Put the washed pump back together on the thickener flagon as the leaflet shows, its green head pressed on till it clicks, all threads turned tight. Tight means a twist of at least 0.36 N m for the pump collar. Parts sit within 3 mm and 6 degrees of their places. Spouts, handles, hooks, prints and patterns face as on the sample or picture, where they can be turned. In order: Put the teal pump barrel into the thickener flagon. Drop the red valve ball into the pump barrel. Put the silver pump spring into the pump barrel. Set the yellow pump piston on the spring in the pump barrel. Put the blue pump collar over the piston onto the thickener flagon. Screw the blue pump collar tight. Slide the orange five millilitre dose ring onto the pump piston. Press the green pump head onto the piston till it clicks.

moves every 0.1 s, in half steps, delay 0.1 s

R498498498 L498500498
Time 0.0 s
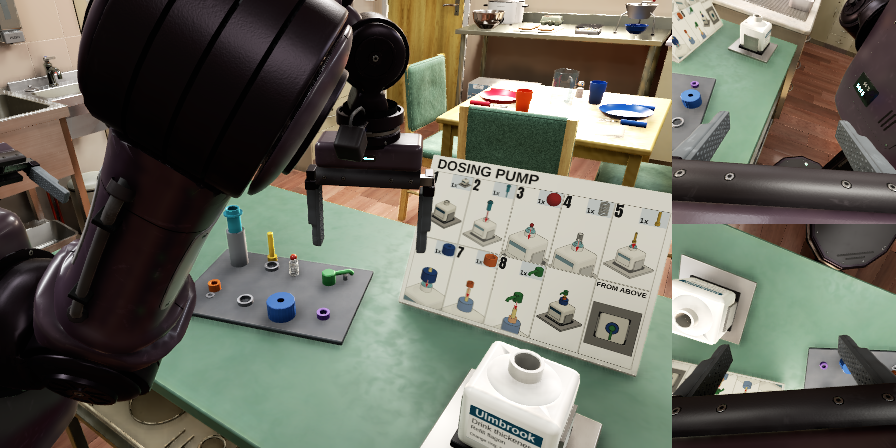C528 R507573379500600500401500517110e487507306 L388575412581542459461485409110e277578395

B503503500
B510512500
B518524500
R491498507 B526535500
B532542500
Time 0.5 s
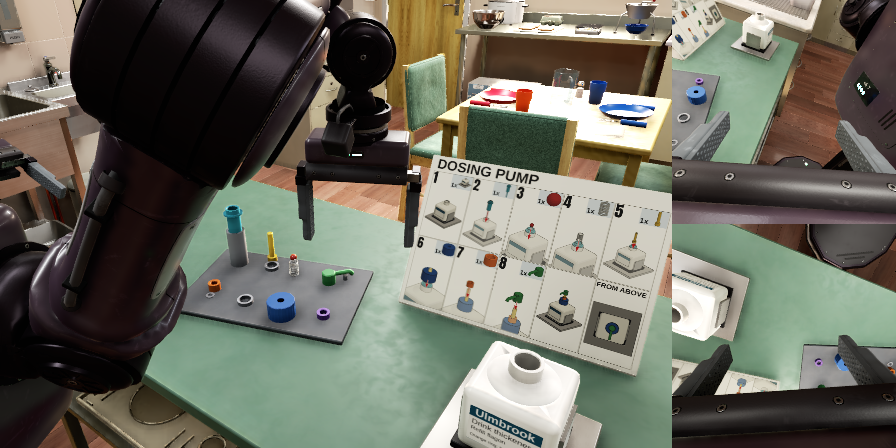C528 R500573387500600500401499517110e479507315 L380575420580543459461485409110e269578403

L493500503 B535545499
B535545499
B532541499
B526533500
B518523500
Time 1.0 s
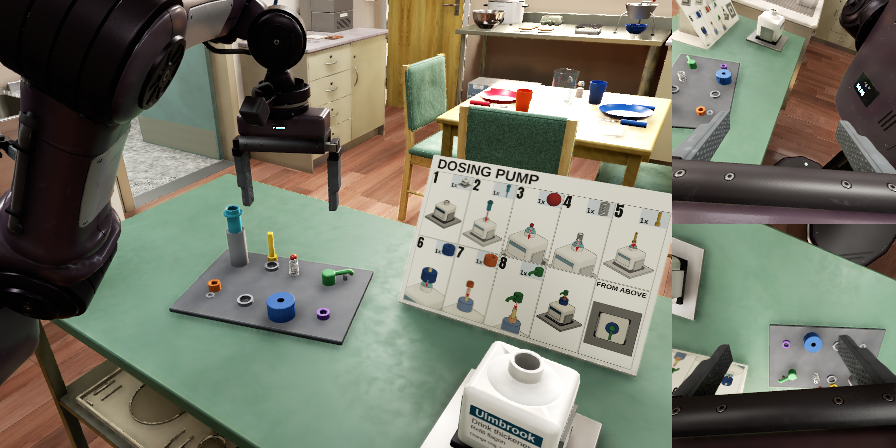C528 R479573410500600500402500517110e459507336 L359575444581542458461485409110e250578426

B509512500
hold
hold
hold
hold
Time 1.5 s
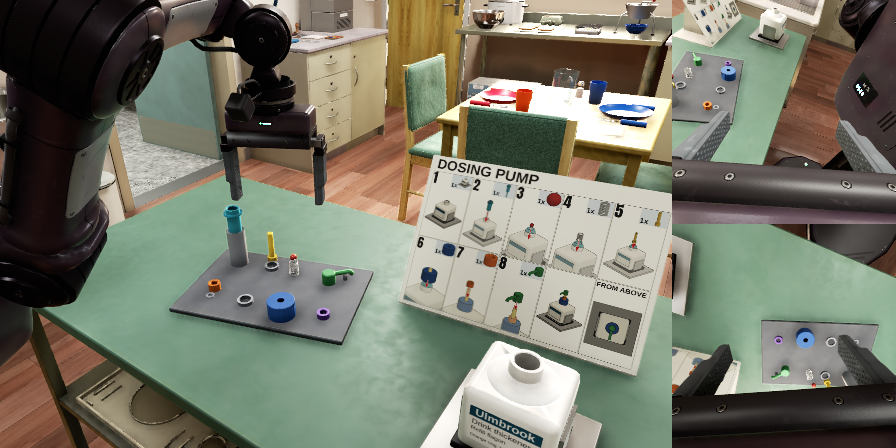C528 R478573411500600500402500517110e457508338 L358575444580543458461485409110e247578428

hold
hold
hold
hold
hold
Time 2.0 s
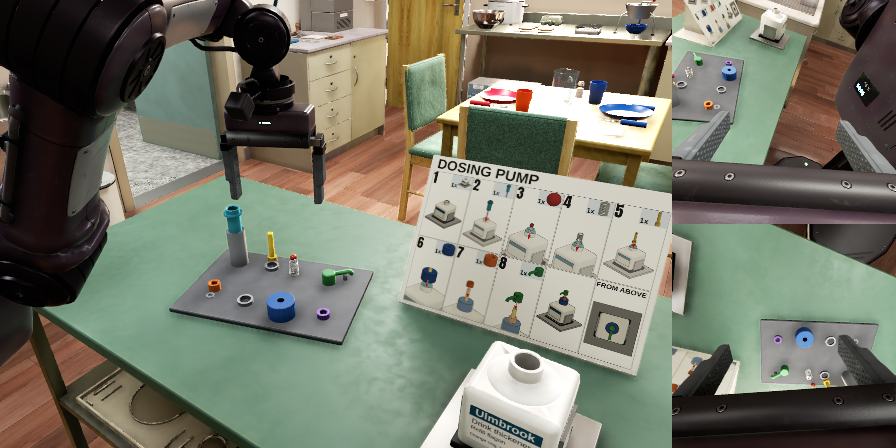C528 R477573412500600500401500517110e456507339 L357575445580542458461485409110e247578428

hold
R498500502500498500460
R495502503500494500460
R493506509498484500460
R490510515498476500500
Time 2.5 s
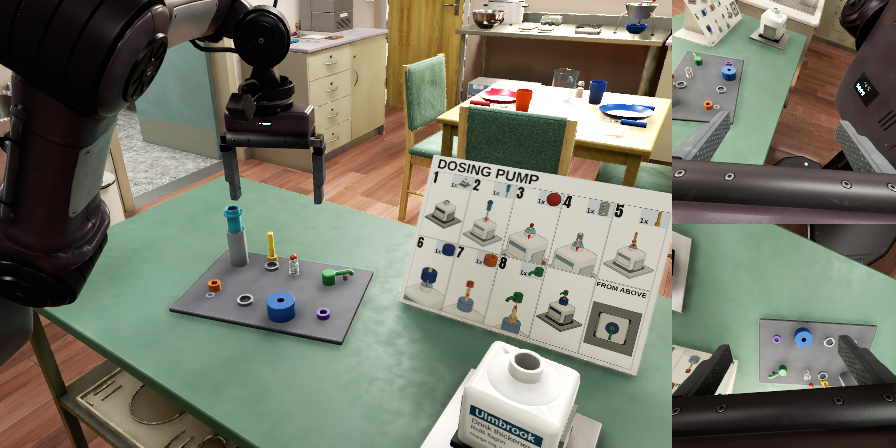C528 R476574413500600499401500511110e457507340 L357575445580542458461485409110e247578428

R489512521498472500500
R486514524496468499460
R484514526496464501460
R484514526496464499465
R486514524496466499500
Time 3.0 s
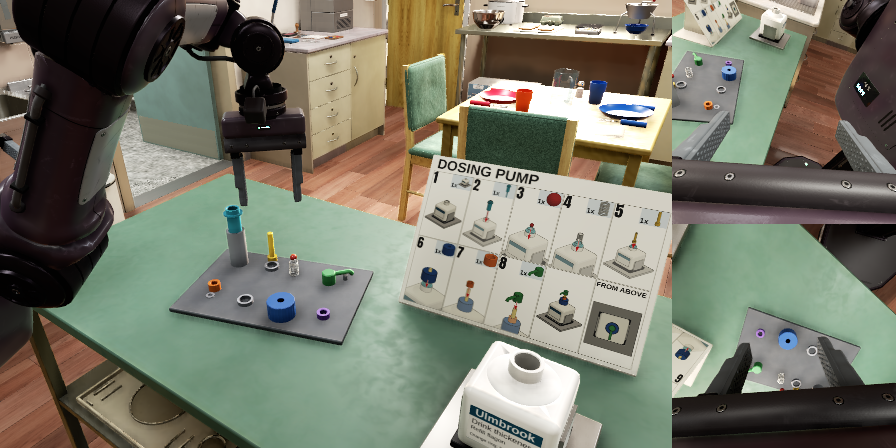C528 R473578420501600495402500480053e458505348 L357575445580542458461485409110e247578428

R486516524498466500500
R486516524498464500500
R486514524496464497500
R486514526498464498500
R486514526498466498500e507500533
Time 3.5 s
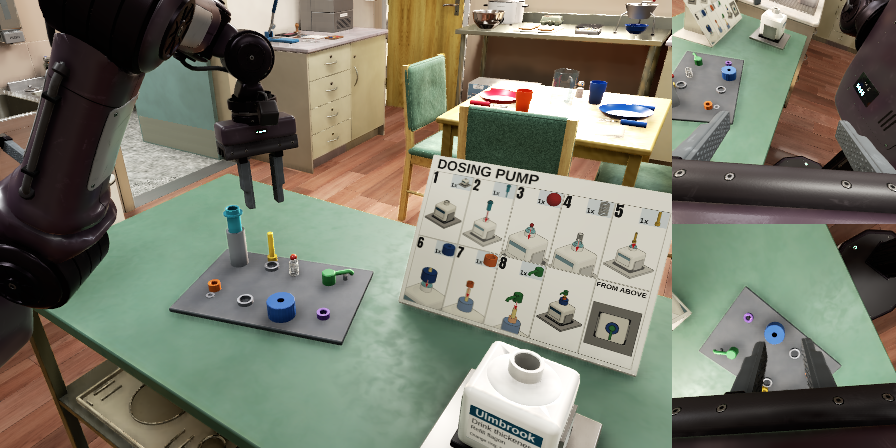C528 R469583428504600493415500447036e458503357 L357575445580542458461485409110e247578428

R486514524496466497500e509502536
R486516524498464498500e505500535
R486516526498464498500e503500533
R486514526498466498500e505502535
R488514525499466496500e505502535
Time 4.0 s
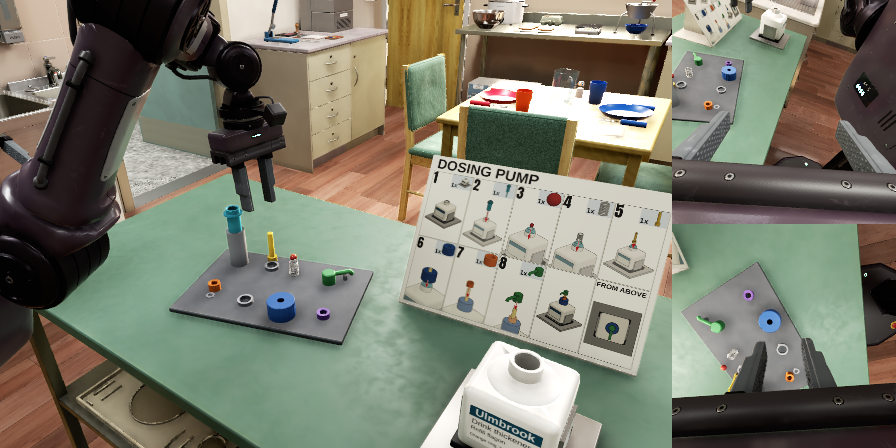C528 R465587436509599492438500422036e460503366 L357575445580542458461485409110e247578428

R488514525499464496500e503502533
R486514524498464498500e503504533
R488512525499466496500e502504531
R488512525499466496500e502504529
R489512523501464496500e502504527
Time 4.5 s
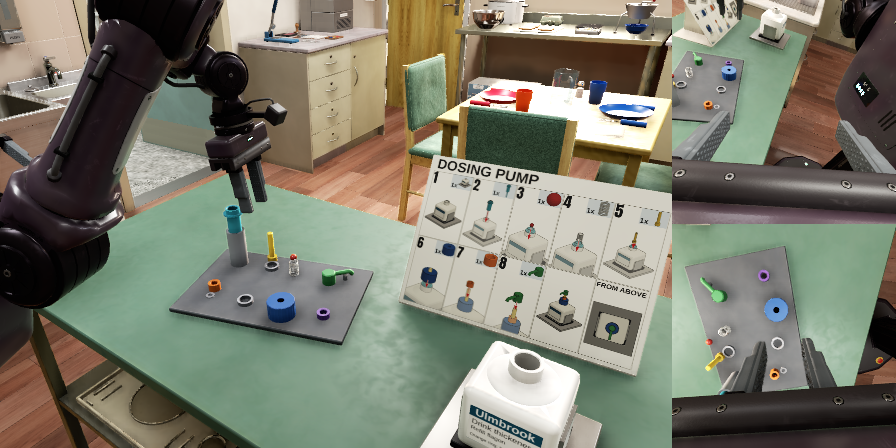C528 R462591444516599494468500405036e461504373 L357575445580542458461485409110e247578428

R489510523501464496500e503506525
R489510521501466496500e503506525
R491510523501466496500e507510523
R491510523501464496500e513514524
R491510521500464498500e515516522
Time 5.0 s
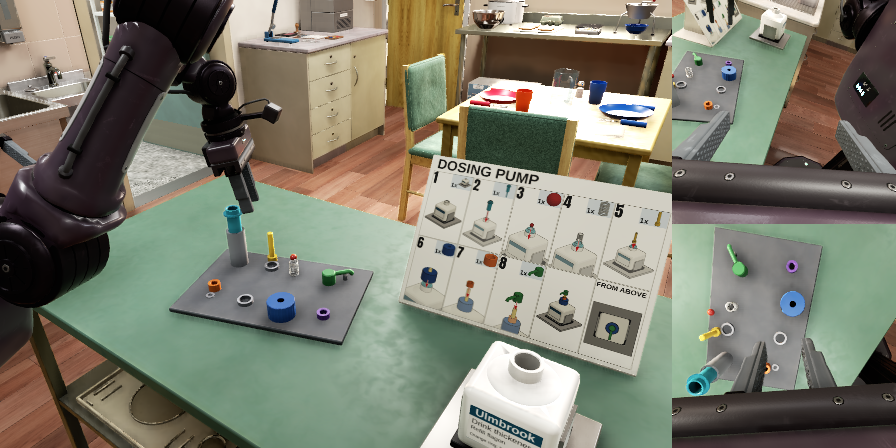C528 R459594451521598501502500400036e463506379 L357575445580542458461485409110e247578428

R491510519501466496500e515516520
R491510519501466496500e509510520
R489508519501464496500e508510517
R489506521503464496500e512514516
R489508519503466496500e510514514
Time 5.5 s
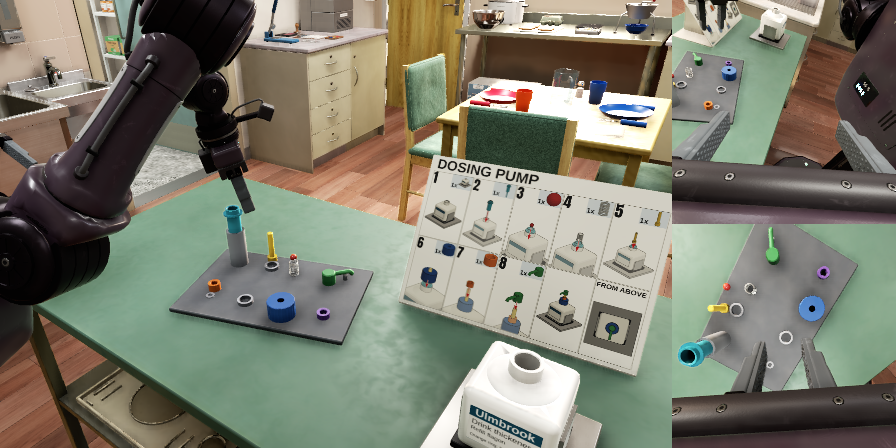C528 R456597457523597508536500407036e466510383 L357575445580542458461485409110e247578428

R489508521503466496500e510514514
R489510523503464496500e512518518
R485512532503464496500e507514523
R480516540502466498500e501514533
R475518545504466499500e503518537
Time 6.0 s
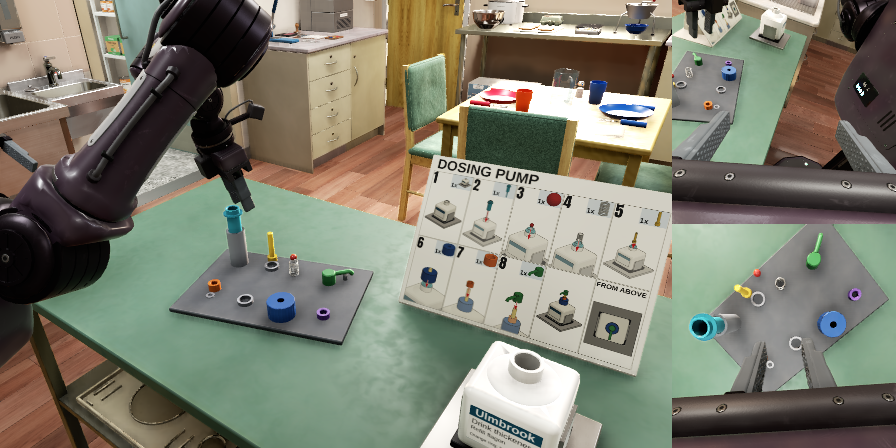C528 R452601466521596518565500424036e468514388 L357575445580542458461485409110e247578428

R475516547505464497500e507522537
R476514543505464497500e507526537
R478514541504466499500e508526531
R478512539504464499500e508528529
R478510539504464499500e508528527
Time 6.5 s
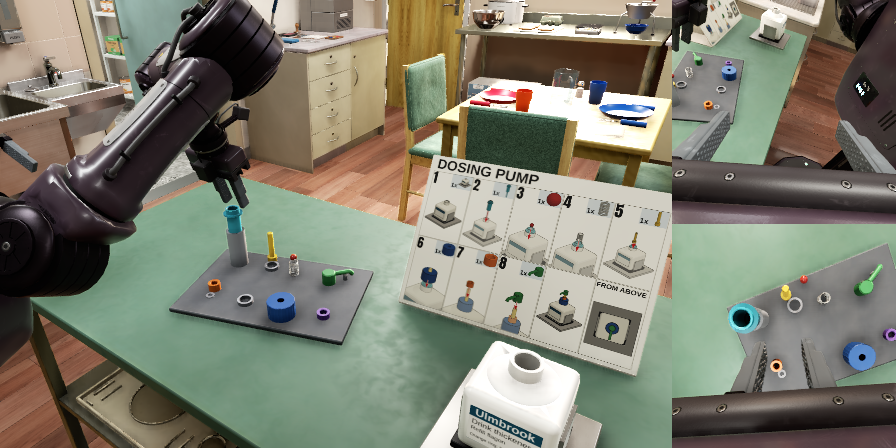C528 R446605479516595527587500451036e471521397 L357575445580542458461485409110e247578428

R479510535504466499500e507526523
R481508534504466499500e503518519
R484506528504470499500
R485504522504476501500
R490502513502484500500
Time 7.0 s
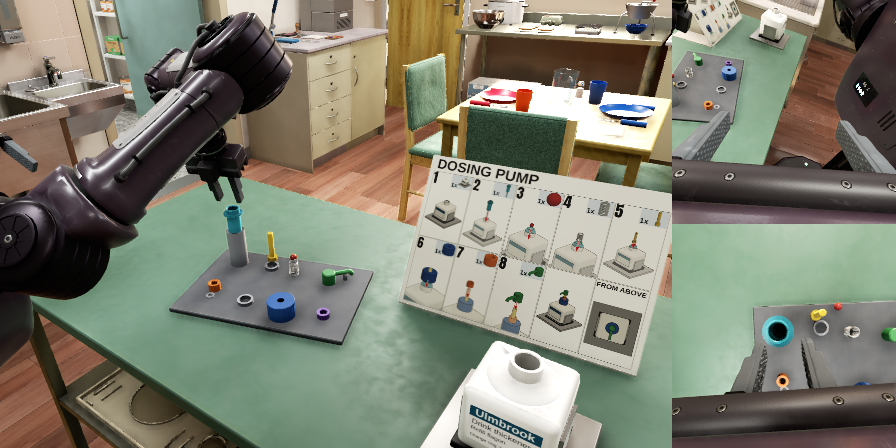C528 R441608488508594534598500478036e471525401 L357575445580542458461485409110e247578428

R495500505502490500500
hold
hold
R500498498
hold
hold
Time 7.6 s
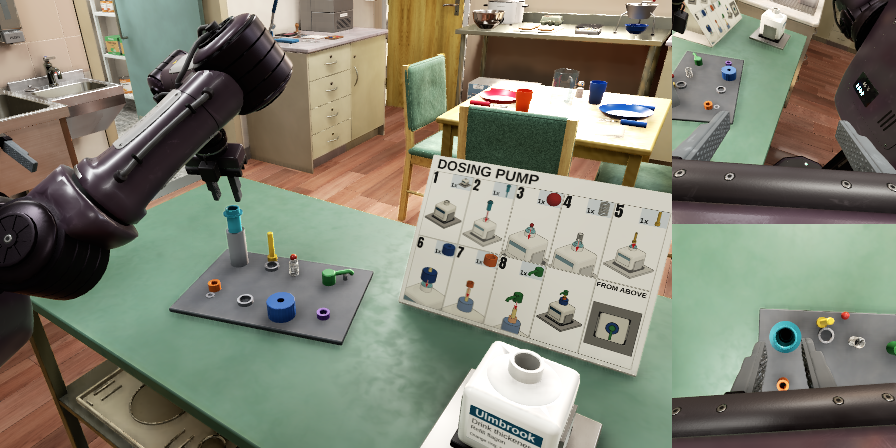C528 R440608489506593535598500483036e471525401 L357575445580542458461485409110e247578428

hold
R501498496
hold
R501498496
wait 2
R500504500
R502510502
R503520505
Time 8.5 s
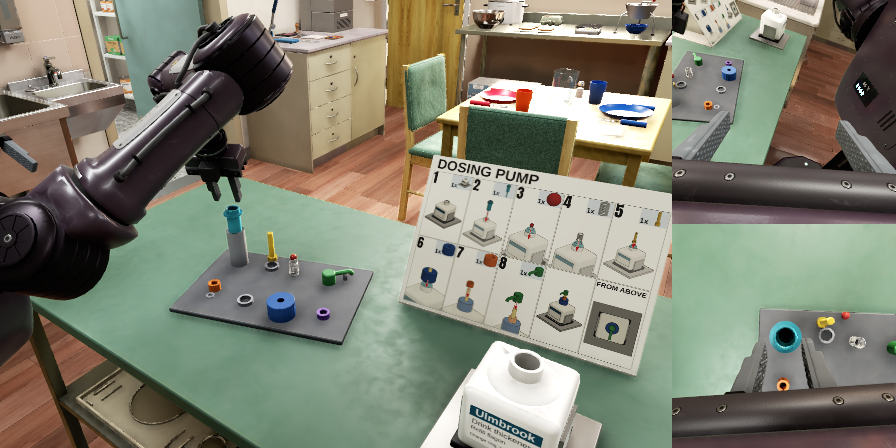C528 R440609489506593535598500482036e471525401 L357575445580542458461485409110e247578428

R503528508
R503530508
R503526507500500500489
R501516504
R500506502
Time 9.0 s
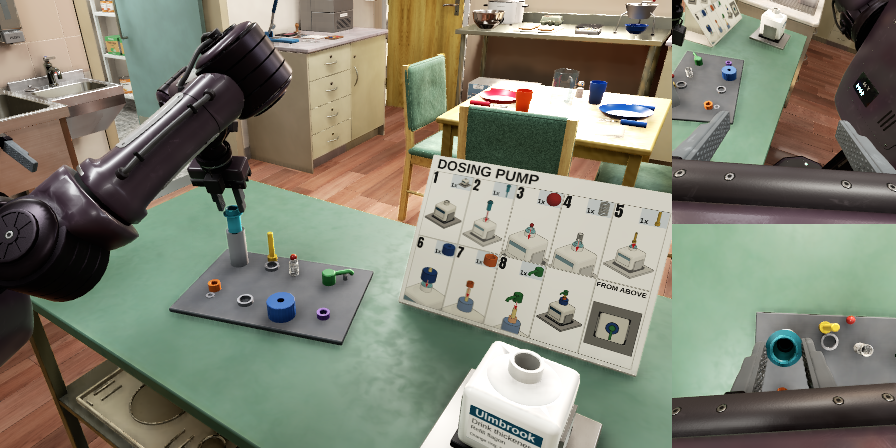C528 R441616492506594535598500482036e471528405 L357575446580542458461485409110e247578428

R500502498
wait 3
R500500498500500500495
hold
hold
R500492498
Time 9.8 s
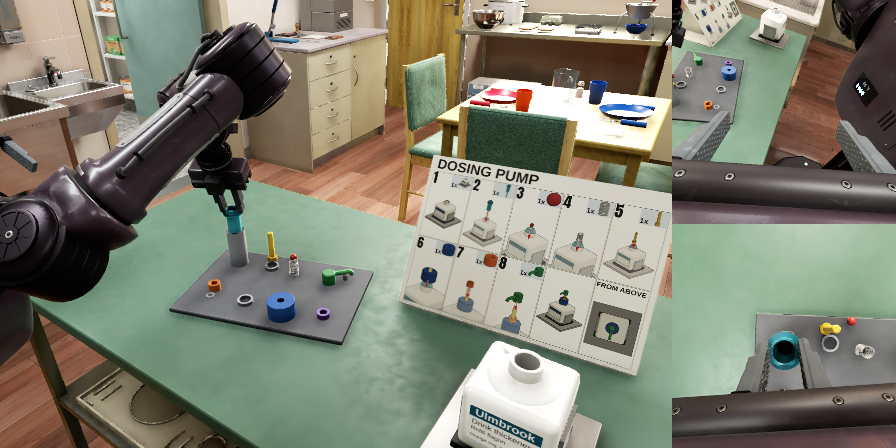C528 R441616492506593535598500483029e471528405 L357575445580542458461485409110e247578428

R500480498
R500458498
R498440498e495486491
R498430498
R503426496e493484491
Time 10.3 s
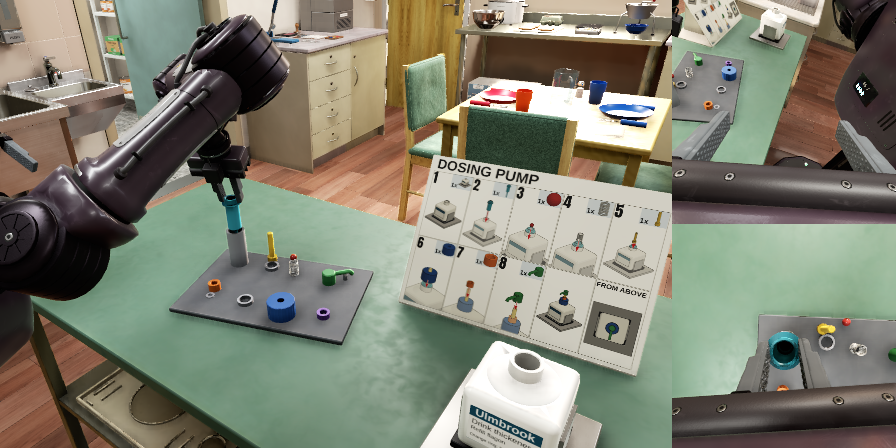C528 R441606492506593535598500483029e470524402 L357575445580542458461485409110e247578428

R505420495500504500500e491482491
R510422489500508500500e488478488
R522432473500512500500e497480477
R537444455500518500500
R553462441500524500500
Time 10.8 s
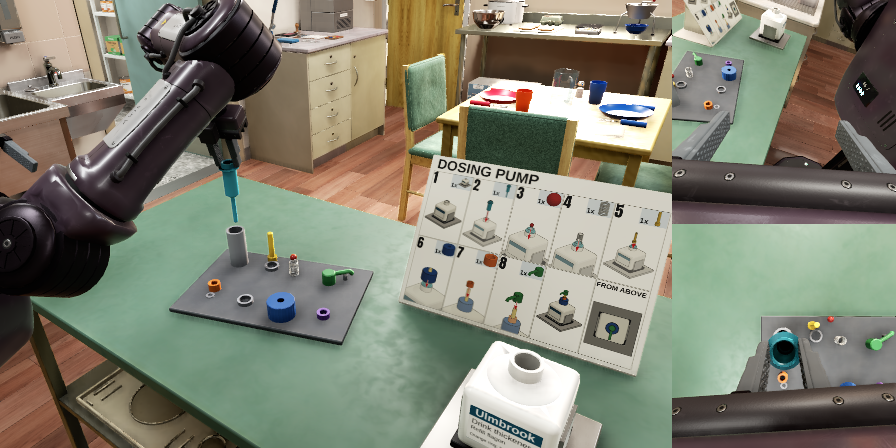C528 R444586488509593535597500475029e471519394 L357575446580542458461485409110e247578428

R564480430500528500500e516490442
R569488423498528500500e510482429
R570488417498526498500e505482420
R572488417500526498500e502484417
R572488417500526500500e496484417
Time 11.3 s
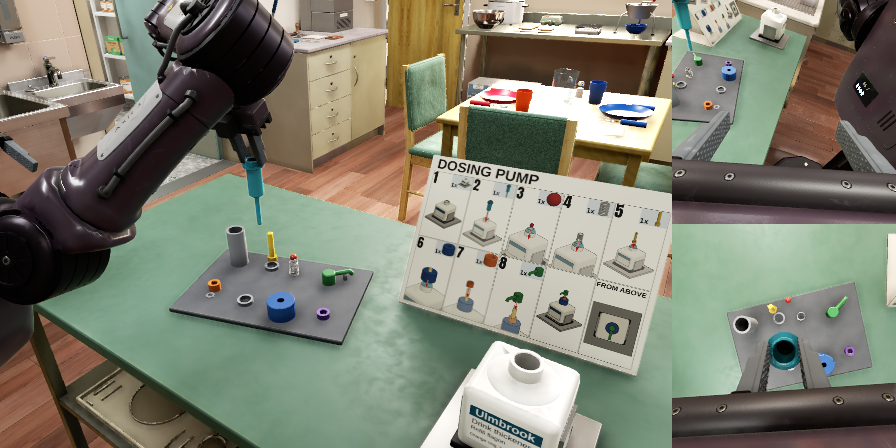C528 R463581467517593531588500452029e474516372 L357575445580542458461485409110e247578428

R573488415498526500500e487484419
R573488415498526500500e485490423
R572486417500526500500e482494427
R572486417500524498500e483498433
R573486415498524498500e476496438
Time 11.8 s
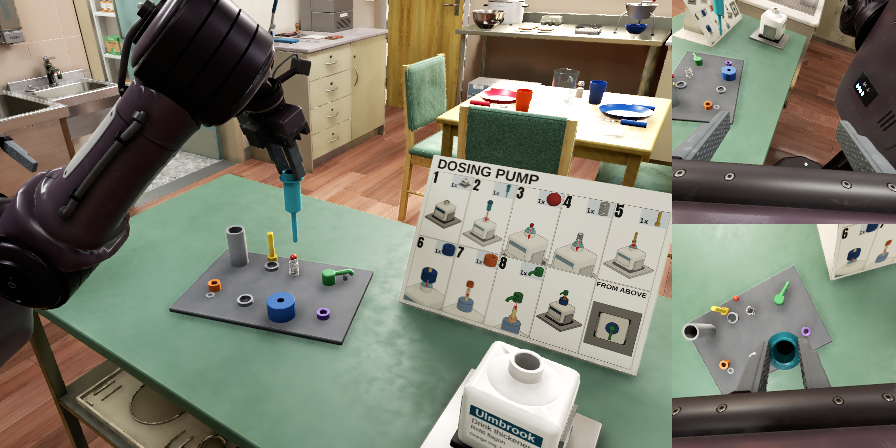C528 R483578445524594526573501432029e471515349 L357575445580542458461485409110e247578428

R573488415498526500500e476498444
R573486415500526500500e481506449
R573486415500526498500
R573488415498526498500
R570488417498528498500
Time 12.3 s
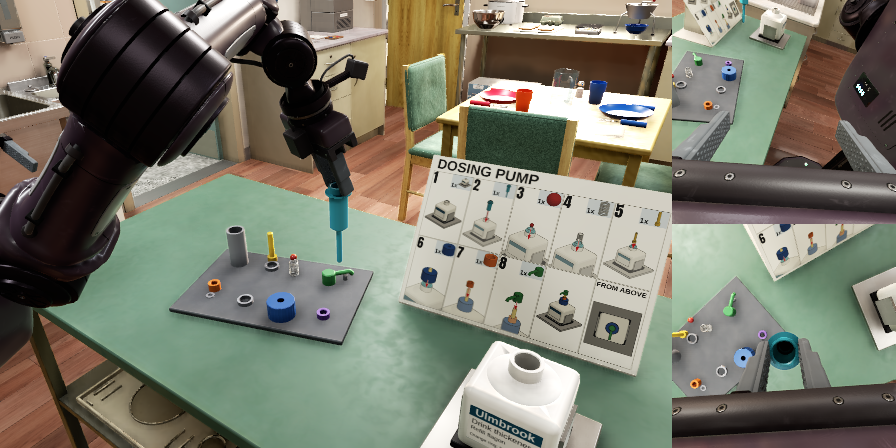C528 R503575421529594520554501416029e465517334 L357575445580542458461485409110e247578428

R568488419498532498500e471490478
R566490420500532500500e465478487
R563490424500532500500e475484492
R561492426500530498500
R563496424498524498500
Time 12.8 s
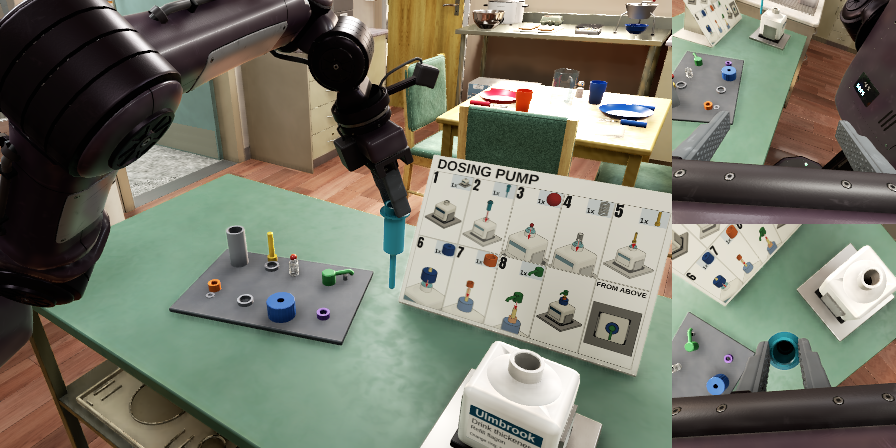C528 R522573399534594510527501404029e459515329 L357575445580542458461485409110e247578428

R566498420498520500500
R568502419500518500500
R566504420500516498500
R559506428500514498500
R549506438500514498500
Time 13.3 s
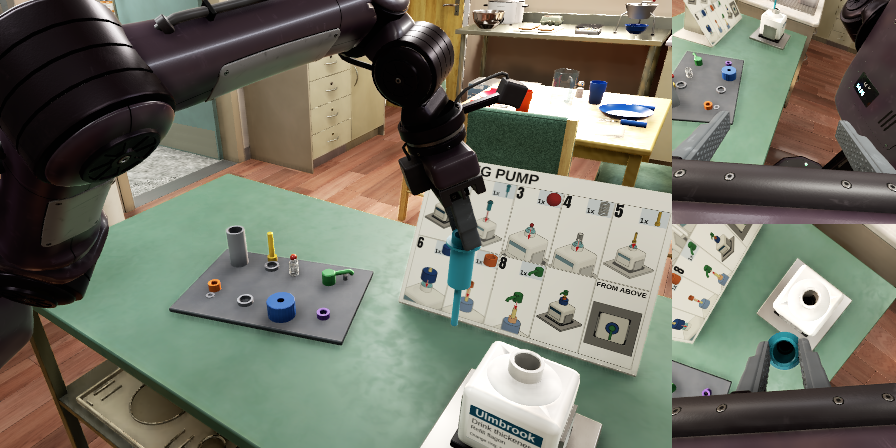C528 R541574377535594504509500400029e459516328 L358575445580542458461485409110e247578429

R532506458498510498500
R515504478498506500500
hold
hold
hold
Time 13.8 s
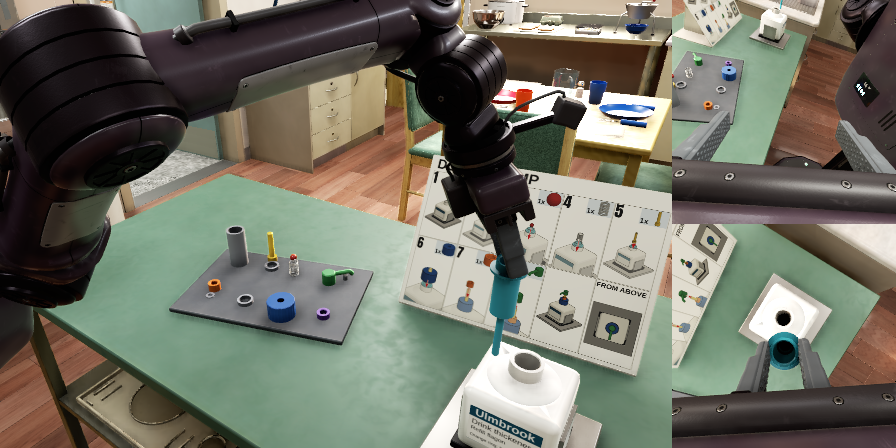C528 R547575370535594501502500400029e461517329 L358575445580542458461485409110e247578429

R498496498
hold
hold
R508500499
R520502499
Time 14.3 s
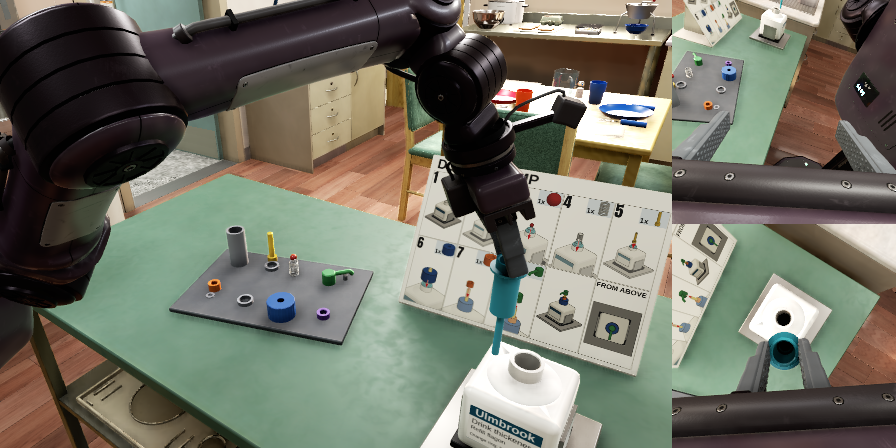C528 R547575370535594501502500400029e461517329 L358575445580543458461485409110e247578429

R534504501
R542504502
R536506501
R524508499
R512512498
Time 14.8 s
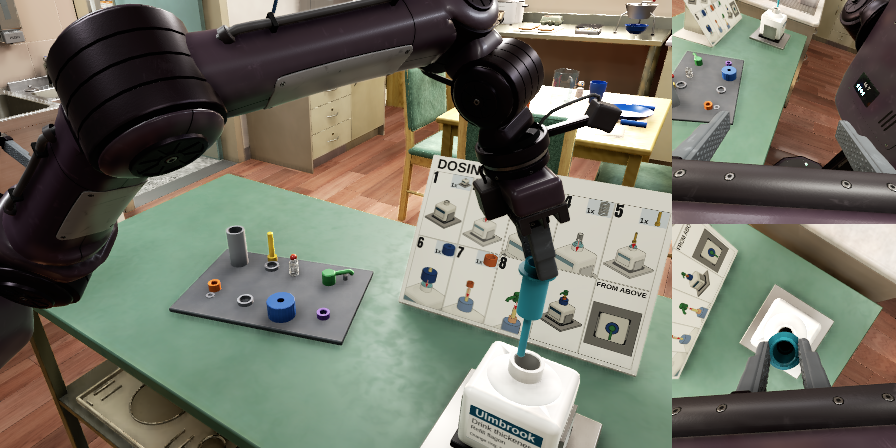C528 R557577371535594501502500400029e467518336 L358575445580543458461485409110e247578429

R500522498
R496538497
R498550500
R498552500
R498546498
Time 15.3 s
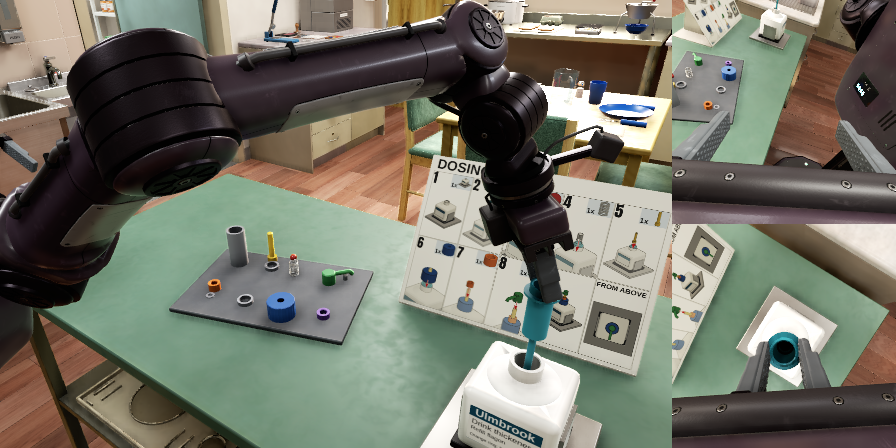C528 R558587371535594501502500400029e469522332 L358575445580543458461485409110e247578429

R496536497
R496526499
R496520499
R498522498
R498530498
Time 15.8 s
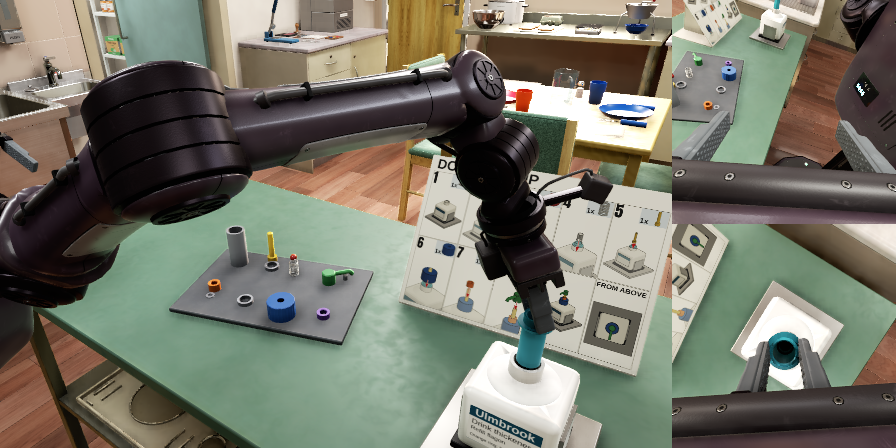C528 R558597371535594501502500400029e471526331 L358575445580543458461485409110e247578428

R498538498
R496542497
R496542499
R498532498
R498522498
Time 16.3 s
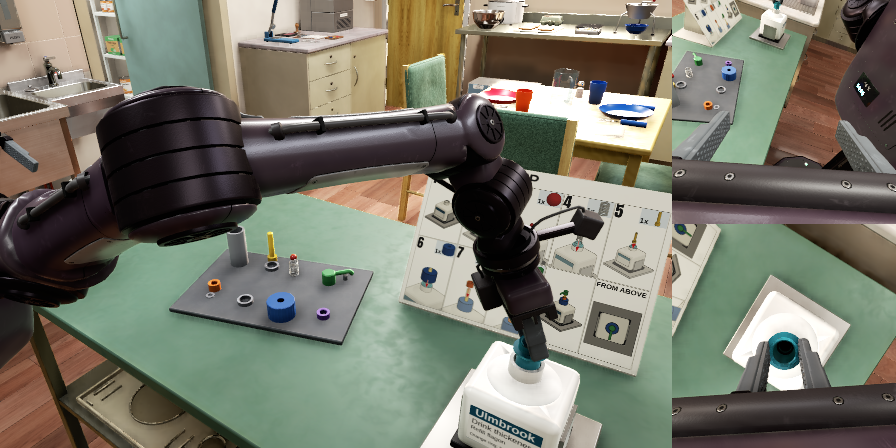C528 R558608371535594501502500400029e473529329 L358575445580543458461485409110e247578429

R496512497
R498506498
hold
R498504498500500500500
hold
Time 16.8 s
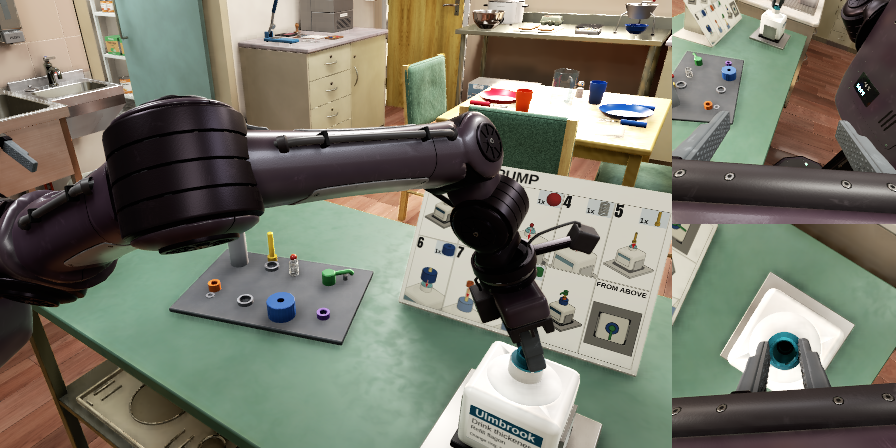C528 R558610371536593501502500400029e473530329 L357575445580542458461485409110e247578429

hold
R498500498500500500512
R498498498
hold
R498496498
R498490498
R496480501
R489462508500494500500
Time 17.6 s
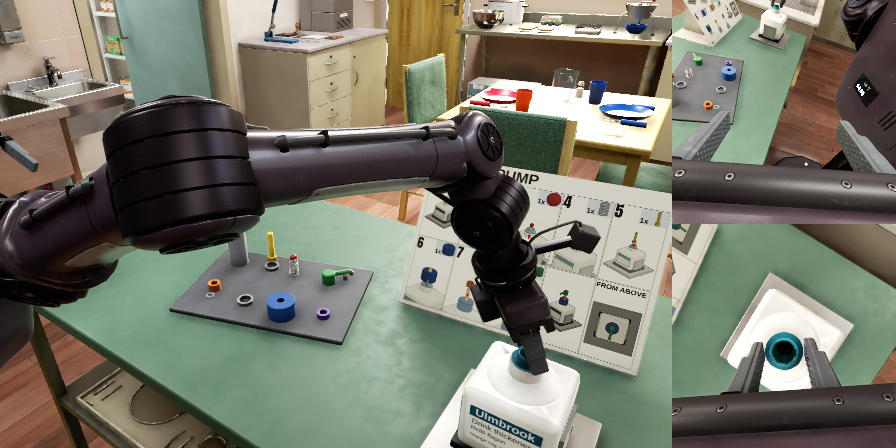C528 R558609371535594501502500400041e473529329 L358575445580543458461485409110e247578429

R481450520500488500492
R471460534500482500500
R463476547500476500500
R455496558500472500500
R448510565502470500500
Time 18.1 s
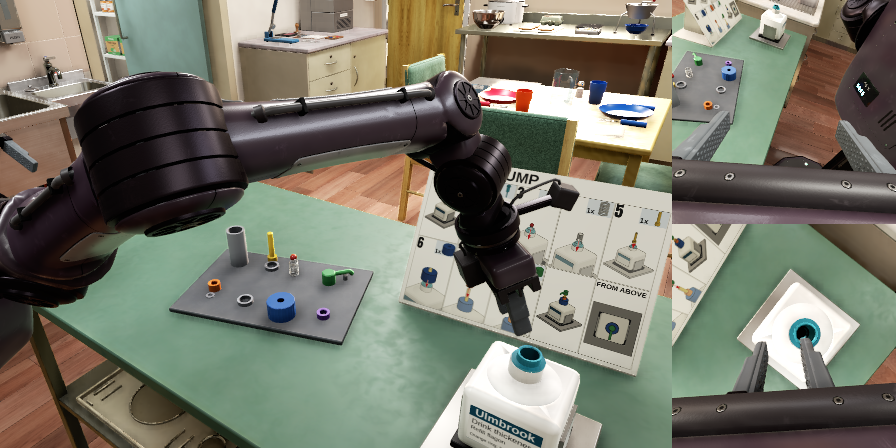C528 R552600380535593506519500402033e470526329 L358575445580542458461485409110e247578429

R443518573502470500500
R438520578500472500500
R434520582500472500500
R436520584502472500500
R436522582502472500500
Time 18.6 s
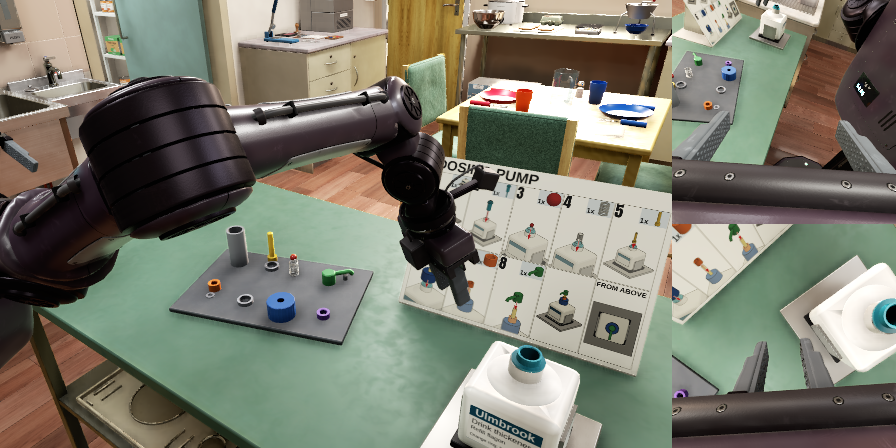C528 R535606402532593516545500411033e472528331 L358575445580543458461485409110e247578429

R434522582500472500500
R436520580500472500500
R436522580500470500500e535526535
R436522582502470500500
R436522582502472500500
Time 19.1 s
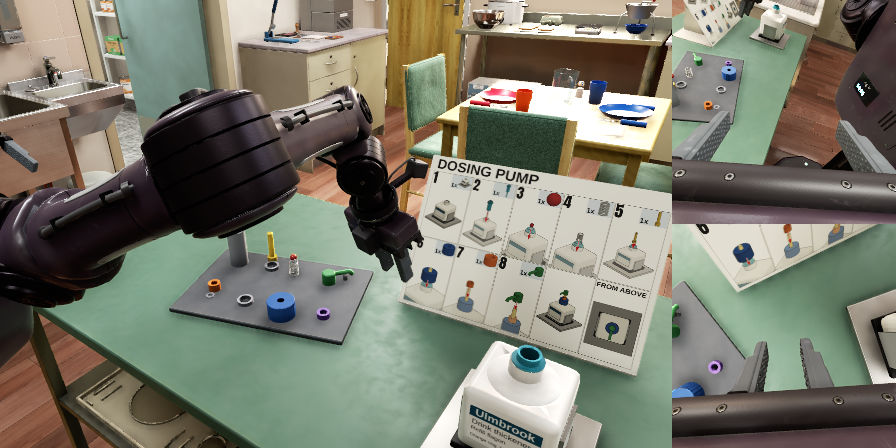C528 R518612426526593524568500427033e481533340 L358575445580543458461485409110e247578428

R436522580500472500500
R436520578500472500500
R442518570500476500500
R449516559502478500500
R454514554502480500500e515524551
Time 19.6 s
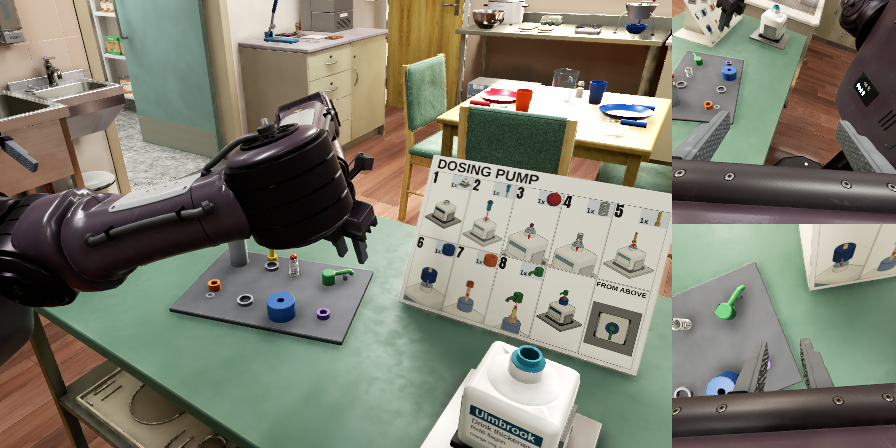C528 R501619447519594530584500446033e490545354 L358575446580543458461485409110e247578428

R456512552500482500500e500480557
R456514554500480500500e485444561
R449514559502478500500e480444568
R442516569502474500500
R439520572502470500500
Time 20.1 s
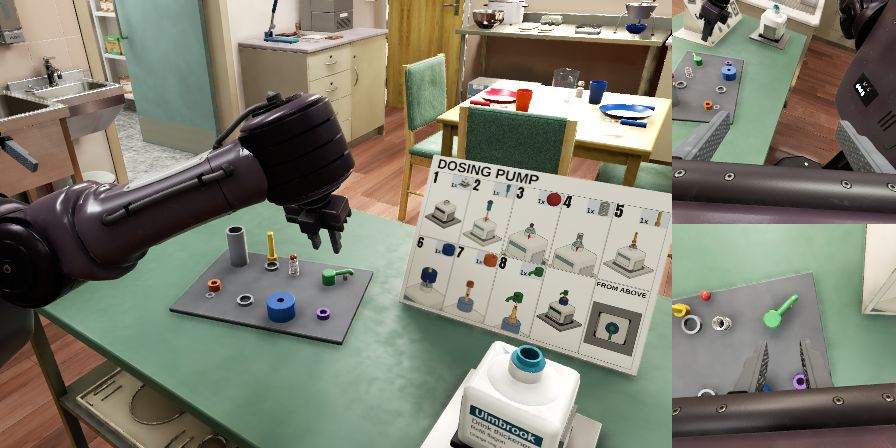C528 R489623464513593533593500464033e487535372 L358575445580543458461485409110e247578428

R444520567502468500500
R451522560502470500500
R458528557502474500500
R462538555500478500500
R471546548500482500500
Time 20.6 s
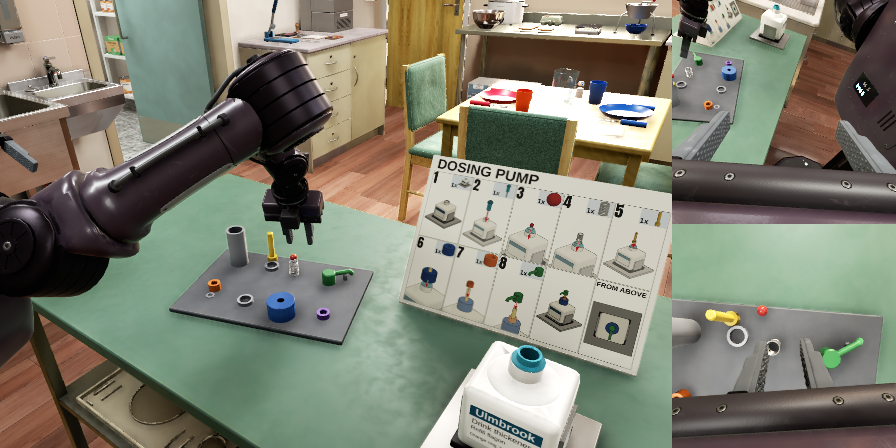C528 R475631482504593536600500491033e481533392 L357575445580543458461485409110e247578428

R479544537502486500500
R491528521502492500500
R499512506502496500500
R500502500
hold
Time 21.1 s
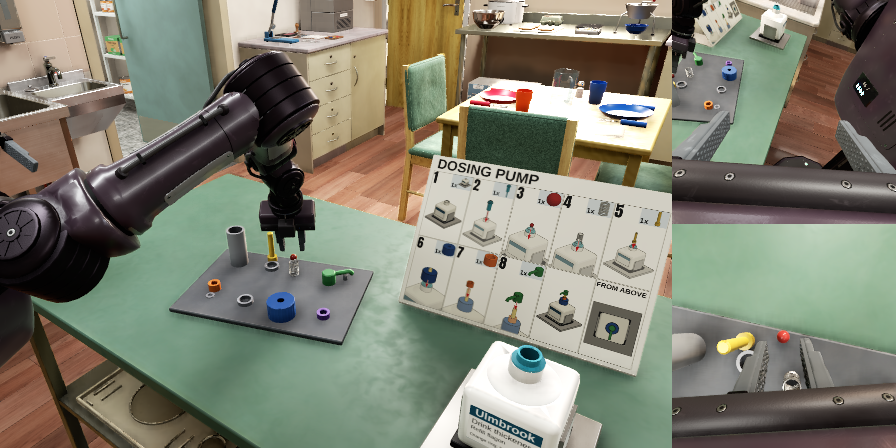C528 R472640490500593536600500500033e479535399 L357575445580542458461485409110e247578428

hold
hold
hold
R498504498
R498510502
R499518506
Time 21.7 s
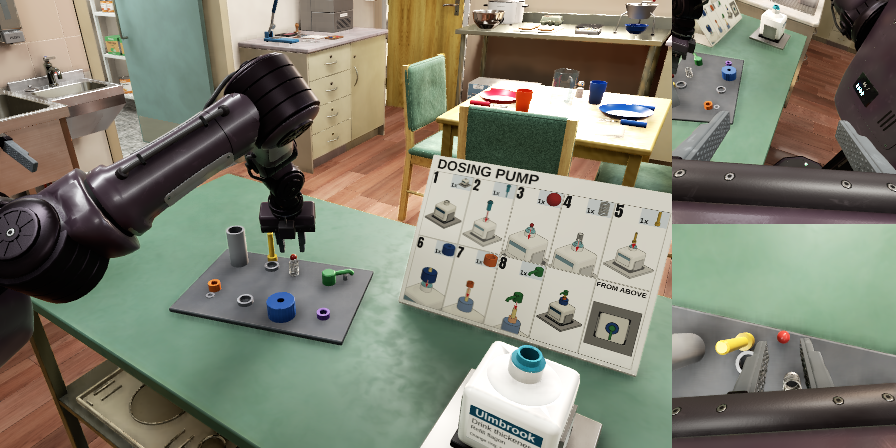C528 R472641490500593536600500500033e479536400 L357575445580542458461485409110e247578428

R499526510
R499526510500498500500
R499524508500498500480
R499514504
R500506500
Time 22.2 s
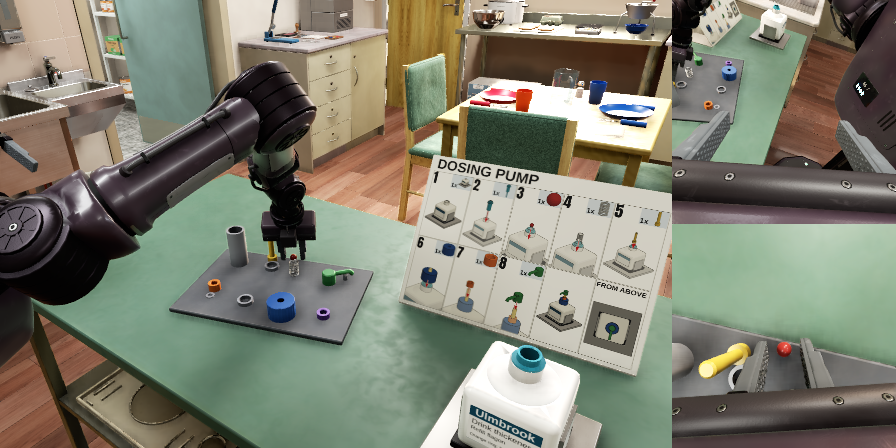C528 R472648493500593536600500501029e478539405 L357575446580542458461485409110e247578428

hold
R500500498
hold
R500500498500500500496
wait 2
R500492498500502498500
R503480496500504498500
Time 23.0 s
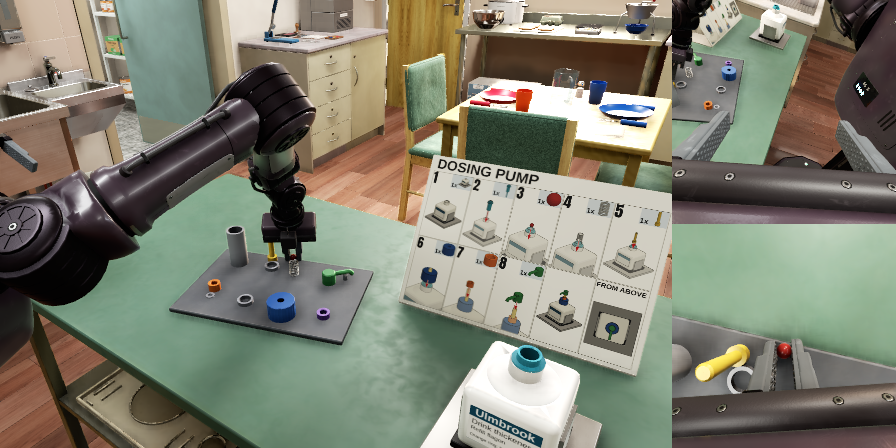C528 R472648493500593536600500500015e478539405 L357575445580542458461485409110e247578428

R508458485500508500500
R516442472500514500500
R526442457500520500500
R534452446500526500500
R543462435500530500500e527500435
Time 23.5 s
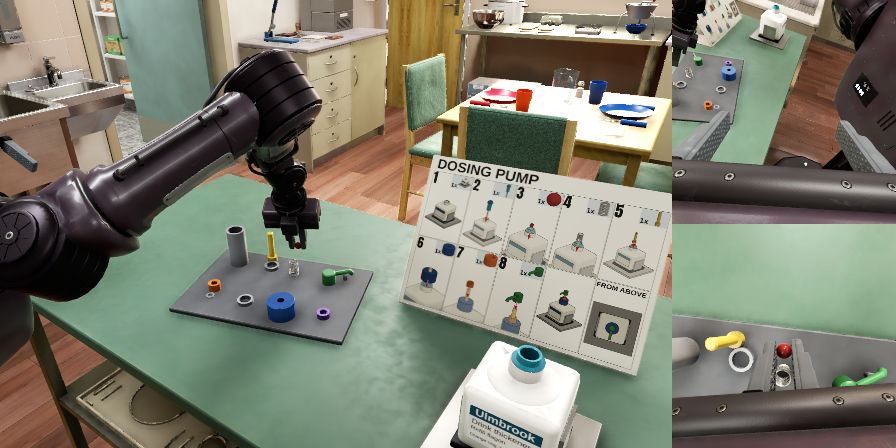C528 R477635484506593536599500484015e481533393 L357575445580542458461485409110e247578428

R551466426500532500500
R556468417500532500500
R557468413500530498500
R552470418500528498500
R547470426500526500500e520550428
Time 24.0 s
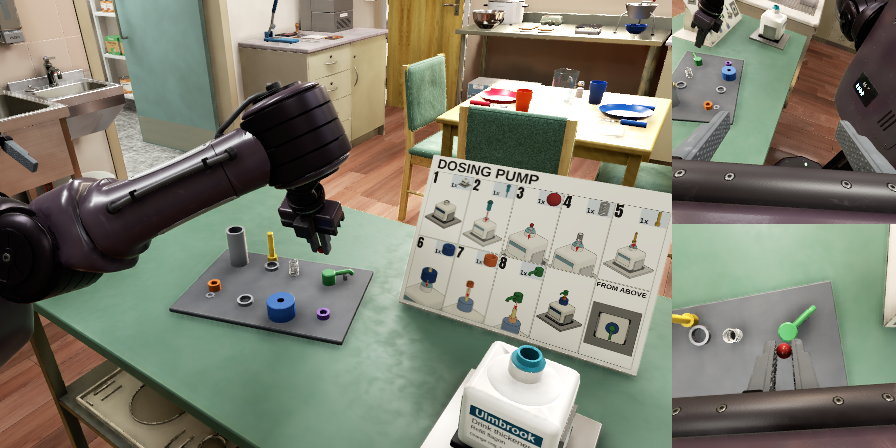C528 R492626463516593534590500457015e489540368 L358575445580542458461485409110e247578428

R544474431498524500500e515550437
R539478437498522500500e499510451
R539476439498520498500e486470456
R542472433498522498500e478456453
R548470420500526500500e470452443
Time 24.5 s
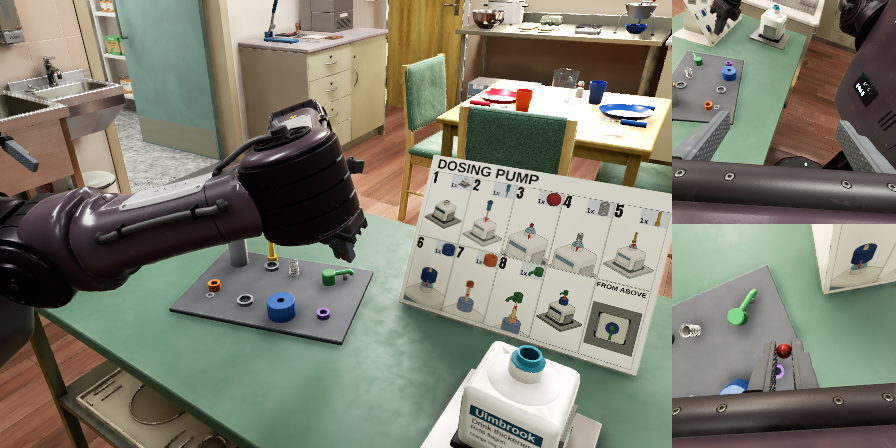C528 R503619445523593529579500438015e488541352 L358575445580542458461485409110e247578428

R555466409500530500500
R558464407500532498500
R555466409500532498500
R555468411500532500500
R555468413500532500500e471486462
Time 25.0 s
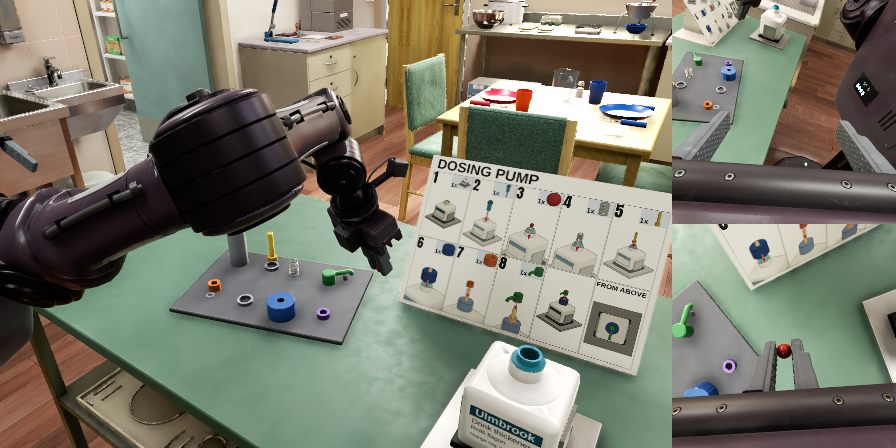C528 R519610420531592522557500418015e477530335 L358575445580542458461485409110e247578428

R550472418500534498500e478496469
R545476426500536498500
R542480431498536500500
R542482431498532500500
R545484422500526498500
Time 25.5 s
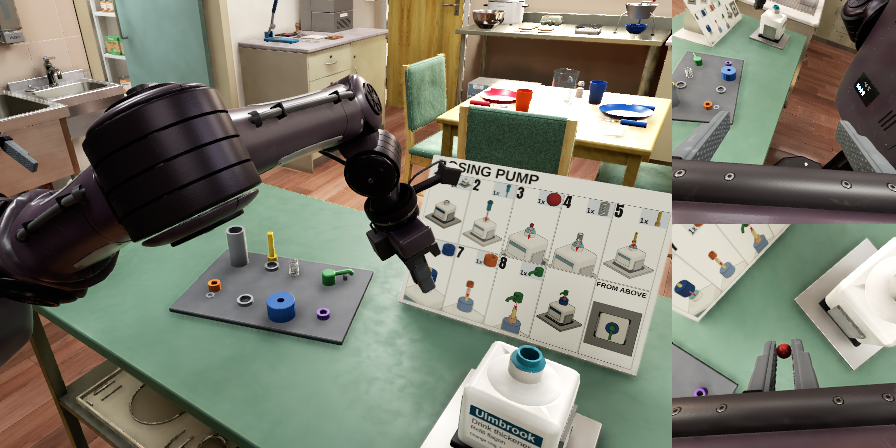C528 R532604400537592510527500404015e471527329 L358575445580542458461485409110e247578428

R551486414500520498500
R553490409500518500500
R553496411500520500500
R547500422500520498500
R537504439500516498500
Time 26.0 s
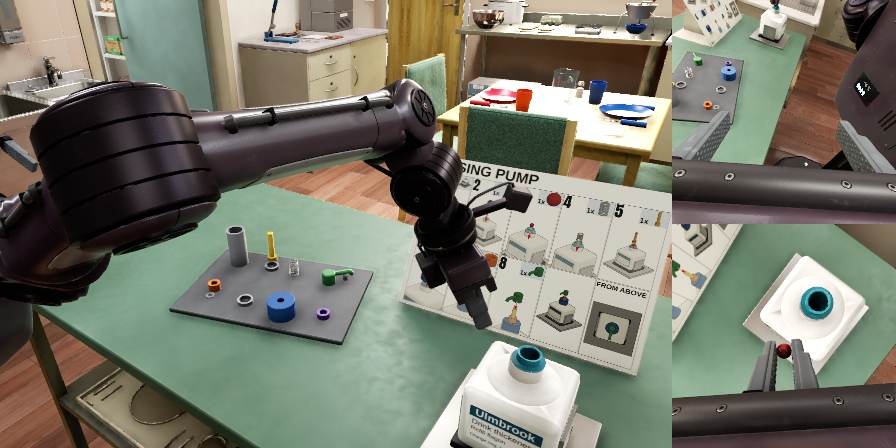C528 R547603376539592503508500400015e466526324 L358575445580543458461485409110e247578428

R522502461498510498500
R509500479498506500500
R501498490
hold
hold
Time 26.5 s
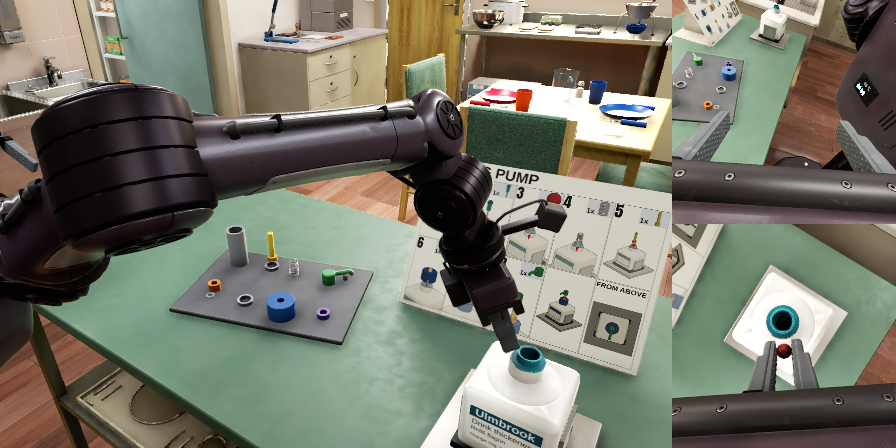C528 R550603370539592501503500400015e466527324 L358575445580543458461485409110e247578429

hold
hold
R496498499
hold
R496496499
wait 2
R506500499
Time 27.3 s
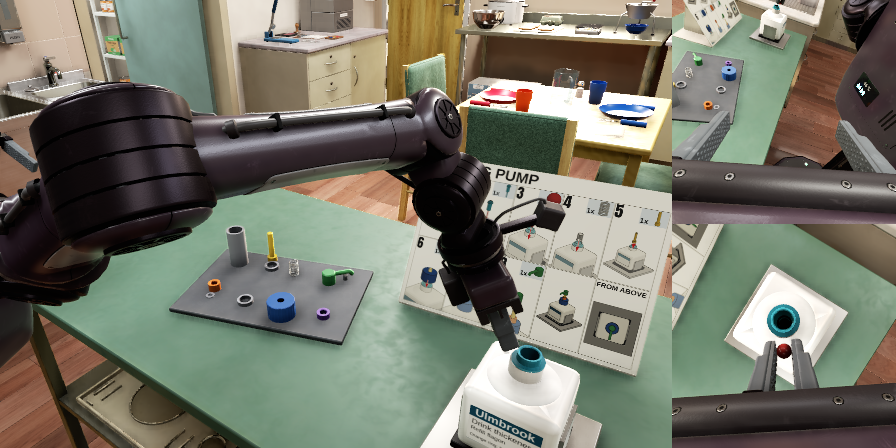C528 R550603371539592501503500400015e466526324 L358575445580543458461485409110e247578429

R516502498
R524504499
R530504500
R528504500
R518506499
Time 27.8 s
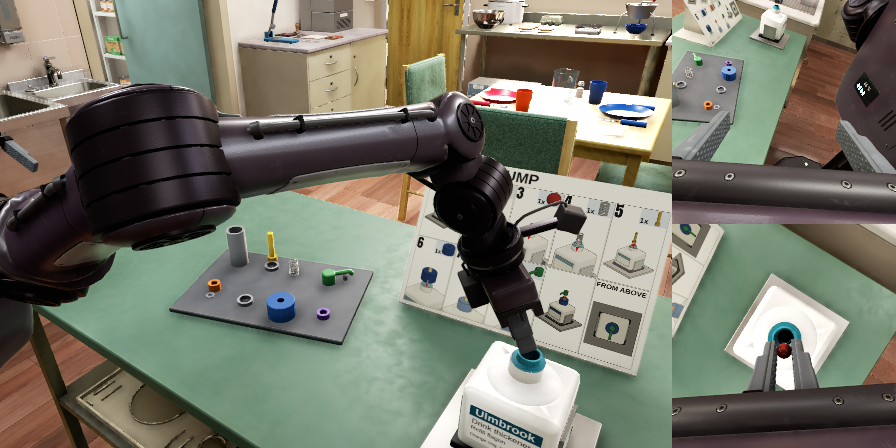C528 R557605371538592501503500400015e470528327 L358575445580543458461485409110e247578429

R508506497
R500508498502500498500
R496506497
R496504497
hold
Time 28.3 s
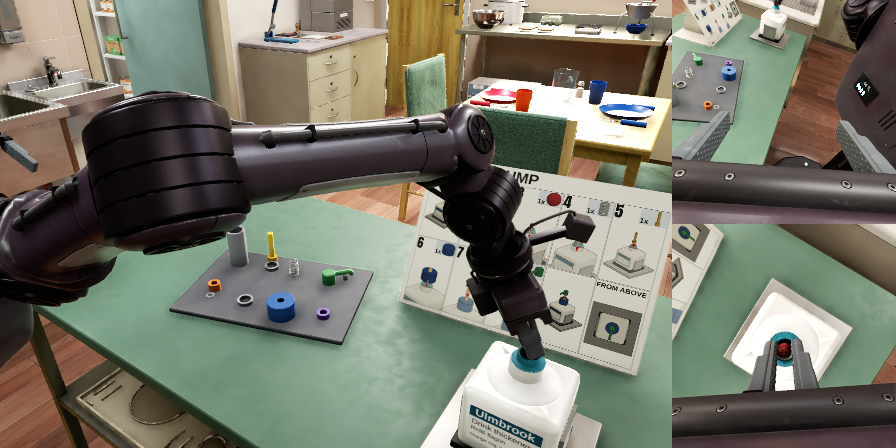C528 R558607370539592501503500400015e471529327 L358575445580543458461485409110e247578428

R498500500
hold
hold
R496496497500500500510
hold
hold
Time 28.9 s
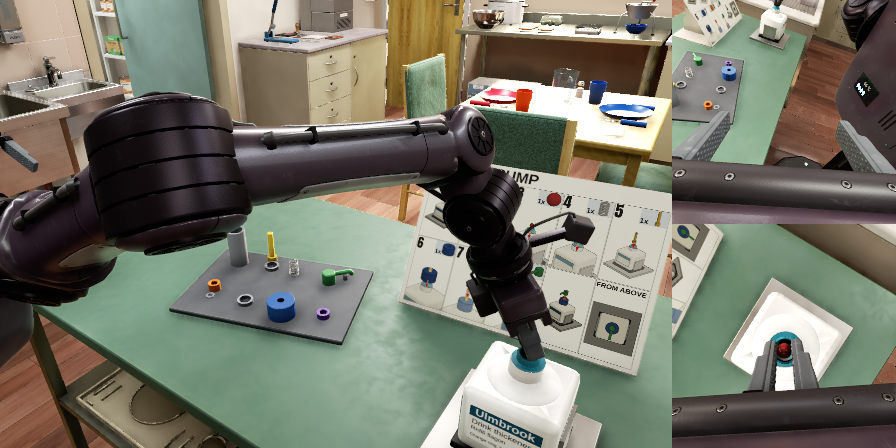C528 R558607371539592501503500400015e471529327 L358575445580543458461485409110e247578428

hold
hold
hold
hold
R498492500
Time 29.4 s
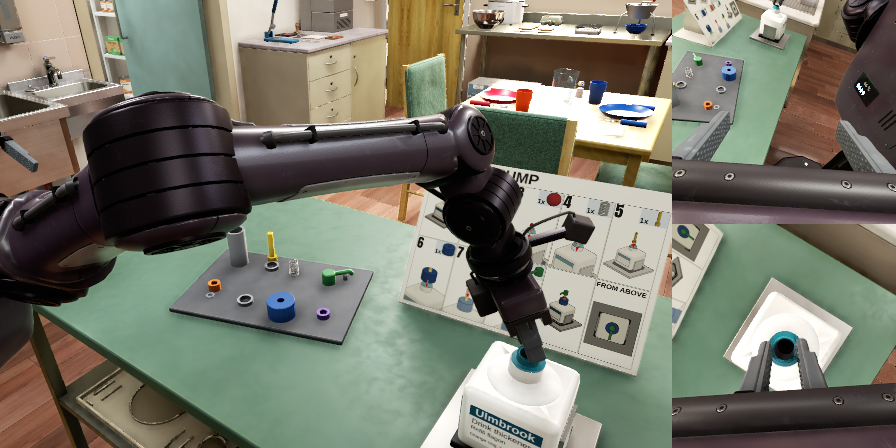C528 R558607371539592501503500400025e471529327 L358575445580543458461485409110e247578428

R496482501500498500500
R488468510500494500500
R481460520500490500500
R484472514
R493488503500498500500e492478513
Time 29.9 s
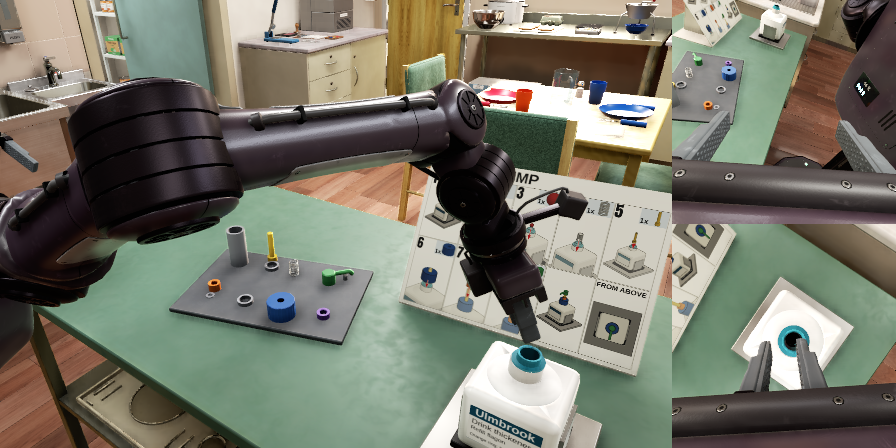C528 R555600374539592503508500400025e469526328 L357575445580542458461485409110e247578428

R498498500500498500511e489472519
R484500516500492500500e493486507
R462498543500482500500e495498495
R447504561500478500500
R440518568500476502500
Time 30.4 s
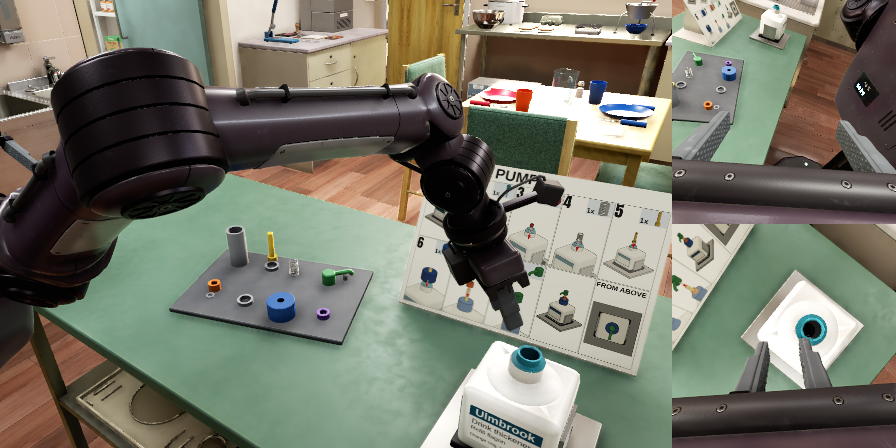C528 R549601382538592507519500402036e467523329 L358575445580543458461485409110e247578429

R437528574500476502500
R435532576500476500500
R435530576502478500500
R435528576502478502500
R432530577500476502500
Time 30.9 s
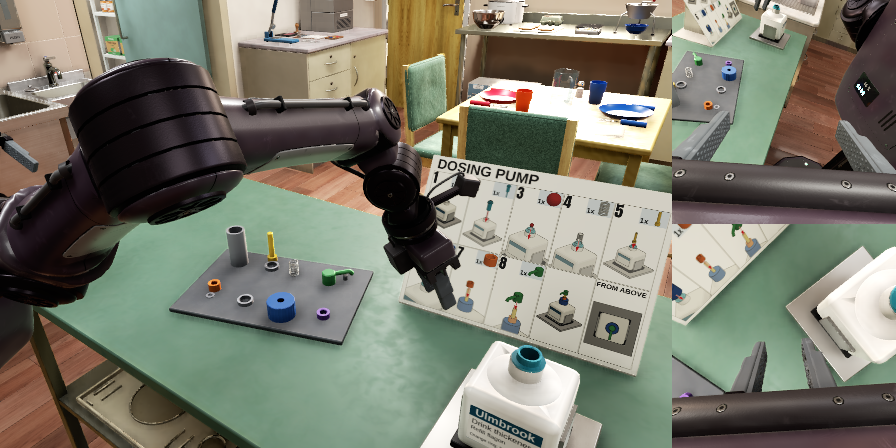C528 R531610404534593515541500409036e471525331 L358575445580543458461485409110e247578429

R434530578500476500500
R435528576500474500500e527510536
R433528575500472502500e529510540
R433528575500472502500
R433528575500472500500
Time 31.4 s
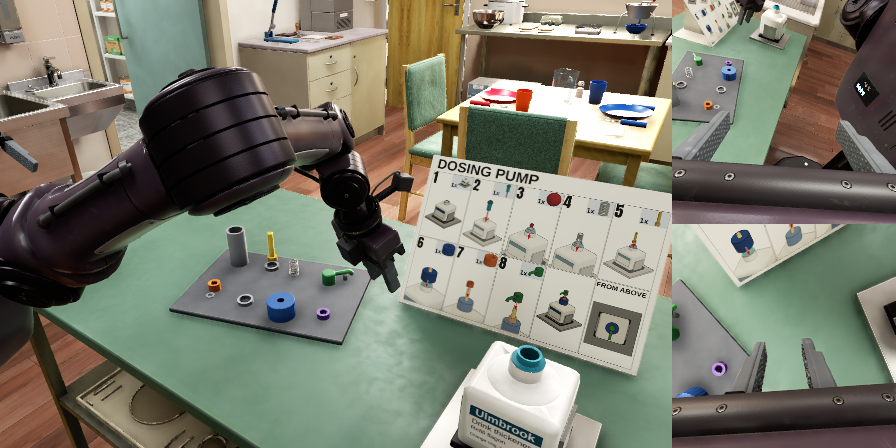C528 R513618426529593523562500422036e479529341 L358575445580543458461485409110e247578428

R435528576500472500500
R435526576500474502500
R440524570500480500500
R445520561500486500500
R450518554502488500500e516526557
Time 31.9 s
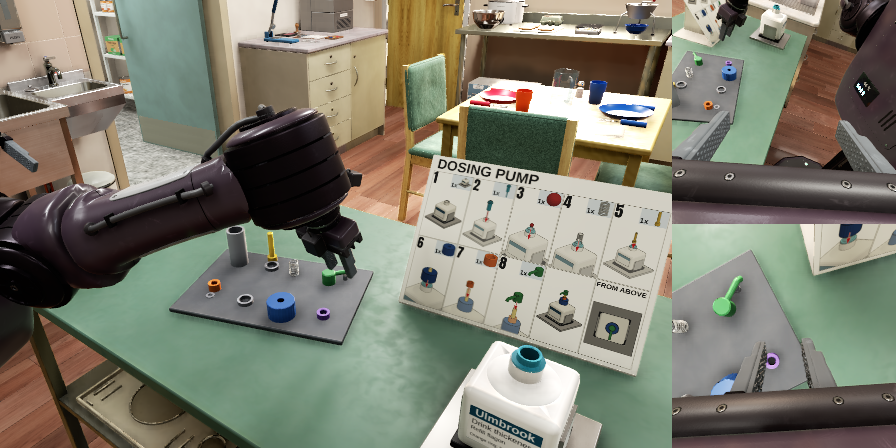C528 R496626447523593527578499437036e489541357 L358575445580543458461485409110e247578428

R452516554502488500500e499486564
R449514557500488500500e489466577
R443518563500486500500e482462586
R438522570500484502500
R438520570500482502500
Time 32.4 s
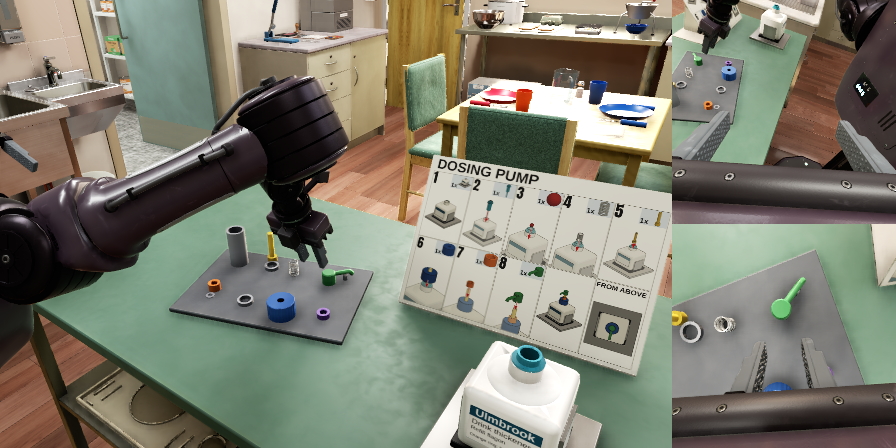C528 R482631464519594530585499447036e486534378 L358575445580543458461485409110e247578428

R443516563500484500500
R455512548502488500500
R472506528502490502500
R486502512
hold
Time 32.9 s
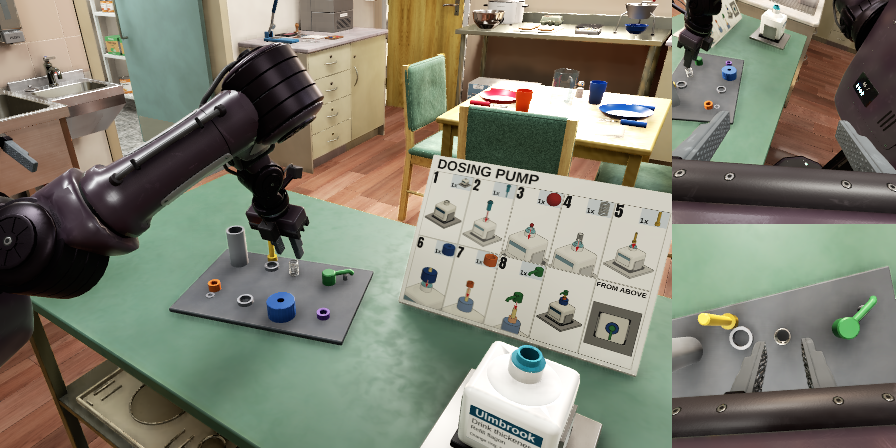C528 R472635476515594532590500457036e480532392 L357575445580542458461485409110e247578428

hold
hold
hold
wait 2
R503498496
hold
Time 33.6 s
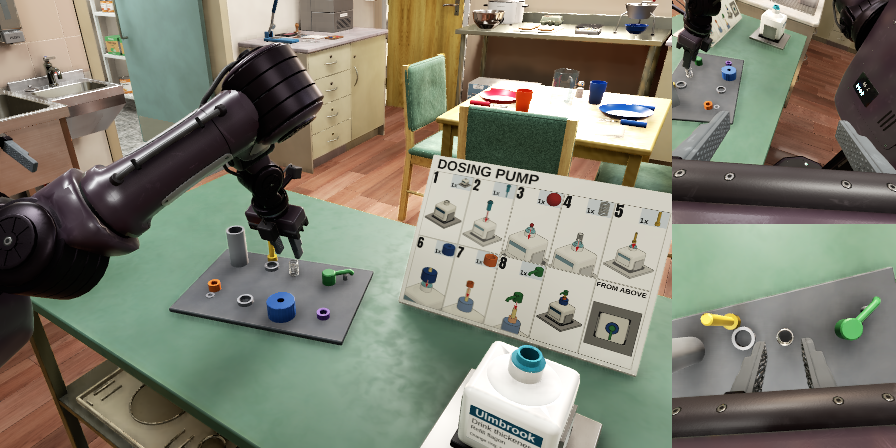C528 R472635476515594532590500457036e481532392 L357575445580542458461485409110e247578428

hold
hold
R500502500
R502510500
R503520505
R505528507
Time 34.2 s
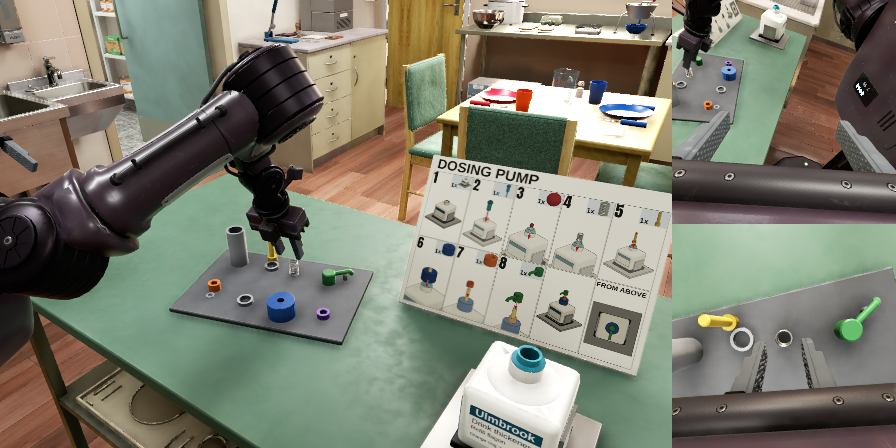C528 R472636477515594532590500456036e481533394 L357575445580542458461485409110e247578428

R503528508
R503524507500500500482
R501514504
R500506500
hold
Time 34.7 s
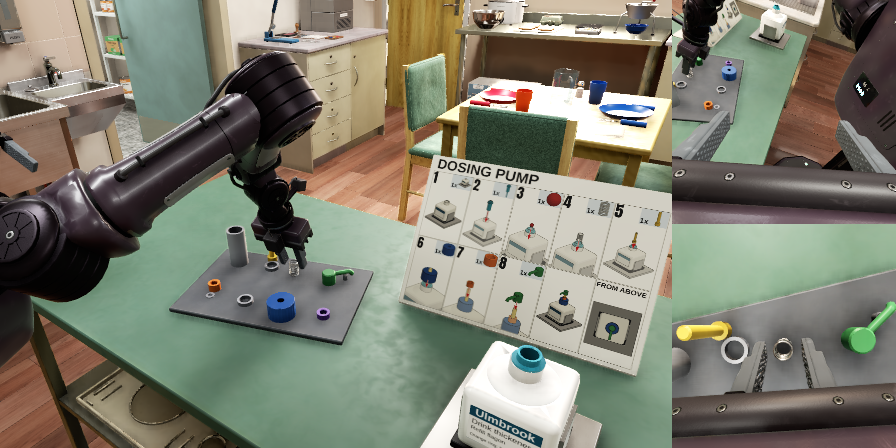C528 R473643479515594531590500456036e480535397 L357575446580542458461485409110e247578428

R500498498
hold
R500498498500500498495
hold
hold
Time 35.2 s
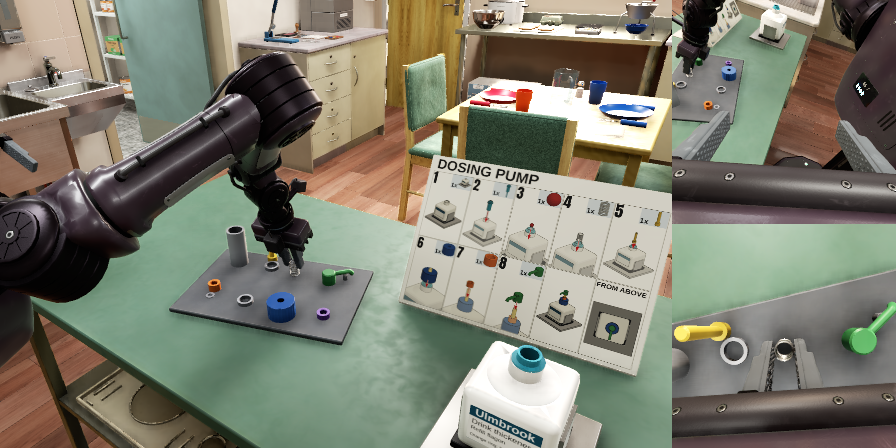C528 R473643479516594532590499456020e480535398 L357575445580542458461485409110e247578428

hold
hold
R500490498
R501480496
R508462487500506500500
R516446474500512500500
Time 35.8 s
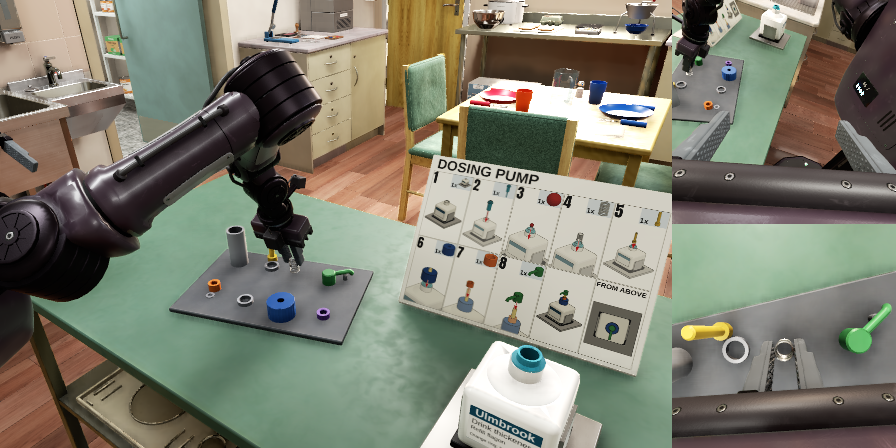C528 R474639478516593531589499455020e480533395 L357575446580542458461485409110e247578428

R528442460500516500500
R538448445500520500500
R550456432500524500500
R555462425500526500500
R558464421500526500500e526530419
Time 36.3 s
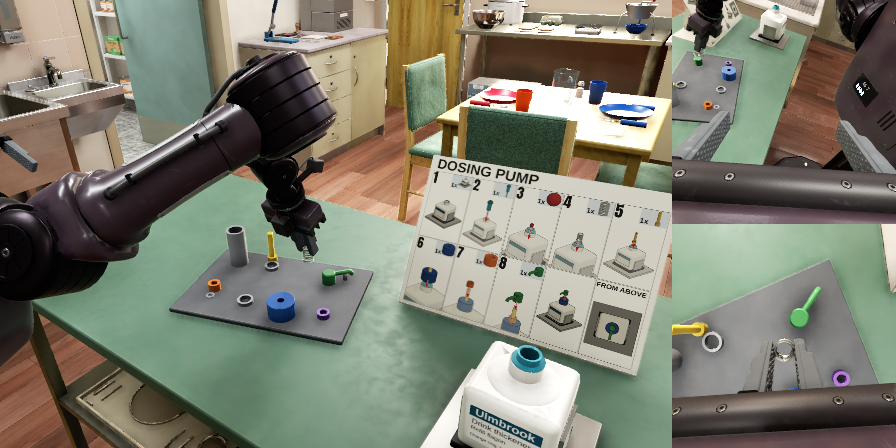C528 R486625462522593528579500438020e486533375 L357575445580542458461485409110e247578428

R558464419498524500500
R555468423498520500500e512532429
R551470426498520498500e493494436
R551468424498520498500e474456442
R556462419498522500500e467452437
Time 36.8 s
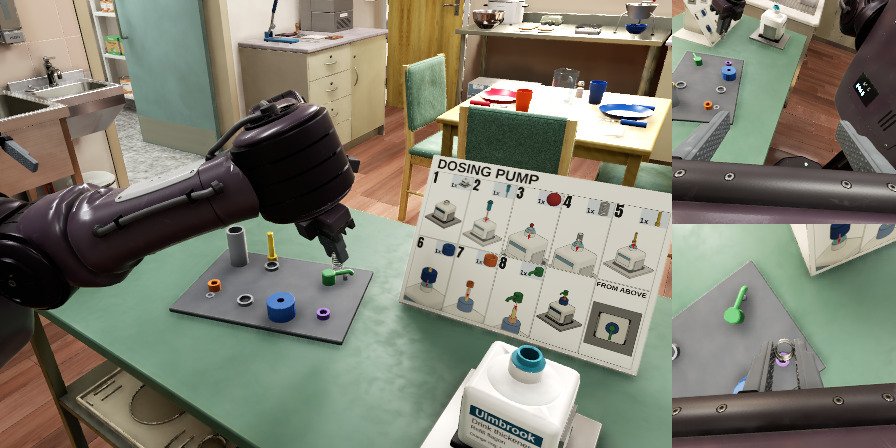C528 R500617442527593523565500424020e486535354 L358575445580542458461485409110e247578428

R556462415500524500500e467464437
R558464415500524500500
R558466415498522500500
R558466417498522500500
R556466417500526498500
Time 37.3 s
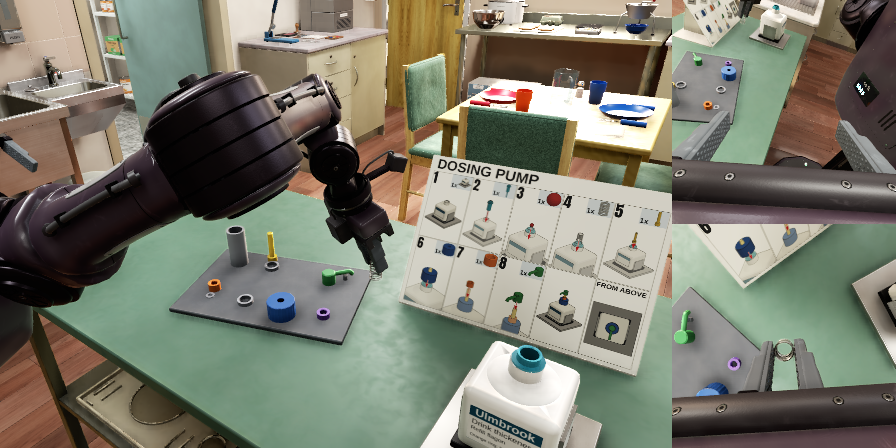C528 R517607419531594516546500411020e476527337 L358575445580542458461485409110e247578428

R556466417500528498500
R556470417500530500500
R554474419500530500500e485500480
R554478419498526500500e487504480
R556482419498520500500
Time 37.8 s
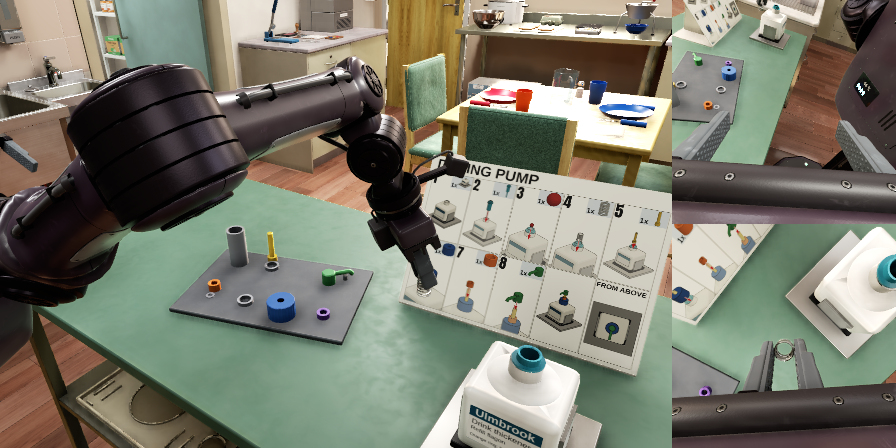C528 R532600396534594507520500402020e469525329 L358575445580542458461485409110e247578429

R556486415500516500500
R556492415500516498500
R552496420500516498500
R546500432500514498500
R533502450498510500500
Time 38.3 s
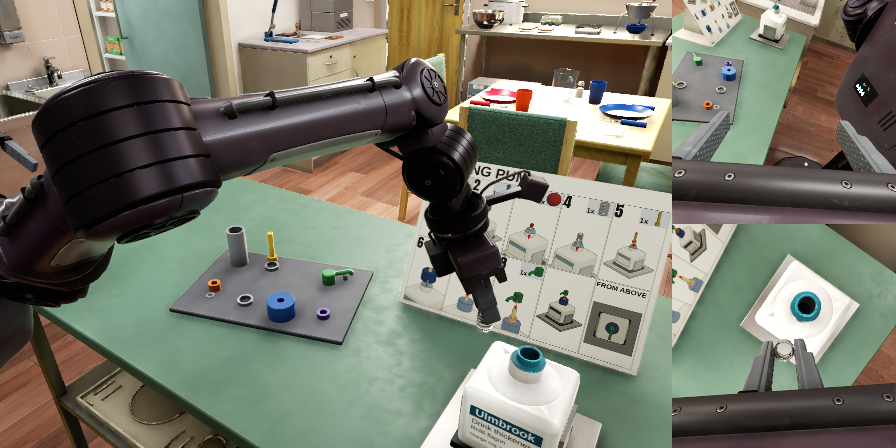C528 R548598374535594503505501400020e466525325 L358575445580543458461485409110e247578429

R516502472498506500500
R506500489
R501498494
hold
hold
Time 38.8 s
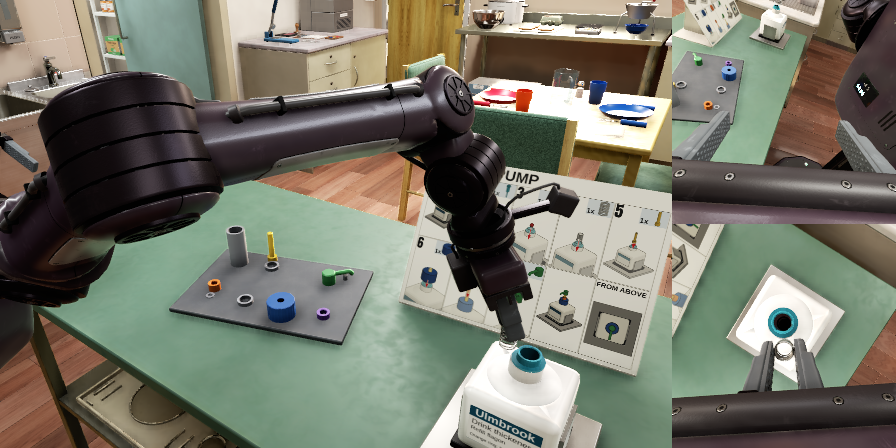C528 R550599370535594501503500400020e466525325 L358575445580542458461485409110e247578429

hold
hold
R496498499
R494498501
hold
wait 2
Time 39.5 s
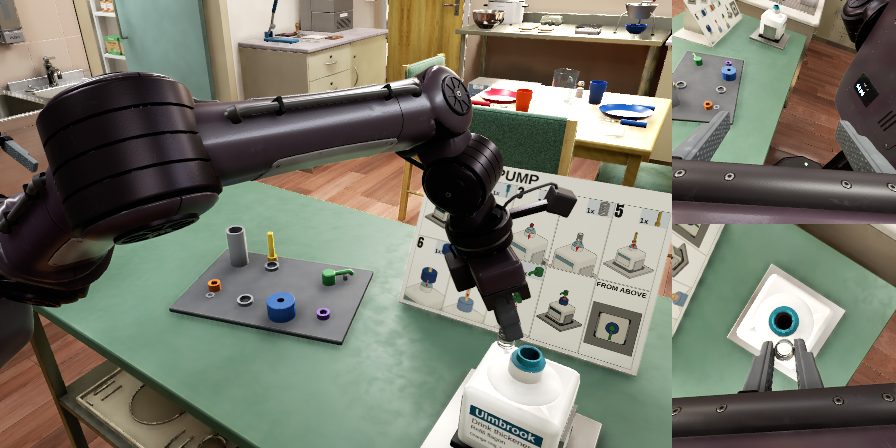C528 R550599370535594501503500400020e466525325 L358575445580543458461485409110e247578429

R506500499
R514500498
R522504499
R528504500
R526504500
R518506499
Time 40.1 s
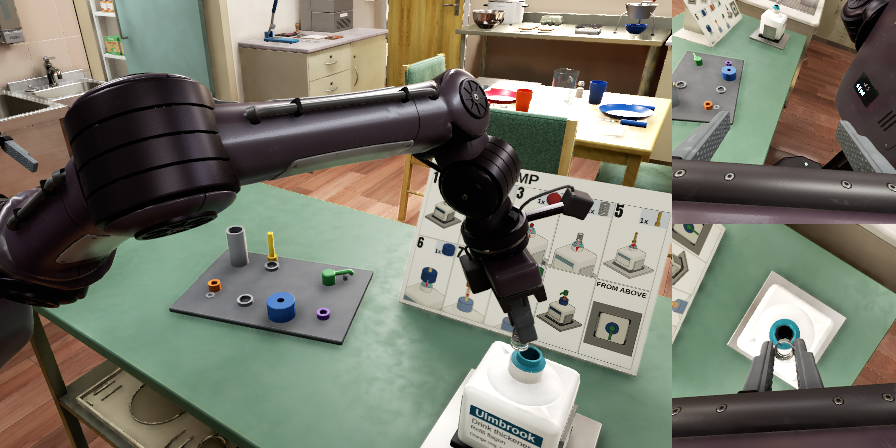C528 R556600371535594501503500400020e470527329 L358575445580543458461485409110e247578429

R507508497
R498510498
R498510500
R498514500
R498518498
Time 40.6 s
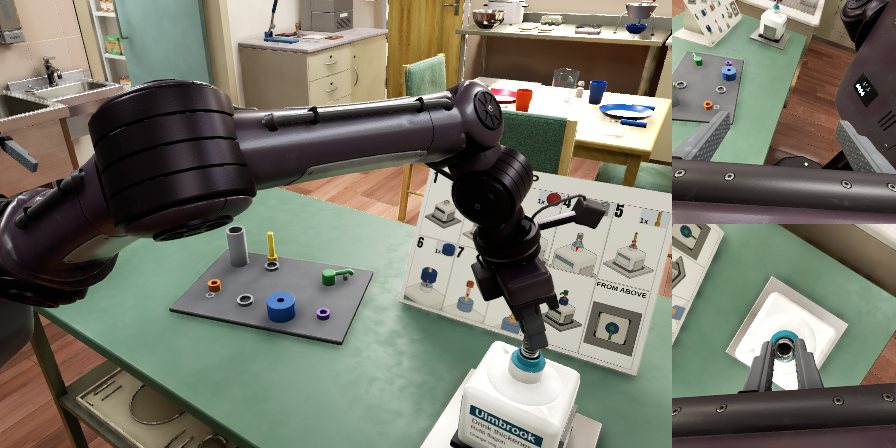C528 R558603371535594501503500400020e472528330 L358575445580543458461485409110e247578429

R496520497
R496514497
R498506498
R498502498
hold
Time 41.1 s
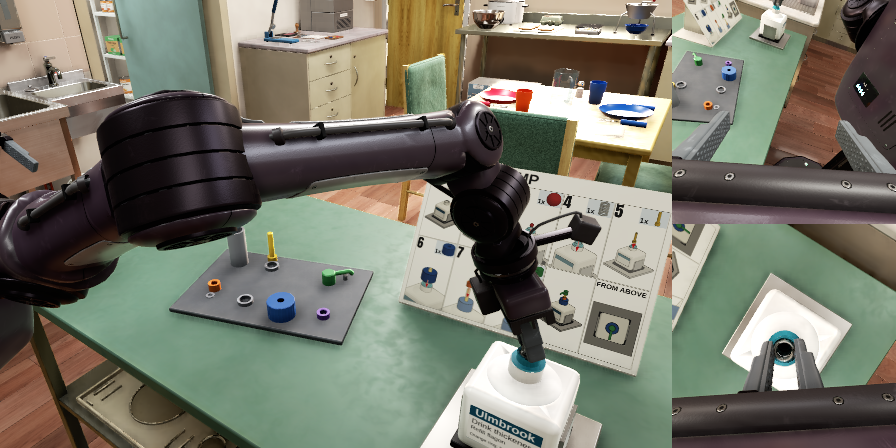C528 R558608371535594501503500400020e472529329 L358575445580543458461485409110e247578429

hold
hold
R498498500500502500510
R498498500500502500508
hold
hold
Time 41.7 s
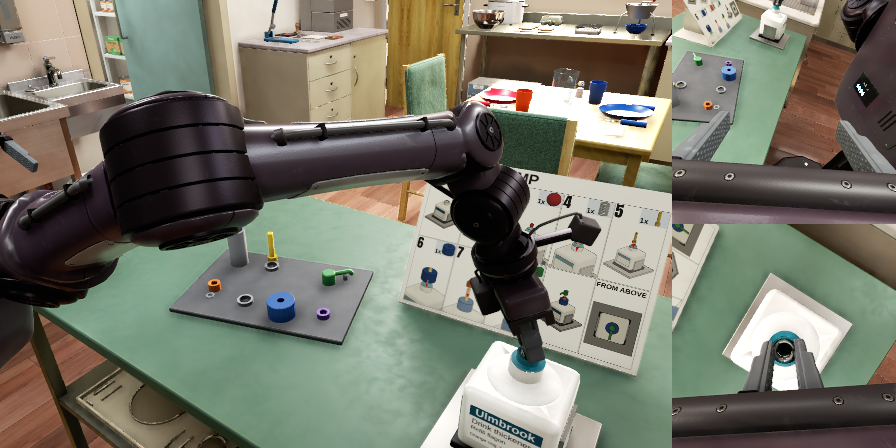C528 R558608371535594500502500400020e473529329 L358575445580543458461485409110e247578429

hold
hold
R496492497
R496484497502498500500
R491472505500496500500
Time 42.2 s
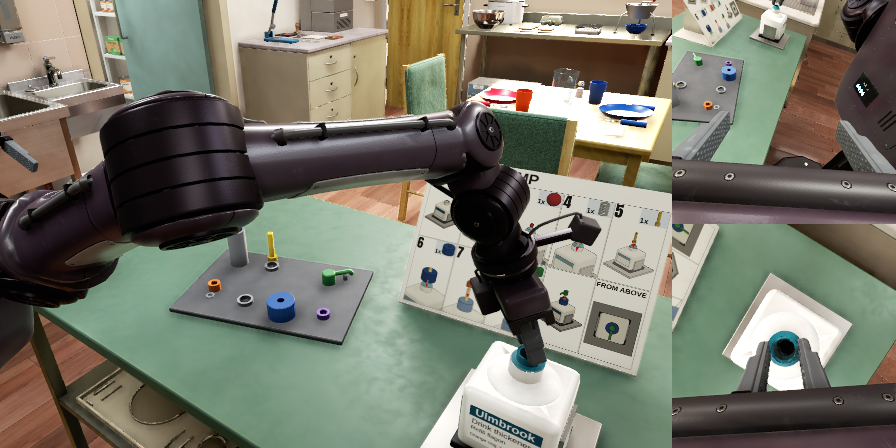C528 R558607371535594501502500400028e472529329 L358575445580543458461485409110e247578429

R481456518500492500500
R469456534500484498503
R455474550500478498500
R443494563500476500500
R435508572500474502500
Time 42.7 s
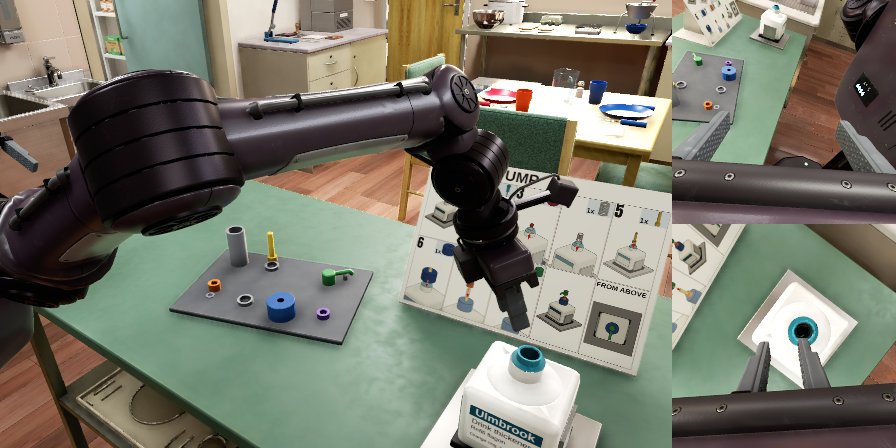C528 R550599380535593505516500401031e469525328 L357575445580542458461485409110e247578429

R432516577500474500500
R430520579502476500500
R428520581502476500500
R430518581500476500500
R428518581500476500500
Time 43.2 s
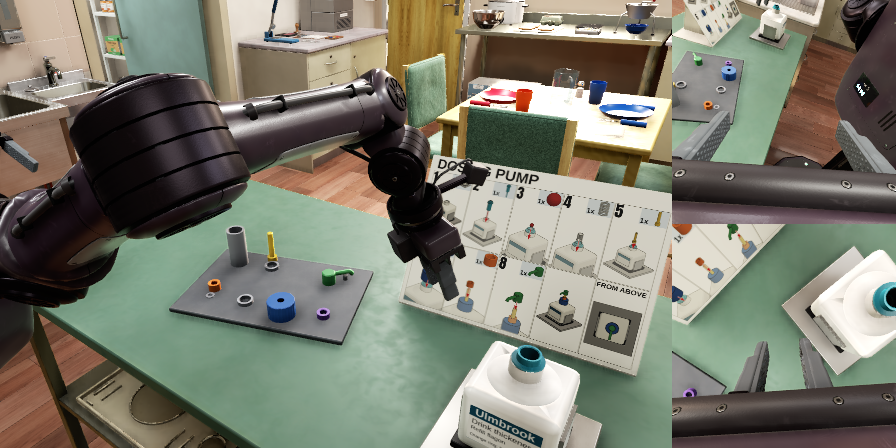C528 R532604403533593514539500408031e472527331 L358575445580543458461485409110e247578429

R428520579500476500500
R428520579502476500500
R428520579502478500500e539526542
R428518579500478500500
R428520581500476500500
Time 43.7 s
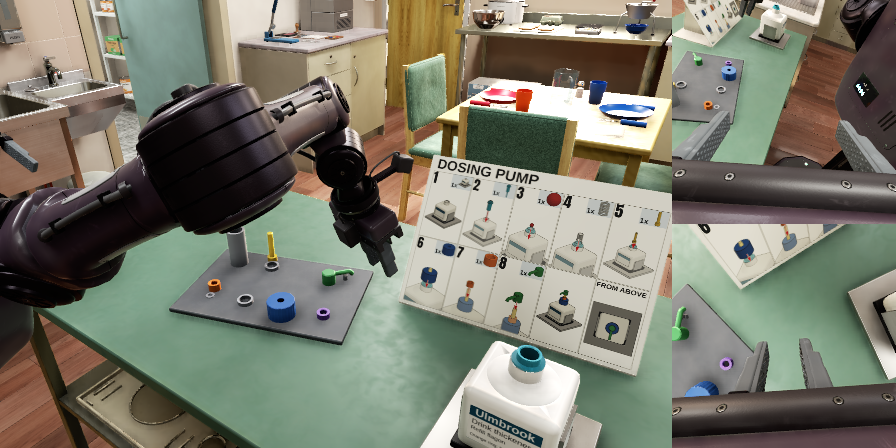C528 R512610426529593521559500419031e481532341 L358575445580543458461485409110e247578428

R428520579500476502500e531518565
R430518579502476500500e518500571
R428518579502474500500e514500575
R428518579502470500500e509498578
R433518575500468500500e497482578
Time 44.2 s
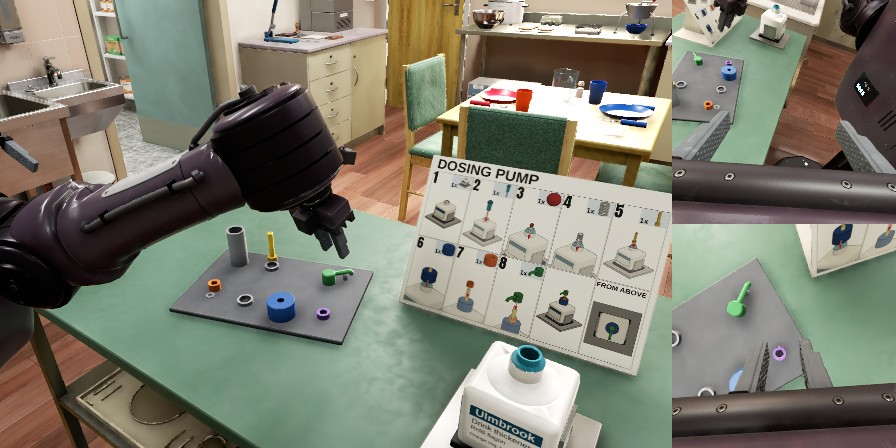C528 R493616448523593527577500436031e486534360 L358575445580543458461485409110e247578428

R433516573500468500500
R433516573502472500500
R433516575502480500500
R431516577502484500500e470482595
R428518579502484500500e466492594
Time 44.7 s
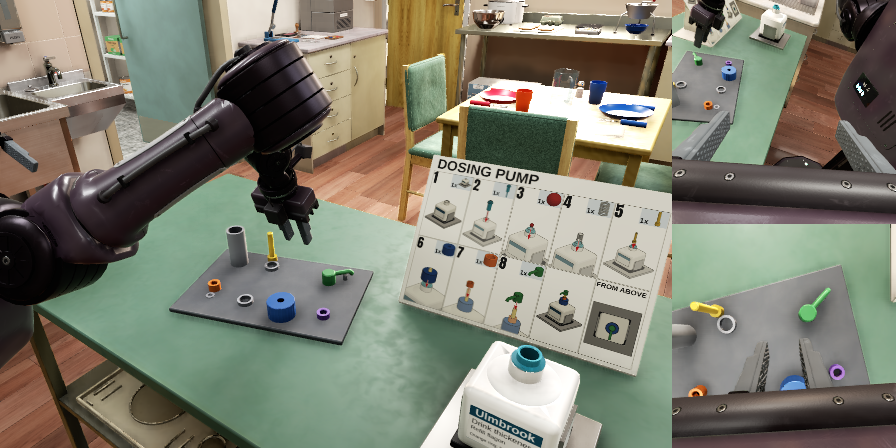C528 R474621470516593532590499456031e481527384 L358575445580543458461485409110e247578428

R433518573502484500500
R441514562502484500500
R455508546502488500500e478508553
R474504527500492500500e489512533
R490502511e494506517
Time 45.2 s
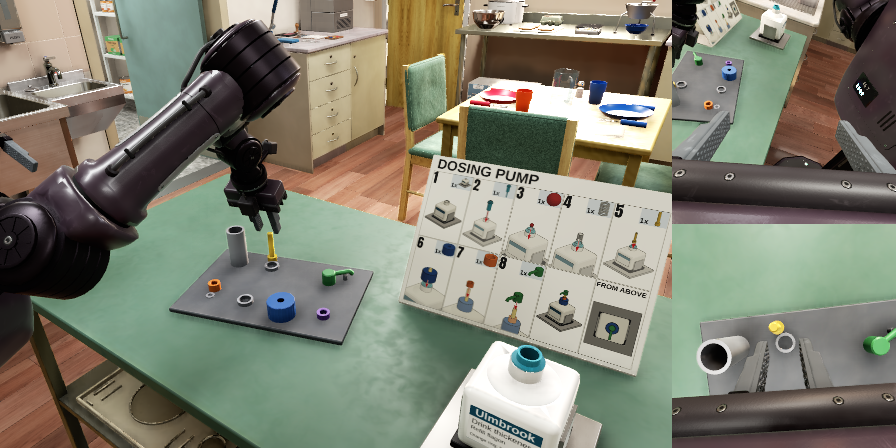C528 R459626487512593534595499468031e473527401 L357575446580542458461485409110e247578428

hold
R500498500
R500498498
hold
hold
hold
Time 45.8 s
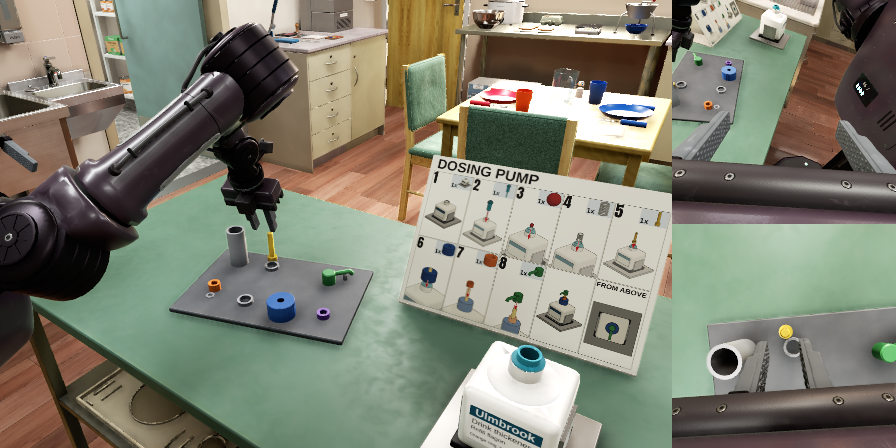C528 R458626488511593534595499469031e473527401 L357575445580542458461485409110e247578428

R505498497
hold
hold
hold
R500504498
R502512500
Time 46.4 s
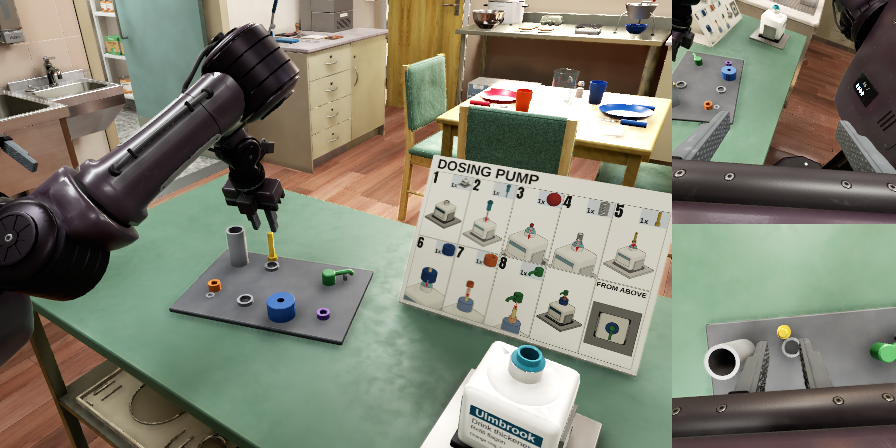C528 R459626488511593534595499469031e473528401 L357575445580542458461485409110e247578428

R503522507
R503532510
R502538512
R502538512
R505532511
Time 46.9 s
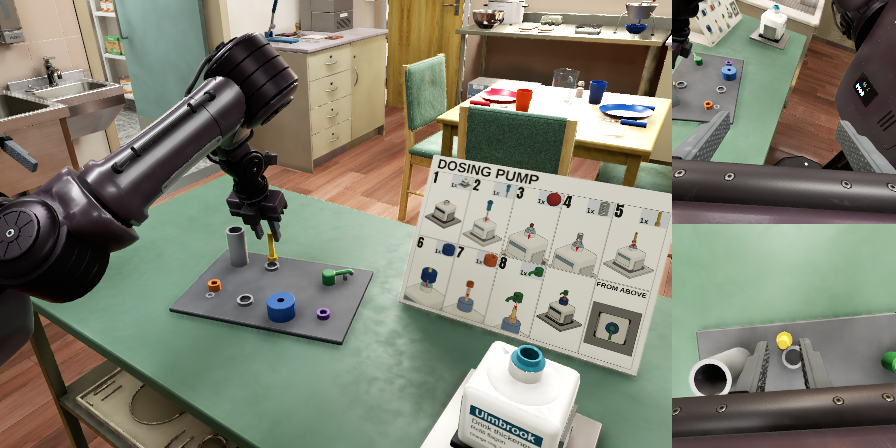C528 R460635492512593534595499469031e472532407 L357575446580542458461485409110e247578428

R503526507502500500477
R503516505
R502508500
R500502500
hold
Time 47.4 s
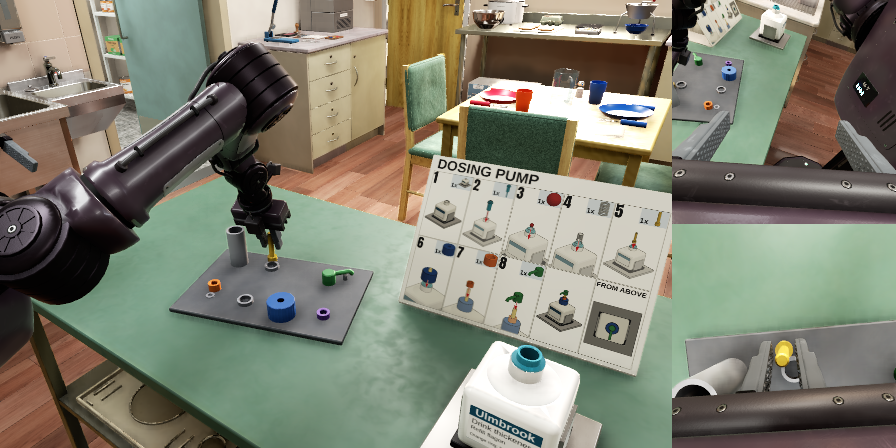C528 R460640493511593534595500469012e472534409 L357575445580542458461485409110e247578428

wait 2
R501498496500500500497
R501494496500500500497
R498486498500500500497
R503468492500502500497
R510444485500506500504
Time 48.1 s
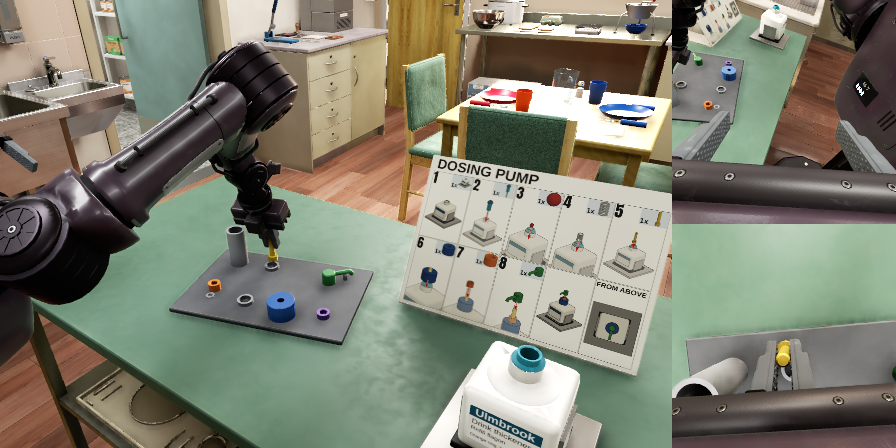C528 R460638493512593534595500469011e472532407 L357575446580542458461485409110e247578428

R523436469500512500500
R535440450500520500500
R547452436500524500500
R557464427500526500500
R562470420498526500500e537510426
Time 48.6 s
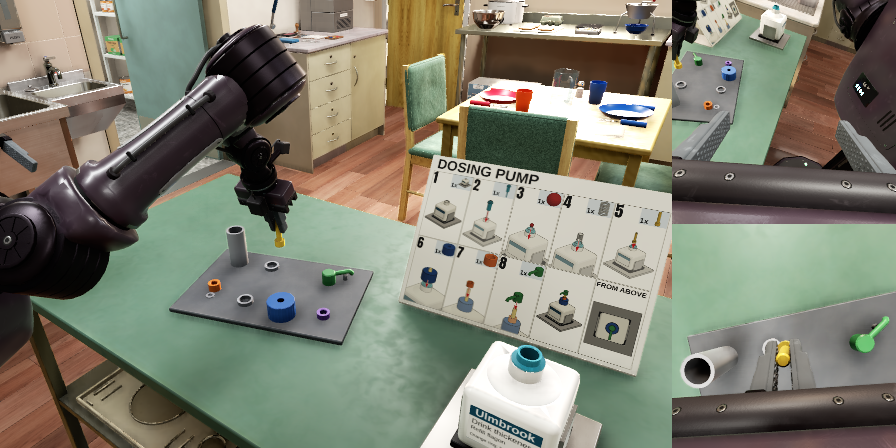C528 R469623481517593532589500454011e479527391 L357575445580542458461485409110e247578428

R565470414498526500500e538518420
R567468413500524500500
R567468413500524500500
R565470414498524498500e517526422
R560472416498524498500e506516428
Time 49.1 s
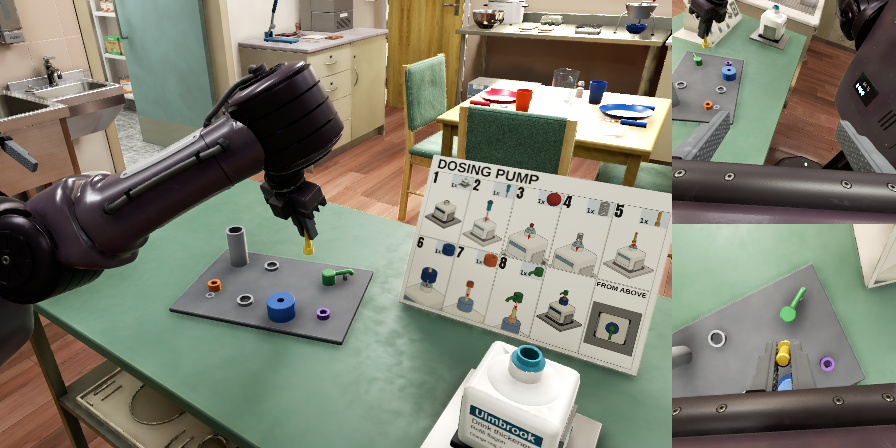C528 R487615458523593528575501434011e488536366 L358575445580542458461485409110e247578428

R560472420498522500500e496502431
R560470418498522500500e475468432
R563468414498524498500e457440433
R563468410500524498500e453446435
R563468410500524500500e460468440
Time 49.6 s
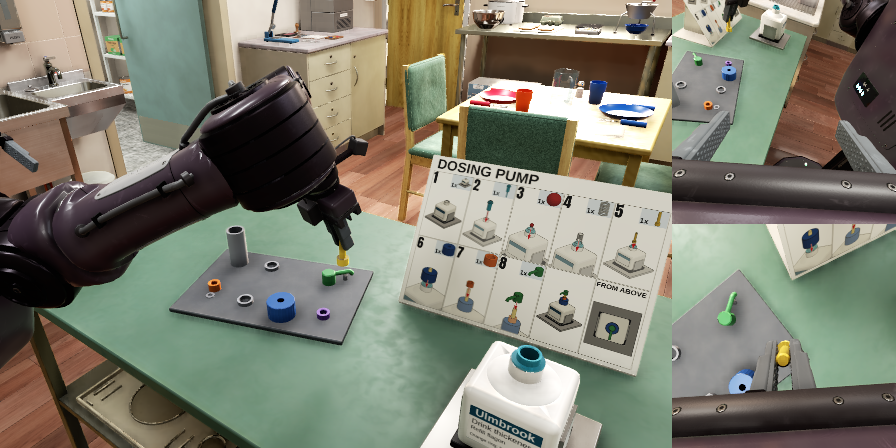C528 R504607435529593521559500419011e480528345 L358575445580542458461485409110e247578428

R565468412500524500500
R565470412500526500500
R563472412498528500500
R561474414498530500500
R558476417500532500500
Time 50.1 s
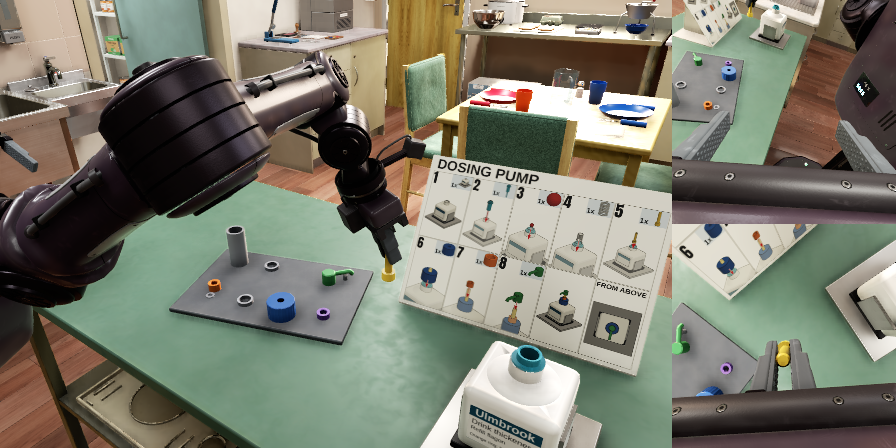C528 R522599410533593514537500407011e471524332 L358575445580542458461485409110e247578428

R556480417500530498500
R558482415498524498500e487502480
R560486416498518500500e492506483
R563492414500516500500
R561498414500516500500
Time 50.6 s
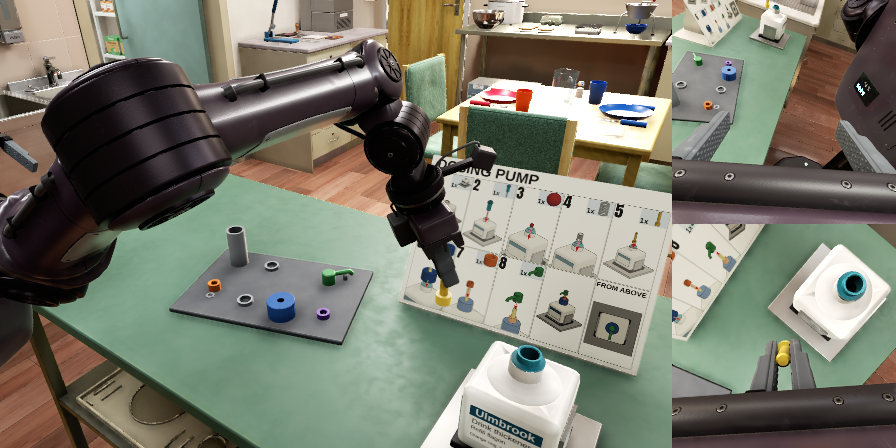C528 R539595387535593505514500401011e466524326 L358575445580542458461485409110e247578428

R553502423500516498500
R543502437500512498500
R526500459498508498500
R511500479498506500500
R501500492500502500500
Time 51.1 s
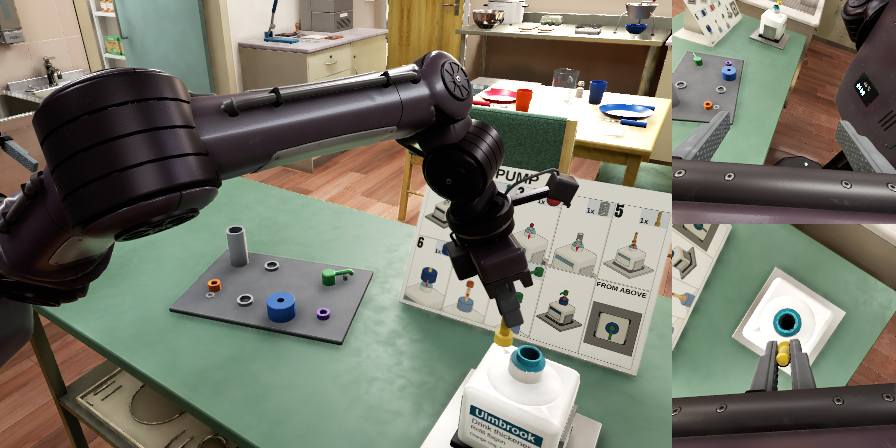C528 R551596370536593501503500400011e466525326 L358575445580543458461485409110e247578428

hold
hold
hold
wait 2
R496498501
hold
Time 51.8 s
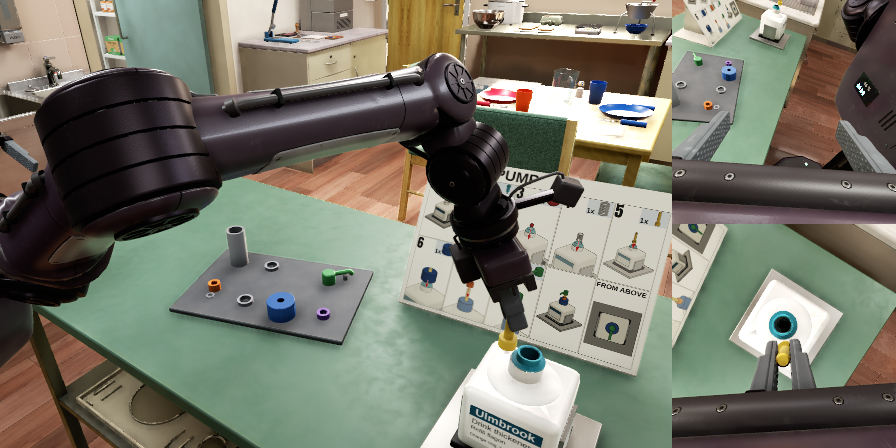C528 R551596370536593501503500400011e466525326 L358575445580543458461485409110e247578428

R496496499
hold
hold
R498498498
R504500499
R514502498
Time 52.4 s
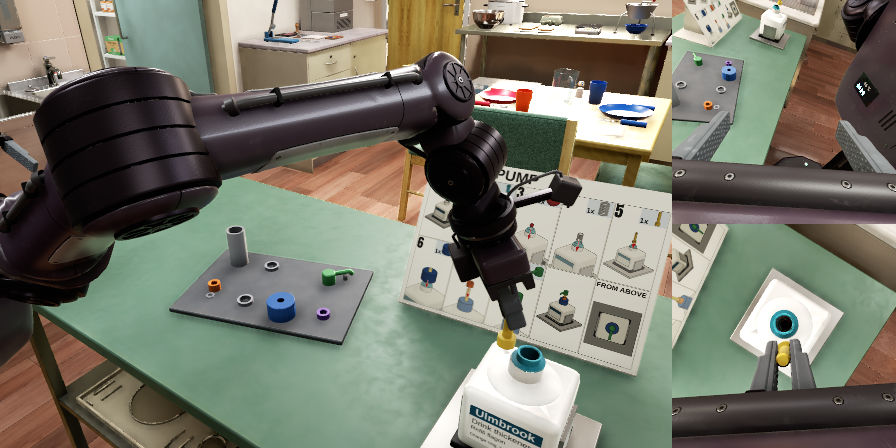C528 R551596370536593501503500400011e467525326 L358575445580543458461485409110e247578428

R522504499
R528506500
R524506499
R516506498
R506506499
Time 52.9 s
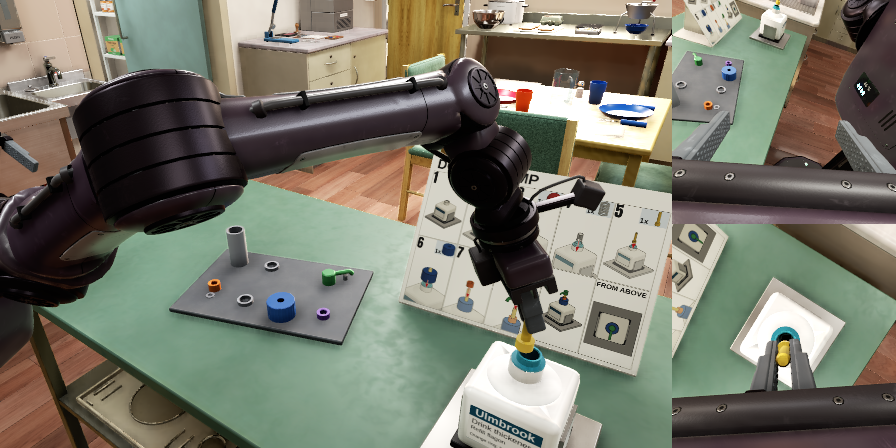C528 R558598371535594501503500400011e471526330 L358575445580543458461485409110e247578428

R500508498
R498512498
R498516500
R496520499
R496524499
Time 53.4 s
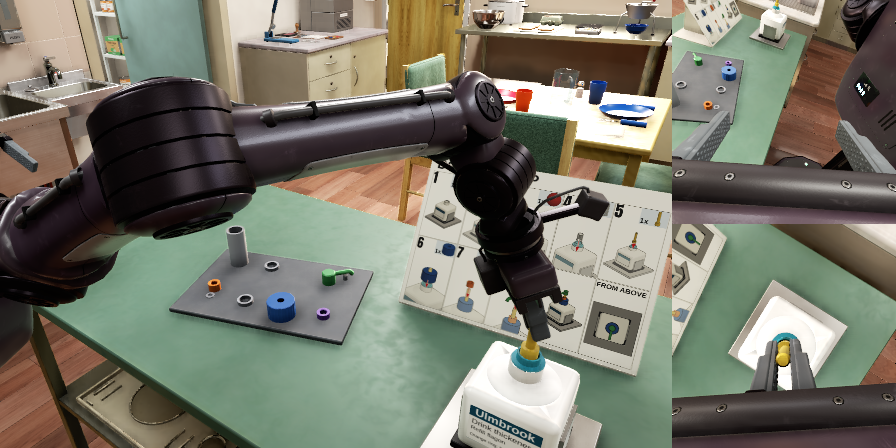C528 R559601371536593501503500400011e471527329 L358575445580542458461485409110e247578428

R496524497
R496520497
hold
hold
hold
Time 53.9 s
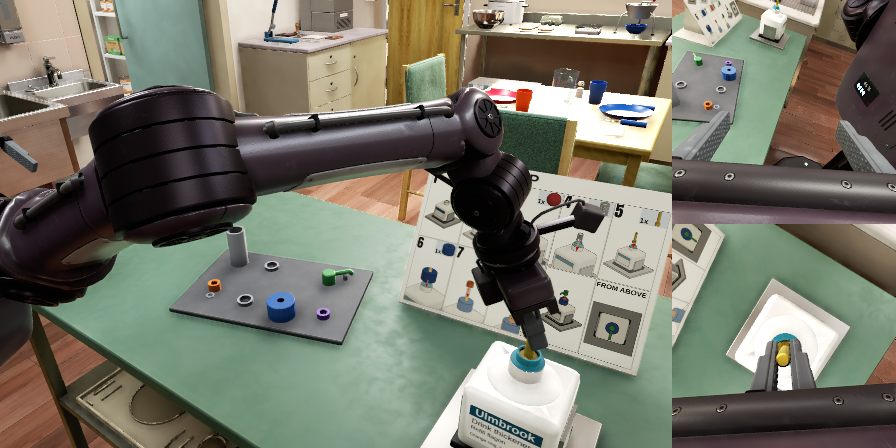C528 R559604371537593501503500400011e472528329 L357575445580542458461485409110e247578429

R498498498500500500500
hold
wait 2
R498498498500500500517
hold
hold
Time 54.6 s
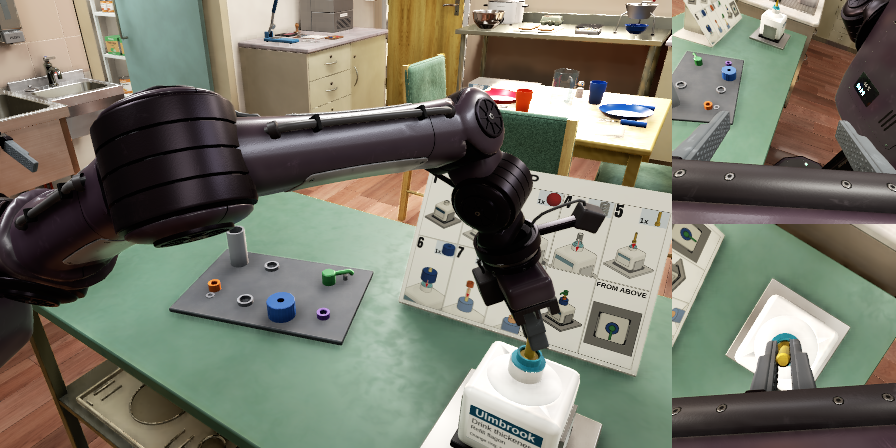C528 R559604371537593501503500400011e472528329 L358575445580543458461485409110e247578428

hold
hold
hold
hold
R494496499
R490492499
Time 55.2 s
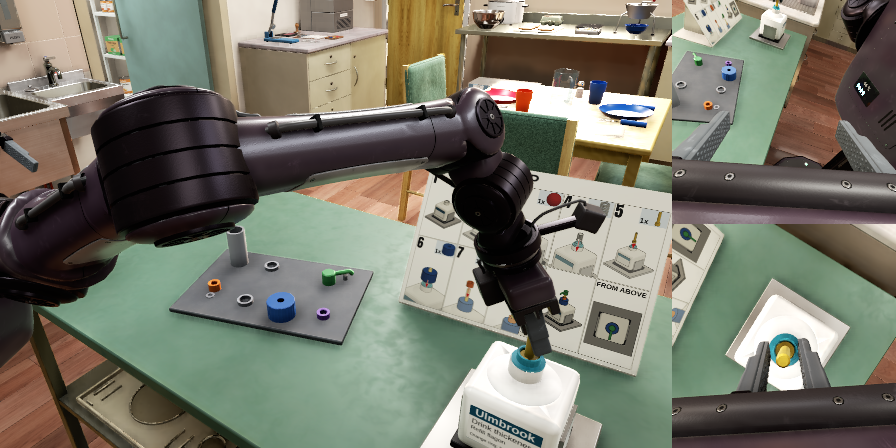C528 R559604371536593501503500400028e472528329 L358575445580543458461485409110e247578428

R486476498500500502500
R480454499
R471442504500496502500
R460440512500492502540
R449460529499486506540
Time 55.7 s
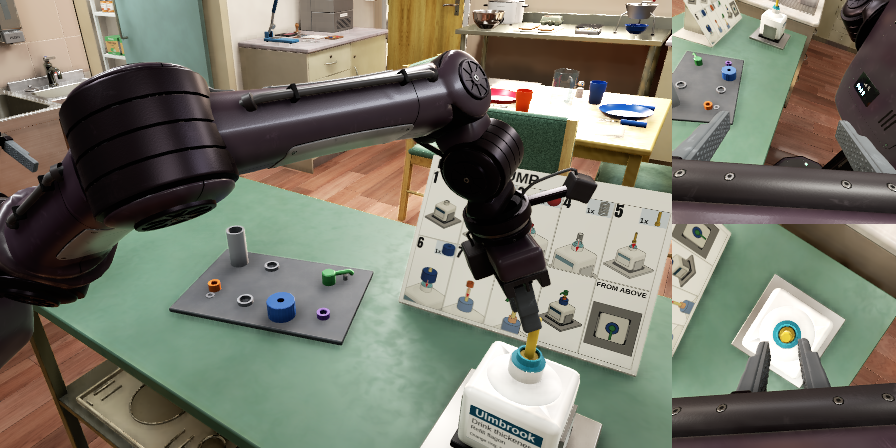C528 R552592372535594502506500400028e467523328 L358575445580543458461485409110e247578428

R439486544499480508540
R434510553499476510540
R429524559499476510540
R425532562499476508500
R422532564499478508500
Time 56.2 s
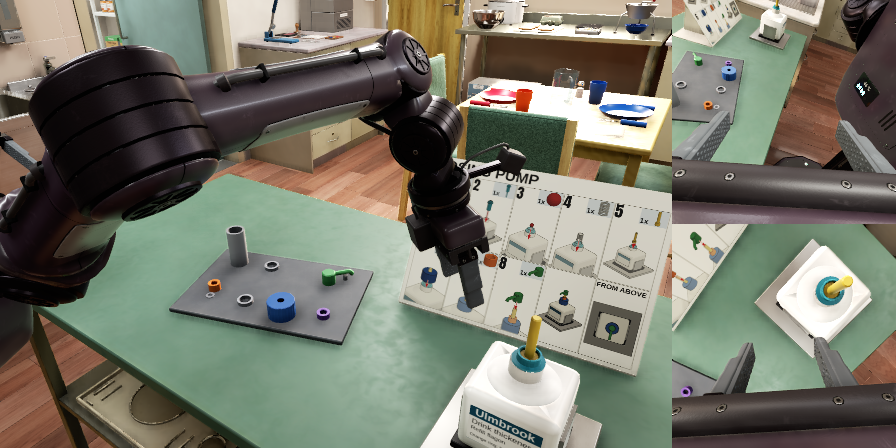C528 R534595388526596507527499404072e466523327 L358575445580543458461485409110e247578429

R422532564499480508500
R422534564499480508500
R424534564497478508500
R424532564497478508500
R424532564497478508500e520494541
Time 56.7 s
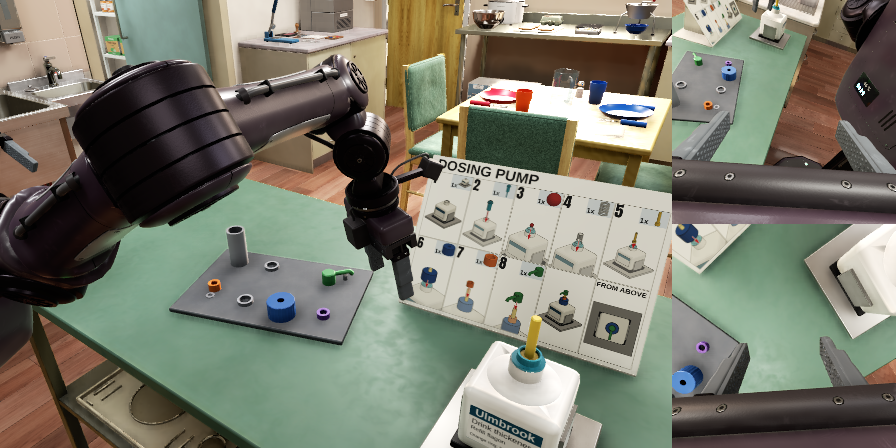C528 R513605406518598509546500411072e472526332 L358575445580543458461485409110e247578428

R422532564497478508500e521492549
R422532564497480508500
R425534562497480508500
R425534560495478507500e533512567
R425532562495478507500e517492577
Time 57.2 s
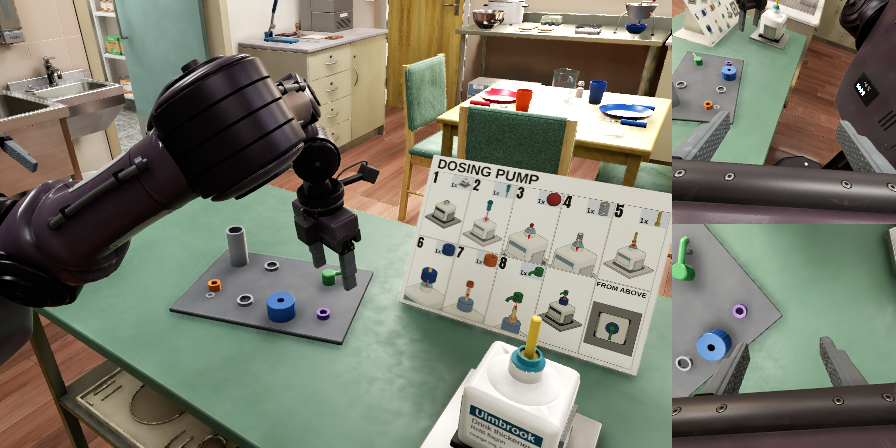C528 R492614425509599507564499423072e480527348 L358575445580543458461485409110e247578428

R425532560495478507500e513492583
R429534557495476507500e510498584
R438538550495476507500
R445546545495478505500
R457554534495482503500
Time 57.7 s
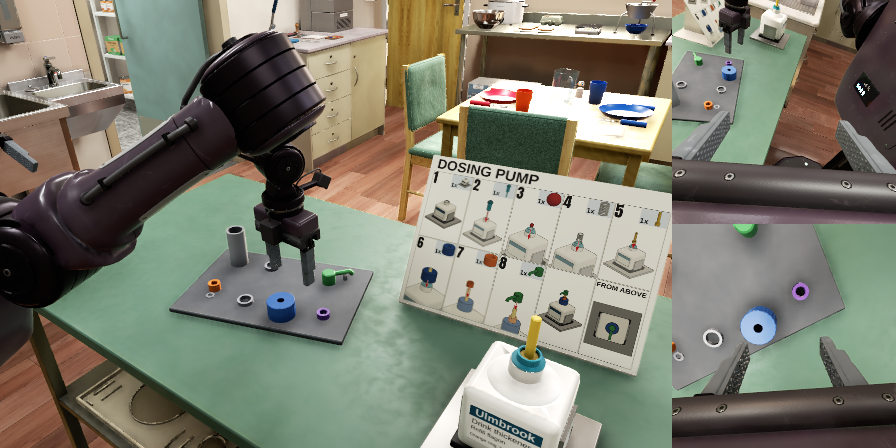C528 R474626440502600502579500439072e482525371 L357575445580543458461485409110e247578428

R468556524497486504500
R482544514500490502500
R492526503500494502500
R498510500
hold
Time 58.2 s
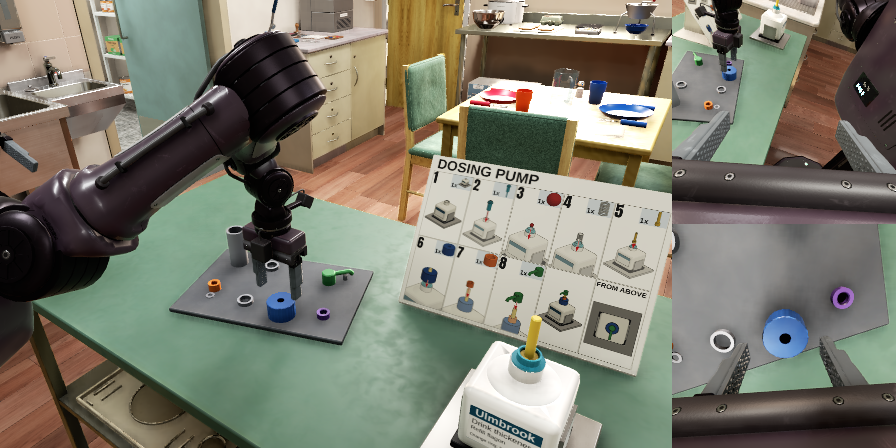C528 R469636444500600500584500445072e482527381 L357575445580543458461485409110e247578428

hold
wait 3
R503500496
hold
hold
R498504498
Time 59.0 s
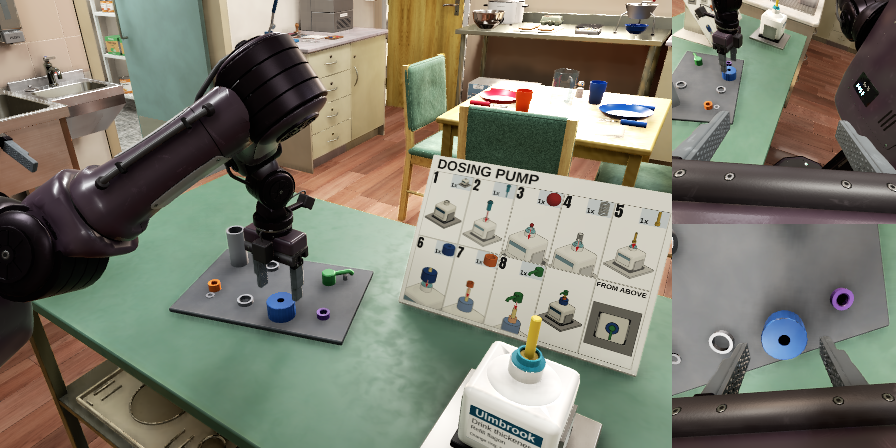C528 R470636444500600500584500445072e482528380 L357575445580542458461485409110e247578428

R498510498
R498522498
R501532496
R500534498
R498528498500500500474
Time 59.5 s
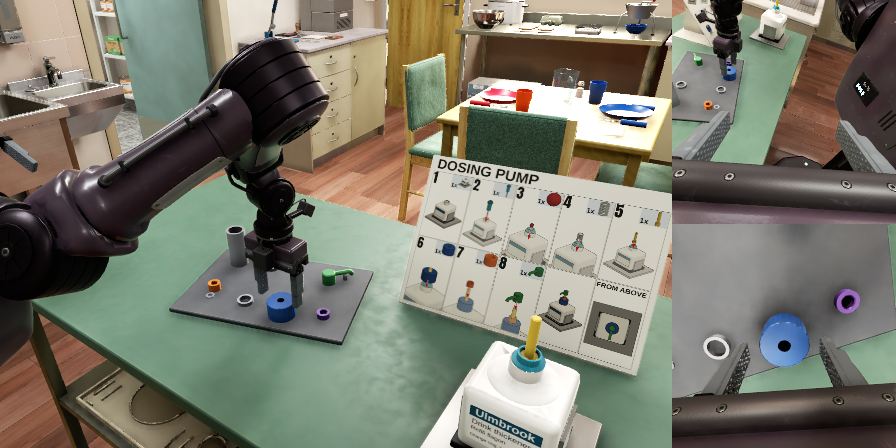C528 R470642444500600500584500445072e483530384 L357575445580542458461485409110e247578428

R498518498
R498510498
hold
hold
R500498498
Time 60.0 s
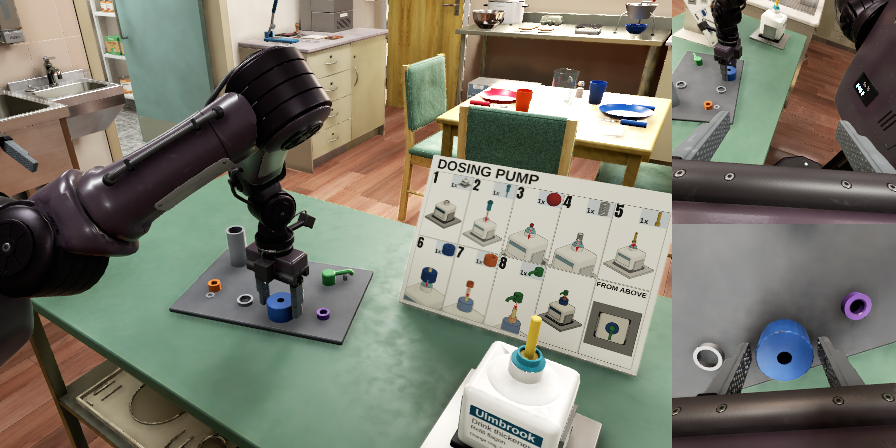C528 R469646444500600500584500445054e483531385 L357575445580542458461485409110e247578428

hold
hold
hold
R498498498500500498490
hold
hold
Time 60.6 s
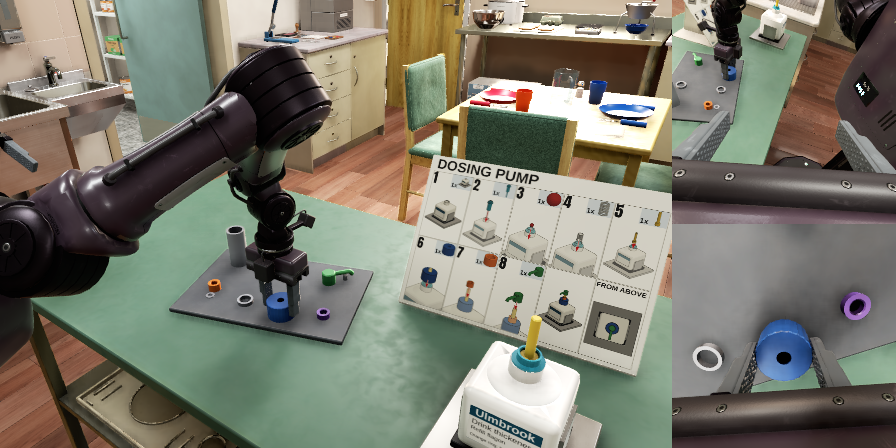C528 R469646444501600500584500445053e483531385 L357575445580542458461485409110e247578428

hold
R500490498
R500478498
R503456496500498500500
R505434491500496502500
R515420480500496500500
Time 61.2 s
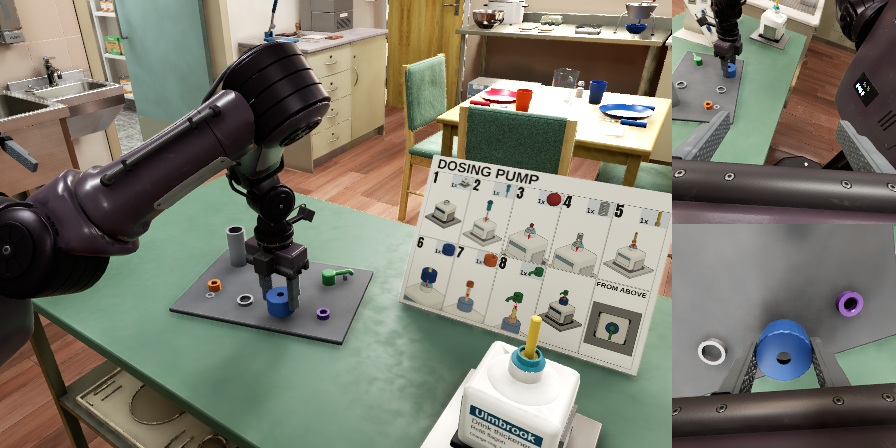C528 R470639444500600500584500446052e482528380 L358575446580542458461485409110e247578428

R529414468500496500500
R543418456500494500500
R554428445498492500500
R561438438498490500500
R566446435498490500500
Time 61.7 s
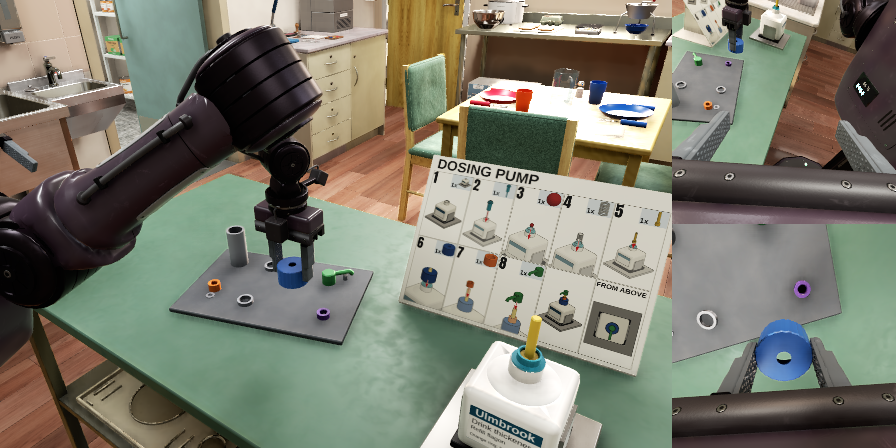C528 R481618433500600501587501451052e480523359 L357575445580542458461485409110e247578428

R568454431500490498500
R571458429500492498500e469476449
R571460429498492500500
R571462429498492500500
R571464429500492498500
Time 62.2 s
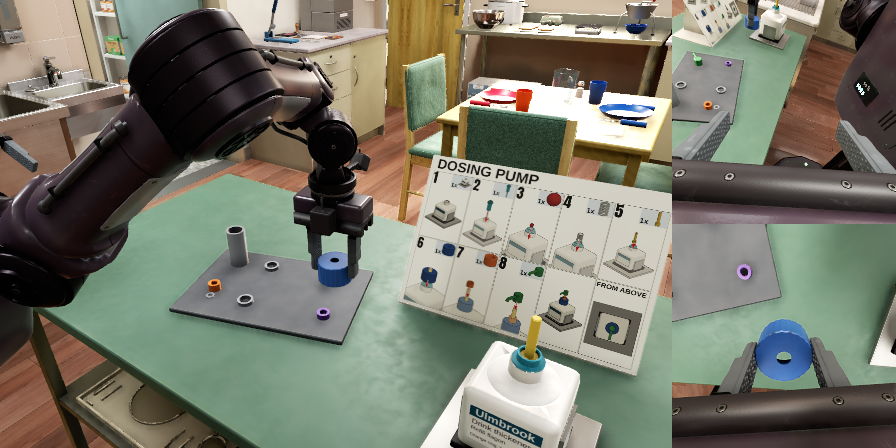C528 R500606414500600500591501459052e472517344 L357575445580542458461485409110e247578428

R569462429500492498500
R569462429498494500500
R571462429498494500500
R570462431500492500500
R568462431500492498500
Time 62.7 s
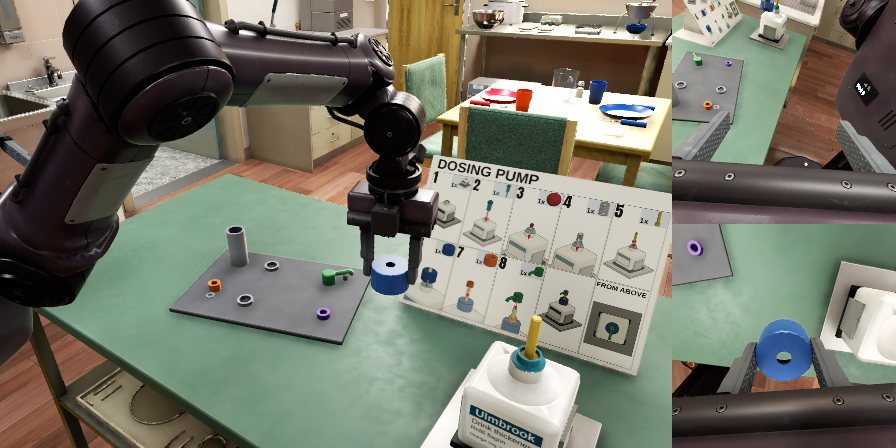C528 R520596394500600500594500466052e465512342 L358575445580542458461485409110e247578428

R569462429500492498500
R569462429500492500500
R569462429498492500500
R571464429498492498500
R571474429500492498500
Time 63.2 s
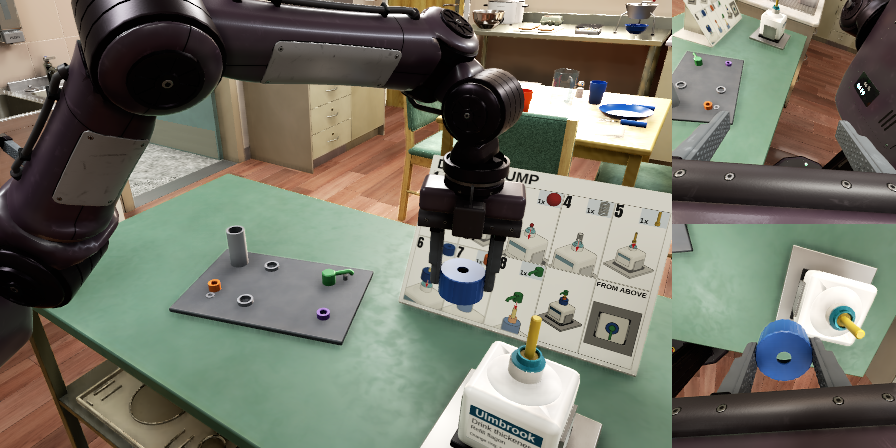C528 R540585375500600500596500473052e466509352 L358575445580543458461485409110e247578428

R566486431500490500500
R553508443498492500500
R538526459498494498500
R519526478500496498500
R505518491
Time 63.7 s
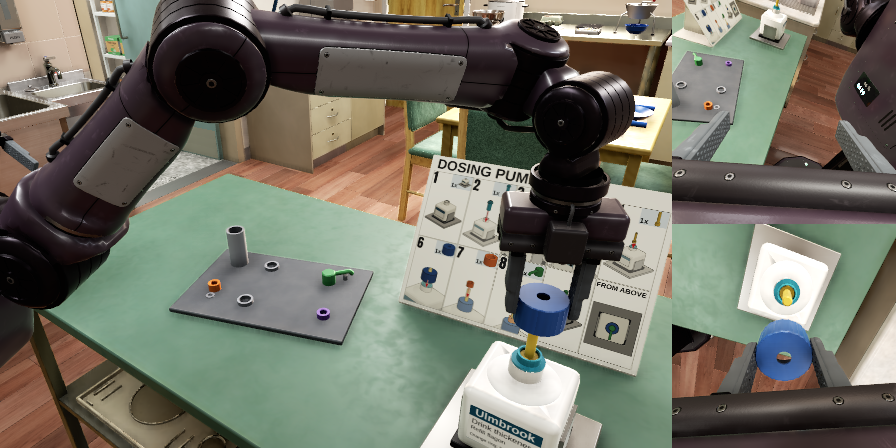C528 R555587360500600500598500480052e474516357 L358575445580543458461485409110e247578428

hold
hold
hold
hold
hold
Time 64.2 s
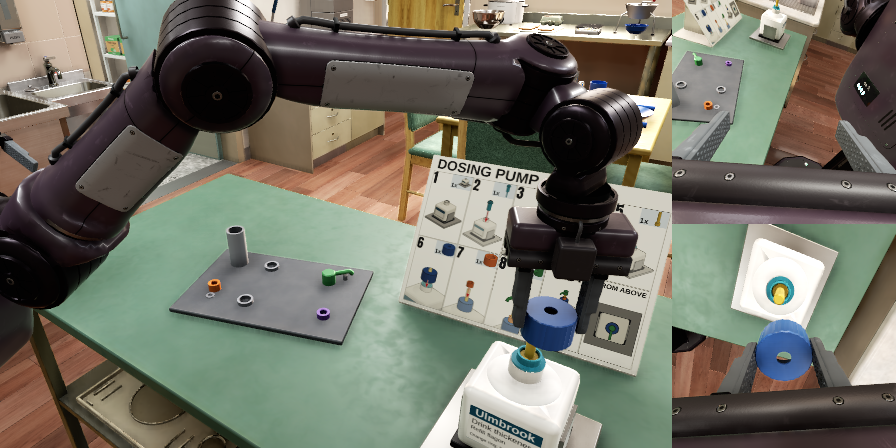C528 R556589359500600500598500480052e474516357 L358575445580543458461485409110e247578428

hold
R494498499
hold
R496498497
hold
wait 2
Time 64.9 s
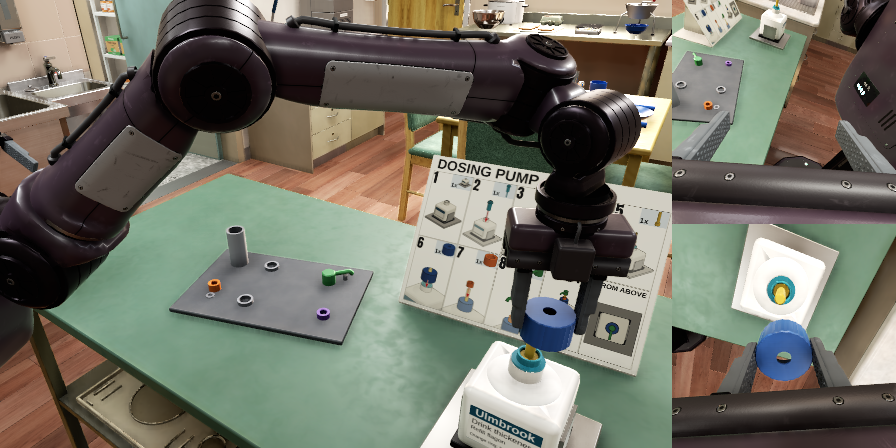C528 R555589359500600500598500480052e474516356 L358575445580543458461485409110e247578428

R499498510
R501500522
R505504535
R506506541
R505506537
R502504527
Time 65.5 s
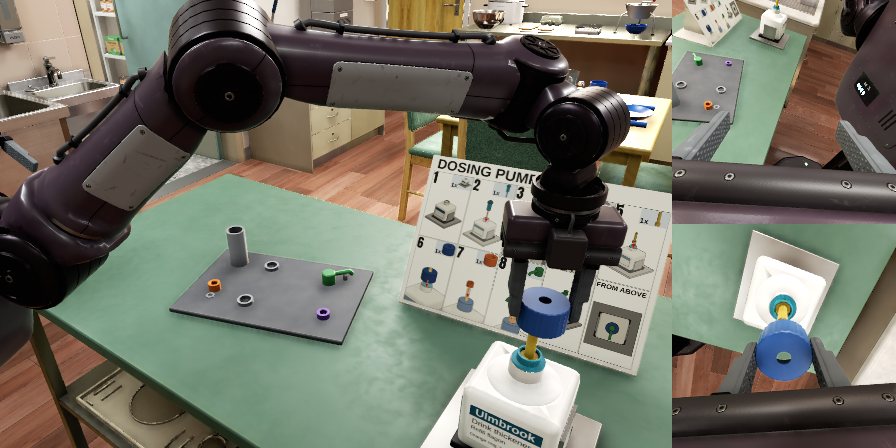C528 R557590368500600500598500480052e476517361 L358575445580543458461485409110e247578428

R500510512
R498518502
R498526498
R498530498
R498526498
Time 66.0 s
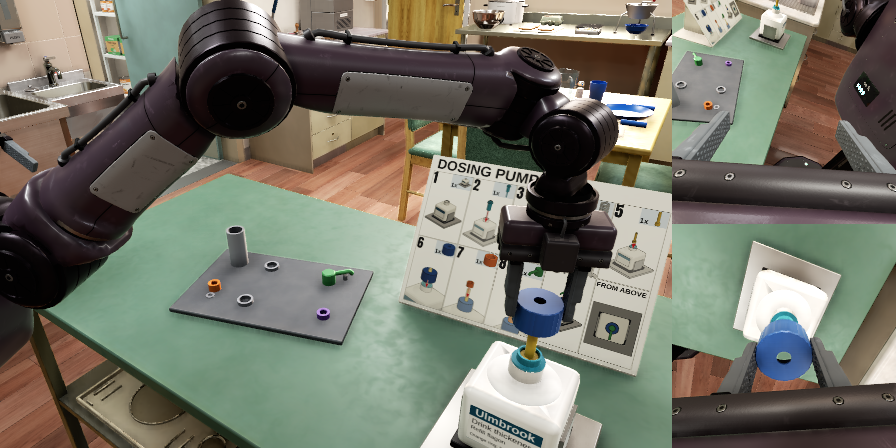C528 R558595371500600500598500480052e478520360 L358575445580543458461485409110e247578428

R496518499
R496514499
R496514497
R498518498
R498524498
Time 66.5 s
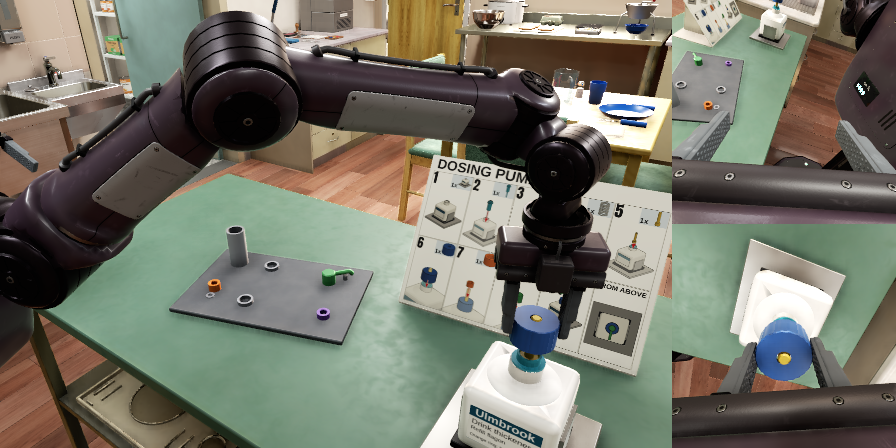C528 R557601371500600500598500480052e479521358 L358575445580542458461485409110e247578428

R498530498
R498532498
R496526499
R496522499
R498514498
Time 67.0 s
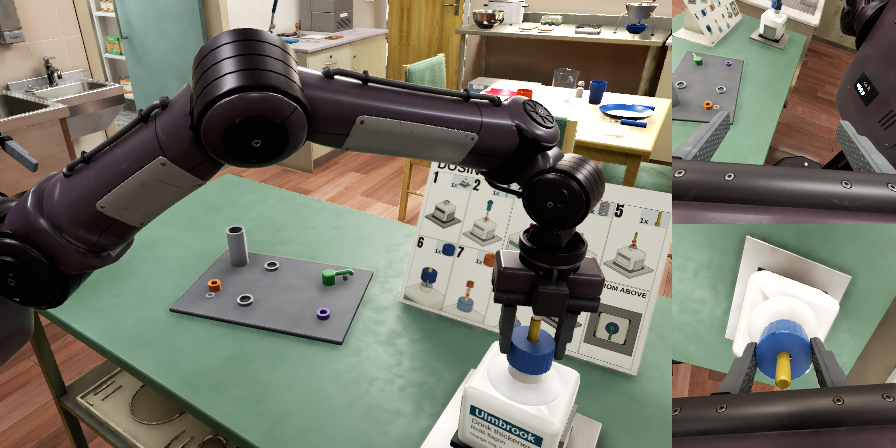C528 R557609371500600500598500480053e480524356 L358575445580543458461485409110e247578428

R498514498
hold
R500504498
hold
hold
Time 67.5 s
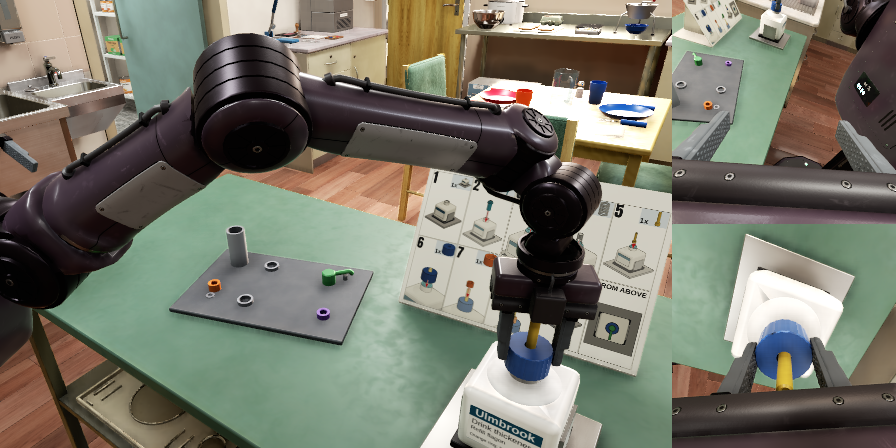C528 R557611371500600500598500480052e481525355 L357575445580542458461485409110e247578428

R500504500500546500500e509518491
R500504500500592500500
R500504500500606498500
R500504498500608498500e510520489
R500504498500610500500e503510496
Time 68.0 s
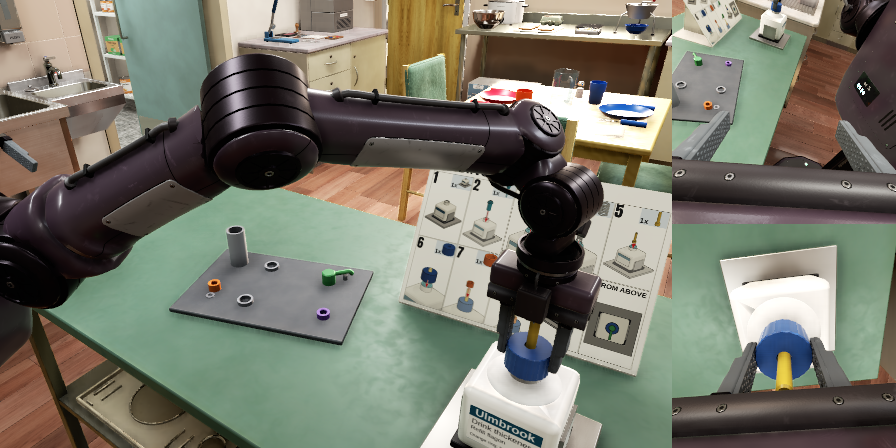C528 R557611371500600500566500425052e483530353 L357575445580542458461485409110e247578428

R500504498500610500500e502504500
R500504498500610500500e500502500
R500504498500610500500e500502500
R500504498500610500500e500502500
R500504498500610500500e500502500
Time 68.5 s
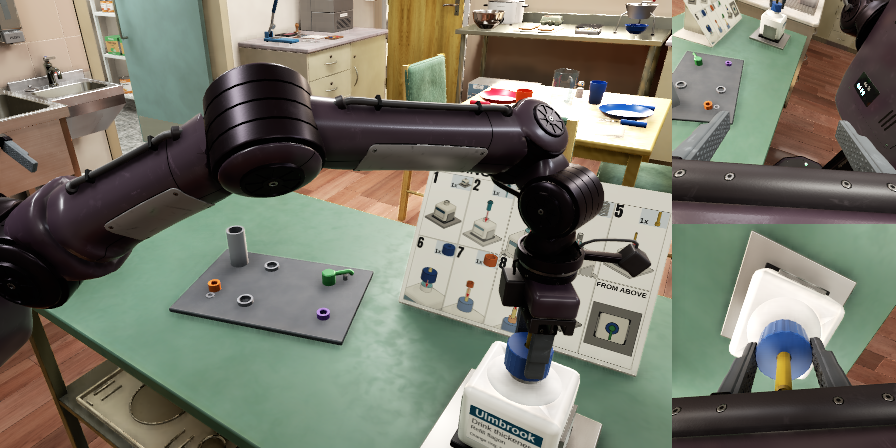C528 R557611371500600500468500405052e483530353 L357575445580542458461485409110e247578428

R500504498500610500500e502504500
R500504498500608500500e502504498
R500504498500608500500e502502500
R500504498500610500500e500502502
R500504498500610500500e500502502
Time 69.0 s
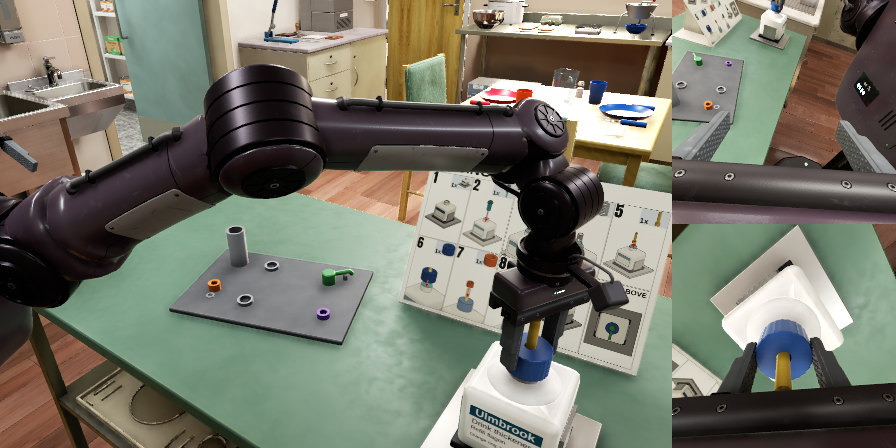C528 R557611371500600500402500480052e484530353 L357575445580542458461485409110e247578428

R500504498500610500500e500502500
R500504498500610500500e500500500
R498504498500610500500e500500500
R498504498500610500500e502506498
R498504498500610500500e502506498
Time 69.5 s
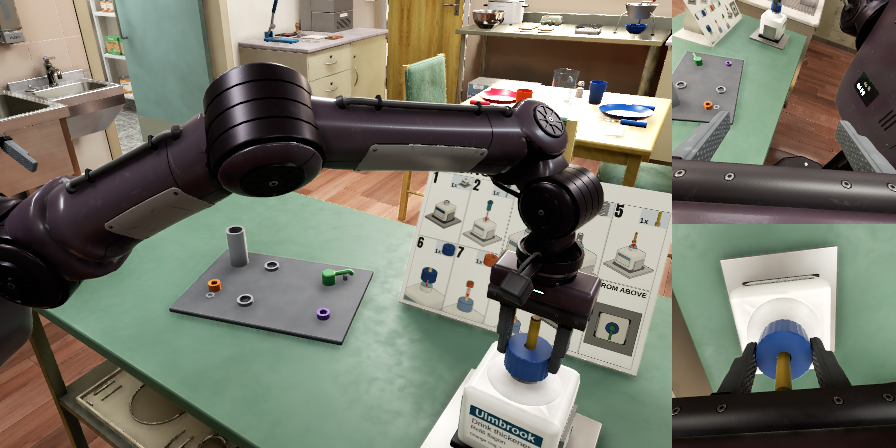C528 R557611371500600500434500575052e484530353 L357575445580542458461485409110e247578428

R498504498500608500500e502502500
R498504498500608500500e502504500
R498504498500610500500e502506498
R498504498500604500511
R498504498500564500500
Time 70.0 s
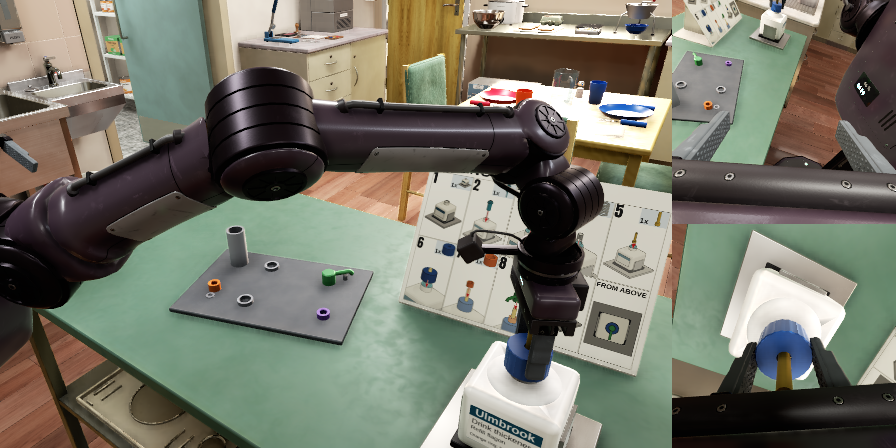C528 R557611371500600500531500595052e484532352 L357575445580542458461485409110e247578428

hold
R498504498500504500500
hold
R498496500
hold
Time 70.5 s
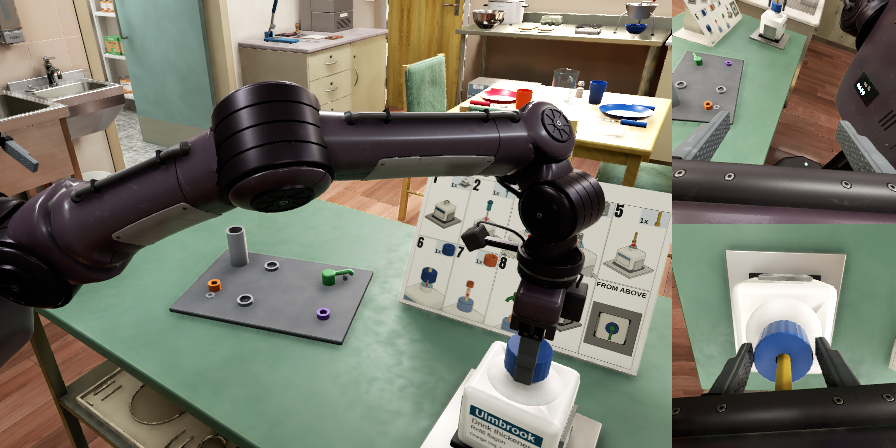C528 R558612371500600500548500588063e485533351 L358575445580543458461485409110e247578428

hold
hold
R498498498
hold
R498498498500492500500
R496498497500454500500e491484507
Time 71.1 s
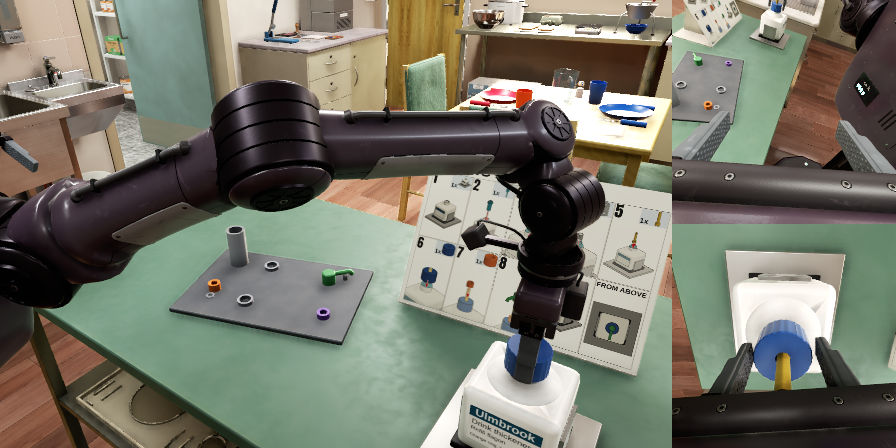C528 R558612371500600500546500589063e485533352 L358575445580543458461485409110e247578428

R496498497500412498500
R496496497500394500500
R498496498500392500500
R498500498500392500500
R498498500500394500500
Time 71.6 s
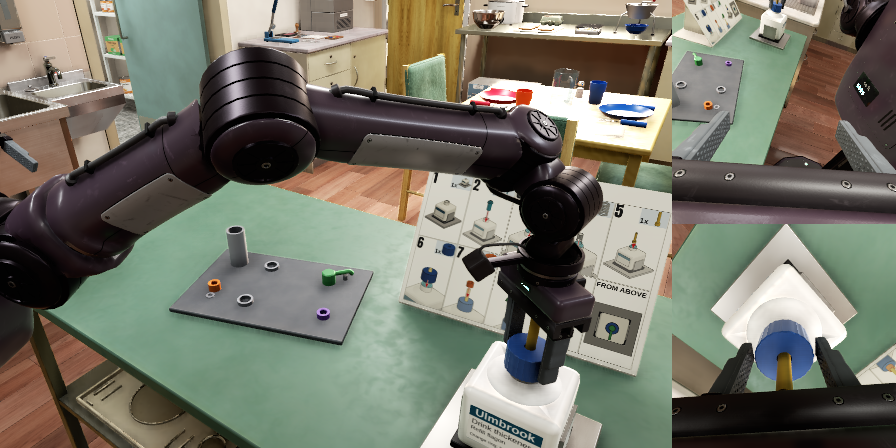C528 R558612371500600500453500588063e481526355 L358575445580543458461485409110e247578428

R498498498500394500500e485476518
R496498497500392500500
R496496497500392498500
R498498498502392498500
R498498500500392500500
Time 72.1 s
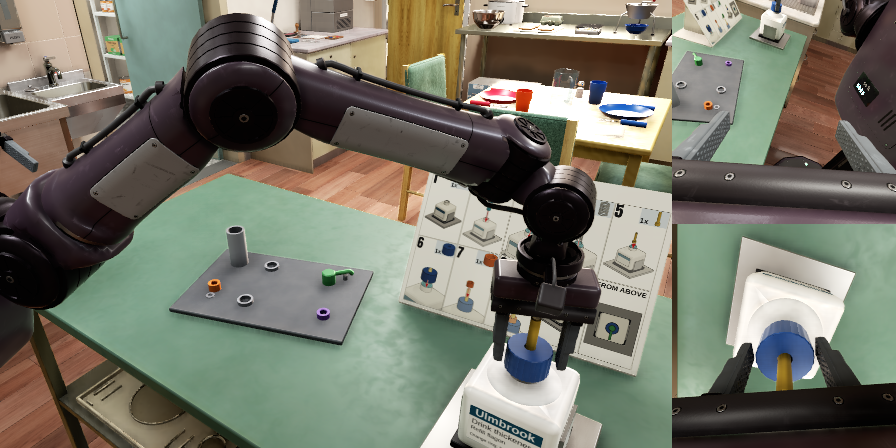C528 R557612371500600500400500504063e478520359 L358575445580543458461485409110e247578428

R498498500500394500500
R498498498500394500500
R498498498500392498500
R496498497500392498500
R496496497500394500500
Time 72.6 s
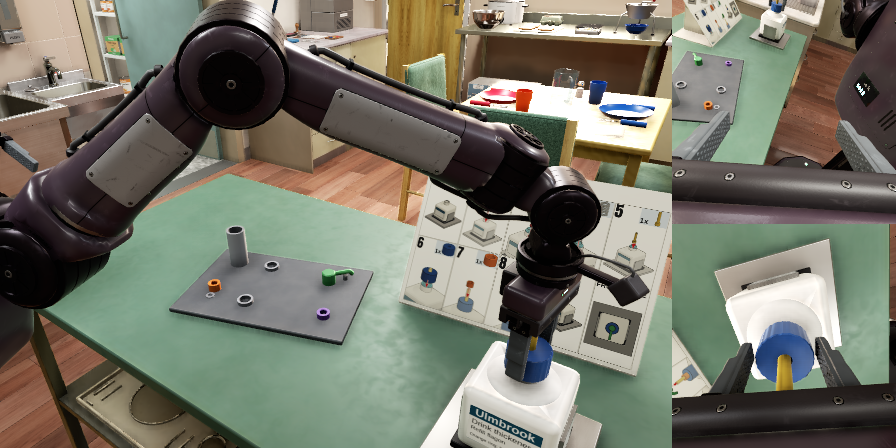C528 R557612371500600500446500416063e476517365 L358575445580543458461485409110e247578428

R498496500500394500500e500500530
R498498500500392500500
R498498500502392500500
R498498500502392500500
R498498498500394500500
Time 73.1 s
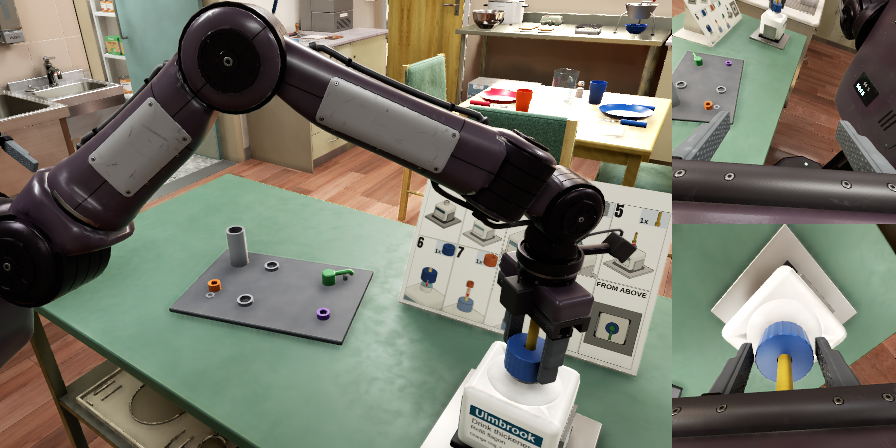C528 R557612371500600500546500411063e476518372 L358575445580543458461485409110e247578428

R498498498500394500500
R498498500502392500500
R498498498502392500500
R498498498500394500500
R496498499500400500500
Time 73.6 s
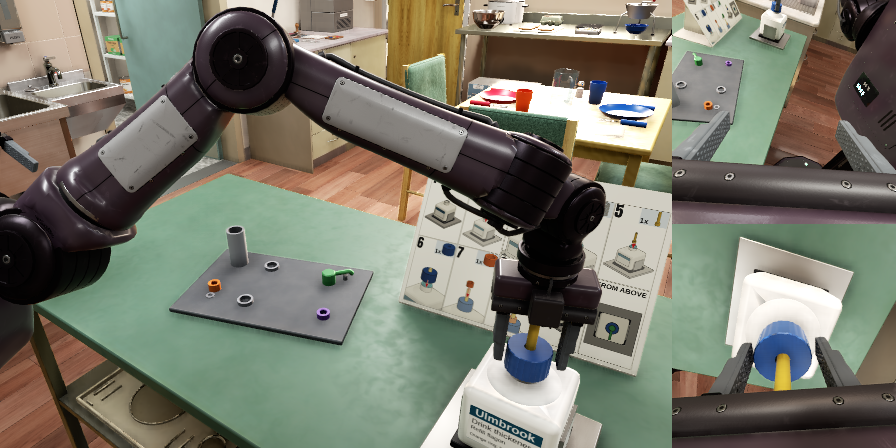C528 R558612371500600500600500494063e478521378 L358575445580543458461485409110e247578428

R496498499500438500500
hold
R498498498
R498498498502502500483
R498498498
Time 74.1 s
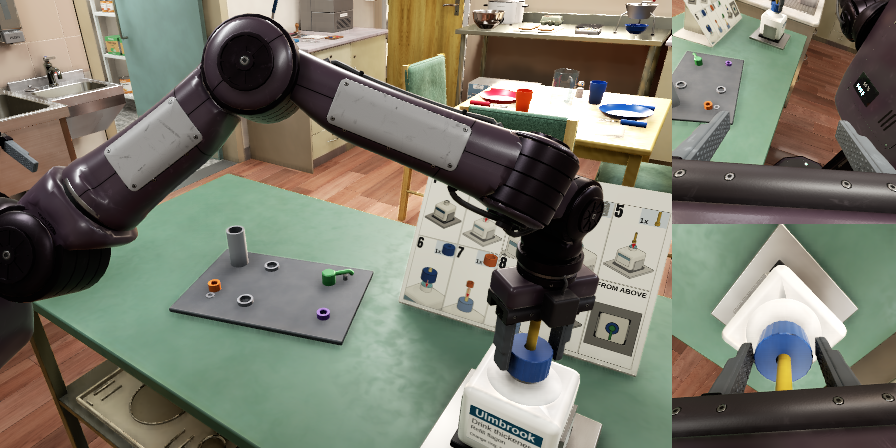C528 R557612371500600500598500522063e479523379 L358575445580543458461485409110e247578428

hold
hold
R498498500500500498500
hold
R498498500500508498500
R500498500500546498490
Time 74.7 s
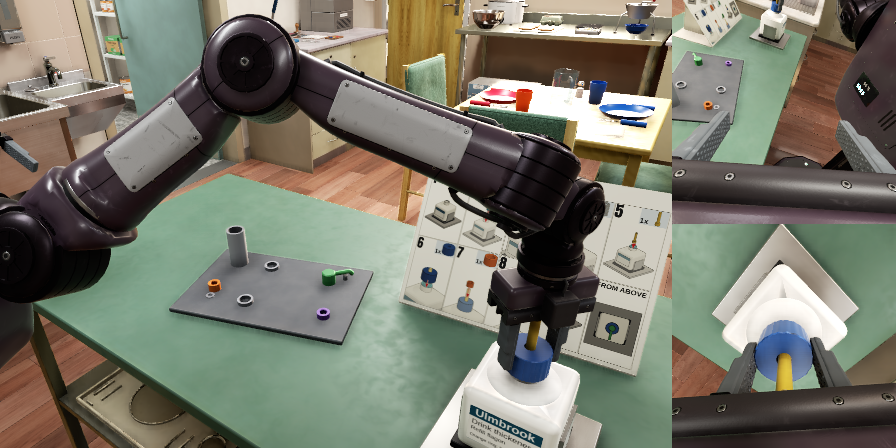C528 R557612370500600500598500521053e479522378 L358575445580543458461485409110e247578428

R500498500500586498500
R500498500500604498500
R500498500500610498500
R500498500500610498500
R500498498498608500500
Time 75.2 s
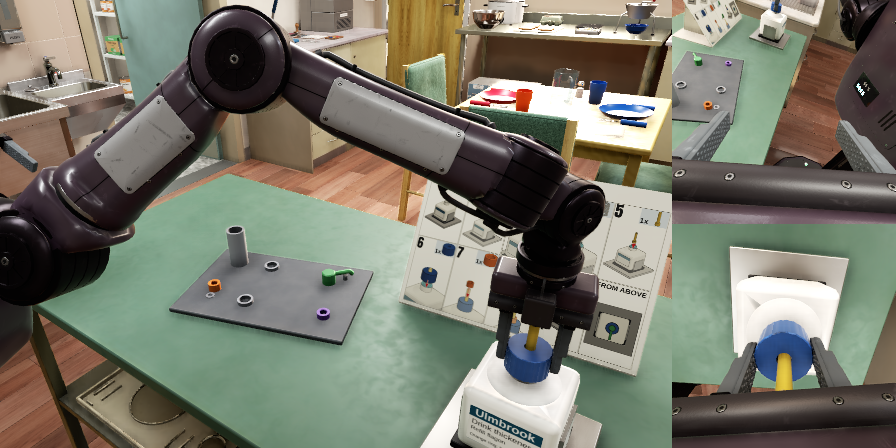C528 R557612371500600501579501439053e477519373 L358575445580542458461485409110e247578428

R500498498498608500500
R500498498498610500500
R500498498500610500500
R500498498500610500500e500500488
R500498498498610500500
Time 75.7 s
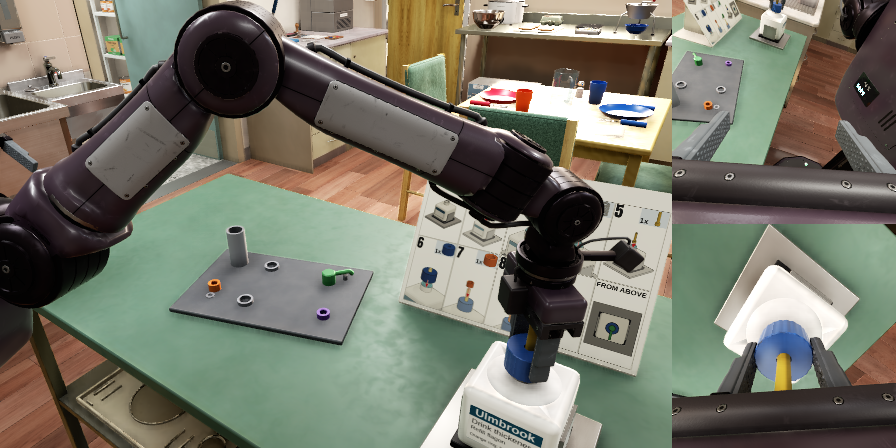C528 R557612371500600501488501401053e476517367 L358575445580542458461485409110e247578428

R500498498500608500500
R500498498500608500500
R500498498500610500500
R500498498500610500500
R500498498500610500500
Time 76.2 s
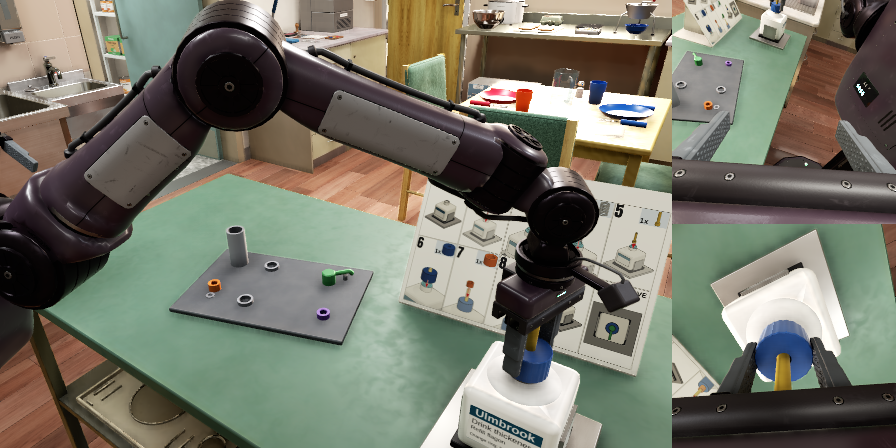C528 R557612371500600500408501461053e477519361 L358575445580542458461485409110e247578428

R500498498500610500500
R500498498502608500500
R498498498502608500500
R498498498502610500500
R498498498502610500500e514520490
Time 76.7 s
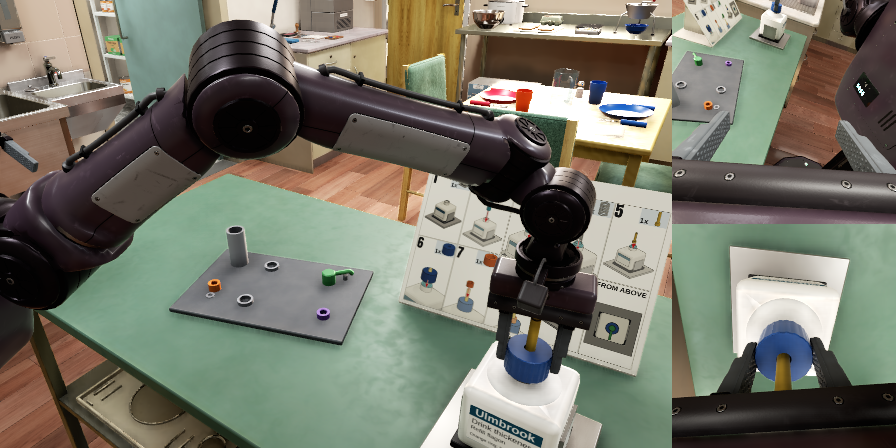C528 R557612371500600500420501560053e480524356 L358575445580543458461485409110e247578428

R498498498502608500500
R498498498502608500500
R498498498502608500500
R498498498502608498500
R498498498502600498510
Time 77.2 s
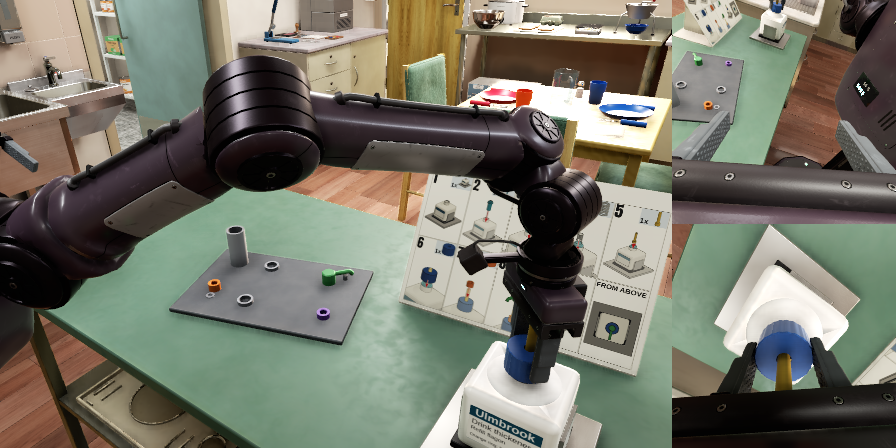C528 R557613371500600500512500599053e484531352 L358575445580543458461485409110e247578428

R498498500502562498500
hold
hold
R498498498
hold
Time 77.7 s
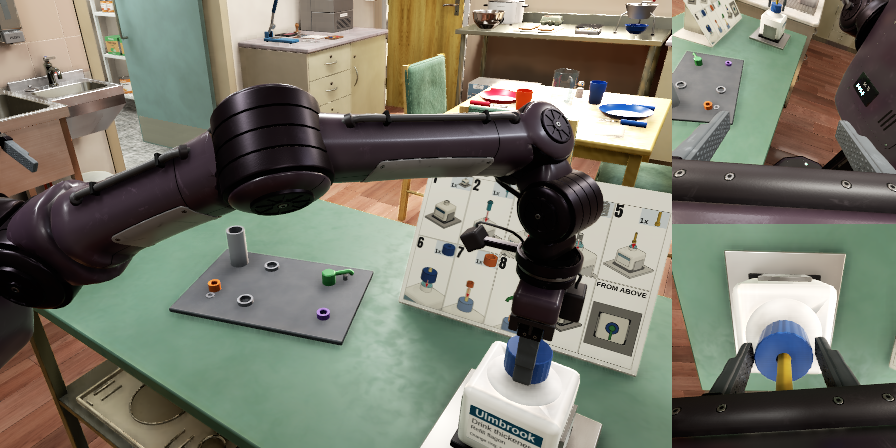C528 R557612371500600500548500588063e485533351 L358575445580543458461485409110e247578428

R498498498500500500500
hold
hold
R496498499500454500500e494484511
R498498500500406500500
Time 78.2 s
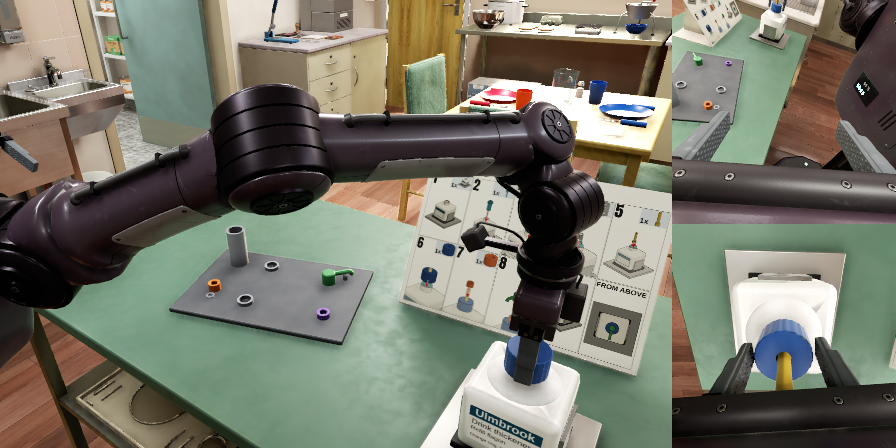C528 R558613371500600500544500590063e484532352 L358575445580543458461485409110e247578428

R498496498500392500500
R496498497500394500500
R496498497500392500500
R498498498500392500500e485472518
R498498500500392500500
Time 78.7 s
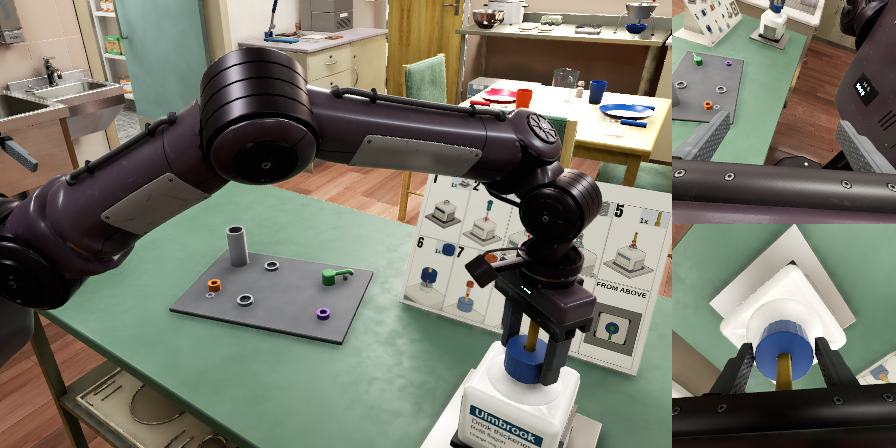C528 R558613371500600500445500584063e481525356 L358575445580543458461485409110e247578428

R496496499500392500500
R496498497502394498500
R498498498502394498500
R498498498500392500500
R498496500500392500500
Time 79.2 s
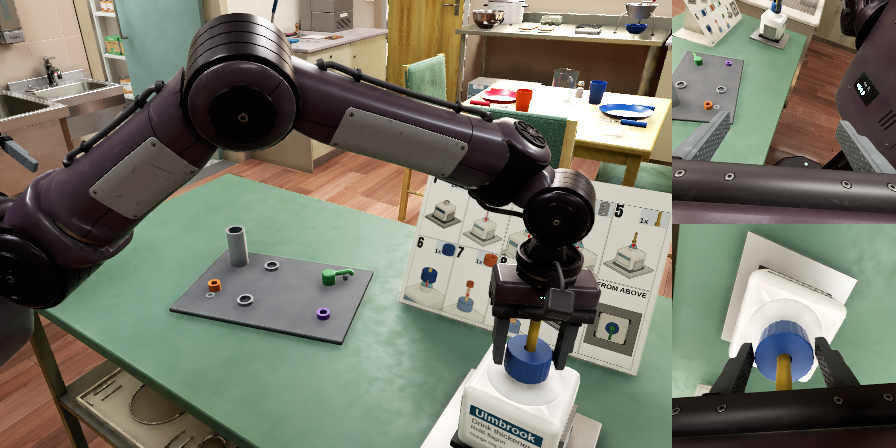C528 R557613371500600500400500495063e478520360 L358575445580543458461485409110e247578428

R498498500500394498500
R498498498500394498500
R496498497500392500500
R498498498500392500500
R498496498500392498500e498498530
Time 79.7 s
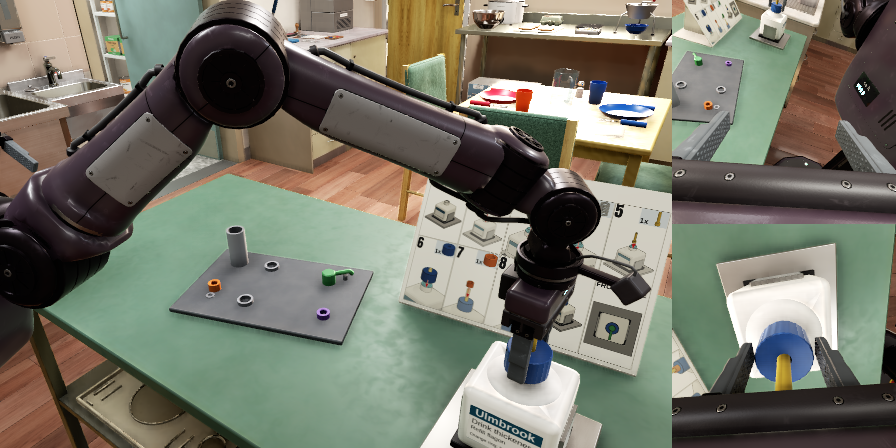C528 R557613371500600500455500411063e476517366 L358575445580543458461485409110e247578428

R498498500500392500500
R498498500500394500500
R498498500502394500500
R498496498502392500500
R498498498500392500500
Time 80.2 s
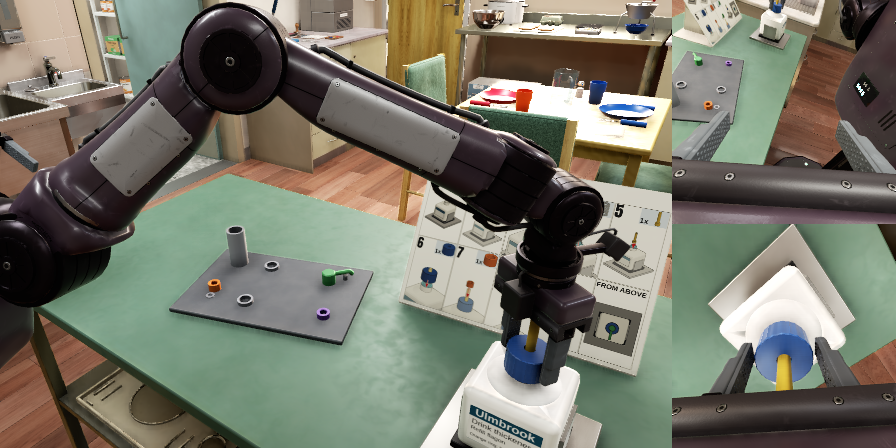C528 R557613371500600500554500416063e477519373 L358575445580543458461485409110e247578428

R498498500500394500500
R496498499502394500500
R498498498502392500500
R498498498500400500500
R496498497500440500500
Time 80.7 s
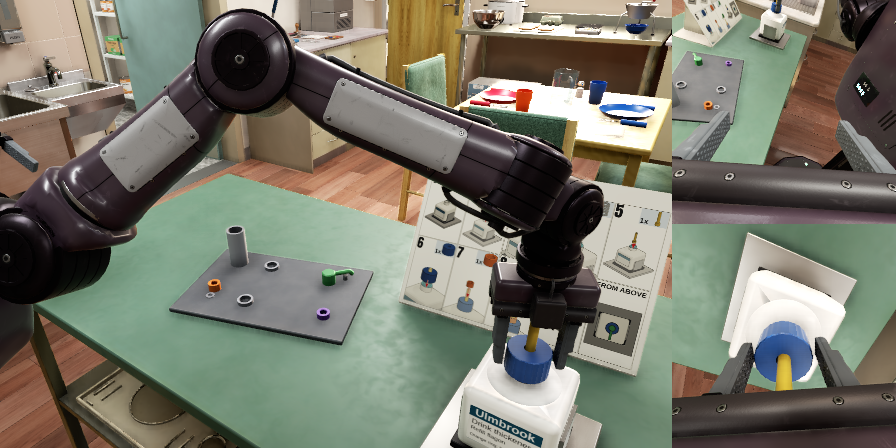C528 R558612371500600500600500504063e479522379 L358575445580543458461485409110e247578428

R496498499500480500500
hold
R498498498502502500484
R498498498
R498498498500500500500
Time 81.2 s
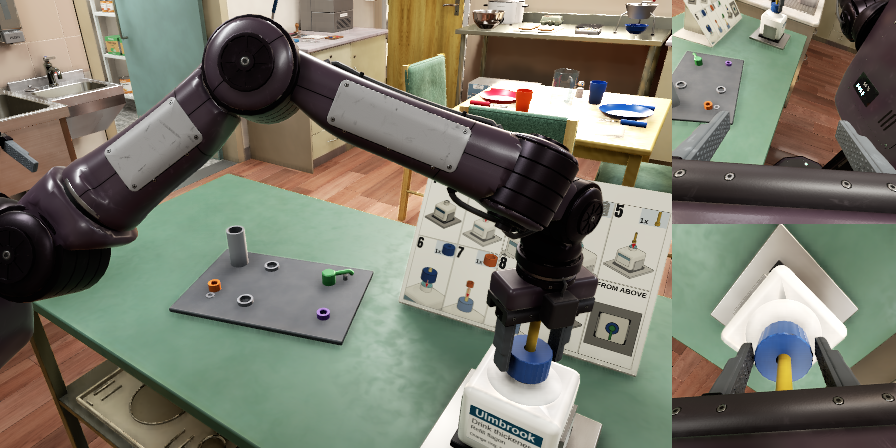C528 R557613371500600500598500521063e479523379 L358575445580543458461485409110e247578428

hold
hold
hold
R498496500500508498500
R498498500500546498500
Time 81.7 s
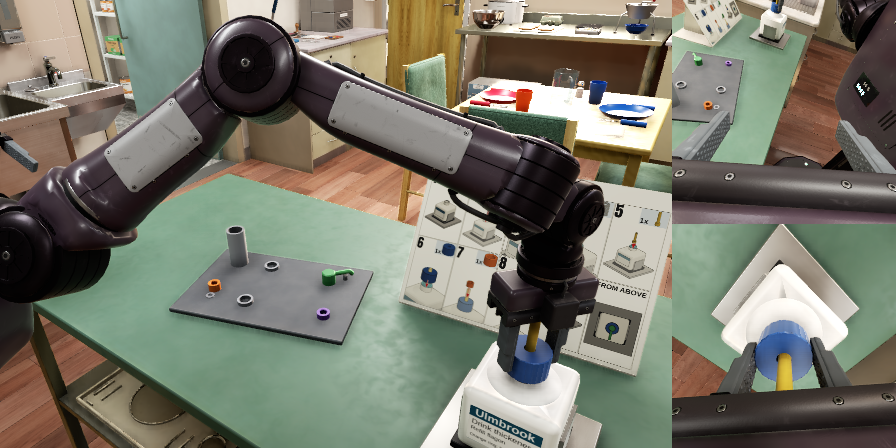C528 R557613370500600500598500521053e479523379 L358575445580543458461485409110e247578428

R500498500500588500490
R500498500500606500500
R500498500500608498500
R500498500500610498500
R500498500500610500500
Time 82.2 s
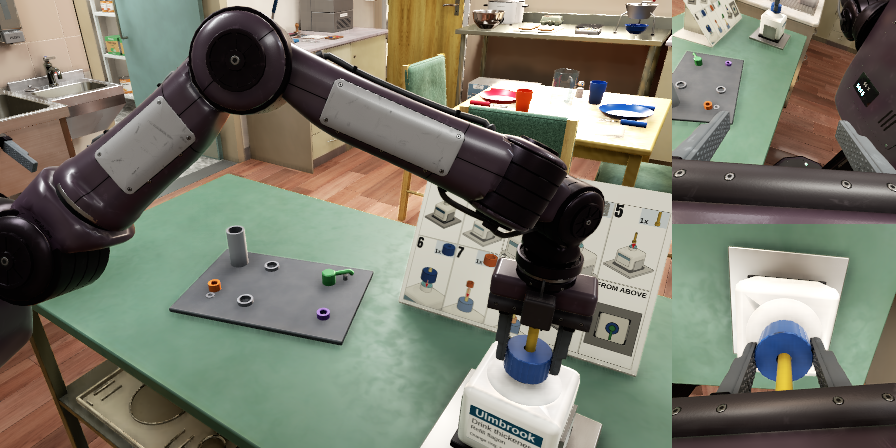C528 R557613371500600500579500439053e477519373 L358575445580542458461485409110e247578429

R500498500500608500500
R500498498500608500500
R500498498500610500500
R500498498500610500500
R500498498500610500500e502502488
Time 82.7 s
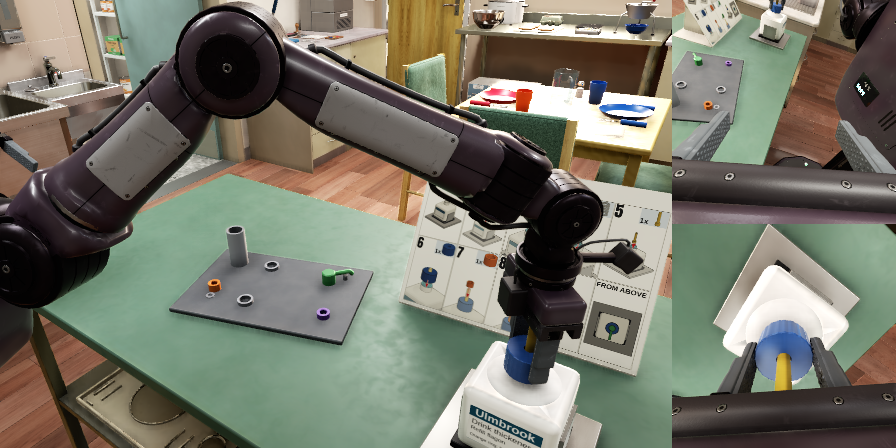C528 R557613371500600500487500401053e476518367 L358575445580542458461485409110e247578428

R500498498500610500500
R500498498500610500500
R500498498500608500500
R500498498500608500500
R500498498500610500500
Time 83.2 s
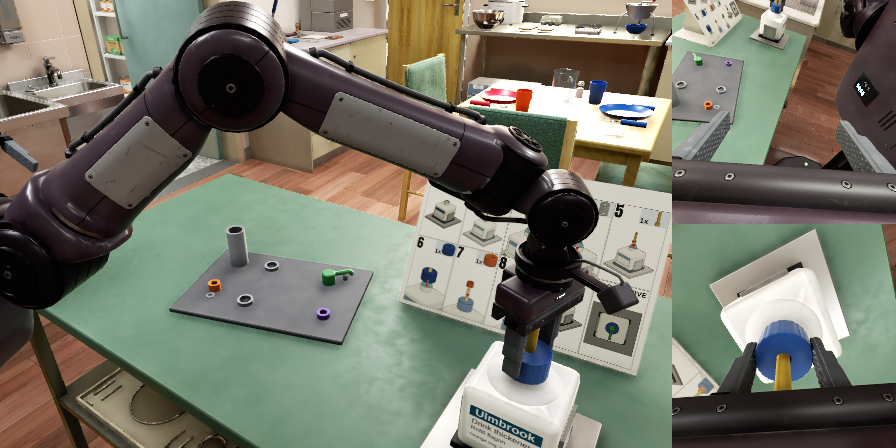C528 R557613371500600500408500461053e477519361 L358575445580542458461485409110e247578428

R500498498500610500500
R500498498500610500500
R500498498500610500500
R498498498502608500500
R498498498502608500500e512520488
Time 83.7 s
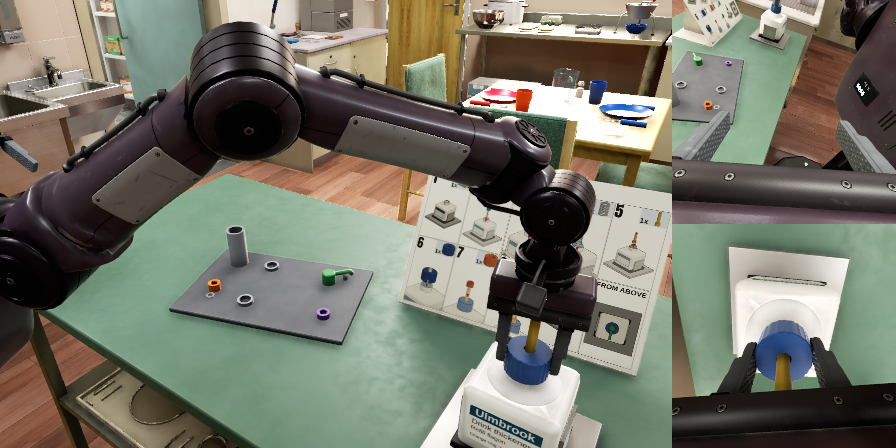C528 R557613371500600500420500560053e481525356 L358575445580543458461485409110e247578428

R498498498502610500500
R498498498502610500500
R498498498502608500500
R498498498502608500500
R498498498502602498510
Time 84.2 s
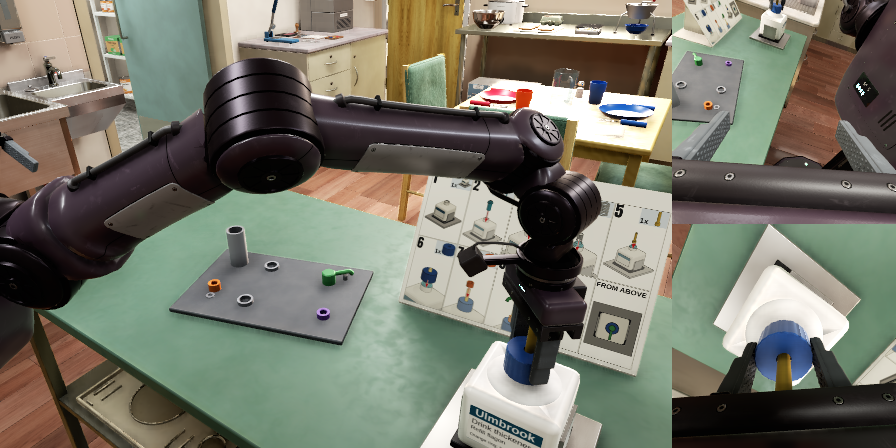C528 R557613371500600500512500599053e484532352 L358575445580543458461485409110e247578428

R498498498500562498500
hold
R498496500502502498500
hold
hold
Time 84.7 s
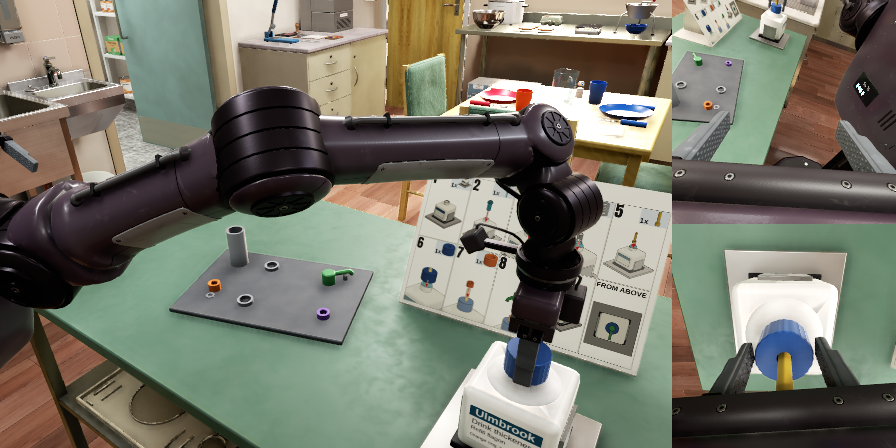C528 R557613371500600500549500587063e485534350 L358575445580543458461485409110e247578428

R498500498
hold
hold
R496498497500454500500e496482514
R496498497500408500500
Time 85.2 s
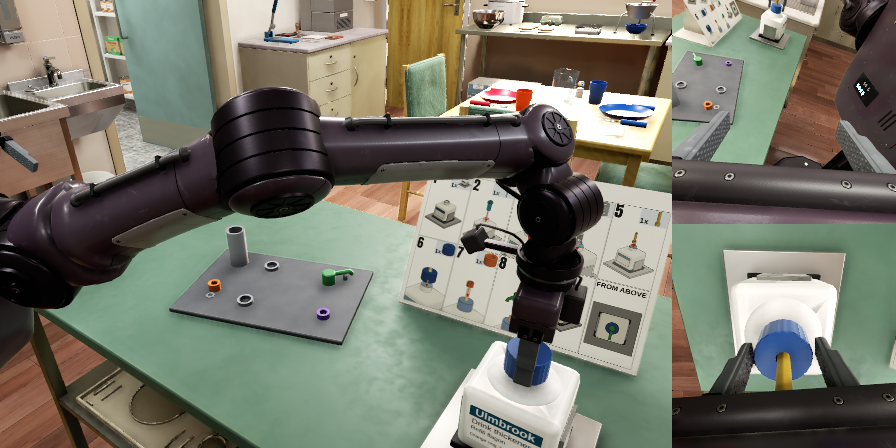C528 R558613371500600500536500593063e484532351 L358575445580543458461485409110e247578428

R496496499500392500500
R498496500500392500500
R498498498500392500500
R498498498500392498500
R496498497500392498500
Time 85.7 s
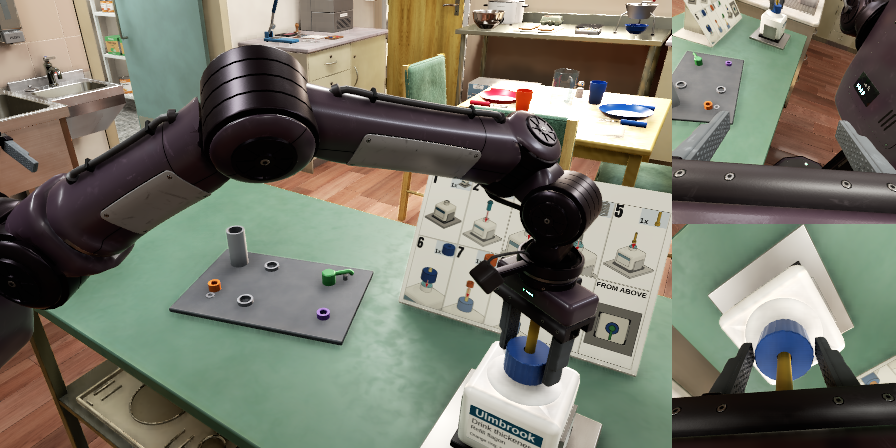C528 R558613371500600500437500578063e481526355 L358575445580543458461485409110e247578428

R496496497500392500500e487474522
R498498498500392500500
R498498500500394500500
R498498500500394498500
R498496498500392498500
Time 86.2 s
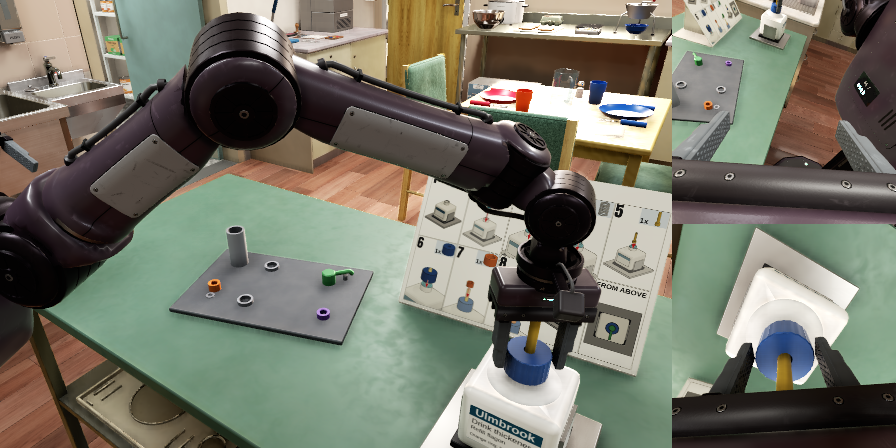C528 R558613371500600500401500485063e478520360 L358575445580543458461485409110e247578428

R496496497500392500500
R498498498500392500500
R498498500500394500500
R498498498500394500500
R498498498502392498500
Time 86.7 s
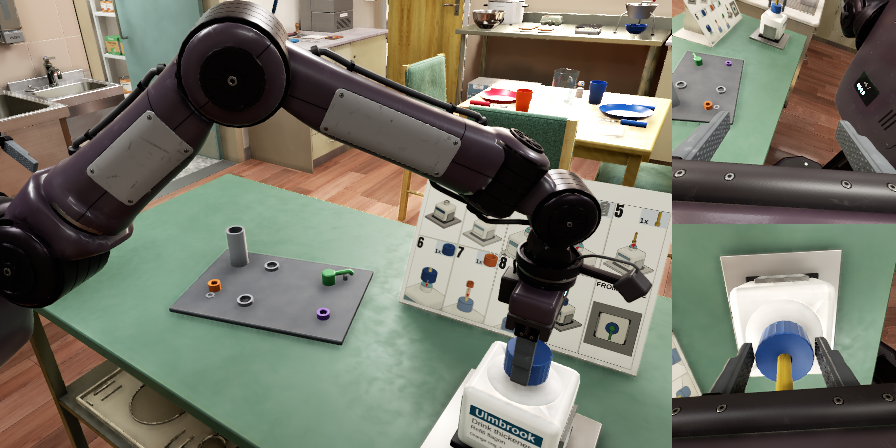C528 R558613371500600499463499407063e477518366 L358575445580543458461485409110e247578428

R498498500502392498500
R498498498500394500500e502506531
R498498498500394500500
R498498500500392500500
R498496500500392500500
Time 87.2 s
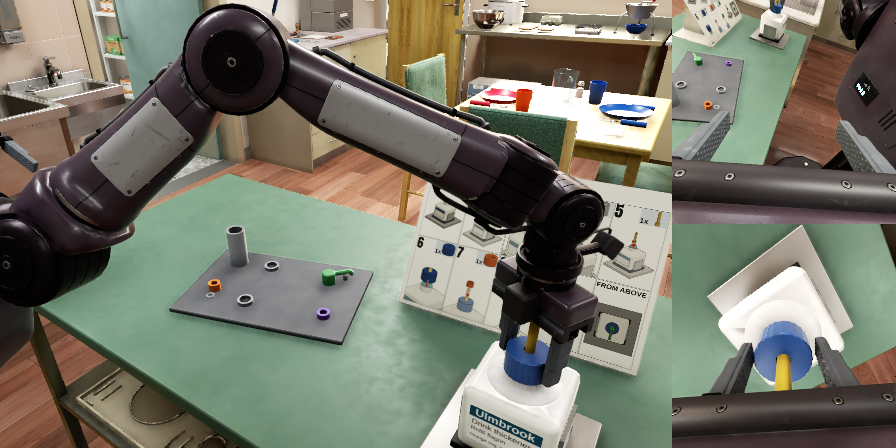C528 R558613371500600500562500422063e477519373 L358575445580543458461485409110e247578428

R496496497502394500500
R496498497502394500500
R498498500500392500500
R498498500500400500500
R498500498500440500500
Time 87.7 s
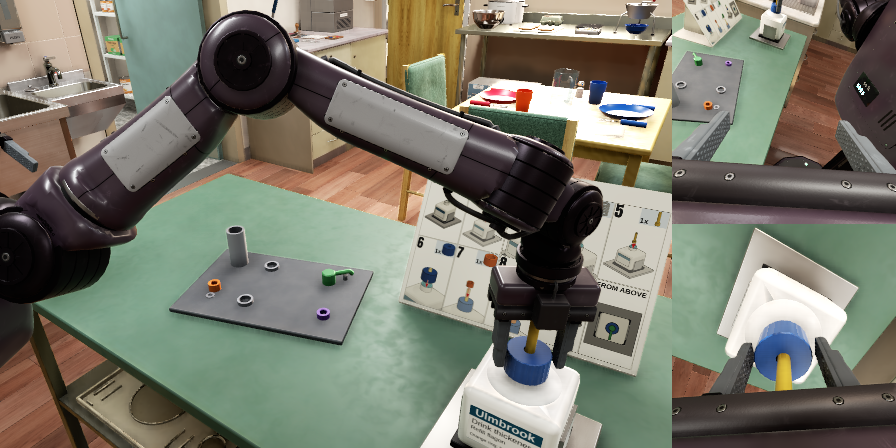C528 R557613371500600500599500512063e479522379 L358575445580543458461485409110e247578428

R498500498502480500500
R496498497
R496496497500500500483
hold
hold
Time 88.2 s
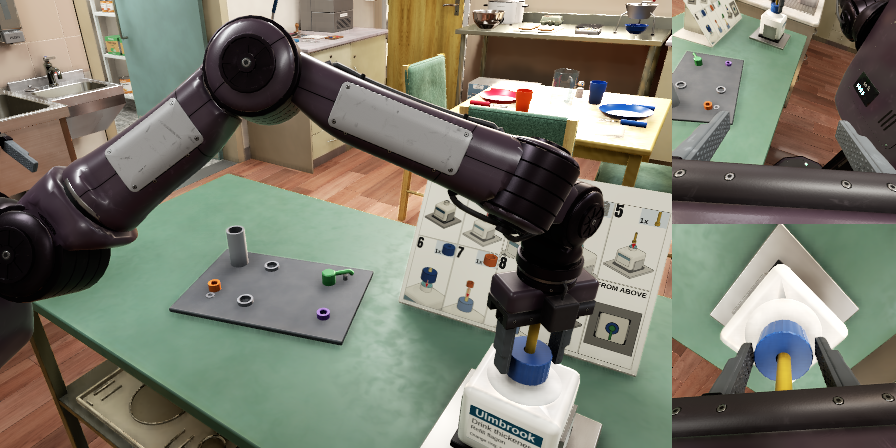C528 R557613370500600500598500521063e479523379 L358575445580543458461485409110e247578428

hold
hold
hold
R498498500500508498500
R498498500500544498490
R500498500500580500500
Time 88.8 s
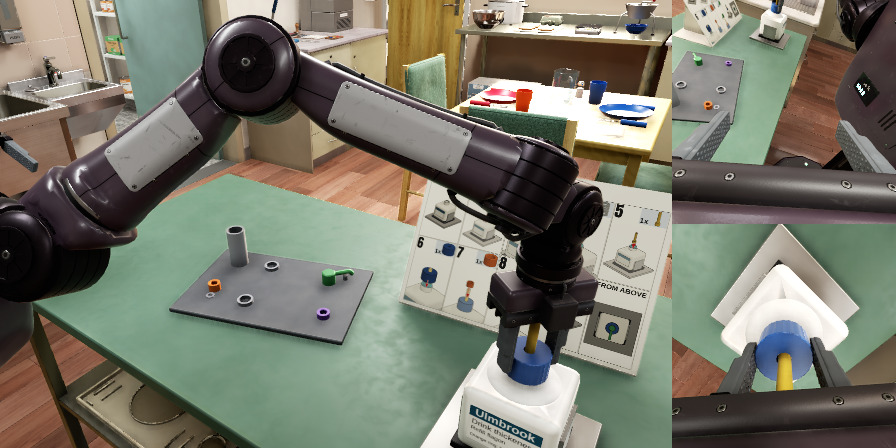C528 R557613371500600500599500514053e479522378 L358575445580543458461485409110e247578428

R500498498500596498500
R500498498500598498500
R500498500500598500500
R500498500500598500500
R500498498500598500500
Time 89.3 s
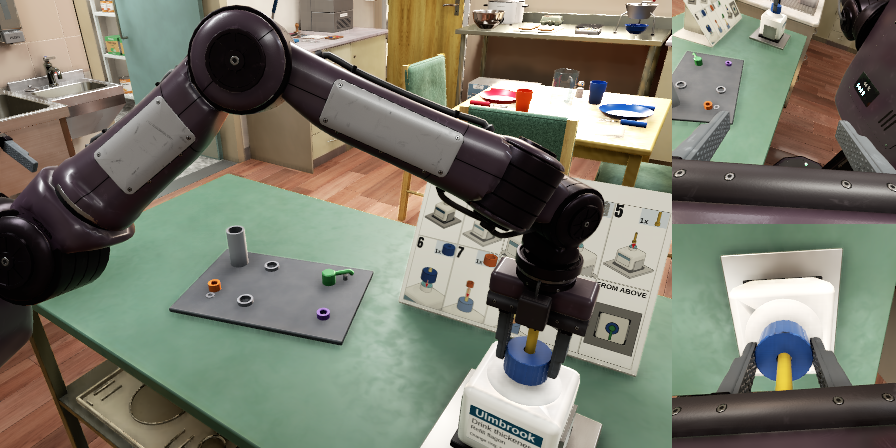C528 R557613371500600500571500430053e477519373 L357575445580542458461485409110e247578428

R500498498500598500500
R500498498500598500500
R500498498500598500500
R500498498500598500500
R500498498500598500500e502502488
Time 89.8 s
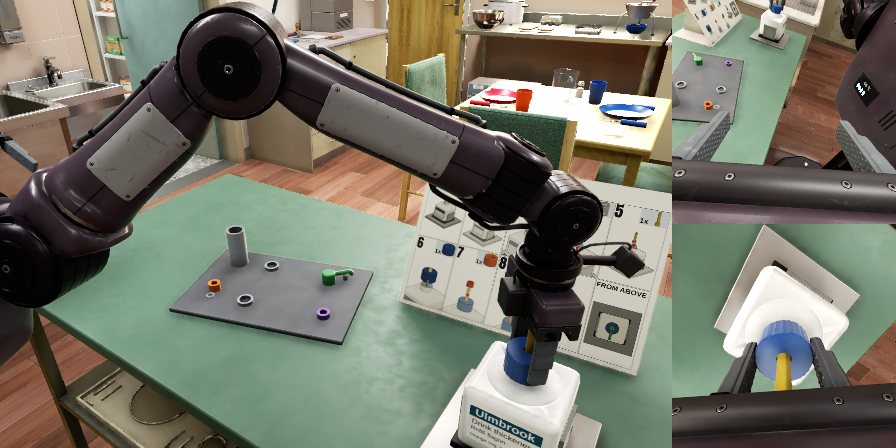C528 R557613371500600500484500401053e476518366 L358575445580542458461485409110e247578428

R500498498500598500500
R500498498500594500500
R500500498500570500500
R500500498500544500500
R500502498500532500500
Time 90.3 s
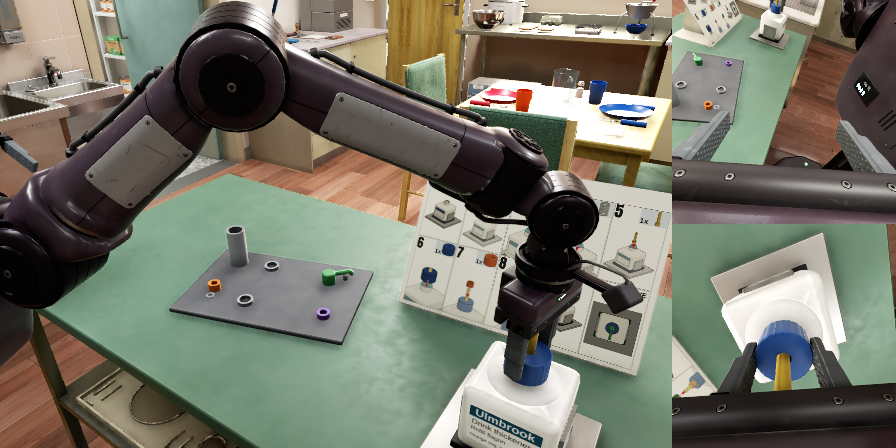C528 R557613371500600500418500442053e477519363 L358575445580542458461485409110e247578428

R500504498500530500500
R500504498500530500500
R500506498500530500500
R500508498500530500500
R500508498500530500500
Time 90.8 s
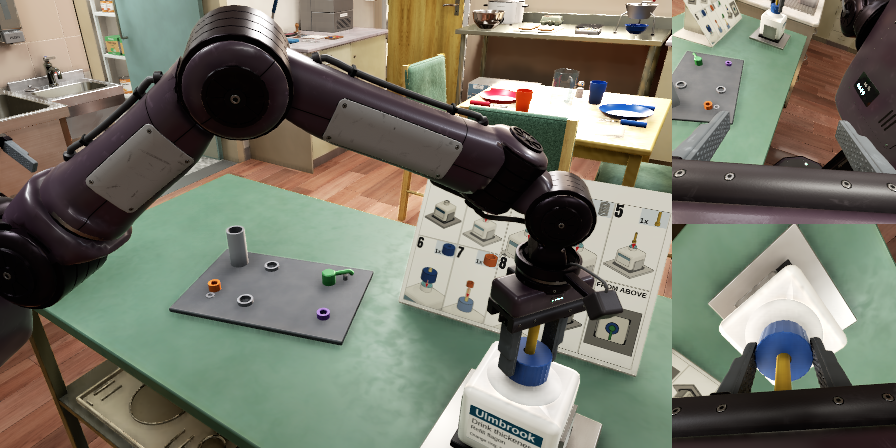C528 R557613371500600500405500470053e478520361 L357575445580542458461485409110e247578428

R500510498500530500500
R500510498500530500500
R500510498500520500500
hold
hold
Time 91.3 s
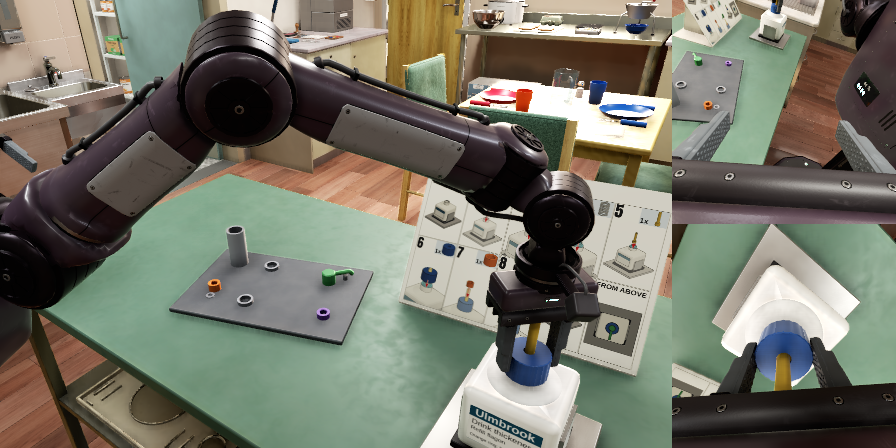C528 R557613371500600500401500489053e478521360 L357575445580542458461485409110e247578428

R498504498500506500510
R498500498
hold
R498498498500496500500
R498496498500456500500
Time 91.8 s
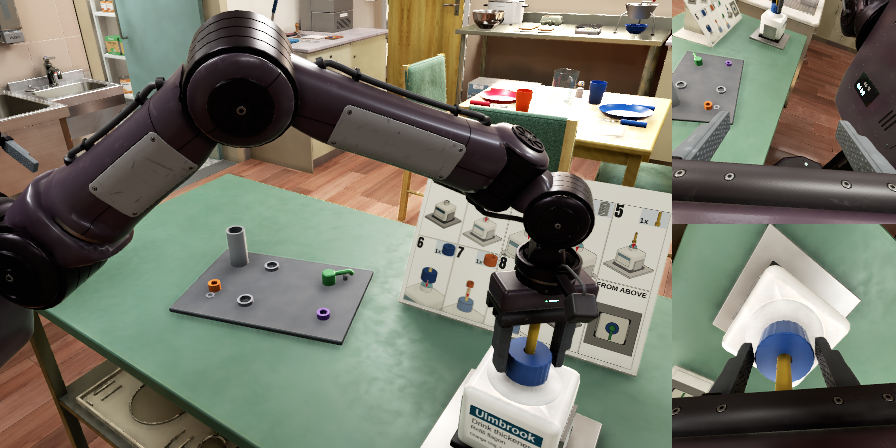C528 R558614371500600500401500488063e478520360 L358575445580543458461485409110e247578428

R498496498500414500500
R496498497500396500500
R496496497500400500500
R498490498500440500500
R498480498500480500500
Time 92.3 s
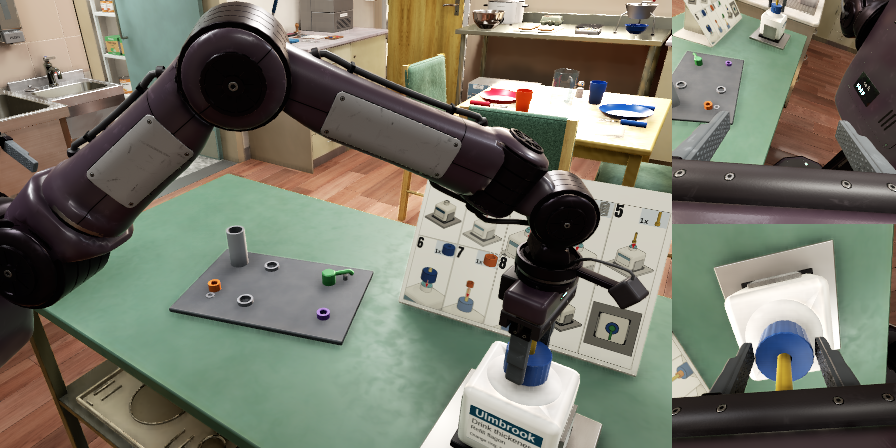C528 R557613371500600500439500421063e477518365 L358575445580543458461485409110e247578428

R498458498
R496438499
R496426499500498498500
R492424501500494498478
R478436511500486498500
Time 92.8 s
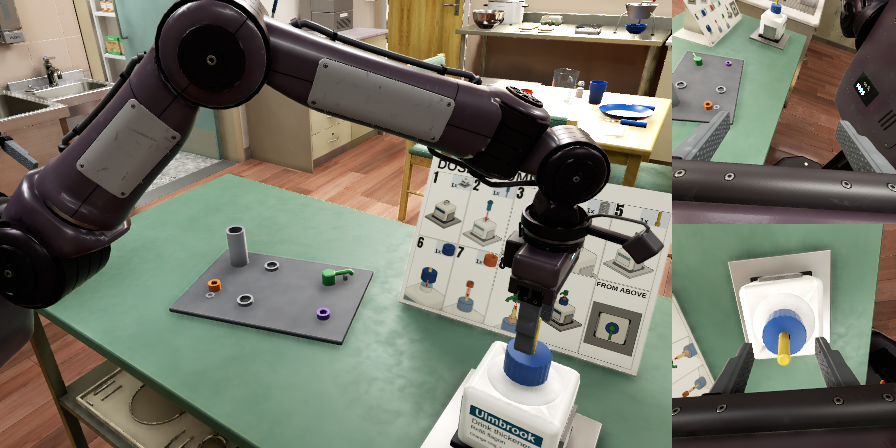C528 R557597371501600500442500419063e471512366 L358575445580543458461485409110e247578428

R467454522498478498500
R462478527499474496500e467472503
R458500528499474496500e479484477
R449516535499470496500e488494454
R436524541497466495500e489498446
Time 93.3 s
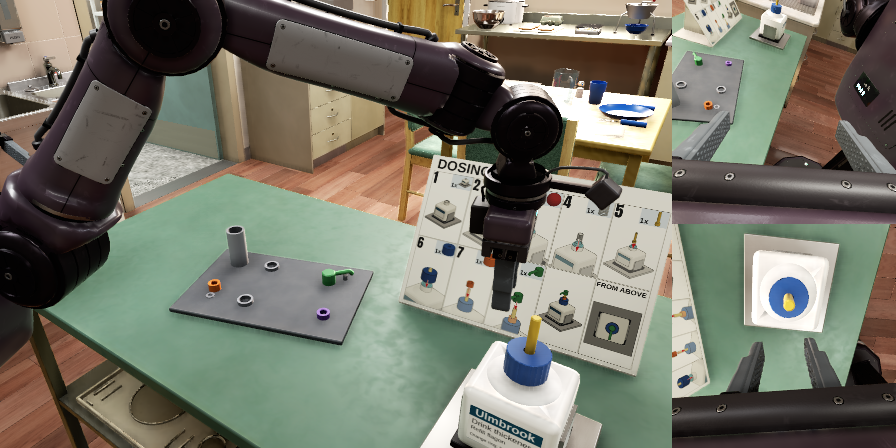C528 R546593379505600499464501407041e463506361 L358575445580542458461485409110e247578428

R425530548497464495500e489500446
R420532553499464496500e493506447
R419532555499464494500e504516446
R419534555499464494500e514526447
R419536557501464496500e525536453
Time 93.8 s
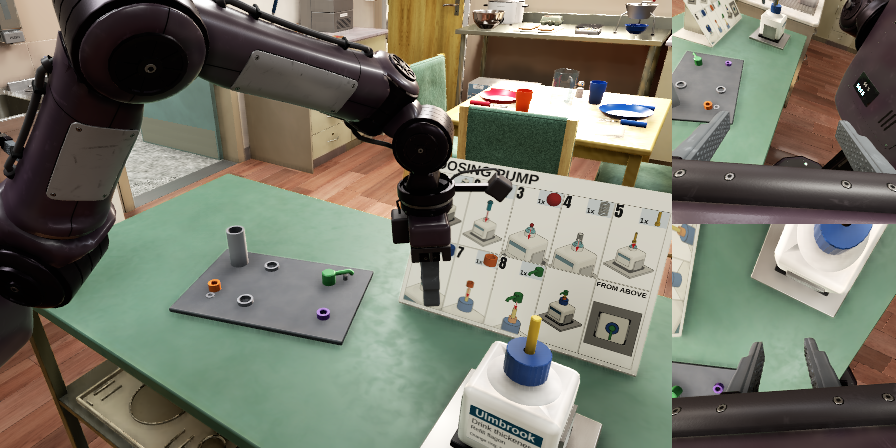C528 R525602394511599500498500400041e463509345 L357575445580542458461485409110e247578428

R421536558501464496500e534546460
R421534556501464494500e543556470
R419534557503464494500e547558482
R419534557503464494500e538542503
R419534557503464496500
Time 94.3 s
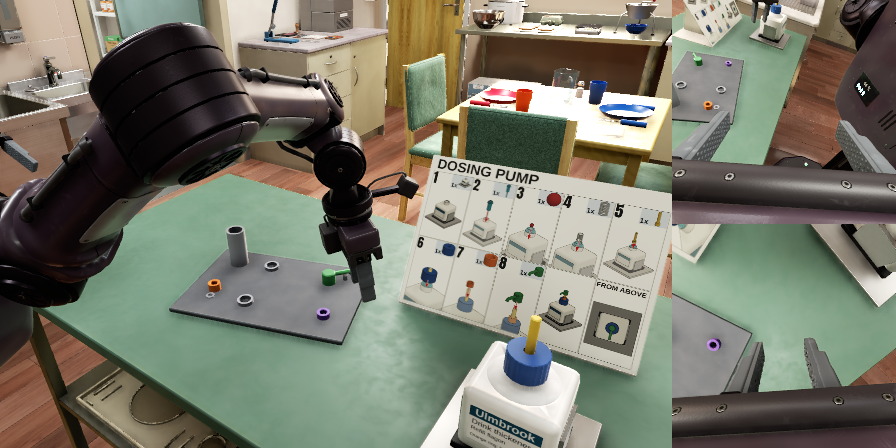C528 R503612411516599506533500406041e473522338 L358575445580543458461485409110e247578428

R417534557503464496500
R417534557503464494500
R419534557503464494500
R421534556505464497500
R426532552505464497500
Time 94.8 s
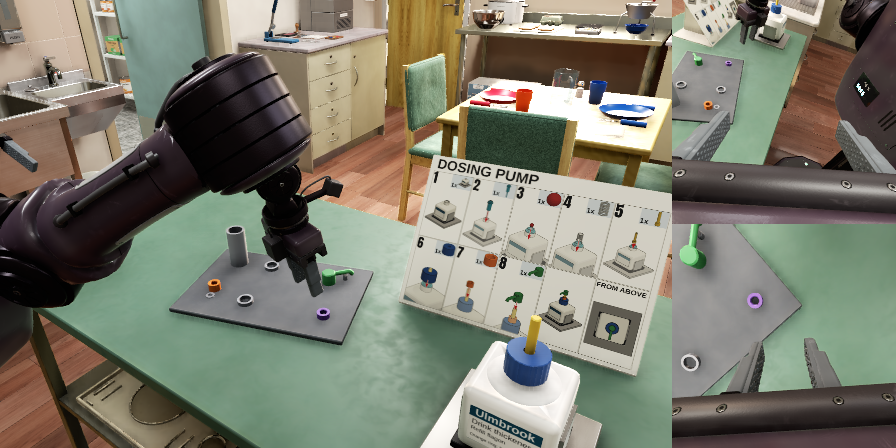C528 R481622428517598514564499423041e481528350 L357575445580543458461485409110e247578428

R431528547505464497500
R440524542505464497500
R446520537507464497500
R449518535506464499500e500496544
R448516537506466499500
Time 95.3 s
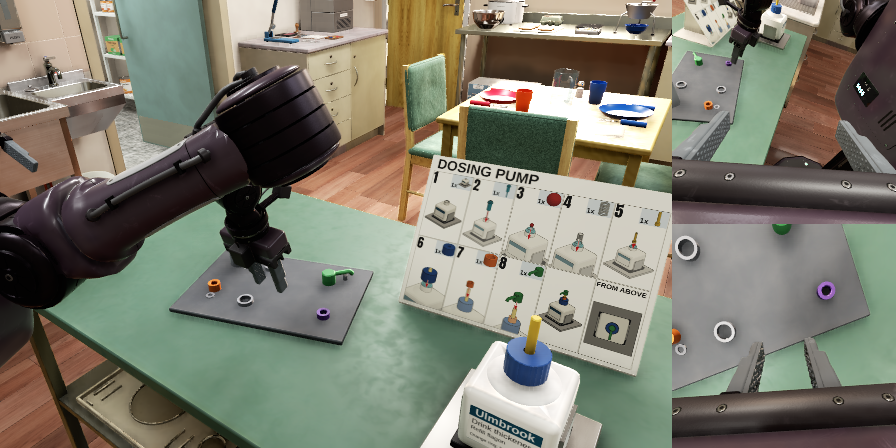C528 R464629440514596523586500450041e485531364 L358575445580543458461485409110e247578428

R442520542504472499500
R430524549504476499500
R419526557504478499500
R413526558504478499500
R415524555504476501500e470510595
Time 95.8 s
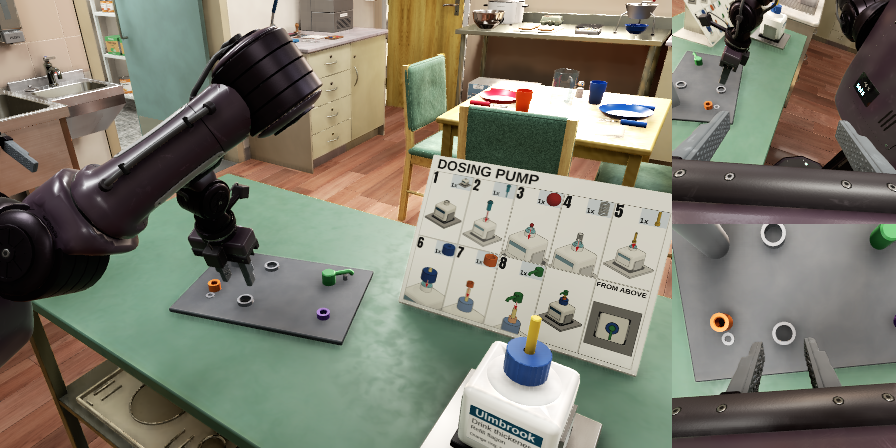C528 R444636455510595530596499472041e478525390 L357575446580543458461485409110e247578428

R427520548504476501500e488534573
R451514535504482501500e491528551
R473506518504490501500e492512529
R487500506
R496498501502498500500
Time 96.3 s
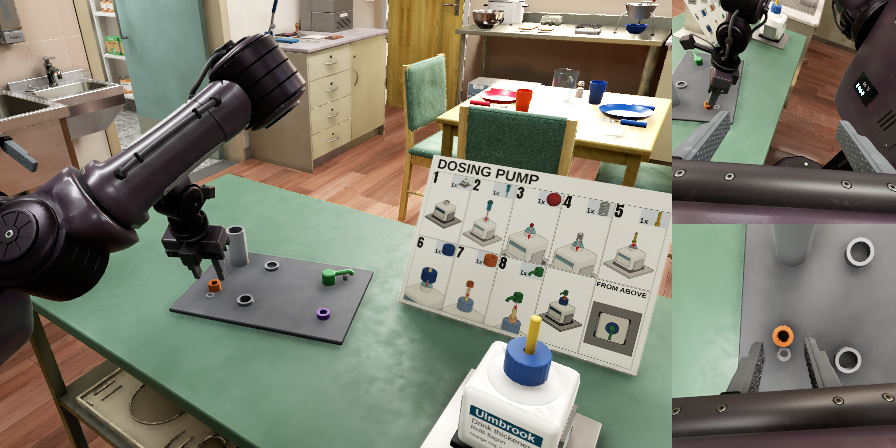C528 R432639464505594533599500486041e475530402 L357575445580542458461485409110e247578428

hold
hold
hold
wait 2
R504500499
hold
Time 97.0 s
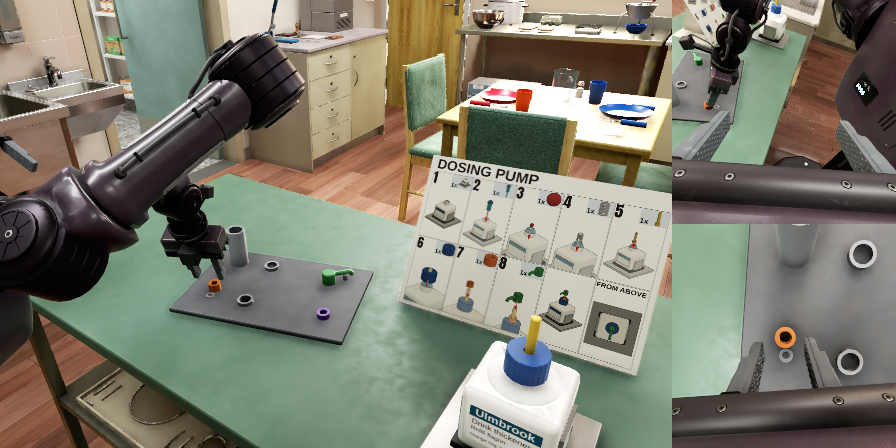C528 R432640464505594533599500487041e475530402 L357575445580542458461485409110e247578428

hold
hold
R500502498
R500508500
R501520504
R503528508
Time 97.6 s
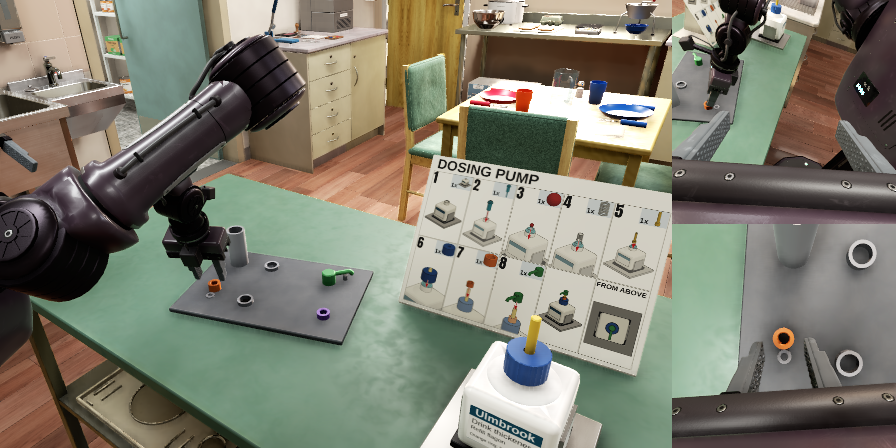C528 R432641464505594534599500487041e475531403 L357575445580542458461485409110e247578428

R503528508
R501524506500500500479
R500516502
R500506502
hold
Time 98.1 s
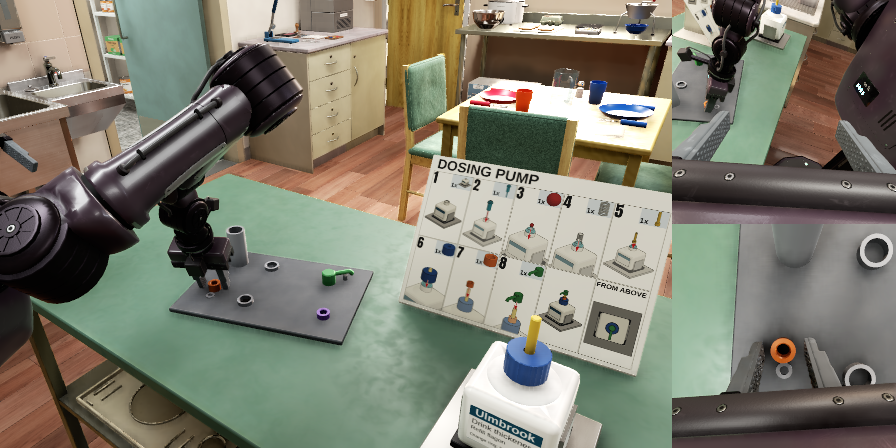C528 R433648467505594533599500486028e474534407 L357575446580542458461485409110e247578428

R500500498
hold
R500500498500500500495
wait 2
R500492498
R503480496500502500500
R512460490500506500500
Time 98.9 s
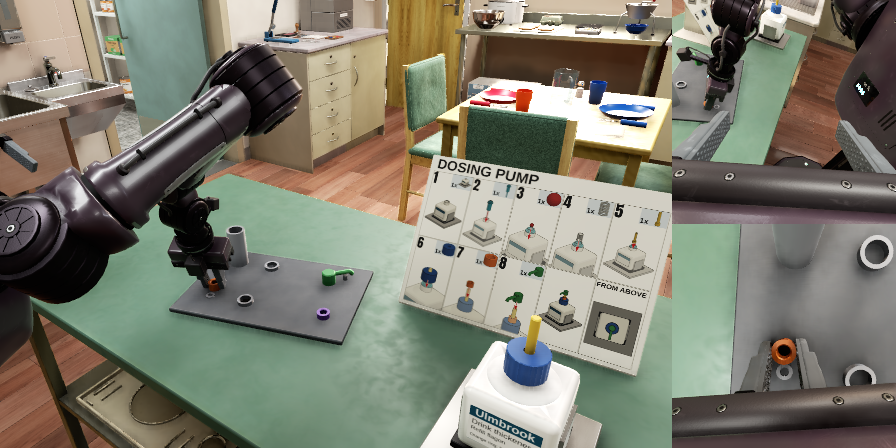C528 R433646467505594533599500486024e474533406 L357575446580542458461485409110e247578428

R523444479500512500500
R537440469500518500500
R548446460500522500500
R559456454500526500500e537508424
R570460447500528500500
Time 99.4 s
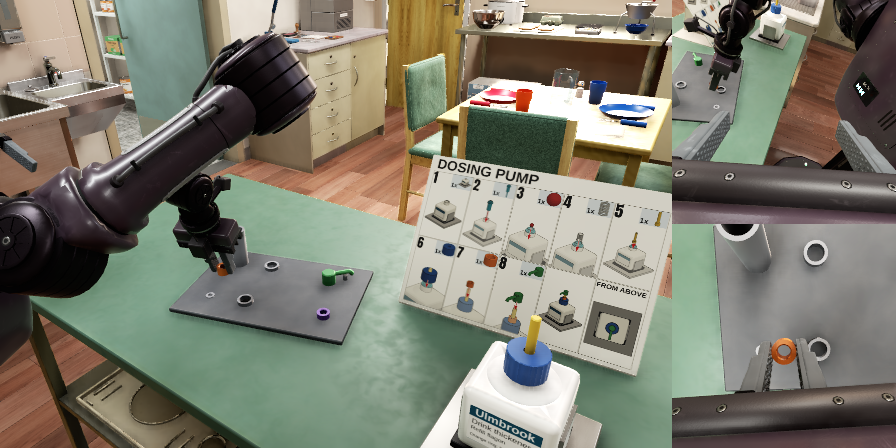C528 R444631458510594532595500469024e481530388 L357575445580542458461485409110e247578428

R577462442500528500500
R577462438498526498500
R571464441498524498500
R566466447500522498500
R555472453498518498500e520572442
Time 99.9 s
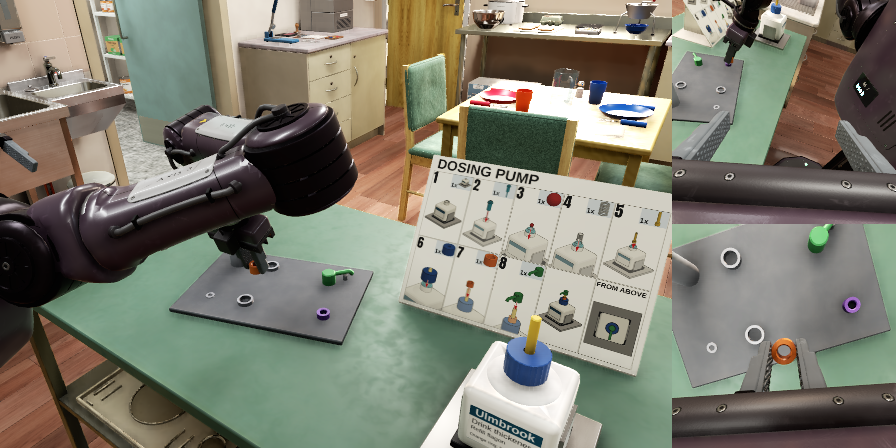C528 R463621442517594529585501447024e491547362 L357575445580542458461485409110e247578428

R542480463498514500500e504528460
R534484473498510498500e495490465
R532482474500510498500e487472464
R530484472500510500500e483464461
R532482470500510500500e476450456
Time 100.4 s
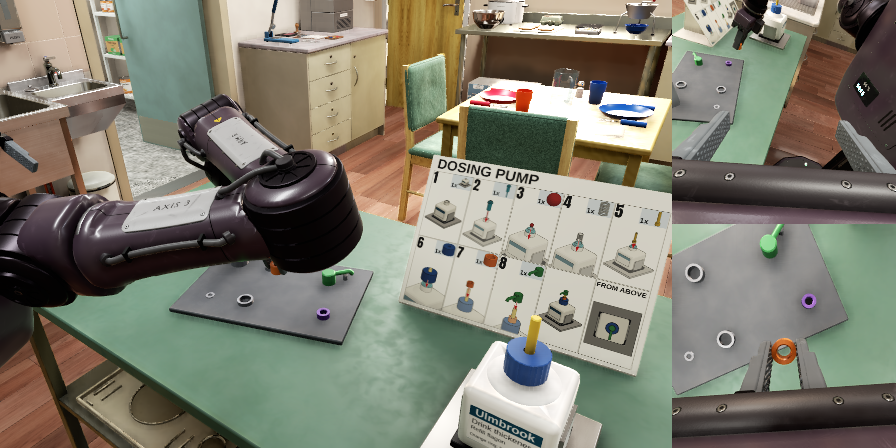C528 R473617435521594527579500438024e490546350 L357575445580542458461485409110e247578428

R551474457500516500500e454422439
R569464441500522500500e432408424
R576456434500526500500e433434428
R576456434500526500500e448466440
R578460436500524500500
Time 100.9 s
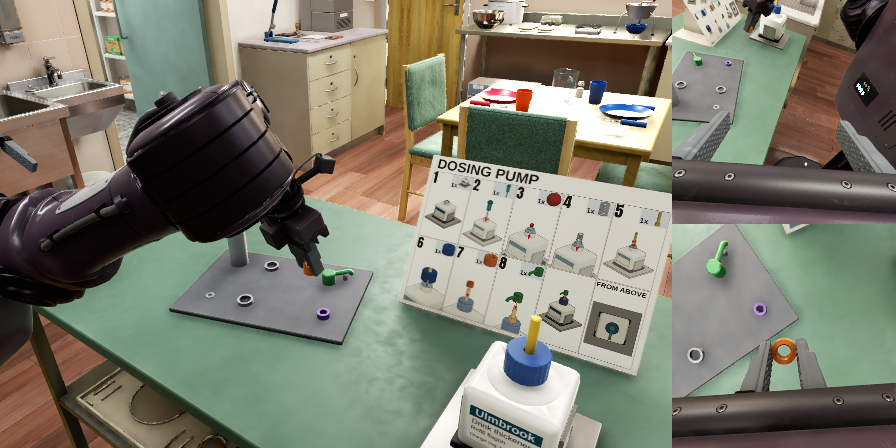C528 R491607419525594522564500423024e474529331 L357575445580542458461485409110e247578428

R578460436500526500500
R578460436498528498500
R576460436498528498500
R571464437500530500500
R569466439500532500500
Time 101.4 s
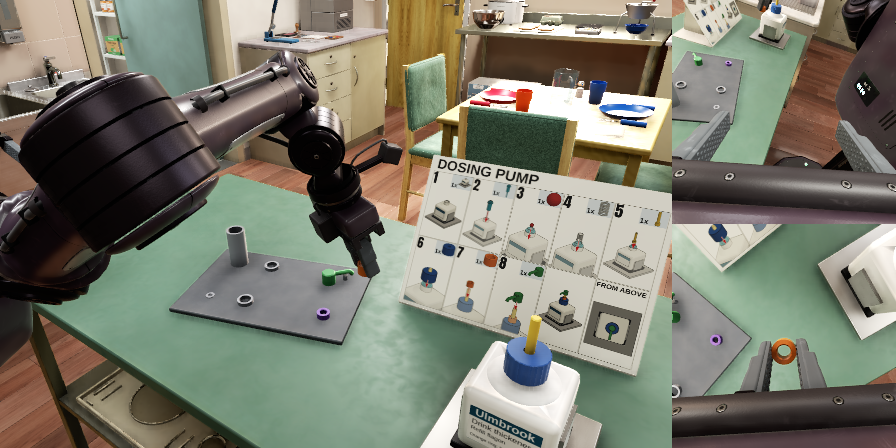C528 R512597402530594514542501409024e465525323 L357575445580542458461485409110e247578428

R567470441500532498500
R566476445500530498500
R569478441498524500500
R574482436498518500500
R578486434500516498500
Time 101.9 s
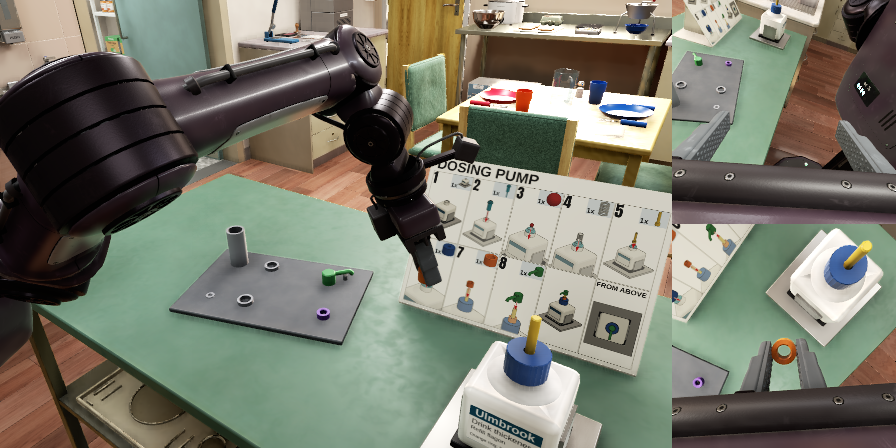C528 R532590385532594506518500402024e463522324 L358575445580542458461485409110e247578428

R578492434500518498500
R569498441500516498500
R555502451500514498500
R535502467498510500500
R517500482498506500500
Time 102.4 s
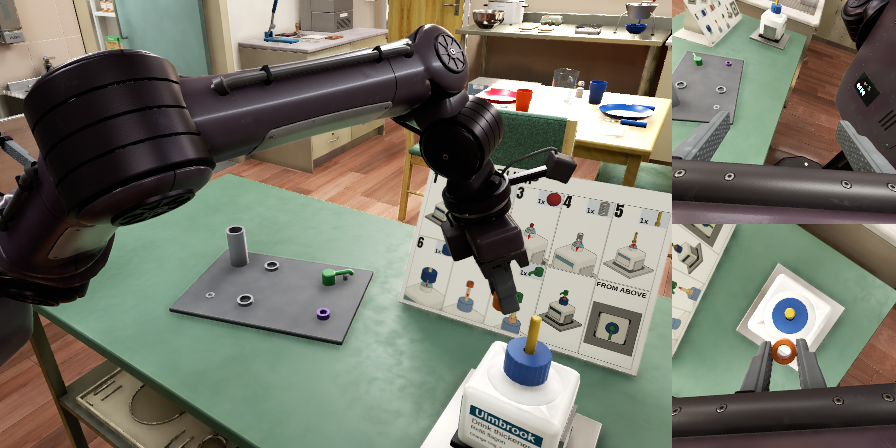C528 R550590371533594501504500400024e466522327 L358575445580543458461485409110e247578428

R505498493
hold
hold
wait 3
R496498499
R494498499
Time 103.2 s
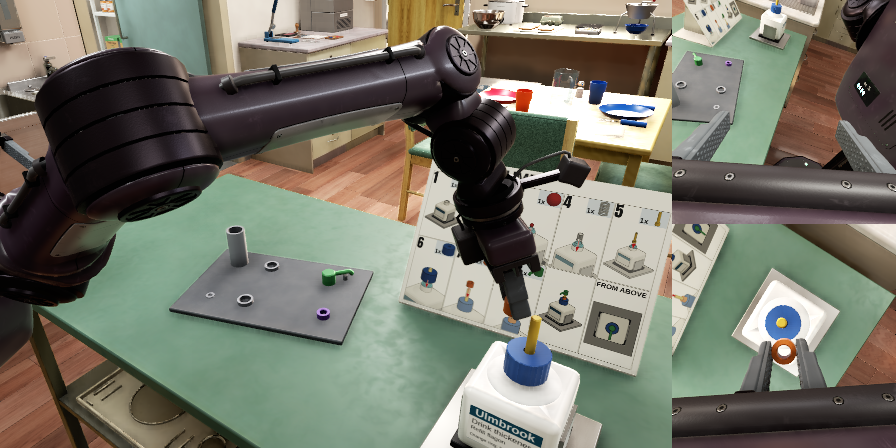C528 R551590370533594501503500400024e466522328 L358575445580543458461485409110e247578428

hold
hold
hold
R504500499
R512500500
R522502499
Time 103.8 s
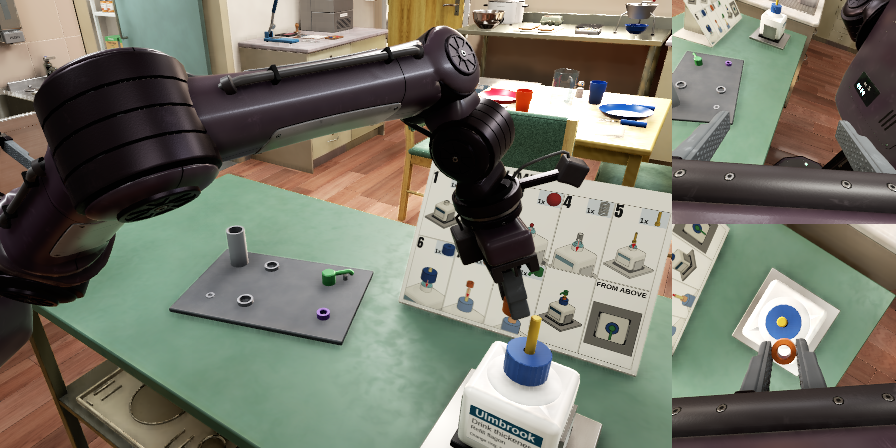C528 R551591370533594501503500400024e467523328 L358575445580543458461485409110e247578428

R528504500
R524506499
R518504499
R508506497
R500508498
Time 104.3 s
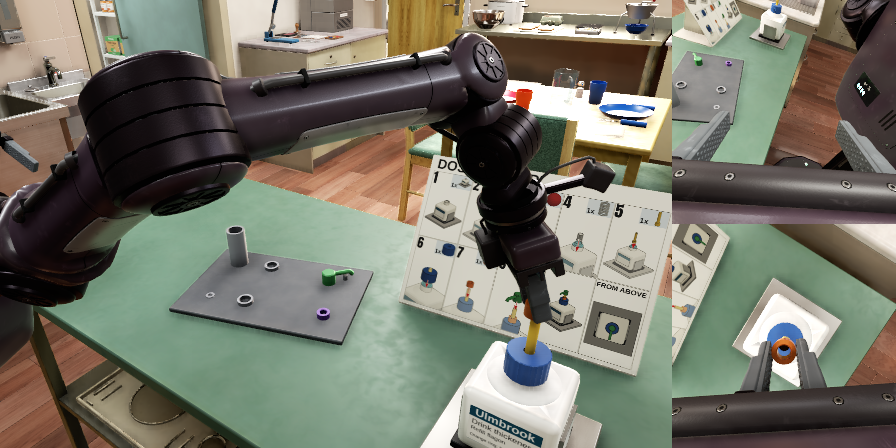C528 R558592371533594501503500400024e471524332 L358575445580543458461485409110e247578428

R496510497
R496516497
R498522500
R498526500
R496530497
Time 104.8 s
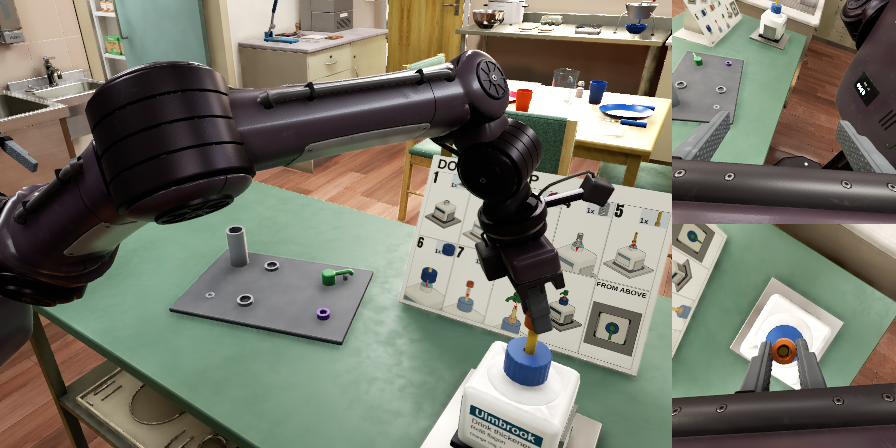C528 R558597371533594501503500400024e472526331 L358575445580543458461485409110e247578428

R496532497
R498528500
R498524498
R496516497
R496508497
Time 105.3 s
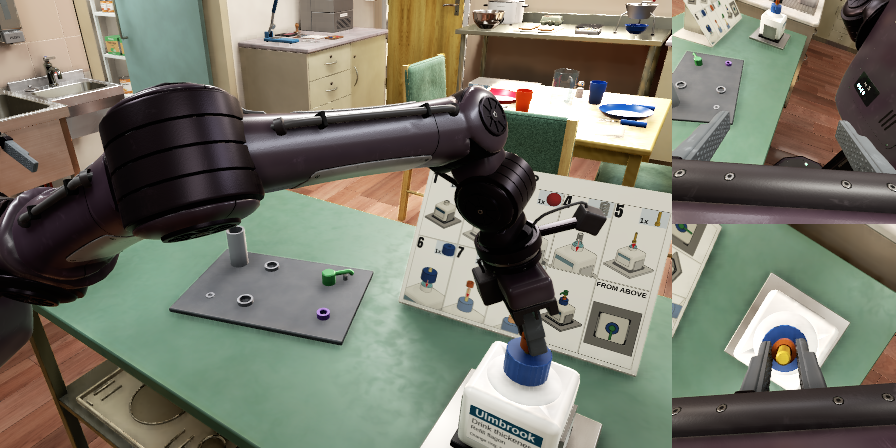C528 R558606371533594500503500400024e473529330 L358575445580543458461485409110e247578428

hold
R498500498
hold
hold
R498500500500500500512
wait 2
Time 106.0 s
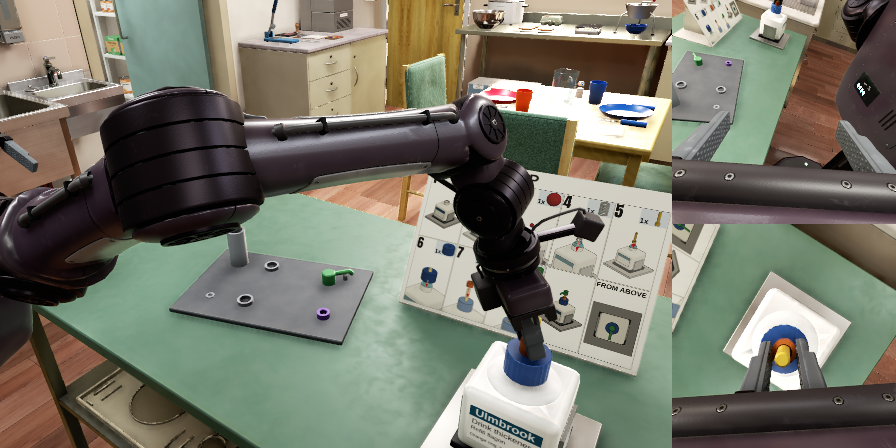C528 R558606371533594501503500400028e473529330 L358575445580543458461485409110e247578428

R498500498
hold
hold
R496492497
R494486499
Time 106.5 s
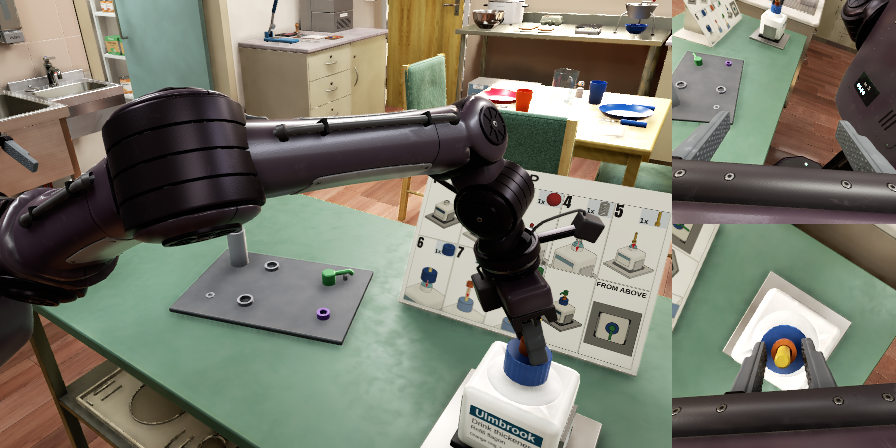C528 R558606371533594501503500400036e473529330 L358575445580543458461485409110e247578428

R488472498
R482454497
R475442503
R468436514502496502500
R461450533501492506510
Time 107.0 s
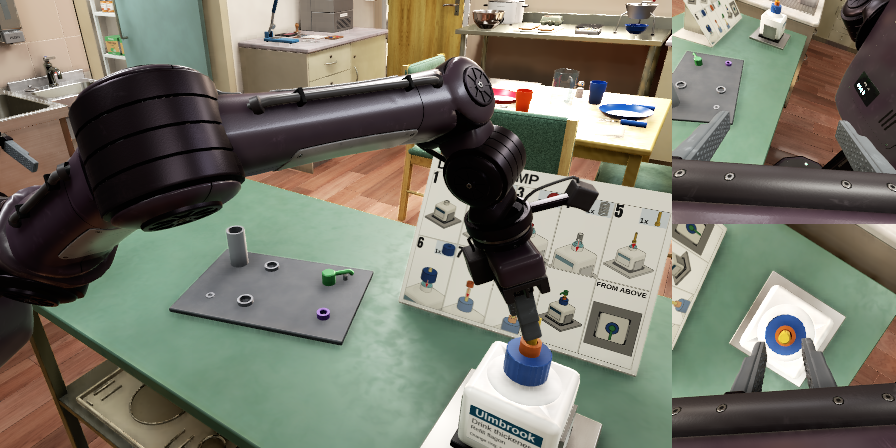C528 R553594372533594502504500400036e468524329 L358575445580543458461485409110e247578428

R453478558499488508500
R449506576499486508500
R446522583499486508500
R444530583499488508500e515494534
R444532581499488508500e517494539
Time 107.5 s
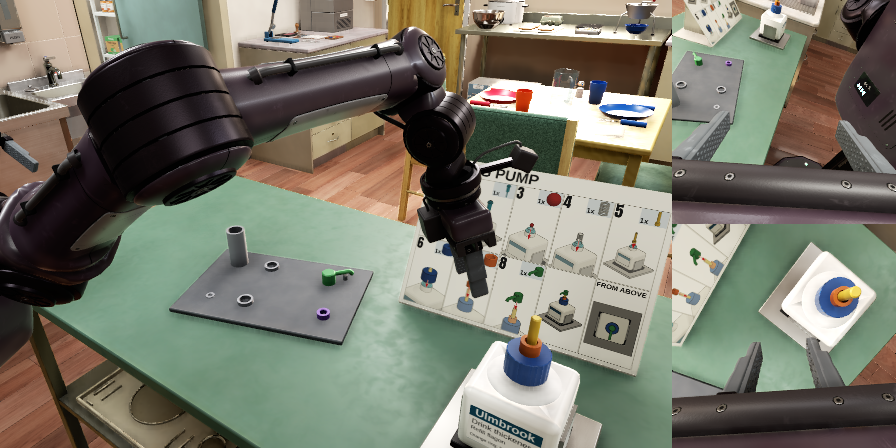C528 R539596393525597504516500401046e471522335 L358575445580543458461485409110e247578428

R446532583499488508500e525506540
R446532583501488508500e528510544
R446534583499488508500e519496553
R446532583499488506500e518494561
R444534585499488506500
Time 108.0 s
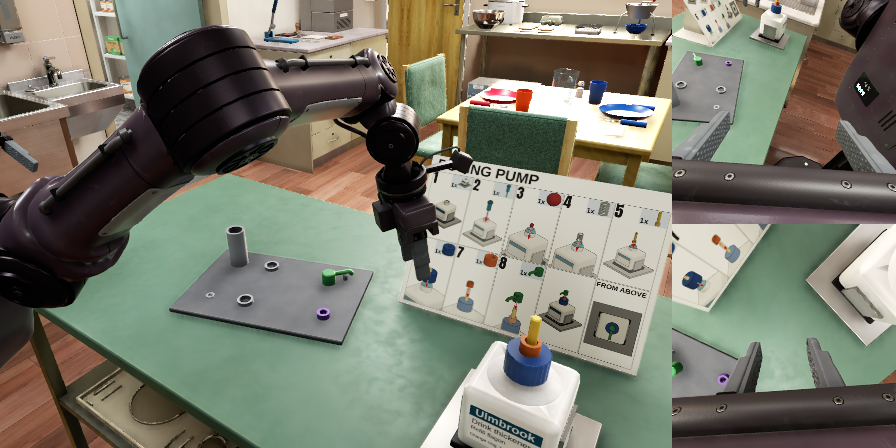C528 R525605417518598504527499404046e477521349 L358575445580543458461485409110e247578428

R446532585499488508500
R446532583499488508500
R446532583499490506500
R446532581499490506500
R446530581499488508500
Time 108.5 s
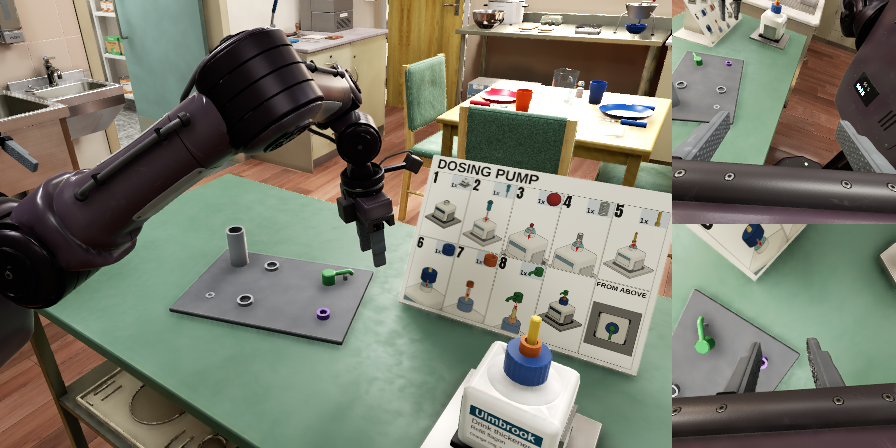C528 R510615441511599504537500407046e482525369 L358575445580543458461485409110e247578428

R448530582499486508500
R448534582497486508500
R447540577497486508500
R449550572497486508500
R462556557497488506500
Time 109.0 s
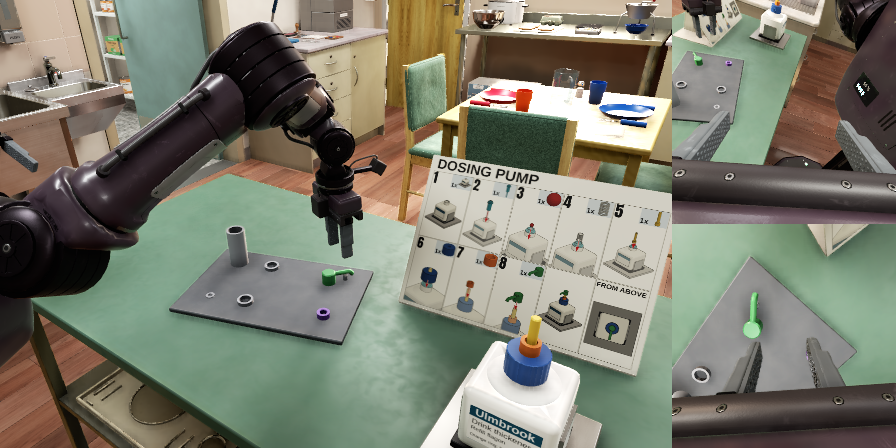C528 R496626464503600501549500413046e477527393 L357575446580543458461485409110e247578428

R474558541499490504500
R485548522499494504500
R493530507
R498514500502498500500
hold
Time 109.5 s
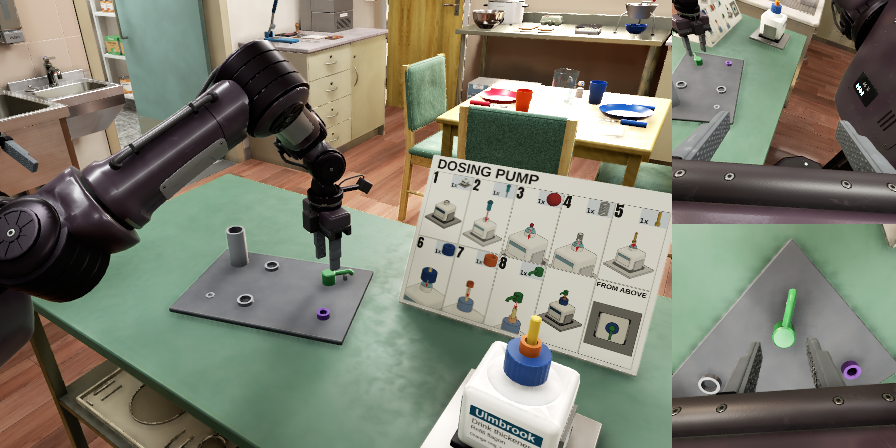C528 R492638470500600500554500416046e476533402 L358575445580543458461485409110e247578428

hold
hold
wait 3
R501498496
hold
hold
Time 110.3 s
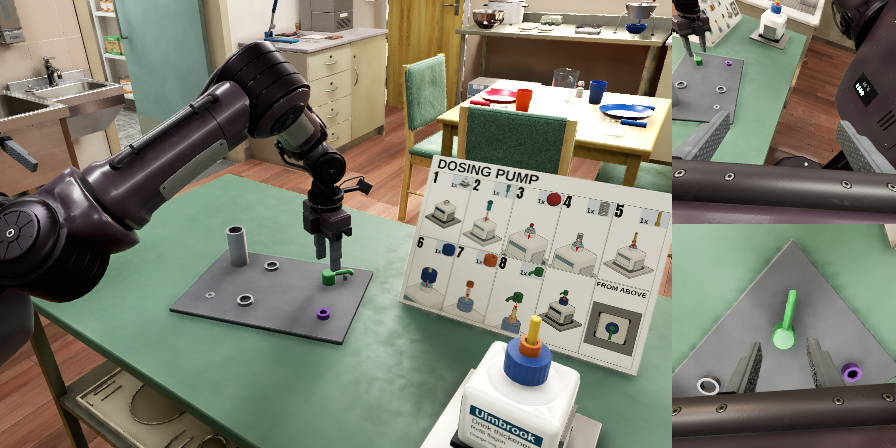C528 R492638470500600500554500416046e476533402 L357575445580542458461485409110e247578428

hold
R500504498
R498510498
R498522500
R498532500
R498534498
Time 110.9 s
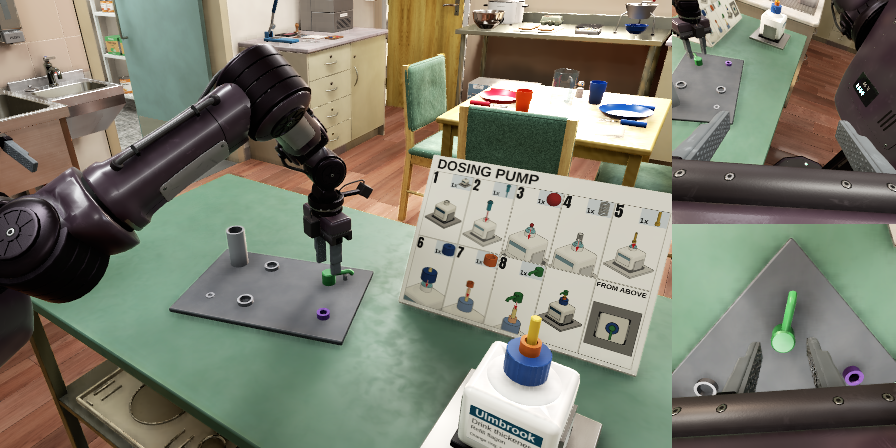C528 R492642470500600500554500416046e476535404 L357575445580542458461485409110e247578428

R500528498500500500473
R500518498
R498508498
hold
hold
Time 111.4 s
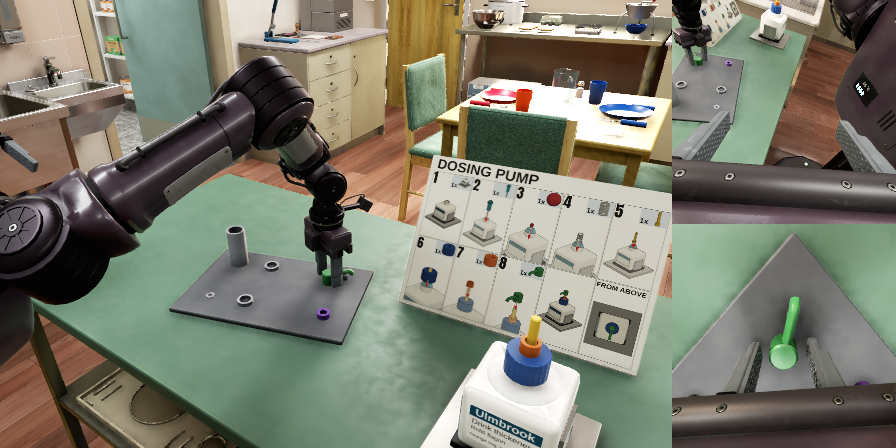C528 R492648470500600500554500416039e477538405 L358575445580542458461485409110e247578428

hold
hold
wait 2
R498492498500500500490
R498480498500502500500
R501462494500506500500
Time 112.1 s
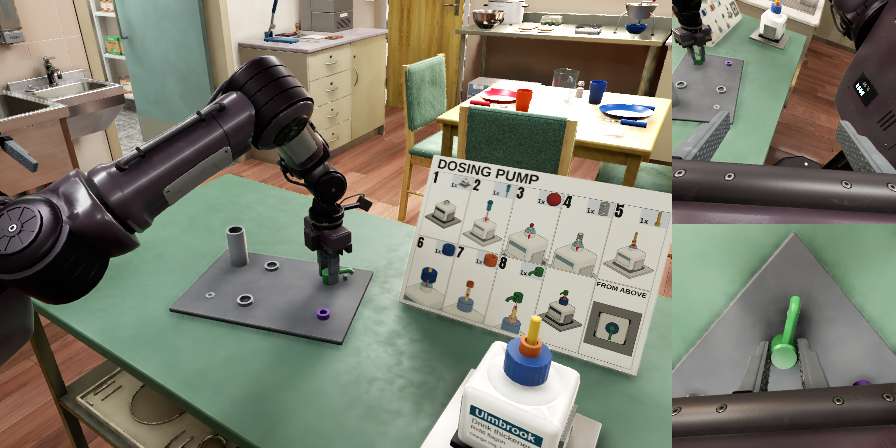C528 R492646470500600500554500416027e477537405 L358575445580542458461485409110e247578428

R506446489500512500500
R513438478500520500500
R521438469500526500500
R523452467500530500500
R523468467500532500500e514500472
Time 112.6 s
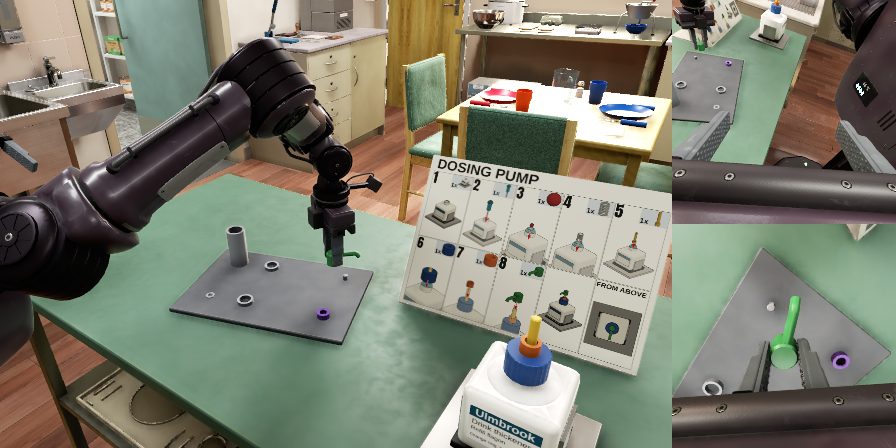C528 R496631464500600501535501406027e479531395 L357575445580542458461485409110e247578428

R523476465498534500500e516506470
R526474459498534500500e515502468
R531470452500534500500e514498462
R536468446500536500500
R538466443500536500500
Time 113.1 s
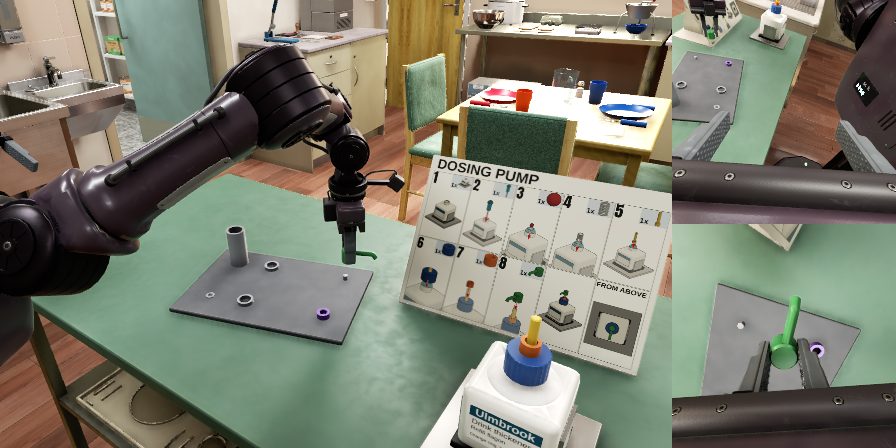C528 R505624452500600500502500400027e484531383 L358575445580542458461485409110e247578428

R538466445500534500500e506496460
R538468445498534500500e495482467
R536468445498536500500e490476470
R536466445500536498500e490476470
R538466445500534498500e488476472
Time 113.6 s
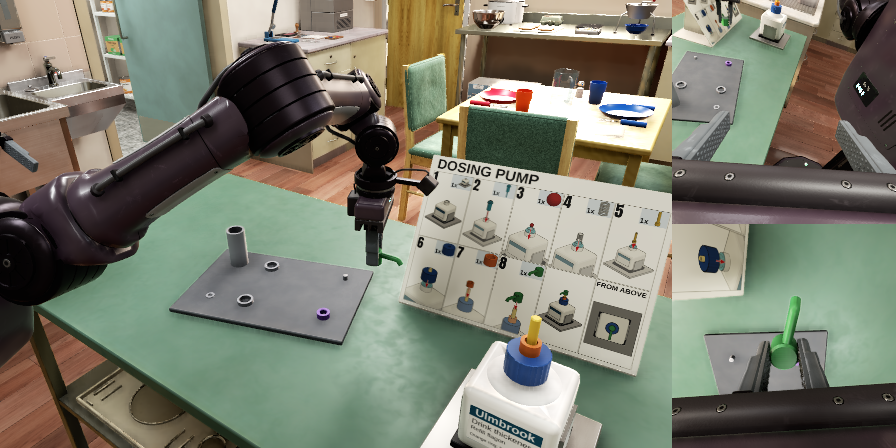C528 R515615437500600500468500405027e483527370 L358575445580542458461485409110e247578428

R538466445500534500500e487478478
R536466445498536500500e484476482
R536466445498536500500e482476483
R536466445500534500500e482476487
R538466445500534500500e486484488
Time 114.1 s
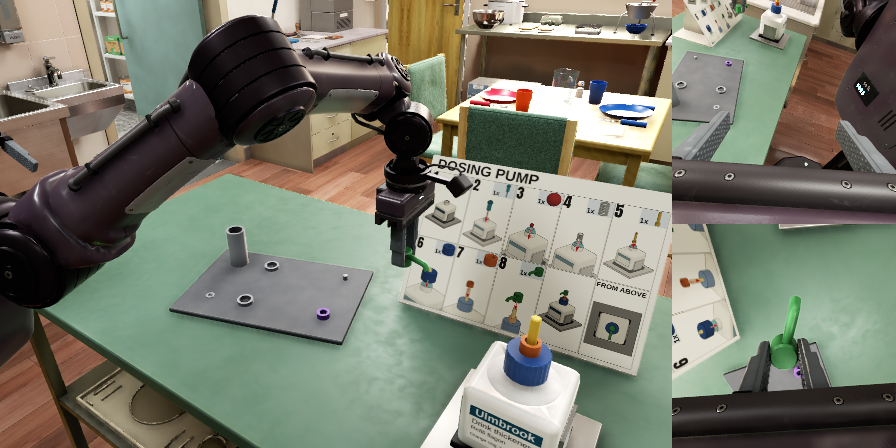C528 R526606422500600500438500421027e479521364 L358575445580543458461485409110e247578428

R538466443500536500500
R536466443500536500500
R536466445498534500500e486482502
R536468445498534500500e487482508
R536466446498534498500e493492503
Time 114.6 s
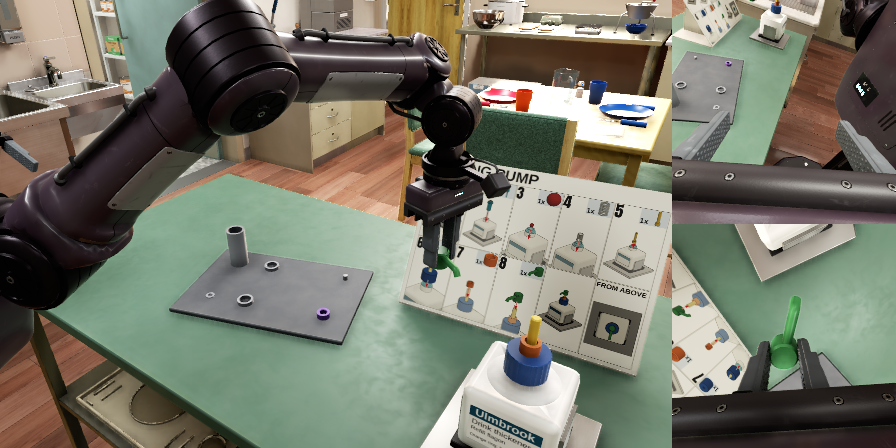C528 R537597407500600500415500447027e476517361 L358575445580543458461485409110e247578428

R536466445500534498500e495494505
R536466445500536500500e494490515
R536468445500536500500e497494522
R536468446500534500500
R531472452500534500500
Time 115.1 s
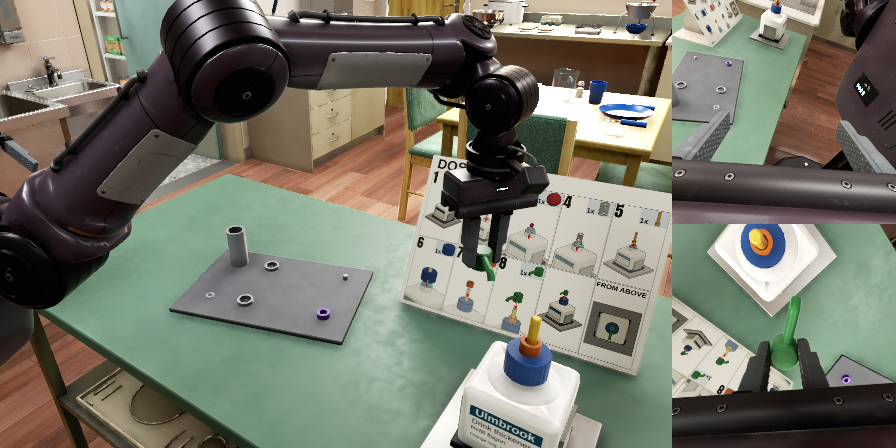C528 R548588392500600501402500478027e475516364 L358575445580543458461485409110e247578428

R526476459498534500500e501504522
R521482465498536500500e501504520
R518486470500536498500e506506515
R521498467500532500500e509514509
R524506461500530500500
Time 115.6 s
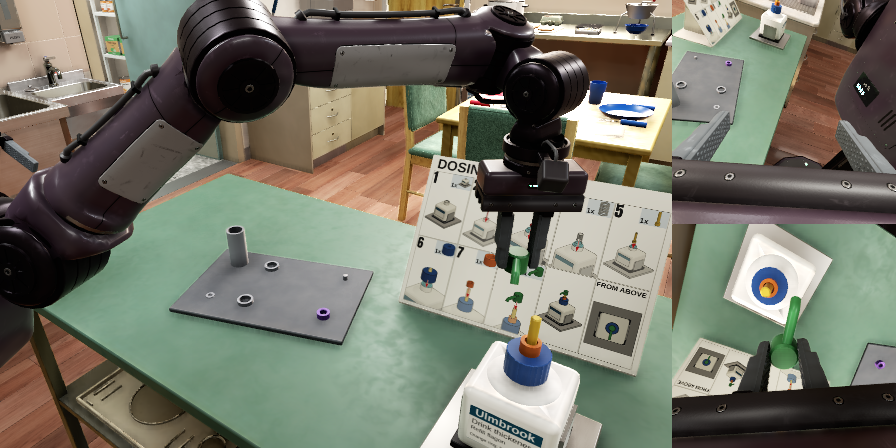C528 R555585382500600500401500512027e477518369 L358575445580542458461485409110e247578428

R523518465500528500500
R516528472500526500500
R506522485500516498500
R499510494500508498500
R496502497
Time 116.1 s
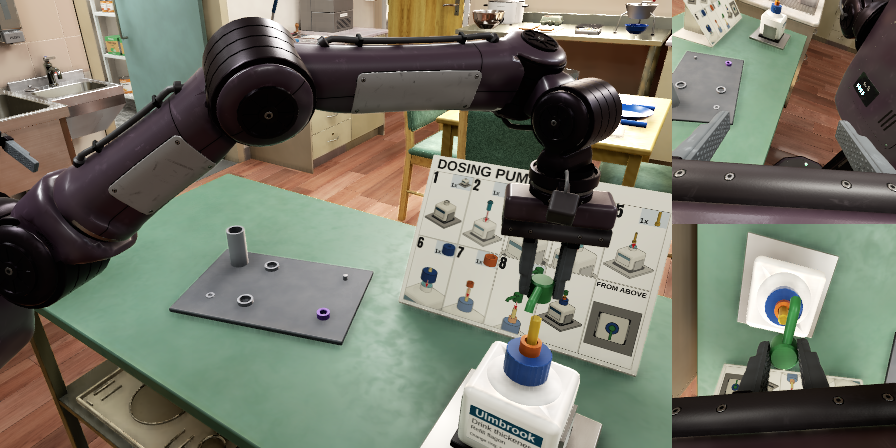C528 R559590376500600500405500531027e480523367 L358575445580543458461485409110e247578428

R496500499
hold
hold
hold
hold
hold
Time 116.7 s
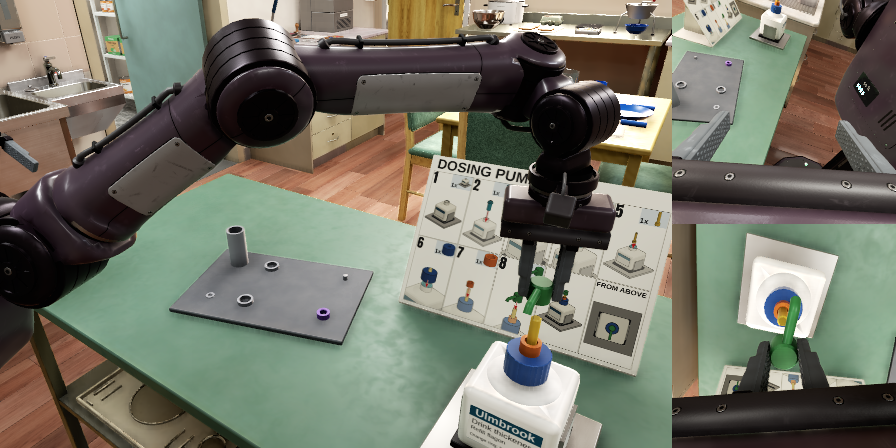C528 R559590376500600500405500531027e480523367 L358575445580543458461485409110e247578428

R494496497
hold
R496498497
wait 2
R495500493
R494500487
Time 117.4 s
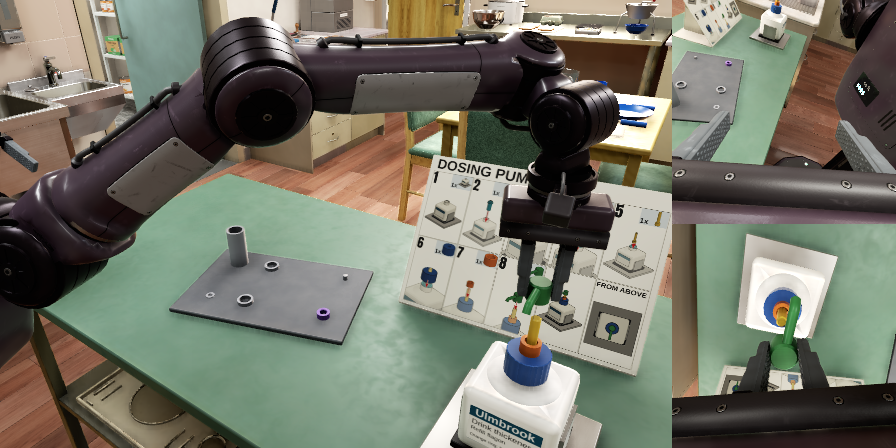C528 R559590376500600500405500531027e480523366 L358575445580543458461485409110e247578428

R493502481e494492487
R491502477e492490485
R491504479e496494485
R492504485500502500500
R495506491
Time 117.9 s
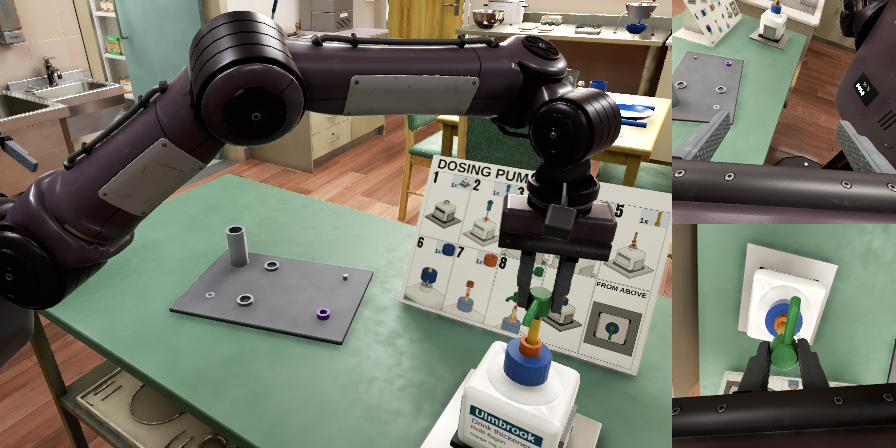C528 R557592371500600500405500531027e479521361 L358575445580543458461485409110e247578428

R496508497
R498506500
R498502498
hold
R496500497
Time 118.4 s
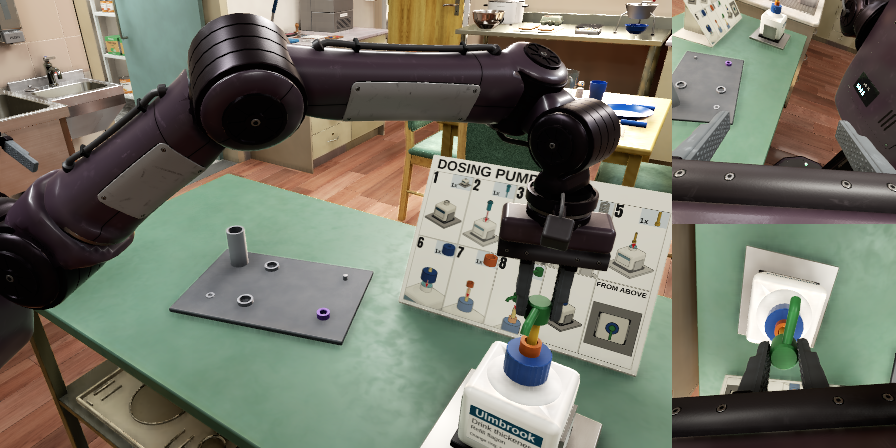C528 R557594371500600500405500532027e479521360 L358575445580543458461485409110e247578428

hold
hold
hold
hold
hold
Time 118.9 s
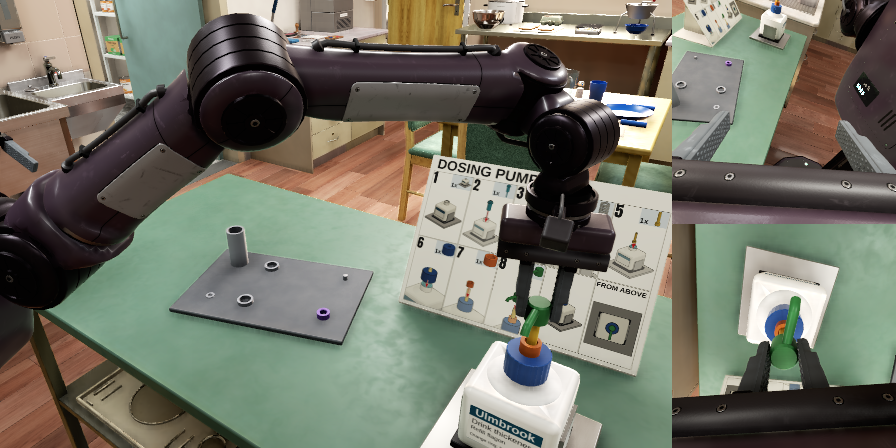C528 R557594371500600500405500532027e479521360 L358575445580543458461485409110e247578428

R498500500
hold
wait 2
R498504498
R498508498
R498514498
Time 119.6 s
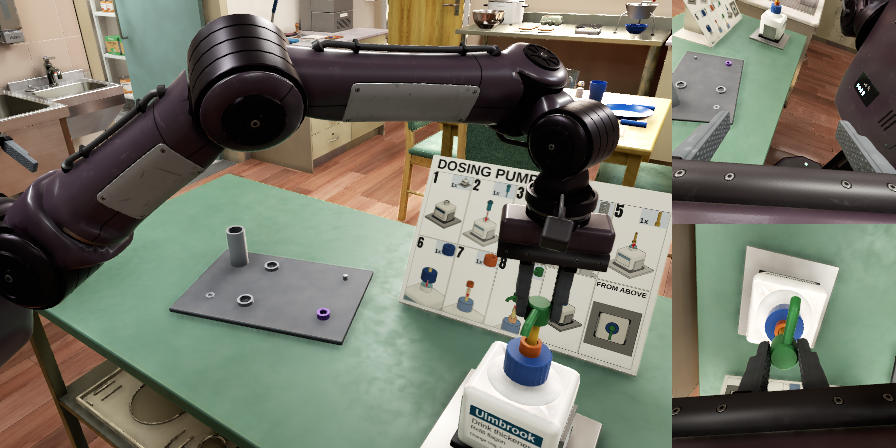C528 R557594371500600500405501532027e479522360 L357575445580542458461485409110e247578428

R498518500
R498516500
R498518498
R498518498
R498522498
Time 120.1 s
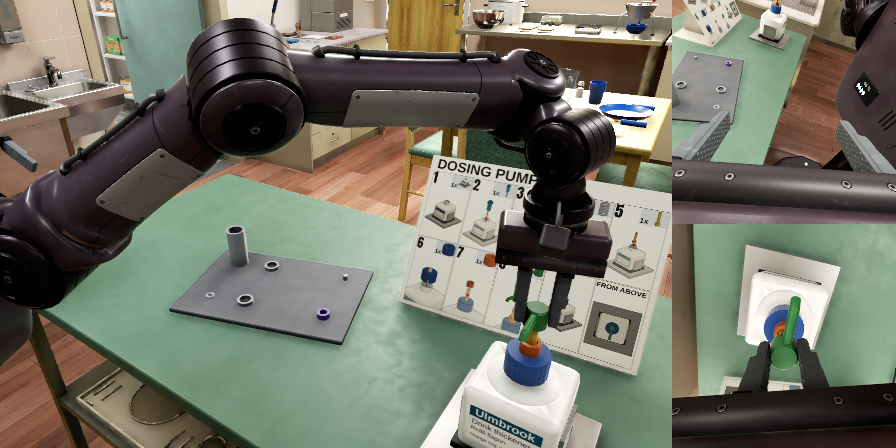C528 R557596371501600500405501532027e480523359 L357575445580542458461485409110e247578428

R498524498
R498524498
R498528498
R498534498
R498538498
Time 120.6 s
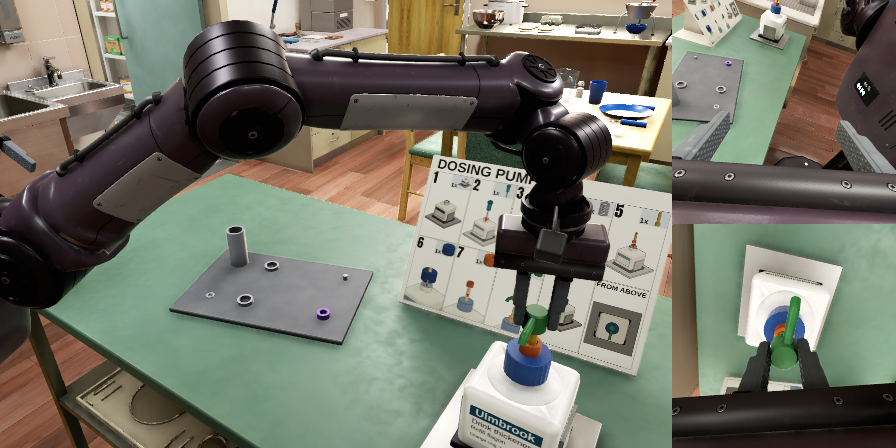C528 R557597371502600500405502532027e480523357 L357575445581542458461485409110e247578428

R500544498
R500548498
R506506499500500502500
R504506499499500504500
hold
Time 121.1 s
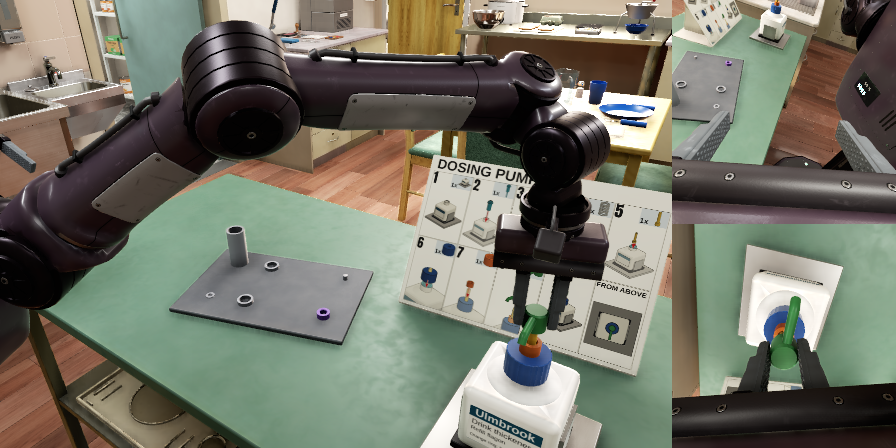C528 R558597371501600500405501532027e480523359 L358575445580542458461485409110e247578429

hold
hold
hold
R496504499502498502500 L500500498
R496500499
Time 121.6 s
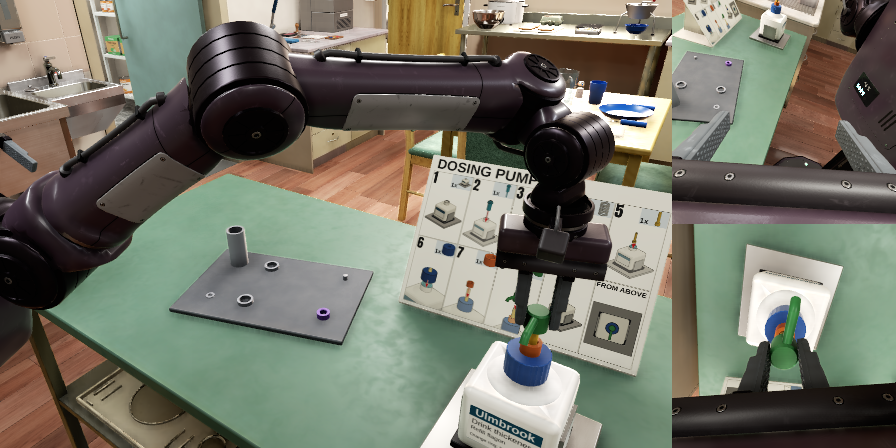C528 R557597371501600500405501532027e480523358 L357575445580542458461485409110e247578428

R496494497500500502500
R496490497
R496486497
R496488497
R496492497
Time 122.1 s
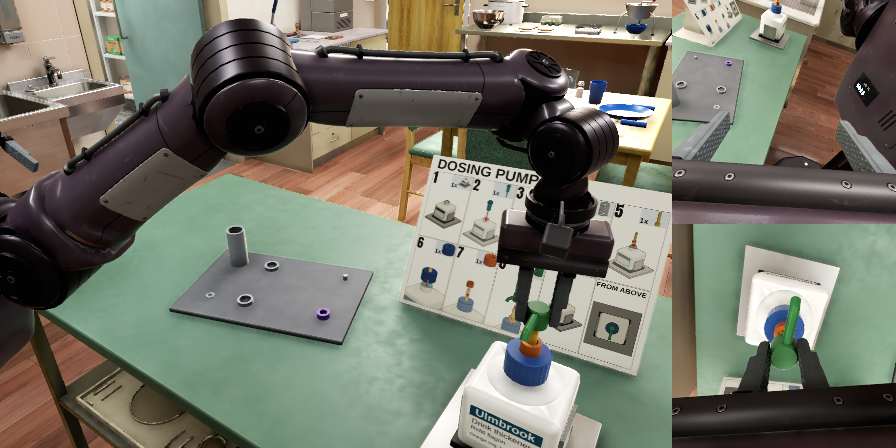C528 R557595371500600500405500531027e479522359 L358575445580543458461485409110e247578428

hold
hold
R498504500
R498510500
R496514497
R496512497500500500517
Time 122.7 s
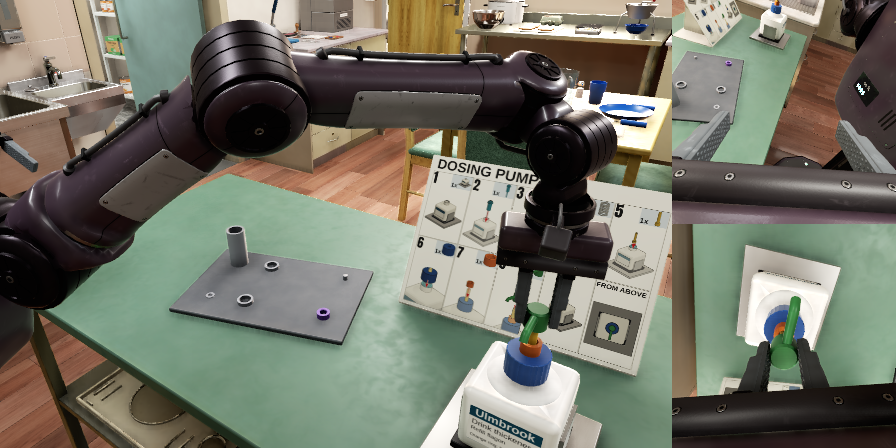C528 R557597371500600500405500532027e480523359 L358575445580543458461485409110e247578428

R496510497
hold
hold
hold
hold
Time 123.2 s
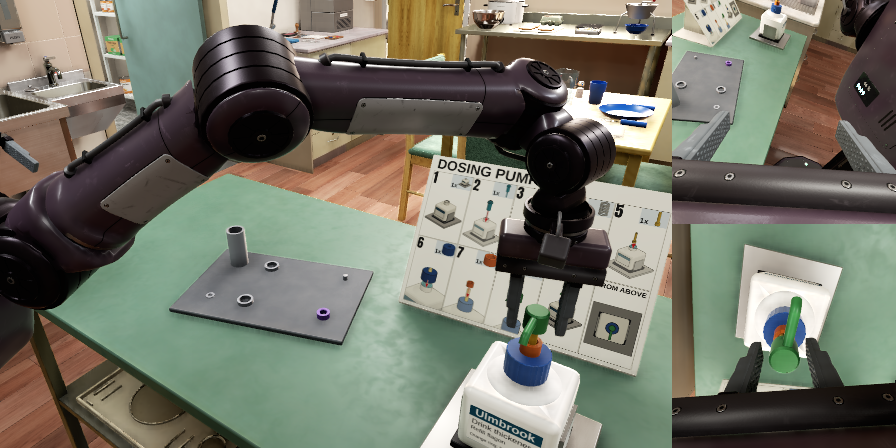C528 R558599371500600500405500532044e480523358 L358575445580543458461485409110e247578428

hold
R496490497
R498484498
R498470500500498500500
R496454499500496500500
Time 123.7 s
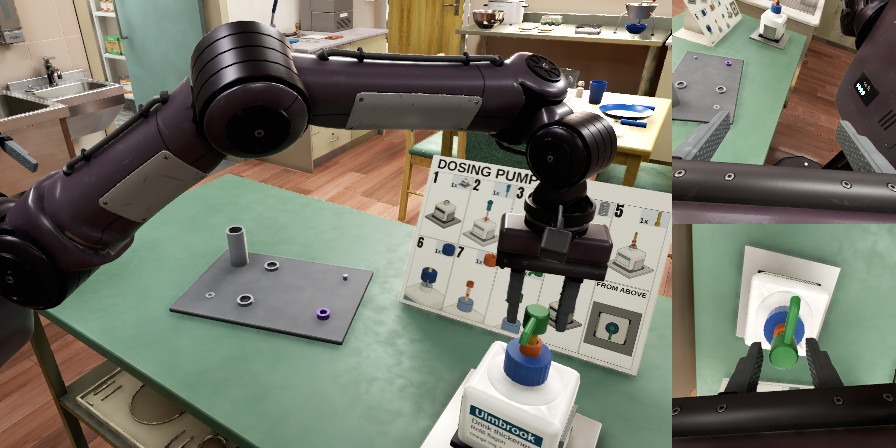C528 R557595371500600500405500531044e479522360 L358575445580543458461485409110e247578428

R492446497500488498500
R486446496502478500500
R476450497502472500500
R468460497500468500500
R460472496500466500500
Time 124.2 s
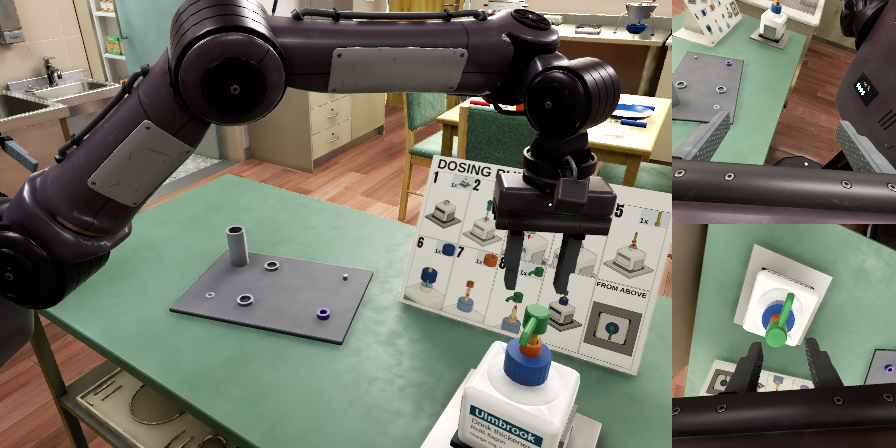C528 R553582371500600500400500510044e473514362 L358575445580543458461485409110e247578428

R452482495500468500500
R444488496500468500500
R440490496500468500500
R446492496500472500500
R456494498500478500500e481494463
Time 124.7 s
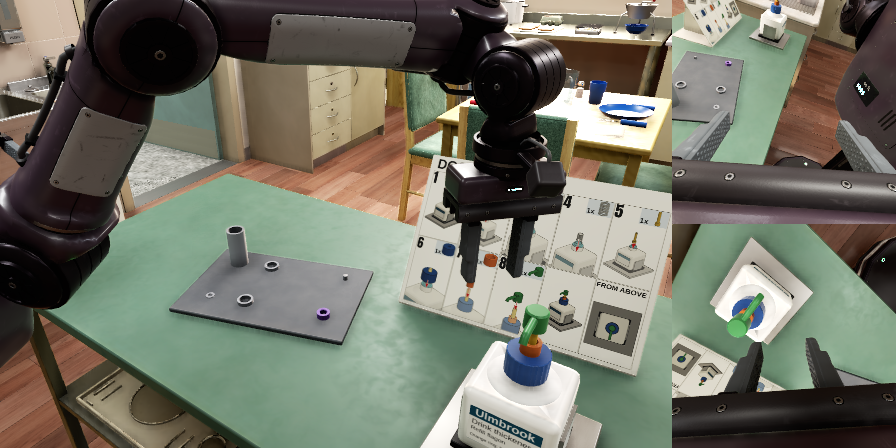C528 R539579370500600500402500480044e461506352 L357575445580542458461485409110e247578428

R472496500500486500500e496504471
R484500498500492502500e500504486
hold
hold
hold
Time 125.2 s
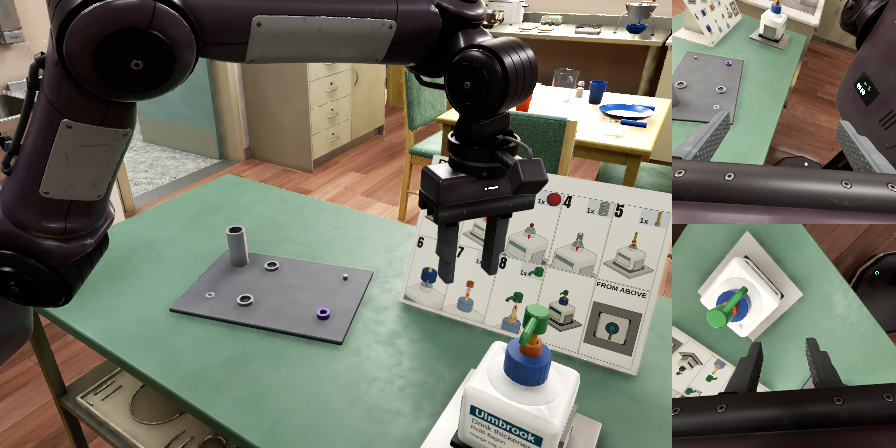C528 R535579370500600500404500472044e461507347 L358575445580543458461485409110e247578428

hold
hold
hold
hold
hold
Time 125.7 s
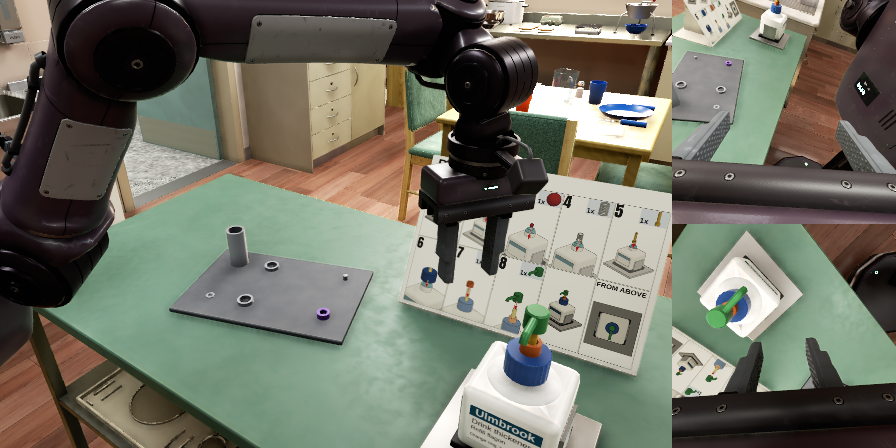C528 R535578370500600500404500472044e461507347 L358575445580543458461485409110e247578428

hold
hold
hold
hold
hold
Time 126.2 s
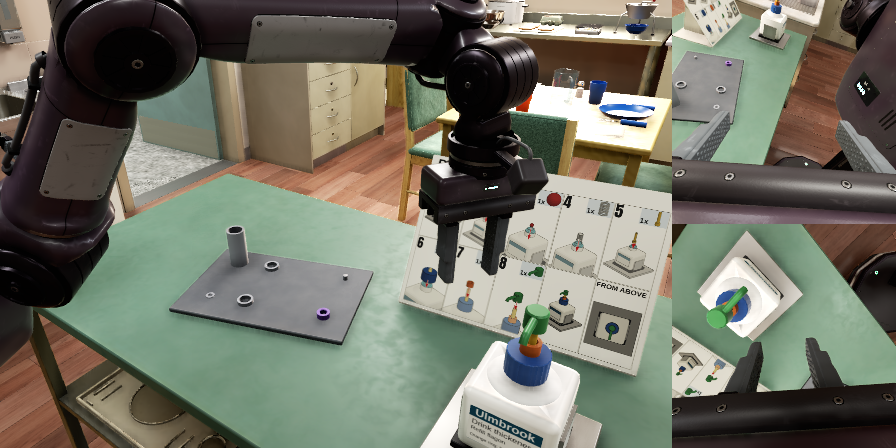C528 R535578370500600500404500472044e461507347 L358575445580543458461485409110e247578428

done
